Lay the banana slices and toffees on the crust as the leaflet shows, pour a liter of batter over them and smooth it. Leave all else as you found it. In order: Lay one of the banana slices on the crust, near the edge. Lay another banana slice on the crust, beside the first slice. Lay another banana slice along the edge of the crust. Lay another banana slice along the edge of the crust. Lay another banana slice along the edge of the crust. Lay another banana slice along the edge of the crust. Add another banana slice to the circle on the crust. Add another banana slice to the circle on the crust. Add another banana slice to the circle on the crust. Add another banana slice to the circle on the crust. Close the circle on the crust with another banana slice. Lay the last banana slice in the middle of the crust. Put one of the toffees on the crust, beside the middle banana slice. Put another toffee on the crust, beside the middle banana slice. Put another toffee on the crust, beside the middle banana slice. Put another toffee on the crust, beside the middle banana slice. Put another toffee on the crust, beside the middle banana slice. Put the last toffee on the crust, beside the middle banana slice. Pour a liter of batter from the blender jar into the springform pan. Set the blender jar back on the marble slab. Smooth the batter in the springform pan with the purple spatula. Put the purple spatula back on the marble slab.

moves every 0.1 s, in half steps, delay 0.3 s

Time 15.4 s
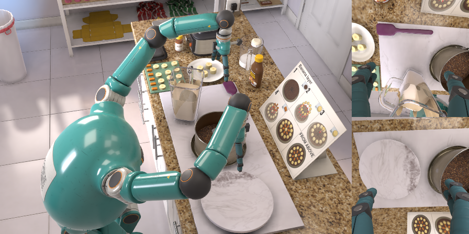C545 R555782492500600500478500597126t500425646i512574647m488574647e518746431 L554771600500600500521500402126t500575645i512426647m488426647e485740612

hold
R498492501e510508499 L498492501e502502506
R498476501e523518500 L498476499e507498510
R498460499499500498500e528512503 L496458499501500498500e507488510
R496448499e523502508 L496444499e507478502
R496442499501500498500e516488512 L496438499499500498500e510472491
R498448499e503474510 L498446499e507468488
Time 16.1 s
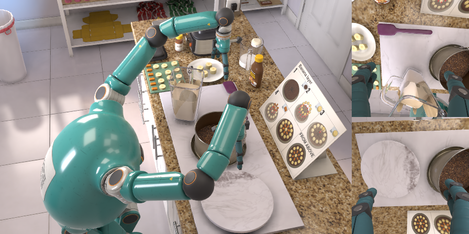C545 R555778492501600500477500597126t500425646i512574647m488574647e521748431 L553767600501600500521500402126t500575645i512426647m488426647e485740613

R499458498e493464506 L500460500e503468487
R502462501e490458507 L502464501e501464481
R504474501499500502500e487460506 L504476501501500502500e500466477
R507496502499500504500e491476505 L509498502501500504500e503480481
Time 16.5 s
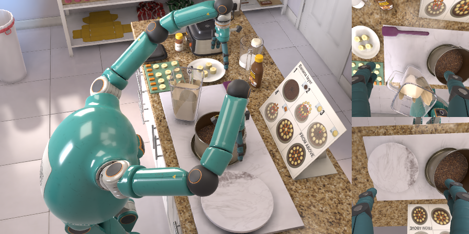C545 R554764491503600500477500597126t500425646i512574647m488574647e523743433 L552753600502600500521499402126t500575645i512426647m488426647e487732611

R507510502 L509512502
L507512502
hold
R498492501
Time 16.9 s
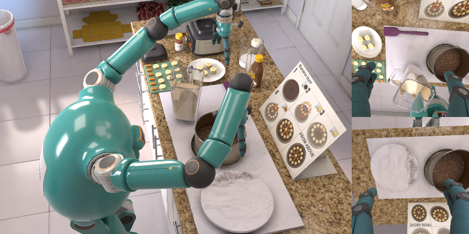C545 R555762492501600500478500597126t500425646i512574647m488574647e521738434 L554751600501600500521500402126t500575645i512426647m488426647e487727607

R498496499500500500500
hold
hold
hold
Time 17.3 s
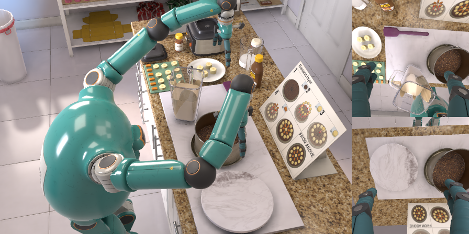C545 R555762492500600500478500597126t500425646i512574647m488574647e521738434 L554751600501600500521500402126t500575645i512426647m488426647e487727607

hold
hold
hold
B501498505
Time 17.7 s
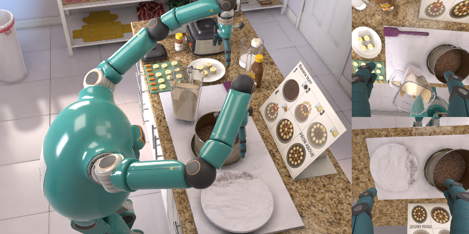C545 R555762492500600500478500597126t500425646i512574647m488574647e521738435 L554751600501600500521500402126t500575645i512426647m488426647e487727607

B503494519
B506488537
B509484549
B509483551
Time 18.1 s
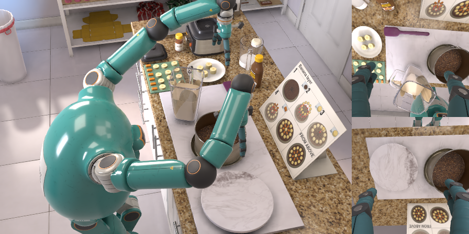C545 R556762494500600500475500597126t500425646i512574647m488574647e524738436 L552751602501600500523500403126t500575645i512426647m488426647e486727608

B508486543
B505491528
hold
hold
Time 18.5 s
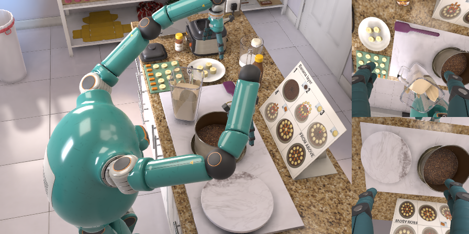C545 R564763507500600500462500592126t500425646i512574647m488574647e540738445 L544751613501600501537500407126t500575645i512426647m488426647e477727609

hold
hold
hold
hold
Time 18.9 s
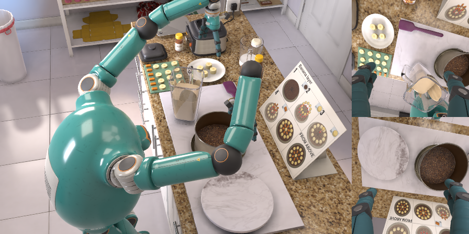C545 R564762509500600500460500592126t500425646i512574647m488574647e542738446 L543751615501600500538500408126t500575645i512426647m488426647e476727610

hold
hold
R500500500 L499502504
L498506515
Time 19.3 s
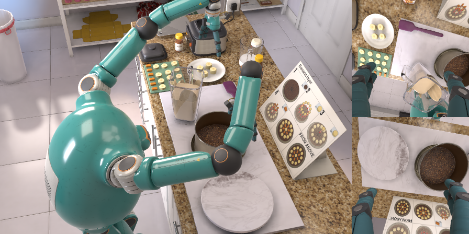C545 R564762509500600500460500592126t500425646i512574647m488574647e542738446 L543751615501600500538500408126t500575645i512426647m488426647e476727610

L496512530e491500513
L493518548498502499500e484498517
L487524564e480500524
Re499500498 L481530578497500497500e475502530
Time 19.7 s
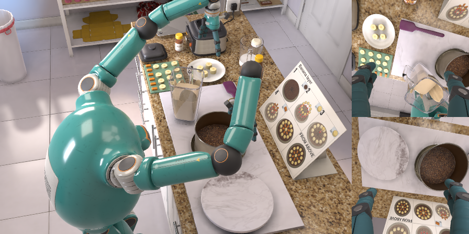C545 R564762509500600500460500592126t500425646i512574647m488574647e542738446 L543752617501600501538500408126t500575645i512426647m488426647e476728610

L475534588497500497500e470502533
Re498494499 L467536597496500495500e468504534
Re502504501 L462536600498498494500e464502533
L459540597499496496500e467508530
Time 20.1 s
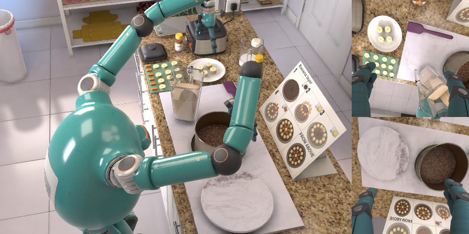C545 R564763509500600500460500592126t500425646i512574647m488574647e541738446 L539759635502600498538497407126t500575645i512426647m488426647e470728617

Re498494499 L458530587498498494500e466504528
Re500500500 L459526576498498494500e469504523
L464530562499498498500e477506523
L475514544501498498500e478502510
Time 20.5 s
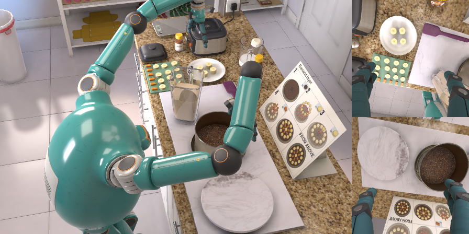C545 R564762509501600500460500592126t500425646i512574647m488574647e541737446 L530766656507600496539494408126t500575645i512426647m488426647e462729624

L486510523501498498500e485498506
L494506508
hold
hold
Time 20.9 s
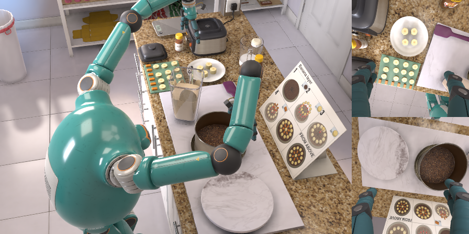C545 R564763509500600500460500592126t500425646i512574647m488574647e542738446 L524772666509600496540493409126t500575645i512426647m488426647e459730627

hold
R513506488500504500500e494494487 L495516505501496502500t500495500i500505500m500505500
R525508472500506500500e490488478 L489528513501492504500t500488500i500512500m500512500e488514516
R532510460500508500500e487486468 L486532516501490504500t500488500i500512500m500512500e485518521
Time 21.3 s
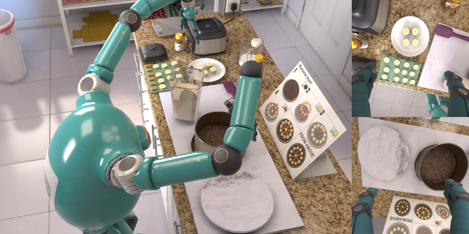C545 R564762509500600500460500592126t500425646i512574647m488574647e542738446 L524771666509600496540493409126t500575645i512426647m488426647e458730627

R533512453500510500500e484484465 L486532516501490502500t500490500i500511500m500511500e483518521
R527512449500512500500e485490461 L487530514501492502500t500493500i500511500m500511500
R522514446500512500500e489500460 L485532515501490502500t500495500i500511500m500511500
R515514444500512500500e488508458 L488532516501490502500t500495500i500511500m500511500
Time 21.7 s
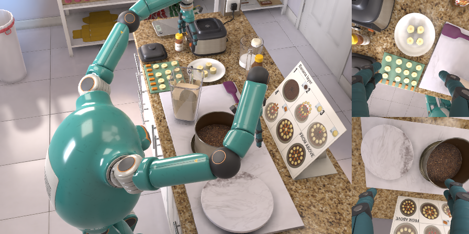C545 R571765501500600500465500594126t500425646i512574647m488574647e539735440 L521778669507600498546495412106t500562646i512439647m488439647e455733631

R511514443500512500500e485508454 L486534516499490502500t500494500i500511500m500511500
R505514443500510500500 L486534516501492502500t500492500i500511500m500511500
R498508442499510498500 L488528516501492502500t500492500i500511500m500511500
R492510442500510500500 L485532515501490502500t500491500i500512500m500512500e492518515
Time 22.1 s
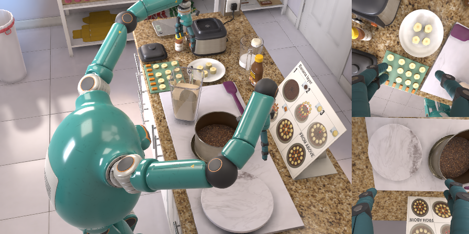C545 R574768489500600500475500597126t500425646i512574647m488574647e536737431 L518785673505600498553495415086t500555646i512453647m488453647e453736633

R488512443500510500500e478510452 L487532514501490502500t500491500i500512500m500512500e487522512
R486512444498510501500 L488532516501492502500t500491500i500510500m500510500e491516511
R482502445500508500500 L488524516501490502500t500491500i500506500m500506500
R480518443499508502500 L485542515501490504500t500489500i500504500m500504500
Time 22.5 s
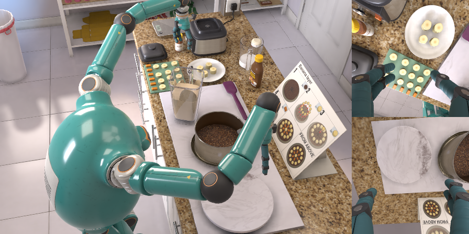C545 R573771476500600500482500598126t500425646i512574647m488574647e532740420 L515793676503600499559497419062t500545646i512466647m488466647e451740636

R478510446500508500500 L488530516502492501500i500501500m500501500
R475508447500508500500 L486530516501492502500t500494498i500506498m500506498
R473508447500508500500 L485532515501490502500t500496500i500501500m500501500
R471508448500506500500 L486532516501490502500t500494499i500504499m500504499
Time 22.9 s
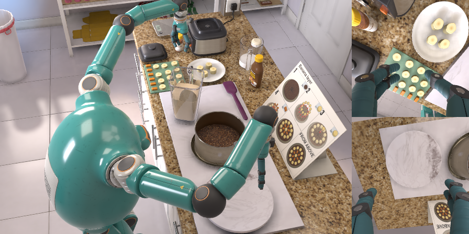C545 R569772465500600500487500599126t500425646i512574647m488574647e527741412 L513798679502600499564498423045t500535646i512472647m488472647e450741637

R469508449500506500500 L486532516501490502500t500488497i500507498m500507498
R469506450499508502500 L487532514501490502500t500499500i500498500m500498500
R469506450499508502500 L487532514502492501500
R467508451500506500500 L490532515502492501500
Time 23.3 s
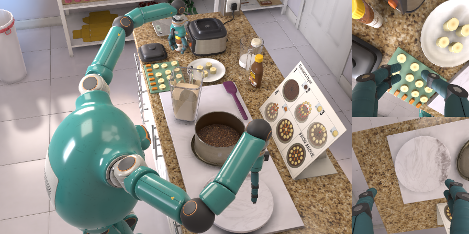C545 R562775452501600500493500600126t500425646i512574647m488574647e516744400 L509806683501600500570499428031t500525645i512477646m488477646e449745639

R466508452500506500500 L489534513501490504500
R466506453 L491534511501490504500
R469506457500504500500 L494536508501492502500
R471504464500506500500 L495534505502494499500
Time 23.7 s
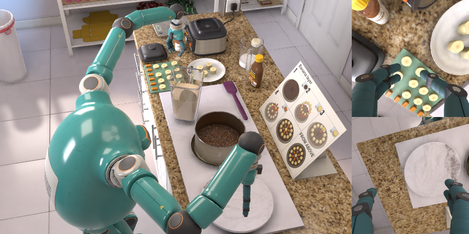C545 R556776443500600500498500600126t500425646i512574647m488574647e509746394 L507813686499600501574501433037t500527645i512474646m488474646e448747640

R477502471 L499528502
R487502483 L498516501500498500500
hold
hold
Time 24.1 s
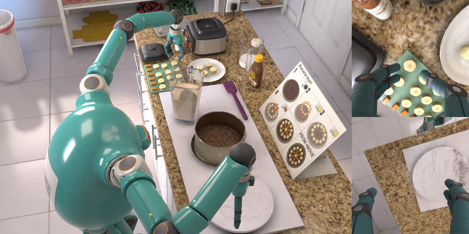C545 R549777433501600500502500600126t500425646i512574647m488574647e498749388 L505821688498600502578503437037t500528645i512473646m488473646e448750641

hold
L498518501
L498536501
L500540500
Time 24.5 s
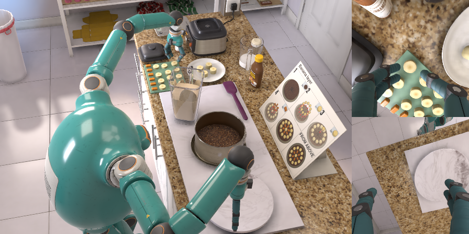C545 R548777432500600500502500600126t500425646i512574647m488574647e497749387 L506821688498600501578502438037t500528645i512473646m488473646e449751641

L500530500
L500516500
hold
hold
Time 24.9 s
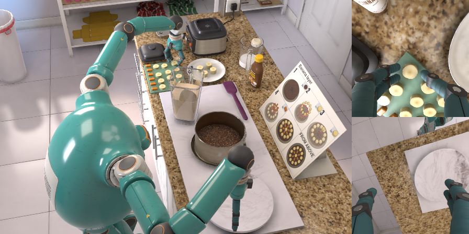C545 R548777432500600500502500600126t500425646i512574647m488574647e497749387 L505828688498600501578503438037t500528645i512473646m488473646e449753642

hold
Lt500496500i500504500m500504500
hold
Lt500496500i500504500m500504500
Lt500496500i500504500m500504500
Lt500496500i500504500m500504500
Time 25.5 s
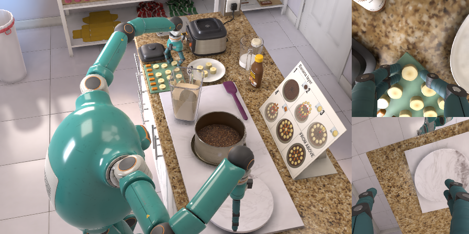C545 R548777432500600500502500600126t500425646i512574647m488574647e497749387 L506829687498600501578502437033t500525645i512476646m488476646e449754642

Lt500498500i500501500m500501500
Lt500495499i500503499m500503499
Lt500492497i500505498m500505498
hold
Lt500493498i500506499m500506499
L500494500
L501484498
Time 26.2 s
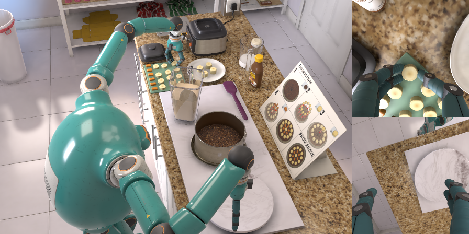C545 R548777432500600500502500600126t500425646i512574647m488574647e497749387 L505829688498600501578502438024t500521645i512480646m488480646e449754642

L509470487t500493498
L520460474i500506498m500506498
L531454456502500499500
L545454438501500498500
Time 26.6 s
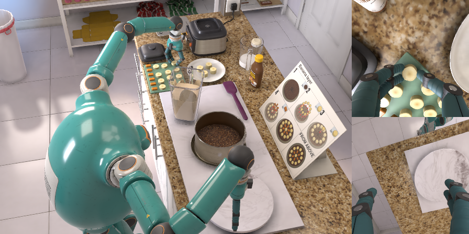C545 R548777432500600500502500600126t500425646i512574647m488574647e497749387 L505828687498600501578502438022t500520645i512481646m488481646e449753642

L552458427501498498500
L554464420503498497500
L556468418503498497500
L558470417501496496500
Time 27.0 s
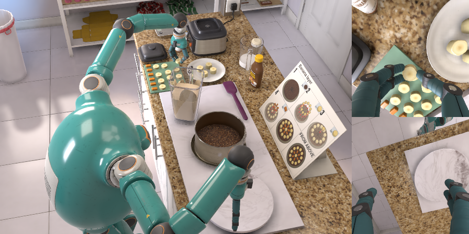C545 R548777432500600500502500600126t500425646i512574647m488574647e497749387 L513817676499600502578502438021t500519644i512482646m488482646e449746639

L556472418501496496500
L556472418501498496500
L555472416501498498500e535476469
L555472414501498498500e538474464
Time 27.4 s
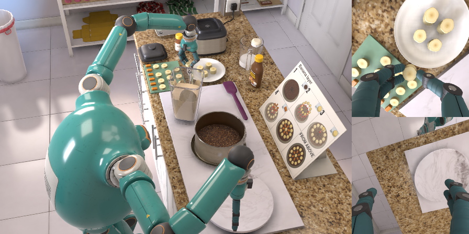C545 R548777432500600500502500600126t500425646i512574647m488574647e497749387 L526810658502600505580501440020t500519644i512482646m488482646e454740635

L553472414503498495500e540478466
L552472413503498495500e539478462
L550476411501498498500
L548474412501498496500
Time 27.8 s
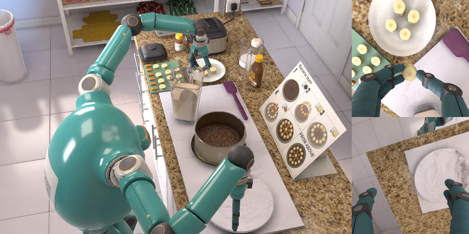C545 R548777432500600500502500600126t500425646i512574647m488574647e497750387 L538804639504600506581500441020t500519644i512482646m488482646e462735628

L543476411503498495500
L540478406503498495500
L537480404501498496500
L532482401501498496500e534480445
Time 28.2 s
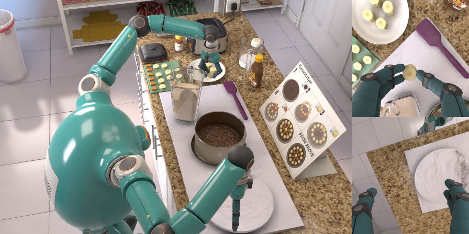C545 R548777432500600500502500600126t500425646i512574647m488574647e497750387 L547799622507599508582499442020t500519644i512482646m488482646e469733621

L526486399503498497500
L519490399503498497500
L512498397501496496500
L508500396501498496500
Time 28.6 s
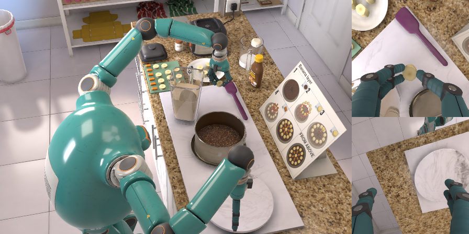C545 R548777432500600500502500600126t500425646i512574647m488574647e497750387 L556794598510599510583497444020t500519644i512482646m488482646e478728607

L504506397501498496500
L500512398501498496500
L498514405501498496500e515490444
L496514418501498498500
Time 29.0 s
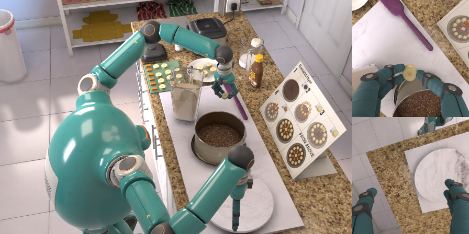C545 R548777432500600500502500600126t500425646i512574647m488574647e497750387 L559793578512599512583496445020t500519644i512482646m488482646e482726598

L497514438
L498512457499500498500
L499510475
L499504490500500500500
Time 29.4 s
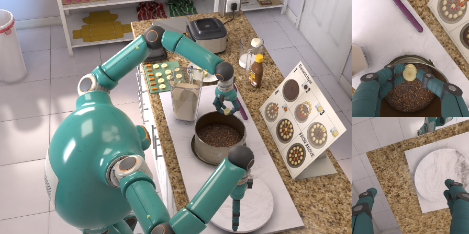C545 R548777432500600500502500600126t500425646i512574647m488574647e497750387 L558797556514598514584495447020t500519644i512482646m488482646e487725584

hold
hold
hold
L501518504502500501500
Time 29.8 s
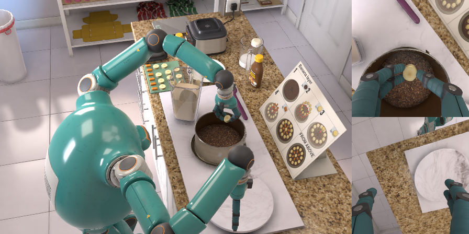C545 R548777432500600500502500600126t500425646i512574647m488574647e497750387 L558798551515598514584495447020t500519644i512482646m488482646e488725582

L504536507503500503500
L507554509503500503500
L508562508503498503500
L507562509504498505500
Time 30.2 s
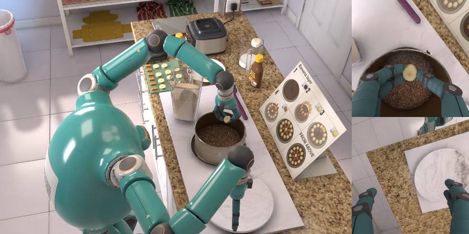C545 R548777432500600500502500600126t500425646i512574647m488574647e497750387 L558802552514598515585496447020t500519644i512482646m488482646e489727582

L507554509503500503500
L506540507
L503528503
L501514502
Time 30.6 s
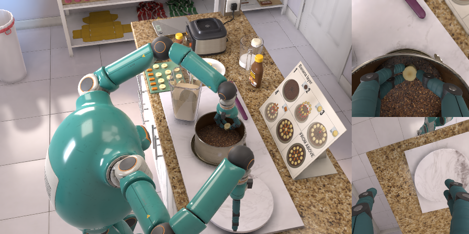C545 R548777432500600500502500600126t500425646i512574647m488574647e497750387 L560815554511598517585500447020t500519644i512482646m488482646e493734581

hold
hold
Lt500495498i500504499m500503499
Lt500498500i500501500m500501500
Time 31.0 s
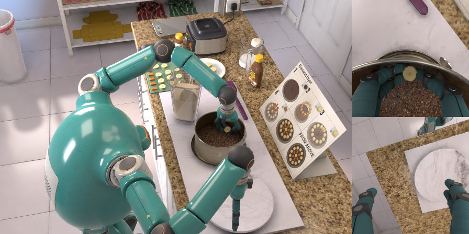C545 R548777432500600500502500600126t500425646i512574647m488574647e497750387 L560819554511598517585500447020t500519644i512482646m488482645e494736581

Lt500501500i500499500m500499500
Lt500502500i500498500m500498500
Lt500503500i500497500m500497500
hold
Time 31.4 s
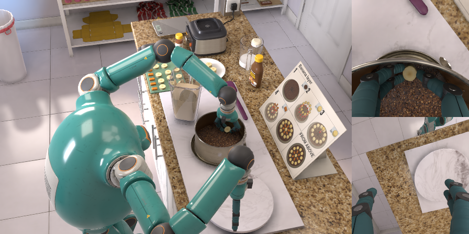C545 R548777432500600500502500600126t500425646i512574647m488574647e497750387 L560819554511598517585500447022t500520645i512481646m488481646e494736581

Li500498500m500498500
Lt500502500i500498500m500498500
Lt500502500i500498500m500498500
Lm500498501
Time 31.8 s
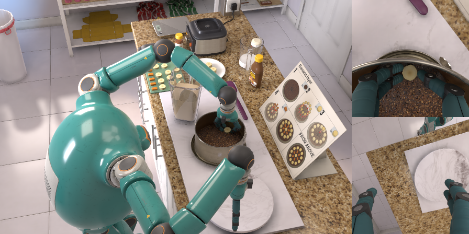C545 R548777432500600500502500600126t500425646i512574647m488574647e497750387 L560819554511598517585500447027t500522645i512479646m488479646e494736581

L500498500t500502501i500498501
L499484498
L496466495m500499500
L494446493
L491432496e478462496
L493426504500496500500
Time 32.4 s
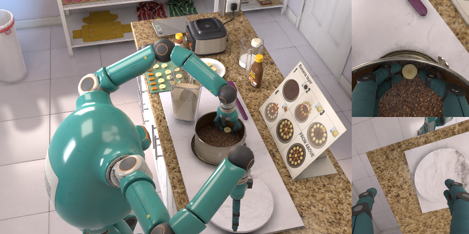C545 R548777432500600500502500600126t500425646i512574647m488574647e497750387 L560815554511598517585500447033t500526646i512475647m488476647e493734581

L494432516498490499500
L496448537496482499500
L499458556493474498500
L503476576493468498500
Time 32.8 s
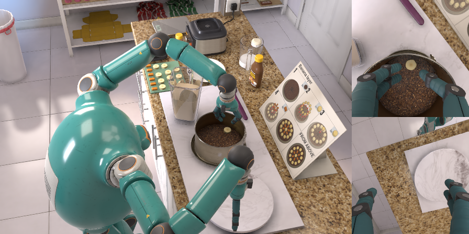C545 R548777432500600500502500600126t500425646i512574647m488574647e497749387 L558800555511598517587499450033t500526646i512475647m488476646e489726582

L502490589493464498500
L501500593493464498500
L501506591493464498500
L498510590493464498500
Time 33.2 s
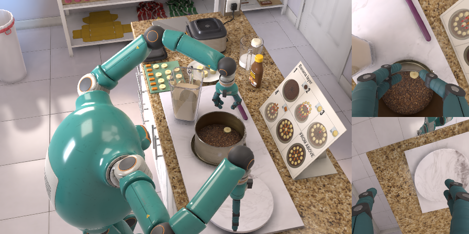C545 R548777432500600500502500600126t500425646i512574647m488574647e497749387 L559794570509599514596495472033t500526646i512475647m488476646e485725591

L494512591494464500500e486510539
L491514592494464500500e484508538
L488516591494466500500
L484520590494464500500
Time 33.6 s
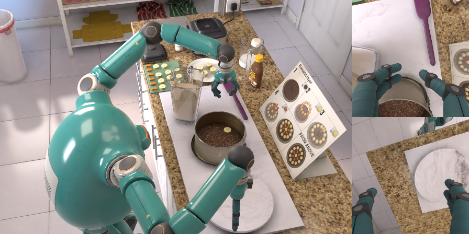C545 R548777432500600500502500600126t500425646i512574647m488574647e497749387 L558795588507599511600493496033t500526646i512475647m488476646e483727599

L479516589496464499500
L472520585496464499500
L467522582494464500500e471522552
L458524578494464502500
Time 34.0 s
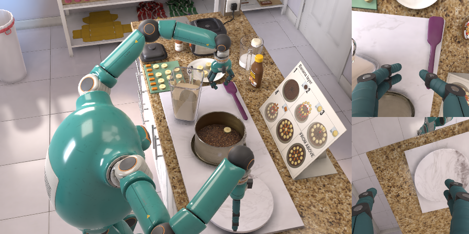C545 R548777432500600500502500600126t500425646i512574647m488574647e497750387 L555799610505600507596493527033t500526646i512475647m488476646e478730610

L450524572494464502500
L441524564496466501500
L434524560496466501500e446512551
L429524551496464501500e440516552
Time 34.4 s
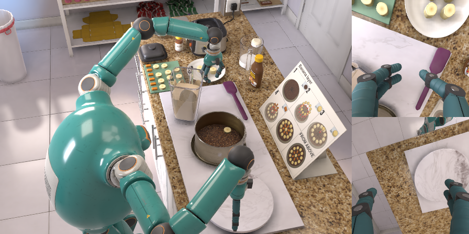C545 R548777433500600500502500600126t500425646i512574647m488574647e497750387 L546805628503600504585496553033t500526646i512475647m488476646e470734621

L426528548495464504500e434516548
L427528542495464504500e436512539
L425532536497466503500e437514534
L435530529497470503500e442518531
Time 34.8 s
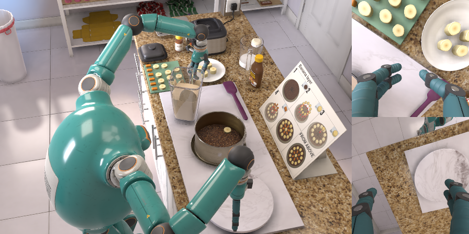C545 R548777432500600500502500600126t500425646i512574647m488574647e497750387 L530810640501600501568499574033t500526646i512475647m488476646e457736632

L448536521497474503500e457522525
L466532514498482501500
L481528507
L493516504501498502500
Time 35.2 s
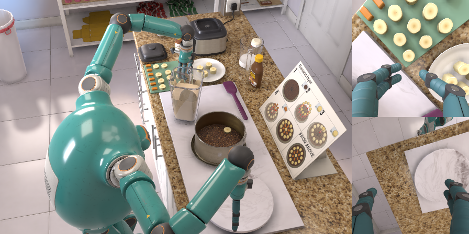C545 R548777432500600500502500600126t500425646i512574647m488574647e497750387 L516817646499600498548502587033t500526646i512475647m488476646e444740639

hold
L502500499
hold
L499504498t500502500i500498500m500497500
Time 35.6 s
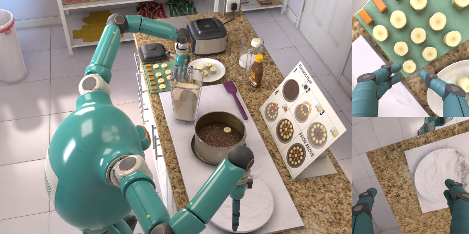C545 R548777432500600500502500600126t500425646i512574647m488574647e497750387 L513821647499600498545502589033t500526646i512475647m488476646e443741640

L498520499
L498536499m500498500
L498536499
L499528498
L499516498
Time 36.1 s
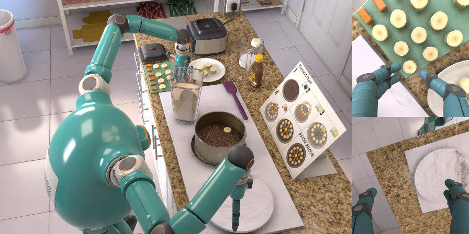C545 R548777432500600500502500600126t500425646i512574647m488574647e497750387 L513824647499600498545502589037t500527646i512474647m488473646e444743640

L500506500
Lt500501500
hold
Lt500496500i500505500m500504500
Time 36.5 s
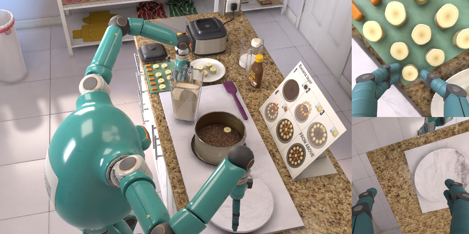C545 R548777432500600500502500600126t500425646i512574647m488574647e497750387 L513829647499600498545502589037t500528646i512473647m488473646e444744640

Lt500495500i500506500m500505500
Li500506500
L498502499498500501500t500495500i500504500m500505500
Lt500498499i500502499m500501499
Lt500494498i500505498m500504499
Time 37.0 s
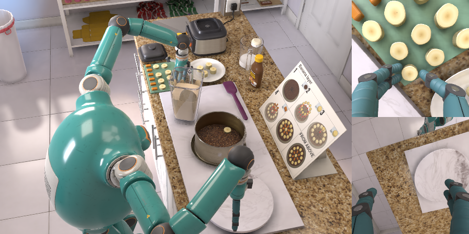C545 R548777432500600500502500600126t500425646i512574647m488574647e497750387 L513829647499600498545502589029t500524645i512478647m488477646e444744640

L500502500t500491497i500507497m500506498
Li500506498
hold
Li500506499
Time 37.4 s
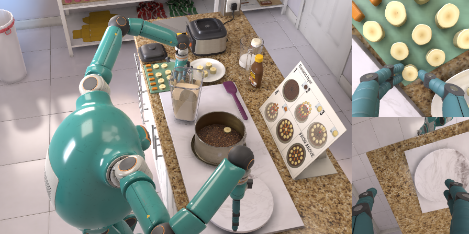C545 R548777432500600500502500600126t500425646i512574647m488574647e497750387 L513829647499600498545503589024t500522645i512481646m488480646e444744640

L500498500
L502488499
L508476498
L521462492
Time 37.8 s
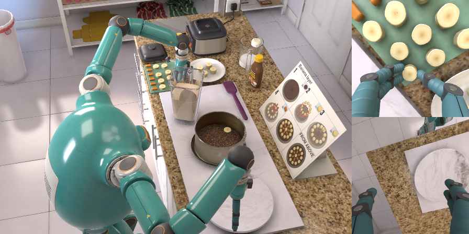C545 R548777432500600500502500600126t500425646i512574647m488574647e497750387 L513829647499600498545503589022t500520644i512481646m488481646e444744640

L537452483501496498500
L557450474503492497500
L576452466505488496500i500506498m500504499
L584456460505486496500e570480460
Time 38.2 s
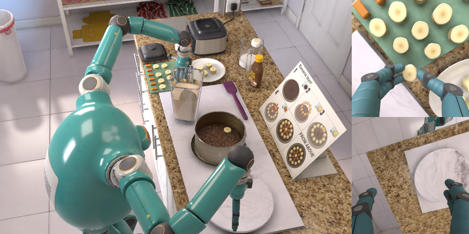C545 R548777432500600500502500600126t500425646i512574647m488574647e497750387 L517821645500600498544502590021t500520644i512482646m488481645e446742639

L587460455505486495500
L585462449505488495500
L582464446505488495500
L580462438504486493500
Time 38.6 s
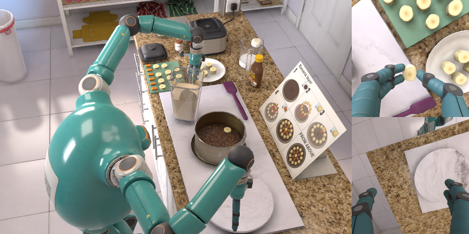C545 R548777432500600500502500600126t500425646i512574647m488574647e497750387 L533813638502600501536498593020t500519644i512482646m488482645e457739633

L572464432505486495500
L564466424505486495500
L558468417504488493500
L547470410502488493500t500495499i500505499m500502500
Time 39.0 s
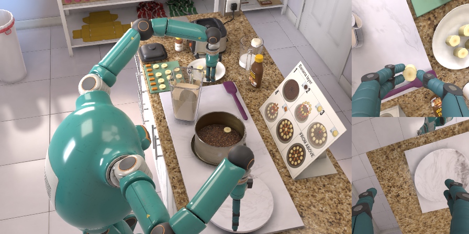C545 R548777432500600500502500600126t500425646i512574647m488574647e497749387 L553803623506600505525494597020t500519644i512482646m488483645e475737619

L539474404502486493500t500497499i500504499m500501500e531480439
L530480400504486493500
L521484396504488493500i500505499
L510488395502488493500t500497500
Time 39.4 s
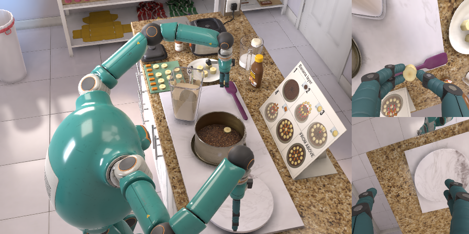C545 R548777432500600500502500600126t500425646i512574647m488574647e497749387 L563797606510599508517491598020t500519644i512482646m488483645e482735610

L504494395502486493500
L497500395502486493500i500504499
L493504394502488493500i500503499m500501500
L489508395502488493500t500497499i500502499m500500501
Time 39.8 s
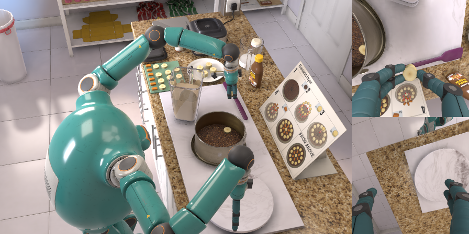C545 R548777432500600500502500600126t500425646i512574647m488574647e497750387 L566794580514598512504487599021t500520645i512483646m488483646e487729594

L488510397500488494500t500498499
L489512410500490494500i500502500
L489512424501490496500t500499500i500501500e505492445
L493512446501494498500m500500499
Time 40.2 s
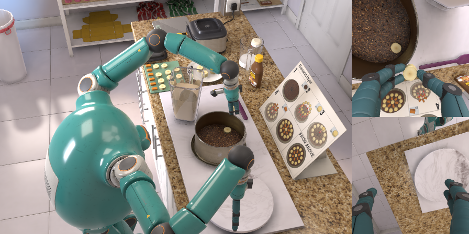C545 R548777432500600500502500600126t500425646i512574647m488574647e497750387 L564796557518597516494485599021t500520645i512482646m488481647e488725582

L497508466t500499500
L498508484m500499500
Lt500499500i500501500
L500500500
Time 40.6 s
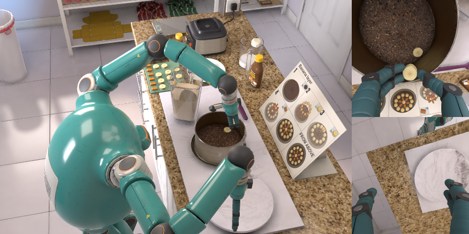C545 R548777432500600500502500600126t500425646i512574647m488574647e497750387 L563798544519597518489484598023t500521646i512482647m488481646e489725572

Lm500501500
L500502500t500499499
L502516501498498499500
L505534505m500500499
L508550508498496499500i500502499
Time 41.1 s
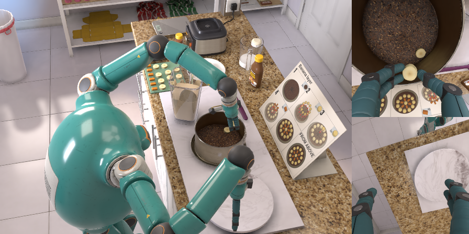C545 R548777432500600500502500600126t500425646i512574647m488574647e497750387 L562799544519597517489485598024t500521646i512481647m488480647e489725572

L510558507497496497500t500497499i500503499m500502499
L510558507497498497500t500495499i500504499m500503500
L510552506497498497500t500494498i500505498m500504499
L507540504
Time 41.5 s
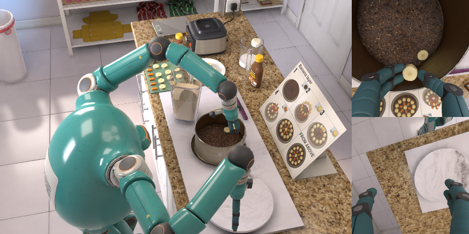C545 R548777432500600500502500600126t500425646i512574647m488574647e497750387 L564807545520597516487487598024t500521645i512481647m488480646e492729573

L505526503t500495499
L502512501t500496499i500504499
hold
hold
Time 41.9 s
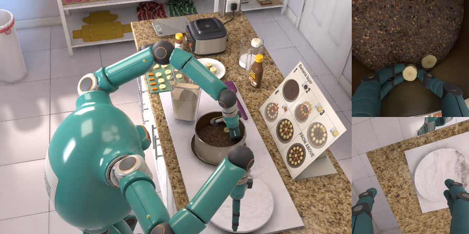C545 R548777432500600500502500600126t500425646i512574647m488574647e497750387 L566817546522597515485488598022t500520645i512482646m488481646e494733574

Lt500498500i500502500m500501500
Lt500500501i500500499m500500501
Lt500502500i500498500m500498500
Lt500503500i500497500m500497500
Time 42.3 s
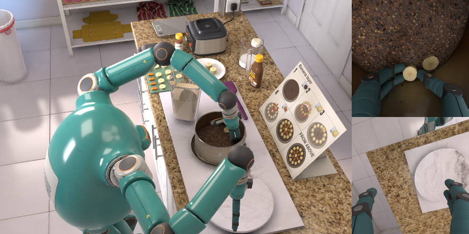C545 R548777432500600500502500600126t500425646i512574647m488574647e497750387 L566818546522597515485489598021t500520645i512482646m488482646e494733574

Lt500504499i500496500m500496499
Lm500497500
Lt500501500i500497500
hold
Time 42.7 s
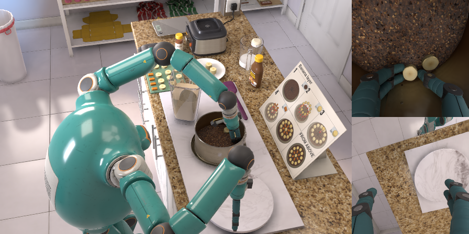C545 R548777432500600500502500600126t500425646i512574647m488574647e497750387 L566818546522597515485489598026t500523646i512480646m488479646e494733574

Li500498500
hold
L498492501
L496476499
L490454501i500499501
L484434509t500501500m500499501
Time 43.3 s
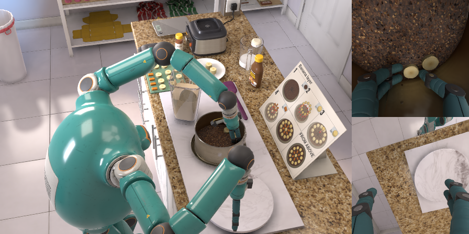C545 R548777432500600500502500600126t500425646i512574647m488574647e497750387 L566818546522597515485489598031t500525646i512477646m488477646e494733574

L480422526501502502500
L476418548499504504500m500499500
L475426567497506505500
L476438584498508507500
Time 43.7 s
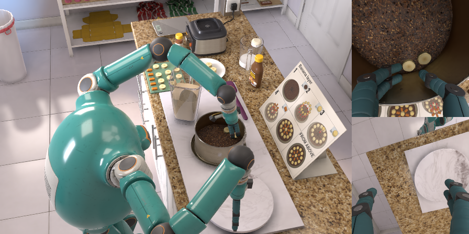C545 R548777432500600500502500600126t500425646i512574647m488574647e497750387 L564809547522596515485488598031t500525646i512476647m488477646e491728575

L479454593498508507500
L481464601498508507500
L482474605498508507500
L482482607498508507500
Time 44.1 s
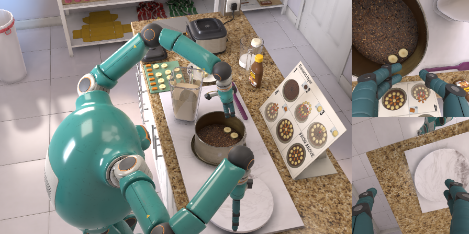C545 R548777432500600500502500600126t500425646i512574647m488574647e497750387 L558791563519597512491489599033t500526646i512476647m488476646e481720592

L482492607500508506500e470508554
L482502607500508506500e474512549
L480510605498508507500e477520550
L476518607498510507500e477526552
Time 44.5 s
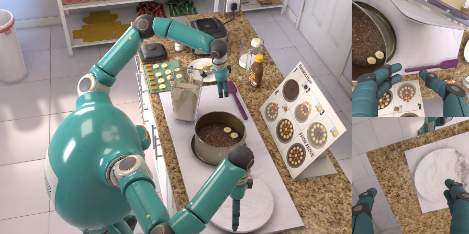C545 R548777432500600500502500600126t500425646i512574647m488574647e497749387 L554786586515598509498491600033t500526646i512476647m488476646e474721605

L471520604497510505500e473524551
L468524600497508505500e470524548
L463530596497508505500e473522543
L455538592498508507500
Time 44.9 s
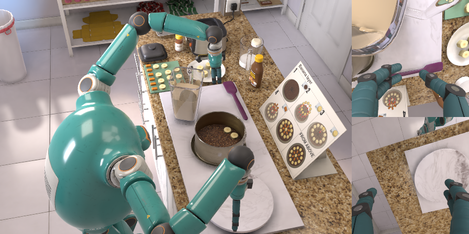C545 R548778432500600500502500600126t500425646i512574647m488574647e498750387 L550788607511599507505493600033t500526646i512476647m488476646e469725614

L448540587497508505500
L442546583497508505500
L436544576497510505500
L433544571497510505500
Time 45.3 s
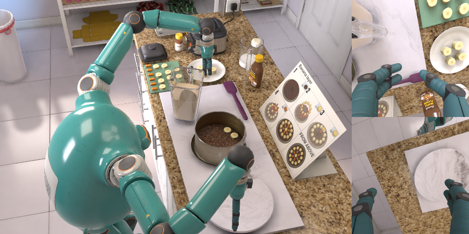C545 R548777432500600500502500600126t500425646i512574647m488574647e497749387 L540796630507600503512496599033t500526646i512476647m488476646e460731627

L430546568497508505500
L431548563495508505500
L435550558497508505500
L445552547497508505500
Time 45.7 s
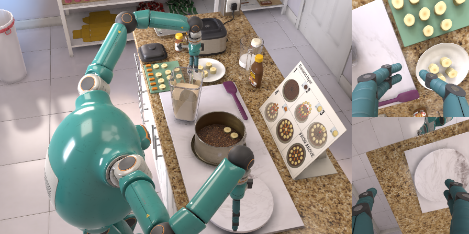C545 R548777432500600500502500600126t500425646i512574647m488574647e497749387 L528804645504600501518499598033t500526646i512476647m488476646e452736634

L459548530
L478538517499502502500
L490524509
L497510503
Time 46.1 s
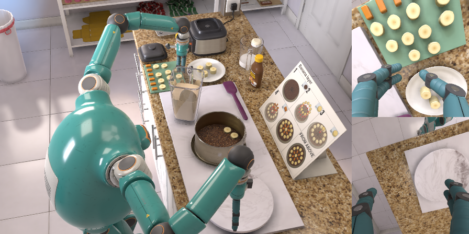C545 R548777432500600500502500600126t500425646i512574647m488574647e497749387 L513815658501600498525502597033t500526646i512476647m488476646e443741640

hold
hold
hold
L500520500t500503500i500497500m500497501
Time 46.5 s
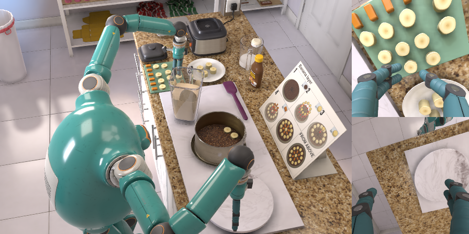C545 R548777432500600500502500600126t500425646i512574647m488574647e497749387 L510821660499600497525503597033t500526646i512476647m488476646e441744641

L501538502
L501540502t500502500m500497500
L500530500
L500516500
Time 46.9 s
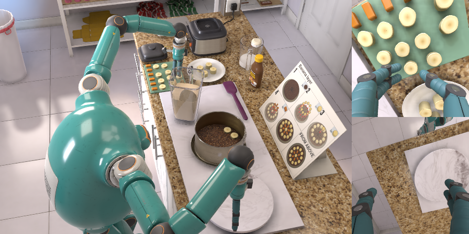C545 R548777432500600500502500600126t500425646i512574647m488574647e497749387 L510825660499600497525503597037t500528646i512474647m488474647e442745641

hold
hold
hold
Lt500495500i500506499m500505500
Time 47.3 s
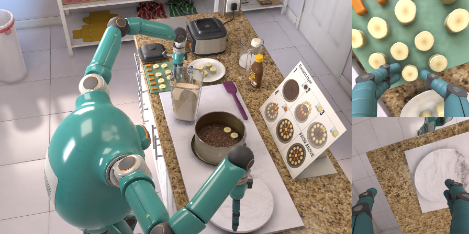C545 R548777432500600500502500600126t500425646i512574647m488574647e497749387 L510829661500600497525503597038t500528645i512473647m488473647e443746642

L500502500500502500500
Li500506500m500505500
L499502498500500500500t500495500i500504500m500505500
Lt500498500i500501500m500501500
Lt500494499i500503499m500504499
Lt500491497i500506498m500506498
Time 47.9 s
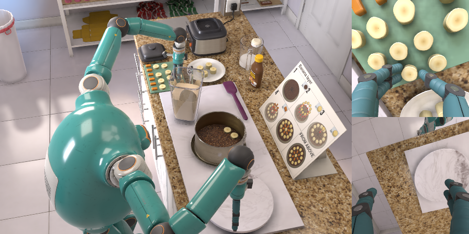C545 R548777432500600500502500600126t500425646i512574647m488574647e497749387 L510829661500600498526502597029t500524645i512479647m488478646e443746642

hold
Li500506498m500507498
hold
L502494499
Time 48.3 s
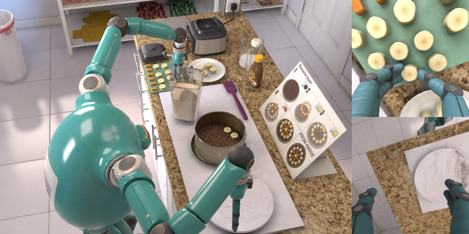C545 R548777432500600500502500600126t500425646i512574647m488574647e497749387 L510829661500600498526502597025t500521645i512480646m488479646e442746642

L503482497t500493498i500505499
L512466490
L522452481
L539442470501502498500
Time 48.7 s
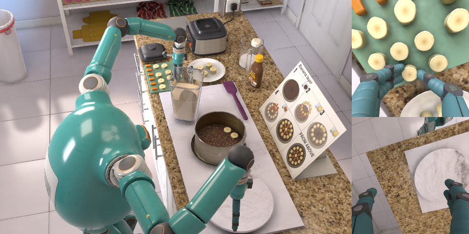C545 R548777432500600500502500600126t500425646i512574647m488574647e497749387 L510828660499600498526502597022t500520645i512482646m488480646e442746641

L556440455501502496500
L567442444501504496500
L572444438503504495500
L571448436503504495500
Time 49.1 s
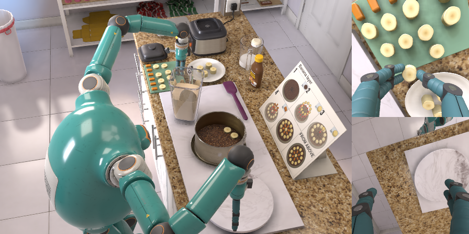C545 R548777432500600500502500600126t500425646i512574647m488574647e497749387 L517817655501600498527501596021t500519645i512482646m488481646e446742639

L568450433500504494500
L565452430500502494500
L562454424502502493500
L558456419502504493500
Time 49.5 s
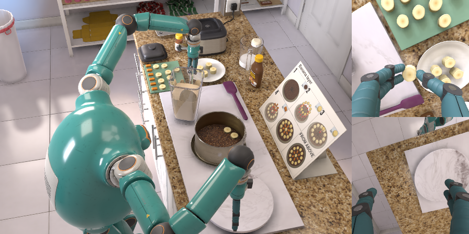C545 R548777432500600500502500600126t500425646i512574647m488574647e497749387 L532805641505600500530499596021t500519644i512482646m488481646e457738632

L551458415503504495500e538474456
L545462410503504495500e537474454
L542466407502504493500e534478457
L537472402500504494500e531478456
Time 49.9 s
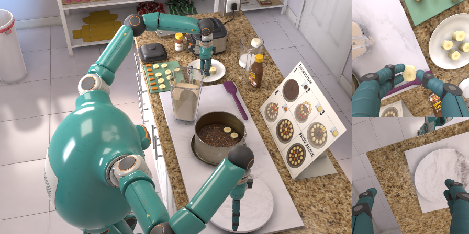C545 R548777432500600500502500600126t500425646i512574647m488574647e497749387 L546795624509600501532496595020t500519644i512482646m488481646e466733623

L531480398500504494500
L526486395502504493500
L520496395503502495500
L518502393502502493500
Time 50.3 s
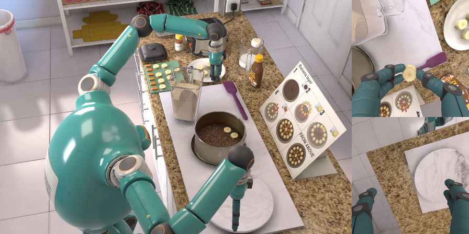C545 R548777432500600500502500600126t500425646i512574647m488574647e497750387 L554788603513599502534494594020t500519644i512482646m488481646e473728613

L516508394500504494500
L512516395501504496500
L509520393503504495500
L507522394502504493500i500505499m500506499
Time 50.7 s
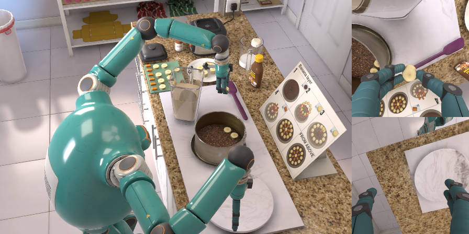C545 R548777432500600500502500600126t500425646i512574647m488574647e497749387 L559788580518598504536490593020t500519644i512482646m488481646e479725603

L506524395502504493500e523494435
L505526401501504496500
L504524412501502496500
L504522432501502496500t500495499i500503499
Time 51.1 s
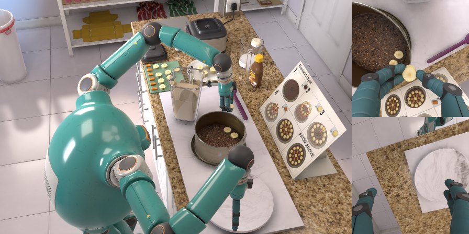C545 R548777432500600500502500600126t500425646i512574647m488574647e497749387 L561792559522598505538487592020t500519644i512482646m488481646e484725594

L503518451t500496499m500505498
L503512472i500502499m500504498
L501506489t500497499m500503499
Li500501500
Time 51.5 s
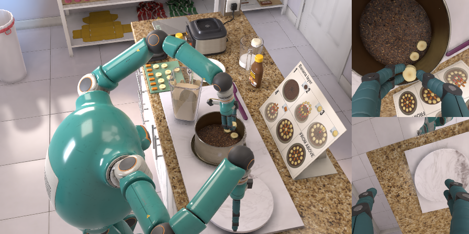C545 R548777432500600500502500600126t500425646i512574647m488574647e497750387 L562798539525597506539485591020t500519645i512483646m488482646e489726579

L500500500
Lt500496499i500502499m500504499
L502508499i500503499
L504524501
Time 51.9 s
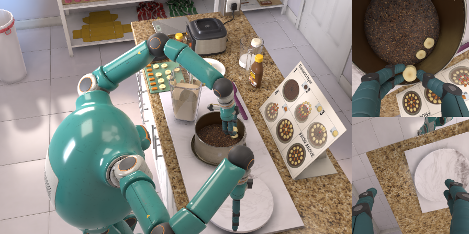C545 R548777432500600500502500600126t500425646i512574647m488574647e497750387 L562799536525597505539485591021t500520645i512482646m488481646e490726578

L509542502
L513556501
L515558500
L511554501
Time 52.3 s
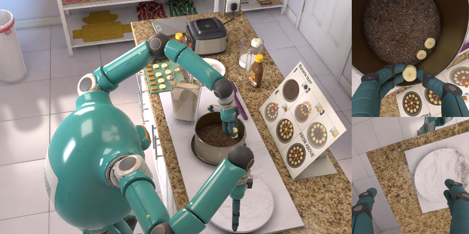C545 R548777432500600500502500600126t500425646i512574647m488574647e497750387 L563802536525597505539485591021t500520645i512482646m488481646e491729578

L508546500
L506532500
L504518501
hold
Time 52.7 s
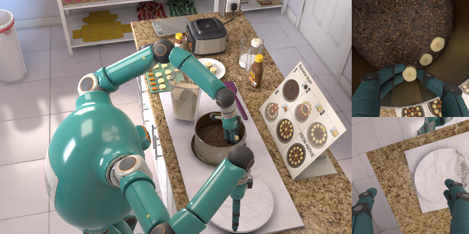C545 R548777432500600500502500600126t500425646i512574647m488574647e497750387 L565813536525597505539485591021t500520645i512482646m488481646e494734577

hold
L500500500
hold
Lt500498500i500501500m500502500
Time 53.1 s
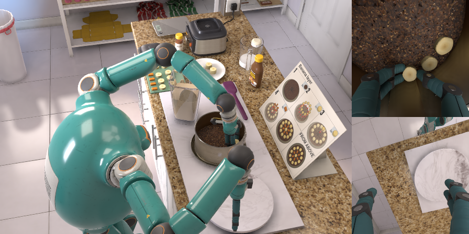C545 R548777432500600500502500600126t500425646i512574647m488574647e497750387 L566818536525597505539485591021t500520645i512482646m488481646e496737577

Lt500499500i500501500m500501500
Lt500501500i500498500m500499500
Lt500503500i500497500m500497500
Lt500504500i500496500m500496500
hold
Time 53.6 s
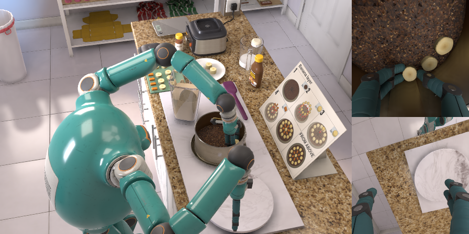C545 R548777432500600500502500600126t500425646i512574647m488574647e497750387 L566818536525597505539485591023t500521645i512482646m488480647e496737577

Li500497500
hold
Lt500501500
hold
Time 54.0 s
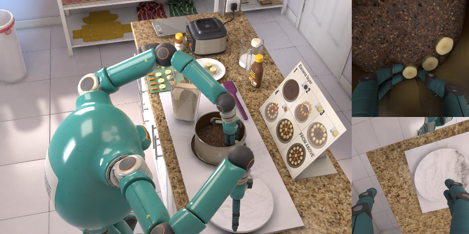C545 R548777432500600500502500600126t500425646i512574647m488574647e497750387 L566818536525597505539485591030t500524646i512478646m488477647e496737577

L498492501
L496476501
L491456507i500499500m500499500
L486442518
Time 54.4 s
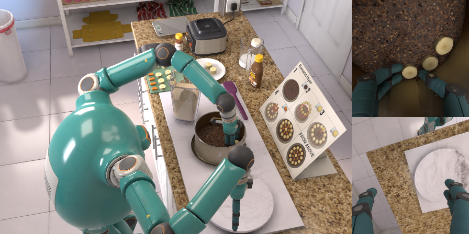C545 R548777432500600500502500600126t500425646i512574647m488574647e497750387 L566817536525597505539485591031t500525646i512477646m488477647e495736577

L486432537
L485430558501498502500
L488436576499494504500
L491448588497492505500
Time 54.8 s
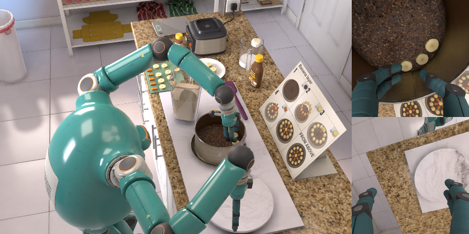C545 R548777432500600500502500600126t500425646i512574647m488574647e497750387 L564807539525597505539485591032t500525646i512476646m488476647e493732579

L492458596495494505500
L493466602497494505500
L491472602497492505500e470496550
L489478601497492505500e470498548
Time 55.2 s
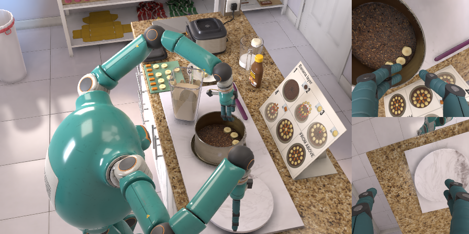C545 R548777432500600500502500600126t500425646i512574647m488574647e497750387 L561793559522597504536488593032t500525646i512476646m488476647e484725594

L487482601497492505500e474504547
L483486602497492505500
L477494604498494507500
L473498603500494506500
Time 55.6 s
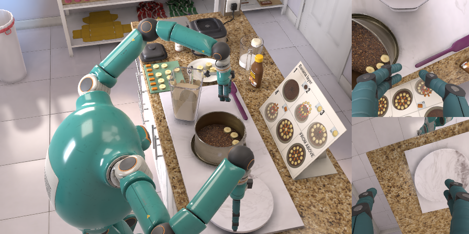C545 R548777432500600500502500600126t500425646i512574647m488574647e497750387 L559788582519598503531491595032t500525646i512476646m488476647e478725605

L470506600499492504500
L467514597497492505500
L461520596497492505500
L458522593497492505500
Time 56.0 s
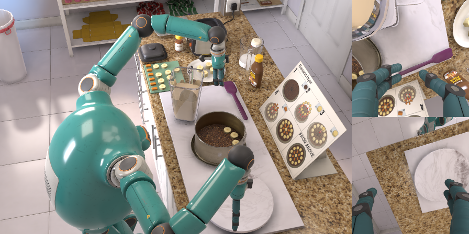C545 R548777432500600500502500600126t500425646i512574647m488574647e498750387 L553787604515599502526494596032t500525646i512476646m488476647e471728616

L453526590497494505500e462510536
L450530589499494504500e462510534
L447532584499492504500
L444538582498492507500
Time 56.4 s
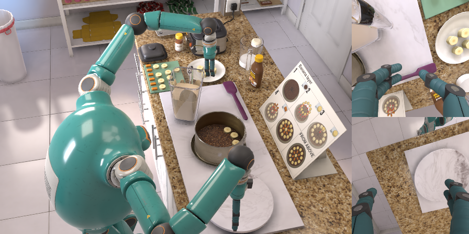C545 R548777432500600500502500600126t500425646i512574647m488574647e497750387 L544792625511599500521497598032t500525646i512476646m488476647e463731625

L444534582498492507500
L442536581499492504500
L441538577499494504500
L440538575499494504500
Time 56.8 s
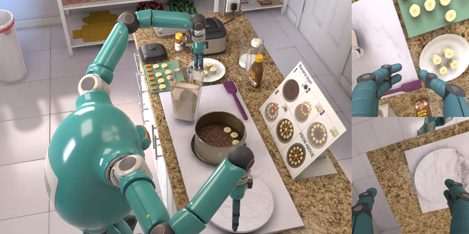C545 R548777432500600500502500600126t500425646i512574647m488574647e497749387 L532800644507600499515500599032t500525646i512476646m488476647e454736633

L440540575498492507500
L440542573498492507500
L446544565499494504500
L455544554499494504500
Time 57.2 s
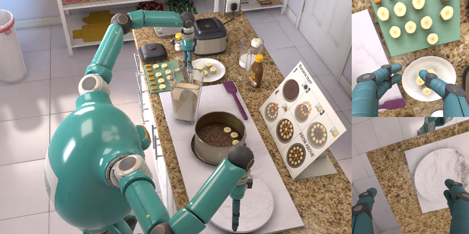C545 R548777432500600500502500600126t500425646i512574647m488574647e497749387 L519808661503600498510501600032t500525646i512476646m488476647e446741639

L467542538e496514507
L483536521
L492522508
L497510503
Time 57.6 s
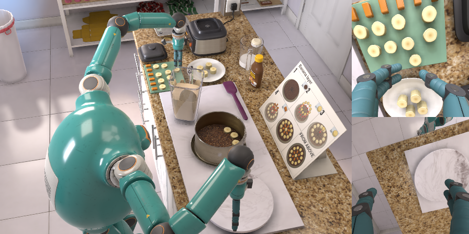C545 R548777432500600500502500600126t500425646i512574647m488574647e497750387 L508818673500600497506503600032t500525646i512476646m488476647e443746641

hold
hold
hold
L500518500501498502500t500503500i500497500m500497500
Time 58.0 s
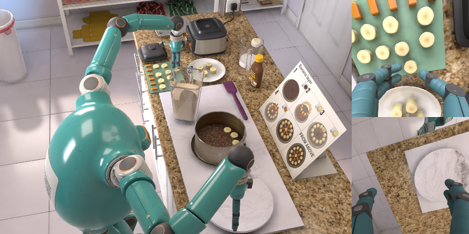C545 R548777432500600500502500600126t500425646i512574647m488574647e497750387 L507821674500600497506503600032t500525646i512476646m488476647e442747642

L498536501
L498540501m500498500
L500530500
L502516499
hold
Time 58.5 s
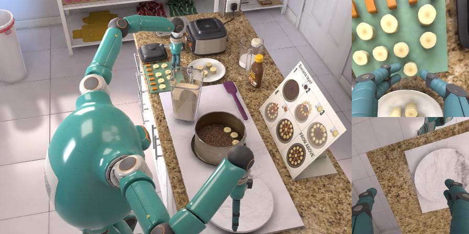C545 R548777432500600500502500600126t500425646i512574647m488574647e497750387 L507826674499600498505502600037t500528646i512474646m488473647e443749642

hold
hold
Lt500495500i500504500m500505500
hold
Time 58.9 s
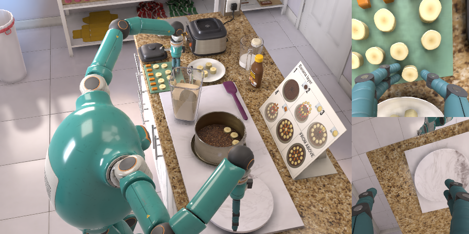C545 R548777432500600500502500600126t500425646i512574647m488574647e497750387 L507829674499600498505502600038t500528645i512473646m488473647e444750642

Lt500495500i500504500m500505500
Lt500495500i500504500m500505500
Li500504500
Lt500497499i500501500m500502499
Lt500494498i500502499m500505498
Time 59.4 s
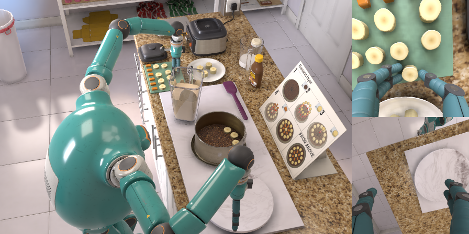C545 R548777432500600500502500600126t500425646i512574647m488574647e497750387 L507829674500600498505502600028t500523646i512477646m488478647e444750642

Lt500492497i500504499m500507498
Lt500496498i500502499m500505498
Lt500496499m500505499
L500494500t500496499i500502500m500506499
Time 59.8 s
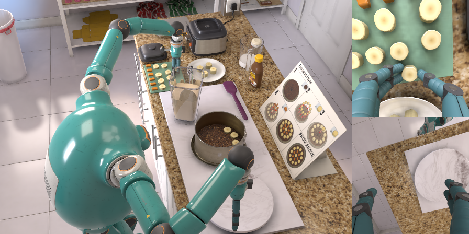C545 R548777432500600500502500600126t500425646i512574647m488574647e497750387 L507829674499600498505502600025t500521645i512480646m488479646e444750642

L503482497
L511468487499502498500
L523458473499504498500t500495499i500503499
L539454456499508498500
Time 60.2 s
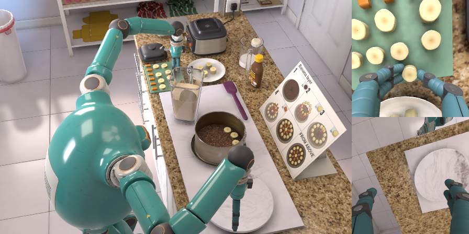C545 R548777432500600500502500600126t500425646i512574647m488574647e497750387 L507828674499600498505502600023t500520645i512481646m488480647e444749642

L555454437499516496500
L562460426496520495500
L565464421496520495500e536480480
L566470419498520494500e539480477
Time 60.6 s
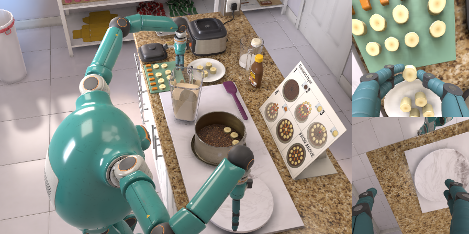C545 R548777432500600500502500600126t500425646i512574647m488574647e497750387 L516818664502600497512503599022t500520645i512481646m488481647e446745640

L568470418498520492500e541484476
L566472419498520492500e543488475
L564472418498520492500t500496499i500501500e546484470
L563474416498520494500e545486467
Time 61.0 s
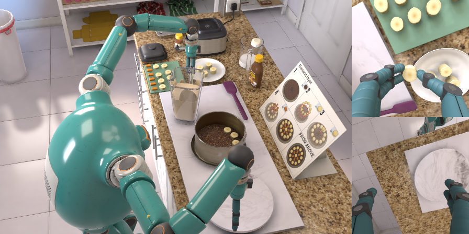C545 R548777432500600500502500600126t500425646i512574647m488574647e497750387 L530811647505600495527504596022t500520645i512481646m488481647e454741635

L563470414498520492500t500497499e545492469
L559474413498520492500e545492467
L556474411498520492500e545490462
L554476410500520492500m500504499e544494463
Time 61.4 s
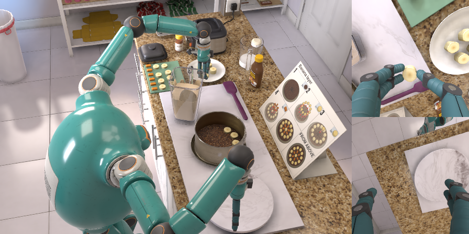C545 R548778432500600500502500600126t500425646i512574647m488574647e497750387 L544805628510599492542503591022t500520645i512481646m488481647e464739628

L551476407500520492500e541492459
L544478405500520492500e538490458
L538480400500520492500
L529486398500520492500
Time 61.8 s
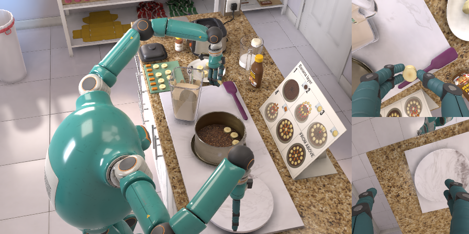C545 R548777432500600500502500600126t500425646i512574647m488574647e497750387 L556799608513599490555501583022t500520645i512481646m488481647e474737620

L520488395500520492500
L511490393500520492500
L504496391500520492500
L498500390502518491500
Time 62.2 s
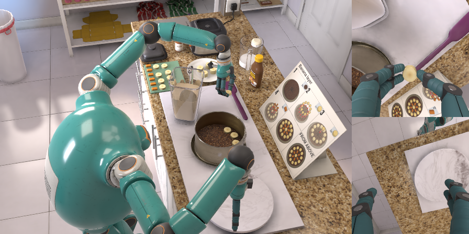C545 R548777432500600500502500600126t500425646i512574647m488574647e497750387 L563796588517598488566497575022t500520645i512481646m488481647e479735613

L490502393502518491500
L487504394502520491500
L482506393502520491500
L482510399500518494500e513486457
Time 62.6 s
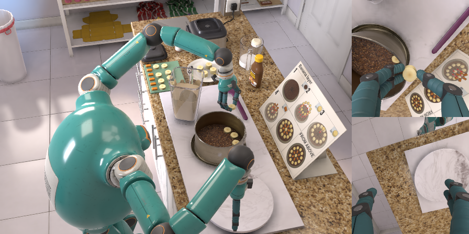C545 R548777432500600500502500600126t500425646i512574647m488574647e497750387 L563795563521597487576492565022t500520645i512481646m488481647e483732605

L483510411500516494500
L487510431500512494500
L490508451501508496500
L494508471
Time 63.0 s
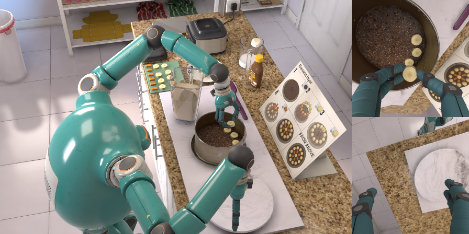C545 R548777432500600500502500600126t500425646i512574647m488574647e497750387 L559797538525595484584486552022t500520645i512481646m488481647e486729594

L499504488
hold
hold
hold
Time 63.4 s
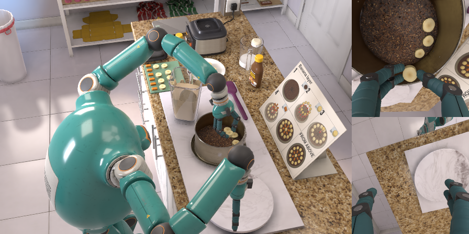C545 R548777432500600500502500600126t500425646i512574647m488574647e497750387 L557799531526595484586484549022t500520645i512481646m488481647e488728590

L502516499500502500500
L505534496
L510550493500504500500
L512556492
L510558493502502499500
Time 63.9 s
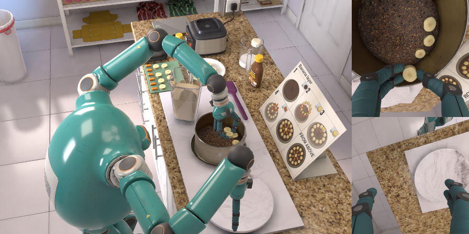C545 R548777432500600500502500600126t500425646i512574647m488574647e497750387 L558802531526595484586484548022t500520645i512481646m488481647e489730590

L510550493502502499500
L507538494
L505524496
L502512499
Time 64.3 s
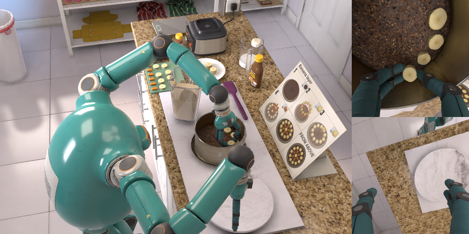C545 R548777432500600500502500600126t500425646i512574647m488574647e497750387 L561814529526595484587484546022t500520645i512481646m488481647e493736587

L500504500
hold
hold
Lt500499500i500501500m500502500
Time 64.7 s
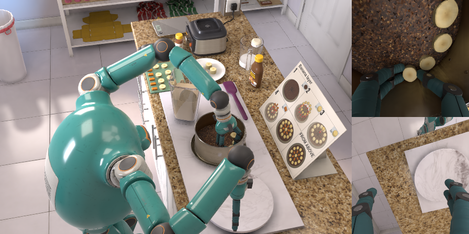C545 R548777432500600500502500600126t500425646i512574647m488574647e497750387 L561818529526595484587484546022t500520645i512481646m488481647e494738587

Lt500499500i500501500m500501500
Lt500502500i500498500m500499500
Lt500503500i500497500m500497500
Lt500504500i500496500m500496500
hold
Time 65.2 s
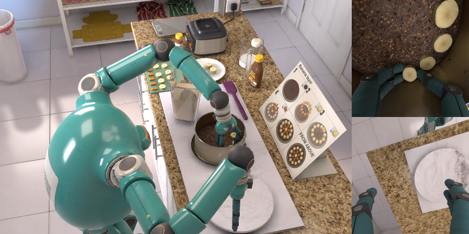C545 R548777432500600500502500600126t500425646i512574647m488574647e497750387 L561818529526595484587484546023t500521645i512481646m488480647e494738587

Lm500497500
Li500499500
Li500499500
Lt500501500
L499492502
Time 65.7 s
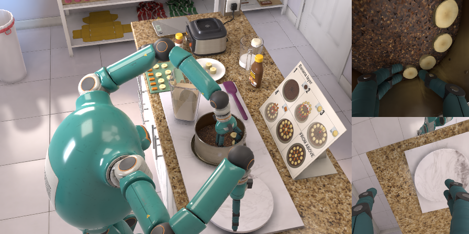C545 R548777432500600500502500600126t500425646i512574647m488574647e497750387 L561818529526595484587484546031t500525645i512477646m488476647e494738587

L495478505i500499500
L494458516
L494444529
L498436551499498502500
L502438572499492504500
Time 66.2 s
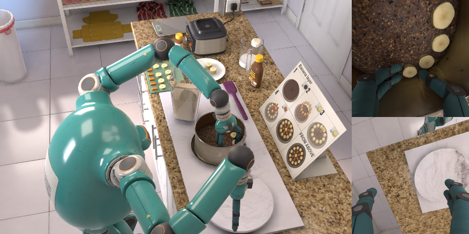C545 R548777432500600500502500600126t500425646i512574647m488574647e497750387 L561814530526595484587484546033t500526645i512476646m488475647e492735589

L506448588497486505500
L510460595498480507500
L512472603498478509500e481498535
L510480603496478509500e482500532
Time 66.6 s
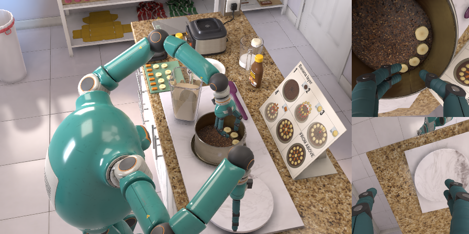C545 R548777432500600500502500600126t500425646i512574647m488574647e497750387 L560801542525595484586486549033t500526645i512476646m488475647e486731598

L508484604496478507500
L505486607498478507500
L499490608500476508500
L493494606500476508500
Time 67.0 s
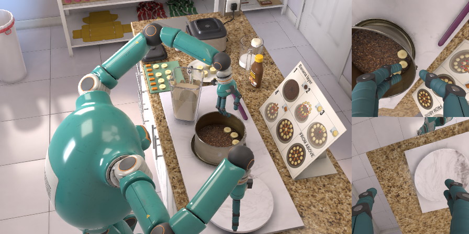C545 R548777432500600500502500600126t500425646i512574647m488574647e497749387 L563795565522596485577492563033t500526645i512476646m488475647e482732606

L486498604498478507500
L479500604498478507500
L471506602500478508500
L463508598500478508500
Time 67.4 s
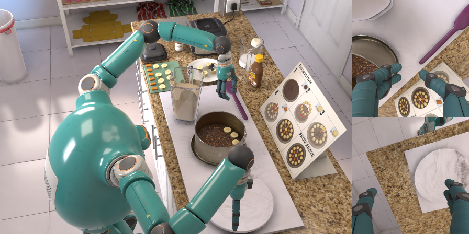C545 R548777432500600500502500600126t500425646i512574647m488574647e497750387 L562793586519597487567497574033t500526645i512476646m488475647e479733612

L454510594500476506500
L449514591500476506500
L444516589500478506500e456500535
L439518586500478506500e452500534
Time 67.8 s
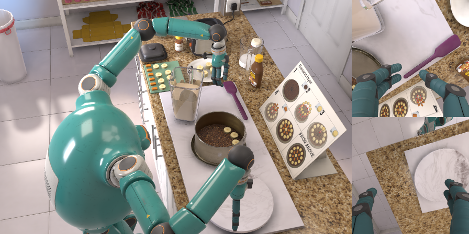C545 R548777432500600500502500600126t500425646i512574647m488574647e497750387 L555794611515598489551501586033t500526645i512476646m488475647e470736623

L435518581500476506500e450504535
L431518578500476508500e447504532
L428522576500478508500e446506530
L427522573500478506500e444510528
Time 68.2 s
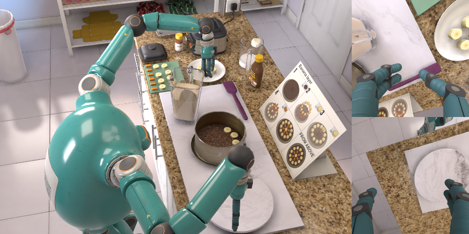C545 R548777432500600500502500600126t500425646i512574647m488574647e497750387 L542798630513599491535504594033t500526645i512476646m488475647e458736631

L424522569500478506500e441508525
L421524568500478506500
L421520566502476506500
L418522565502476508500
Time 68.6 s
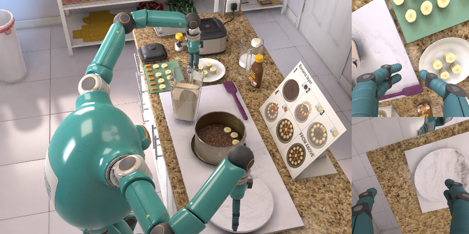C545 R548778432500600500502500600126t500425646i512574647m488574647e497750387 L526802647509599493518505598033t500526645i512476646m488475647e446738637

L418524563502478506500
L418526563502478506500
L417528561502476506500
L419530560502476506500
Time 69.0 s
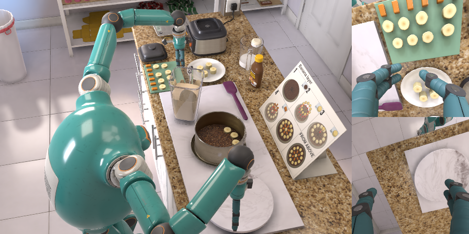C545 R548777432500600500502500600126t500425646i512574647m488574647e497750387 L508807661506600495500505600033t500526645i512476646m488475647e432741641

L426532554502480506500
L436534545502482506500
L453532534501486504500
L472530520501492502500
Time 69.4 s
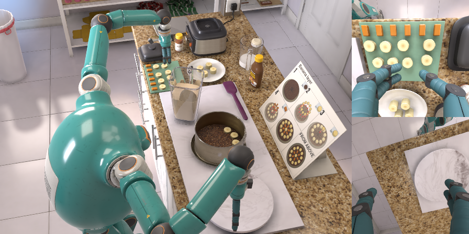C545 R548777432500600500502500600126t500425646i512574647m488574647e497750387 L492813673503600496484504599033t500526645i512476646m488475647e424744643

L488522510
L497512503
hold
hold
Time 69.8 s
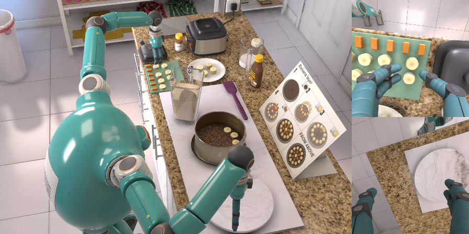C545 R548777432500600500502500600126t500425646i512574647m488574647e497750387 L481820681501600497474503596033t500526645i512476646m488475647e419748644

L498518499t500503500i500497500m500498499
L495536497502500499500
L495538497t500502500m500498500
L498530499
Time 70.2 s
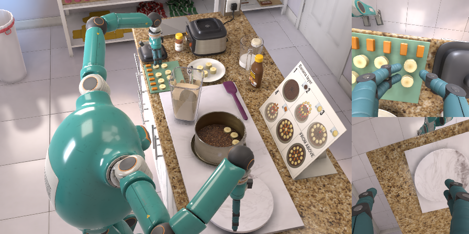C545 R548777432500600500502500600126t500425646i512574647m488574647e497750387 L481822682501600497474503597033t500526645i512476646m488475647e419748644

L500518500e501510504
hold
hold
hold
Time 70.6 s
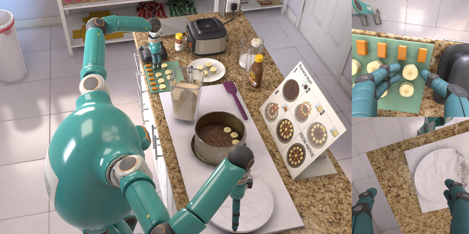C545 R548777432500600500502500600126t500425646i512574647m488574647e497750387 L480829681501600498474502597038t500528645i512473646m488473647e418750645

Lt500496500i500504500m500506500
hold
Lt500495500i500504500m500506500
Lt500496500i500504500m500504499
Lt500496500i500504500
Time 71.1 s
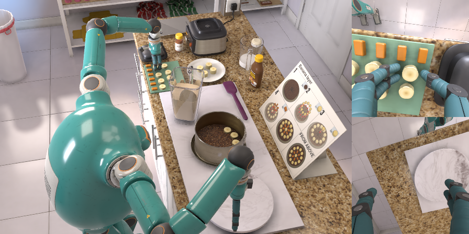C545 R548777432500600500502500600126t500425646i512574647m488574647e497750387 L481829681501600498474502597037t500527645i512473646m488474647e418750645

Lt500499500i500501500
Lt500496498i500501499m500504499
Lt500493498i500503499m500506499
Lt500492498i500504499m500507499
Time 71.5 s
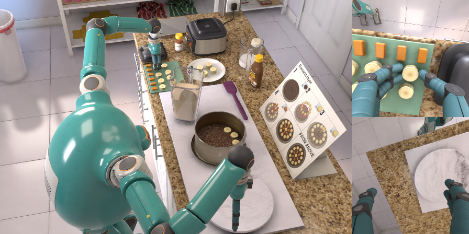C545 R548777432500600500502500600126t500425646i512574647m488574647e497750387 L480829681501600498474502597028t500524645i512478646m488479646e418750645

Li500504499m500507498
L501494498t500493498i500504499m500508498
L503482497i500504499m500508498
L516468489500502500500m500508498
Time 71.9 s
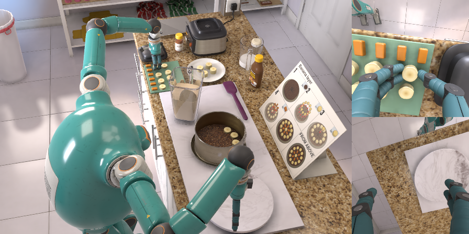C545 R548777432500600500502500600126t500425646i512574647m488574647e497750387 L480829681501600498474502597024t500521645i512480646m488480647e418750645

L531460479500506500500t500493498i500504499
L552458464498514499500
L572460453498524499500
L582462444497530497500
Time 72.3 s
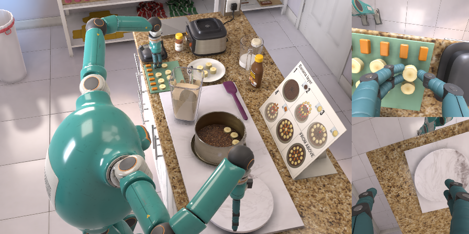C545 R548777432500600500502500600126t500425646i512574647m488574647e497750387 L483824679501600498475502597022t500521645i512481645m488481646e419749645

L585468439497532497500
L586472438497532497500
L586476438497530497500
L586476436496532495500e564486482
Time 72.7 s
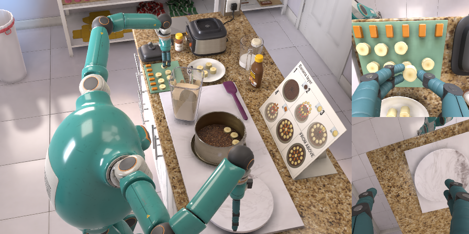C545 R548777432500600500502500600126t500425646i512574647m488574647e497750387 L499816668502600496494504600021t500520645i512482645m488482646e430746644

L583476435498532494500e564484478
L583476433498532494500
L580478430498532494500
L577478428498530494500
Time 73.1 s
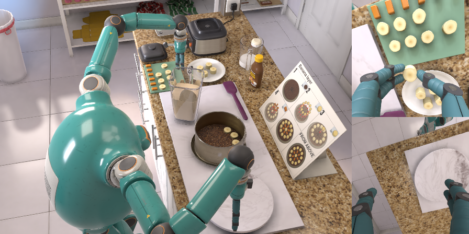C545 R548777432500600500502500600126t500425646i512574647m488574647e497750387 L518810654504600493518506598021t500520645i512482645m488482646e445743640

L574478425498530494500
L571478422498532494500
L568478416498532492500
L560478412498532492500
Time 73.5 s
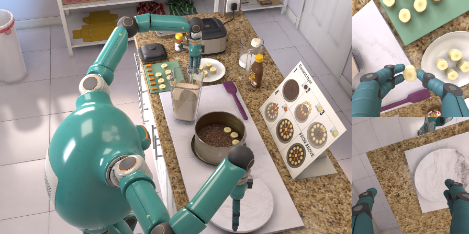C545 R548777432500600500502500600126t500425646i512574647m488574647e497750387 L533806641506599491539506592021t500520645i512482645m488482646e456743635

L555480408498532494500e548490457
L548480403500530494500
L540482399500530492500
L531484398500532492500
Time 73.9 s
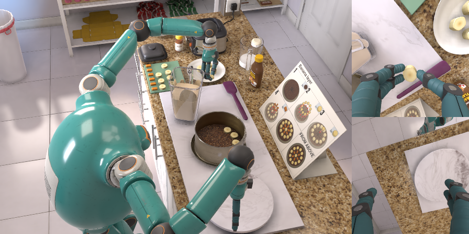C545 R548777432500600500502500600126t500425646i512574647m488574647e497750387 L549800619508599488563505578021t500520645i512482645m488482646e471742625

L523486396500532492500
L513490392500530492500
L504492391498530492500
L499494392498532492500
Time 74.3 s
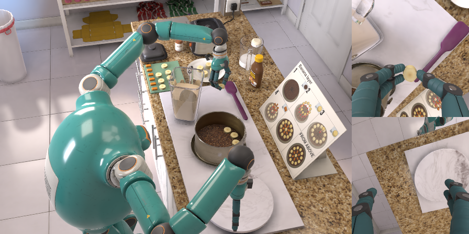C545 R548777432500600500502500600126t500425646i512574647m488574647e497750387 L557797600510599486578501563021t500520645i512482645m488482646e477740619

L494498391500532492500e519484465
L490502391500530492500
L486502392500530492500
L484504392500532492500
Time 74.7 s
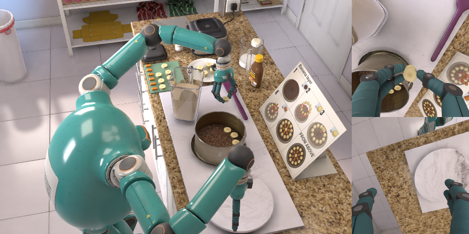C545 R548777432500600500502500600126t500425646i512574647m488574647e497750387 L558795573512598483592496540021t500520645i512482645m488482646e482737610

L483506395502532491500
L482508399502530491500
L483508409500526494500
L486510427501520496500
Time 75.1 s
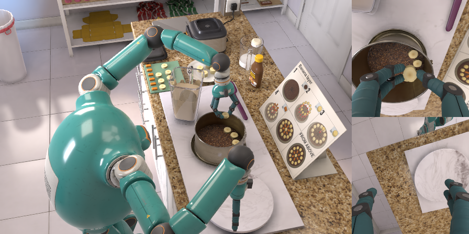C545 R548777432500600500502500600126t500425646i512574647m488574647e497750387 L555796549514597481598489517021t500520645i512482645m488482646e486735602

L491510446499510496500
L493506469499504498500
L497502488
hold
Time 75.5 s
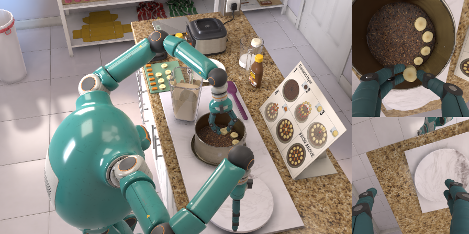C545 R548777432500600500502500600126t500425646i512574647m488574647e497750387 L551798530515597479599485500021t500520645i512482645m488482646e490735595

L500500500498500501500
hold
L502508499t500494499i500504499m500507498
L503524495
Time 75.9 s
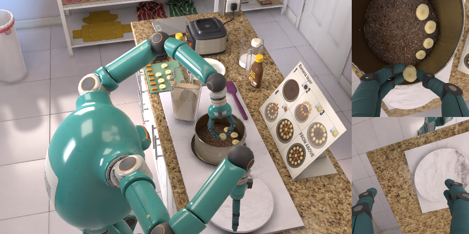C545 R548777432500600500502500600126t500425646i512574647m488574647e497750387 L551798528515597479599484499021t500520645i512482645m488482646e490735594

L504542491
L503556489
L505560488t500496499i500502500m500505499
L505556488t500497499i500501500m500504499
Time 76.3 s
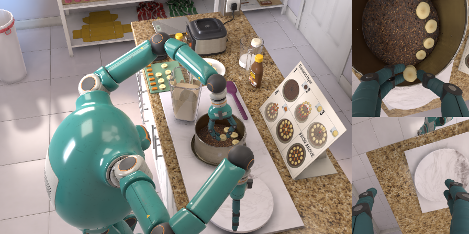C545 R548777432500600500502500600126t500425646i512574647m488574647e497750387 L551802527515597479599484499020t500520645i512482645m488482646e492738594

L504546491t500498499m500503499
L503534495t500499499i500501500
L501520498i500499500m500502499
hold
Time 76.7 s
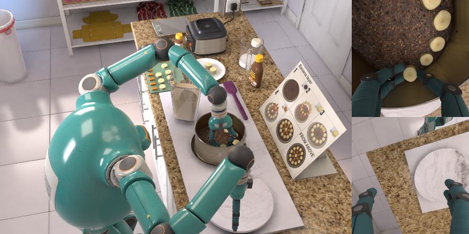C545 R548777432500600500502500600126t500425646i512574647m488574647e497750387 L552813524515597479599485499021t500520645i512482646m488482647e494742592

Lt500496499i500501500m500504499
Lt500493498i500503499m500506498
Lt500492498i500505499m500508498
Lt500497499i500502499m500504499
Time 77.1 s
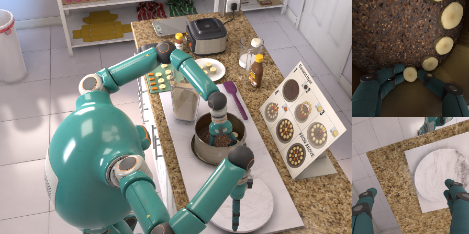C545 R548777432500600500502500600126t500425646i512574647m488574647e497750387 L552818524515596478599484499023t500521645i512481646m488481646e496745591

Lt500501500i500499500m500499500
Lt500503500i500497500m500498500
Lt500504500i500496500m500497500
Li500496500m500497500
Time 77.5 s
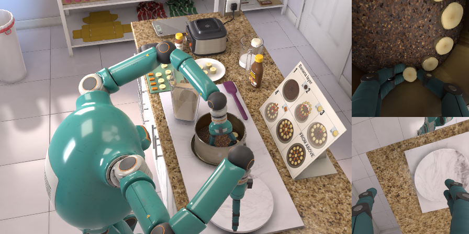C545 R548777432500600500502500600126t500425646i512574647m488574647e497750387 L552818524515596478599484499021t500520645i512482646m488482647e496745591

Lm500497500
Lt500501500m500497500
Li500498501
hold
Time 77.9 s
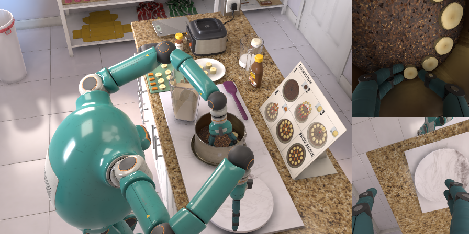C545 R548777432500600500502500600126t500425646i512574647m488574647e497750387 L552818524515596478599484499030t500524645i512478646m488478647e496745591

Lm500499500
L501492502
L500478506e492480500
L498460515t500501500e486472508
L498444530e481472520
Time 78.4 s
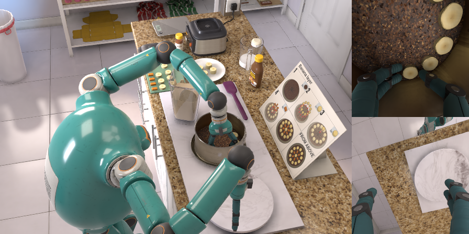C545 R548777432500600500502500600126t500425646i512574647m488574647e497750387 L552817524515597479599485499032t500525645i512476647m488476647e495744592

L503438549e480480531
L509438570502500501500
L513448584503500503500
L516460593503500503500
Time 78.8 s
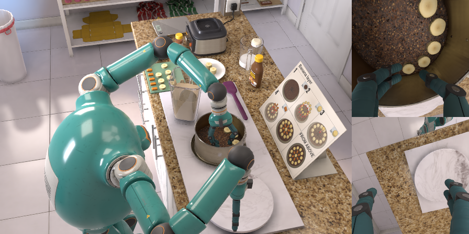C545 R548777432500600500502500600126t500425646i512574647m488574647e497750387 L552808529515596479599484499033t500526645i512476647m488476647e493740594

L518472599503502503500
L518480601505502503500
L516484601505500503500
L514488602505500503500
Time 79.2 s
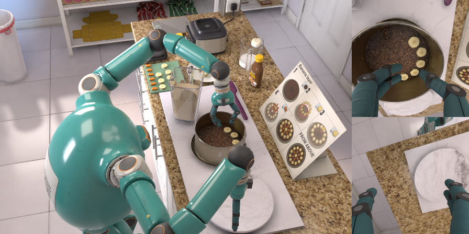C545 R548777432500600500502500600126t500425646i512574647m488574647e497750387 L556797551513597481599486498033t500526645i512476647m488476647e486738605

L510492603505500503500
L507496604505500503500
L500500604503500503500
L494504604503500503500
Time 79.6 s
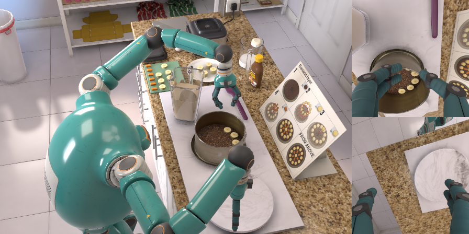C545 R548777432500600500502500600126t500425646i512574647m488574647e497750387 L559794573511598484599488497033t500526645i512476647m488476647e483740611

L487506601505500503500e478502527
L479510602505500503500
L469510598505500503500
L463514596505500503500
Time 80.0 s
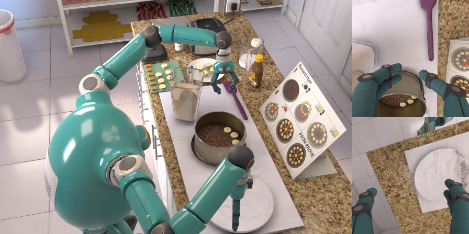C545 R548777432500600500502500600126t500425646i512574647m488574647e497750387 L558795597509599486600491497033t500526645i512476647m488476647e479742618

L455516592505500503500
L448520589504500505500
L445518586504500505500
L443520585505500503500
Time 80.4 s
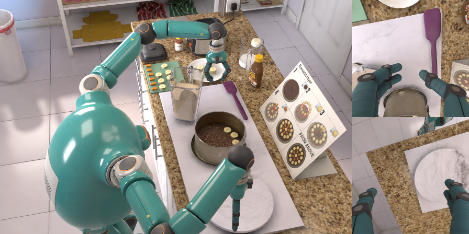C545 R548777432500600500502500600126t500425646i512574647m488574647e497750387 L550797618507599489600493496033t500526645i512476647m488476647e471744626

L438520582505500503500
L435520579503500503500
L432520577503500503500e446504528
L431520573503500503500e446500523
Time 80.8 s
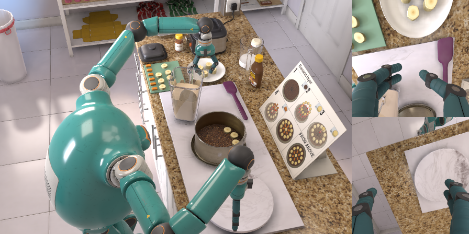C545 R548777432500600500502500600126t500425646i512574647m488574647e497750387 L537802637504600492600495496033t500526645i512476647m488476647e460746635

L429520572505500503500
L429522572505502503500
L427520573503500503500
L426522571504500505500
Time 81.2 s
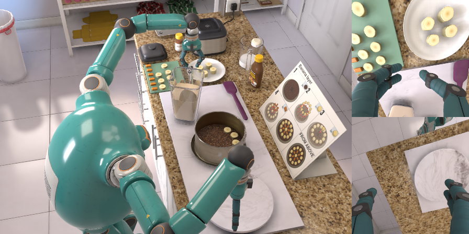C545 R548777432500600500502500600126t500425646i512574647m488574647e497750387 L522806653502600495600498496033t500526645i512476647m488476647e447747640

L426524571
L430526568505500503500
L434530562505500503500
L444532551503500503500
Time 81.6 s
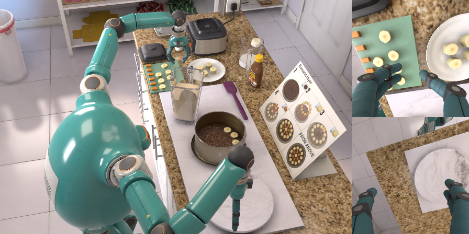C545 R548777432500600500502500600126t500425646i512574647m488574647e497750387 L506811670500600497600500495033t500526645i512476647m488476647e436750644

L459532539
L475530524502500501500
L490522509
L497510503
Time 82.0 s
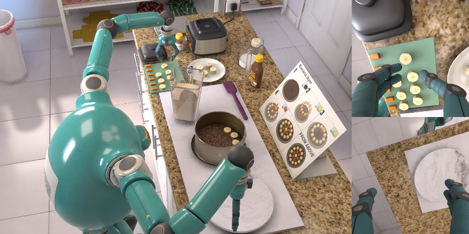C545 R548777432500600500502500600126t500425646i512574647m488574647e497750387 L493818681498600499600502495033t500526645i512476647m488476647e429752646

hold
L500500500
hold
L502510499t500502500i500497500m500497500
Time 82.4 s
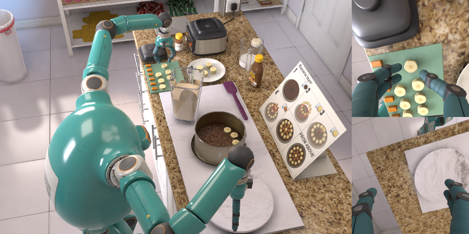C545 R548777432500600500502500600126t500425646i512574647m488574647e497750387 L492821683498600500600502495033t500526645i512476647m488476647e428753646

L502528501
L501538502m500498500e506504500
L500536500
L502522499
L500512500
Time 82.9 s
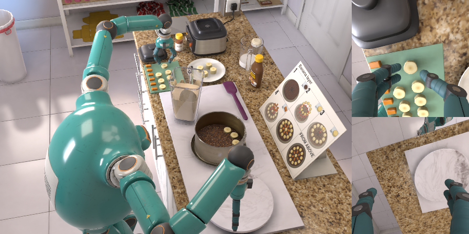C545 R548777432500600500502500600126t500425646i512574647m488574647e497750387 L492825683497600500600503495037t500527645i512474647m488473647e429754646

hold
hold
Lt500496501i500505500m500505500
hold
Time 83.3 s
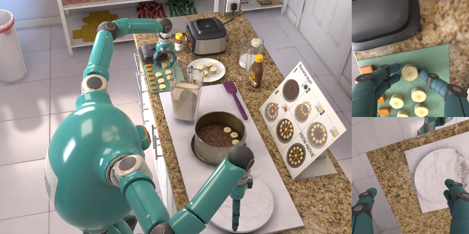C545 R548777432500600500502500600126t500425646i512574647m488574647e497749387 L492829683498600500600502495037t500527645i512473647m488473647e430755646

Lt500495500i500505500m500505500
Lt500497500i500502500m500502500
Lt500495499i500503499m500503499
Lt500492498i500506499m500506499
Lt500490497i500507498m500507498
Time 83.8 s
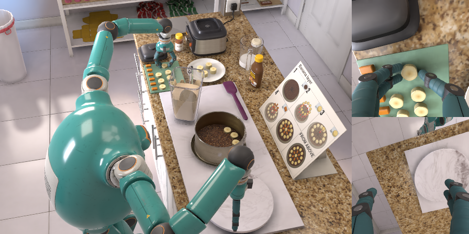C545 R548777432500600500502500600126t500425646i512574647m488574647e497749387 L492829683498600500600502495028t500524646i512478647m488478647e430755646

Lt500492497
Lt500492497i500507498m500507498
hold
L502494499t500493498
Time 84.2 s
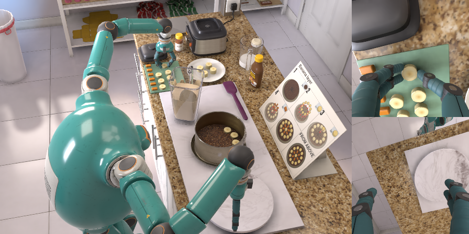C545 R548777432500600500502500600126t500425646i512574647m488574647e497749387 L492829683498600500600502495024t500521645i512480646m488480646e430755646

L503484497
L511470488
L524460475498502501500
L542458459498504499500
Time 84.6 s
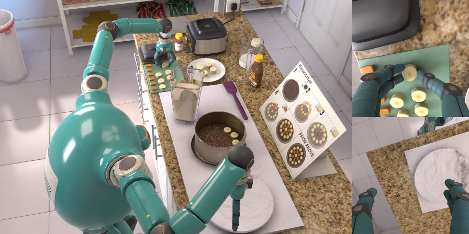C545 R548777432500600500502500600126t500425646i512574647m488574647e497749387 L492828682498600500600502495022t500520645i512481646m488481646e430755646

L559460444496506499500
L567464435496508499500
L570468430496510499500
L571472428496510499500i500504499
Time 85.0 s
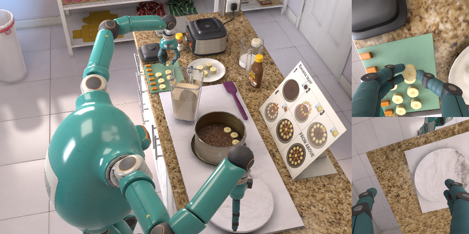C545 R548777432500600500502500600126t500425646i512574647m488574647e497749387 L501819674498600499600502493021t500519645i512482646m488481646e434752645

L573474426494508500500t500495499e557488482
L571476426494508500500m500505499e556486478
L571476426496508499500i500503499e557488475
L570474424495508497500m500504499
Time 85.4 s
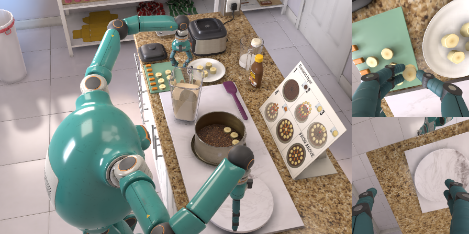C545 R548777432500600500502500600126t500425646i512574647m488574647e497750387 L517812658498600495599501486020t500519645i512482646m488482646e445750642

L568478423495508497500t500497499i500502500m500503499
L566476423495508497500i500501500m500502499
L563476422495510497500t500498500
L562478418495510497500t500499500i500501500m500501500
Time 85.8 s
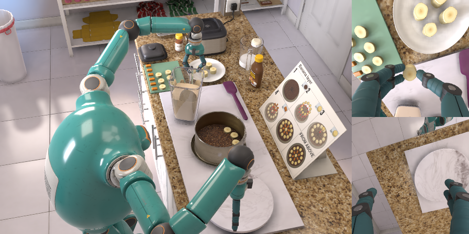C545 R548777432500600500502500600126t500425646i512574647m488574647e497750387 L532807641499600492598499479021t500519645i512482646m488482646e458748636

L559478415495508497500
L554478412496508499500i500500499
L550478411496508499500t500499500m500501500
L542480407495508497500i500500499e541488455
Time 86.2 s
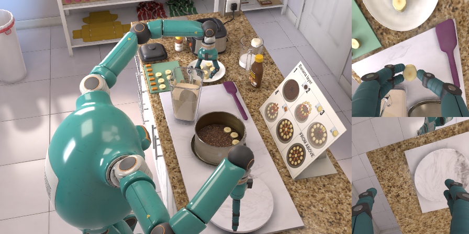C545 R548777432500600500502500600126t500425646i512574647m488574647e497750387 L545802623500599488596497473022t500520646i512481647m488481646e470747628

L535482405495508497500e534488457
L526482401495508497500t500498499i500501500m500502499e528488461
L517488400495508497500m500503499
L508488396495510495500t500497499i500502500
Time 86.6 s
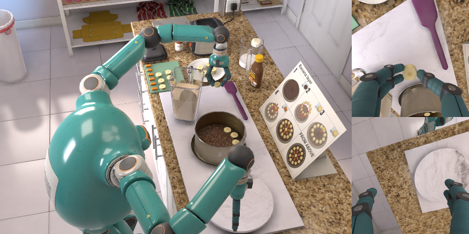C545 R548777432500600500502500600126t500425646i512574647m488574647e497750387 L555797602500599485594495467023t500521646i512481646m488481647e480745618

L497492395495510497500t500496499i500503500m500503499
L490494397495508497500t500495499m500504499
L486498398495508497500
L479502398495508497500t500497499m500503499
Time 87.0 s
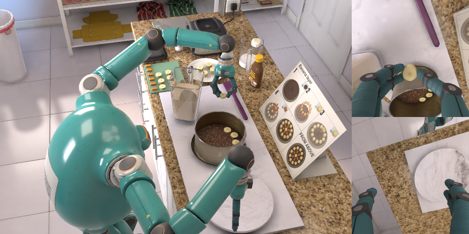C545 R548777432500600500502500600126t500425646i512574647m488574647e497749387 L557795582501598482592492461023t500520646i512481646m488481646e484743613

L476504399495508497500t500498499i500502499
L474506399495508497500i500501500m500502500e509486474
L472508400495508497500t500499500
L471508406495508497500
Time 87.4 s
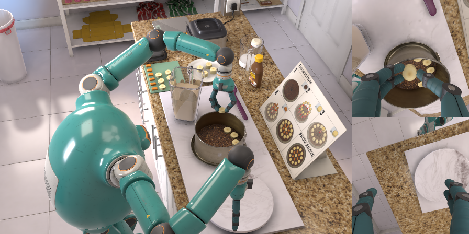C545 R548777432500600500502500600126t500425646i512574647m488574647e497749387 L552795556502598478589488455022t500520646i512481646m488481646e487741607

L473508418495508497500i500501500
L477510434496506499500m500501499
L485510452t500499499
L492506471
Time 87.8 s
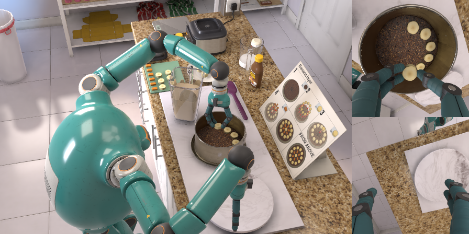C545 R548777432500600500502500600126t500425646i512574647m488574647e497750387 L546797536503597475586485450023t500521646i512481647m488481647e489739601

L497502488m500501500
Lt500498500
Lt500495499i500502499m500503499
Li500503499m500504499
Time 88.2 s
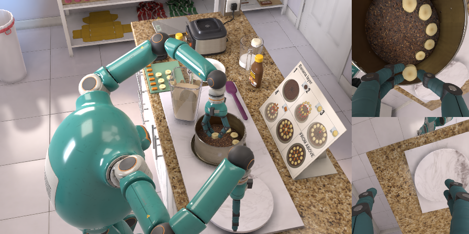C545 R548777432500600500502500600126t500425646i512574647m488574647e497750387 L544798529502597474585485450023t500521645i512481647m488481646e491739598

L499510498500502500500t500496499
L498524494t500498499i500502499m500503499
L497542490499504498500m500502500
L499556488i500501500
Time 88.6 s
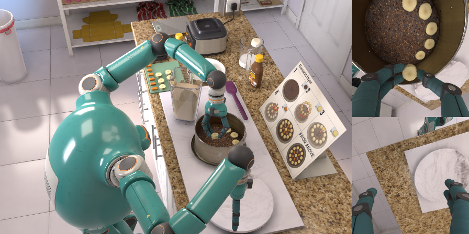C545 R548777432500600500502500600126t500425646i512574647m488574647e497750387 L544799529502597474585485449022t500520646i512481647m488481646e491739598

L498560486500504500500
L499556488m500503499
L497546488499502498500
L498534492m500502499
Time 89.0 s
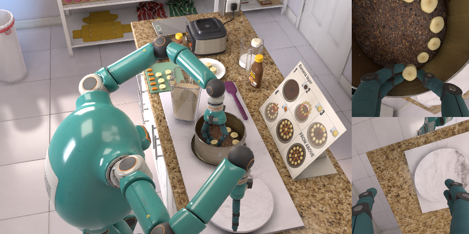C545 R548777432500600500502500600126t500425646i512574647m488574647e497750387 L543810526502596474583484447023t500520645i512481647m488481647e493744597

L499520496
Le500494494
hold
Lt500497499m500503499
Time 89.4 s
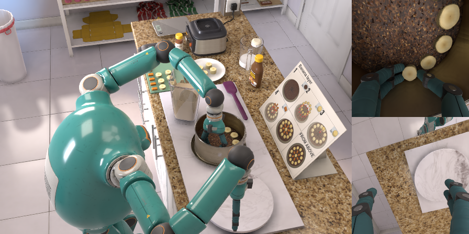C545 R548777432500600500502500600126t500425646i512574647m488574647e497750387 L543818524502596474583483446022t500520645i512481647m488481647e495748597

Li500502499
Lt500499500i500501500m500501500
Lt500501500i500499500m500499500
Lt500502500i500498500m500498500
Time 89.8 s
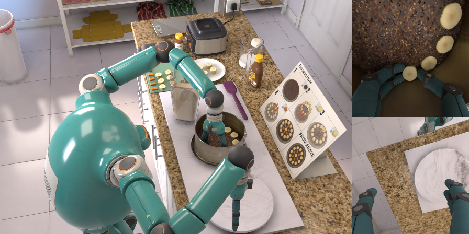C545 R548777432500600500502500600126t500425646i512574647m488574647e497749387 L543818524502596474583483446022t500520645i512481646m488481646e495747596

Lt500503500i500496500m500497500
Lt500504500i500495500m500496500
Lt500503500
Li500496501
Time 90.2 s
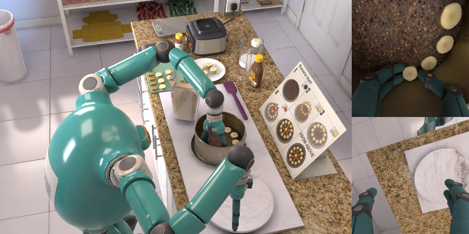C545 R548777432500600500502500600126t500425646i512574647m488574647e497749387 L543818524502596474583483446026t500523646i512480646m488479647e495747596

Li500496501
hold
Li500496501
L501492504i500496501
L502478508
L505458517500500500500i500499500
L509440533i500501500
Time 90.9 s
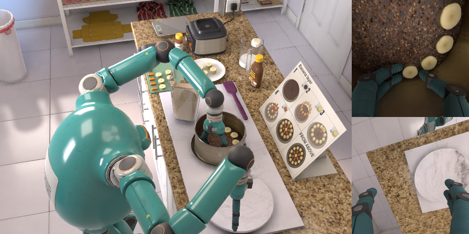C545 R548777432500600500502500600126t500425646i512574647m488574647e497749387 L543818524502596474583483446032t500525646i512477646m488476647e494746596

L515434552
L522436571502500501500
L528446586504500501500
L530460593506500500500
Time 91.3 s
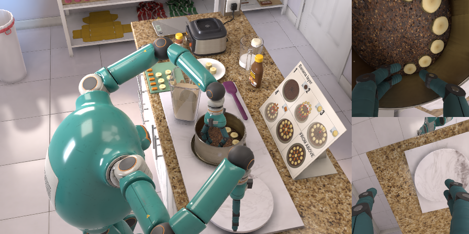C545 R548777432500600500502500600126t500425646i512574647m488574647e497749387 L544807530503596474583483446033t500525646i512475647m488476647e491742600

L530472600507500502500
L529480602505500503500
L527486604504500501500
L522490608506500500500
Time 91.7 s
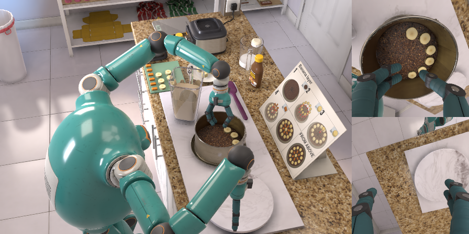C545 R548777432500600500502500600126t500425646i512574647m488574647e497749387 L550797546502597476583485446033t500526646i512475647m488476647e488741604

L516496608506500500500
L508502608506498500500
L497506607507498502500
L486510606507500502500
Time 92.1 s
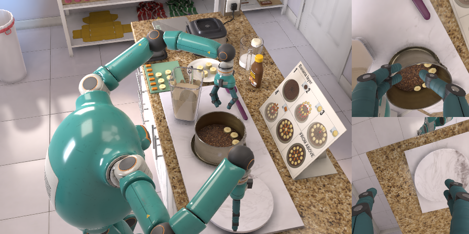C545 R548777432500600500502500600126t500425646i512574647m488574647e497749387 L556794573501598480583488445033t500526646i512475647m488476647e485743611

L475514603506500500500e466500541
L466516601506500500500
L457518597506500500500
L447520594506500500500
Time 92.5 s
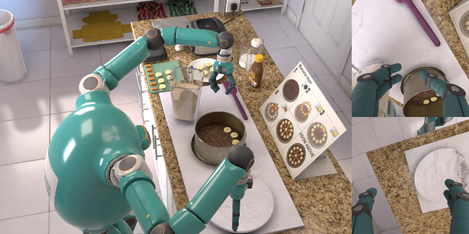C545 R548777432500600500502500600126t500425646i512574647m488574647e497750387 L555795596500599485583491445033t500526646i512475647m488476647e480745618

L442522589504500501500
L439522586505500503500
L434522583507500502500
L431522580506500500500
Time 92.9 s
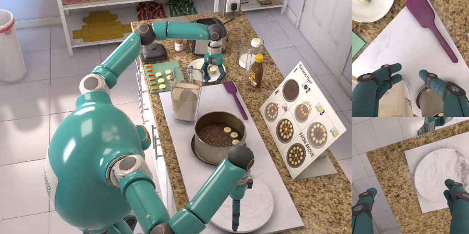C545 R548777432500600500502500600126t500425646i512574647m488574647e497750387 L545799618500599489583494445033t500525646i512475647m488476647e468746630

L429524578504500501500e433502534
L426524577505498503500e431500528
L427522574504498501500
L426524575506500500500
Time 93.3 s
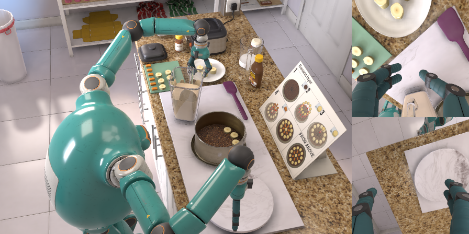C545 R548777432500600500502500600126t500425646i512574647m488574647e497750387 L530805636500600493583496445033t500525646i512475647m488476647e453747638

L426524575507500502500
L424530571505500503500
L431532565504500501500
L441534556504500501500
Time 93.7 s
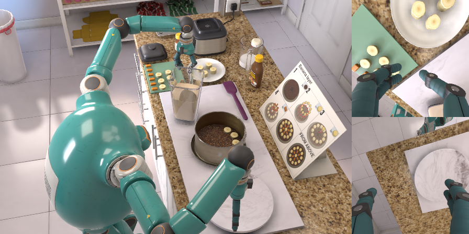C545 R548777432500600500502500600126t500425646i512574647m488574647e497750387 L513810653499600497584499445033t500526646i512475647m488476647e438749643

L458536541
L474534524502500501500
L489524512
L497510505
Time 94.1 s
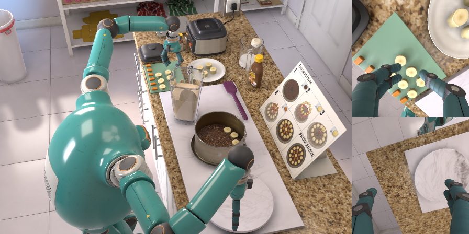C545 R548777432500600500502500600126t500425646i512574647m488574647e497750387 L501816666498600500584501446033t500525646i512475647m488476647e430751645

hold
hold
hold
hold
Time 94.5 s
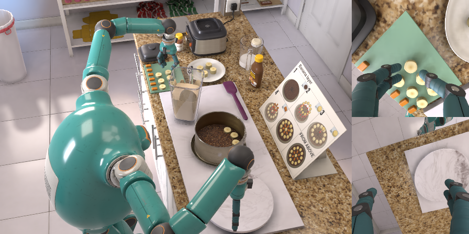C545 R548777432500600500502500600126t500425646i512574647m488574647e497750387 L497821669498600501584502446033t500526646i512475647m488476647e427753646

L499518498t500503500i500498500m500497500
L499536498
L499540498t500502500
L502530499e506500500
L500516500
L500504500
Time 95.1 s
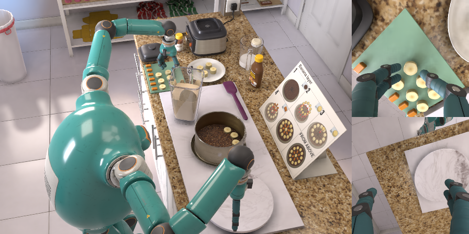C545 R548777432500600500502500600126t500425646i512574647m488574647e497750387 L497826669498600501584502446037t500528646i512474647m488474647e428754646

hold
hold
Lt500495500i500506500m500505500
hold
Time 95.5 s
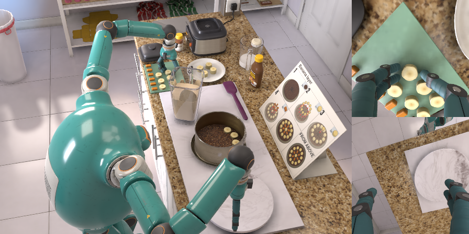C545 R548777432500600500502500600126t500425646i512574647m488574647e497750387 L497829669498600501584502446037t500528645i512473647m488473647e429754646

Lt500495500i500506500m500505500
Lt500495500i500504500m500505500
Lt500497499i500503499m500503499
Lt500493498i500505498m500504499
Lt500491497i500507497m500506498
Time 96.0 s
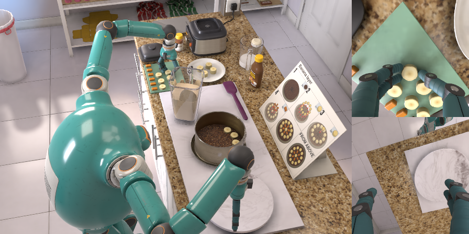C545 R548777432500600500502500600126t500425646i512574647m488574647e497750387 L497829669498600501584502446029t500524645i512479647m488478647e429754646

Li500506498
Li500506499
hold
L502494499m500506499
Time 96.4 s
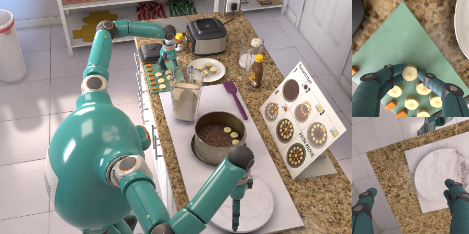C545 R548777432500600500502500600126t500425646i512574647m488574647e497750387 L497829669498600501584502446024t500521645i512481646m488480646e429754646

L503484497t500493498i500506498m500506498
L511470488
L525458476500502500500
L541454459499506502500
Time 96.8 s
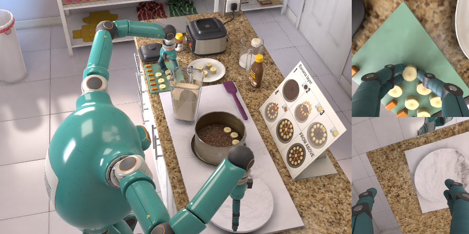C545 R548777432500600500502500600126t500425646i512574647m488574647e497750387 L497828669498600501584502446022t500520645i512482646m488481646e429754646

L555456443497510503500
L565460434495512504500
L569464429495512504500
L571468426495512504500
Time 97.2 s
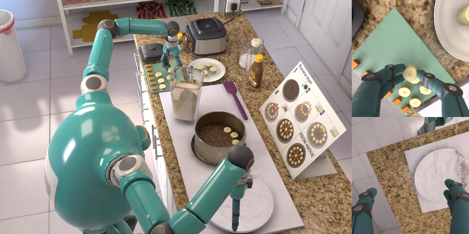C545 R548777432500600500502500600126t500425646i512574647m488574647e497750387 L502821664497600501583503444021t500520645i512483646m488482646e432752645

L571472426495512505500e571486472
L570472424493512504500
L568472423495512504500
L565476421495512504500
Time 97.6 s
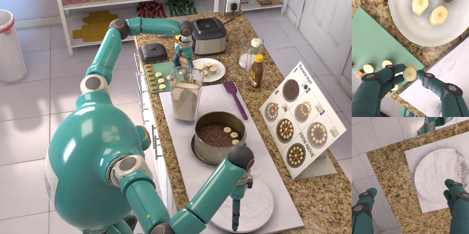C545 R548777432500600500502500600126t500425646i512574647m488574647e497750387 L519812646494600497576503436020t500520645i512483646m488482646e450749640

L565472419494512502500
L560472417494512502500
L555474416495512504500
L552476411493514504500
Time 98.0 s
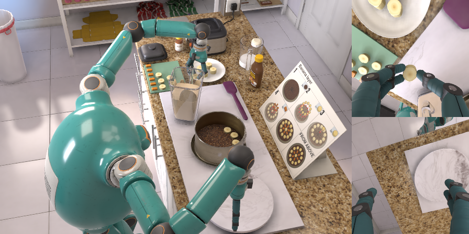C545 R548777432500600500502500600126t500425646i512574647m488574647e497749387 L533806629491599493570502429020t500520645i512483646m488482646e466748632

L549476407492514502500e558490440
L542476405494512502500
L531478402494512502500
L521482398494512502500
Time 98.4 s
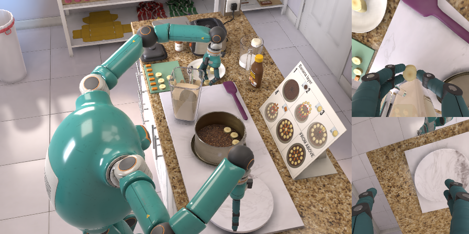C545 R548777432500600500502500600126t500425646i512574647m488574647e497749387 L544801612488599490563500423020t500520645i512483646m488482646e477748623

L513486399494512502500
L502490396492512502500
L493494396492512502500
L485498396492512502500
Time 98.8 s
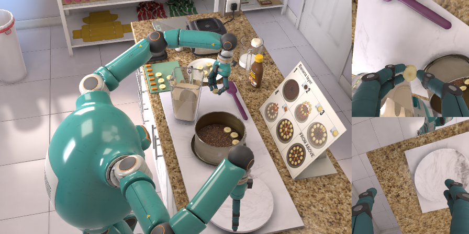C545 R548777432500600500502500600126t500425646i512574647m488574647e497750387 L551796590485598487556498417020t500520645i512483646m488482646e486746611

L479502398492512502500
L476506399492512502500
L474508399492512502500e513496471
L471510406492510502500e513496471
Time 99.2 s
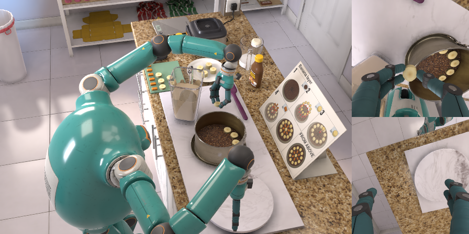C545 R548777432500600500502500600126t500425646i512574647m488574647e497750387 L549794564481597483547494412020t500520645i512483646m488482646e491745602

L473512418494510502500
L479510433494508500500
L485512452496504501500
L490508472
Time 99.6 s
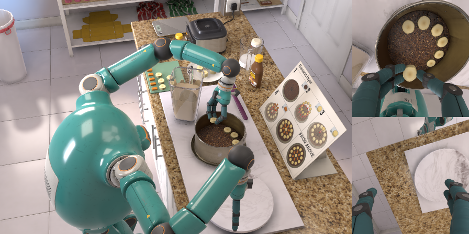C545 R548777432500600500502500600126t500425646i512574647m488574647e497750387 L543796543478596480539490409020t500519645i512483646m488482646e494744595

L495504489
hold
hold
L498516499499496498500
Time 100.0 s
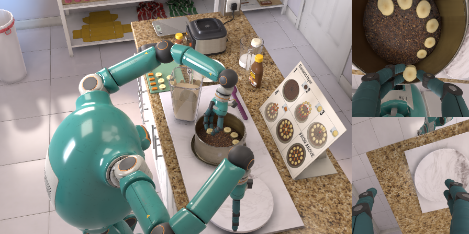C545 R548777432500600500502500600126t500425646i512574647m488574647e497750387 L540798533477595479537489408020t500519645i512483646m488482646e495745593

L493532496501490496500
L488548495502484493500
L487556491502482493500
L487558491501486496500
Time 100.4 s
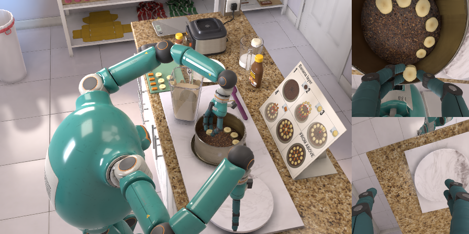C545 R548777432500600500502500600126t500425646i512574647m488574647e497750387 L540800533478595479538488408020t500519645i512483646m488482646e495746594

L490550493501492496500
L493538496
L497524497
L497514497
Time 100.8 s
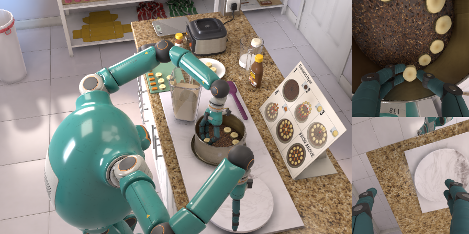C545 R548777432500600500502500600126t500425646i512574647m488574647e497750387 L537813531485596478548488413020t500519645i512483646m488482646e494749599

hold
hold
hold
Lt500496499i500502500m500503500
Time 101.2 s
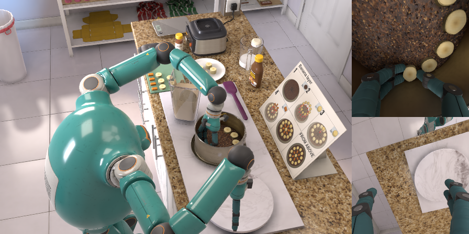C545 R548777432500600500502500600126t500425646i512574647m488574647e497750387 L536818530486597478548487413020t500519645i512483646m488482646e495751599

Lt500501500i500501500m500501500
Lt500502500i500499500m500499500
Lt500503500i500497500m500497500
Lt500503500i500496500m500496500
Lt500502500
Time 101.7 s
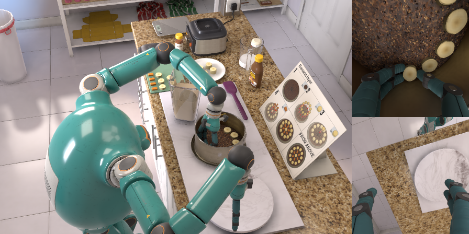C545 R548777432500600500502500600126t500425646i512574647m488574647e497750387 L536818531486597478548487413022t500521645i512482646m488481646e495751599

Li500497500
hold
Lt500501500i500498500m500499500
Li500498500
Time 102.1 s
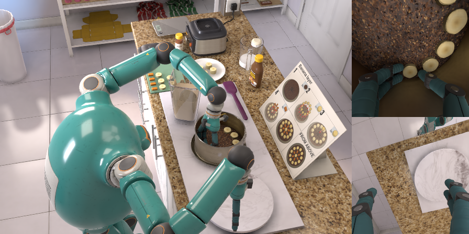C545 R548777432500600500502500600126t500425646i512574647m488574647e497750387 L536817531486597478548487413029t500524645i512478646m488477646e495751599

L502492501m500499500e496488499
L505476505
L510456514
L516442527t500501500m500499500
L523434545500498500500
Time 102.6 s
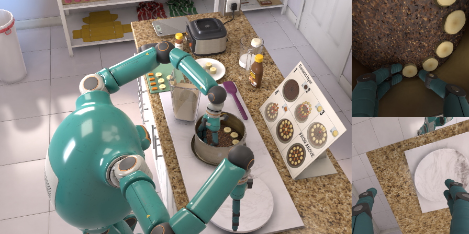C545 R548777432500600500502500600126t500425646i512574647m488574647e497750387 L536815531486597478548487413031t500525645i512476646m488476646e494749599

L531436564502494501500
L535446580504492501500
L537458587506490500500
L537470595508488500500
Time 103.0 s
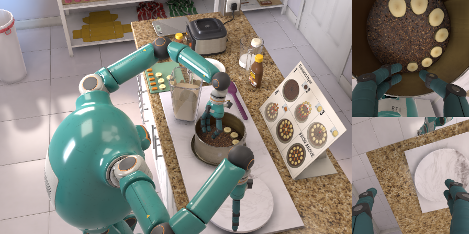C545 R548777432500600500502500600126t500425646i512574647m488574647e497750387 L541802541487597478550488414033t500525645i512476646m488476646e491744601

L534480598508488500500
L529486602506488500500
L525492603506486500500
L517498605508486500500
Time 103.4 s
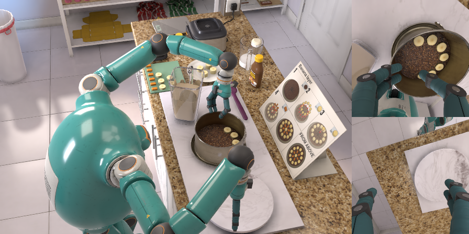C545 R548777432500600500502500600126t500425646i512574647m488574647e497750387 L550794561488598482557492418033t500525645i512476646m488476646e489743604

L505502607508488498500
L494506605506488498500e475498536
L482510605506488500500
L472514599508488500500
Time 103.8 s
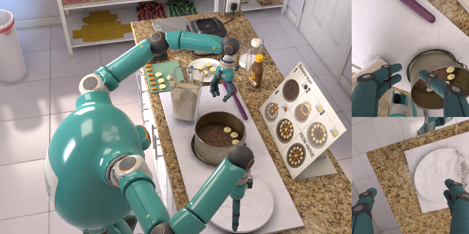C545 R548777432500600500502500600126t500425646i512574647m488574647e497750387 L553793585490598485565495424033t500525645i512476646m488476646e486744610

L461518598508488498500
L452520595506488498500
L446522590506488498500
L440524583506488498500
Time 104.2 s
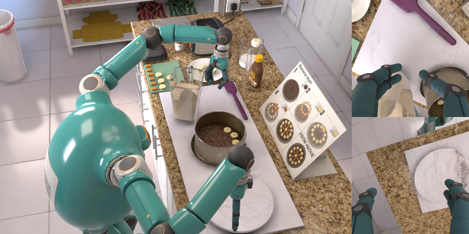C545 R548777432500600500502500600126t500425646i512574647m488574647e497750387 L549796604492599489571498430033t500525645i512476646m488476646e481744617

L433524579506488498500
L430526576506488500500e427500543
L427528574506488500500e423500538
L424528571506488498500e421506537
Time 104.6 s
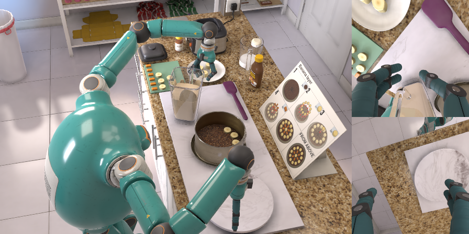C545 R548777432500600500502500600126t500425646i512574647m488574647e497750387 L535801626494600493578500437033t500525645i512476646m488476646e463746633

L423528567506486498500e417506532
L423532565506486498500
L422536563504488499500
L429536557504490499500
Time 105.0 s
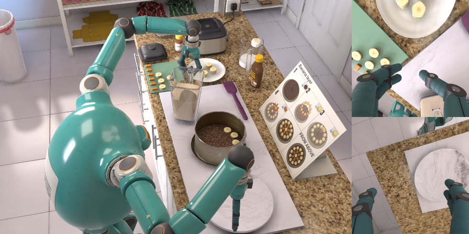C545 R548777432500600500502500600126t500425646i512574647m488574647e497750387 L518808642496600497584502446033t500525645i512476646m488476646e446746641

L439538548504490499500
L456538535504492499500
L474534520
L488524510
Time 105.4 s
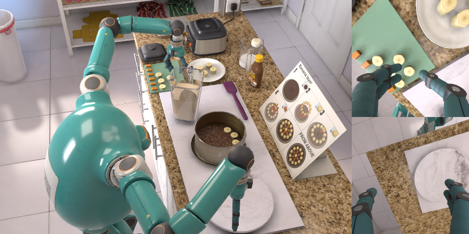C545 R548777432500600500502500600126t500425646i512574647m488574647e497750387 L503816655497600500588502453033t500525645i512476646m488476646e430749645

L497510503
hold
hold
L501520498t500503500i500497500m500497500
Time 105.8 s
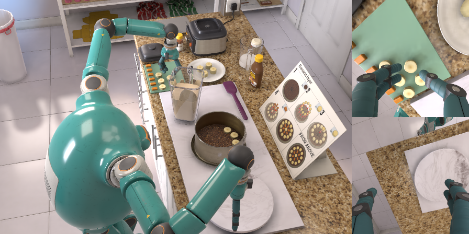C545 R548777432500600500502500600126t500425646i512574647m488574647e497750387 L499821658498600501589502454033t500525645i512476646m488476646e427751645

L501538498
L502538499m500498500
L500528500
L500516500
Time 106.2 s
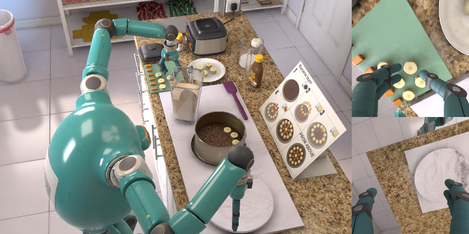C545 R548777432500600500502500600126t500425646i512574647m488574647e497750387 L499825658498600501589502454037t500527645i512474646m488474646e428752646

hold
hold
Lt500497500i500504500m500504500
hold
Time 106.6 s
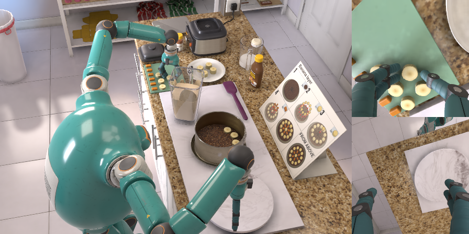C545 R548777432500600500502500600126t500425646i512574647m488574647e497750387 L499829658498600501589502454038t500528645i512473646m488473646e429753646

L500502500502498499500t500496500i500504500m500504500
Lt500497500i500504500m500504500
L498502501500500500500t500497500i500504500m500504500
Lt500497500
Lt500497501i500502500
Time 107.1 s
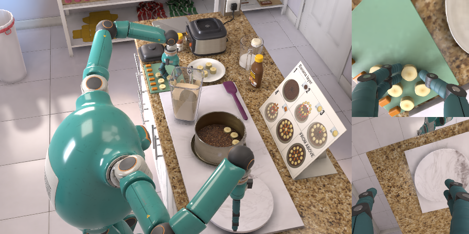C545 R548777432500600500502500600126t500425646i512574647m488574647e497750387 L499829658498600502589502455030t500525645i512477646m488477646e428753646

Lt500500501i500501500
Lt500497499i500503499m500503499
Lt500494498i500505499m500505499
Lt500493497i500506498m500506498
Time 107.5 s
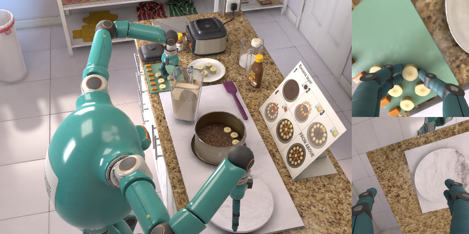C545 R548777432500600500502500600126t500425646i512574647m488574647e497750387 L499829658499600501589502455026t500523646i512480646m488480646e428753646

Lt500492498i500506499m500506499
L500500500
L502490499
L505476496t500493498i500506498m500506498
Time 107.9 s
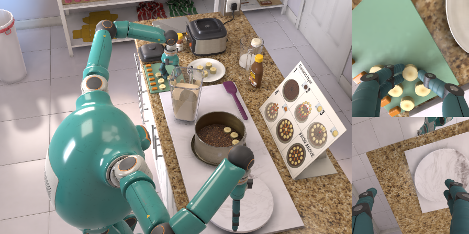C545 R548777432500600500502500600126t500425646i512574647m488574647e497750387 L499829658498600501589502455023t500522644i512481646m488481646e428753646

L518462489500502500500t500493498i500507498e512484497
L531452479499508502500e527480492
L550448463499516502500
L566450452497522505500
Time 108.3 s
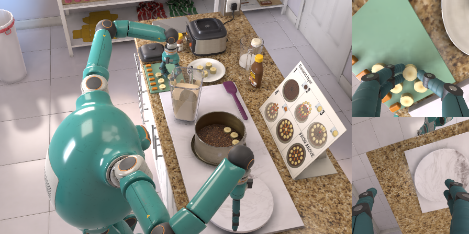C545 R548777433500600500502500600126t500425646i512574647m488574647e497750387 L500826657498600501589502455022t500521645i512482646m488482646e428752646

L572454446495526505500
L575458441495528504500t500494498i500505498m500504499
L576462439495528504500i500504499
L575462435495526504500t500495499
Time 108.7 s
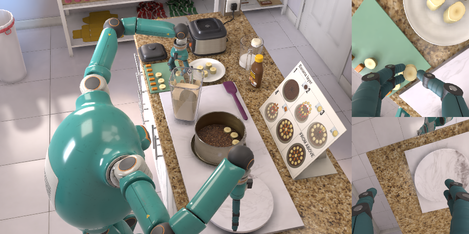C545 R548777432500600500502500600126t500425646i512574647m488574647e497750387 L514814647495600499581504441020t500520645i512483646m488483646e442748642

L570464432497526503500e578486459
L567466427497526503500t500496499e574486454
L561468422495526504500m500503500e571490451
L558470419493528504500t500497499i500503499m500502500
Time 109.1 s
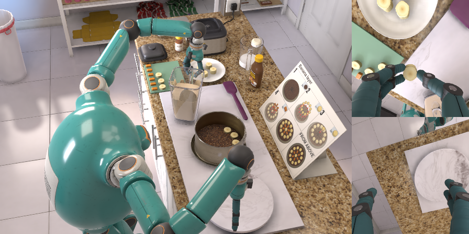C545 R548777432500600500502500600126t500425646i512574647m488574647e497750387 L530805633492600497567503425020t500520645i512483646m488483646e460746635

L551474415494528502500t500498499i500502499m500501500
L543476409494526502500
L534476405494526502500t500499500i500501500m500501500
L527480403492526502500t500498500i500502500
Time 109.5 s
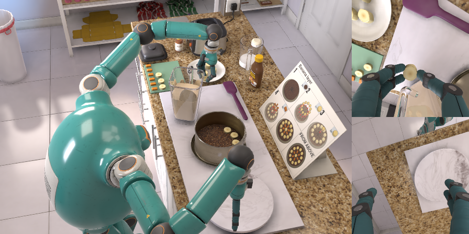C545 R548777432500600500502500600126t500425646i512574647m488574647e497750387 L542799614488599495550501413021t500521645i512482646m488483646e475745624

L517484400492528502500t500496499i500503499m500502499
L509490398492528502500t500496499i500503499
L498494397493526504500t500497499
L490498397492526502500m500502500
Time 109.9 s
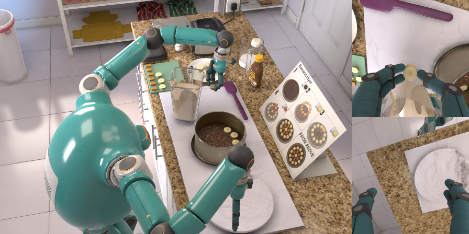C545 R548777432500600500502500600126t500425646i512574647m488574647e497750387 L548794593485599493531498405022t500521645i512482647m488482647e484744613

L482502399492526502500i500502500e515492471
L478506400490526503500e513492471
L474510401490526501500t500498500
L471512404492526500500m500501499
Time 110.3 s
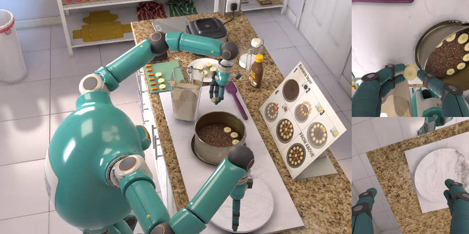C545 R548777432500600500502500600126t500425646i512574647m488574647e497750387 L546793570482598491511493401022t500521645i512482646m488482647e489743605

L472514416492522502500t500499500
L476514428492518502500i500501500
L481514447494512502500
L488512466498506501500
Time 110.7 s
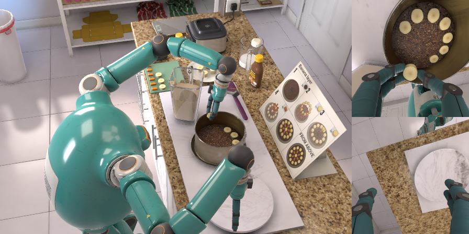C545 R548777432500600500502500600126t500425646i512574647m488574647e497750387 L540796549478597489492487401022t500521646i512482647m488482646e492743600

L493506483
Lt500499499m500501500
L500500500498500501500
hold
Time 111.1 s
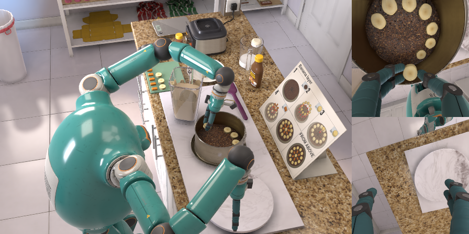C545 R548777432500600500502500600126t500425646i512574647m488574647e497750387 L537798541477597488486485402023t500522646i512482647m488482646e494744597

L501502502t500498500i500502499
L498516501502498499500t500496499i500503498m500502499
L493532498504496501500i500504499m500503500
L489548497505494503500i500503499
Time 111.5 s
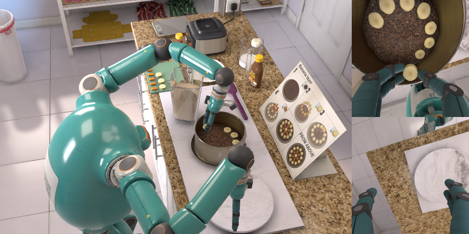C545 R548777432500600500502500600126t500425646i512574647m488574647e497750387 L537798541477597488486484402023t500522645i512482647m488482647e494745597

L486558496505492503500t500496499
L486558496504494501500t500497499m500502499
L489552497502496501500i500502499
L491538498t500498499m500501499
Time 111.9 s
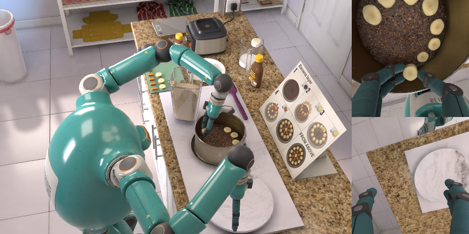C545 R548777432500600500502500600126t500425646i512574647m488574647e497750387 L535808540476597490490487401022t500521645i512482647m488482647e494748598

L494526500t500498500i500501500
L498512499i500502500
Lt500496499i500503499m500503499
hold
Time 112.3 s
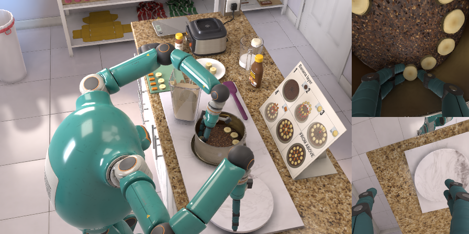C545 R548777432500600500502500600126t500425646i512574647m488574647e497750387 L533817540475596491492488401022t500521645i512482646m488482647e495752599

Lt500497499i500503499m500502500
Lt500498500i500502500m500501500
Lt500499500i500501500
Lt500501500i500499500m500499500
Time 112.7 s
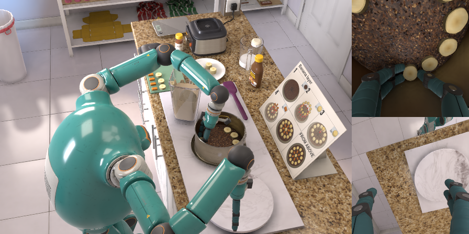C545 R548777432500600500502500600126t500425646i512574647m488574647e497750387 L532818540476597491492488401022t500521645i512482646m488482646e495753599

Lt500502500i500498500m500498500
Lt500504500i500496500m500496500
Lt500504500i500496500m500496500
Li500496500m500496500
Lt500501500
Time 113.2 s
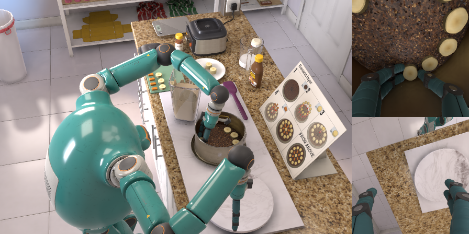C545 R548777432500600500502500600126t500425646i512574647m488574647e497750387 L532818540476597491492488401025t500523646i512480647m488481647e495753599

hold
Lm500499500
L501498502
L505484503
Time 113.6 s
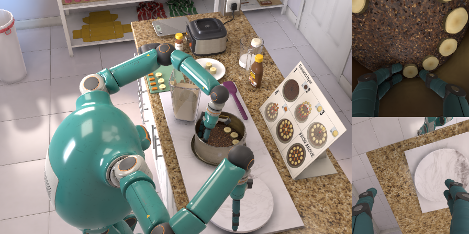C545 R548777432500600500502500600126t500425646i512574647m488574647e497750387 L532818540476597491492488401033t500526646i512476647m488476647e495753599

L509468504e496478493
L516450512
L522438521
L526444526502496499500
L527454530504490499500
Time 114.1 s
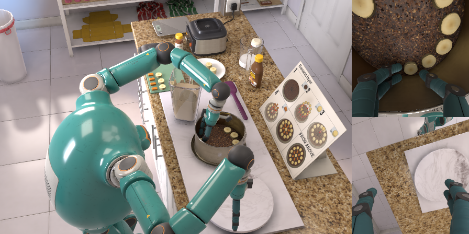C545 R548777432500600500502500600126t500425646i512574647m488574647e497750387 L534811541476597491492488401033t500526646i512476647m488476647e494749598

L524464533506482500500
L522470533506474500500
L523474539508468500500
L527476544510466499500
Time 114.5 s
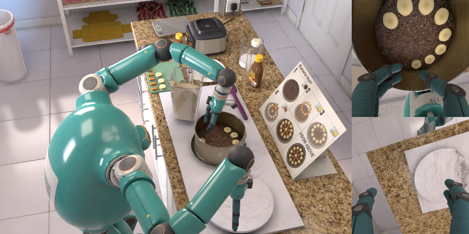C545 R548777432500600500502500600126t500425646i512574647m488574647e497750387 L540800547477597491500491400033t500526646i512476647m488476647e493745597

L526480549511464501500
L524484549509464502500
L523488552508464500500
L523490554508464500500
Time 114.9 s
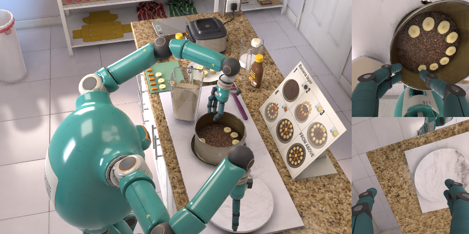C545 R548777432500600500502500600126t500425646i512574647m488574647e497750387 L546795557478597492525497403033t500526646i512476647m488476647e492742597

L522490554508464500500
L518494555510466499500
L516494556510466499500
L514496556508464500500
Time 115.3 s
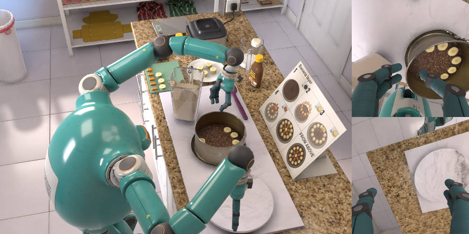C545 R548777432500600500502500600126t500425646i512574647m488574647e497750387 L550793567480598492548502412033t500526646i512476647m488476647e492742598

L510500557506464500500
L508502558508464500500
L504504559508464500500
L502504558508464498500
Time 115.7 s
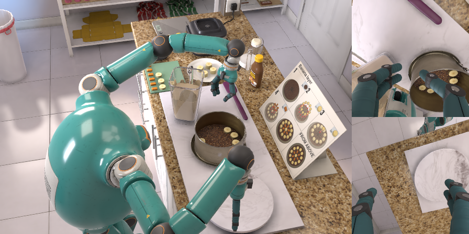C545 R548777432500600500502500600126t500425646i512574647m488574647e497750387 L554792581483598493572508431033t500526646i512476647m488476647e491743600

L500506558506464498500
L498506559506466500500
L497508557506466500500
L493508556506464498500e486494523
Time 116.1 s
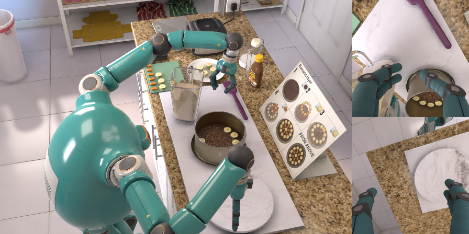C545 R548777432500600500502500600126t500425646i512574647m488574647e497750387 L555793594485599493588510455033t500526646i512476647m488476647e489743605

L489510557506464498500
L487510556506464500500
L484512554506464500500
L482514555506464498500
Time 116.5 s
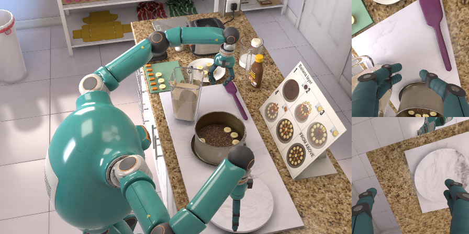C545 R548777432500600500502500600126t500425646i512574647m488574647e497750387 L553794607487599494597511480033t500526646i512476647m488476647e486743609

L478514554506464498500
L473514551506464498500
L469514546506464498500
L467516545504464499500
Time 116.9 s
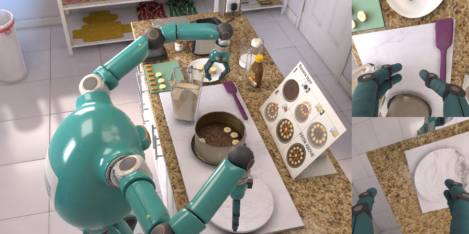C545 R548777432500600500502500600126t500425646i512574647m488574647e497750387 L549797619489599495599511509033t500526646i512476647m488476647e481743616

L462516542504464499500
L459518539504464499500
L458516535504464499500
L455518533504464499500
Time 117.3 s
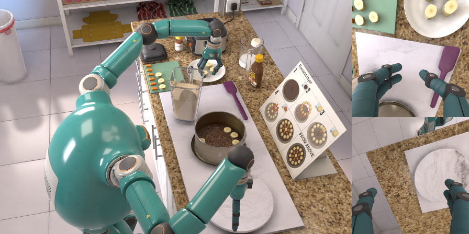C545 R548777432500600500502500600126t500425646i512574647m488574647e497750387 L542801629492600496593509536033t500526646i512476647m488476647e472743625

L452518530504464499500
L449518527502464499500
L448516523502464499500e446490523
L448518521502464499500e445488520
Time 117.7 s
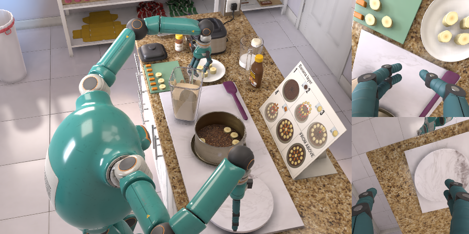C545 R548777432500600500502500600126t500425646i512574647m488574647e497750387 L532805637494600497579507561033t500526646i512476647m488476647e461741632

L447518519502464499500e446496522
L451516518502466499500
L470510511502478499500
L491502505
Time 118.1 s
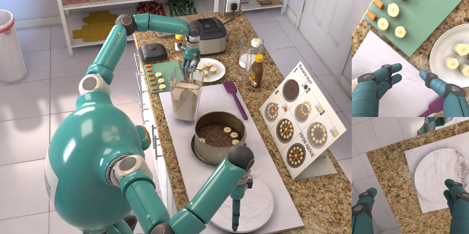C545 R548777432500600500502500600126t500425646i512574647m488574647e497750387 L522808641495600497562506578033t500526646i512476647m488476647e452740636

L500500500500500500500
hold
L496502501500498500500
L477510508502484499500
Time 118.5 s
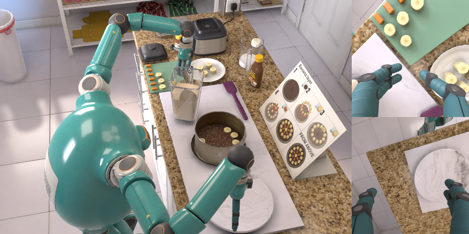C545 R548777432500600500502500600126t500425646i512574647m488574647e497750387 L517810643497600497551504586033t500526646i512476647m488476647e445740638

L458518514502470499500
L450522514501466498500
L450526514501466498500
L460526511499468498500
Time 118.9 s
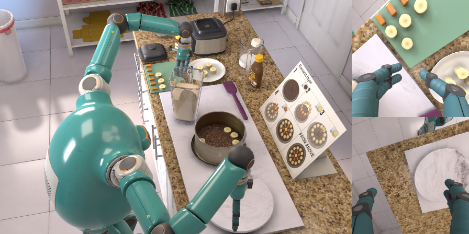C545 R548777432500600500502500600126t500425646i512574647m488574647e497750387 L512812644497600497541504591033t500526646i512476647m488476647e440741640

L469526509500474500500
L478526504500484500500
L486524502
L494514502500498500500
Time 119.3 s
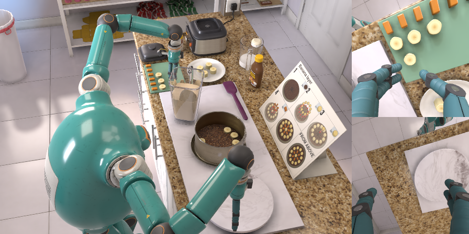C545 R548777432500600500502500600126t500425646i512574647m488574647e497750387 L503818647499600497519503598033t500526646i512476647m488476647e431743642

hold
L500500500
hold
L500504500t500502500i500497500m500497500
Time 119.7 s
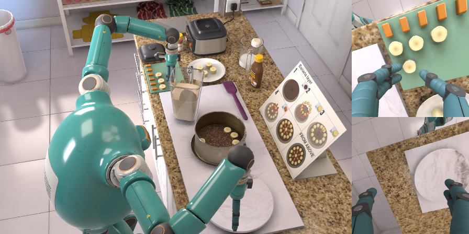C545 R548777432500600500502500600126t500425646i512574647m488574647e497750387 L501821647499600497515503599033t500526646i512476647m488476647e429744643

L499520498
L499536496
L499538498e508502500
L499530498
L499514498
L500506500
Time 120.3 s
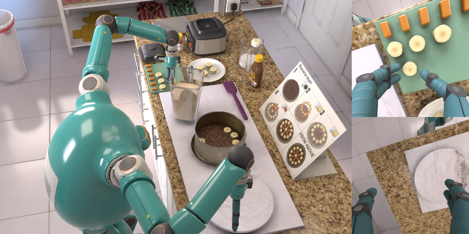C545 R548777432500600500502500600126t500425646i512574647m488574647e497750387 L501827647499600497515503599038t500528646i512473647m488473647e431745643

hold
L500504500500500500500
hold
Lt500496500i500505500m500505500
L500502500t500495500i500506500m500506500
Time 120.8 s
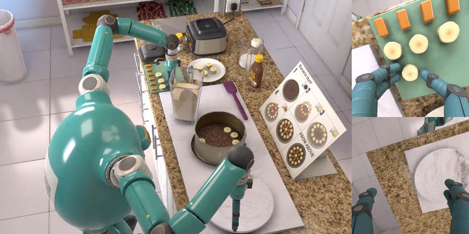C545 R548777432500600500502500600126t500425646i512574647m488574647e497749387 L501829647500600498515502599038t500528645i512473647m488473647e431745643

Lt500495500i500506500m500506500
L498500501t500495500i500505500m500505500
L498498501t500498499i500502499m500502499
L502490499t500495498i500505498m500505498
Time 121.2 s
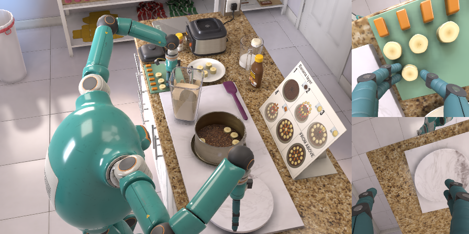C545 R548777432500600500502500600126t500425646i512574647m488574647e497750387 L501829647500600498515502599031t500525646i512477647m488477647e431745643

L508476498t500492498i500507498m500507498
L522460496500502500500
L537450492501504502500t500492498
L561448487499506504500t500492497i500506498m500506498
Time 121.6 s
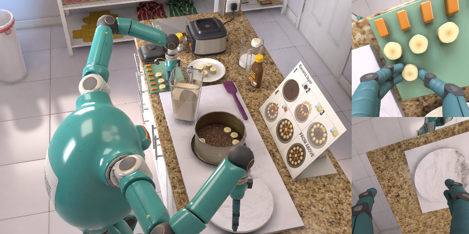C545 R548777432500600500502500600126t500425646i512574647m488574647e497750387 L501828647499600498515502599025t500522645i512481646m488480646e431744643

L580448482498510507500
L589452475498512509500
L591456470498512509500
L591458462498512509500
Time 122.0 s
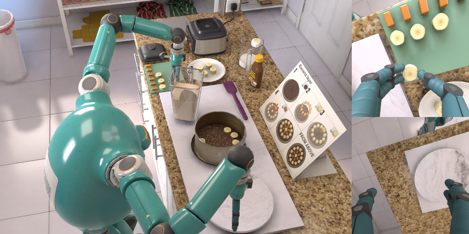C545 R548777432500600500502500600126t500425646i512574647m488574647e497750387 L512817645497600497519503598022t500521645i512482646m488482646e443741639

L585458455498512507500
L580458444498514507500e591496433
L571458434498514507500e584500431
L559458423498512507500e574502431
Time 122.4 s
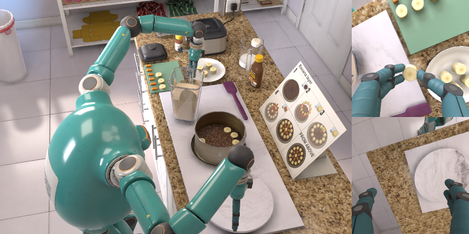C545 R548777432500600500502500600126t500425646i512574647m488574647e497750387 L531807637490599496528507596021t500520644i512482646m488482646e466741629

L547464416498512507500
L536466407498512507500
L524472402496512507500
L515474400496512507500
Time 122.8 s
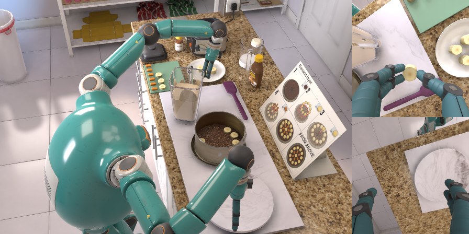C545 R548777432500600500502500600126t500425646i512574647m488574647e497750387 L546798622484599495537511592020t500520644i512482646m488483646e482741614

L507480398496512507500
L498488397496512507500
L491494394496512507500
L485502396496512507500
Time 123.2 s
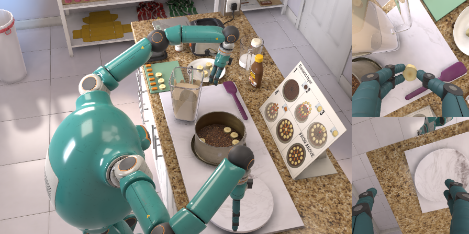C545 R548777432500600500502500600126t500425646i512574647m488574647e497750387 L550792600478597494545515588020t500520644i512482646m488483646e489740602

L483510397494512508500
L479516398494512508500
L479522402494510508500
L479524412493510506500
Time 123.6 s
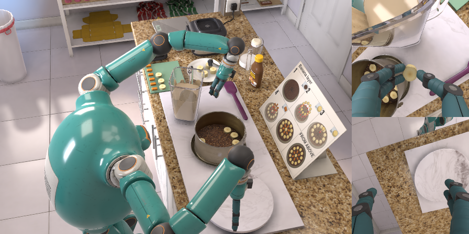C545 R548777432500600500502500600126t500425646i512574647m488574647e497750387 L548791577472596494552520583020t500520644i512482646m488483646e491738595

L481524426495510505500
L485520448e507500479
L488516466499502502500e503498487
L493508481
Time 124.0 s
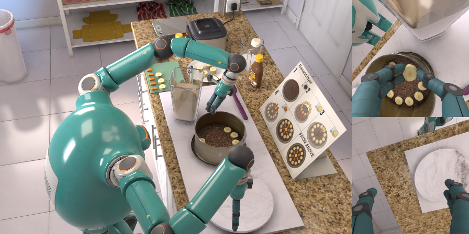C545 R548777432500600500502500600126t500425646i512574647m488574647e497750387 L543796556466594493557526578020t500520644i512482646m488483646e494739589

L499504496498500501500
hold
hold
L496516499
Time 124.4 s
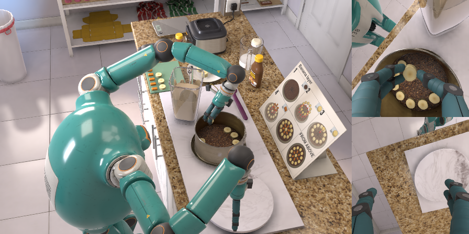C545 R548777432500600500502500600126t500425646i512574647m488574647e497750387 L541798549465593493558528576020t500520644i512482646m488483646e494739587

L490534501
L487550504
L486558502
L486558502
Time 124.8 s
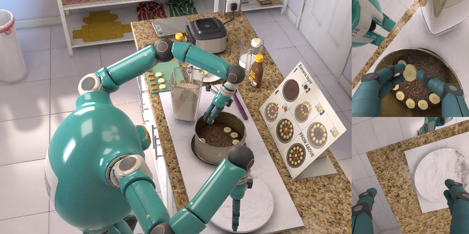C545 R548777432500600500502500600126t500425646i512574647m488574647e497750387 L540801549465593492558528576020t500520644i512482646m488483646e494740589

L486550502
L490538501
L492526500
L496512499
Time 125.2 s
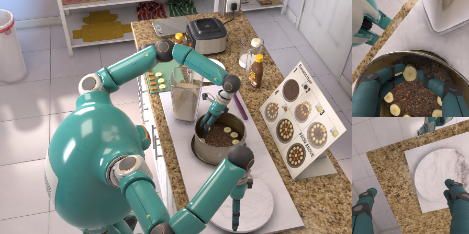C545 R548777432500600500502500600126t500425646i512574647m488574647e497750387 L537813550465593492558528576020t500520644i512482646m488483646e495743593

L500504500
hold
L500500500
Lt500495499m500504499
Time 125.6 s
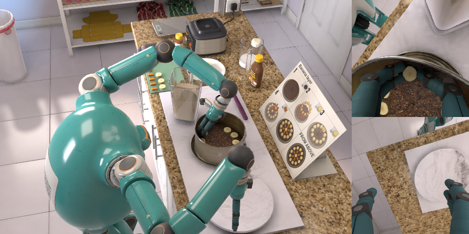C545 R548777432500600500502500600126t500425646i512574647m488574647e497750387 L536818550465593492558528576020t500520644i512482646m488483646e495745593

Lt500498500i500502500m500501500
Lt500501500i500499500m500499500
Lt500502500i500498500m500498500
Lt500503500i500497500m500497500
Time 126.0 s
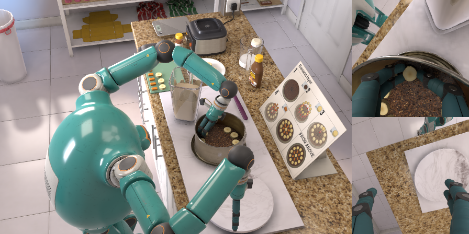C545 R548777432500600500502500600126t500425646i512574647m488574647e497750387 L536818550465593492558528576021t500520645i512482646m488482646e495745593

hold
Li500498500m500498500
hold
hold
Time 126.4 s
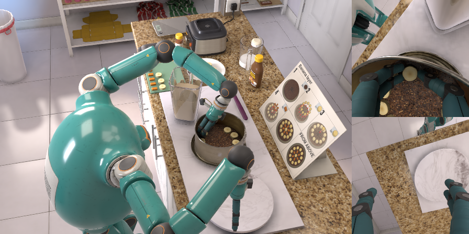C545 R548777432500600500502500600126t500425646i512574647m488574647e497750387 L536818550465593492558528576026t500523645i512479646m488480646e495745593

hold
L500498500
L504484501
L511464501i500498500m500498500
L518444503t500501500
L526428509500498500500t500502500i500498500m500498500
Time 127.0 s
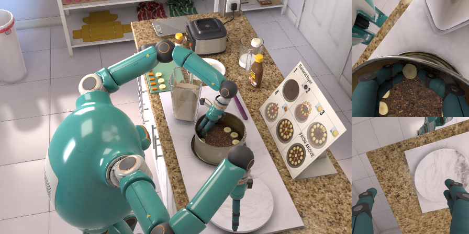C545 R548777432500600500502500600126t500425646i512574647m488574647e497750387 L536817550465593492558528576028t500523645i512478646m488479646e495745593

L536420525504490499500m500498500
L544420544509482495500t500501501
L542436567511476495500t500501501
L535452586511470495500i500499500
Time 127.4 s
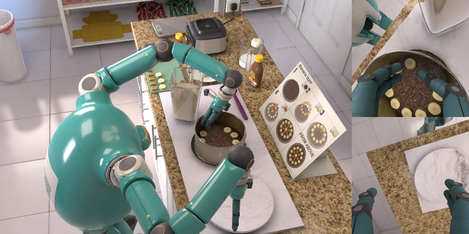C545 R548777432500600500502500600126t500425646i512574647m488574647e497750387 L541804552465593492557528577031t500524645i512477646m488477646e494741591

L522474600511468495500
L511488607513468494500
L502498610511468495500
L494504610510468493500e472488554
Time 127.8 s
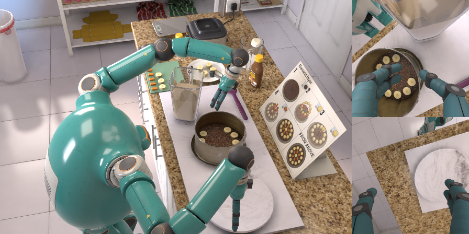C545 R548777432500600500502500600126t500425646i512574647m488574647e497750387 L550790571471595493539518590033t500526646i512476646m488476646e493739591

L487510608510470493500
L482512607510468493500
L478520606509468493500
L471520604509468493500
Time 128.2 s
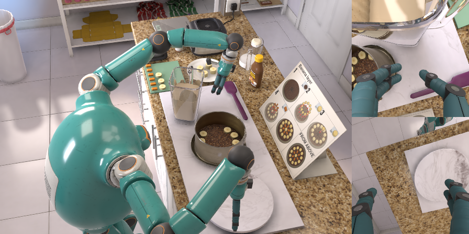C545 R548777432500600500502500600126t500425646i512574647m488574647e497750387 L549791592477597494519511598033t500526646i512475646m488476646e489738599

L462522600509468493500
L454526596506468492500
L443528587506468492500
L431532578507466494500e423488557
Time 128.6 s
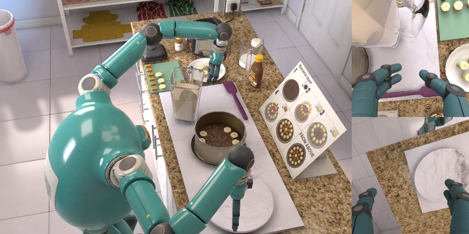C545 R548777432500600500502500600126t500425646i512574647m488574647e497749387 L543795618484599495491503600033t500526646i512475646m488476646e477737616

L418532565507466494500e409484555
L410534548504468493500e401490553
Re502502499 L403532533504468493500e387502550
L398536521504466493500e386512547
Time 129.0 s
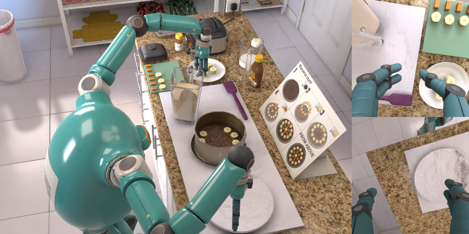C545 R548778432500600500502500600126t500425646i512574647m488574647e497750387 L528803635490599497466500594033t500526646i512475646m488476646e460735629

L395542511503466495500e383530543
L401532503502468491500e381534534
L412540498500472494500
L428540495501476496500
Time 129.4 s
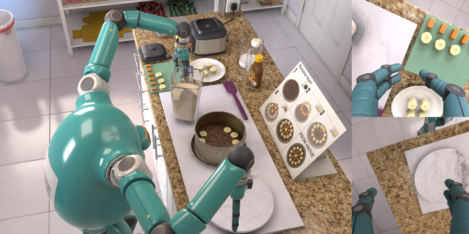C545 R548778432500600500502500600126t500425646i512574647m488574647e498750387 L509810641496600498446500584033t500526646i512475646m488476646e441736637

L455536496501484498500
L477530498500492500500
L490518501
hold
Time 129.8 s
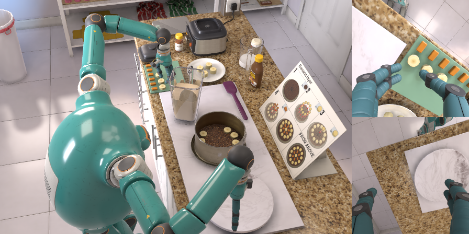C545 R548777432500600500502500600126t500425646i512574647m488574647e498750387 L491819640502600499430502571033t500526646i512475646m488476646e417744643

L500502500
hold
L500502500t500502500i500498501m500497501
L501518498
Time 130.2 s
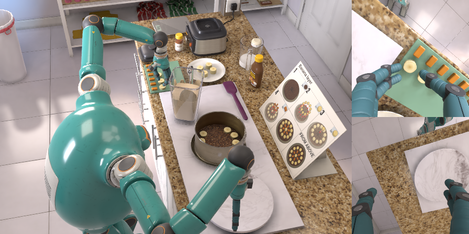C545 R548777432500600500502500600126t500425646i512574647m488574647e498750387 L489821640501600499429502570033t500526646i512475646m488476646e416745643

L501536496t500502500i500498500
L501538496m500499500
L501530498
L500516500
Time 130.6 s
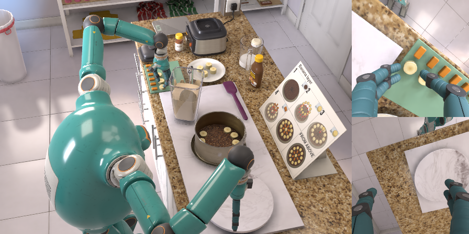C545 R548777432500600500502500600126t500425646i512574647m488574647e498750387 L489825640501600498429502570037t500527646i512474647m488473647e417745643

hold
hold
Lt500495500i500505500m500506500
hold
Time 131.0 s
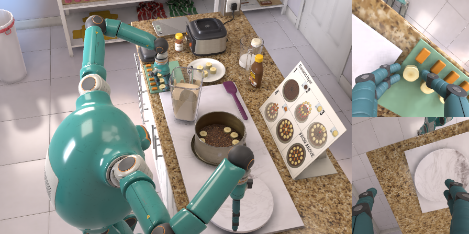C545 R548777432500600500502500600126t500425646i512574647m488574647e498750387 L490829640501600499429502570038t500528646i512473646m488473647e418746644

Lt500495500i500505500
Lt500498500i500501500m500501500
Lt500496499i500502499m500503499
Lt500493498i500505499m500506498
Lt500491497i500506498m500507498
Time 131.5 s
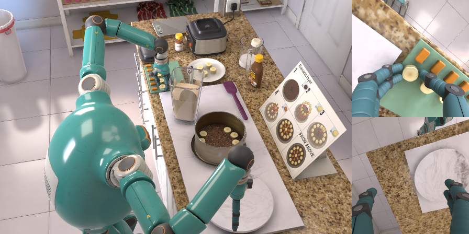C545 R548777432500600500502500600126t500425646i512574647m488574647e498750387 L489829640501600499429502570029t500524646i512478646m488478647e418746644

Lt500494498i500504499
Lt500495499m500505499
Lt500496499i500502500
L502494499
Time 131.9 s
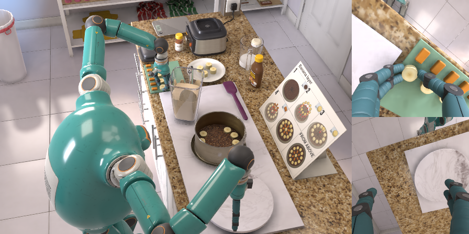C545 R548777432500600500502500600126t500425646i512574647m488574647e498750387 L490829640501600499429502570024t500521645i512481646m488480646e418746644

L502484501m500505499
L513470501500502500500
L526456503502506499500
L545446504503512503500
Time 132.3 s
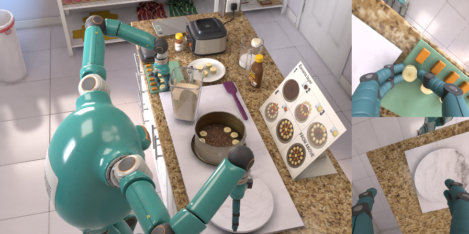C545 R548777432500600500502500600126t500425646i512574647m488574647e498750387 L490828640501600498429502570023t500521645i512481646m488480646e418745643

L566442504506522507500
L582444504509530510500
L590448502509532510500t500495499i500503499
L593450497509532510500
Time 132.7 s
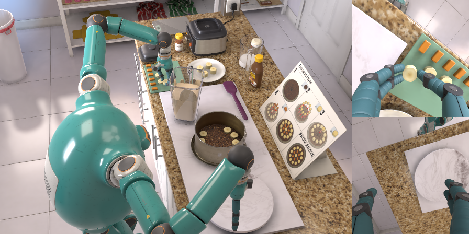C545 R548777432500600500502500600126t500425646i512574647m488574647e498750387 L495820640501600499433501574023t500521645i512481646m488481646e422743643

L593452490507532510500
L592454480508532512500
L589456469508532512500
L583460456508532512500t500495498i500504499m500506498
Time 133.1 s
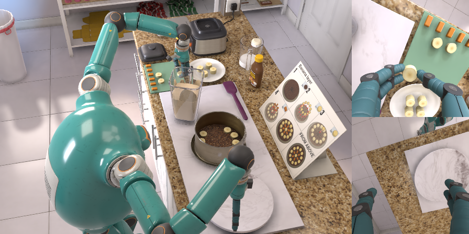C545 R548777432500600500502500600126t500425646i512574647m488574647e498750387 L517807640493599507455490589022t500520645i512482646m488481646e450737635

L575464441506530513500
L564468426506530513500t500494498
L553474414506532513500
L540482406504532513500
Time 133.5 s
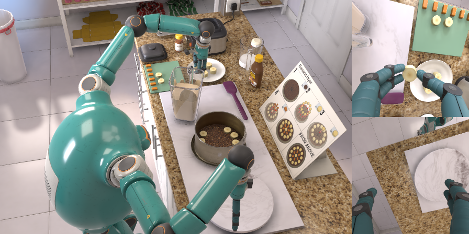C545 R548777432500600500502500600126t500425646i512574647m488574647e498750387 L535797633486598515479483596021t500520645i512482646m488481646e471736622

L528488401504530515500
L519492399502530516500
L514496396502530516500
L508502396502530516500
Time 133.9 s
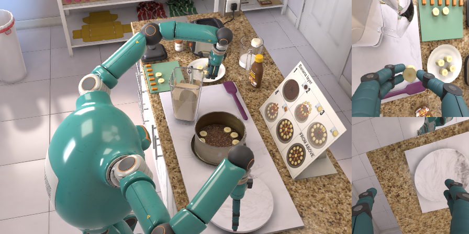C545 R548777432500600500502500600126t500425646i512574647m488574647e498750387 L546792613480595522504479598021t500519645i512482646m488481646e484736607

L504506395501528518500
L502510398499528519500e532510422
L502514396499528519500e527508411
L500514398499528519500e524514408
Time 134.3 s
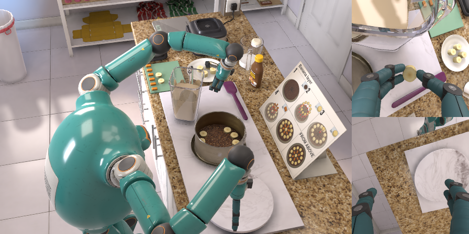C545 R548777432500600500502500600126t500425646i512574647m488574647e498750387 L548792590474592529529479593020t500519645i512482646m488481646e493738592

L500516398499528519500
L501516406499526519500t500496499m500505499
L500516419499522517500e514540409
L499514438499514513500e502530420
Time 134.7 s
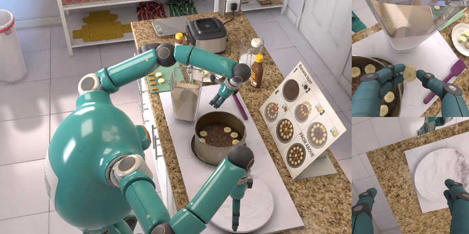C545 R548777432500600500502500600126t500425646i512574647m488574647e498750387 L548794568467588536552485584020t500519645i512482646m488481646e498742572

L498512455500508506500e498518442
L499508473i500502499m500504499e498510469
Lt500496499i500502500
L500502500t500497499
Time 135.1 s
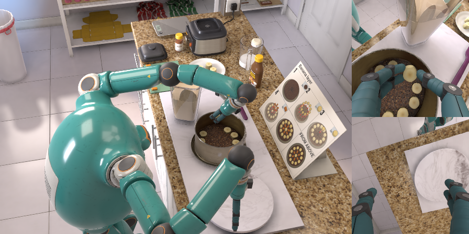C545 R548778432500600500502500600126t500425646i512574647m488574647e498750387 L548798551463584540564492576020t500520645i512483646m488482646e500749555

Lm500503499
Li500502499
L499510502498502501500t500498500i500501500
L496526507497506503500m500502500
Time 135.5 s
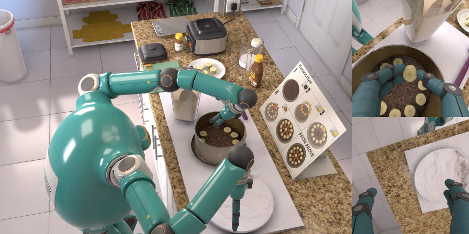C545 R548777432500600500502500600126t500425646i512574647m488574647e498750387 L548798549463584540565492576021t500520645i512482646m488482646e500749553

L493542512495510505500
L490556515495514505500
L488560516495512505500t500499499i500500499m500502499
L487556514495508504500
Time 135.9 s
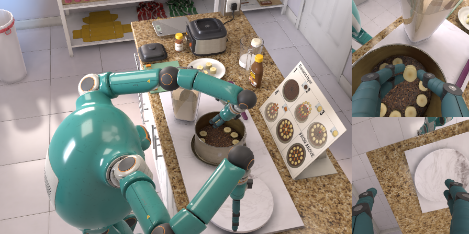C545 R548777432500600500502500600126t500425646i512574647m488574647e498750387 L547802550463584540567495574022t500520645i512482646m488481647e500748557

L491546513497506503500t500499500i500499500m500501500
L494532510t500498499i500500501m500502499
L497520505t500497499i500501500
Lm500503499
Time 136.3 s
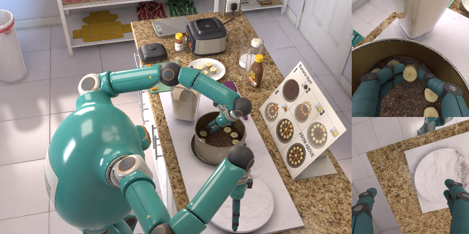C545 R548777432500600500502500600126t500425646i512574647m488574647e498750387 L544815554463584540573500568023t500521645i512482646m488481647e501749563

hold
L500502500
Lt500496499i500502499m500504499
Lt500498500i500501500m500502500
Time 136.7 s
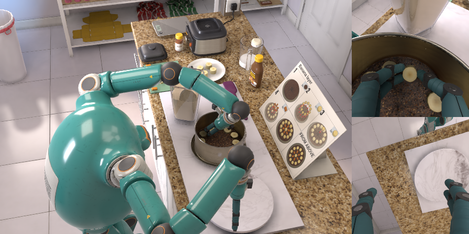C545 R548777432500600500502500600126t500425646i512574647m488574647e498750387 L544818555463584540574500568022t500521645i512482646m488481646e501750564

Lt500501500i500499500m500500501
Lt500502500i500498500m500498500
Lt500503500i500497500m500497500
Lt500503500i500496500m500496500
hold
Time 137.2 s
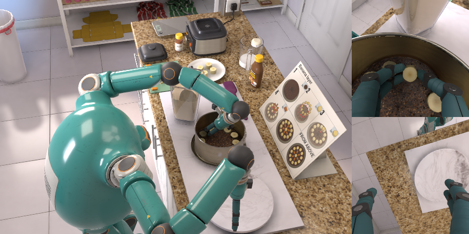C545 R548777432500600500502500600126t500425646i512574647m488574647e498750387 L544818555463584540574500568023t500522645i512481646m488481646e501750564

Lm500495501
hold
Lm500495501
Lm500495501
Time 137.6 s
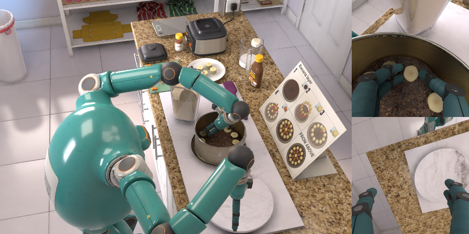C545 R548777432500600500502500600126t500425646i512574647m488574647e498750387 L544818555463584540574500568030t500525645i512477646m488479646e501750564

L501494498
L505478495
L509456493i500499500m500499500
L511436495m500501500
L512422507501496496500
L510416528502490491500
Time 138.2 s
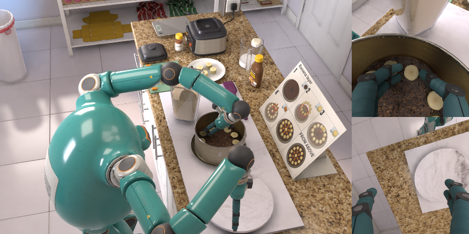C545 R548777432500600500502500600126t500425646i512574647m488574647e498750387 L545815554463584540574500568032t500525645i512477646m488474647e501749562

L508422552501482487500t500501500i500499500
L505434576501476483500
L505450592503472481500
L505466598503470481500e475462565
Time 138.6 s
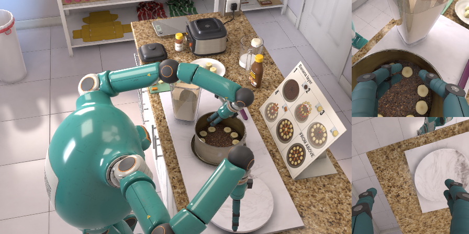C545 R548777432500600500502500600126t500425646i512574647m488574647e498750387 L547800556465585539571497570032t500525645i512476646m488475647e499744562

L504482603501468481500e479472564
L505492605501470481500
L501502606501470481500
L496508605501468481500
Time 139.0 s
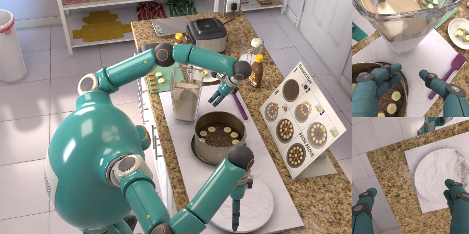C545 R548777432500600500502500600126t500425646i512574647m488574647e498750387 L548788577470590533551486585033t500526645i512476646m488475647e493733579

L490514605499468482500
L485518602500468484500
L476520600498468484500
L467524597498468484500
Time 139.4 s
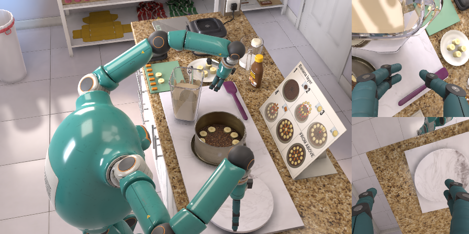C545 R548777432500600500502500600126t500425646i512574647m488574647e498750387 L549788598475593527530481593033t500526645i512475646m488475647e489731591

L456528594498468484500e442500581
L445530586498468486500e433508585
L434532577496468487500e421506582
L427532566496468485500e413504574
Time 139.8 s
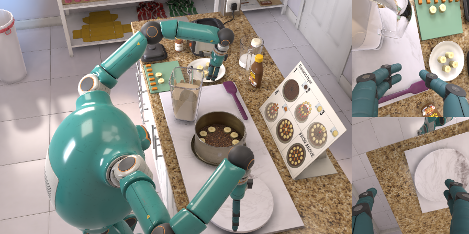C545 R548777432500600500502500600126t500425646i512574647m488574647e498750387 L543794622482596519501481598033t500526645i512475646m488475647e477730612

L418532556494466487500e404510571
L412532548494466487500e400516566
L409536540495466489500
L408532534493466490500e393526549
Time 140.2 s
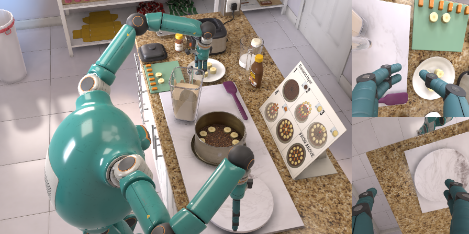C545 R548777432500600500502500600126t500425646i512574647m488574647e498750387 L528801638489599513474485595033t500526645i512475646m488475647e458732629

L404536529491466490500e392536543
L404538527491466490500
L413538523492470492500
L428540516492474494500
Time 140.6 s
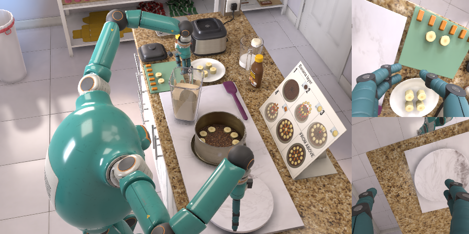C545 R548777432500600500502500600126t500425646i512574647m488574647e498750387 L508809647495600505449493586033t500526645i512475646m488475647e434738640

L449540512495480497500
L471534506498488499500
L487522504
L496510501
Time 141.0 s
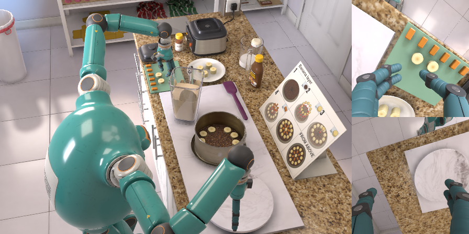C545 R548777432500600500502500600126t500425646i512574647m488574647e498750387 L490817651501600499432502573033t500526645i512475646m488475647e416745643

hold
hold
hold
L500518500t500502500i500498500m500497500
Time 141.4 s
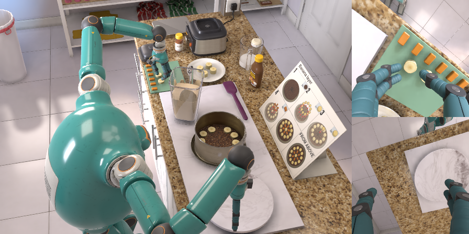C545 R548777432500600500502500600126t500425646i512574647m488574647e498750387 L488821652502600498429502571033t500526645i512475646m488475647e414746643

L500538500
L500540500t500502500m500498500
L500530500i500499500
L499516498
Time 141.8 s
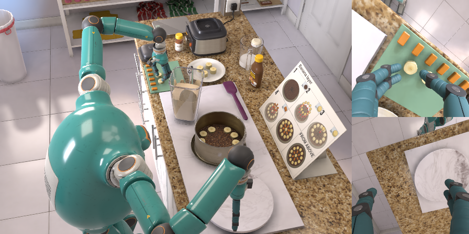C545 R548777432500600500502500600126t500425646i512574647m488574647e498750387 L488824652502600498429502571035t500527645i512475646m488474647e415746643

hold
hold
hold
Lt500495500i500504500m500505500
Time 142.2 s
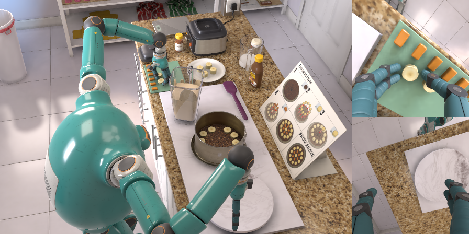C545 R548777432500600500502500600126t500425646i512574647m488574647e498750387 L488829652502600499429502571038t500528645i512473646m488473647e416747644

hold
Li500504500m500505500
Lt500495500i500504500m500505500
Lt500499500i500501500m500501500
Lt500495499i500503499m500503499
Lt500492498i500505499m500505498
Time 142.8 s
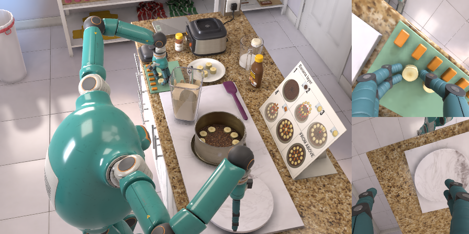C545 R548777432500600500502500600126t500425646i512574647m488574647e498750387 L488829652501600499429502571030t500524645i512477646m488478647e416747644

Lt500491497m500506498
Li500505499m500507498
Lt500493498i500505499
L502494499m500507498
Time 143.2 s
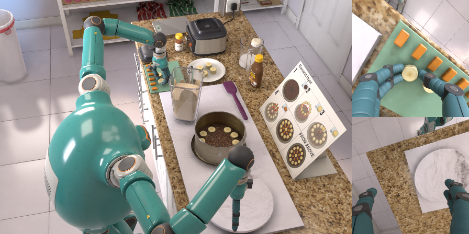C545 R548777432500600500502500600126t500425646i512574647m488574647e498750387 L488829652501600499429502571024t500521645i512480646m488480646e416747644

L504482499
L512468499500502500500
L524458497502506499500
L542454492504512501500
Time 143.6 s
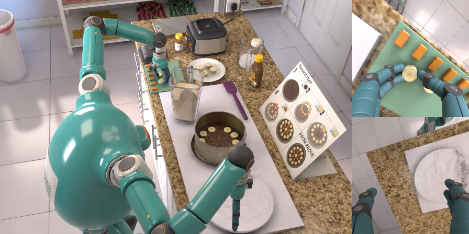C545 R548777432500600500502500600126t500425646i512574647m488574647e498750387 L488828651501600498429502571022t500520645i512481646m488481646e416747644

L557454488507522502500
L568456485509532502500
L572458484511534501500
L574460483511534503500
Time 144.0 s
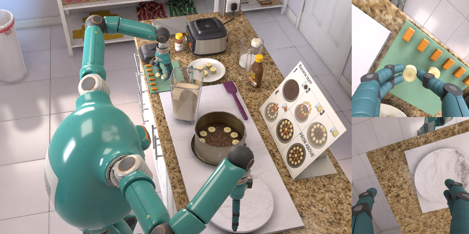C545 R548777432500600500502500600126t500425646i512574647m488574647e498750387 L495819650501600500434501576021t500520645i512482646m488481646e423743643

L578462480511534503500i500505499m500506499
L579466478510534506500
L578466474510534506500
L574466469510536506500
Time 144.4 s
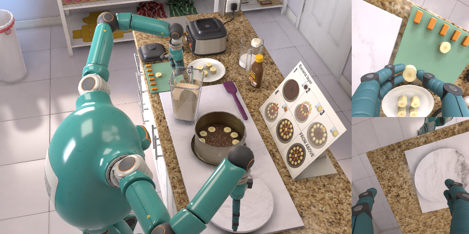C545 R548777432500600500502500600126t500425646i512574647m488574647e498750387 L511810647500600508456493590021t500519644i512482646m488481646e439739639

L571466465512534505500i500503499
L570466460512534505500t500495499m500505499
L567468452510534507500t500496499i500502499m500504499
L561470443510534507500
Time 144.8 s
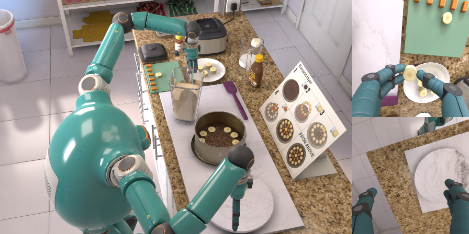C545 R548777432500600500502500600126t500425646i512574647m488574647e498750387 L528802641499599516482485597020t500519645i512483646m488482646e455736632

L555474437511534509500t500497499i500501499m500503499
L549476430509534510500i500501500
L541480426509532510500t500498500e550486442
L536484421511532509500
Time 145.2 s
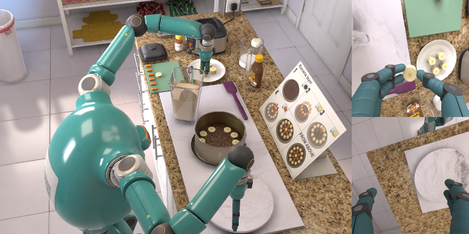C545 R548777432500600500502500600126t500425646i512574647m488574647e498750387 L542795629499597524508476597020t500520645i512483646m488482646e470734622

L529488417510532512500m500502499
L522492415510532512500
L517494412510534512500i500500499m500501500
L510498412508534514500t500499500
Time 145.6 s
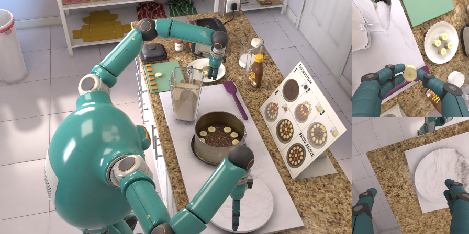C545 R548777432500600500502500600126t500425646i512574647m488574647e498750387 L550791613498595532534471589021t500521645i512482646m488482646e480732609

L507504413508532514500i500499500m500501500
L505506413508530514500m500502499
L502508412509530516500t500498499i500501500
L500512411509530516500i500501500m500503499
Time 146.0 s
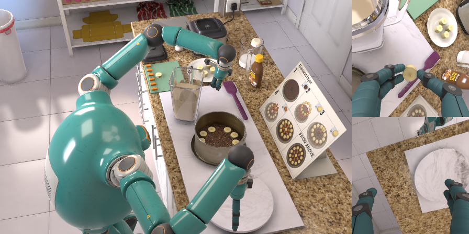C545 R548777432500600500502500600126t500425646i512574647m488574647e498750387 L553791594497592539559470575023t500521646i512482646m488481647e487731597

L498514411509532516500t500497499
L496514414509532518500i500502500
L497516416507530519500
L496518420507526517500t500497499
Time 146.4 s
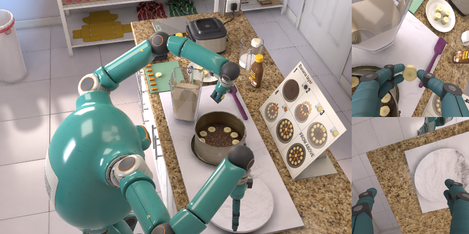C545 R548777432500600500502500600126t500425646i512574647m488574647e498750387 L554792577496589545576473560023t500521646i512481646m488481646e491732587

L497516430506522515500
L497514447505516511500
L498514463504510505500
L498510478501504502500
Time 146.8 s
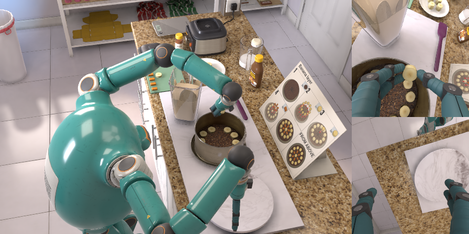C545 R548777432500600500502500600126t500425646i512574647m488574647e498750387 L553796556495585552591482537022t500521645i512482646m488481646e497737569

L500504492
L499502498
hold
hold
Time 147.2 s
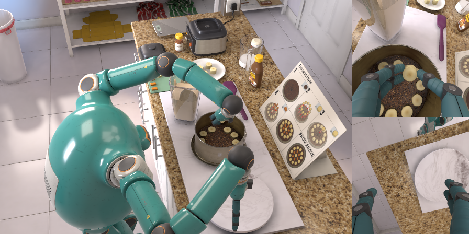C545 R548777432500600500502500600126t500425646i512574647m488574647e498750387 L552798549495584554594485531022t500520645i512482646m488481646e497739564

L500516506498502501500
L500532515496502501500
L500548521494502502500
L500556523494504502500e504512528
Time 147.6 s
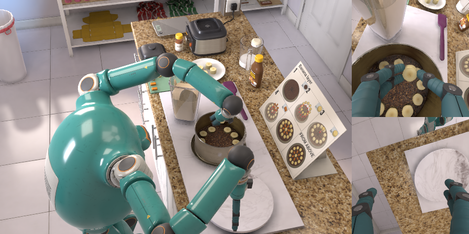C545 R548777432500600500502500600126t500425646i512574647m488574647e498750387 L552799549495584554594485531022t500520645i512482646m488481646e498740565

L498558523496504501500
L499550519496502501500
L499538513
L500524508
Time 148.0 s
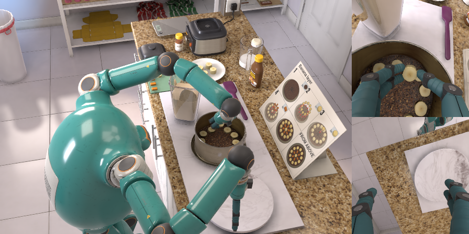C545 R548777433500600500502500600126t500425646i512574647m488574647e498750387 L552810553496586551595488529022t500520645i512482646m488481646e499743571

L499512504
hold
L500500500
hold
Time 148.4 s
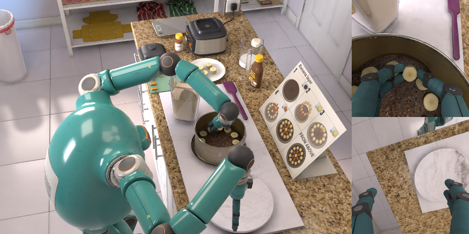C545 R548777432500600500502500600126t500425646i512574647m488574647e498750387 L552817556495587550595489529022t500520645i512482646m488481646e500746573

Lt500498500m500502500
Lt500499500i500501500m500501500
Lt500501500i500499500m500499500
Lt500502500i500497500m500498500
Lt500503500i500496500m500496500
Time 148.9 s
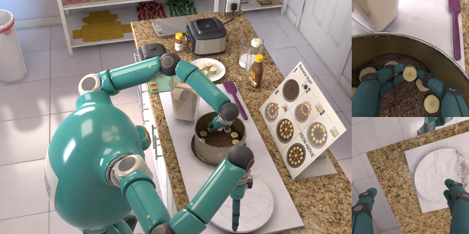C545 R548777432500600500502500600126t500425646i512574647m488574647e498750387 L552818556495587550595489529022t500521646i512482646m488481647e500745573

Lt500503500i500496500m500496500
Lm500496500
Lm500496500
hold
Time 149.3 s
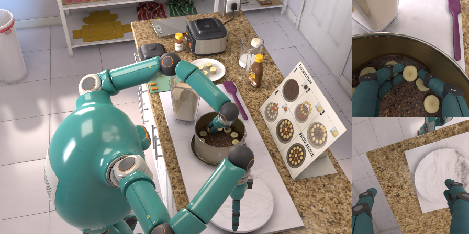C545 R548777432500600500502500600126t500425646i512574647m488574647e498750387 L552818556495587550595489529028t500524646i512479646m488479646e500745573

hold
L500498500
L501484496
L502466491i500499500
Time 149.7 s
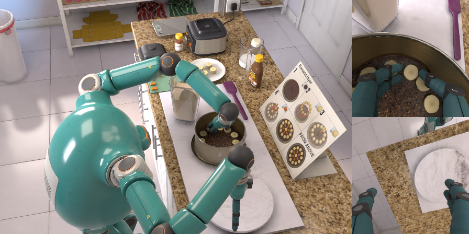C545 R548777432500600500502500600126t500425646i512574647m488574647e498750387 L552818556495587550595489529031t500525646i512477646m488476646e500745573

L502444493m500500501
L504428499i500499500
L509420518497506503500t500501500m500501500
L514422542494516508500
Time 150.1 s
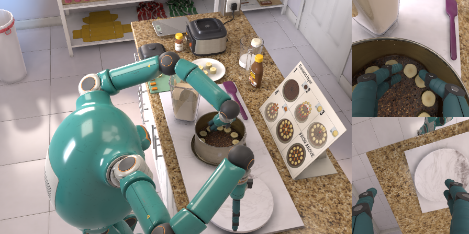C545 R548777432500600500502500600126t500425646i512574647m488574647e498750387 L552810555495587550595489528032t500525646i512477646m488475646e499742572

L517434568491524513500
L518450586490528515500
L516464595490532515500
L513476598489532513500
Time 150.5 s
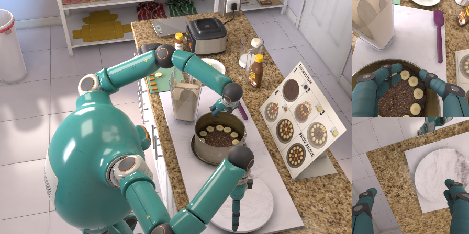C545 R548777432500600500502500600126t500425646i512574647m488574647e498750387 L555794563496588547598495518033t500526646i512476646m488476647e495736577

L508486602489532513500
L500494604489534513500
L491500602489534513500
L481506601491534513500
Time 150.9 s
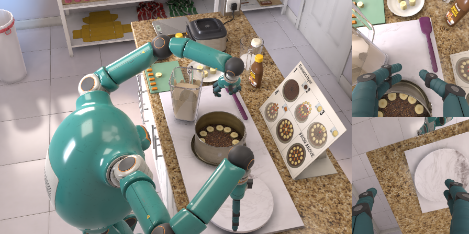C545 R548777432500600500502500600126t500425646i512574647m488574647e498750387 L558788585497592540600506494033t500526646i512476646m488476647e491735591

L469510598491534511500
L462514594489534512500e450500572
L452518588489534512500
L443520585490534509500
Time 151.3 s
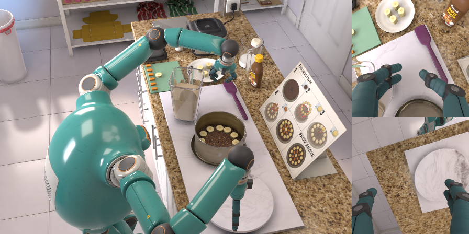C545 R548777432500600500502500600126t500425646i512574647m488574647e498750387 L555789604497594534595514471033t500526646i512476646m488476647e486736603

L437524578490534509500
L433524573490534509500
L428526568490534509500
L422526563490534507500
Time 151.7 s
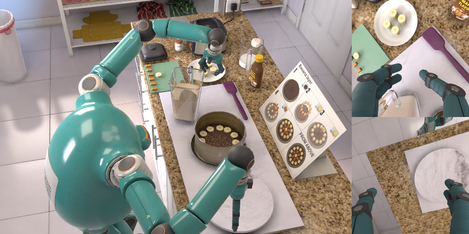C545 R548777432500600500502500600126t500425646i512574647m488574647e498750387 L542793626498596526581517444033t500526646i512476646m488476647e470738624

L419528560490534507500
L420530556490534507500
L418530554489536505500
L417530551489536505500
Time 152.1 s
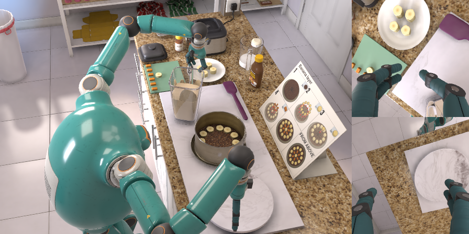C545 R548777432500600500502500600126t500425646i512574647m488574647e498750387 L528798638499598520565516426033t500526646i512476646m488476647e456740634

L416532549489536505500
L416534549489536505500
L416536547488534503500
L419540544490534503500
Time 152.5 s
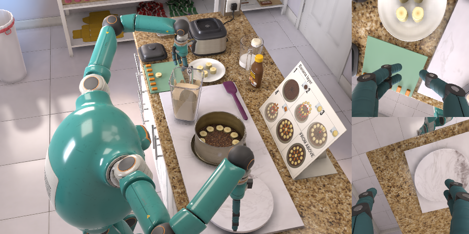C545 R548777432500600500502500600126t500425646i512574647m488574647e498750387 L507806651499599512538511408033t500526646i512476646m488476647e433746643

L429542537492532500500
L444540530492526500500
L464536520496516501500
L482530509498508501500
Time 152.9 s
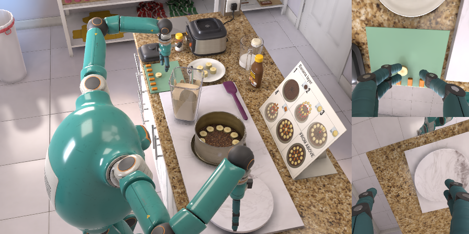C545 R548777432500600500502500600126t500425646i512574647m488574647e498750387 L490815660500600505513505401033t500526646i512476646m488476647e416750645

L492516502
hold
L500500500
hold
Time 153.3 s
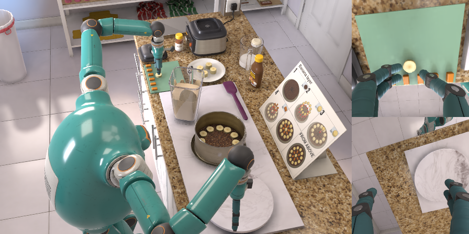C545 R548777432500600500502500600126t500425646i512574647m488574647e498750387 L485821663500600502505502400033t500526646i512476646m488476647e412751645

L500504500t500502500i500497500m500497500
L501520502
L501534502
L501536502
L500530500e508498500
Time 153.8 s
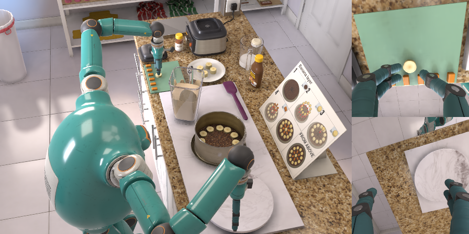C545 R548777432500600500502500600126t500425646i512574647m488574647e498750387 L485823663500600502505502400036t500527646i512474646m488474647e413751645

L500518500
hold
Lt500501500
hold
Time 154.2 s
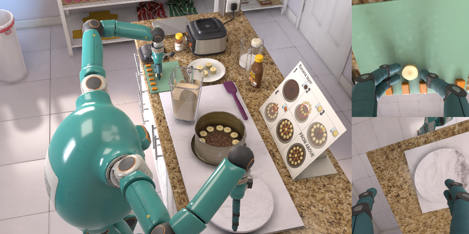C545 R548777432500600500502500600126t500425646i512574647m488574647e498750387 L485829663500600502505502400037t500527646i512473646m488473647e414752645

Lt500496500i500504500m500504500
Lt500495500i500505500m500505500
Lm500505500
Lt500495500i500505500m500505500
Lt500498500i500501500m500501500
Lt500494498i500504499m500504499
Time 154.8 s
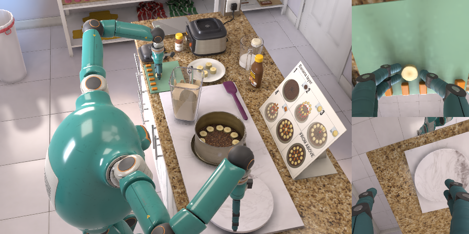C545 R548777432500600500502500600126t500425646i512574647m488574647e498750387 L485829663500600502505502400033t500525646i512476646m488475647e414752645

Lt500491497i500505498m500506498
Li500506498
L500500500m500506498
Li500506499
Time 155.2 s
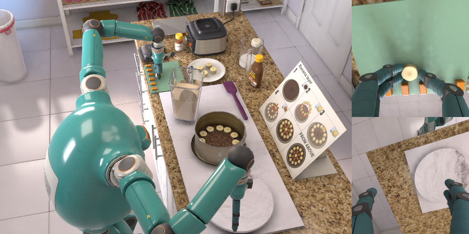C545 R548777432500600500502500600126t500425646i512574647m488574647e498750387 L485829663500600502505502400026t500522645i512479646m488479647e414752645

L500498500
L502488499m500506499
L508476498t500493498
L522462490500498500500
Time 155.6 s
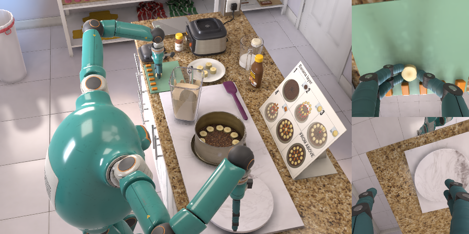C545 R548777432500600500502500600126t500425646i512574647m488574647e498750387 L485829663500600502505502400023t500520645i512481646m488480646e414752645

L538452481500496500500
L558450469500494500500
L574452460500490500500i500505498m500506498
L583456456500490500500
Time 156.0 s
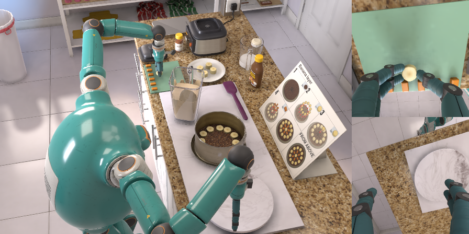C545 R548777432500600500502500600126t500425646i512574647m488574647e498750387 L488823662500600502506502400021t500519645i512481646m488481646e417750645

L586460453500490500500
L585462449500488500500e583480485
L585464447500488500500
L584466443500488500500
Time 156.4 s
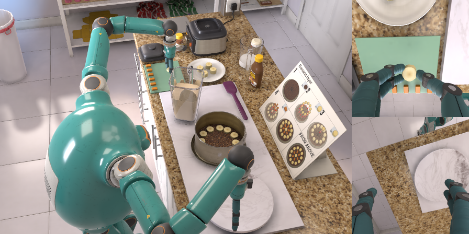C545 R548777432500600500502500600126t500425646i512574647m488574647e498750387 L504813653500600502513502401020t500519645i512482646m488481646e432748644

L582468437499488498500
L577470433499490498500
L574470429500490500500
L568474423500488500500e572482455
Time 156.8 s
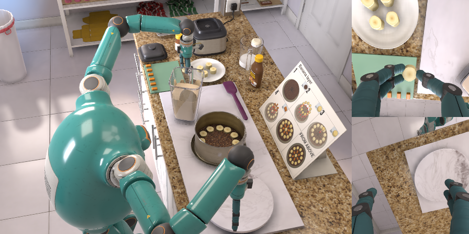C545 R548777432500600500502500600126t500425646i512574647m488574647e498750387 L523805641500600502522502403020t500519644i512482645m488481646e450744638

L562476418499488498500
L557478413499490498500
L549482407499490498500
L541488403500488500500
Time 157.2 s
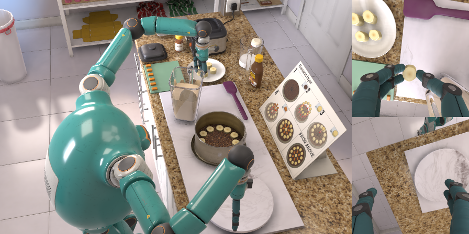C545 R548777432500600500502500600126t500425646i512574647m488574647e498750387 L538799624500600502531502405020t500519644i512482645m488481646e466741629

L534490401500488500500
L527492397499490498500
L518496395498490499500e536484450
L512500395498488501500
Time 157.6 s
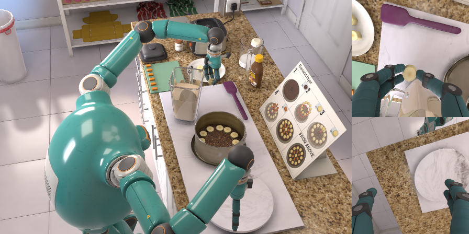C545 R548777432500600500502500600126t500425646i512574647m488574647e498750387 L549795604500600501539501408020t500519644i512482645m488481646e477739618

L507502394500488500500
L501506394499490498500
L497506395498490499500
L495508395498488501500
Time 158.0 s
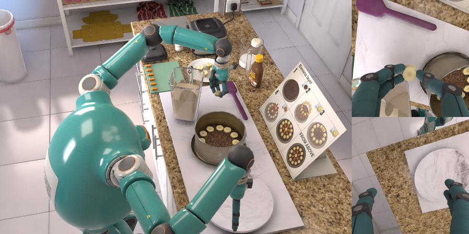C545 R548777432500600500502500600126t500425646i512574647m488574647e498750387 L552794580500600501547501412020t500519644i512482645m488481646e484737607

L494508398498488501500
L493508408500490500500
L493510423500492500500e514492453
L496508443
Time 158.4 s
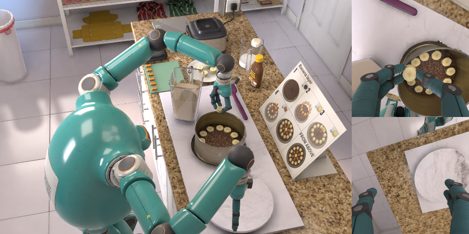C545 R548777432500600500502500600126t500425646i512574647m488574647e498750387 L552796557500600500554500416020t500519644i512482645m488481646e490736596

L497506461498498499500
L497508482
hold
L500500500
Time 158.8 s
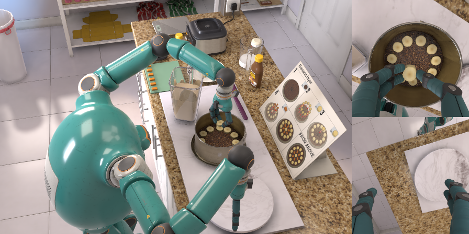C545 R548777432500600500502500600126t500425646i512574647m488574647e498750387 L550798542500600500558500419020t500519644i512482645m488481646e492735588

hold
L500502500
L501516502
L501534502
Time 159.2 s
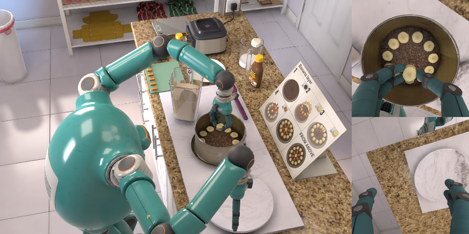C545 R548777432500600500502500600126t500425646i512574647m488574647e498750387 L550799540500600499558499419020t500519644i512482645m488481646e492735588

L500554500
L500564500
L500564500
L500556500502500499500
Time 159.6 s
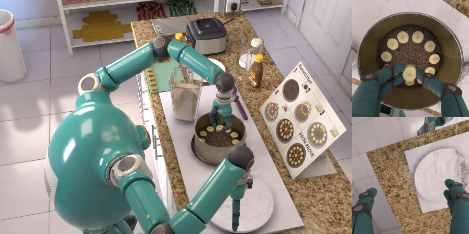C545 R548777432500600500502500600126t500425646i512574647m488574647e498750387 L550804540500600499558499419020t500519644i512482645m488481646e493738589

L500542500
L500528500500500500500
L500514500
hold
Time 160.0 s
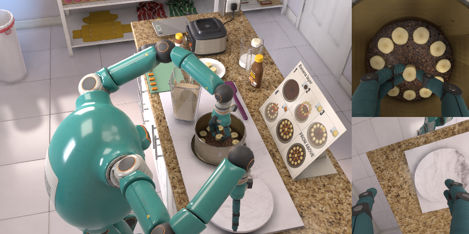C545 R548777432500600500502500600126t500425646i512574647m488574647e498750387 L550817540500600500558500419020t500519644i512482645m488481646e496744589

hold
Lt500495499i500503500m500505499
Lt500498500i500501500m500502500
L500500500t500501500i500499500m500499500
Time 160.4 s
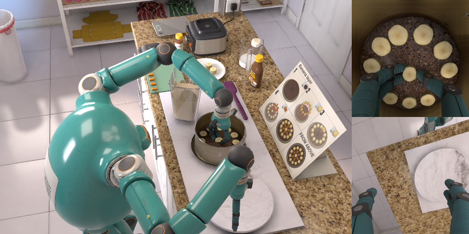C545 R548777432500600500502500600126t500425646i512574647m488574647e497750387 L550819540500600500558500419020t500519644i512482645m488481646e496745590

Lt500502500i500498500m500498500
Lt500503500i500497500m500496500
Lm500497500
Lt500502500
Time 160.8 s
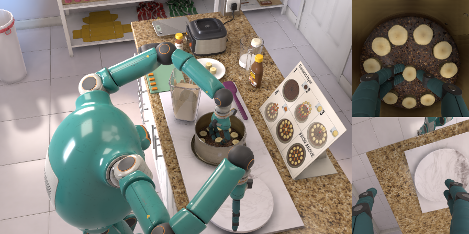C545 R548777432500600500502500600126t500425646i512574647m488574647e498750387 L550819540500600500558500419023t500520645i512481646m488480646e496745590

Lt500502500
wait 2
L500498500
L500484500
L498466501t500501500i500499500
L491444505t500502500i500498500m500499500
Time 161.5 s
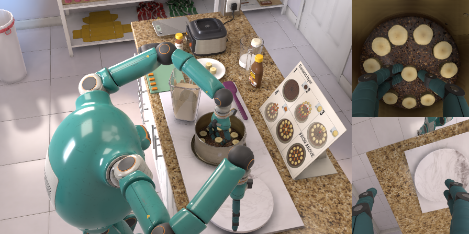C545 R548777432500600500502500600126t500425646i512574647m488574647e498750387 L550819540500600500558500419028t500523645i512479646m488477646e496744590

L481432507
L474428511500494500500i500498500m500499500e475454513
L471434514501484502500e471454514
L466438518501476502500t500501501i500499501e466456520
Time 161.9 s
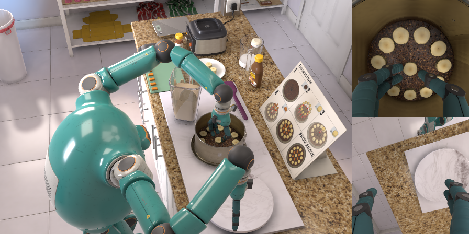C545 R548777432500600500502500600126t500425646i512574647m488574647e498750387 L549810541500600500558500419030t500524645i512477646m488477646e493739591

L460440520500468500500
L456444521500464500500m500499500
L453450524499464502500
L451448524498464501500
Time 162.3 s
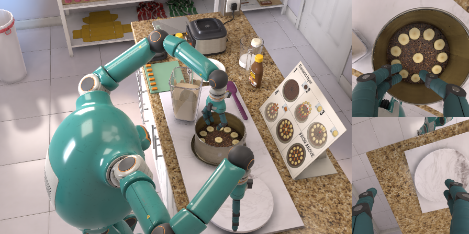C545 R548777432500600500502500600126t500425646i512574647m488574647e497750387 L542796544500600500569500428033t500526645i512476646m488476646e485728596

L449450527500464500500
L448452529501464502500
L446454530501464502500
L446456530500464500500
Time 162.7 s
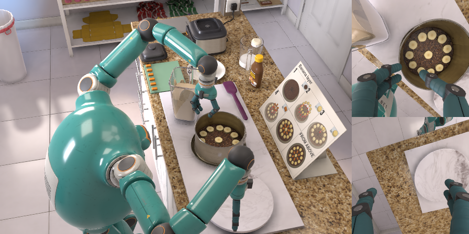C545 R548777432500600500502500600126t500425646i512574647m488574647e498750387 L531784549501600499586499449033t500526646i512476647m488476646e475720602

L447456534500462500500e441472525
L448458536499462502500e439476526
L446462538499464502500e439484528
L447468542501464502500e443494533
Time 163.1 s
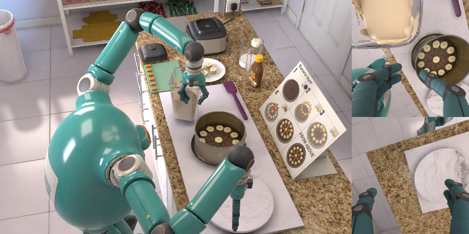C545 R548777432500600500502500600126t500425646i512574647m488574647e498750387 L519774556501600499597499475033t500526646i512476647m488475646e463714609

L447472546501464502500e449508541
L448476550500464500500e445512542
L449486554501464502500e443514541
L452494557501464502500e450524543
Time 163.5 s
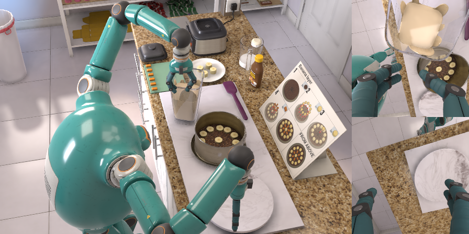C545 R548777432500600500502500600126t500425646i512574647m488574647e498750387 L507766565500600499600500504033t500526646i512476647m488475646e449713617

L455500561501464502500e452532545
L460510563499464502500e447532540
L464518562500464500500
L467526561500464500500
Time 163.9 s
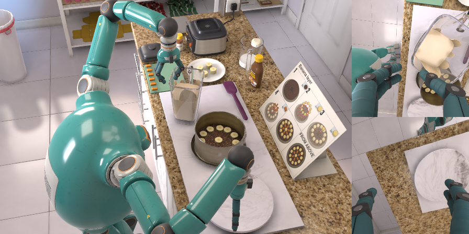C545 R548777432500600500502500600126t500425646i512574647m488574647e498750387 L496763577501600499595500531033t500526646i512476647m488475646e437718626

L472532562501464502500
L476538561501464502500
L479544558501464502500
L483548557501464502500
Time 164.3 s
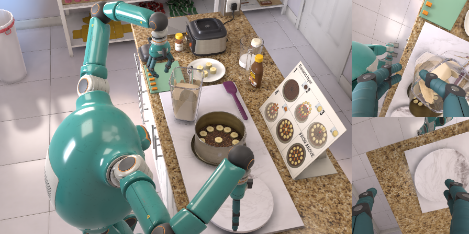C545 R548777432500600500502500600126t500425646i512574647m488574647e498750387 L488768591501600498583501556033t500526646i512476647m488475646e426726634

L487550556500464500500
L488552553500464500500
L490554553501464502500
L492556552501464502500
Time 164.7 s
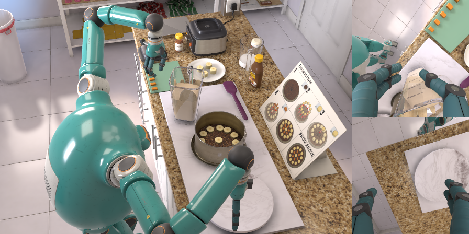C545 R548777432500600500502500600126t500425646i512574647m488574647e498750387 L484778604500600498564501577033t500526646i512476647m488475646e417734639

L493556550500464500500
L493556550500464500500
L493558550500464500500
L495558547502462499500
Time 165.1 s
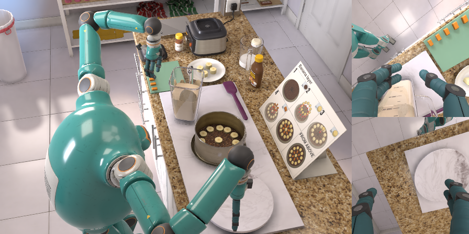C545 R548777432500600500502500600126t500425646i512574647m488574647e498750387 L482790616500600498540502592033t500526646i512476647m488475646e411742641

L495558547502462499500
L494560545501464502500
L495560541501466502500
L497556534500470500500
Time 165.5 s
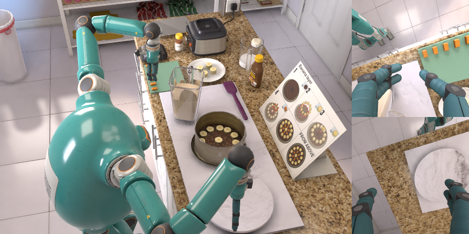C545 R548777432500600500502500600126t500425646i512574647m488574647e498750387 L481801625501600497516502599033t500526646i512476647m488475646e407745642

L499546525500474500500
L498528515500484500500
hold
hold
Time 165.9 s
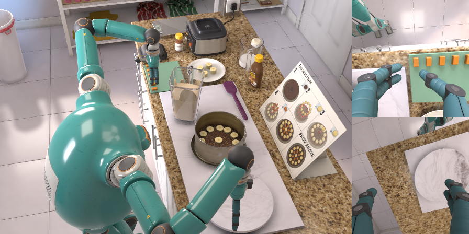C545 R548777432500600500502500600126t500425646i512574647m488574647e498750387 L480816635500600497488503599033t500526646i512476647m488475646e406749643

hold
hold
L501512502500498500500
L499524504
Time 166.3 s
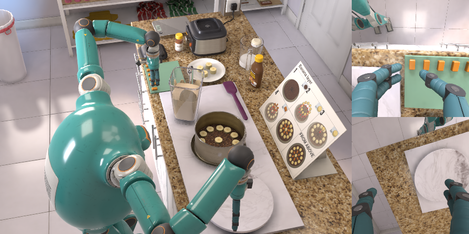C545 R548777432500600500502500600126t500425646i512574647m488574647e498750387 L480818636500600497483503599033t500526646i512476647m488475646e405749643

L499518504500498500500
L501506502
hold
hold
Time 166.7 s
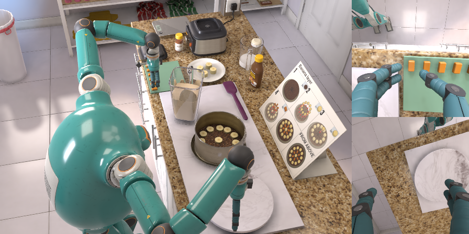C545 R548777432500600500502500600126t500425646i512574647m488574647e498750387 L480821637500600497482503598033t500526646i512476647m488475646e406749643

L499518496500498500500t500496500i500504500m500503501
L500536494500496500500t500496499i500503499m500501500
L499540496t500493498i500505498m500504499
L499530498t500499500i500501500m500501500
L500516500t500497500i500503500m500503500
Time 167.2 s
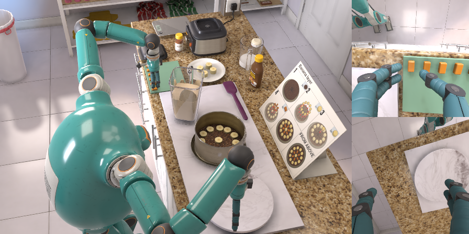C545 R548777432500600500502500600126t500425646i512574647m488574647e498750387 L480823637501600497481503598032t500525646i512476647m488476646e406749643

Lt500501501i500500501m500501501
Lt500498500i500501500m500502500
Lt500501500i500499500m500501500
Lt500497500i500504500m500504500
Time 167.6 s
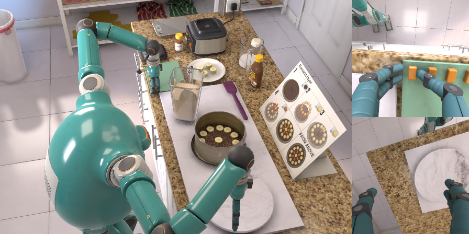C545 R548777432500600500502500600126t500425646i512574647m488574647e498750387 L480829636500600497480503598024t500520645i512480646m488479646e408750643

Lt500496500m500505500
Li500504500m500505500
Lt500496500i500505500m500505500
Lt500496500m500505500
Lt500501500i500505500m500505500
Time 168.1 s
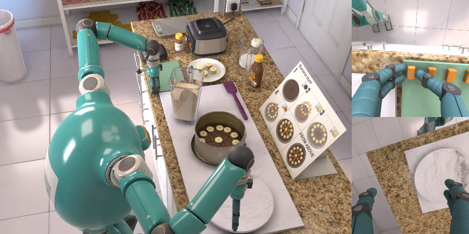C545 R548777432500600500502500600126t500425646i512574647m488574647e498750387 L480829636501600497480503598018t500518645i512483646m488483647e408750643

Lt500498499i500501499m500502499
Lt500494498i500503498m500503498
Lt500490496i500505497m500505497
Lt500491497i500505498
Lm500506498
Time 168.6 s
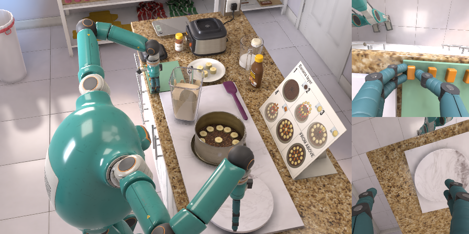C545 R548777432500600500502500600126t500425646i512574647m488574647e498750387 L480829636501600497480503598014t500517645i512486647m488487647e408750643

Li500506498
hold
hold
L502498499
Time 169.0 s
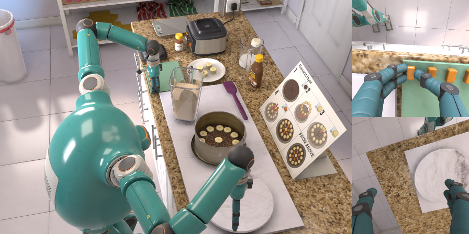C545 R548777432500600500502500600126t500425646i512574647m488574647e498750387 L480829636501600497480503598012t500515645i512486646m488486646e408750643

L504490501
L509478502
L526466503500502500500
L545460506500508500500
L569460508500516500500
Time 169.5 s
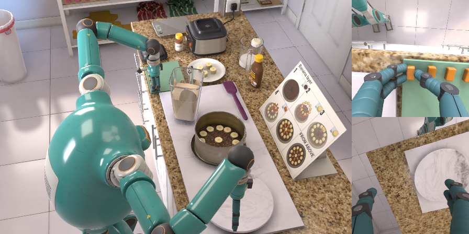C545 R548777432500600500502500600126t500425646i512574647m488574647e498750387 L480828636500600497480503598012t500515645i512486646m488486646e408750643

L586462509501524502500
L596466508499528502500e598476493
L598470508498530501500e600478486
L601472505498530501500e602482479
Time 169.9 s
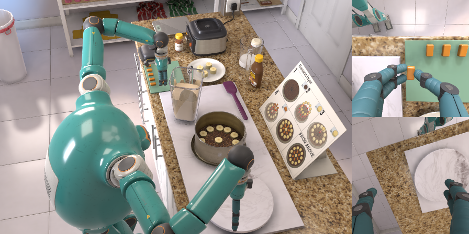C545 R548777432500600500502500600126t500425646i512574647m488574647e498750387 L495818638500600497491503600012t500515645i512486646m488486646e421746644

L600476501498528501500
L600474495500528500500
L601472488499530498500
L597470475498530499500
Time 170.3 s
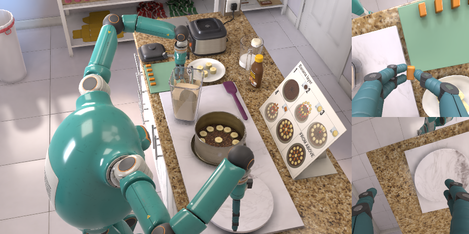C545 R548777432500600500502500600126t500425646i512574647m488574647e498750387 L517812639498600495514505599012t500515645i512486646m488486646e444742640

L589472460498528501500
L580472444500528500500
L568472431500528500500
L556472420498530499500
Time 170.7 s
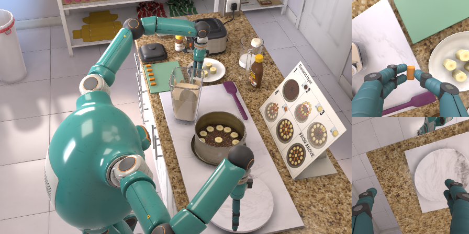C545 R548777432500600500502500600126t500425646i512574647m488574647e498750387 L535806635496600494533507594012t500515645i512486646m488486646e460743633

L545476410498530499500
L534478405498528499500
L526480401498528499500
L517484400498528501500e527486457
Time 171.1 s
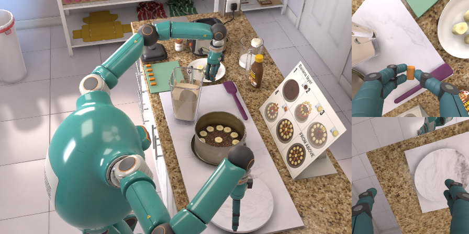C545 R548777432500600500502500600126t500425646i512574647m488574647e498750387 L551800616495600494556508583012t500515645i512486646m488486646e479744619

L513488399496528501500e525488458
L508490396496530499500e522488461
L504494397496530499500
L500494398496528499500
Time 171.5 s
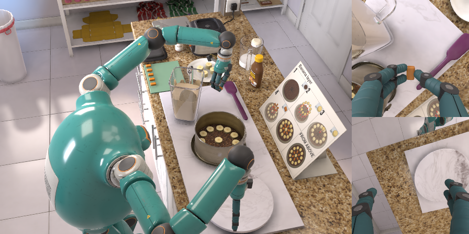C545 R548777432500600500502500600126t500425646i512574647m488574647e498750387 L555796593494600493572509569012t500515645i512486646m488486646e485741610

L498500397496528499500
L498502397496528499500
L497504395496530499500
L495506395496530501500
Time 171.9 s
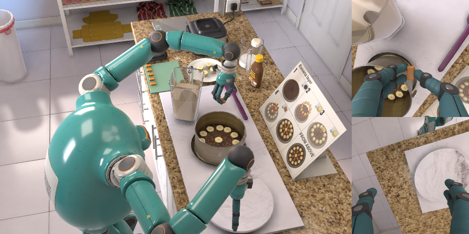C545 R548777432500600500502500600126t500425646i512574647m488574647e498750387 L555795571492599492586510550012t500515645i512486646m488486646e489740601

L495506400496528499500
L493508410496524499500
L495508424496520499500
L496510443496514501500
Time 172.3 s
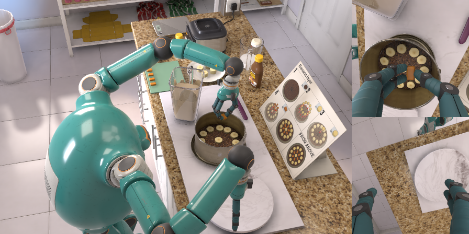C545 R548777432500600500502500600126t500425646i512574647m488574647e498750387 L554796547491599491595512530012t500515645i512486646m488486646e494740590

L497508461498506501500
L499506482
hold
hold
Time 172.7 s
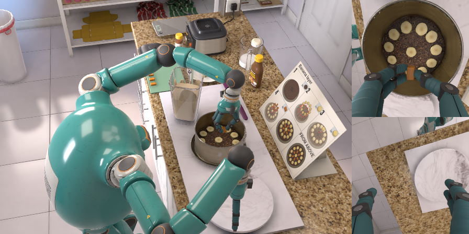C545 R548777432500600500502500600126t500425646i512574647m488574647e498750387 L553798534489599490597512519012t500515645i512486646m488486646e497742582

hold
hold
L498518499501500498500
L497536497503500495500
L496554495504500493500
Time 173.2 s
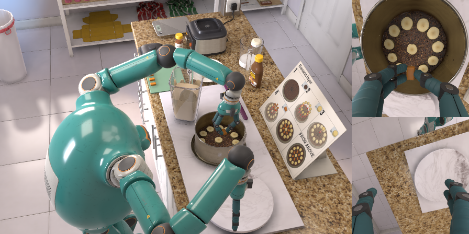C545 R548777432500600500502500600126t500425646i512574647m488574647e498750387 L553798534490599490597512519012t500515645i512486646m488486646e497742582

L496562493504498491500e501506510
L496562495502498493500
L496554495501498496500
L496540495
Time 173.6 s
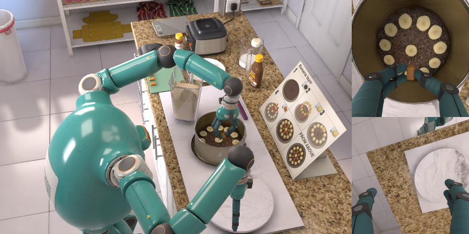C545 R548777432500600500502500600126t500425646i512574647m488574647e498750387 L552808533494600493598508520012t500515645i512486646m488486646e498744584

L499528498
L500514500
L500504500
hold
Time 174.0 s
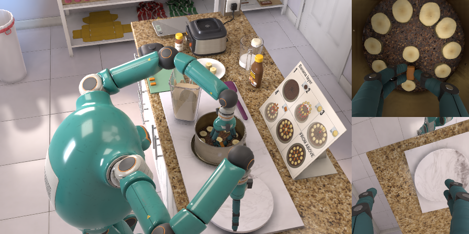C545 R548777432500600500502500600126t500425646i512574647m488574647e498750387 L552818532497600493598505521012t500515645i512486646m488486646e498747585

hold
Lt500496499i500503500m500503499
Lt500501500i500501500m500501500
Lt500502500i500499500m500498500
Lt500503500i500497500m500497500
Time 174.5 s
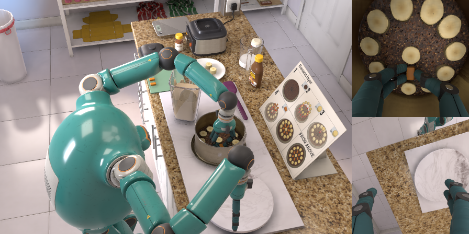C545 R548777432500600500502500600126t500425646i512574647m488574647e498750387 L552819532497600493598505521012t500515645i512486646m488486646e499747585

hold
hold
Lt500502500
Li500500499
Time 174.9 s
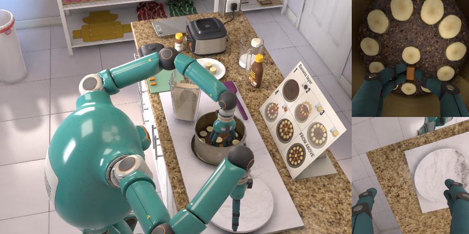C545 R548777432500600500502500600126t500425646i512574647m488574647e498750387 L552819532497600493598505521016t500517645i512484647m488484647e499747585

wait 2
L501492502
L501478504
L501458512i500499501m500499500
L503442524
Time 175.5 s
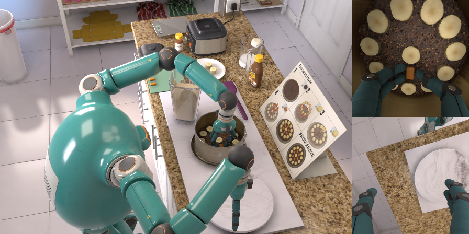C545 R548777432500600500502500600126t500425646i512574647m488574647e498750387 L552819532497600493598505521019t500519645i512483646m488483647e498747585

L504434543502496499500i500499501m500499500
L506434565502490499500t500501501i500499500m500499500
L508442581501484502500
L507456592501476502500
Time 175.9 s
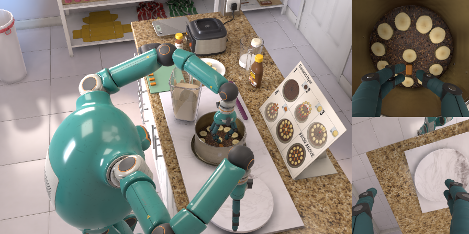C545 R548777432500600500502500600126t500425646i512574647m488574647e498750387 L552807538497600494597504522020t500519645i512482647m488482647e496742588

L509468597502472501500
L508476602502472501500
L508484602502472501500
L507488604502472501500
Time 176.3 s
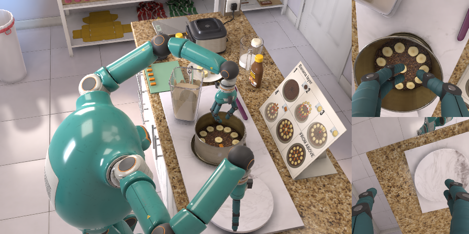C545 R548777432500600500502500600126t500425646i512574647m488574647e498750387 L554797557498600494592505538022t500520646i512481646m488482647e490738597

L505492605502472501500
L503494605502472499500
L498498604502472501500
L492502604501472502500e478502531
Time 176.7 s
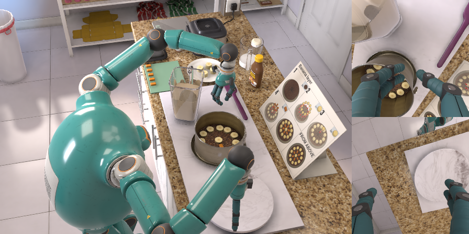C545 R548777432500600500502500600126t500425646i512574647m488574647e498750387 L556794577498600495584505555022t500520646i512481646m488482647e487738604

L487508601500472500500
L481510601502472499500
L472514601502472501500
L463514596502472501500
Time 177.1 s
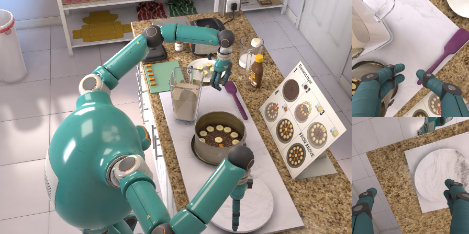C545 R548777432500600500502500600126t500425646i512574647m488574647e498750387 L554794603499600494568505573022t500520646i512481646m488482647e481739614

L452520588502472501500
L442522581502472501500
L431522571502472499500
L420524562500472500500
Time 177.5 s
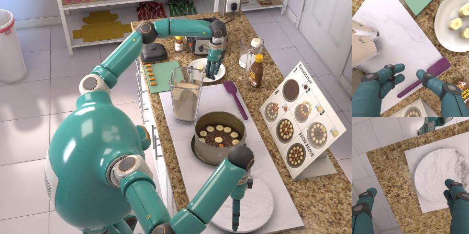C545 R548777432500600500502500600126t500425646i512574647m488574647e498750387 L546797624499600496550504586022t500520646i512481646m488482647e472741624

L410526550501472502500
L407526539501472502500e407492539
L404524529502472499500
L402522521500472500500
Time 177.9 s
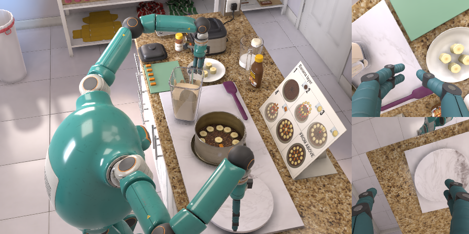C545 R548777432500600500502500600126t500425646i512574647m488574647e498750387 L529803638499600496531504595022t500520646i512481646m488482647e455741635

L399524516501472502500
L399524512501472502500
L399526510501472502500
L401528509501472502500
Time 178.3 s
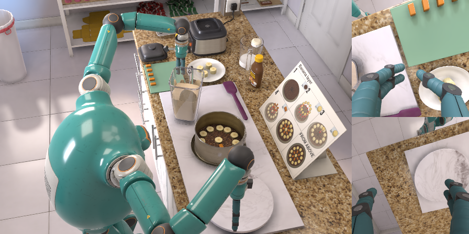C545 R548777432500600500502500600126t500425646i512574647m488574647e498750387 L508808644500600497509503600022t500520646i512481646m488481647e433742642

L410532507500474500500
L424534505500478500500
L445534503501484502500
L469530500499492502500
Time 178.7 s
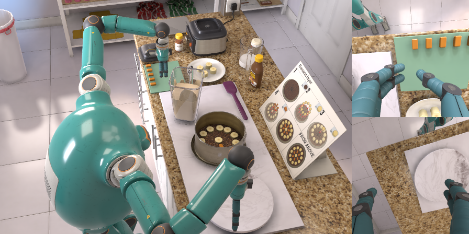C545 R548777432500600500502500600126t500425646i512574647m488574647e498750387 L486814646501600498488502599022t500520646i512481646m488481647e411747643

L485522500
L496510501500498500500
hold
L500500500
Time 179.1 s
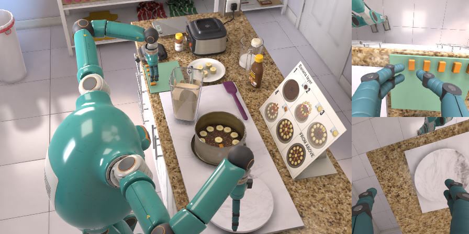C545 R548777432500600500502500600126t500425646i512574647m488574647e498750387 L478821646501600497481503598022t500520646i512481646m488481647e404750643

hold
L499510498t500501500i500498500m500498500
L501528496500502500500
L501538498
L502534499t500501500
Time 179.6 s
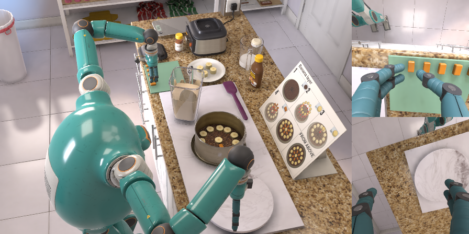C545 R548777432500600500502500600126t500425646i512574647m488574647e498750387 L478821646501600498480502598022t500520646i512481646m488481647e404750643

L501522498
L499510498
hold
hold
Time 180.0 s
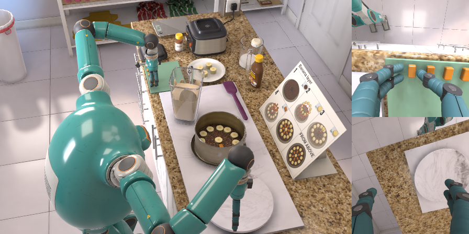C545 R548777432500600500502500600126t500425646i512574647m488574647e498750387 L478829645501600498481502598025t500521646i512479647m488480647e405751643

Lt500495500i500508500m500505500
Li500510500
Lt500495500i500505500m500505500
Lt500495500i500505500m500506500
Lt500495500m500506500
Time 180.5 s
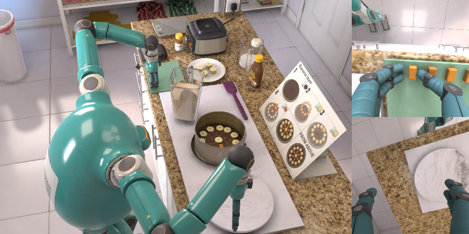C545 R548777432500600500502500600126t500425646i512574647m488574647e498750387 L478829645501600498481502598023t500521646i512481647m488480647e405751643

Lt500497499i500503499m500502499
Lt500494497i500505498m500503498
Lt500491496i500507497m500505497
hold
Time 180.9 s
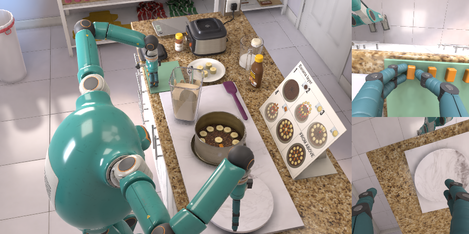C545 R548777432500600500502500600126t500425646i512574647m488574647e498750387 L478829645501600498481502598013t500517646i512487647m488486648e405751643

Lt500491497i500507497m500507498
hold
Lm500506498
hold
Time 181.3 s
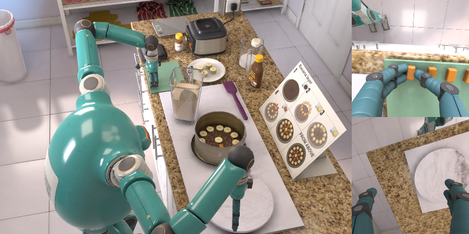C545 R548777432500600500502500600126t500425646i512574647m488574647e498750387 L478829645501600498481502598012t500516645i512488647m488486646e405751643

L502494501
L506484500
L516472500500502500500
L529466498500506500500
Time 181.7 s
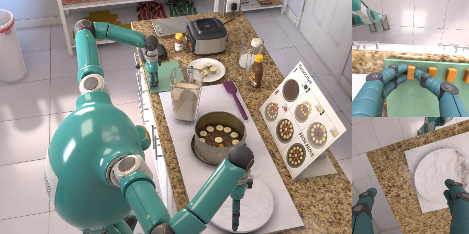C545 R548777432500600500502500600126t500425646i512574647m488574647e498750387 L478829645501600498481502598012t500516645i512488646m488486647e405751643

L538468495500516500500
L545474496500526500500e542480501
L548476495500532500500
L551478496502536499500
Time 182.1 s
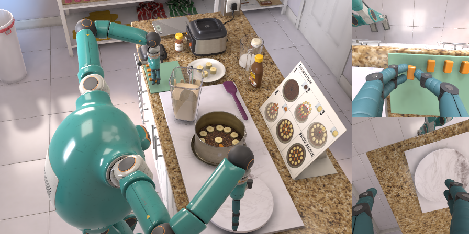C545 R548777432500600500502500600126t500425646i512574647m488574647e498750387 L482823645501600498484502599012t500516645i512488646m488486647e410749644

L553482496501538498500
L555482495501538498500
L556484492501538498500
L554486493502538499500
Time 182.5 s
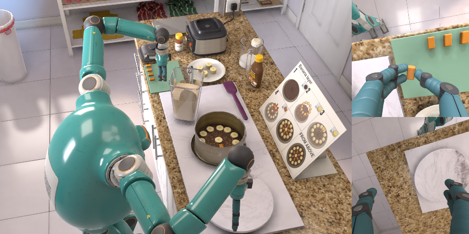C545 R548777432500600500502500600126t500425646i512574647m488574647e498750387 L493818644500600498509502600012t500516645i512488646m488486647e421745644

L554486493502538499500
L556486492501538498500
L556486491501538498500e554490487
L556486491502538499500
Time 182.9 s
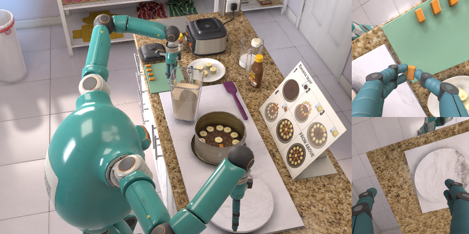C545 R548777432500600500502500600126t500425646i512574647m488574647e498750387 L505814643501600499538501593012t500516645i512488646m488486647e432743642

L557484488502538499500
L554486487501538498500
L553488487501536498500
L554486485502536499500
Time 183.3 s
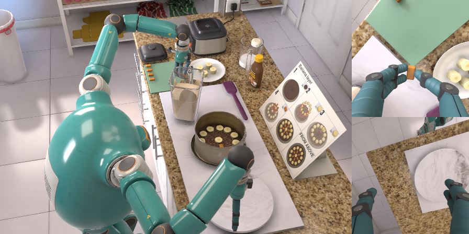C545 R548777432500600500502500600126t500425646i512574647m488574647e498750387 L518811641501600500563499577012t500516645i512488646m488486647e444742639

L553484481502538499500
L552484477502538499500
L549484474502538499500
L548484470502538499500
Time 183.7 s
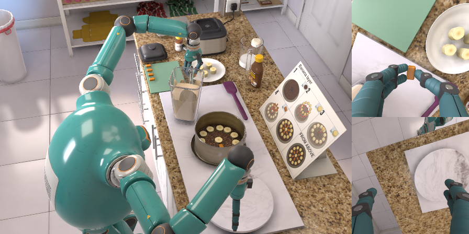C545 R548777432500600500502500600126t500425646i512574647m488574647e498750387 L530808637502600500583498556012t500516645i512488646m488486647e455742636

L543486467502538499500
L542486463502538499500
L538486458502538499500
L533486455502538499500
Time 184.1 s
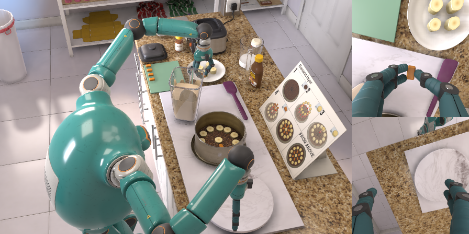C545 R548777432500600500502500600126t500425646i512574647m488574647e498750387 L541804631502600501595498530012t500516645i512488646m488486647e465743630

L528486453502538499500
L526486451502538499500e525490472
L523486448502538499500
L520488446502536499500
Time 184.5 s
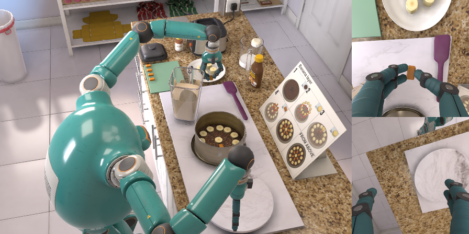C545 R548777432500600500502500600126t500425646i512574647m488574647e498750387 L548801622503600501600497501012t500516645i512488646m488486647e473743625

L516494446500536500500
L514490446500538500500
L511490445502538499500
L511492443502538501500
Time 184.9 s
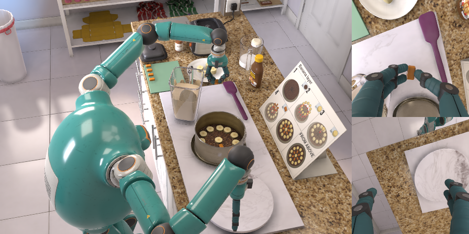C545 R548778432500600500502500600126t500425646i512574647m488574647e498750387 L553799610503600502596497472012t500516645i512488646m488486647e477742619

L508492442502538501500
L507494442502538499500
L505496443502538499500
L505496443501538502500
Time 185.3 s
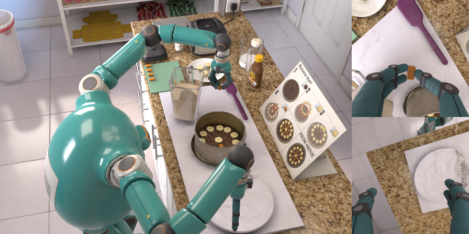C545 R548777432500600500502500600126t500425646i512574647m488574647e498750387 L556797598503600502584499445012t500516645i512488646m488486647e482741614

L505496443501538502500
L503498443502538499500
L502498441502538499500
L502500441502536501500
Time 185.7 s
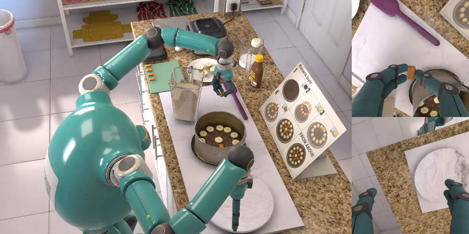C545 R548777432500600500502500600126t500425646i512574647m488574647e498750387 L557796585504600503564500423012t500516645i512488646m488486647e485740609

L502502441502536501500
L500500442502538499500e511494474
L501500444502538499500e513494471
L501502444502538501500e514500469
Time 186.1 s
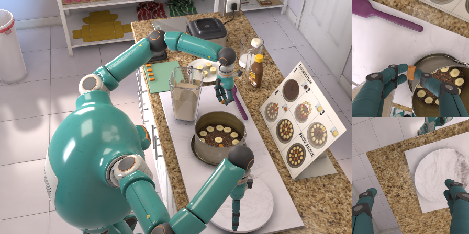C545 R548777432500600500502500600126t500425646i512574647m488574647e498750387 L557796572504600504540502408012t500516645i512488646m488486647e489740603

L500502456501530502500
L500500479
hold
hold
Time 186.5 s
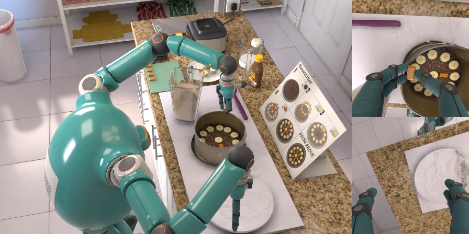C545 R548777432500600500502500600126t500425646i512574647m488574647e498750387 L557796559505600504512503401012t500516645i512488646m488486647e491740597

hold
L499502475502516499500
L499504451502532501500
L500504440502538501500
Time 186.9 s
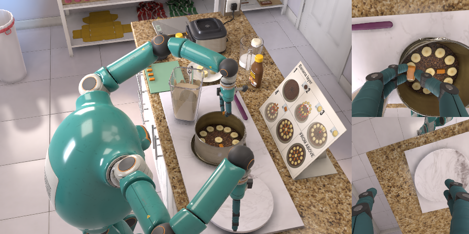C545 R548777432500600500502500600126t500425646i512574647m488574647e498750387 L557796558505600504509503400012t500516645i512488646m488486647e492740597

L501504444502538501500
L500504450502534501500
L500504454502528499500
L500506463502518499500
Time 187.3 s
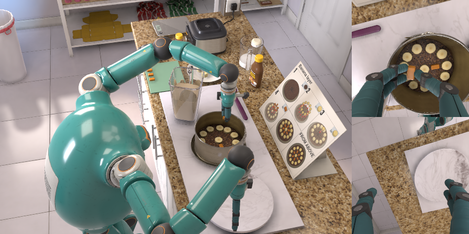C545 R548777432500600500502500600126t500425646i512574647m488574647e498750387 L557797548505600504486505401012t500516645i512488646m488486647e495741590

L500506471500510500500
L500504484
hold
hold
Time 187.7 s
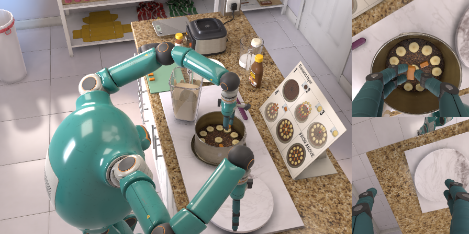C545 R548777432500600500502500600126t500425646i512574647m488574647e498750387 L557798539505600505469506405012t500516645i512488646m488486647e496742585

hold
L502518499502498499500
L502536499503496497500
L503554497505494495500
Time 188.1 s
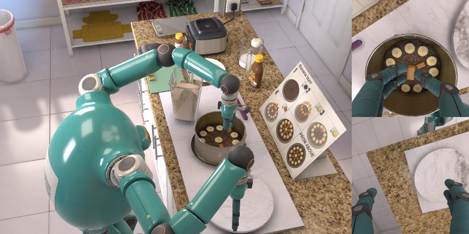C545 R548777432500600500502500600126t500425646i512574647m488574647e498750387 L557798537506600504468506406012t500516645i512488646m488486647e497742584

L504562499504492493500
L502562499505494495500
L502556501503496497500
L504542499501498498500
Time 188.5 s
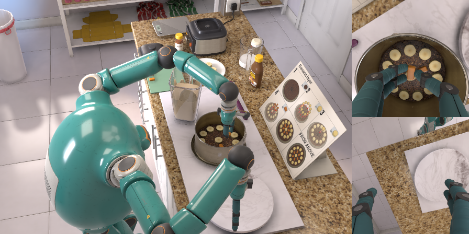C545 R548777432500600500502500600126t500425646i512574647m488574647e498750387 L558809537509599508472510404012t500516645i512488646m488486647e498746584

L502528499
L500514500
hold
hold
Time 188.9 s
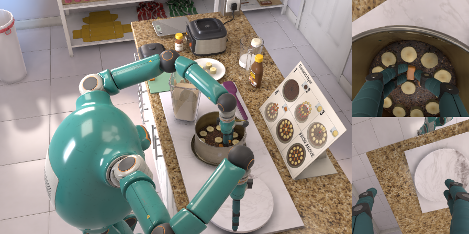C545 R548777432500600500502500600126t500425646i512574647m488574647e498750387 L558819537510599510474512404012t500516645i512488646m488486647e500750584

Lt500494498i500506498m500505498
Lt500498499i500502499m500502499
Lt500501500i500499500m500499500
Lt500502500i500498500m500498500
Lt500504500i500497500m500497500
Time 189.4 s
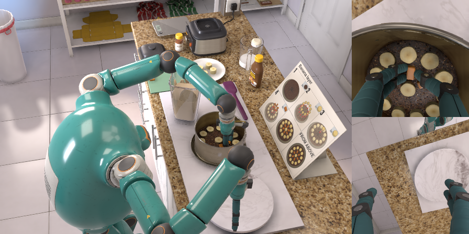C545 R548777432500600500502500600126t500425646i512574647m488574647e498750387 L558819537511599509474512404012t500515645i512487647m488486647e500751584

L500502500
Lt500504501m500498500
Lt500505501
hold
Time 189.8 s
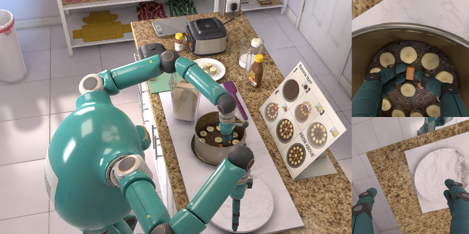C545 R548777432500600500502500600126t500425646i512574647m488574647e498750387 L558819537511599509474512404016t500517644i512484647m488483647e500751584

Lt500505502
L500498500t500505502
L498484501
L497466503t500505501e494476500
L494444516t500499500i500498500e486464510
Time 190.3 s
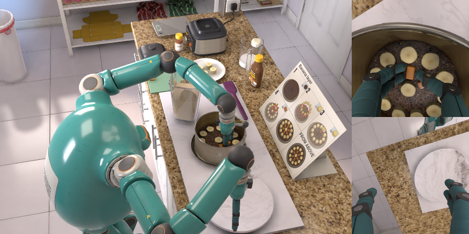C545 R548777432500600500502500600126t500425646i512574647m488574647e498750387 L558819537510599509474512404020t500519645i512483647m488481647e500751584

L490432532e482462524
L490428555498496501500e474462541
L489436578499494502500t500498500
L489444594499494502500
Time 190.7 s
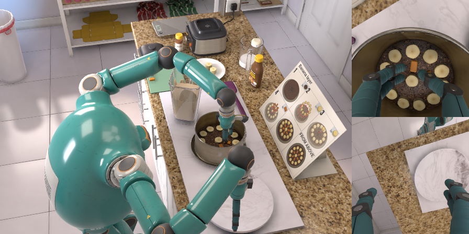C545 R548777432500600500502500600126t500425646i512574647m488574647e498750387 L557808541511599510474512404023t500522646i512482647m488481647e497744587

L488462599499492502500
L490470605498490501500
L491478607499490502500
L489484609499492502500
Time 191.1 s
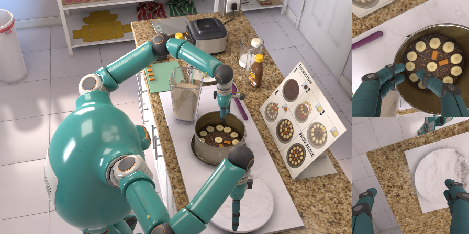C545 R548777432500600500502500600126t500425646i512574647m488574647e498750387 L555796560509599509479510403021t500520646i512481647m488481647e489739600

L487488608499492502500
L485492608499490502500
L482498607499490502500e459504547
L478504608498492501500e459502545
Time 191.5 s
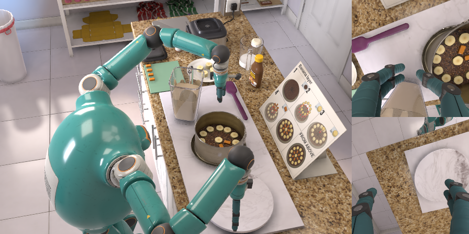C545 R548777432500600500502500600126t500425646i512574647m488574647e498750387 L552792584508599508486509401021t500520646i512481647m488481647e481739613

L474508605498492501500
L469512604499492502500
L464518602499492502500
L456518595499490502500
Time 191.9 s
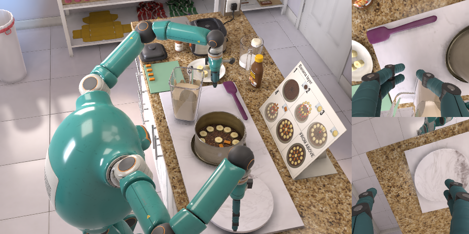C545 R548777432500600500502500600126t500425646i512574647m488574647e497750387 L547792607506600506492507401021t500520646i512481647m488481647e472740624

L447522592499490502500
L437524584498492501500
L428526576500492500500
L418528565501492502500e424504534
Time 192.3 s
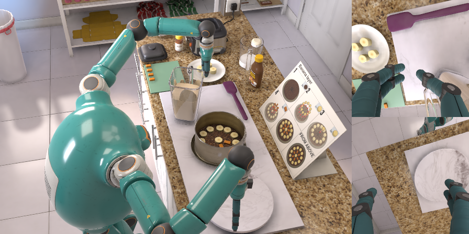C545 R548777432500600500502500600126t500425646i512574647m488574647e498750387 L538796629504600505499505400021t500520646i512481647m488481647e461744633

L411530554499490502500
L407528545499490502500
L401528538499492502500
L399530531497492503500
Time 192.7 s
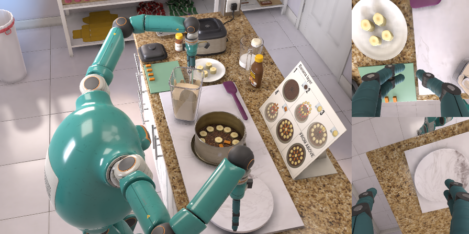C545 R548778432500600500502500600126t500425646i512574647m488574647e498750387 L520803644503600505506504400021t500520646i512481647m488481647e443746641

L399530526497490503500
L401532524499490502500
L402534521499492502500
L413536516499492502500
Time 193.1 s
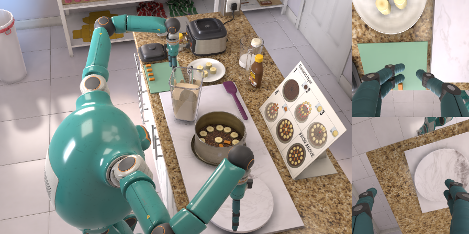C545 R548777432500600500502500600126t500425646i512574647m488574647e498750387 L498809651502600503513503401021t500520646i512481647m488481647e422749645

L430538511499494502500
L457536508
L476530505
L490518501500498500500
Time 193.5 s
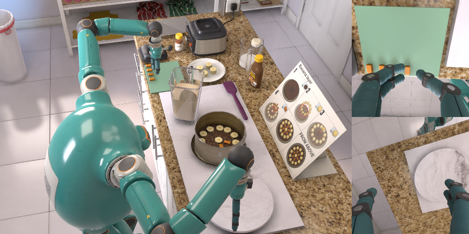C545 R548777432500600500502500600126t500425646i512574647m488574647e498750387 L479817655500600503518503402021t500520646i512481647m488481647e405751643

hold
hold
hold
hold
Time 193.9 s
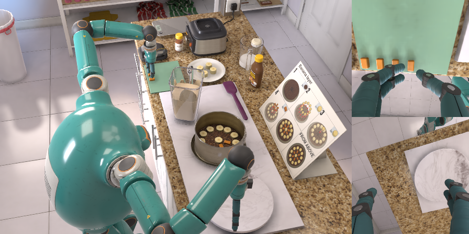C545 R548777432500600500502500600126t500425646i512574647m488574647e498750387 L476821656500600503519503402021t500520646i512481647m488481647e403751643

L503518497t500502500i500498500m500498500
L505536495
L503540497
L499532498
L499516498
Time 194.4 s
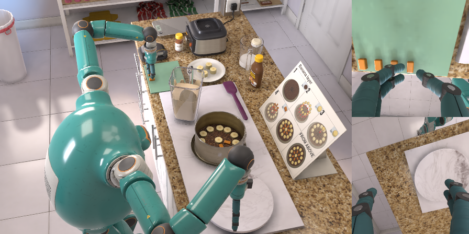C545 R548777432500600500502500600126t500425646i512574647m488574647e498750387 L476825655500600503519502402024t500521646i512480647m488480647e404752643

hold
L500502500
hold
Lt500495500i500505500m500505500
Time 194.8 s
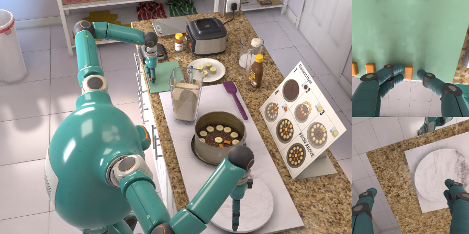C545 R548777432500600500502500600126t500425646i512574647m488574647e498750387 L477829655500600502520502402025t500521646i512480647m488480647e405752643

Li500506500m500506500
Lt500494500i500506500m500506500
Lt500494500i500506500m500506500
Lt500499499i500502499m500502499
Lt500496498i500503498m500503498
Lt500493496i500505497m500505497
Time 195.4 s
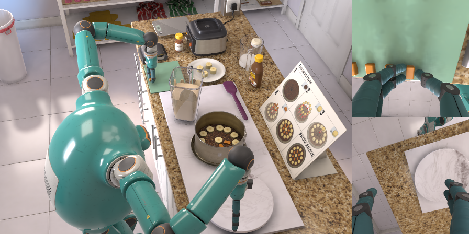C545 R548777432500600500502500600126t500425646i512574647m488574647e498750387 L477829655500600502519502402015t500516646i512485647m488485647e405752643

Lt500491497i500506498m500506498
hold
hold
hold
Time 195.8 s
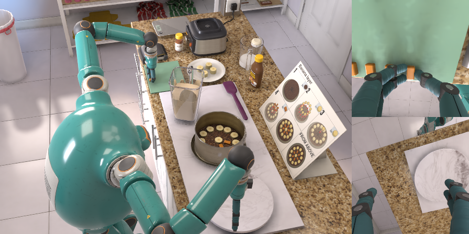C545 R548777432500600500502500600126t500425646i512574647m488574647e498750387 L476829655500600502519502402012t500515645i512486646m488486646e405752643

hold
L500498500
L504488499
L510476499
L526464495500498500500
L545454489500496500500
L568450485502494499500e558488507
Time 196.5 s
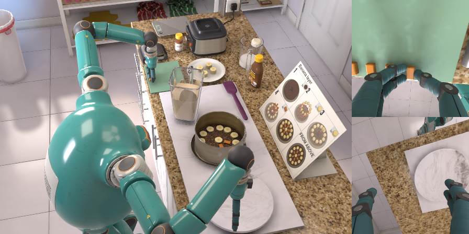C545 R548777432500600500502500600126t500425646i512574647m488574647e498750387 L477827655500600503519503402012t500515645i512486647m488486647e405752643

L585452478504492499500e576484505
L594454473506490498500
L598460472505490496500
L598462470505490496500
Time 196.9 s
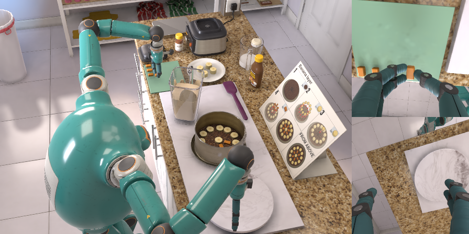C545 R548777432500600500502500600126t500425646i512574647m488574647e498750387 L489817652500600503523503403012t500515645i512486647m488486647e417749645

L597464468505490496500
L598464464505490496500
L594464459505490496500e589482471
L590464450505490495500e586482465
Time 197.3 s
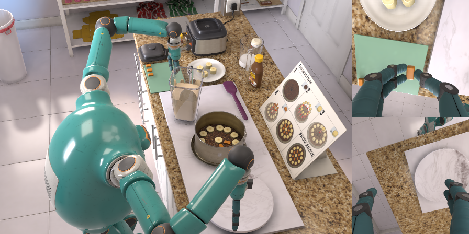C545 R548777432500600500502500600126t500425646i512574647m488574647e498750387 L510808646502600507530506405012t500515645i512486647m488486647e437747643

L586466443505490495500e578484461
R500500500 L579470434505490496500e577484455
L572474424505490496500e571482451
L563476414505490495500
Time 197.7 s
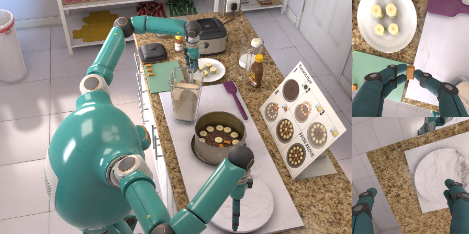C545 R548777432500600500502500600126t500425646i512574647m488574647e498750387 L531800636504599511538508408012t500515645i512486647m488486647e456744636

L553480408505490495500
L543488403503490495500
L536492398503490495500
L529496396505490495500
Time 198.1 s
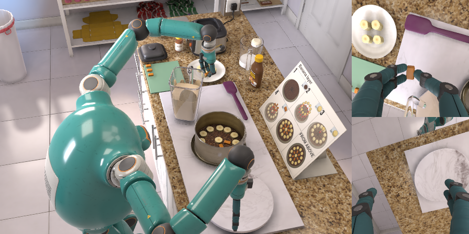C545 R549777432500600500502500600126t500425646i512574647m488574647e498750387 L545795621505599514544510411012t500515645i512486647m488486647e468741627

L522500392505490495500
L515504390503490495500
L508504390503490495500e535486440
L504508391503490495500e532486437
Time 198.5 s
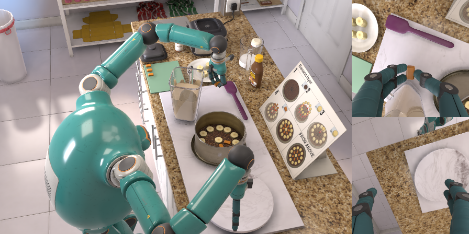C545 R548777432500600500502500600126t500425646i512574647m488574647e498750387 L553793596508598518553512416012t500515645i512486647m488486647e481738613

L503508391503490495500
L501510394503490495500
L499512394503490495500
L498510405501492496500
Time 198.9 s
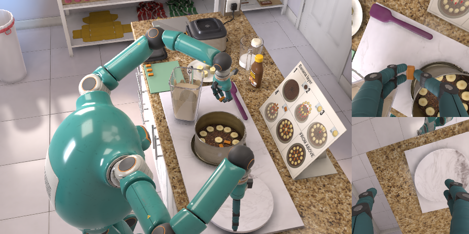C545 R548777432500600500502500600126t500425646i512574647m488574647e498750387 L555795571510597522560512420012t500515645i512486647m488486647e488736599

L498510419501494496500
L498510442501496498500
L498508463
L499504482
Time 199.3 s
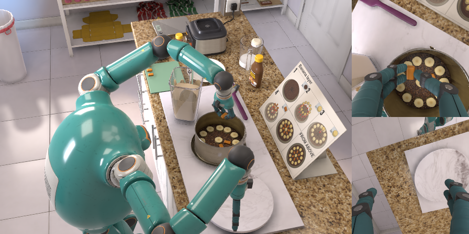C545 R548777432500600500502500600126t500425646i512574647m488574647e498750387 L555797549511596524565511425012t500515645i512486647m488486647e494736585

hold
hold
hold
L501518504499498498500
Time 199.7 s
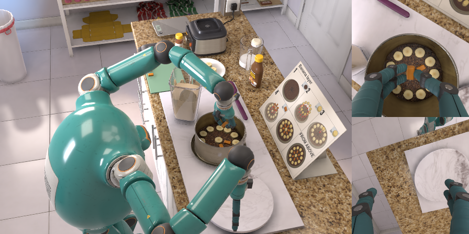C545 R548777432500600500502500600126t500425646i512574647m488574647e498750387 L554798542512596525566511426012t500515645i512486647m488486647e495737581

L504536507
L505552509497496497500
L505560509496496495500
L505562511
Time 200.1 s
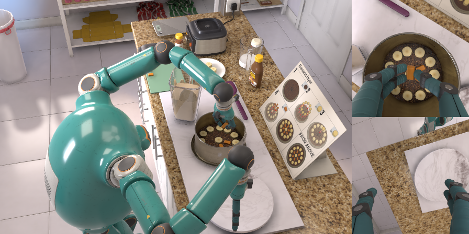C545 R548777432500600500502500600126t500425646i512574647m488574647e498750387 L555802543512596525567510427012t500515645i512486647m488486647e496738582

L505554509499498496500e506518507
L504540505
L503526503
L501514502
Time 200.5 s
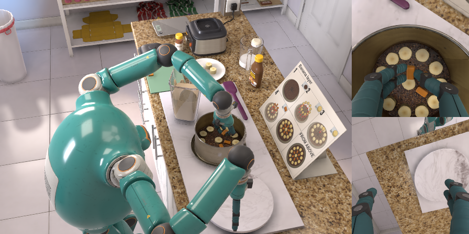C545 R548777432500600500502500600126t500425646i512574647m488574647e498750387 L556814545514596523569508428012t500515645i512486647m488486647e497743585

hold
L500500500
hold
Lt500495498i500505498m500505498
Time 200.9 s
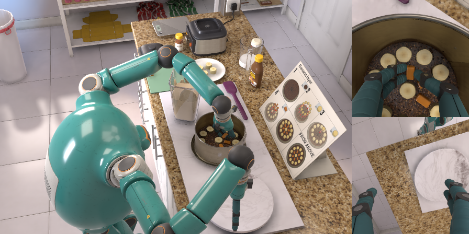C545 R548777432500600500502500600126t500425646i512574647m488574647e498750387 L556819546515596523569507428012t500515645i512486647m488486647e498745585

Lt500498499i500502499m500502499
Lt500501500i500499500m500499500
Lt500502500i500498500m500498500
Lt500503500i500496500m500496500
hold
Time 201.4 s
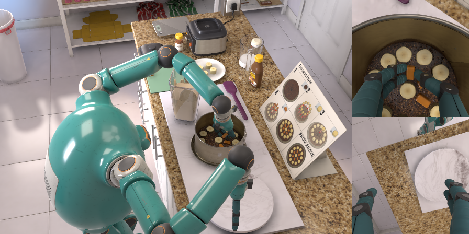C545 R548777432500600500502500600126t500425646i512574647m488574647e498750387 L556819546515596523569507428013t500515645i512486647m488486646e498745585

Lt500502500
hold
Lt500501500
hold
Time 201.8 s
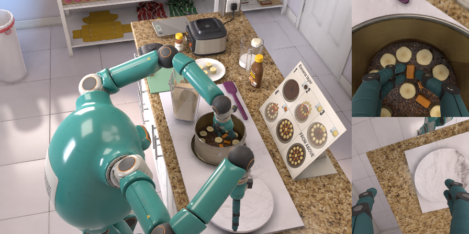C545 R548777432500600500502500600126t500425646i512574647m488574647e498750387 L556819545515596523569507428020t500519645i512482647m488482647e498745585

L500498500
L498484499
L498464501
L496444509
L496428522
L498424546501502502500
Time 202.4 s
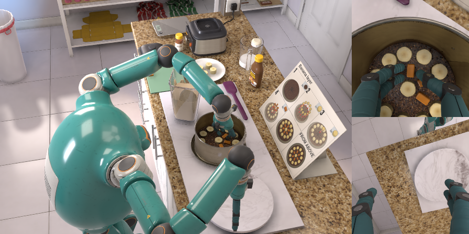C545 R548777432500600500502500600126t500425646i512574647m488574647e498750387 L556815545515596523569506428021t500519645i512481647m488481647e497743585

L503428570499506504500
L507442590497508505500
L505456598497510505500
L502468603497510505500
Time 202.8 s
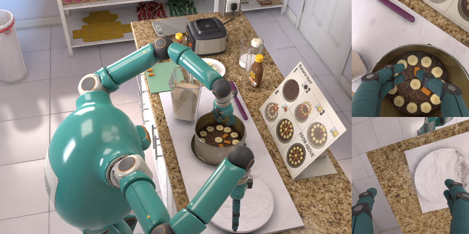C545 R548777432500600500502500600126t500425646i512574647m488574647e498750387 L556799555514596523568507427021t500520645i512481647m488481647e492736592

L499474606497510505500
L493482606499510504500
L484488606499510504500e461498555
L476496607498510507500
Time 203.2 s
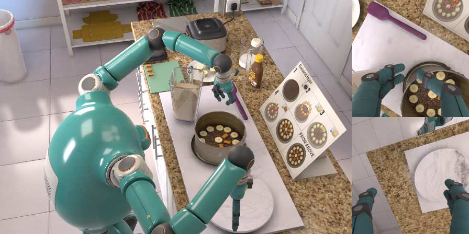C545 R548777432500600500502500600126t500425646i512574647m488574647e498750387 L556791577512597519561507421021t500520645i512481647m488481647e485736605

L467500603497508505500
L458506601497508505500
L452510597497510505500
L445514592497510505500
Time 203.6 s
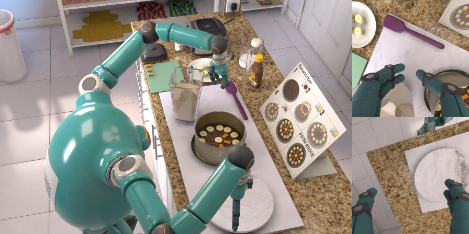C545 R548777432500600500502500600126t500425646i512574647m488574647e498750387 L551789601510598516555508417021t500520645i512481647m488481647e475737618

L440514588499510504500
L435518585499510504500e430510547
L432520582497510505500e430508540
L429522578495510505500
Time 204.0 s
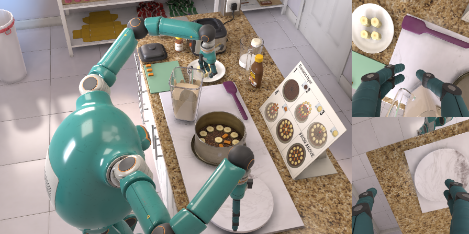C545 R548777432500600500502500600126t500425646i512574647m488574647e498750387 L541792619508599514549508413021t500520645i512481647m488481647e466739628

L428524576495510505500
L426524575497510503500
L423526572497510503500
L422526570497510505500
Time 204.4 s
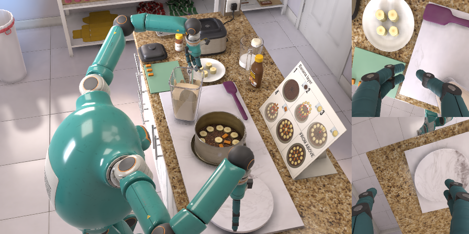C545 R548777432500600500502500600126t500425646i512574647m488574647e498750387 L524797639506599511541507409021t500520645i512481647m488481647e446743639

L421526568497510505500
L420528568497510505500
L418528569497510505500
L419528566497510503500
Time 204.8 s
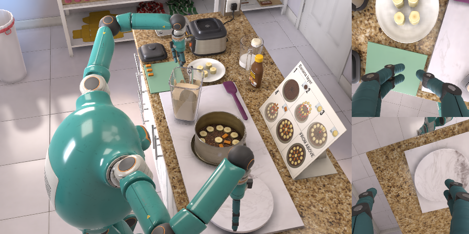C545 R548777432500600500502500600126t500425646i512574647m488574647e498750387 L507803655504600508534506406021t500520645i512481647m488481647e430747644

L419528566497510503500
L420532564497510505500
L422536562497510505500
L432536553497508503500
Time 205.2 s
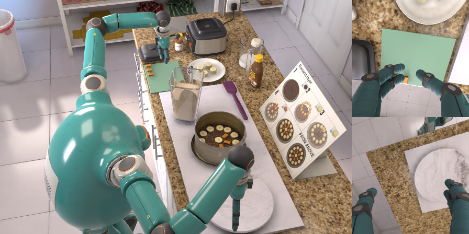C545 R548777432500600500502500600126t500425646i512574647m488574647e498750387 L489809670502600505526504404021t500520645i512481647m488481647e416750645

L445536542496506501500
L464534529499504502500
L480530516501502502500
L493518506
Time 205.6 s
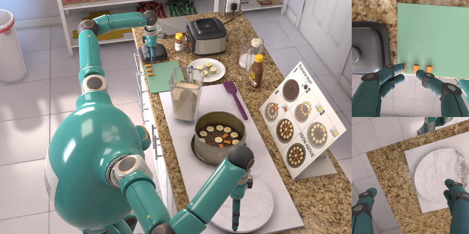C545 R548777432500600500502500600126t500425646i512574647m488574647e498750387 L474817681500600502520502402021t500520645i512481647m488481647e408752644

hold
hold
L499518502t500502500i500498500m500498500
L500536506
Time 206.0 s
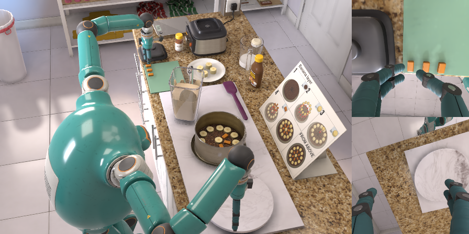C545 R548777432500600500502500600126t500425646i512574647m488574647e498750387 L471821684499600502519502402021t500520645i512481647m488481647e407753644

L499540504
L501530502
L500516500
hold
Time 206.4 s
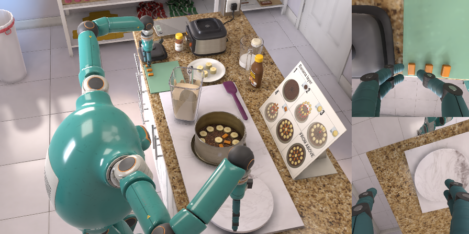C545 R548777432500600500502500600126t500425646i512574647m488574647e498750387 L471826684499600502519502402024t500521645i512480647m488480647e408753645

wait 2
Lt500492500i500505500m500505500
Lt500490500
Lt500495500i500505500m500505500
Lt500496500i500505500m500505500
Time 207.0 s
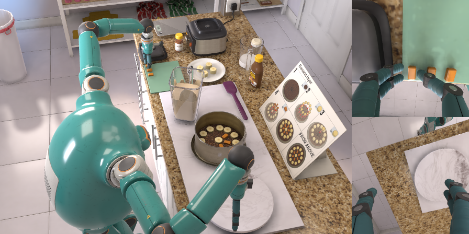C545 R548777432500600500502500600126t500425646i512574647m488574647e498750387 L471829684499600502519502402025t500521645i512480647m488480647e409754645

L501502502t500498499i500502499m500502499
Lt500495498i500504498m500503498
Lt500491496i500505497m500505497
L500502500500498500500i500506498m500506498
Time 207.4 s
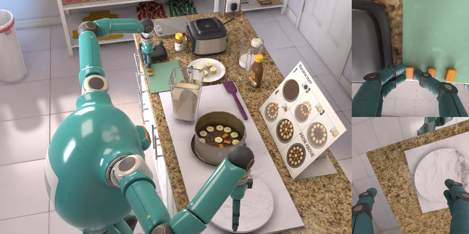C545 R548777432500600500502500600126t500425646i512574647m488574647e498750387 L471829684499600502519502402013t500515646i512484647m488484647e409754645

hold
hold
hold
hold
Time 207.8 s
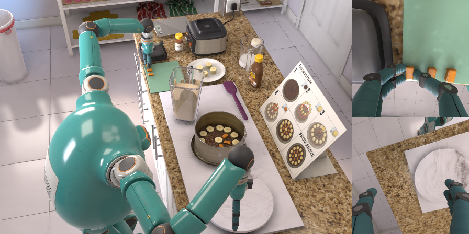C545 R548777432500600500502500600126t500425646i512574647m488574647e498750387 L471829684499600502520502402012t500513645i512484646m488484646e409754645

L502494499
L506484498
L516472491e508488498
L532462483500496500500
L552458471502488501500
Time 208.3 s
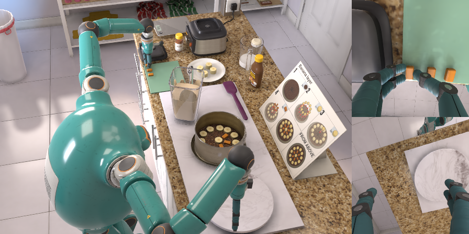C545 R548777432500600500502500600126t500425646i512574647m488574647e498750387 L471828684499600502520502402012t500513645i512484646m488484646e409754645

L568462460503480503500
L582462452502476501500
L587466448502474501500
L587470448505472503500
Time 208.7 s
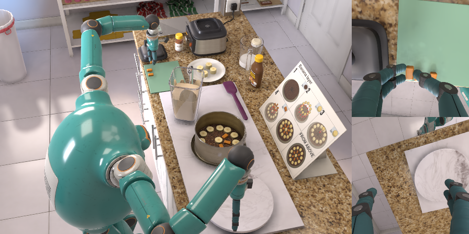C545 R548777432500600500502500600126t500425646i512574647m488574647e498750387 L482819678498600503528504404012t500513645i512484646m488484646e415751645

L587472446505472503500e577486495
L586476445504474501500e580484488
L588476442504474501500e580486482
L585476441504472501500e581488477
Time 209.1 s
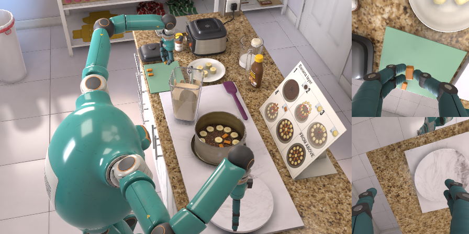C545 R548777432500600500502500600126t500425646i512574647m488574647e498750387 L499813668496600506545507411012t500513645i512484646m488484646e427750645

L582474437504472501500
L579478434504474501500
L578476430506474500500
L573476427506474500500
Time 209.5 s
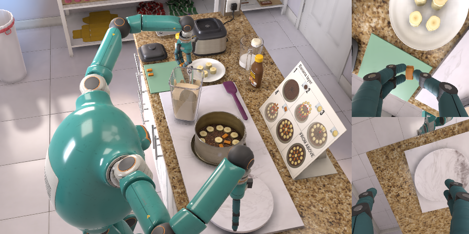C545 R548777432500600500502500600126t500425646i512574647m488574647e498750387 L519807653493599508564510424012t500513645i512484646m488484646e449747640

L570476424506474498500
L567478421506472498500
L562478418506472500500
L557480413506474500500e565484434
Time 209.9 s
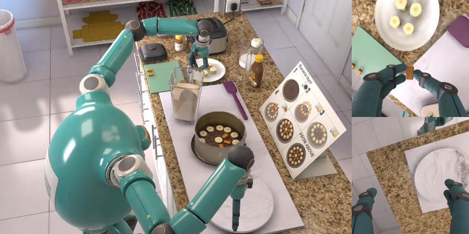C545 R548777432500600500502500600126t500425646i512574647m488574647e498750387 L536802637491599511578513439012t500513645i512484646m488484646e466745630

L554480410506474498500e560484431
L546480406506474498500
L539484404506474498500
L532486400506474498500
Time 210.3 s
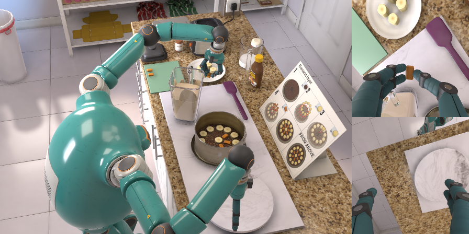C545 R549777432500600500502500600126t500425646i512574647m488574647e498750387 L549797618489599513589516457012t500513645i512484646m488484646e480742616

L521490398508472500500
L512492397508474500500
L506496395506474498500
L499502394506474498500
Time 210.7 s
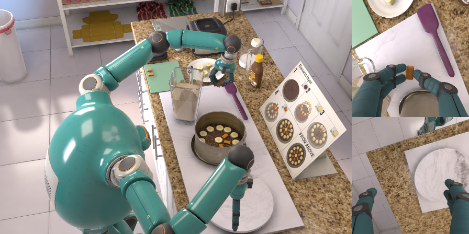C545 R548777432500600500502500600126t500425646i512574647m488574647e498750387 L556794596486598516596517477012t500513645i512484646m488484646e490741602

L495506393508474498500
L491508394508474498500
L486510398506474498500
L484512405506474498500
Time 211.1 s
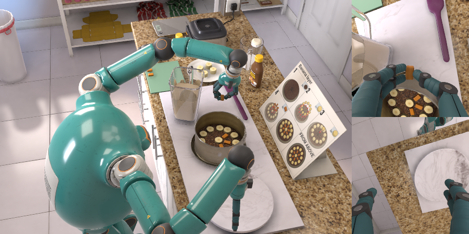C545 R548777432500600500502500600126t500425646i512574647m488574647e498750387 L556794573484597518599516498012t500513645i512484646m488484646e495740589

L485514417506478498500
L488512435504484499500
L491512455502492499500
L495508474
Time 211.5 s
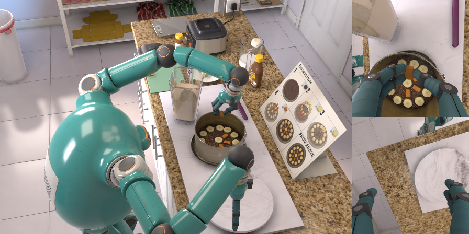C545 R548777432500600500502500600126t500425646i512574647m488574647e498750387 L552797552482596520597515517012t500513645i512484646m488484646e497741577

L497504490
hold
hold
hold
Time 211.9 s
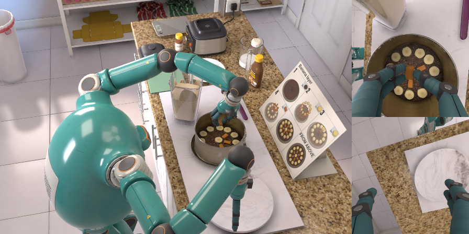C545 R548777432500600500502500600126t500425646i512574647m488574647e498750387 L551798545481596520597514521012t500513645i512484646m488484646e498741573

L499516502501498498500
L497536505503498495500
L496552509505498495500e500504515
L496560509506498492500
L494560508504498493500
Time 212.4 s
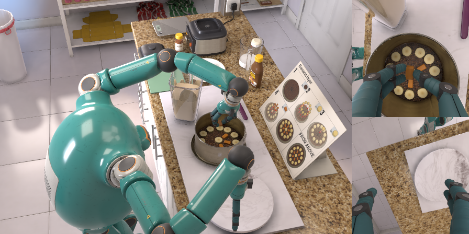C545 R548777432500600500502500600126t500425646i512574647m488574647e498750387 L550801546483596521597513521012t500513645i512484646m488484646e498742575

L494556508503498495500
L498540507
L499526504
L499514502
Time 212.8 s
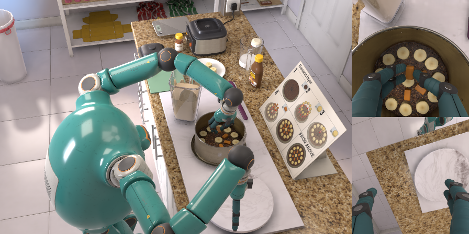C545 R548777432500600500502500600126t500425646i512574647m488574647e498750387 L549814548487596524597508523012t500513645i512484646m488484646e499744578

hold
hold
Lt500495498i500505498m500505498
Lt500498500i500502500m500502500
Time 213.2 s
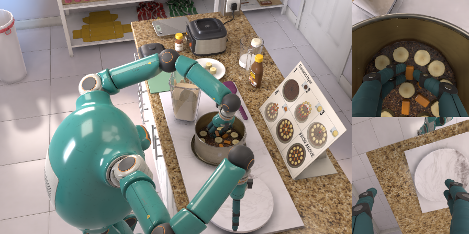C545 R548777432500600500502500600126t500425646i512574647m488574647e498750387 L549819549487596524597507523012t500513645i512484646m488484646e499746579

Lt500501500i500499500m500499500
Lt500502500i500498500m500498500
Lt500503500i500497500m500497500
hold
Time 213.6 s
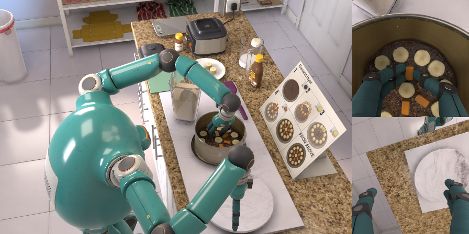C545 R548777432500600500502500600126t500425646i512574647m488574647e498750387 L549819549487596524597507523013t500514645i512484647m488484646e499746579

Lt500503500i500499500m500499500
hold
Lt500502500
hold
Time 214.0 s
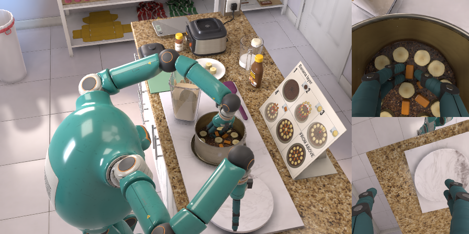C545 R548777432500600500502500600126t500425646i512574647m488574647e498750387 L549819549487596524597507523019t500517645i512481647m488481647e499746579

L500498500t500501500
L502482499
L504464499
L506442507
L507426519500498500500
L512420542499492498500
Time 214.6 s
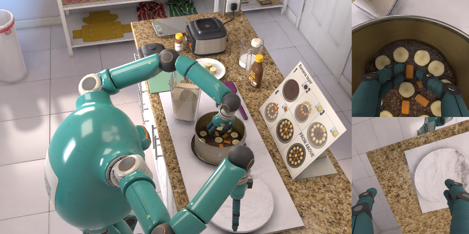C545 R548777432500600500502500600126t500425646i512574647m488574647e498750387 L550816548487596524597507523021t500519645i512481647m488481647e498744579

L515426567501484496500
L514440587500476492500
L514454600498472492500
L513468604498472492500
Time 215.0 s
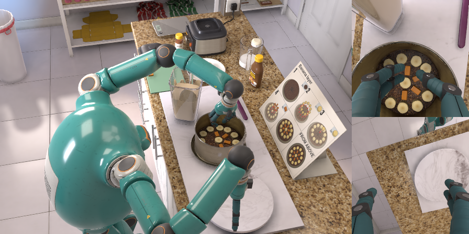C545 R548777432500600500502500600126t500425646i512574647m488574647e498750387 L552800555488596524596506528021t500519645i512481647m488481647e495737582

L511478607500472492500
L506486609500472492500
L502492610498472492500
L496500609498472492500
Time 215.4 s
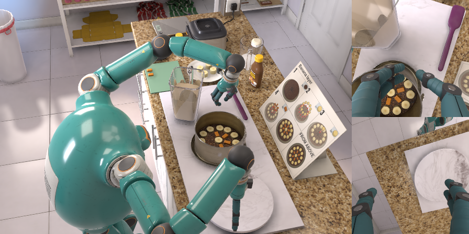C545 R548777432500600500502500600126t500425646i512574647m488574647e498750387 L555791577489597520588500547021t500519645i512481647m488481647e491735593

L489506609498472492500
L478512606498472492500e464498556
L469516604498470492500e457500560
L457518597498470492500e450500564
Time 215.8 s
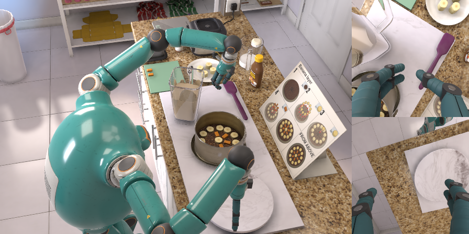C545 R548777432500600500502500600126t500425646i512574647m488574647e498750387 L555790601491598516576496565021t500519645i512481647m488481647e485737606

L447522594498472494500
L438526588496472495500
L429528580496472495500
L420526570496472495500
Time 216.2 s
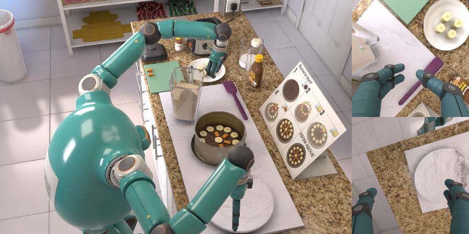C545 R548777432500600500502500600126t500425646i512574647m488574647e498750387 L547793624494599512559494580021t500519645i512481647m488481647e474737619

L414526564496470495500
L410526557497470497500
L408528551497472497500
L405528547495472497500
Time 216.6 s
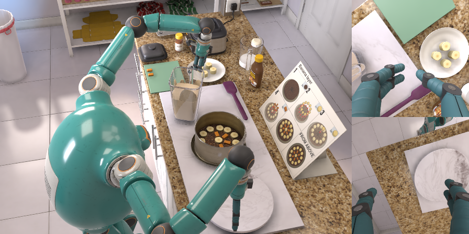C545 R548777432500600500502500600126t500425646i512574647m488574647e498750387 L531799641496600508540494591021t500519645i512481647m488481647e456738633

L402526544495472495500
L399526541495470497500
L401528538495470497500
L402532536495472497500
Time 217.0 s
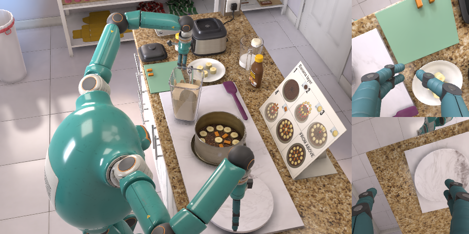C545 R548777432500600500502500600126t500425646i512574647m488574647e498750387 L510805652497600504519496598021t500519645i512481647m488481647e435741641

L403534533496472499500
L415536530496474499500
L432538523496478499500
L454536515498486501500
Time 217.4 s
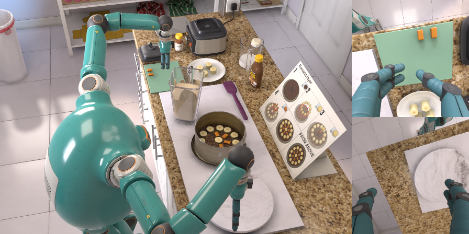C545 R548777432500600500502500600126t500425646i512574647m488574647e498750387 L488812660500600500497500600021t500519645i512481647m488481647e413747643

L476530509498494501500
L491516505
L498506501
hold
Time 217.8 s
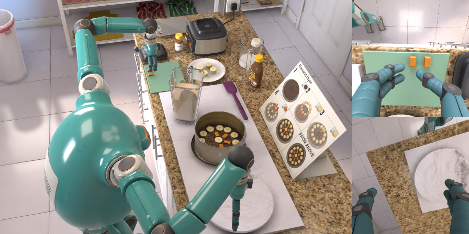C545 R548777432500600500502500600126t500425646i512574647m488574647e498750387 L475820665500600498483502598021t500519645i512481647m488481647e404750643

hold
L499518498500498500500t500502500i500498500m500498500
L498536494500496500500
L499538496
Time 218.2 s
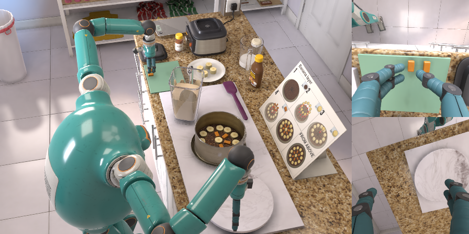C545 R548777432500600500502500600126t500425646i512574647m488574647e498750387 L475821665500600497482503598021t500519645i512481647m488481647e404750643

L499530498
L499516498
L500504500
hold
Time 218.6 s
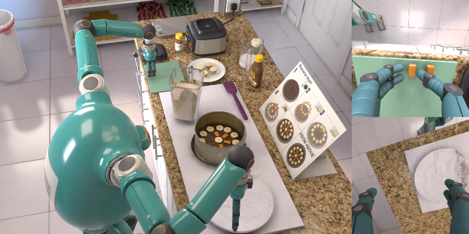C545 R548777432500600500502500600126t500425646i512574647m488574647e498750387 L474828664500600497480503598025t500521645i512479647m488480647e405751643

hold
Lt500497501i500505500m500504500
Lt500491501m500510500
Lt500496500i500505500m500505500
Lt500494500i500506500m500505500
Lt500499500i500506500m500501500
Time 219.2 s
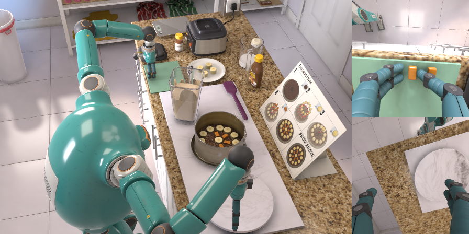C545 R548777432500600500502500600126t500425646i512574647m488574647e498750387 L474829664500600498480502598022t500520646i512481647m488481647e405751643

Lt500497499i500501499m500502499
Lt500493497i500503498m500505498
Lt500490496i500505497m500507497
hold
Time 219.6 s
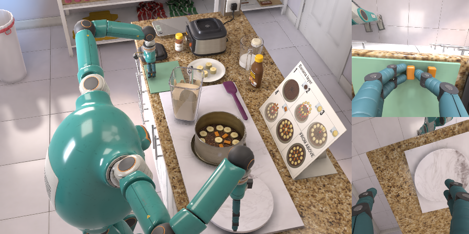C545 R548777432500600500502500600126t500425646i512574647m488574647e498750387 L474829664501600498480502598014t500516646i512486648m488486647e405751643

Li500506498
hold
hold
L500500500
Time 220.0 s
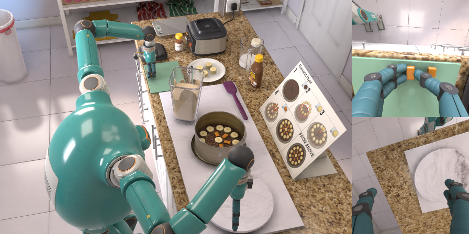C545 R548777432500600500502500600126t500425646i512574647m488574647e498750387 L474829664500600498480503598012t500515645i512485646m488487646e405751643

L504490499
L510478497
L524466491
L542458486501502502500
L565456480501506504500e561474502
L582458473501508504500e579466499
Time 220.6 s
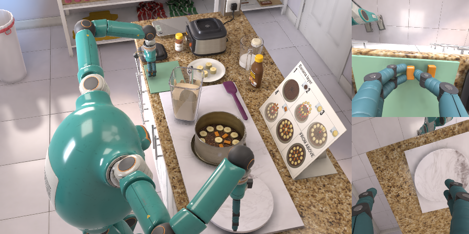C545 R548777432500600500502500600126t500425646i512574647m488574647e498750387 L475827664500600497480503598012t500515645i512485646m488486646e406751643

L591460468501510504500
L592466466500510506500
L594470465500510506500
L594470463501510504500
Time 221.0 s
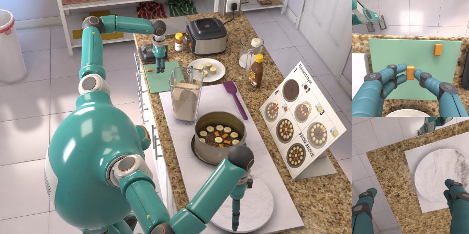C545 R548777432500600500502500600126t500425646i512574647m488574647e498750387 L491816659498600498485502599012t500515645i512485646m488486646e422744643

L592470459501510504500
L589470454499510504500
L585470449499510504500e592488459
L584468443501510504500
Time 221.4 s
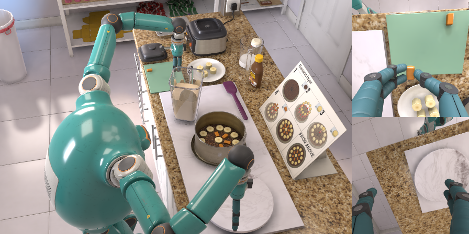C545 R548777432500600500502500600126t500425646i512574647m488574647e498750387 L511809651494600499493501600012t500515645i512485646m488486646e444741639

L578466437501510504500
L570470430499510504500
L562470424499510504500
L553470416499508504500
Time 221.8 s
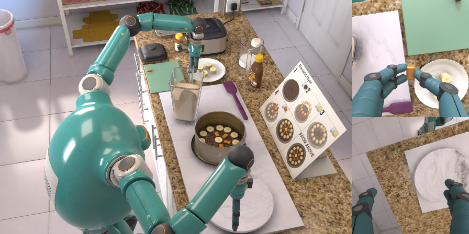C545 R548777432500600500502500600126t500425646i512574647m488574647e498750387 L530802639490599499500501600012t500515645i512485646m488486646e464739629

L545472410501508504500
L538478406499510504500
L529482403500510506500
L522486400500510506500
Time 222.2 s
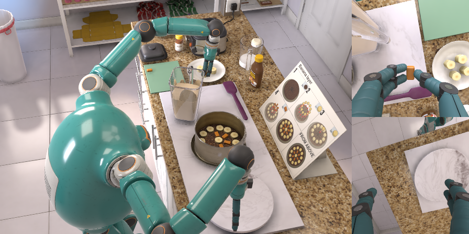C545 R548777432500600500502500600126t500425646i512574647m488574647e498750387 L542796624486599499507502600012t500515645i512485646m488486646e475738620

L515492398499510504500e529488448
L508498396497510505500
L504500395497510505500
L502506396497508505500
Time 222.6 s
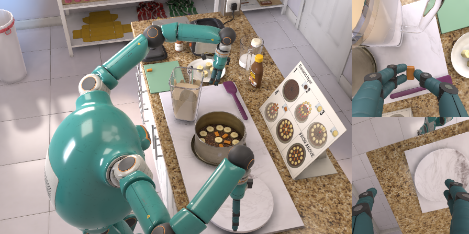C545 R548777432500600500502500600126t500425646i512574647m488574647e498750387 L549792599482598500515502599012t500515645i512485646m488486646e485737605

L498508397497508505500
L496510397497510505500
L494512398497510505500
L493516400499510504500
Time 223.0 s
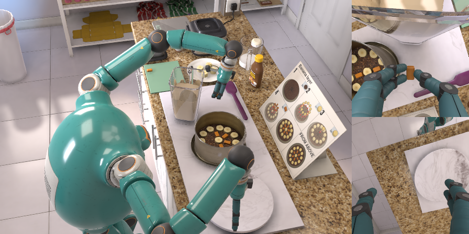C545 R548777432500600500502500600126t500425646i512574647m488574647e498750387 L549793576478598501522504598012t500515645i512485646m488486646e490736595

L492514411499508504500
L491514426497506505500
L496512447
L496512464498502501500
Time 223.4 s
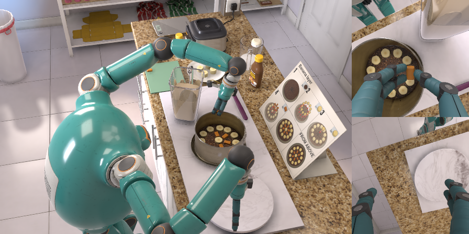C545 R548777432500600500502500600126t500425646i512574647m488574647e498750387 L547796554474597502529506595012t500515645i512485646m488486646e495738583

L497506482
hold
L500500500
hold
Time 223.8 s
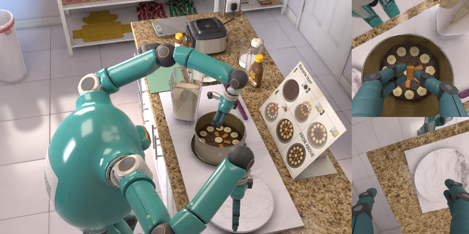C545 R548777432500600500502500600126t500425646i512574647m488574647e498750387 L546798543473596501531508595012t500515645i512485646m488486646e497739578

L500504500
L497516503498500499500
L493534504495500495500
L489550505492498492500e489498543
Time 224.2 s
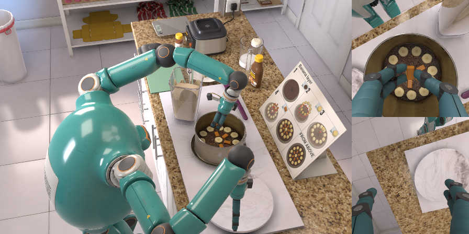C545 R548777432500600500502500600126t500425646i512574647m488574647e498750387 L546798543473596501531508595012t500515645i512485646m488486646e496739579

L487560506491498490500
L487560504492500492500
L488556503495500495500
L492542502497500497500
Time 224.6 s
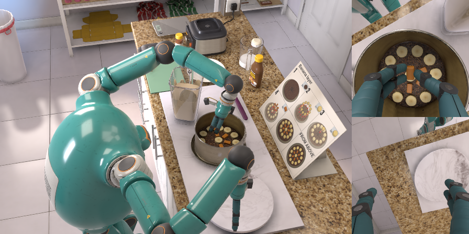C545 R548777432500600500502500600126t500425646i512574647m488574647e498750387 L544809544478597496531511594012t500515645i512485646m488486646e495739587

L496528499
hold
hold
L500500500
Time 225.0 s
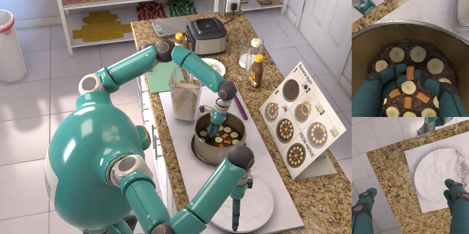C545 R548777432500600500502500600126t500425646i512574647m488574647e498750387 L542818544480598493531513594012t500515645i512485646m488486646e495742591

hold
Lt500494498i500505499m500505499
Lt500498499i500502499m500502499
Lt500501500i500499500m500499500
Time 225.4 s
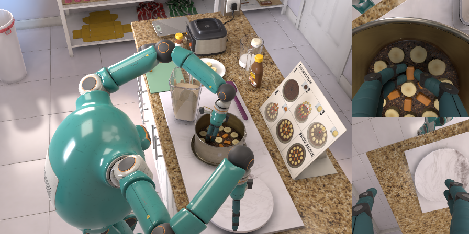C545 R548777432500600500502500600126t500425646i512574647m488574647e498750387 L542819544480598493531513594012t500515645i512485646m488486646e495743591

Lt500502500i500498500m500498500
Lt500503500i500497500m500497500
Lt500503500i500497500m500497500
Lt500503500i500498500
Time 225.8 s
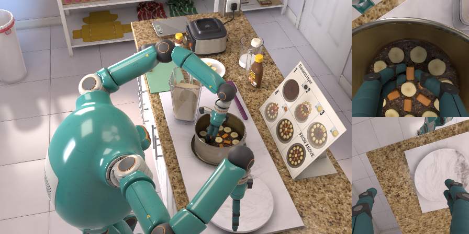C545 R548777432500600500502500600126t500425646i512574647m488574647e498750387 L542819544480598493531513594015t500516645i512484647m488485647e495743591

hold
Lt500502500
hold
L500498500
L502484501
L505466505
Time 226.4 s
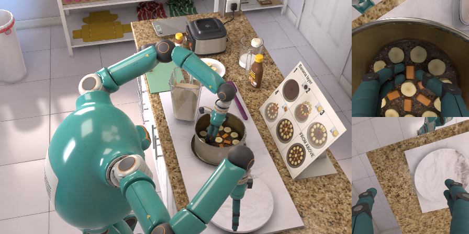C545 R548777432500600500502500600126t500425646i512574647m488574647e498750387 L542819544480598493531513594021t500519645i512481647m488482647e495743591

L510446512
L513432523
L516424543502496499500m500499500
L519424561502494499500
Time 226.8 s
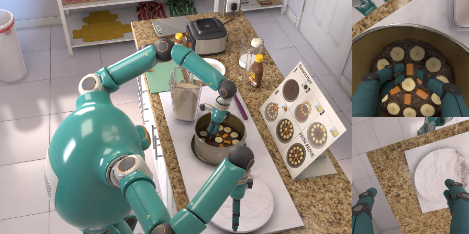C545 R548777432500600500502500600126t500425646i512574647m488574647e498750387 L543813545481598493531513594021t500520645i512481647m488482647e494741591

L518436578501494498500
L517448591503492497500
L516462600503490497500
L512472601503490497500
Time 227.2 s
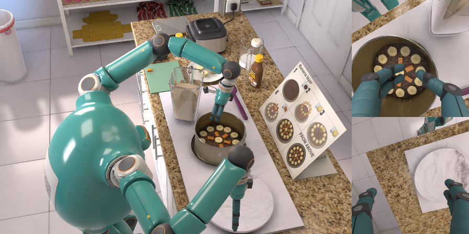C545 R548777432500600500502500600126t500425646i512574647m488574647e498750387 L547796558482598493528512595022t500520645i512481647m488481647e490735594

L507482604503490497500
L503488605503492497500
L497494607501492498500
L491502607503490497500
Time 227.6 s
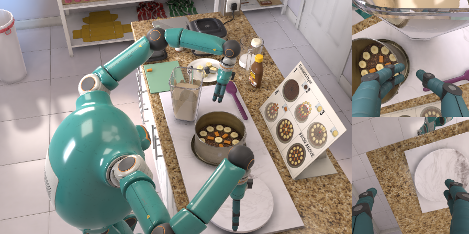C545 R548777432500600500502500600126t500425646i512574647m488574647e498750387 L550789580485599494521509597022t500520645i512481647m488481647e486734602

L484510604503490497500
L479512602503490497500e470502542
L470516600503492497500
L463518598503492497500
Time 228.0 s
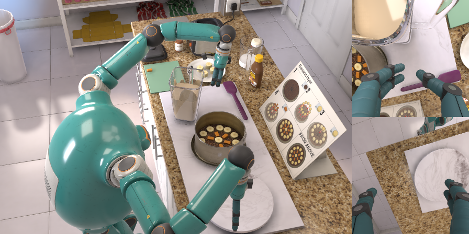C545 R548777432500600500502500600126t500425646i512574647m488574647e498750387 L548789604488599494514507599022t500520645i512481647m488481647e481736612

L454520594501490498500
L446524590501490498500
L440526583503490497500
L434526577503492497500
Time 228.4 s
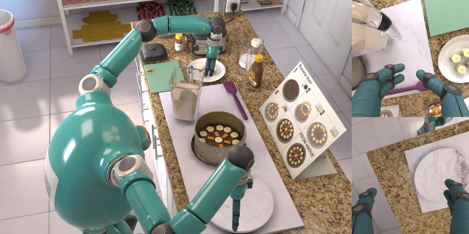C545 R548777432500600500502500600126t500425646i512574647m488574647e498750387 L542792623490599495509506599022t500520645i512481647m488481647e474737619

L427526573501492498500
L420526568501490498500
L418526563501490498500e417502536
L414528557501490498500
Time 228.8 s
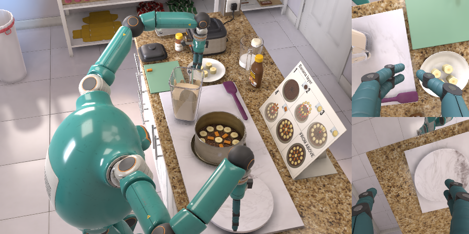C545 R548777432500600500502500600126t500425646i512574647m488574647e498750387 L526799643493600496501504600022t500520645i512481647m488481647e456739633

L411528554501490496500
L409532553501490498500
L410526548501492498500
L409528546501492498500
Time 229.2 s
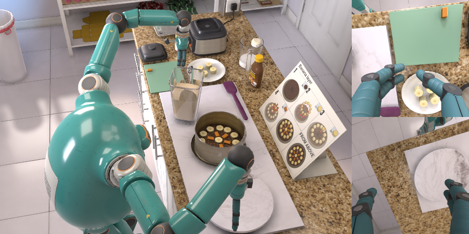C545 R548778432500600500502500600126t500425646i512574647m488574647e497749387 L507805656496600497493503600022t500520645i512481647m488481647e437741641

L411530546501490498500
L412534543501490498500
L423536538499492498500
L438536530499494498500
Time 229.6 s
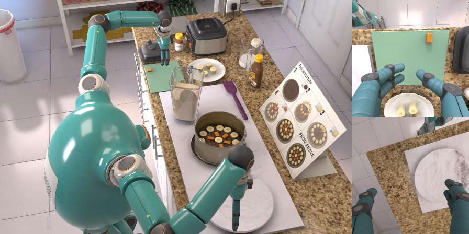C545 R548777432500600500502500600126t500425646i512574647m488574647e497749387 L487811667498600497486502599022t500520645i512481647m488481647e418746644

L460534520
L480528510502498499500
L492516502
L498506501
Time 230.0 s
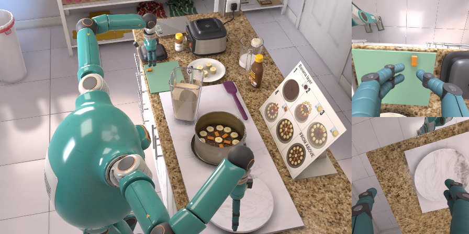C545 R548777432500600500502500600126t500425646i512574647m488574647e497749387 L474819674500600497482503598022t500520645i512481647m488481647e407749643

hold
hold
L500518500t500502501i500498500m500498500
L500536500498498501500
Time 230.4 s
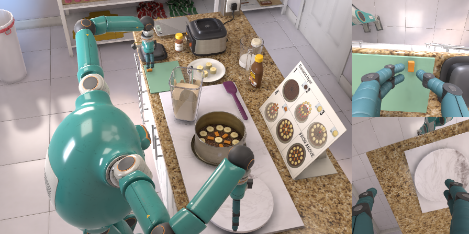C545 R548777432500600500502500600126t500425646i512574647m488574647e497749387 L472821674500600498481502598022t500520645i512481647m488481647e406750643

L500538500t500501500m500499500
L500530500
L500516500
L500504500
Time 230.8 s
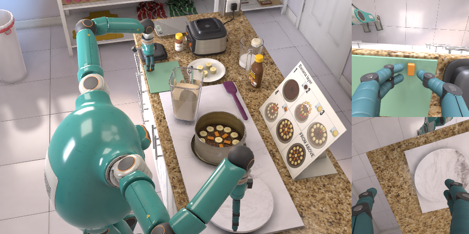C545 R548777432500600500502500600126t500425646i512574647m488574647e497749387 L473827674500600497480503598025t500521646i512479647m488480647e407750644

Lt500501500
hold
Lt500496501i500505500m500505500
Lt500491501i500506500
Lt500495500i500506500m500505500
Lt500494500i500506500m500505500
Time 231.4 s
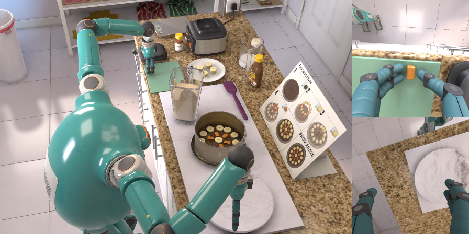C545 R548777432500600500502500600126t500425646i512574647m488574647e497749387 L473829674500600497480503598025t500521645i512479647m488480647e408751644

Lt500499500i500506500m500506500
Lt500496499i500502499m500502499
Lt500492497i500504498m500503498
Lt500489495i500505497m500505497
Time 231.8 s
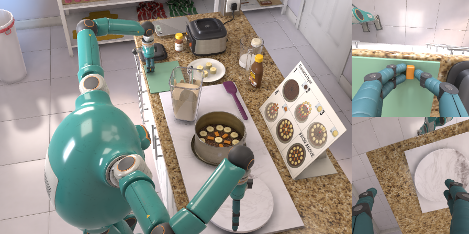C545 R548777432500600500502500600126t500425646i512574647m488574647e497749387 L473829674500600497480503598013t500516646i512486648m488485647e408751644

Li500506497
Li500507497m500507497
Lt500491497
hold
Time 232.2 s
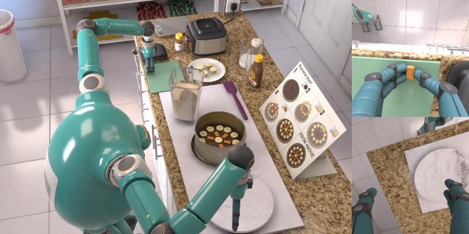C545 R548777432500600500502500600126t500425646i512574647m488574647e497749387 L473829674500600497480503598012t500514645i512485647m488485647e408751644

L500500500
L504490499
L509478495
L526466489502504499500
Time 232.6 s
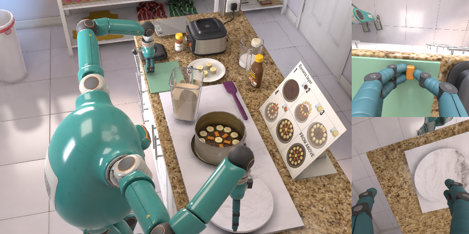C545 R548777432500600500502500600126t500425646i512574647m488574647e497749387 L473829674500600497480503598012t500514645i512485647m488485646e408751644

L545462481502512499500
L561462472502524499500
L570466468502532499500e554480499
L577468464502536499500
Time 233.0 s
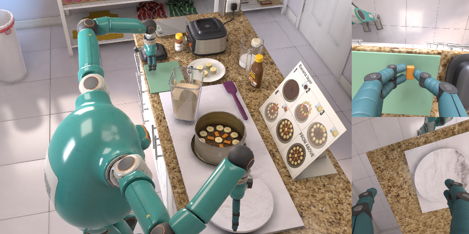C545 R548777432500600500502500600126t500425646i512574647m488574647e497749387 L478823672500600498484502599012t500514645i512485647m488485646e410749644

L579470463504536499500
L580474461504538499500
L580480459504538499500
L580482459504538499500
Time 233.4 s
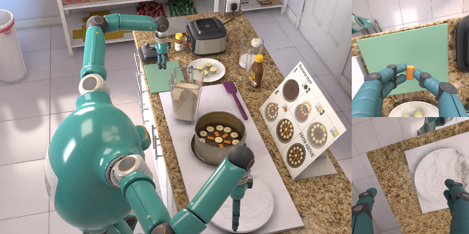C545 R548777432500600500502500600126t500425646i512574647m488574647e498750387 L494815664500600500510500599012t500514645i512485647m488485646e423745644

L579480457504538499500
L577480455502536501500e573484477
L576480454502536501500
L576480452504538499500
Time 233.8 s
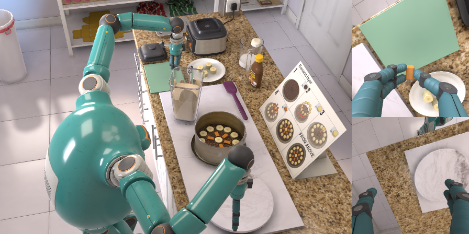C545 R548777432500600500502500600126t500425646i512574647m488574647e498750387 L512811655501600503539497592012t500514645i512485647m488485646e438743641

L573482448504538501500
L570482447504538501500
L569482443504538501500
L566482438504536501500
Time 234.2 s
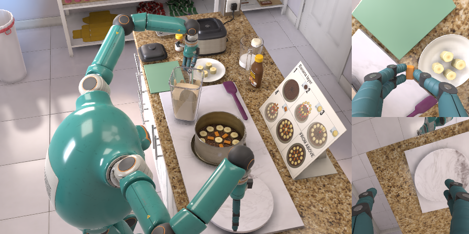C545 R548777432500600500502500600126t500425646i512574647m488574647e498750387 L529806644501600505563495577012t500514645i512485647m488485646e453740635

L560482433504536501500
L555482430505538503500
L552482427505538503500e553494454
L547484422503536503500e546488450
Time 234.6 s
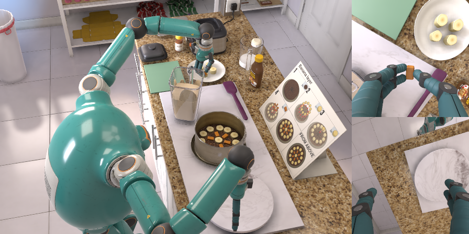C545 R548777432500600500502500600126t500425646i512574647m488574647e498750387 L541803632502600508580494559012t500514645i512485647m488485646e464740630

L539484418503536503500e543492453
L532484416505538503500e536494457
L524488414505538503500e532492458
L516488410503536503500
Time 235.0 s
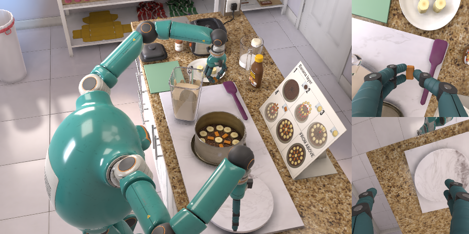C545 R548777432500600500502500600126t500425646i512574647m488574647e498750387 L553799613502599510595495530012t500514645i512485647m488485646e478738617

L509490408503536503500
L501494408504538505500
L495494410504538505500
L491496409504536505500
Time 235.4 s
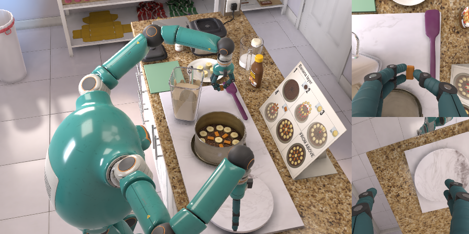C545 R548777432500600500502500600126t500425646i512574647m488574647e498750387 L557796594503599513600497502012t500514645i512485647m488485646e484737608

L487498410504536505500
L483500411504536505500
L479500410504538505500
L477502411504538505500
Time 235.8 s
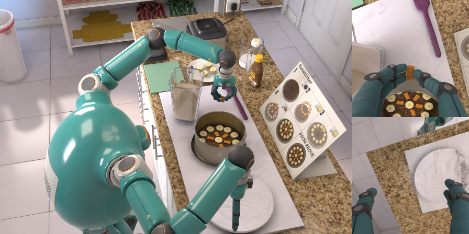C545 R548777432500600500502500600126t500425646i512574647m488574647e498750387 L555795574503599516596501474012t500514645i512485647m488485646e487735600

L475504411504536507500e510490456
L475504411504536507500e513490449
L476504413504536507500
L476508424502532508500
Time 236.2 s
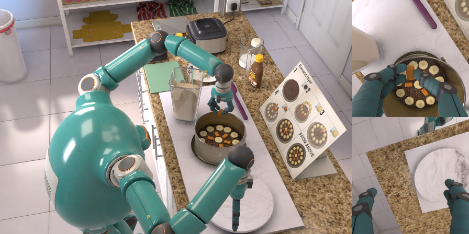C545 R548777432500600500502500600126t500425646i512574647m488574647e498750387 L550796554503598518585507448012t500514645i512485647m488485646e490733591

L480506435502526506500
L484508450501518502500
L488508464500510500500
L495504481
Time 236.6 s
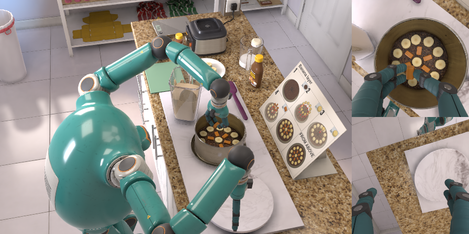C545 R548777432500600500502500600126t500425646i512574647m488574647e498750387 L545797537503598520569513429012t500514645i512485647m488485646e493732581

hold
hold
hold
L501512502497498505500
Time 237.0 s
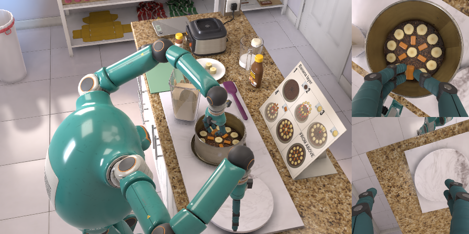C545 R548777432500600500502500600126t500425646i512574647m488574647e498750387 L543798532504598520566513426012t500514645i512485647m488485646e493733578

L503524503495496512500
L505538505492492517500
L505546505490492517500
L504548505491492519500
L504548505491492519500
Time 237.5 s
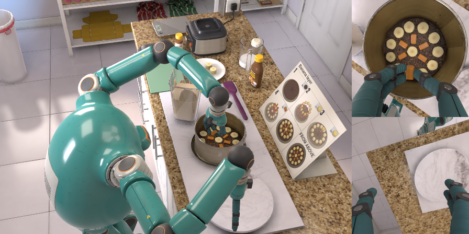C545 R548777432500600500502500600126t500425646i512574647m488574647e498750387 L544802533498598518567514427012t500514645i512485647m488485646e496737578

L503544503493494512500
L501540502498496507500
L498532501
L498524501
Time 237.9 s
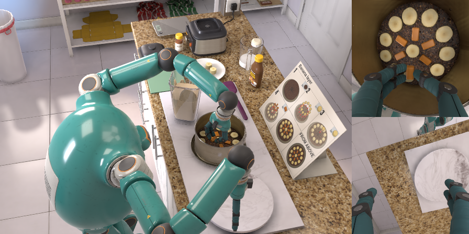C545 R548777432500600500502500600126t500425646i512574647m488574647e498750387 L544811533484598511569519430012t500514645i512485647m488485646e499745578

L498512501
hold
L501500502
hold
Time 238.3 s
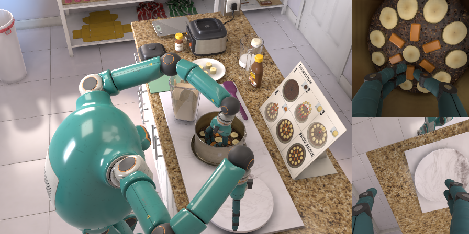C545 R548777432500600500502500600126t500425646i512574647m488574647e498750387 L544818533481598509569520431012t500514645i512485647m488485646e500750578

L500502500498500501500t500493498i500506498m500505499
Lt500498499i500502499m500502499
L500500500t500501500i500499500m500499500
Lt500503500i500498500m500498500
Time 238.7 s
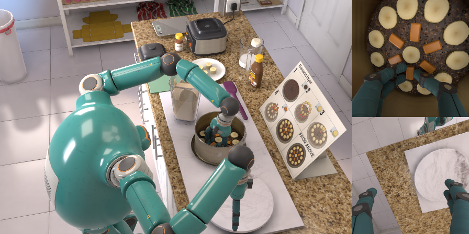C545 R548777432500600500502500600126t500425646i512574647m488574647e498750387 L544819534481598509569520431012t500514645i512485647m488485646e500750578

Lt500504500i500497500m500497500
Lt500504500i500497500
Li500498500
Lm500501500
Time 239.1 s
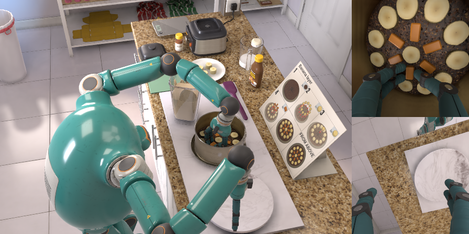C545 R548777432500600500502500600126t500425646i512574647m488574647e498750387 L544819534481598509569520431016t500516645i512483647m488483647e500750579

Lt500503501m500501500
hold
L500498500
L502484499
L506466498
L508448500t500501500
L506438498m500499500
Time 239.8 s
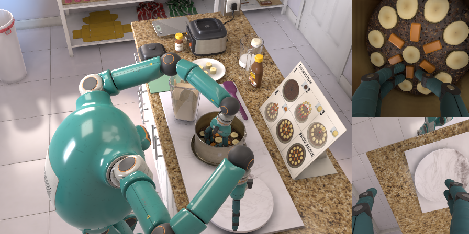C545 R548777432500600500502500600126t500425646i512574647m488574647e498750387 L544818534481598509569520431021t500519646i512481647m488482647e500749579

L506446498500504500500
L504462499498510499500
L502476499496518499500
L502480499493526498500
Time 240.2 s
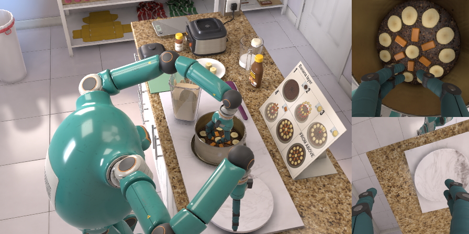C545 R548777432500600500502500600126t500425646i512574647m488574647e498750387 L545806533481598509569519430022t500520646i512481647m488482647e499744576

L501478498493532496500
L499476496493536496500e491482507
L498478494493536496500
L498478494493536496500
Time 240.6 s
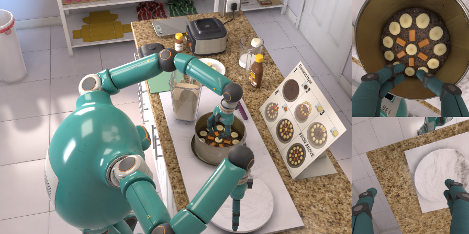C545 R548777432500600500502500600126t500425646i512574647m488574647e498750387 L546801533484598508557515420022t500520646i512481647m488481647e498742578

L496480495493536496500
L496478495493536496500
L496478495493536496500
L498478494495536495500
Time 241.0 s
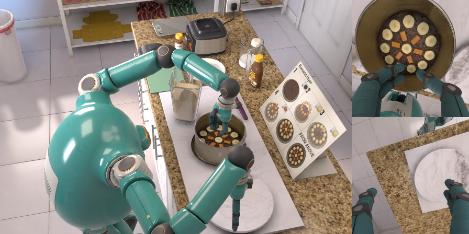C545 R548777432500600500502500600126t500425646i512574647m488574647e498750387 L546796532489599506533509406022t500520646i512481647m488481647e496739580

L498476494494538493500
L496476495494536493500
L496480495496534495500
L498482494497532497500
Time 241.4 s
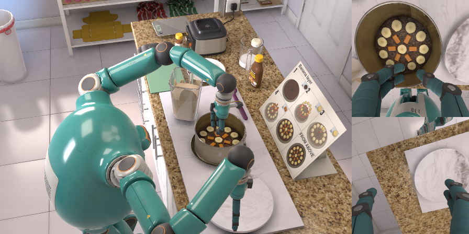C545 R548777432500600500502500600126t500425646i512574647m488574647e498750387 L545791531494600503506504400022t500520646i512481647m488481647e495738582

L499484496497524497500
L499488498497518497500
L499494498499510498500
hold
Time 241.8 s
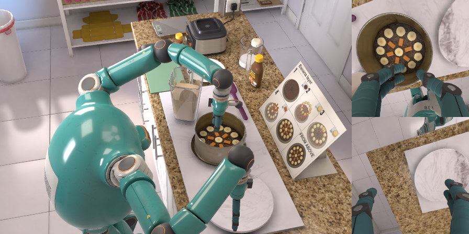C545 R548777432500600500502500600126t500425646i512574647m488574647e498750387 L545786529499600501481501402022t500520646i512481647m488481647e494737583

hold
hold
B497501502
B489505509
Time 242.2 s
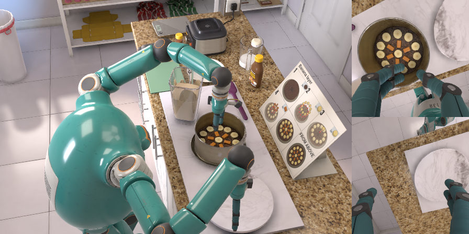C545 R548777432500600500502500600126t500425646i512574647m488574647e498750387 L545785529500600500475500403022t500520646i512481647m488481647e494736584

L496500501 B477510519
B465515528
B455519536
B448521541
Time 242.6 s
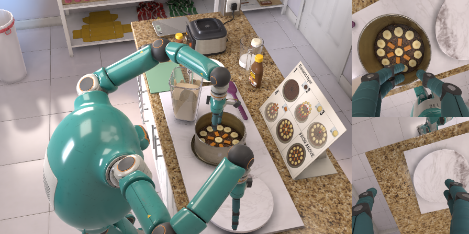C545 R547778436500600500499500600126t500425646i512574647m488574647e496750389 L540786532499600500478500403022t500520646i512481647m488481647e487736585

B444522544
B443523545
B445522544
B450520540
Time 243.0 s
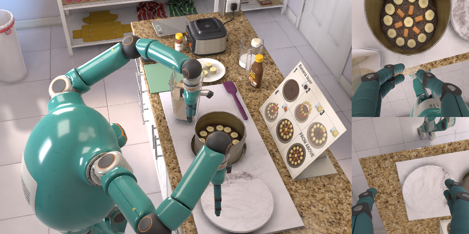C545 R530777449500600500487500599126t500425646i512574647m488574647e486750396 L511785544500600500490500401022t500520646i512481647m488481647e453736590

B458517535
B467514527
B478509518
B491504508
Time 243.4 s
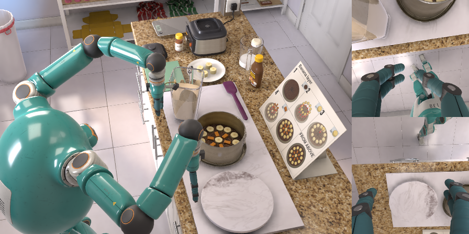C545 R511777460501600500475500597126t500425646i512574647m488574647e476750403 L481785552500600500502500400022t500520646i512481647m488481647e419736591

hold
hold
hold
hold
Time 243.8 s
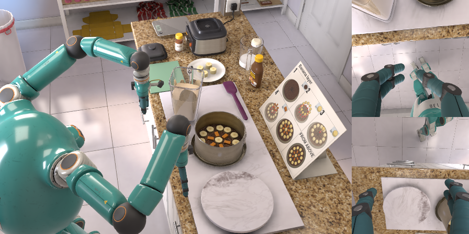C545 R506777462501600500471500596126t500425646i512574647m488574647e473750404 L473785553500600500506500400022t500520646i512481647m488481647e409736590

hold
hold
hold
hold
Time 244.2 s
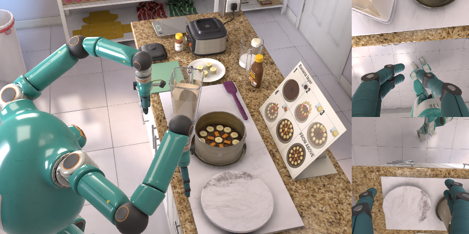C545 R507777463500600500472500596126t500425646i512574647m488574647e473750404 L474785554500600500505500400022t500520646i512481647m488481647e410736590

hold
L503508512500502494500t500502500i500498500m500498500
L508520527500506485500t500510500i500490500m500489500
L510528543500508479500t500518500i500482500m500481500
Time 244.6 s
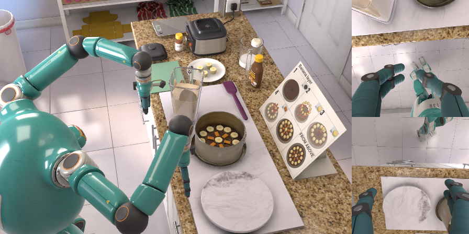C545 R508777463500600500472500596126t500425646i512574647m488574647e473750404 L474785554500600500505500400022t500520646i512481647m488481647e410736591

L512532551501508473500t500524500i500476500m500475500
L514534550500508471500t500526500i500473500m500473500
L514532550500510469500t500525499i500472499m500472499
L514530548499510467500t500528499i500477500m500475500
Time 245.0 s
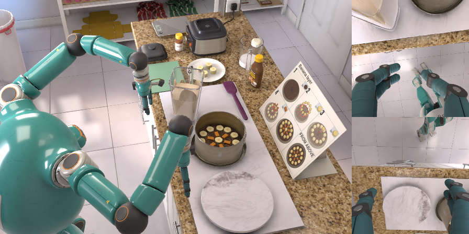C545 R508777463500600500472500596126t500425646i512574647m488574647e473750404 L477790560512599500501500400047t500533646i512469647m488469647e406738597

L513528546497508468500t500521499i500482500m500482500
L512526542497508468500i500489500m500489500
L511524538497508468500t500505500i500492499m500493499
L508520537497506468500t500502500
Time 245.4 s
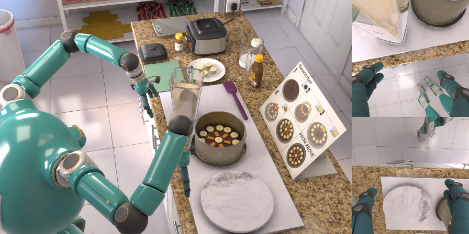C545 R508777463500600500472500596126t500425646i512574647m488574647e473750404 L480797571536593498494500400113t500566646i512437647m488435647e397743610

L508518535497506468500
L509516531495506468500
L510514528495506468500i500499500
L508512527495504468500
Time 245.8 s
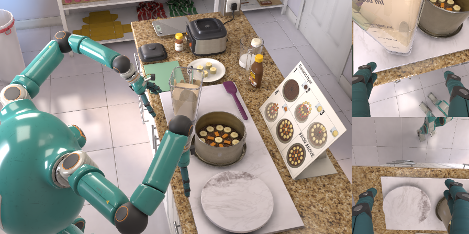C545 R508777463500600500472500596126t500425646i512574647m488574647e473750404 L483802580560580493488500401126t500575646i512427647m488426646e384752623

L507510523495504466500
L506508521495504466500
L507508519495504468500
L507506517495502468500
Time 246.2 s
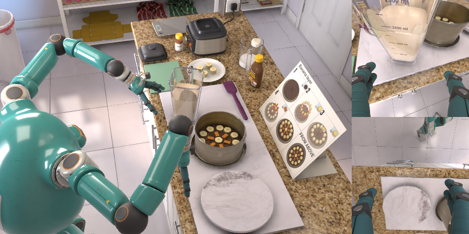C545 R508777463500600500472500596126t500425646i512574647m488574647e473750404 L486804586577563488484500401126t500575645i512426646m488426646e375761629

L506502515495502466500
L505500511495502466500
L505500509493502467500
L504498507493502467500e475606492
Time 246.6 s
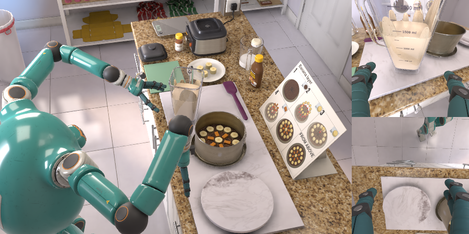C545 R508777463500600500472500596126t500425646i512574647m488574647e473750404 L487804589588544484482500402126t500575645i512426647m488426646e370771632

L504496507495500466500e478616481
L504496505495500468500e484612471
L503494503494500473500
L502498501496498480500e494578471
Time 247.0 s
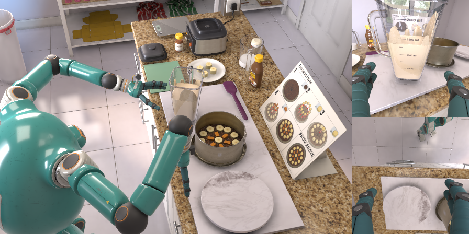C545 R508777463500600500472500596126t500425646i512574647m488574647e473750404 L488803591597517481481500402126t500575645i512426647m488426646e362796631

L502498499498498486500
L502498501498500492500
L502498499499500496500
L500500500
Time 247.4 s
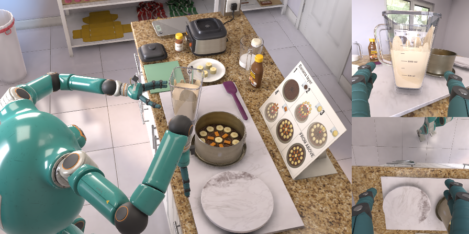C545 R508778463500600500472500596126t500425646i512574647m488574647e473750404 L489802592598503481481500402126t500575645i512426647m488426646e361810626

hold
L502500499
L516498498500504500500
L531496498500510500500e528478504
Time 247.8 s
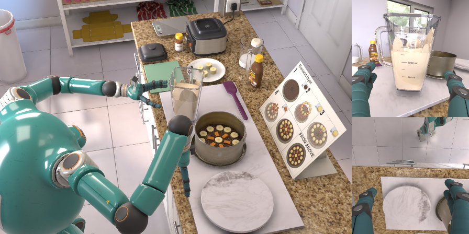C545 R508777463500600500472500596126t500425646i512574647m488574647e473750404 L489801592598500482482500402126t500575645i512426647m488426646e361813624

L544494494500510500500e541480499
L552496492e551488490
L555496489500502500500e553496483
L554498487e554502478
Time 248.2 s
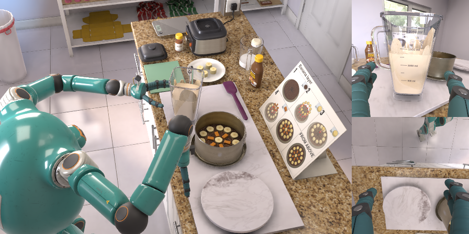C545 R507777463500600500472500596126t500425646i512574647m488574647e473750404 L495801591597500476476500403126t500575645i512426647m488426646e366810625

L553500487e550502478
L547500489
L535500492
L521500494
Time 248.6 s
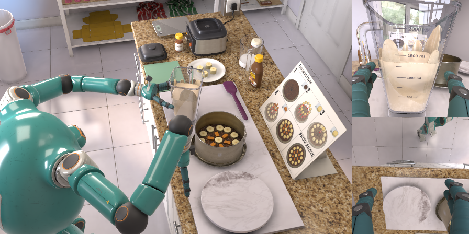C545 R508777463500600500472500596126t500425646i512574647m488574647e473750404 L507800588597500475475500403126t500575645i512426647m488426646e378809620

L510500497
hold
hold
Lt500496500i500504500m500505500
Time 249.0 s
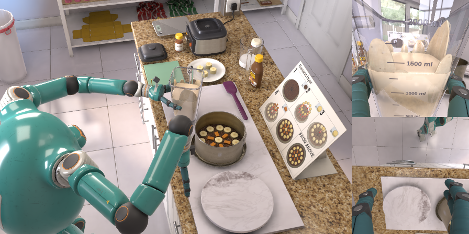C545 R508777463500600500472500596126t500425646i512574647m488574647e473750404 L512800587597500475475500403126t500575645i512426647m488426646e383808618

Lt500495500i500505500m500506500
Lt500495500i500505500m500505500
Lt500496500i500504500m500505500
Lt500496500i500505500m500505500
Li500499500m500505500
Lt500497500i500499500m500499500
Lt500497500m500499500
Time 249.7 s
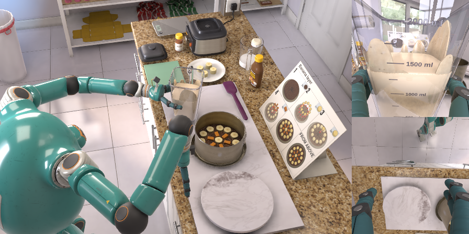C545 R508777463500600500472500596126t500425646i512574647m488574647e473750404 L513800587597500476476500403119t500568646i512432647m488434647e383808618

Lt500497500
hold
Lt500498500
Lt500497501i500505501m500506501
Lt500485502i500514503m500515503
Lt500473502i500523504m500523503
Lt500471501i500524504m500524503
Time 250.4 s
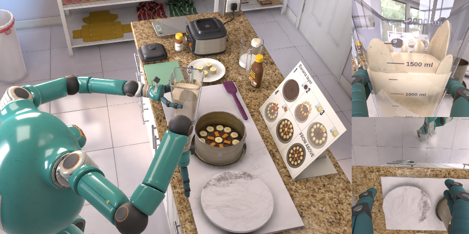C545 R508777463500600500472500596126t500425646i512574647m488574647e473750404 L513800587597500476476500403111t500562646i512433647m488436647e383808618

Lt500470501m500524503
hold
Li500524503
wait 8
L502498499
L502492499
L506482498
L513468496502500499500
L523454492505500496500
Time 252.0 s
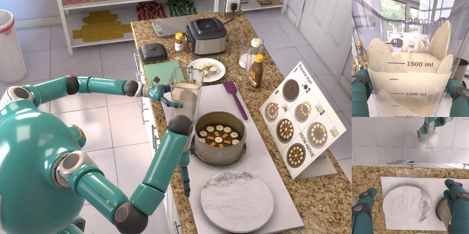C545 R507777463500600500472500596126t500425646i512574647m488574647e473750404 L513800587597500475475500403110t500562646i512434647m488436647e383808618

L534444488510498493500
L543440482518498491500
L545444481522496490500
L543456482524496491500
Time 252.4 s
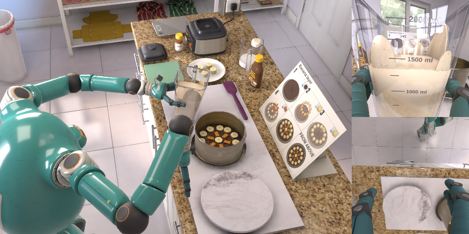C545 R508777463500600500472500596126t500425646i512574647m488574647e473750404 L518795586597502476476504403110t500562646i512434647m488436647e388804618

L539468485526496490500
L538472487526496490500e537494469
L535474486526496490500t500469500i500525503m500525502
L533474484526496490500
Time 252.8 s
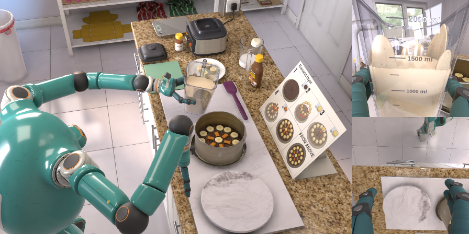C545 R508777463500600500472500596126t500425646i512574647m488574647e473750404 L528788583598501479480522405110t500562646i512434647m488436647e398798612

L531476485526496490500e532498466
L532480487526496490500e531502464
L530480489524496491500e530498465
L530480487526496490500
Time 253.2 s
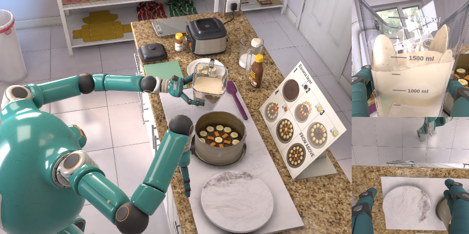C545 R508777463500600500472500596126t500425646i512574647m488574647e473750404 L536786580598500482484541410110t500565645i512437648m488439647e405797605

L528480488526496489500
L525482487524498491500
L522482490523498492500e522494469
L518482491520498490500t500464501i500522501m500522501e518500468
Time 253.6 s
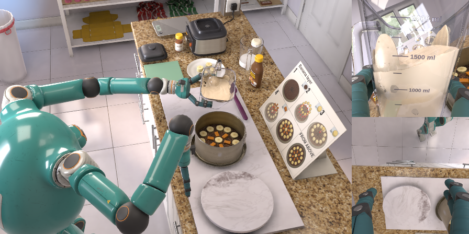C545 R508777463500600500472500596126t500425646i512574647m488574647e473750404 L543785578599498485489558419110t500566645i512438648m488440647e411796598

L512486492515498494500e514498477
L507482494511498495500e508494485
L503484495e504496493
Le501496498
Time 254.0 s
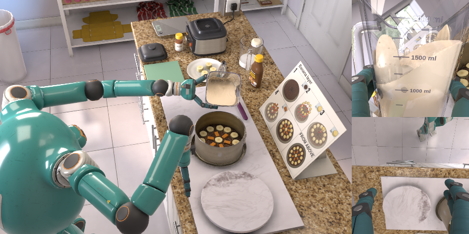C545 R508778463500600500472500596126t500425646i512574647m488574647e473750404 L548784577599497487492568427110t500568644i512440648m488442648e415795592

L497488497503500495500
hold
hold
hold
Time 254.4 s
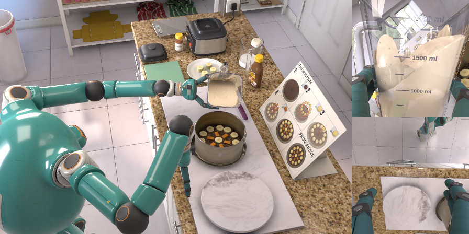C545 R508777463500600500472500596126t500425646i512574647m488574647e473750404 L549784577599496487494570429110t500568644i512440648m488443648e416795591

L498488499503500495500
hold
hold
L496486495503502497500
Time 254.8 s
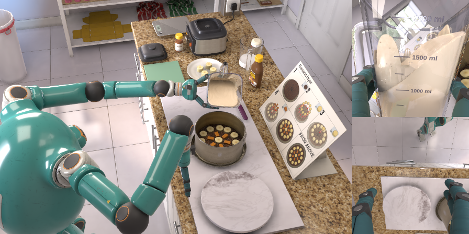C545 R508777463500600500472500596126t500425646i512574647m488574647e473750404 L549784577599496488494570429110t500568644i512440648m488443648e416795591

hold
hold
hold
hold
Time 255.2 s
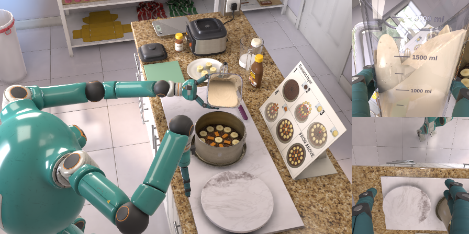C545 R508778463500600500472500596126t500425646i512574647m488574647e473750404 L549784576599496487494570429110t500568644i512440648m488443648e416795591

hold
hold
hold
hold
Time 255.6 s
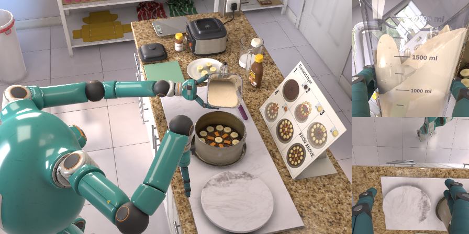C545 R508778463500600500472500596126t500425646i512574647m488574647e473750404 L549784577599496487494570429110t500568644i512440648m488443648e416795591

hold
hold
hold
hold
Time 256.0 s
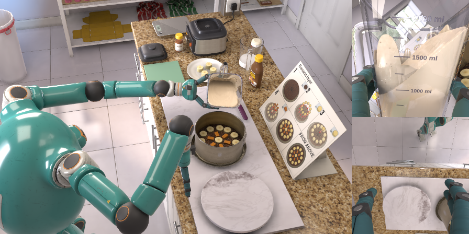C545 R508778463500600500472500596126t500425646i512574647m488574647e473750404 L549784577599496487494570429110t500568644i512440648m488443648e416795591

L496484499511500495500
L494480502519500495500
L494478502527500494500
L495478497534502495500
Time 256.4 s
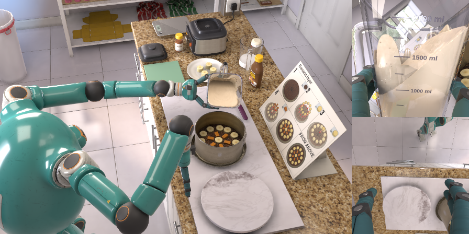C545 R508778463500600500472500596126t500425646i512574647m488574647e473750404 L548784577599496487494572431110t500568644i512440648m488443648e416795592

L495478495536502494500
L494478493536500494500
L493480491534500495500t500461502i500520501m500521500e498498501
L493482491529502494500
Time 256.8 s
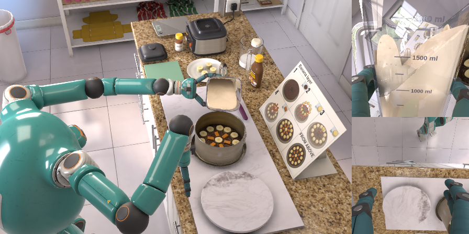C545 R508778463500600500472500596126t500425646i512574647m488574647e473750404 L548782577599497486495585448110t500569644i512441648m488443648e415791594

L495482491523502493500
L497484490517500495500
L498486492512500497500
L496486495
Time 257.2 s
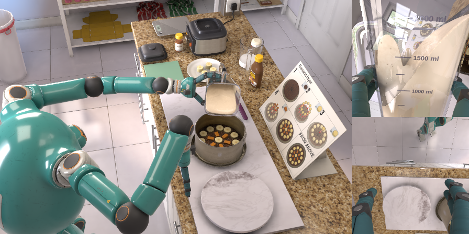C545 R508778463500600500472500596126t500425646i512574647m488574647e473750404 L547781576599498485497594467110t500570643i512442648m488444648e415791595

L495484497505500496500
hold
L497486497
L497488497505500496500
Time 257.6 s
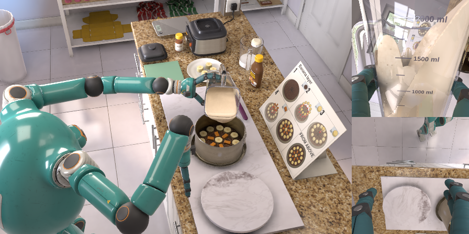C545 R508778463500600500472500596126t500425646i512574647m488574647e473750404 L547781575599499486497596471110t500570643i512442648m488445648e415790595

hold
L496486495
L498486494505502496500
hold
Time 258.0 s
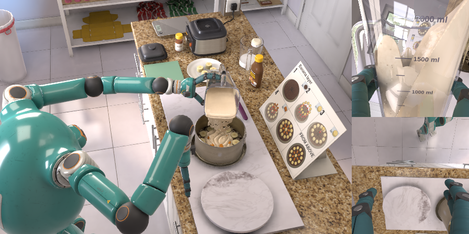C545 R508778463500600500472500596126t500425646i512574647m488574647e473750404 L547781575599499486497596473110t500570643i512442648m488445648e415791595

hold
hold
hold
hold
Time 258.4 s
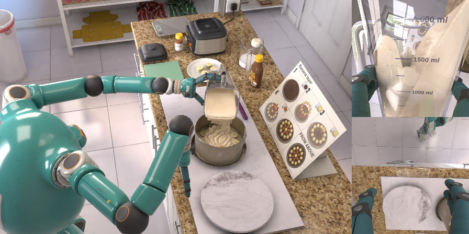C545 R508778463500600500472500596126t500425646i512574647m488574647e473750404 L547781575599499485497597474110t500570643i512442648m488444648e415790595

hold
L497488497503500497500
L497488497505500496500
L496488495507500496500
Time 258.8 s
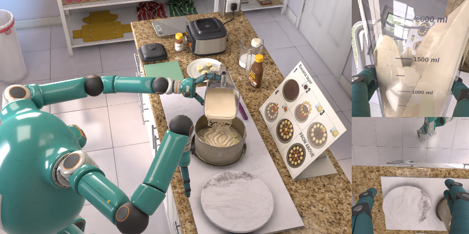C545 R508778463500600500472500596126t500425646i512574647m488574647e473750404 L547781575599499485497597474110t500570643i512442648m488444648e415790595

hold
L496488495505500496500
L497488497506500498500
L496488495506500498500
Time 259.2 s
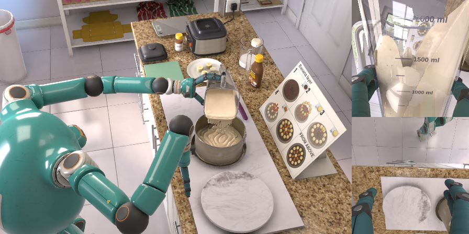C545 R508778463500600500472500596126t500425646i512574647m488574647e473750404 L547781575599498485498597476110t500570643i512442648m488444648e415790595

L497488497507500496500
L496490495
L497490497505500496500
L498488494506502498500
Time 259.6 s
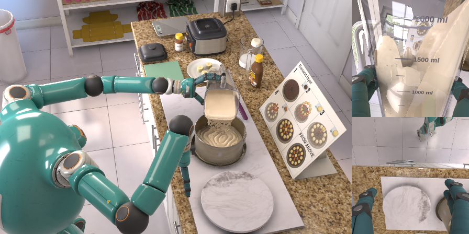C545 R508778463500600500472500596126t500425646i512574647m488574647e473750404 L547780574599499486498598479110t500570643i512442648m488444648e415790595

L499488496506502498500
L497488497505500496500
L495492497505500496500
L497492497508500498500
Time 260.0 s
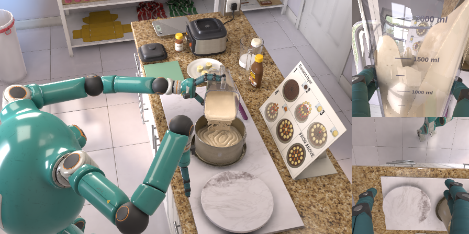C545 R508778463500600500472500596126t500425646i512574647m488574647e473750404 L547780573599499485498598482110t500570643i512442648m488444648e415790595

hold
L497488497505500496500
L497490497505500496500
L496490495506500498500
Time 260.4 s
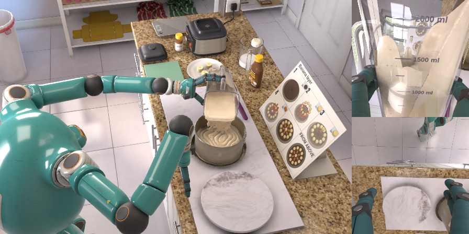C545 R508778463500600500472500596126t500425646i512574647m488574647e473750404 L547780573599499485499599485110t500570643i512442648m488444648e415789595

L497492497506500498500
L497492497506500498500
L497492497506500498500
L497490497507500496500
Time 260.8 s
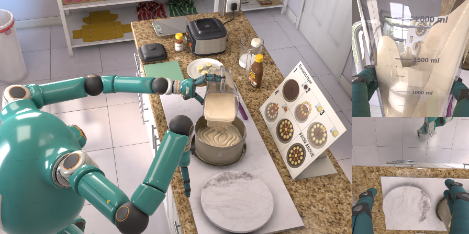C545 R508778463500600500472500596126t500425646i512574647m488574647e473750404 L547780573599499485499599487110t500570643i512442648m488444648e415789595

L499490496
L499492496506500498500
L497492497506500498500
L497492497506500498500
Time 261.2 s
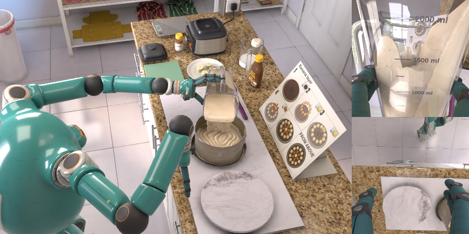C545 R508778463500600500472500596126t500425646i512574647m488574647e473750404 L547780572599499485500600490110t500570643i512442648m488444648e416789595

L497492497506500498500
L497490497505500496500
L497490497505500496500
L497492497506500498500
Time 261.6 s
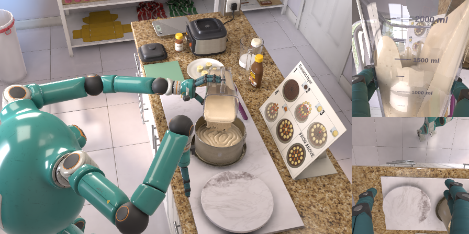C545 R508778463500600500472500596126t500425646i512574647m488574647e473750404 L547780572599500485499600493110t500570643i512442648m488444648e416789595

L497492497506500498500
hold
hold
hold
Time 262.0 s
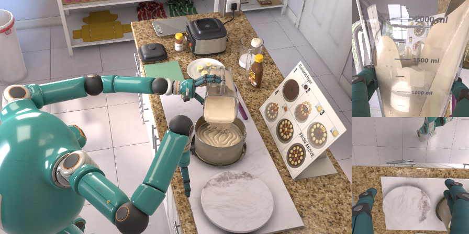C545 R508778463500600500472500596126t500425646i512574647m488574647e473750404 L547779571599500485500600496110t500570643i512442648m488444648e416789595

hold
hold
L499492496506500498500
L498492494510500497500
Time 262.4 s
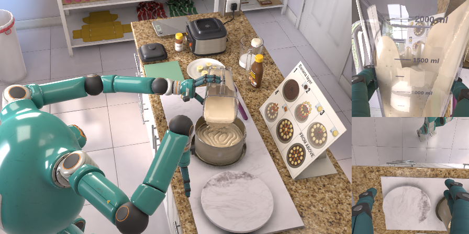C545 R508778463500600500472500596126t500425646i512574647m488574647e473750404 L547779571599500485500600496110t500570643i512442648m488444648e416789595

L498490492510500497500
L496492493508500498500
L496490495508500498500
L497492497510500497500
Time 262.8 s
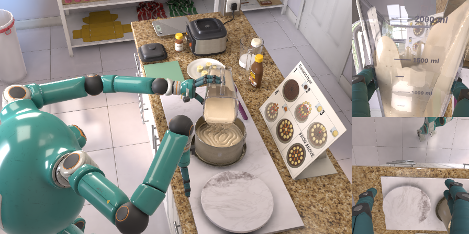C545 R508778463500600500472500596126t500425646i512574647m488574647e473750404 L547779570599500485500600500110t500570643i512441648m488444648e416788594

L498492494510500497500
L498492492508500498500
L498490492508500498500
L496490495508500498500
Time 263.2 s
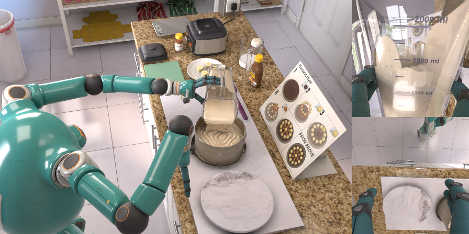C545 R508778463500600500472500596126t500425646i512574647m488574647e473750404 L547779569599500485501600505110t500569643i512441648m488444648e416788594

L497492497506500498500
L498494501504500499500
hold
hold
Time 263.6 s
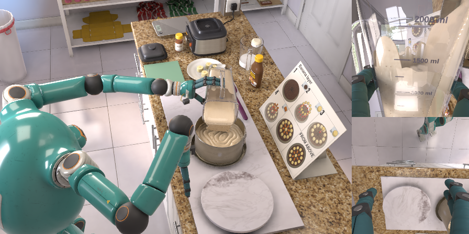C545 R508778463500600500472500596126t500425646i512574647m488574647e473750404 L546778568599500485501600509110t500569643i512441648m488444648e416787594

L498496499
hold
hold
hold
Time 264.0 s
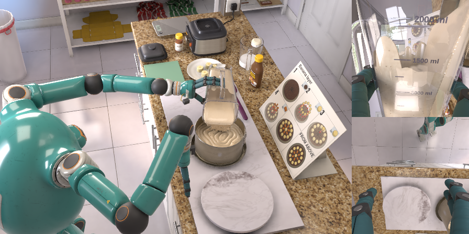C545 R508778463500600500472500596126t500425646i512574647m488574647e473750404 L546778568599501485501600510110t500569643i512441648m488444648e416787595

hold
L499492496506500498500
L498492494508500498500
L498490492508500498500
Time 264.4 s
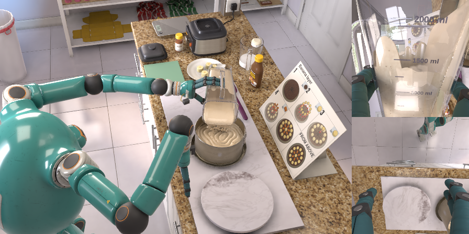C545 R508778463500600500472500596126t500425646i512574647m488574647e473750404 L546778568599501485501600510110t500569643i512441648m488444648e416787595

L498492494508500498500
L498490494510500497500
L496492495508500498500
L497496503498500499500
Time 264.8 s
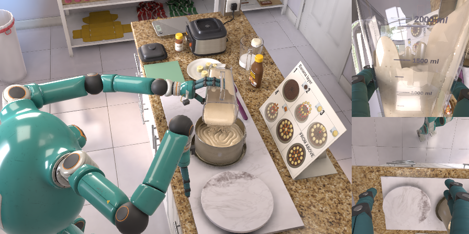C545 R508778463500600500472500596126t500425646i512574647m488574647e473750404 L546778567599501485501599514110t500569643i512441648m488444647e416787594

L499502513485500500500
L500506521475500501500
L500504521469500502500
L500504523469500500500
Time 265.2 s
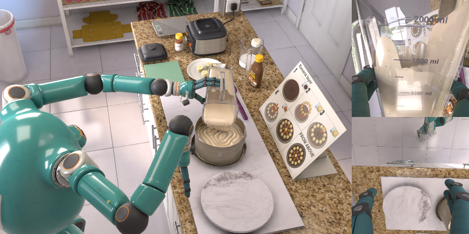C545 R508778463500600500472500596126t500425646i512574647m488574647e473750404 L546778568599501485501599511110t500569643i512441648m488443647e416787594

L500500521469500500500
L501502518467500501500
L500498516465500502500
L499500513467500501500
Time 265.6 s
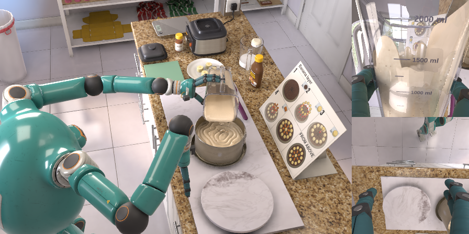C545 R508777463500600500472500596126t500425646i512574647m488574647e473750404 L547780572599499485499599489110t500569643i512441648m488443647e416789595

L499496511467500501500
L498498507467500501500
L499498504467500501500
L498502501467500501500
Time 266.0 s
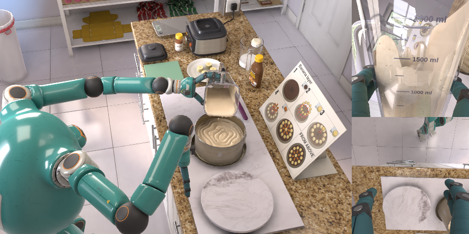C545 R508778463500600500472500596126t500425646i512574647m488574647e473750404 L547781576599497486497593463110t500569643i512441648m488443647e415791594

L498500499469500500500
L499502496473500501500
L499498496479500500500
L497496497489500499500
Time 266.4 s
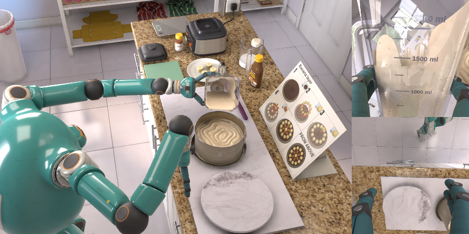C545 R508778463500600500472500596126t500425646i512574647m488574647e473750404 L547782577599496487495578437110t500569643i512441648m488443647e415795593

hold
hold
L499494498
hold
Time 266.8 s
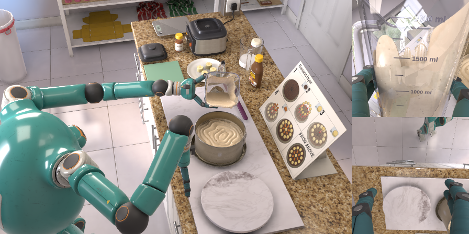C545 R508778463500600500472500596126t500425646i512574647m488574647e473750404 L547783577599495487494570429110t500568644i512440648m488443647e415798591

hold
hold
hold
hold
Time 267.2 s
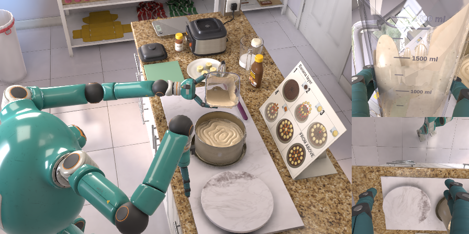C545 R508778463500600500472500596126t500425646i512574647m488574647e473750404 L547783577599495487494571429110t500568644i512440648m488443647e415797591

L498492499
hold
L498492499
hold
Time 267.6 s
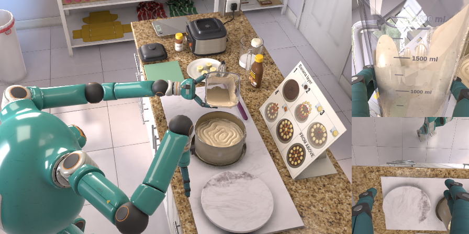C545 R508778463500600500472500596126t500425646i512574647m488574647e473750404 L547783577599495487494571430110t500568644i512440648m488443647e415797591

hold
L498496499
hold
Lt500461502i500522501
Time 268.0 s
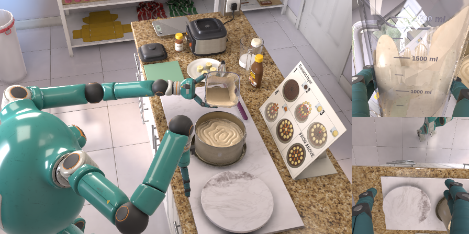C545 R508777463500600500472500596126t500425646i512574647m488574647e473750404 L547782577599495487494571429110t500568644i512440648m488443647e415797591

hold
hold
hold
hold
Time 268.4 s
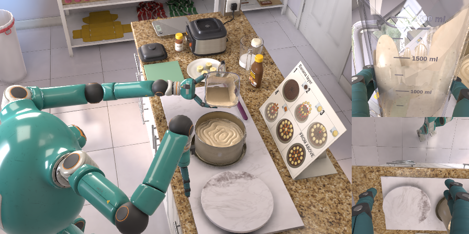C545 R508777463500600500472500596126t500425646i512574647m488574647e473750404 L547782577599495487494571429110t500568644i512440648m488443647e415798591

hold
hold
hold
hold
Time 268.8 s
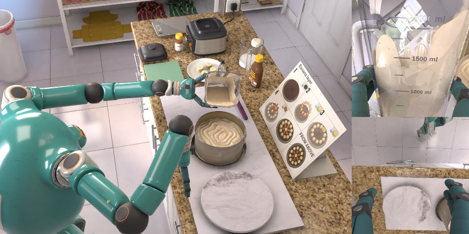C545 R508777463500600500472500596126t500425646i512574647m488574647e473750404 L547782577599495487494571429110t500568644i512440648m488443647e415798591

hold
hold
hold
hold
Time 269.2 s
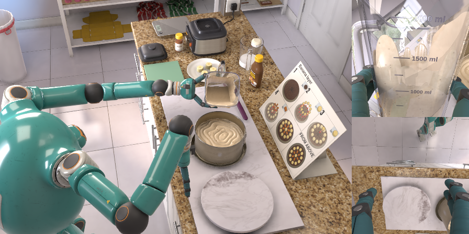C545 R508777463500600500472500596126t500425646i512574647m488574647e473750404 L547782577599495487494571429110t500568644i512440648m488443647e415798591

hold
hold
hold
hold
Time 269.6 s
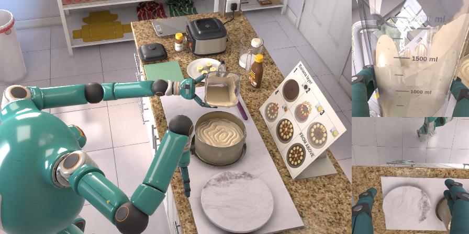C545 R508777463500600500472500596126t500425646i512574647m488574647e473750404 L547782577599495487494571429110t500568644i512440648m488443647e415798591

hold
hold
hold
hold
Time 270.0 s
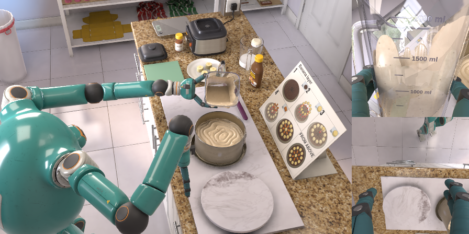C545 R508777463500600500472500596126t500425646i512574647m488574647e473750404 L547782577599495487494571429110t500568644i512440648m488443647e415798591

hold
hold
hold
hold
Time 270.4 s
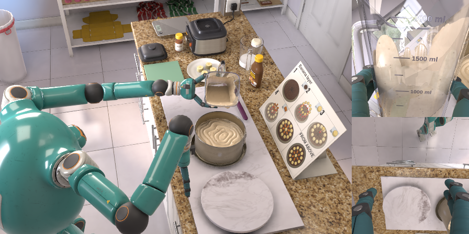C545 R508777463500600500472500596126t500425646i512574647m488574647e473750404 L547782577599495487494571429110t500568644i512440648m488443647e415798591

hold
hold
hold
hold
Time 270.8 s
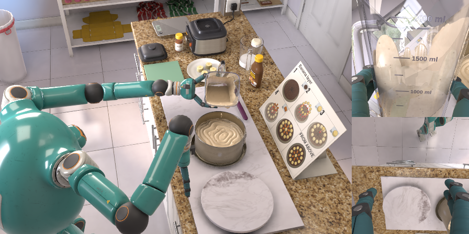C545 R508777463500600500472500596126t500425646i512574647m488574647e473750404 L547782577599495487494571429110t500568644i512440648m488443647e415798591

hold
hold
hold
L492496500496502499500
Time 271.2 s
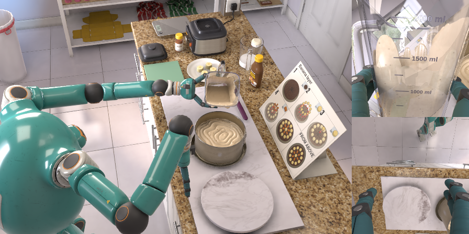C545 R508777463500600500472500596126t500425646i512574647m488574647e473750404 L547782577599495487494571429110t500568644i512440648m488443647e415798591

L485496504489504499500
L477500508484504500500
L472500510478504502500
L465504510474506503500
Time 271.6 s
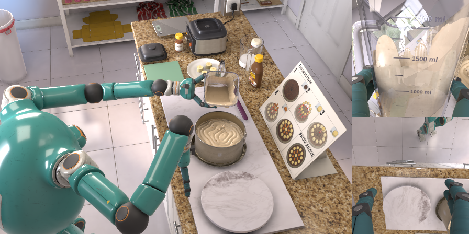C545 R508778463500600500472500596126t500425646i512574647m488574647e473750404 L545783577599495486493567426110t500568644i512440648m488442647e414799593

L462502511471506502500e470538519
L458506512469506502500e467542516
L458508512469506502500
L456506514469506500500
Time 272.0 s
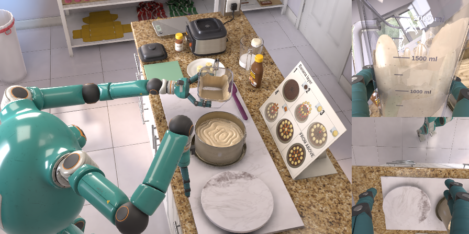C545 R508778463500600500472500596126t500425646i512574647m488574647e473750404 L538784580598495483488551415110t500567644i512439648m488442647e408805597

L454512515469508500500
L452516515469508502500
L449520517469506502500
L444530516471506502500
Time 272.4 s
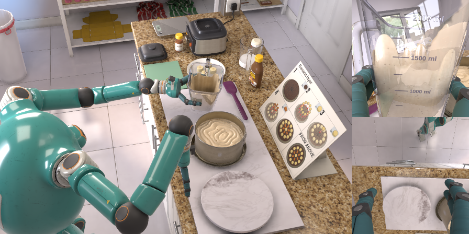C545 R508778463500600500472500596126t500425646i512574647m488574647e473750404 L529787583598493480483528406110t500567644i512439647m488441647e400814601

L447534517473506501500
L458536512482504501500
L469534509491502498500
L483526505498502499500
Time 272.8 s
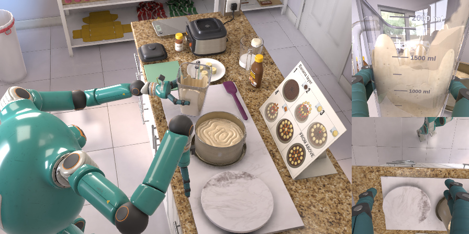C545 R508777463500600500472500596126t500425646i512574647m488574647e473750404 L517794587597490478478506403110t500566644i512438647m488440647e389822606

L494516500
L499510498500500500500
L499508498
hold
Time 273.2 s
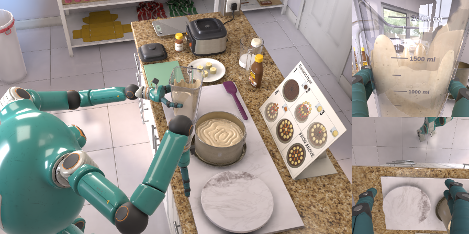C545 R508777463500600500472500596126t500425646i512574647m488574647e473750404 L513800589597489477477501403110t500565645i512437647m488439646e383823609

hold
hold
hold
L500498500502500499500
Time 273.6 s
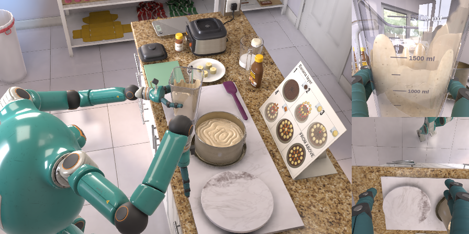C545 R508778463500600500472500596126t500425646i512574647m488574647e473750404 L513800589597489477477501403110t500564645i512437647m488439646e383823608

hold
hold
L500498500
hold
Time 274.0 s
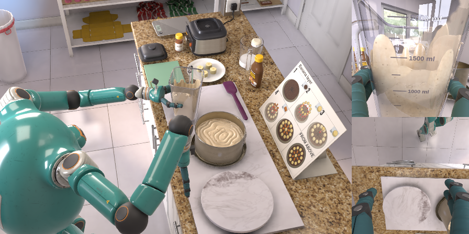C545 R508778463500600500472500596126t500425646i512574647m488574647e473750404 L513800589597489477477501403110t500564645i512437647m488439646e383823608

hold
hold
hold
L500500500500500500500i500525502
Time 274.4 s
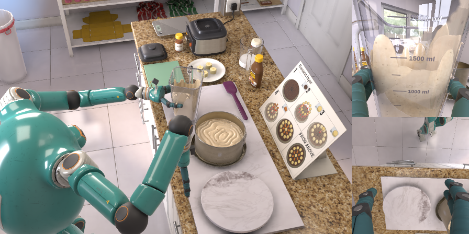C545 R508777463500600500472500596126t500425646i512574647m488574647e473750404 L513800589597489477477501403110t500564645i512437647m488439646e383823608

Lt500474503i500518503m500518503
Lt500493504i500503503m500501503
Lt500504502i500494501m500493501
Lt500510500i500492500m500488499
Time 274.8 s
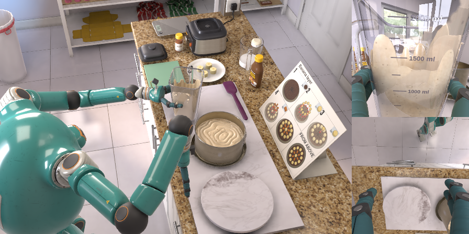C545 R508777463500600500472500596126t500425646i512574647m488574647e473750404 L513800589597489477477501403110t500564645i512436647m488439646e383823608

Lt500510499i500490498m500488498
Lt500508499i500495499m500493499
Lt500502500m500499500
hold
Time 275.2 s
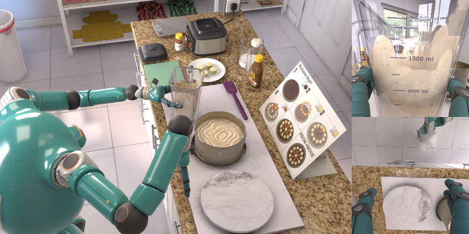C545 R508777463500600500472500596126t500425646i512574647m488574647e473750404 L513800589597489477477501403126t500573646i512427647m488427647e383823608

hold
hold
hold
L498500501
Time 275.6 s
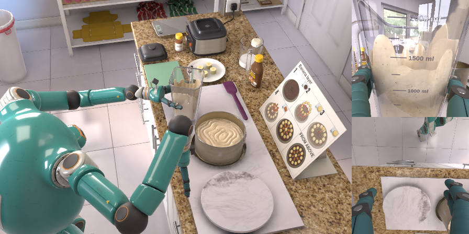C545 R508777463500600500472500596126t500425646i512574647m488574647e473750404 L513800589597489477477501403126t500575646i512426647m488426647e383823608

L490502501
L480506504
L467502507
L453496511
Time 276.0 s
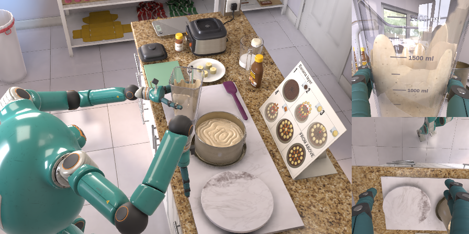C545 R508777463500600500472500596126t500425646i512574647m488574647e473750404 L512800589597489477477501403126t500575646i512426647m488426647e382824608

L446494513
L447492513499500502500
L456488514500502508500
L463484517504504513500
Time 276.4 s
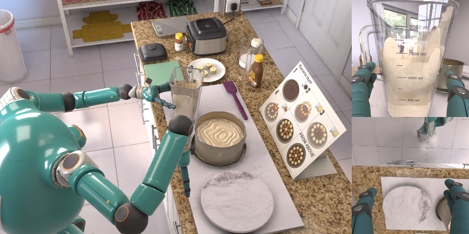C545 R508777463500600500472500596126t500425646i512574647m488574647e473750404 L502800591597489477477501403126t500575646i512426647m488426647e374828609

L461468530505504519500
L456452544507504523500
L451436553508506527500
L450426558506506529500
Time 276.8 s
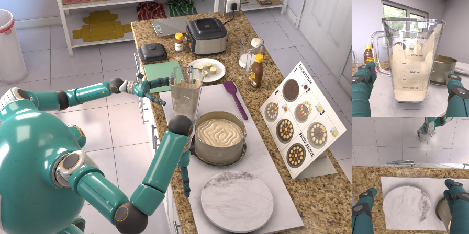C545 R508777463500600500472500596126t500425646i512574647m488574647e473750404 L493796595597499476476501403126t500575646i512426647m488426647e367825615

L448422558506504527500
L447422556508504527500
L443422549508504529500
L437422543508504529500
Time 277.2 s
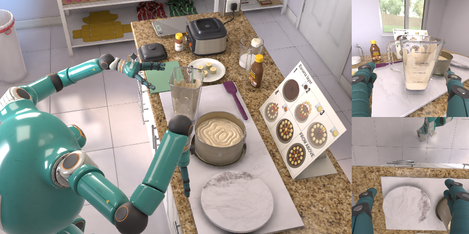C545 R508777463500600500472500596126t500425646i512574647m488574647e473750404 L482782608594520473472500404126t500575646i512426647m488426647e361806628

L438434532507504525500
L442444523508502523500
L452458514508502521500
L463470508504502515500
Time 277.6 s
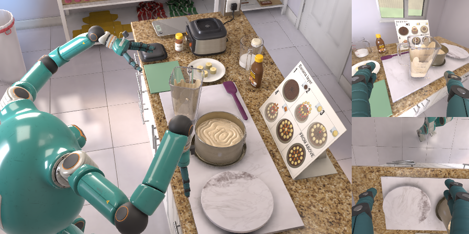C545 R508777463500600500472500596126t500425646i512574647m488574647e473750404 L468766617587540472469500405126t500575646i512426647m488426647e357786633

L478486504
L492494500501500504500
hold
hold
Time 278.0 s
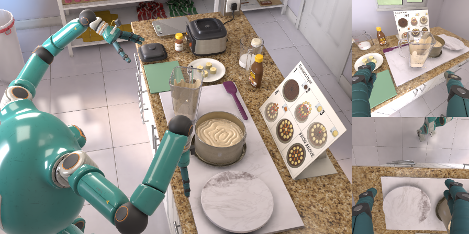C545 R508777463500600500472500596126t500425646i512574647m488574647e473750404 L460759619582551472468500405126t500575646i512426647m488426647e354778634

hold
hold
L502502501
L502504501
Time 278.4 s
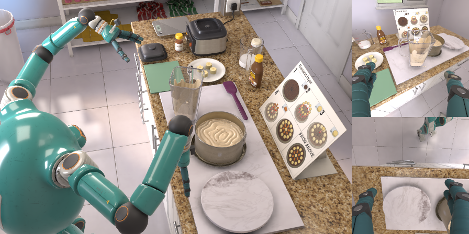C545 R508777463500600500472500596126t500425646i512574647m488574647e473750404 L460759619581552473468500405126t500575646i512426647m488426647e355777634

L502504501
hold
hold
hold
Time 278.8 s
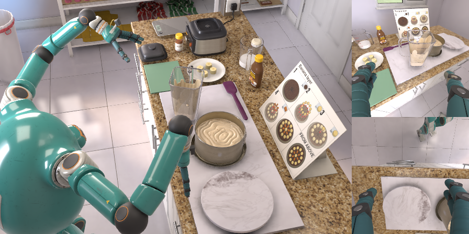C545 R508777463500600500472500596126t500425646i512574647m488574647e473750404 L460760619581552473468500405126t500575646i512426647m488426647e355777634

B500500499
B502502494
B506506486
B510509477
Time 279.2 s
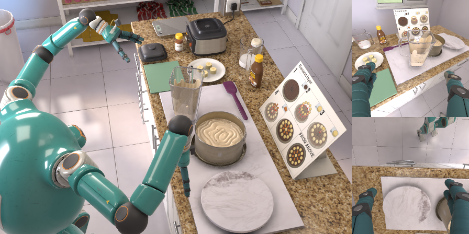C545 R507777463500600500472500596126t500425646i512574647m488574647e473750404 L460760619581552473468500405126t500575646i512426647m488426647e355777634

B514512467
B517516458
B521519450
B524521444
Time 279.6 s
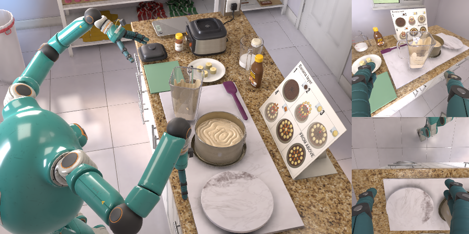C545 R505777459500600500478500598126t500425646i512574647m488574647e467750403 L469760618579552467462500408126t500575646i512426647m488426647e365777641

B527523438
B529525432
B531526427
B532527424
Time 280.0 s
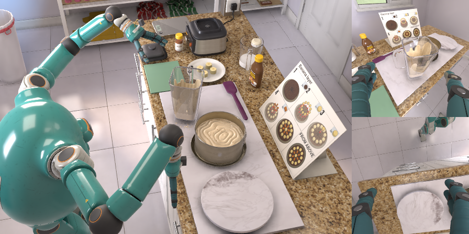C545 R499777451500600500495500600126t500425646i512574647m488574647e451750403 L490760615572552454447500415126t500575646i512426647m488426647e391777654

B533528421
B534528420
B535529420
L502500499 B534529421
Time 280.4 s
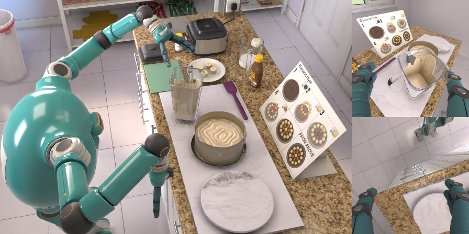C545 R488777442500600500518500598126t500425646i512574647m488574647e430750406 L517760603560552439428500430126t500575646i512426647m488426647e430777665

B532527424
B531526427
B529525432
B527523437
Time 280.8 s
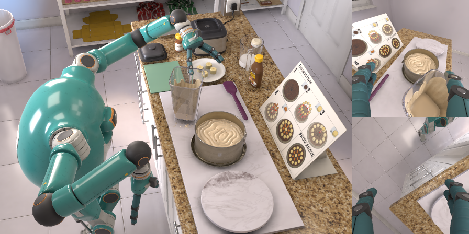C545 R476777437500600500539500592126t500425646i512574647m488574647e415750412 L539760588545552427415500447126t500575646i512426647m488426647e462777667

B524521443
B521518450
B517515458
B514513467
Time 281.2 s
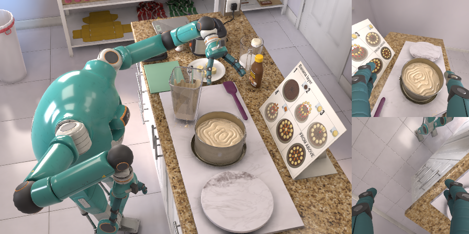C545 R463777434500600500558500581126t500425646i512574647m488574647e396750425 L558760567528552419405500467126t500575646i512426647m488426647e506777659

B510510475
B506506484
hold
hold
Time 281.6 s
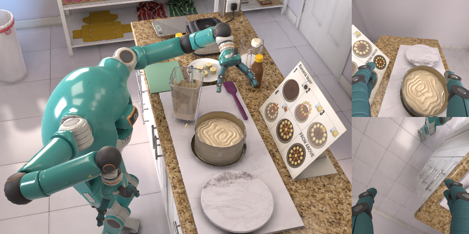C545 R457777433500600500567500574126t500425646i512574647m488574647e389750432 L565760555519552417403500478126t500575646i512426647m488426647e523777653

hold
hold
hold
hold
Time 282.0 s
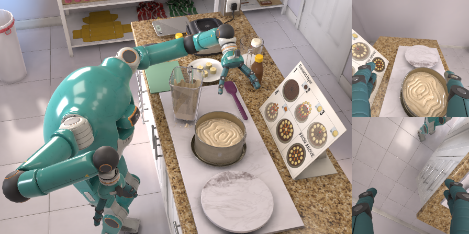C545 R456777433500600500568500574126t500425646i512574647m488574647e388750433 L565760554518552416402500479126t500575646i512426647m488426647e525777652

hold
hold
hold
L504514515507500502500t500498500i500502500m500502500
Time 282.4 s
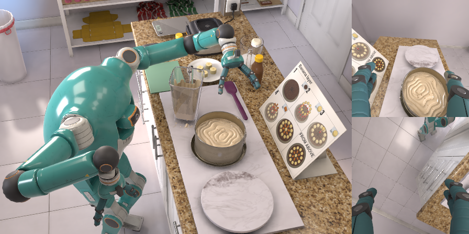C545 R456777433500600500568500574126t500425646i512574647m488574647e388750433 L566760554518552416402500479126t500575646i512426647m488426647e525777652

L509530531516500504500t500490500i500510500m500510500
L509540541522500504500t500488500i500512500m500512500
L511546547524500506500t500490499i500511499m500511499
L512550551524500506500t500493499i500510499m500510499
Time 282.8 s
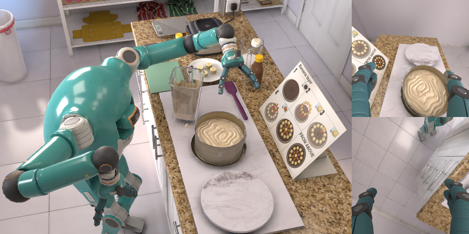C545 R456777433500600500568500574126t500425646i512574647m488574647e388750433 L566762556518555418402500479126t500574646i512427647m488428647e525777653

L512550551526500505500t500494500i500511500m500511500
L512548551527500507500t500494500i500512500m500512500
L512548551527500507500t500493500i500513500m500513500
L512550549526500505500t500493500i500512500m500512500
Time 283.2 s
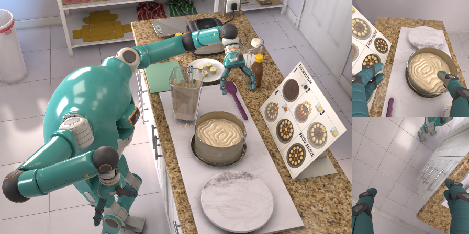C545 R456777433500600500568500574126t500425646i512574647m488574647e388750433 L569774568515571432402500479098t500560646i512444646m488445646e522775657

L512550551526500505500t500492500i500512500m500512500
L510550551527500507500t500492500i500512500m500512500
L510550551527498507500t500491500i500512500m500512500
L510550551526500505500t500491500i500512500m500512500
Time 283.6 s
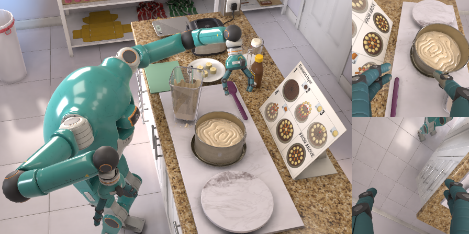C545 R456777433500600500568500574126t500425646i512574647m488574647e388750433 L572786580511584447402500479075t500551646i512459647m488459647e521774659

L510550551526500505500t500491500i500505500m500505500
L511550553528500504500t500489500i500505500m500505500
L510550551528500504500t500488500i500503500
L510552551527500507500i500501500m500501500
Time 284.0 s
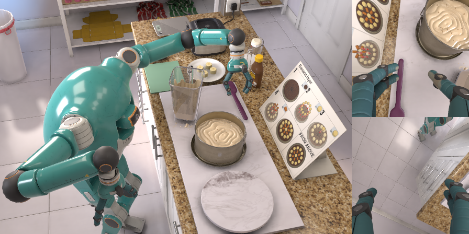C545 R456777433500600500568500574126t500425646i512574647m488574647e388750433 L574797592508593465402500478052t500541646i512472647m488472647e521774660

L510552551527500507500t500494498i500507499m500506499
L510550551524500506500t500496500i500501500m500501500
L507546548524500504500t500493498i500505499m500505499
L505536538519500503500t500486496i500509497m500509497
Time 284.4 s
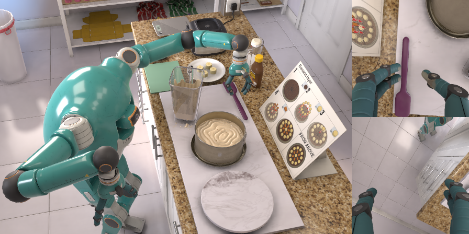C545 R456777433500600500568500574126t500425646i512574647m488574647e388750433 L576807602504598482402500478039t500530646i512474647m488474647e521775660

L503526526513500503500t500500501i500498500m500498500
L504514513507500502500t500504502
L501504504
Li500497501m500497501
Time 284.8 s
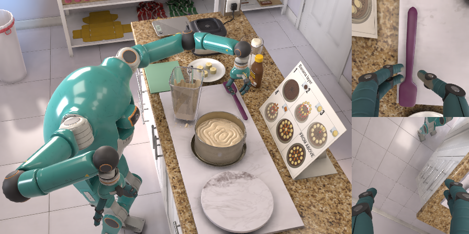C545 R456777433500600500568500574126t500425646i512574647m488574647e388750433 L578817613500600499402500479021t500519643i512481645m488481645e521776659

hold
hold
hold
hold
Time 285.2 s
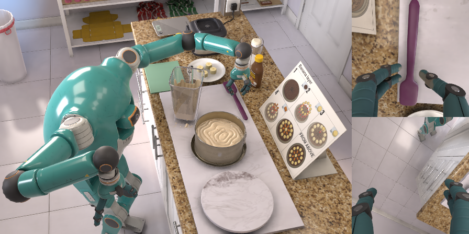C545 R456777433500600500568500574126t500425646i512574647m488574647e388750433 L578818613500600500402500479034t500526646i512475646m488475646e521776659

hold
hold
hold
hold
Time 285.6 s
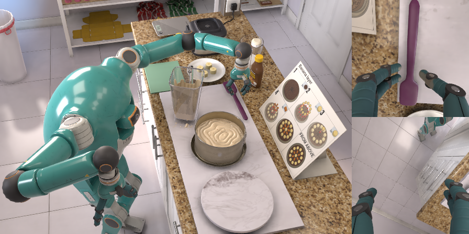C545 R456777433500600500568500574126t500425646i512574647m488574647e388750433 L578818613500600500402500478034t500526646i512475647m488475647e521776659

L500502500
L499514498
L501526496500502500500
L501536496
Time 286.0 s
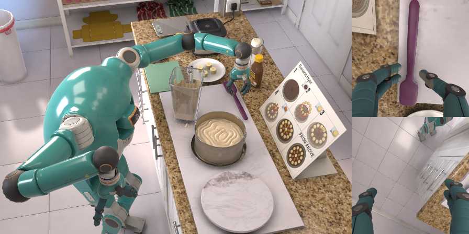C545 R456777433500600500568500574126t500425646i512574647m488574647e388750433 L578818613500600500402500478034t500526646i512475647m488475647e521776659

L499536498
L499530498
L499522498
hold
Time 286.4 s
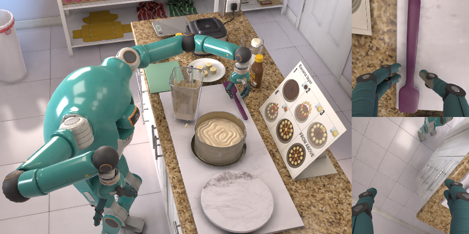C545 R456777433500600500568500574126t500425646i512574647m488574647e388750433 L578824613500600500402500479034t500526646i512475647m488475647e521778659

hold
hold
hold
L501500502
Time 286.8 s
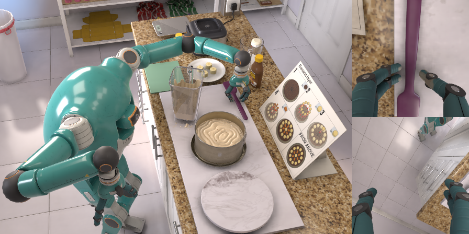C545 R456777433500600500568500574126t500425646i512574647m488574647e388750433 L578827612500600500402500479034t500526646i512475647m488475647e521780660

hold
hold
hold
L498502501
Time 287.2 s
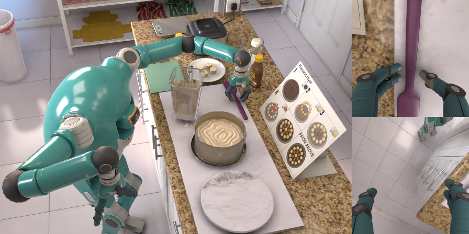C545 R456777433500600500568500574126t500425646i512574647m488574647e388750433 L578827612500600500402500479034t500526646i512475647m488475647e521780660

hold
L500502500
hold
hold
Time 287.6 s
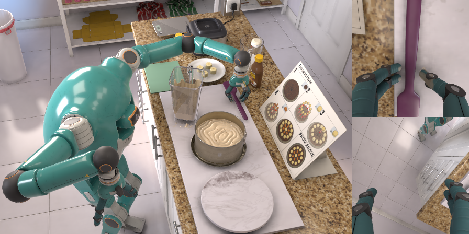C545 R456777433500600500568500574126t500425646i512574647m488574647e388750433 L578827613500600500402500479034t500526646i512475647m488475647e520781660

hold
hold
hold
hold
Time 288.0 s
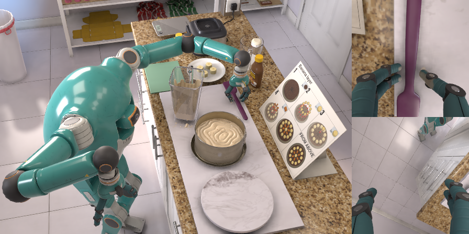C545 R456777433500600500568500574126t500425646i512574647m488574647e388750433 L578827613500600500402500479034t500526646i512475647m488475647e521781660

hold
Lt500495500i500505500m500505500
hold
Lt500494500m500505500
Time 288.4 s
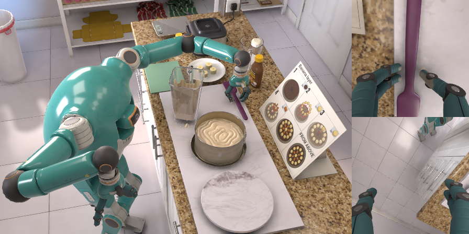C545 R456777433500600500568500574126t500425646i512574647m488574647e388750433 L578827613500600500402500479034t500526646i512475647m488475647e521781660

Lt500494500i500505500m500505500
Lt500494500i500505500m500505500
Lt500494500i500505500m500505500
Lt500494500i500505500m500505500
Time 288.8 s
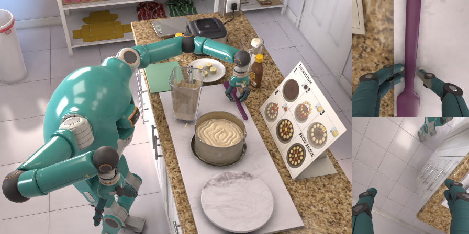C545 R456777433500600500568500574126t500425646i512574647m488574647e388750433 L578827612500600500402500479023t500520646i512480647m488480647e521781660

Lt500494497i500504498m500504498
Lt500484492i500511495m500511495
Lt500475487i500518492m500518492
Lt500474487i500519492m500519492
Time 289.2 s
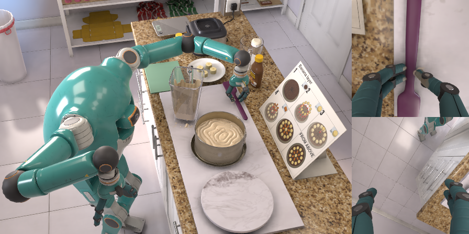C545 R456777433500600500568500574126t500425646i512574647m488574647e388750433 L577827612500600500402500479018t500518647i512483647m488483647e521780660

Lt500475487i500519492
Lm500519492
hold
hold
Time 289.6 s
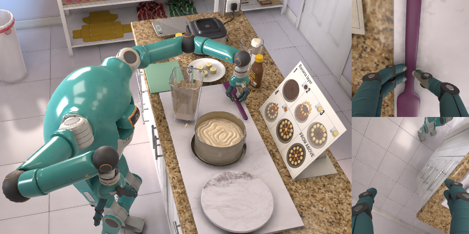C545 R456777433500600500568500574126t500425646i512574647m488574647e388750433 L578828612500600500402500479015t500516645i512484646m488484646e521781660

hold
hold
hold
L500494500
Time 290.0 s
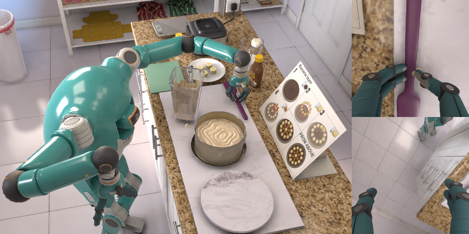C545 R456777433500600500568500574126t500425646i512574647m488574647e388750433 L578828613500600500402500479015t500516645i512484646m488484646e521781660

L500482500
L499466498500498500500
L501454496502496499500
L500456494502490499500
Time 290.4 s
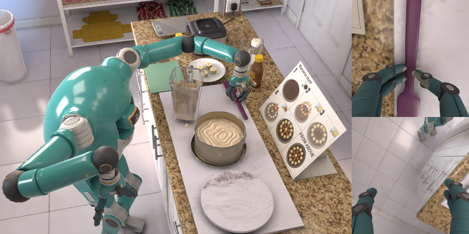C545 R456777433500600500568500574126t500425646i512574647m488574647e388750433 L578826613500600500402500479015t500515645i512484646m488484646e521780660

L500466494504480501500e506474490
L500474494507472502500e507466488
L500474492507466502500e506464486
L499474490506464500500e506466484
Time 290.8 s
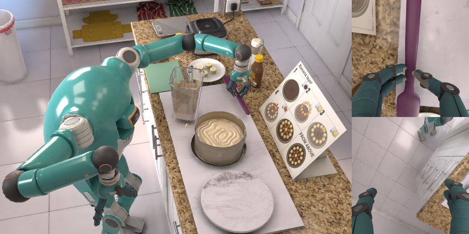C545 R456777433500600500568500574126t500425646i512574647m488574647e388750433 L578817611500600502404500471015t500515645i512484646m488484646e522775658

L501472489508462500500e505466482
L501474487508462500500e509470479
L500476485508464500500e507472479
L500474484508464498500e506470477
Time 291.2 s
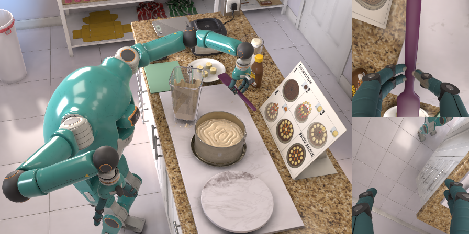C545 R456777433500600500568500574126t500425646i512574647m488574647e388750433 L578811610498600507416502446015t500515645i512484646m488484646e523767654

L500474484508464498500e506468476
L499478482508464498500e505470474
L500480479509462495500e504468472
L500478479509464495500e504464470
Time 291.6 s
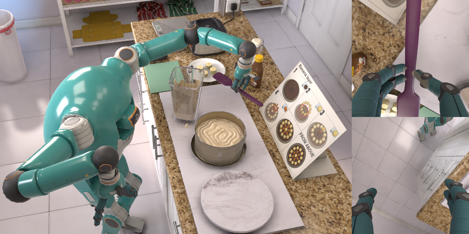C545 R456777433500600500568500574126t500425646i512574647m488574647e388750433 L578806606496599512434507425015t500515645i512484646m488484646e525761649

L500480479510464497500e503472468
L500478479509464495500e501470468
L498480480509464493500e503470468
L498482478509464493500e501470466
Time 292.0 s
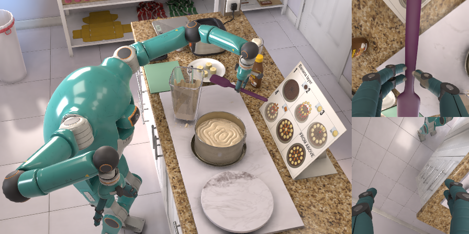C545 R456777433500600500568500574126t500425646i512574647m488574647e388750433 L577801602495598518458514410015t500515645i512484646m488484646e526754642

L500480477509462495500e502476462
L500478477509464493500e502476462
L498484478510464493500e498478465
L496480478510464491500e498472463
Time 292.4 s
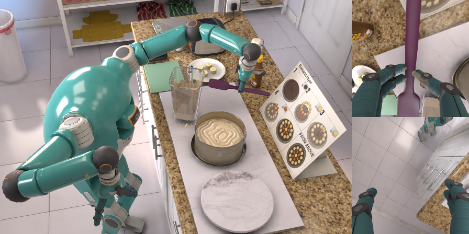C545 R456777433500600500568500574126t500425646i512574647m488574647e388750433 L577798598494597522482520404015t500515645i512484646m488484646e526749637

L496482478510464493500e495476462
L495482476510466491500e498482463
L493484477510466491500e497480461
L492484477510464491500e494478462
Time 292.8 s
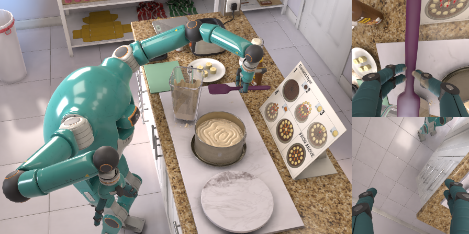C545 R456777433500600500568500574126t500425646i512574647m488574647e388750433 L577794593492596527510528405015t500515645i512484646m488484646e526744629

L490484478512464490500
L488484479512466490500
L487484477511466488500e490480465
L488486479511466488500e488480466
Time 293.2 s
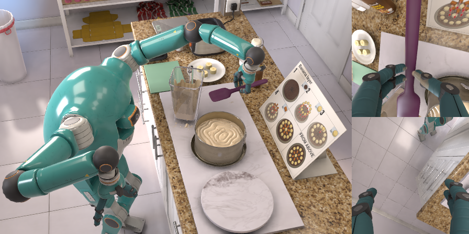C545 R456777433500600500568500574126t500425646i512574647m488574647e388750433 L575789588490594533541534415015t500515645i512484646m488484646e525739619

L485486477511466488500
L486488479511466488500
L486486479511466488500e487486468
L484488480511466487500e488482466
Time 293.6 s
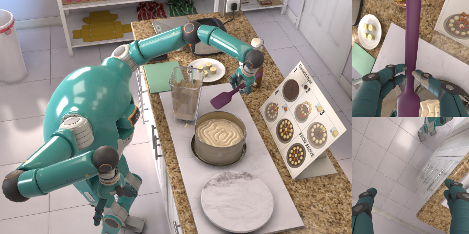C545 R456777433500600500568500574126t500425646i512574647m488574647e388750433 L572787584489592537561536430015t500515645i512484646m488484646e524736613

L484488480511468487500
L487492485510476491500
L494494493505488495500
L498500499
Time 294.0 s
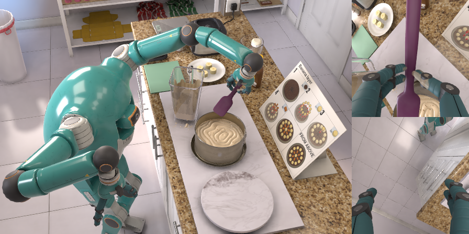C545 R456778433500600500568500574126t500425646i512574647m488574647e388750433 L568784579487590543582534454015t500515645i512484646m488484646e521733605

hold
hold
L493494491505486495500
L485490483511472488500
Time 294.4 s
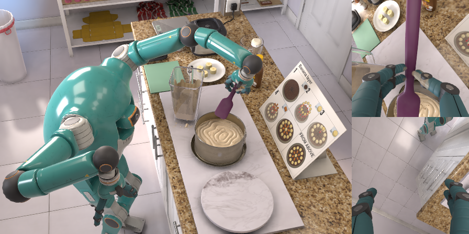C545 R456777433500600500568500574126t500425646i512574647m488574647e388750433 L567783578487589544585533460015t500515645i512484646m488484646e521733604

L480488481512468484500
L480490481512466484500
L480490481512468484500
L482490480512468484500
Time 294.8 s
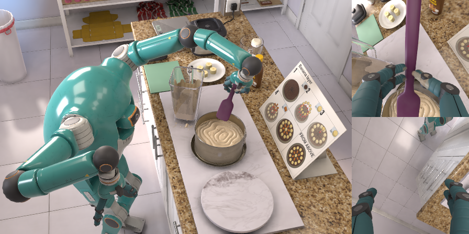C545 R456777433500600500568500574126t500425646i512574647m488574647e388750433 L565781575486587547593528476015t500515645i512484646m488484646e520732600

L480488481514468484500e483490468
L481490483514468484500e478486465
L482490480512470482500e478486465
L482494482512472484500e479492469
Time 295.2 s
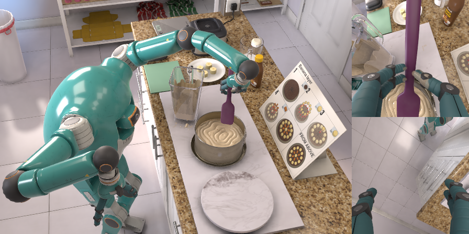C545 R456777433500600500568500574126t500425646i512574647m488574647e388750433 L560779571484584551599517503015t500515645i512484646m488484646e517731594

L485490485511478487500e481492470
L487496489507482490500e487494477
L486494487504490493500
L486496487501496498500
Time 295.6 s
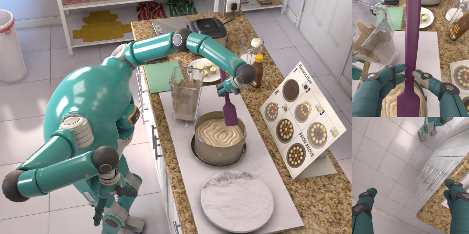C545 R456777433500600500568500574126t500425646i512574647m488574647e388750433 L556777567483581555597504524015t500515645i512484646m488484646e513728587

L490498493
hold
hold
hold
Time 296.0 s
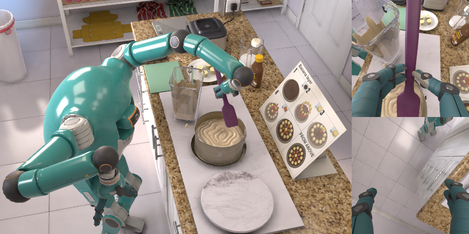C545 R456777433500600500568500574126t500425646i512574647m488574647e388750433 L554777565483581556596500529015t500515645i512484646m488484646e511727585

hold
hold
hold
hold
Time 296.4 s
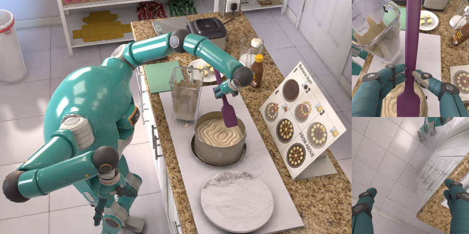C545 R456777433500600500568500574126t500425646i512574647m488574647e388750433 L554777565483581556596500529015t500515645i512484646m488484646e511727585

hold
hold
L499500498
hold
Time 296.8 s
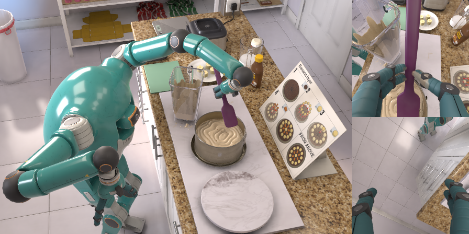C545 R456777433500600500568500574126t500425646i512574647m488574647e388750433 L554777565483581556596500529015t500515645i512484646m488484646e511727585

hold
L500500500
hold
hold
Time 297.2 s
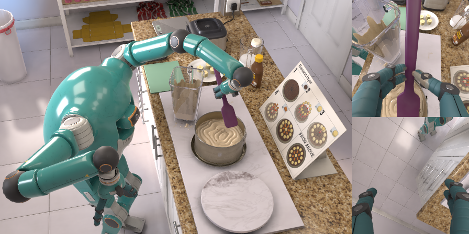C545 R456777433500600500568500574126t500425646i512574647m488574647e388750433 L554777565483581556596500529015t500515645i512484646m488484646e511727585

hold
hold
hold
hold
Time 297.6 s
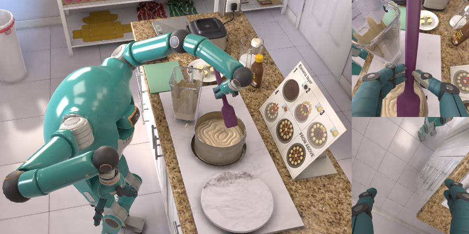C545 R456777433500600500568500574126t500425646i512574647m488574647e388750433 L554777565483581556596500529015t500515645i512484646m488484646e511727585

L501512504
L504526505
L507540502
L510548499
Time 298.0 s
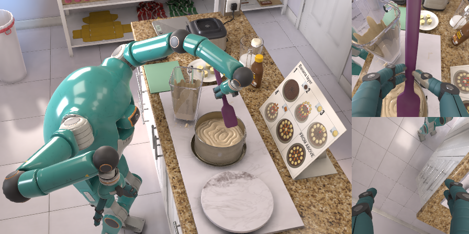C545 R456777433500600500568500574126t500425646i512574647m488574647e388750433 L554778565483581556596500529015t500515645i512484646m488484646e511727585

L510550499
L508544500e518524505
L504532499
L506520498
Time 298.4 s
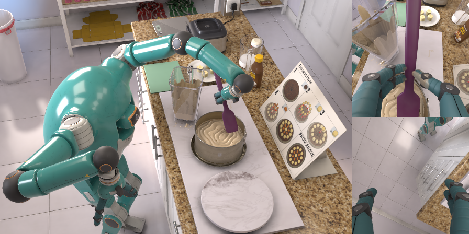C545 R456777433500600500568500574126t500425646i512574647m488574647e388750433 L556788566482581556596500529015t500515645i512484646m488484646e514731586

L515512485500504500500
L523502471500510500500
L515500456500514500500
L500500450500518500500
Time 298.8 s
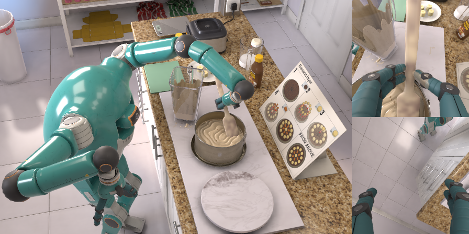C545 R456777433500600500568500574126t500425646i512574647m488574647e388750433 L558793564483581556596500528015t500515645i512484646m488484646e516735585

L490500449502520499500
L481500454500520500500
L474500460500522500500
L469498465499522498500
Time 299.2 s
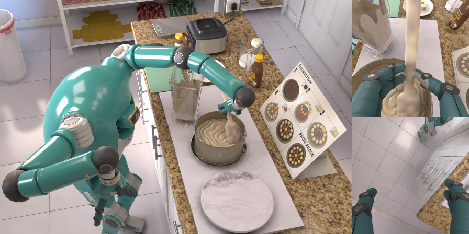C545 R456777433500600500568500574126t500425646i512574647m488574647e388750433 L559793554490581558599500516015t500515645i512484646m488484646e514742575

L464500477499520498500
L465498487500518500500
L474498495500516500500
L484500502498516501500
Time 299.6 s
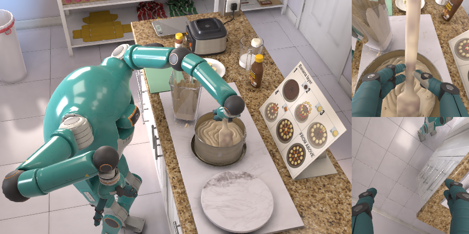C545 R456777433500600500568500574126t500425646i512574647m488574647e388750433 L553793547499581559600500501015t500515645i512484646m488484646e510739572

L500500515499514502500
L515500525501512502500
L528500534500512500500
L535498536500512500500
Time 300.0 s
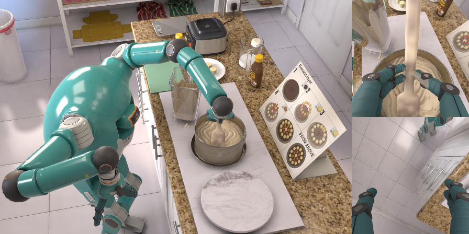C545 R456777433500600500568500574126t500425646i512574647m488574647e388750433 L549793547507581558599500487015t500515645i512484646m488484646e508730576

L538498539500512500500
L537500544500514500500
L529500544500514500500
L520500540500514500500
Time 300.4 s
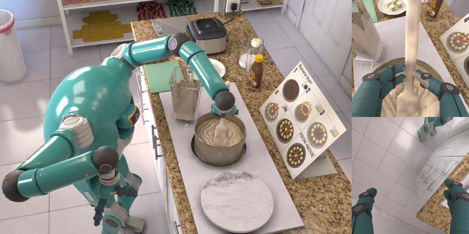C545 R456777433500600500568500574126t500425646i512574647m488574647e388750433 L556793555513581557598500478015t500515645i512484646m488484646e510728583

L512500534500518500500e507484548
L504498528500520500500
L499498517500524500500
L491498507500528500500
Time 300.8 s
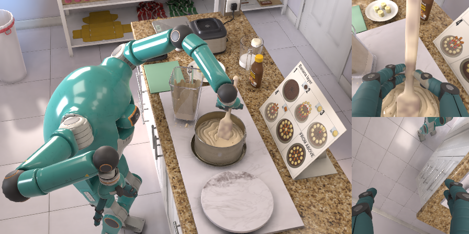C545 R456777433500600500568500574126t500425646i512574647m488574647e388750433 L561793563518581556595500469015t500515645i512484646m488484646e512725590

L486500496500530500500
L483500490500530500500e497488526
L481500485500532500500e504496528
L480500481500532500500
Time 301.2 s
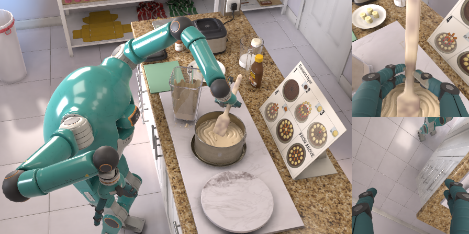C545 R456777433500600500568500574126t500425646i512574647m488574647e388750433 L560793566530581550585500448015t500515645i512484646m488484646e511720599

L479498477500532500500
L479500471500532500500
L481500468500530500500
L484500465500530500500
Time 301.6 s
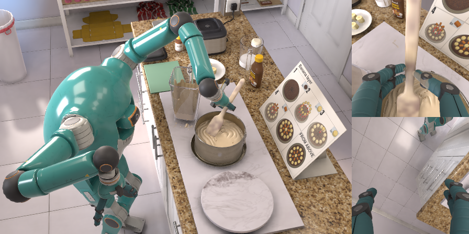C545 R456777433500600500568500574126t500425646i512574647m488574647e388750433 L556793561542581541570500429015t500515645i512484646m488484646e511718604

L490500457498528501500
L498500449498526501500
L505500445500522500500
L510500445500520500500
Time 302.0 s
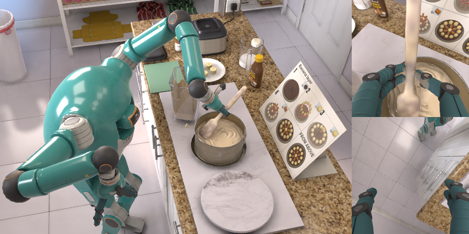C545 R456777433500600500568500574126t500425646i512574647m488574647e388750433 L553793553550581531552500415015t500515645i512484646m488484646e509717603

L517500451500516500500
L527500461500512500500
L527500470500510500500
L523498479500508500500
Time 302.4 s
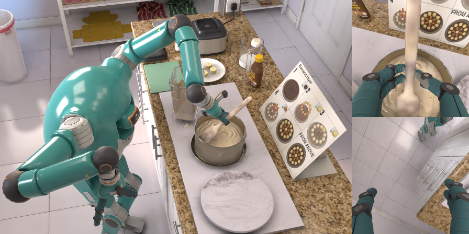C545 R456777433500600500568500574126t500425646i512574647m488574647e388750433 L555793541554581523539500408015t500515645i512484646m488484646e510720597

L513498488
hold
hold
hold
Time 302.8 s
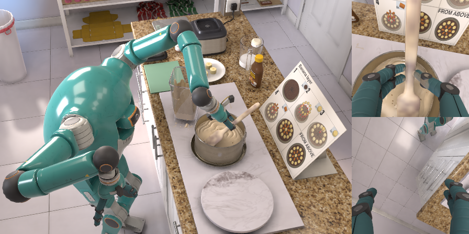C545 R456777433500600500568500574126t500425646i512574647m488574647e388750433 L560793536555581520533500406015t500515645i512484646m488484646e511722594

L509500495500506500500
L518500489500512500500
L521500492500516500500
L524500497500520500500
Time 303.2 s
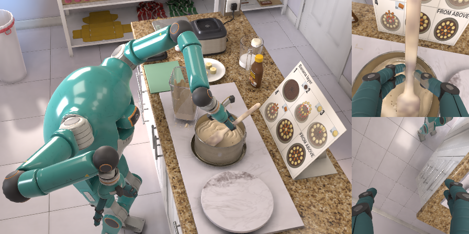C545 R456777433500600500568500574126t500425646i512574647m488574647e388750433 L560793536555581520533500406015t500515645i512484646m488484646e511722594

L525500499500524500500e506498521
L527500501499528498500
L527498501500530500500
L527502499500532500500
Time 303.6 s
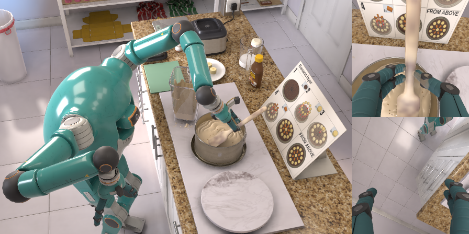C545 R456777433500600500568500574126t500425646i512574647m488574647e388750433 L566793534558581511517501402015t500515645i512484646m488484646e513724597

L527500499498534501500
L523500502500536500500
L520500505500536500500
L516498506500536500500
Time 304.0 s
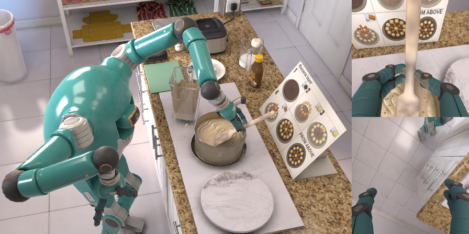C545 R456777433500600500568500574126t500425646i512574647m488574647e388750433 L572793534559581496493500400015t500515645i512484646m488484646e516725605

L513500509500534500500
L508500512498534501500
L502500514498532501500
L497500519500530500500
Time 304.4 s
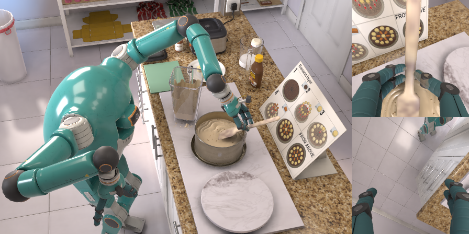C545 R456777433500600500568500574126t500425646i512574647m488574647e388750433 L575793534556581482469501405015t500515645i512484646m488484646e518727612

L494500523500526500500
L492500523500522500500
L485500521500518500500
L474500518501514502500e492494531
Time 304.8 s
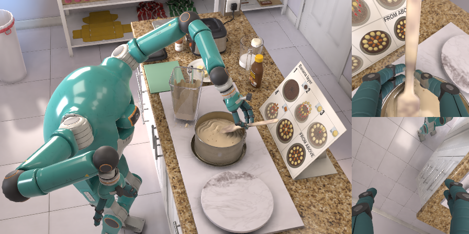C545 R456777433500600500568500574126t500425646i512574647m488574647e388750433 L575793538550581469448500415015t500515645i512484646m488484646e520729623

L457500510501510502500
L445498503500508500500
L440502494500508500500
L442498487500508500500
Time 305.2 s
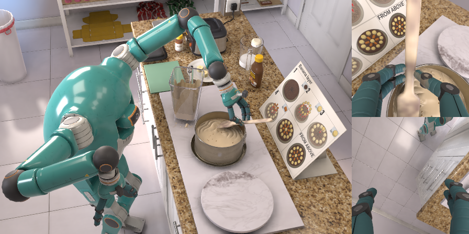C545 R456777433500600500568500574126t500425646i512574647m488574647e387749433 L569793542546581463437500423015t500515645i512484646m488484646e518729633

L447498482500510500500
L453500474501514502500
L461500463501518502500e499492482
L468500459500522500500
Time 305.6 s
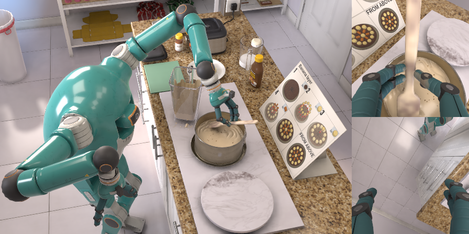C545 R456777433500600500568500574126t500425646i512574647m488574647e388749433 L556793539543581460432500427015t500515645i512484646m488484646e517727634

L474500460500528500500
L479496462498532501500
L491502469500532500500
L504502478500534500500
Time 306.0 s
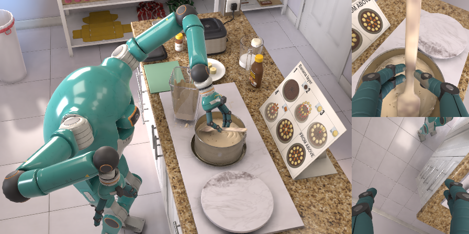C545 R456777433500600500568500574126t500425646i512574647m488574647e388750433 L549793531536581453420500440015t500515645i512484646m488484646e517727630

L515500481501536502500
L525500485500536500500
L529500484500536500500
L529500479500536500500
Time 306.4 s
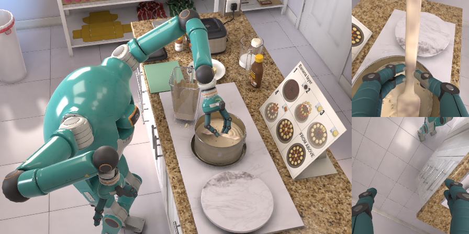C545 R456777433500600500568500574126t500425646i512574647m488574647e388750433 L548793526524581447409500459015t500515645i512484646m488484646e520731629

L525500472498536501500
L522500467498534499500
L522500473499528498500
L523500487500522500500
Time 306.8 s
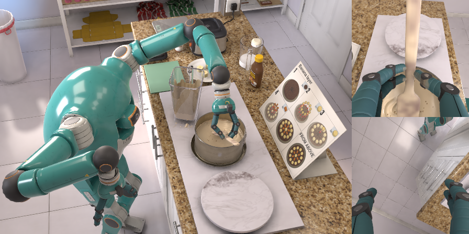C545 R456777433500600500568500574126t500425646i512574647m488574647e388750433 L554793520506581442401499488015t500515645i512484646m488484646e526743625

L531500508500512500500
L536500525
L523498539e499498525
L502500545e495492541
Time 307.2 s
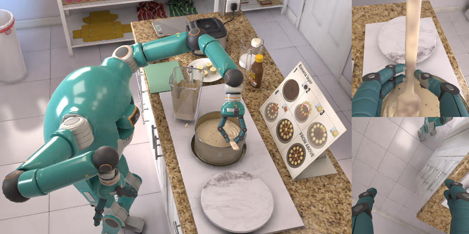C545 R456777433500600500568500574126t500425646i512574647m488574647e388750433 L560793517497581441400500505015t500515645i512484646m488484646e529749619

L483500550
L469500550
L462500544
L466500533
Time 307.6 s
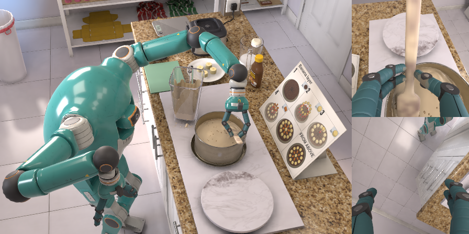C545 R456777433500600500568500574126t500425646i512574647m488574647e388750433 L561793527497581441400500505015t500515645i512484646m488484646e528748628

L480500516
hold
hold
hold
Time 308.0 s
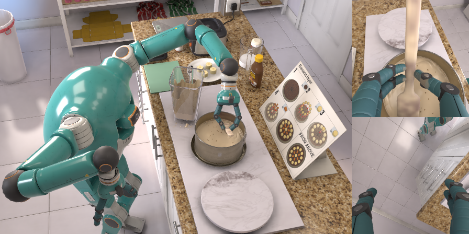C545 R456777433500600500568500574126t500425646i512574647m488574647e388750433 L554793534498581441400500505015t500515645i512484646m488484646e526747637

hold
hold
hold
hold
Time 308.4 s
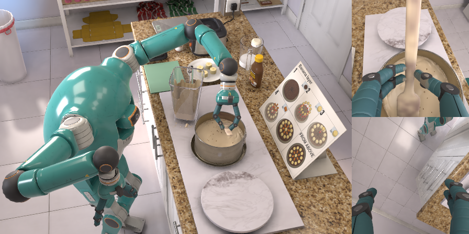C545 R456777433500600500568500574126t500425646i512574647m488574647e388750433 L554793534497581441400500505015t500515645i512484646m488484646e526747637

Le495480495
Le488462493
Le485458492
L498498501e486464494
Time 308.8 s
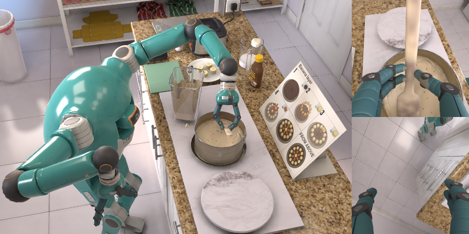C545 R456777433500600500568500574126t500425646i512574647m488574647e388750433 L555793534497581441400500505015t500515645i512484646m488484646e525745636

Le485462490
Le485462485
Le487466485
Le490474486
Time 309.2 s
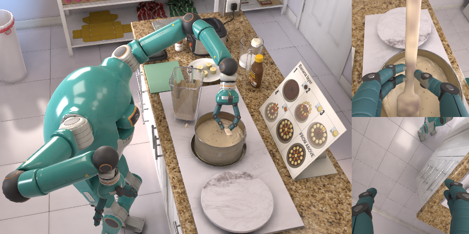C545 R456777433500600500568500574126t500425646i512574647m488574647e388750433 L554793534497581441400500505015t500515645i512484646m488484646e522737634

L500496500
hold
hold
hold
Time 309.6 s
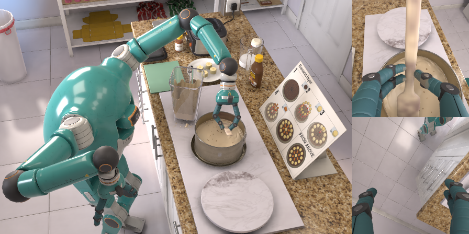C545 R456777433500600500568500574126t500425646i512574647m488574647e388750433 L554793534497581441400500505015t500515645i512484646m488484646e519731632

hold
L504498493500510500500
L506500486500520500500
L505502480500528500500
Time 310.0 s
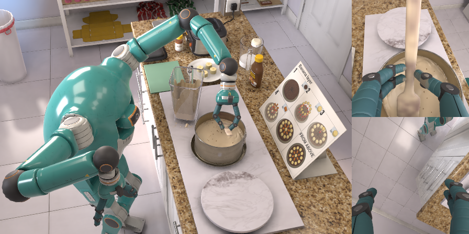C545 R456777433500600500568500574126t500425646i512574647m488574647e388750433 L554793534497581441400500505015t500515645i512484646m488484646e520731632

L502500479500534500500
L496500480500536500500
L493500481500538500500e513522459
L490498480500538500500e511518451
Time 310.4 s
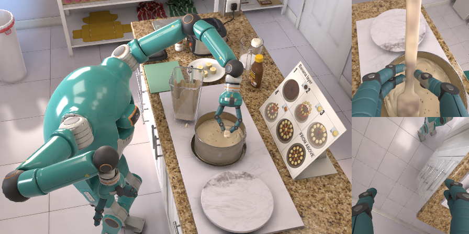C545 R456777433500600500568500574126t500425646i512574647m488574647e388750433 L555793531488581443402500521015t500515645i512484646m488484646e522735628

L492500477500536500500
L492498471500528500500
L491502467500520500500
L493500467500512500500
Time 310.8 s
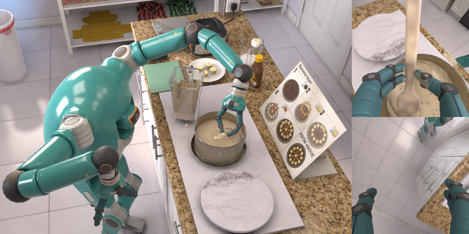C545 R456777433500600500568500574126t500425646i512574647m488574647e388750433 L553793526470581449414500551015t500515645i512484646m488484646e526742616

L494500473
L493500477
L490498480
L483498484
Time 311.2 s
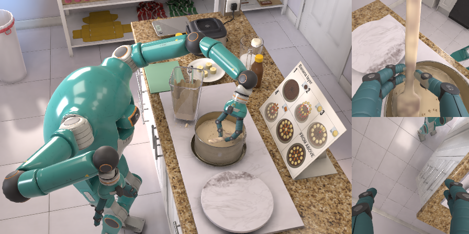C545 R456777433500600500568500574126t500425646i512574647m488574647e388750433 L551793519465581453420500560015t500515645i512484646m488484646e527745607

L476500490
L474500495
L473500499498498501500
L471500506500496500500
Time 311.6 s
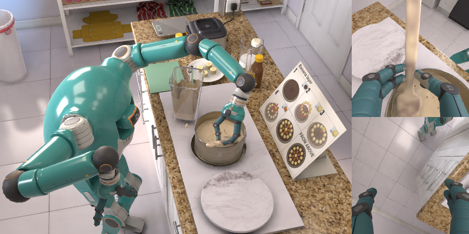C545 R456777433500600500568500574126t500425646i512574647m488574647e388750433 L548793516465581453420500559015t500515645i512484646m488484646e527745605

L474498511500494500500e494478529
L481498514500492500500
L487500514500492500500
L494502510
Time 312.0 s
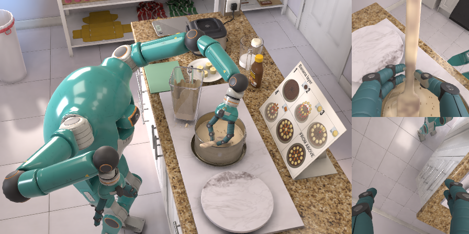C545 R456777433500600500568500574126t500425646i512574647m488574647e388750433 L542793516467581452418500557015t500515645i512484646m488484646e526741611

hold
hold
hold
hold
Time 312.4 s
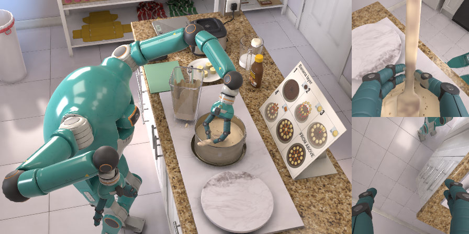C545 R456777433500600500568500574126t500425646i512574647m488574647e388750433 L540793518469581450416500554015t500515645i512484646m488484646e525739614

hold
L504500501500490500500
L509500502500480500500
L513498503500472500500
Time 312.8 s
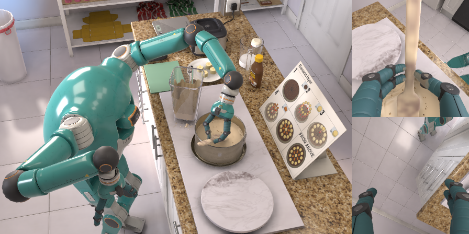C545 R456777433500600500568500574126t500425646i512574647m488574647e388750433 L540793518468581451416500554015t500515645i512484646m488484646e525739614

L518500503500466500500
L519500507500462500500e485470521
L517500510500462500500e482466518
L516498512500462500500
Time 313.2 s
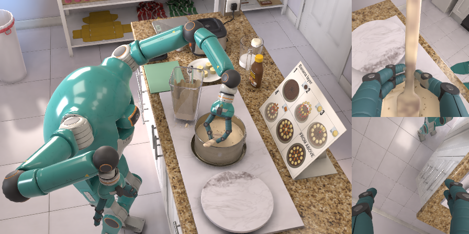C545 R456777433500600500568500574126t500425646i512574647m488574647e388750433 L543793519479581445407500536015t500515645i512484646m488484646e524736618

L515496515500462500500
L515502517500462500500
L516500518500462500500
L513498517500464500500
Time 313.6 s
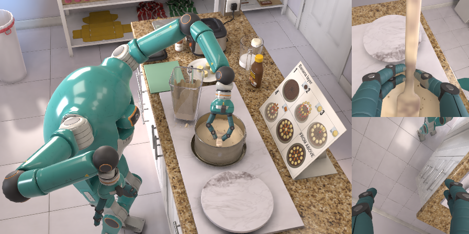C545 R456777433500600500568500574126t500425646i512574647m488574647e388750433 L547793521495581442400500508015t500515645i512484646m488484646e520729622

L513498517499464498500e464452491
L513500517501462498500e462452484
L511500516502462499500e466460483
L509500516501462502500e470466481
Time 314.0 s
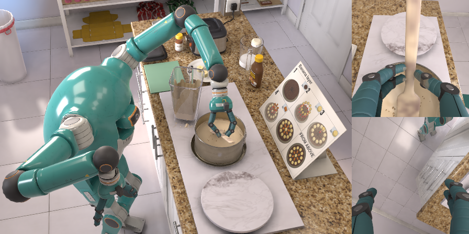C545 R456777433500600500568500574126t500425646i512574647m488574647e388750433 L551793525512581442402500479015t500515645i512484646m488484646e513720622

L511498516500462500500e467464478
L509498516500462500500e465466472
L507502517500462500500e465470466
L508500514500462500500e465472464
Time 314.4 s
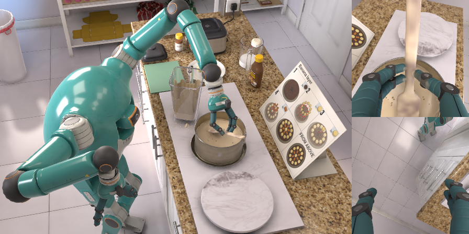C545 R456777433500600500568500574126t500425646i512574647m488574647e388750433 L554793529528581448412500452015t500515645i512484646m488484646e506712618

L506498513500462500500e464474462
L506498513500460500500e468478461
L504498513502460499500e472484466
L502498514500462500500e479490471
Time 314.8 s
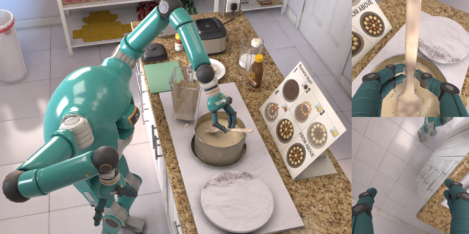C545 R456777433500600500568500574126t500425646i512574647m488574647e388750433 L556793532541581458429500429015t500515645i512484646m488484646e499706611

L502502514500462500500e489496476
L501496512499462498500e493498483
L500502515500462500500e503506487
L498502515500462500500e508508492
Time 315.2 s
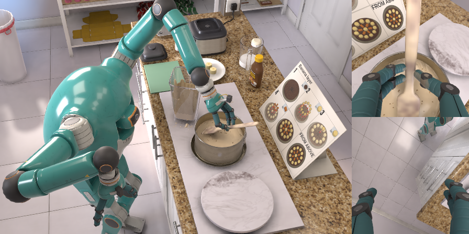C545 R456777433500600500568500574126t500425646i512574647m488574647e388750433 L557793536552581472453500412015t500515645i512484646m488484646e494703605

L497496513500462500500e512510492
L496500514500462500500e517512493
L496502514500462500500e521518492
L496500514500462500500e521518494
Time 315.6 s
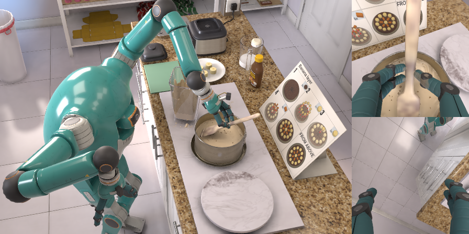C545 R456777433500600500568500574126t500425646i512574647m488574647e388750433 L557793539558581488480500402015t500515645i512484646m488484646e496705603

L494502514500462500500e525522493
L496496514500462500500e525522493
L496500514500462500500e527526492
L494500514500462500500e527526492
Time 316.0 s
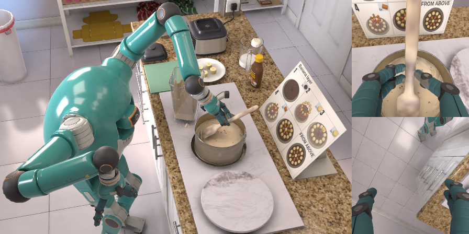C545 R456777433500600500568500574126t500425646i512574647m488574647e388750433 L555793543559581505509500400015t500515645i512484646m488484646e500709602

L492502515502462499500e519522486
L491498513500464500500e504510478
L489502512500464500500
L490498507500462500500
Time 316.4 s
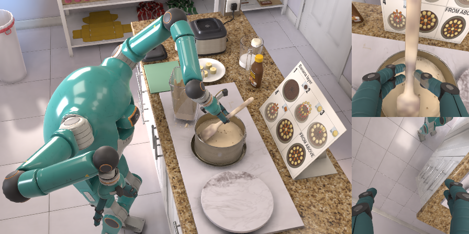C545 R456777433500600500568500574126t500425646i512574647m488574647e388750433 L554792547555581522538500407015t500515645i512484646m488484646e506714600

L490504507501462502500
L491500505500462500500
L490498503500464500500
L492500500502478499500
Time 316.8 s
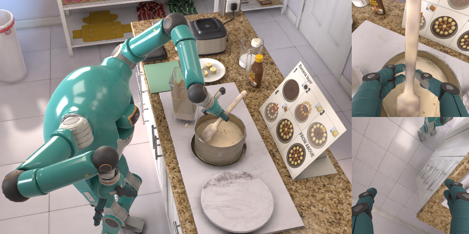C545 R456777433500600500568500574126t500425646i512574647m488574647e388750433 L551793549546581536562500422015t500515645i512484646m488484646e505716594

hold
L500500500500500500500
hold
hold
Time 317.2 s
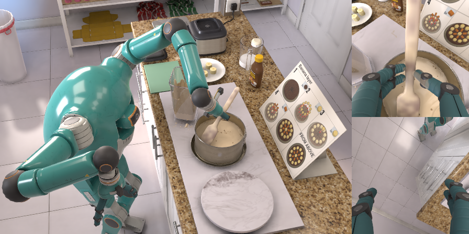C545 R456777433500600500568500574126t500425646i512574647m488574647e388750433 L550793549539581544575500434015t500515645i512484646m488484646e505718589

hold
L496500501500484500500
L490500501500468500500
L487500499500462500500
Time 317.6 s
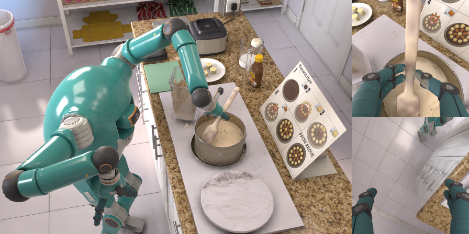C545 R456777433500600500568500574126t500425646i512574647m488574647e388750433 L550793549539581544575500433015t500515645i512484646m488484646e505718590

L487498499500464500500
L493500496500470500500
L498500494500476500500
L502500493500482500500
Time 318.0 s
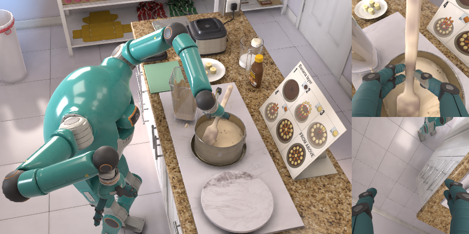C545 R456777433500600500568500574126t500425646i512574647m488574647e388750433 L547793550526581553589500455015t500515645i512484646m488484646e506721585

L502500493500484500500
L502500493500480500500
L502500493500476500500
L504500493500474500500
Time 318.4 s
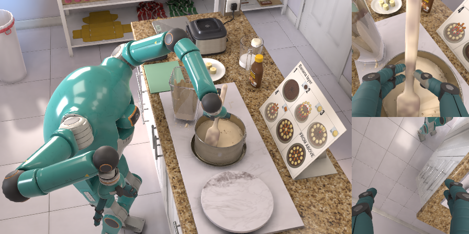C545 R456777433500600500568500574126t500425646i512574647m488574647e388750433 L547793548518581556595500469015t500515645i512484646m488484646e507725581

L506500492502474499500
L510500493502476499500
L513500494500476500500
L514500498500478500500
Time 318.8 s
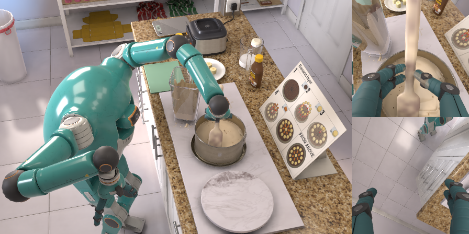C545 R456777433500600500568500574126t500425646i512574647m488574647e388750433 L547793547508581558599500486015t500515645i512484646m488484646e508729578

L515500502500482500500
L516500506499484498500
L517500508499486498500
L516500514500488500500
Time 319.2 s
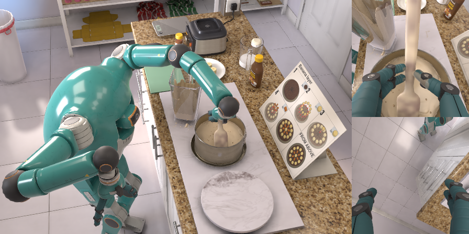C545 R456777433500600500568500574126t500425646i512574647m488574647e388750433 L550793546497581559600501505015t500515645i512484646m488484646e510738573

L518500518500492500500
L517500522500492500500
L515500523500492500500
L511498526500494500500
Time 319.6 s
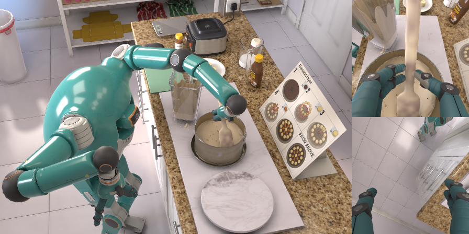C545 R456777433500600500568500574126t500425646i512574647m488574647e388750433 L554793548492581558599500514015t500515645i512484646m488484646e511741573

L508498529
L502500531500504500500
L496500530500508500500e498460530
L491498526500510500500
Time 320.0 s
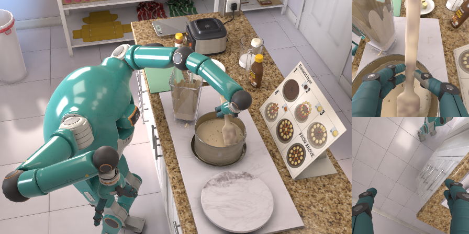C545 R456777433500600500568500574126t500425646i512574647m488574647e388750433 L557793555489581558598500518015t500515645i512484646m488484646e514740577

L486498518500508500500
L490498509500504500500
hold
L500500500
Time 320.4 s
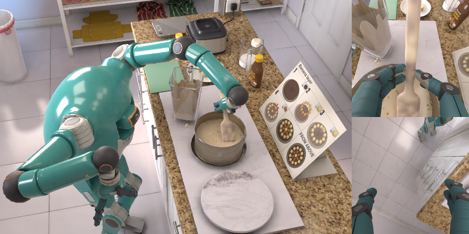C545 R456777433500600500568500574126t500425646i512574647m488574647e388750433 L555793560493581558599500512015t500515645i512484646m488484646e513732584

hold
hold
L500500500
hold
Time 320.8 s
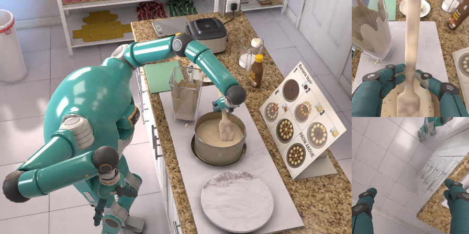C545 R456777433500600500568500574126t500425646i512574647m488574647e388750433 L555793561493581558599500512015t500515645i512484646m488484646e513731584

hold
hold
hold
L498482501
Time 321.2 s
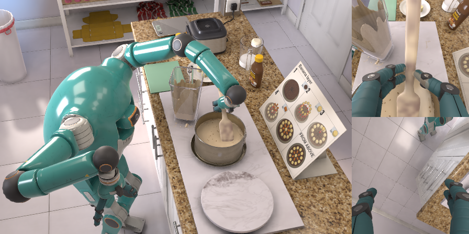C545 R456777433500600500568500574126t500425646i512574647m488574647e388750433 L555793561493581558599500512015t500515645i512484646m488484646e513731584

L499462502
L499444504
L500438506500502500500
L502446508499506502500
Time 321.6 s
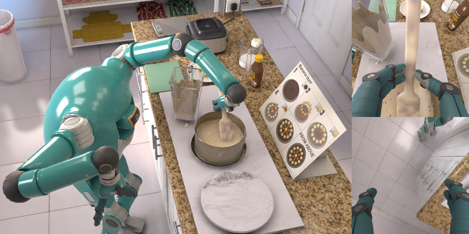C545 R456777433500600500568500574126t500425646i512574647m488574647e388750433 L555789561493581558599500512015t500515645i512484646m488484646e513730585

L502460508498508507500
L505468509495516512500
L507472509494522514500
L510476514492526517500
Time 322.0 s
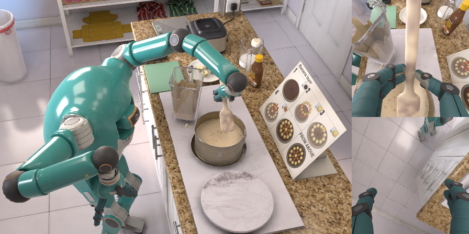C545 R456777433500600500568500574126t500425646i512574647m488574647e388750433 L555777563493581558600503508015t500515645i512484646m488484646e511726586

L516480518491530519500
L521492521491530519500
L522506521490530517500
L522514521490532517500
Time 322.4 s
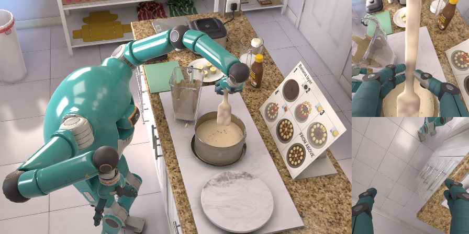C545 R456777433500600500568500574126t500425646i512574647m488574647e388750433 L557772565494584554598515488015t500515645i512484646m488484646e512725590

L522516519490532517500
L522518519490532517500
L520518519490532517500
L520518519490532515500
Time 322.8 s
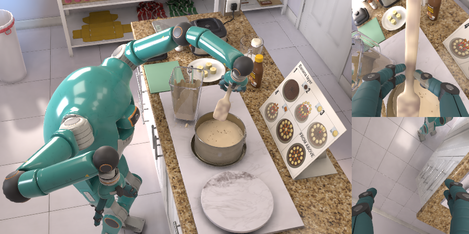C545 R456777433500600500568500574126t500425646i512574647m488574647e388750433 L561774569494587550591525466015t500515645i512484646m488484646e514725595

L520518519489532513500
L518520520492532515500
L518520520492532515500e507504519
L518520520491532513500e507504525
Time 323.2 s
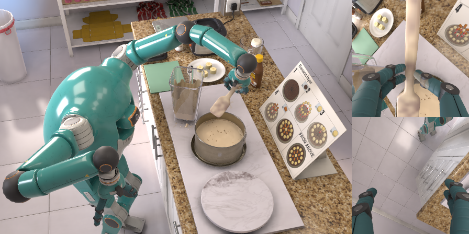C545 R456777433500600500568500574126t500425646i512574647m488574647e388750433 L567779574495590543574533441015t500515645i512484646m488484646e517727602

L519518522491532513500e508508529
L519522522491534513500e508510529
L517516522489534512500
L514518521491534511500
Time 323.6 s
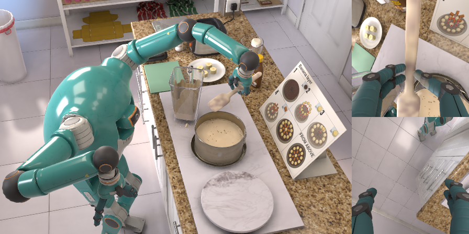C545 R456778433500600500568500574126t500425646i512574647m488574647e388750433 L571784578495592539553535423015t500515645i512484646m488484646e520729607

L515526523493534512500
L515520523491534511500
L513520523491534511500
L511520524491534511500
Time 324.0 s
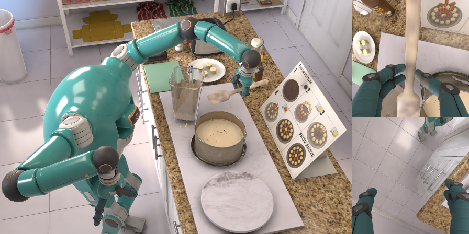C545 R456778433500600500568500574126t500425646i512574647m488574647e388750433 L574787582496594534531533411015t500515645i512484646m488484646e521731612

L509520524491534511500
L507520525492534508500
L507520525491536507500
L505522526492536508500
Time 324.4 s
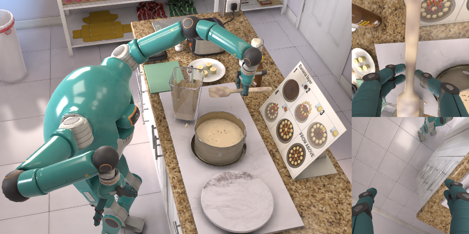C545 R456777433500600500568500574126t500425646i512574647m488574647e388750433 L577792588496596527500527404015t500515645i512484646m488484646e523734621

L505522526492534508500
L503520526491534507500
L501520527491536507500
L501520527491536507500
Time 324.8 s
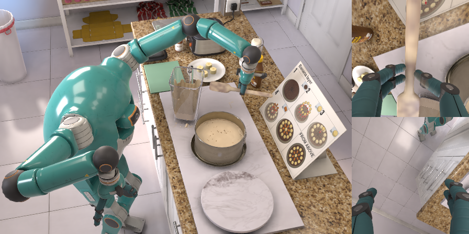C545 R456777433500600500568500574126t500425646i512574647m488574647e388750433 L578797594497597522472521406015t500515645i512484646m488484646e523736629

L501522527491536507500
L499522527491534505500e493506535
L499520527491534505500
L497520526493536504500
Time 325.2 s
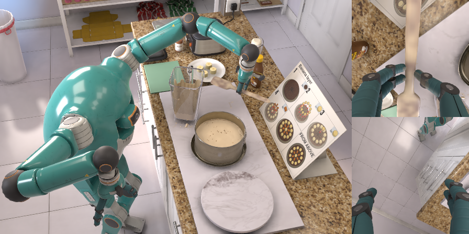C545 R456777433500600500568500574126t500425646i512574647m488574647e388750433 L579801599498598517450514415015t500515645i512484646m488484646e522738635

L497522526493536504500
L499524525490536503500
L500524523492536502500
L500526521492536502500
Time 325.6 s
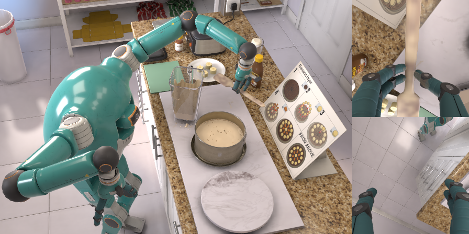C545 R456777433500600500568500574126t500425646i512574647m488574647e388750433 L578806604499599512428507431015t500515645i512484646m488484646e521740643

L497528518492536502500
L498530515492534500500
L499526513494532500500
L500516506496520501500
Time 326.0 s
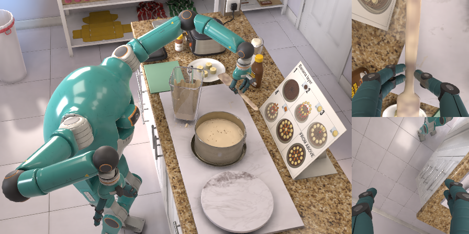C545 R456777433500600500568500574126t500425646i512574647m488574647e388750433 L578812609499600506412502453015t500515645i512484646m488484646e519744650

hold
hold
hold
L499510504498510499500
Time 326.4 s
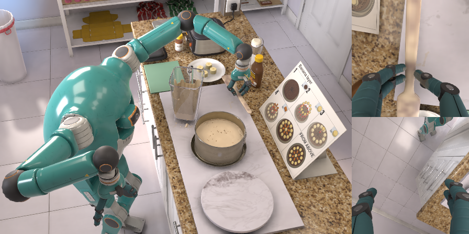C545 R456777433500600500568500574126t500425646i512574647m488574647e388750433 L578817611500600502404500471015t500515645i512484646m488484646e519747654

L500522506496518499500
L498536507498512501500e501508504
L500542506500504500500
L499538504500502500500
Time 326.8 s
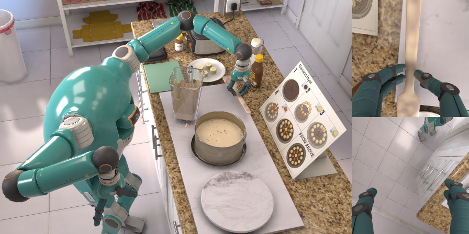C545 R456777433500600500568500574126t500425646i512574647m488574647e388750433 L578819612500600500403500477015t500515645i512484646m488484646e518748655

L499528502
L500514500
L500504500
hold
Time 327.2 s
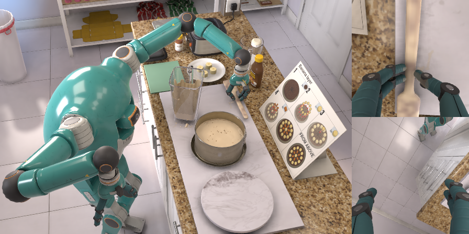C545 R456777433500600500568500574126t500425646i512574647m488574647e388750433 L578827613500600500402500479015t500515645i512484646m488484646e519750655

hold
Lt500488495i500510496m500511496
Lt500501500i500501500m500501500
Lt500501500i500499500m500499500
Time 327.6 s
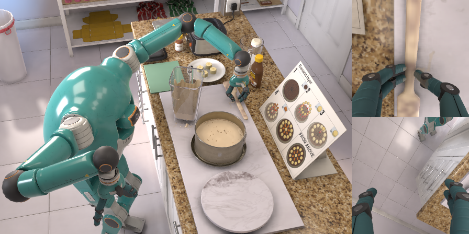C545 R456777433500600500568500574126t500425646i512574647m488574647e388750433 L578828612500600500402500479015t500515645i512484646m488484646e519750655

Lt500502500i500497500m500497500
Lt500502500i500496500m500496500
Lt500508500i500492500m500492500
Lt500512500i500490500m500491500
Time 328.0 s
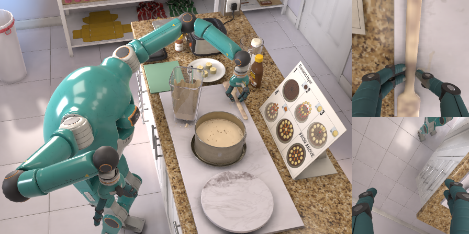C545 R456777433500600500568500574126t500425646i512574647m488574647e388750433 L578828612500600500402500479019t500518645i512482646m488482646e519750655

Lt500511500i500493500
Lt500505500i500496500
Li500498500
Lt500499500i500498500
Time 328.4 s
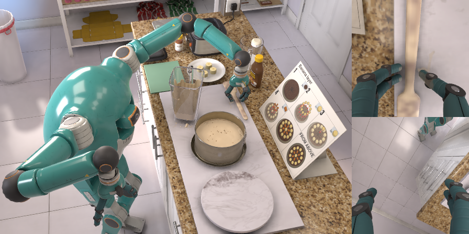C545 R456777433500600500568500574126t500425646i512574647m488574647e388750433 L578828613500600500402500479038t500529645i512473646m488474646e519750655

hold
Li500499500
hold
L500494500
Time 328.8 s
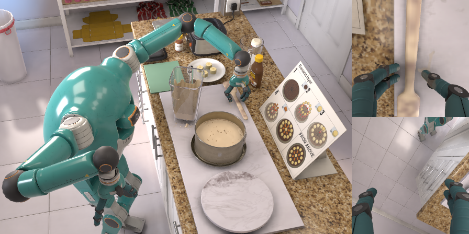C545 R456777433500600500568500574126t500425646i512574647m488574647e388750433 L578828613500600500402500479041t500530645i512471646m488472646e519750655

L500480500
L496462501i500501500
L492446500
L482430501
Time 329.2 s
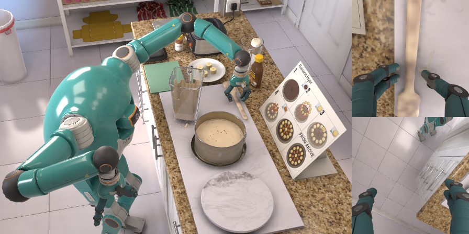C545 R456777433500600500568500574126t500425646i512574647m488574647e388750433 L578826613500600500402500479041t500529645i512471646m488472646e519750656

L471418500
L463412502e472464520
L457414502e468466519
L455422502e470470519
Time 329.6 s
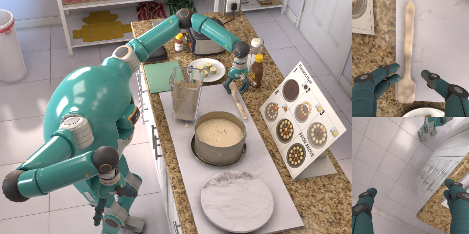C545 R456777433500600500568500574126t500425646i512574647m488574647e388750433 L574811613500600500402500479040t500529645i512472646m488472646e515745659

L457438504
L465446502
L473464501
L484480500
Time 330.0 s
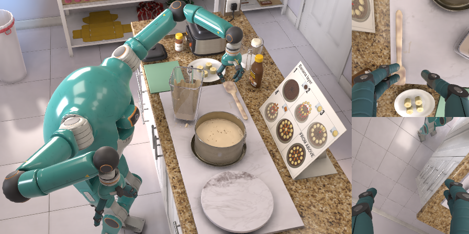C545 R456777433500600500568500574126t500425646i512574647m488574647e388751433 L564794613501600500402501479040t500529645i512472646m488472646e508738663

L494492500
hold
hold
hold
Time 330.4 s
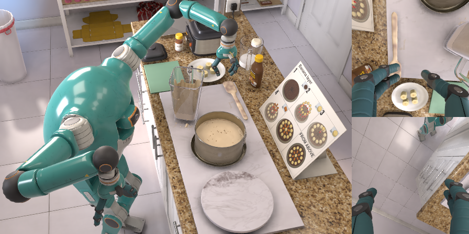C545 R456777433500600500568500574126t500425646i512574647m488574647e388750433 L560788614500600500402500479040t500529645i512472646m488472646e506737665

hold
hold
hold
hold
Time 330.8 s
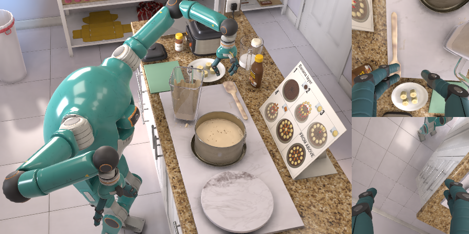C545 R456777433500600500568500574126t500425646i512574647m488574647e388750433 L560788614500600500402500479040t500529645i512472646m488472646e506737665

hold
hold
hold
hold
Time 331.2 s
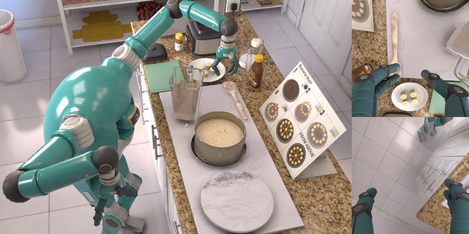C545 R456777433500600500568500574126t500425646i512574647m488574647e388750433 L560788614500600500402500479040t500529645i512472646m488472646e506737665

hold
hold
hold
hold
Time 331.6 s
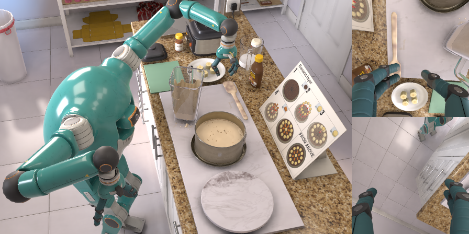C545 R456777433500600500568500574126t500425646i512574647m488574647e388750433 L560788614500600500402500479040t500529645i512472646m488472646e506737665

hold
hold
hold
hold
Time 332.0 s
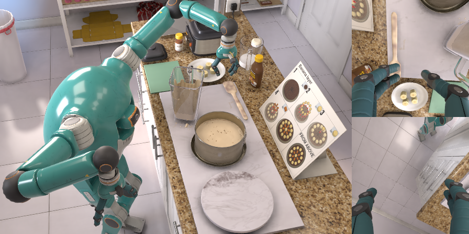C545 R456777433500600500568500574126t500425646i512574647m488574647e388750433 L560788614500600500402500479040t500529645i512472646m488472646e506737665

done
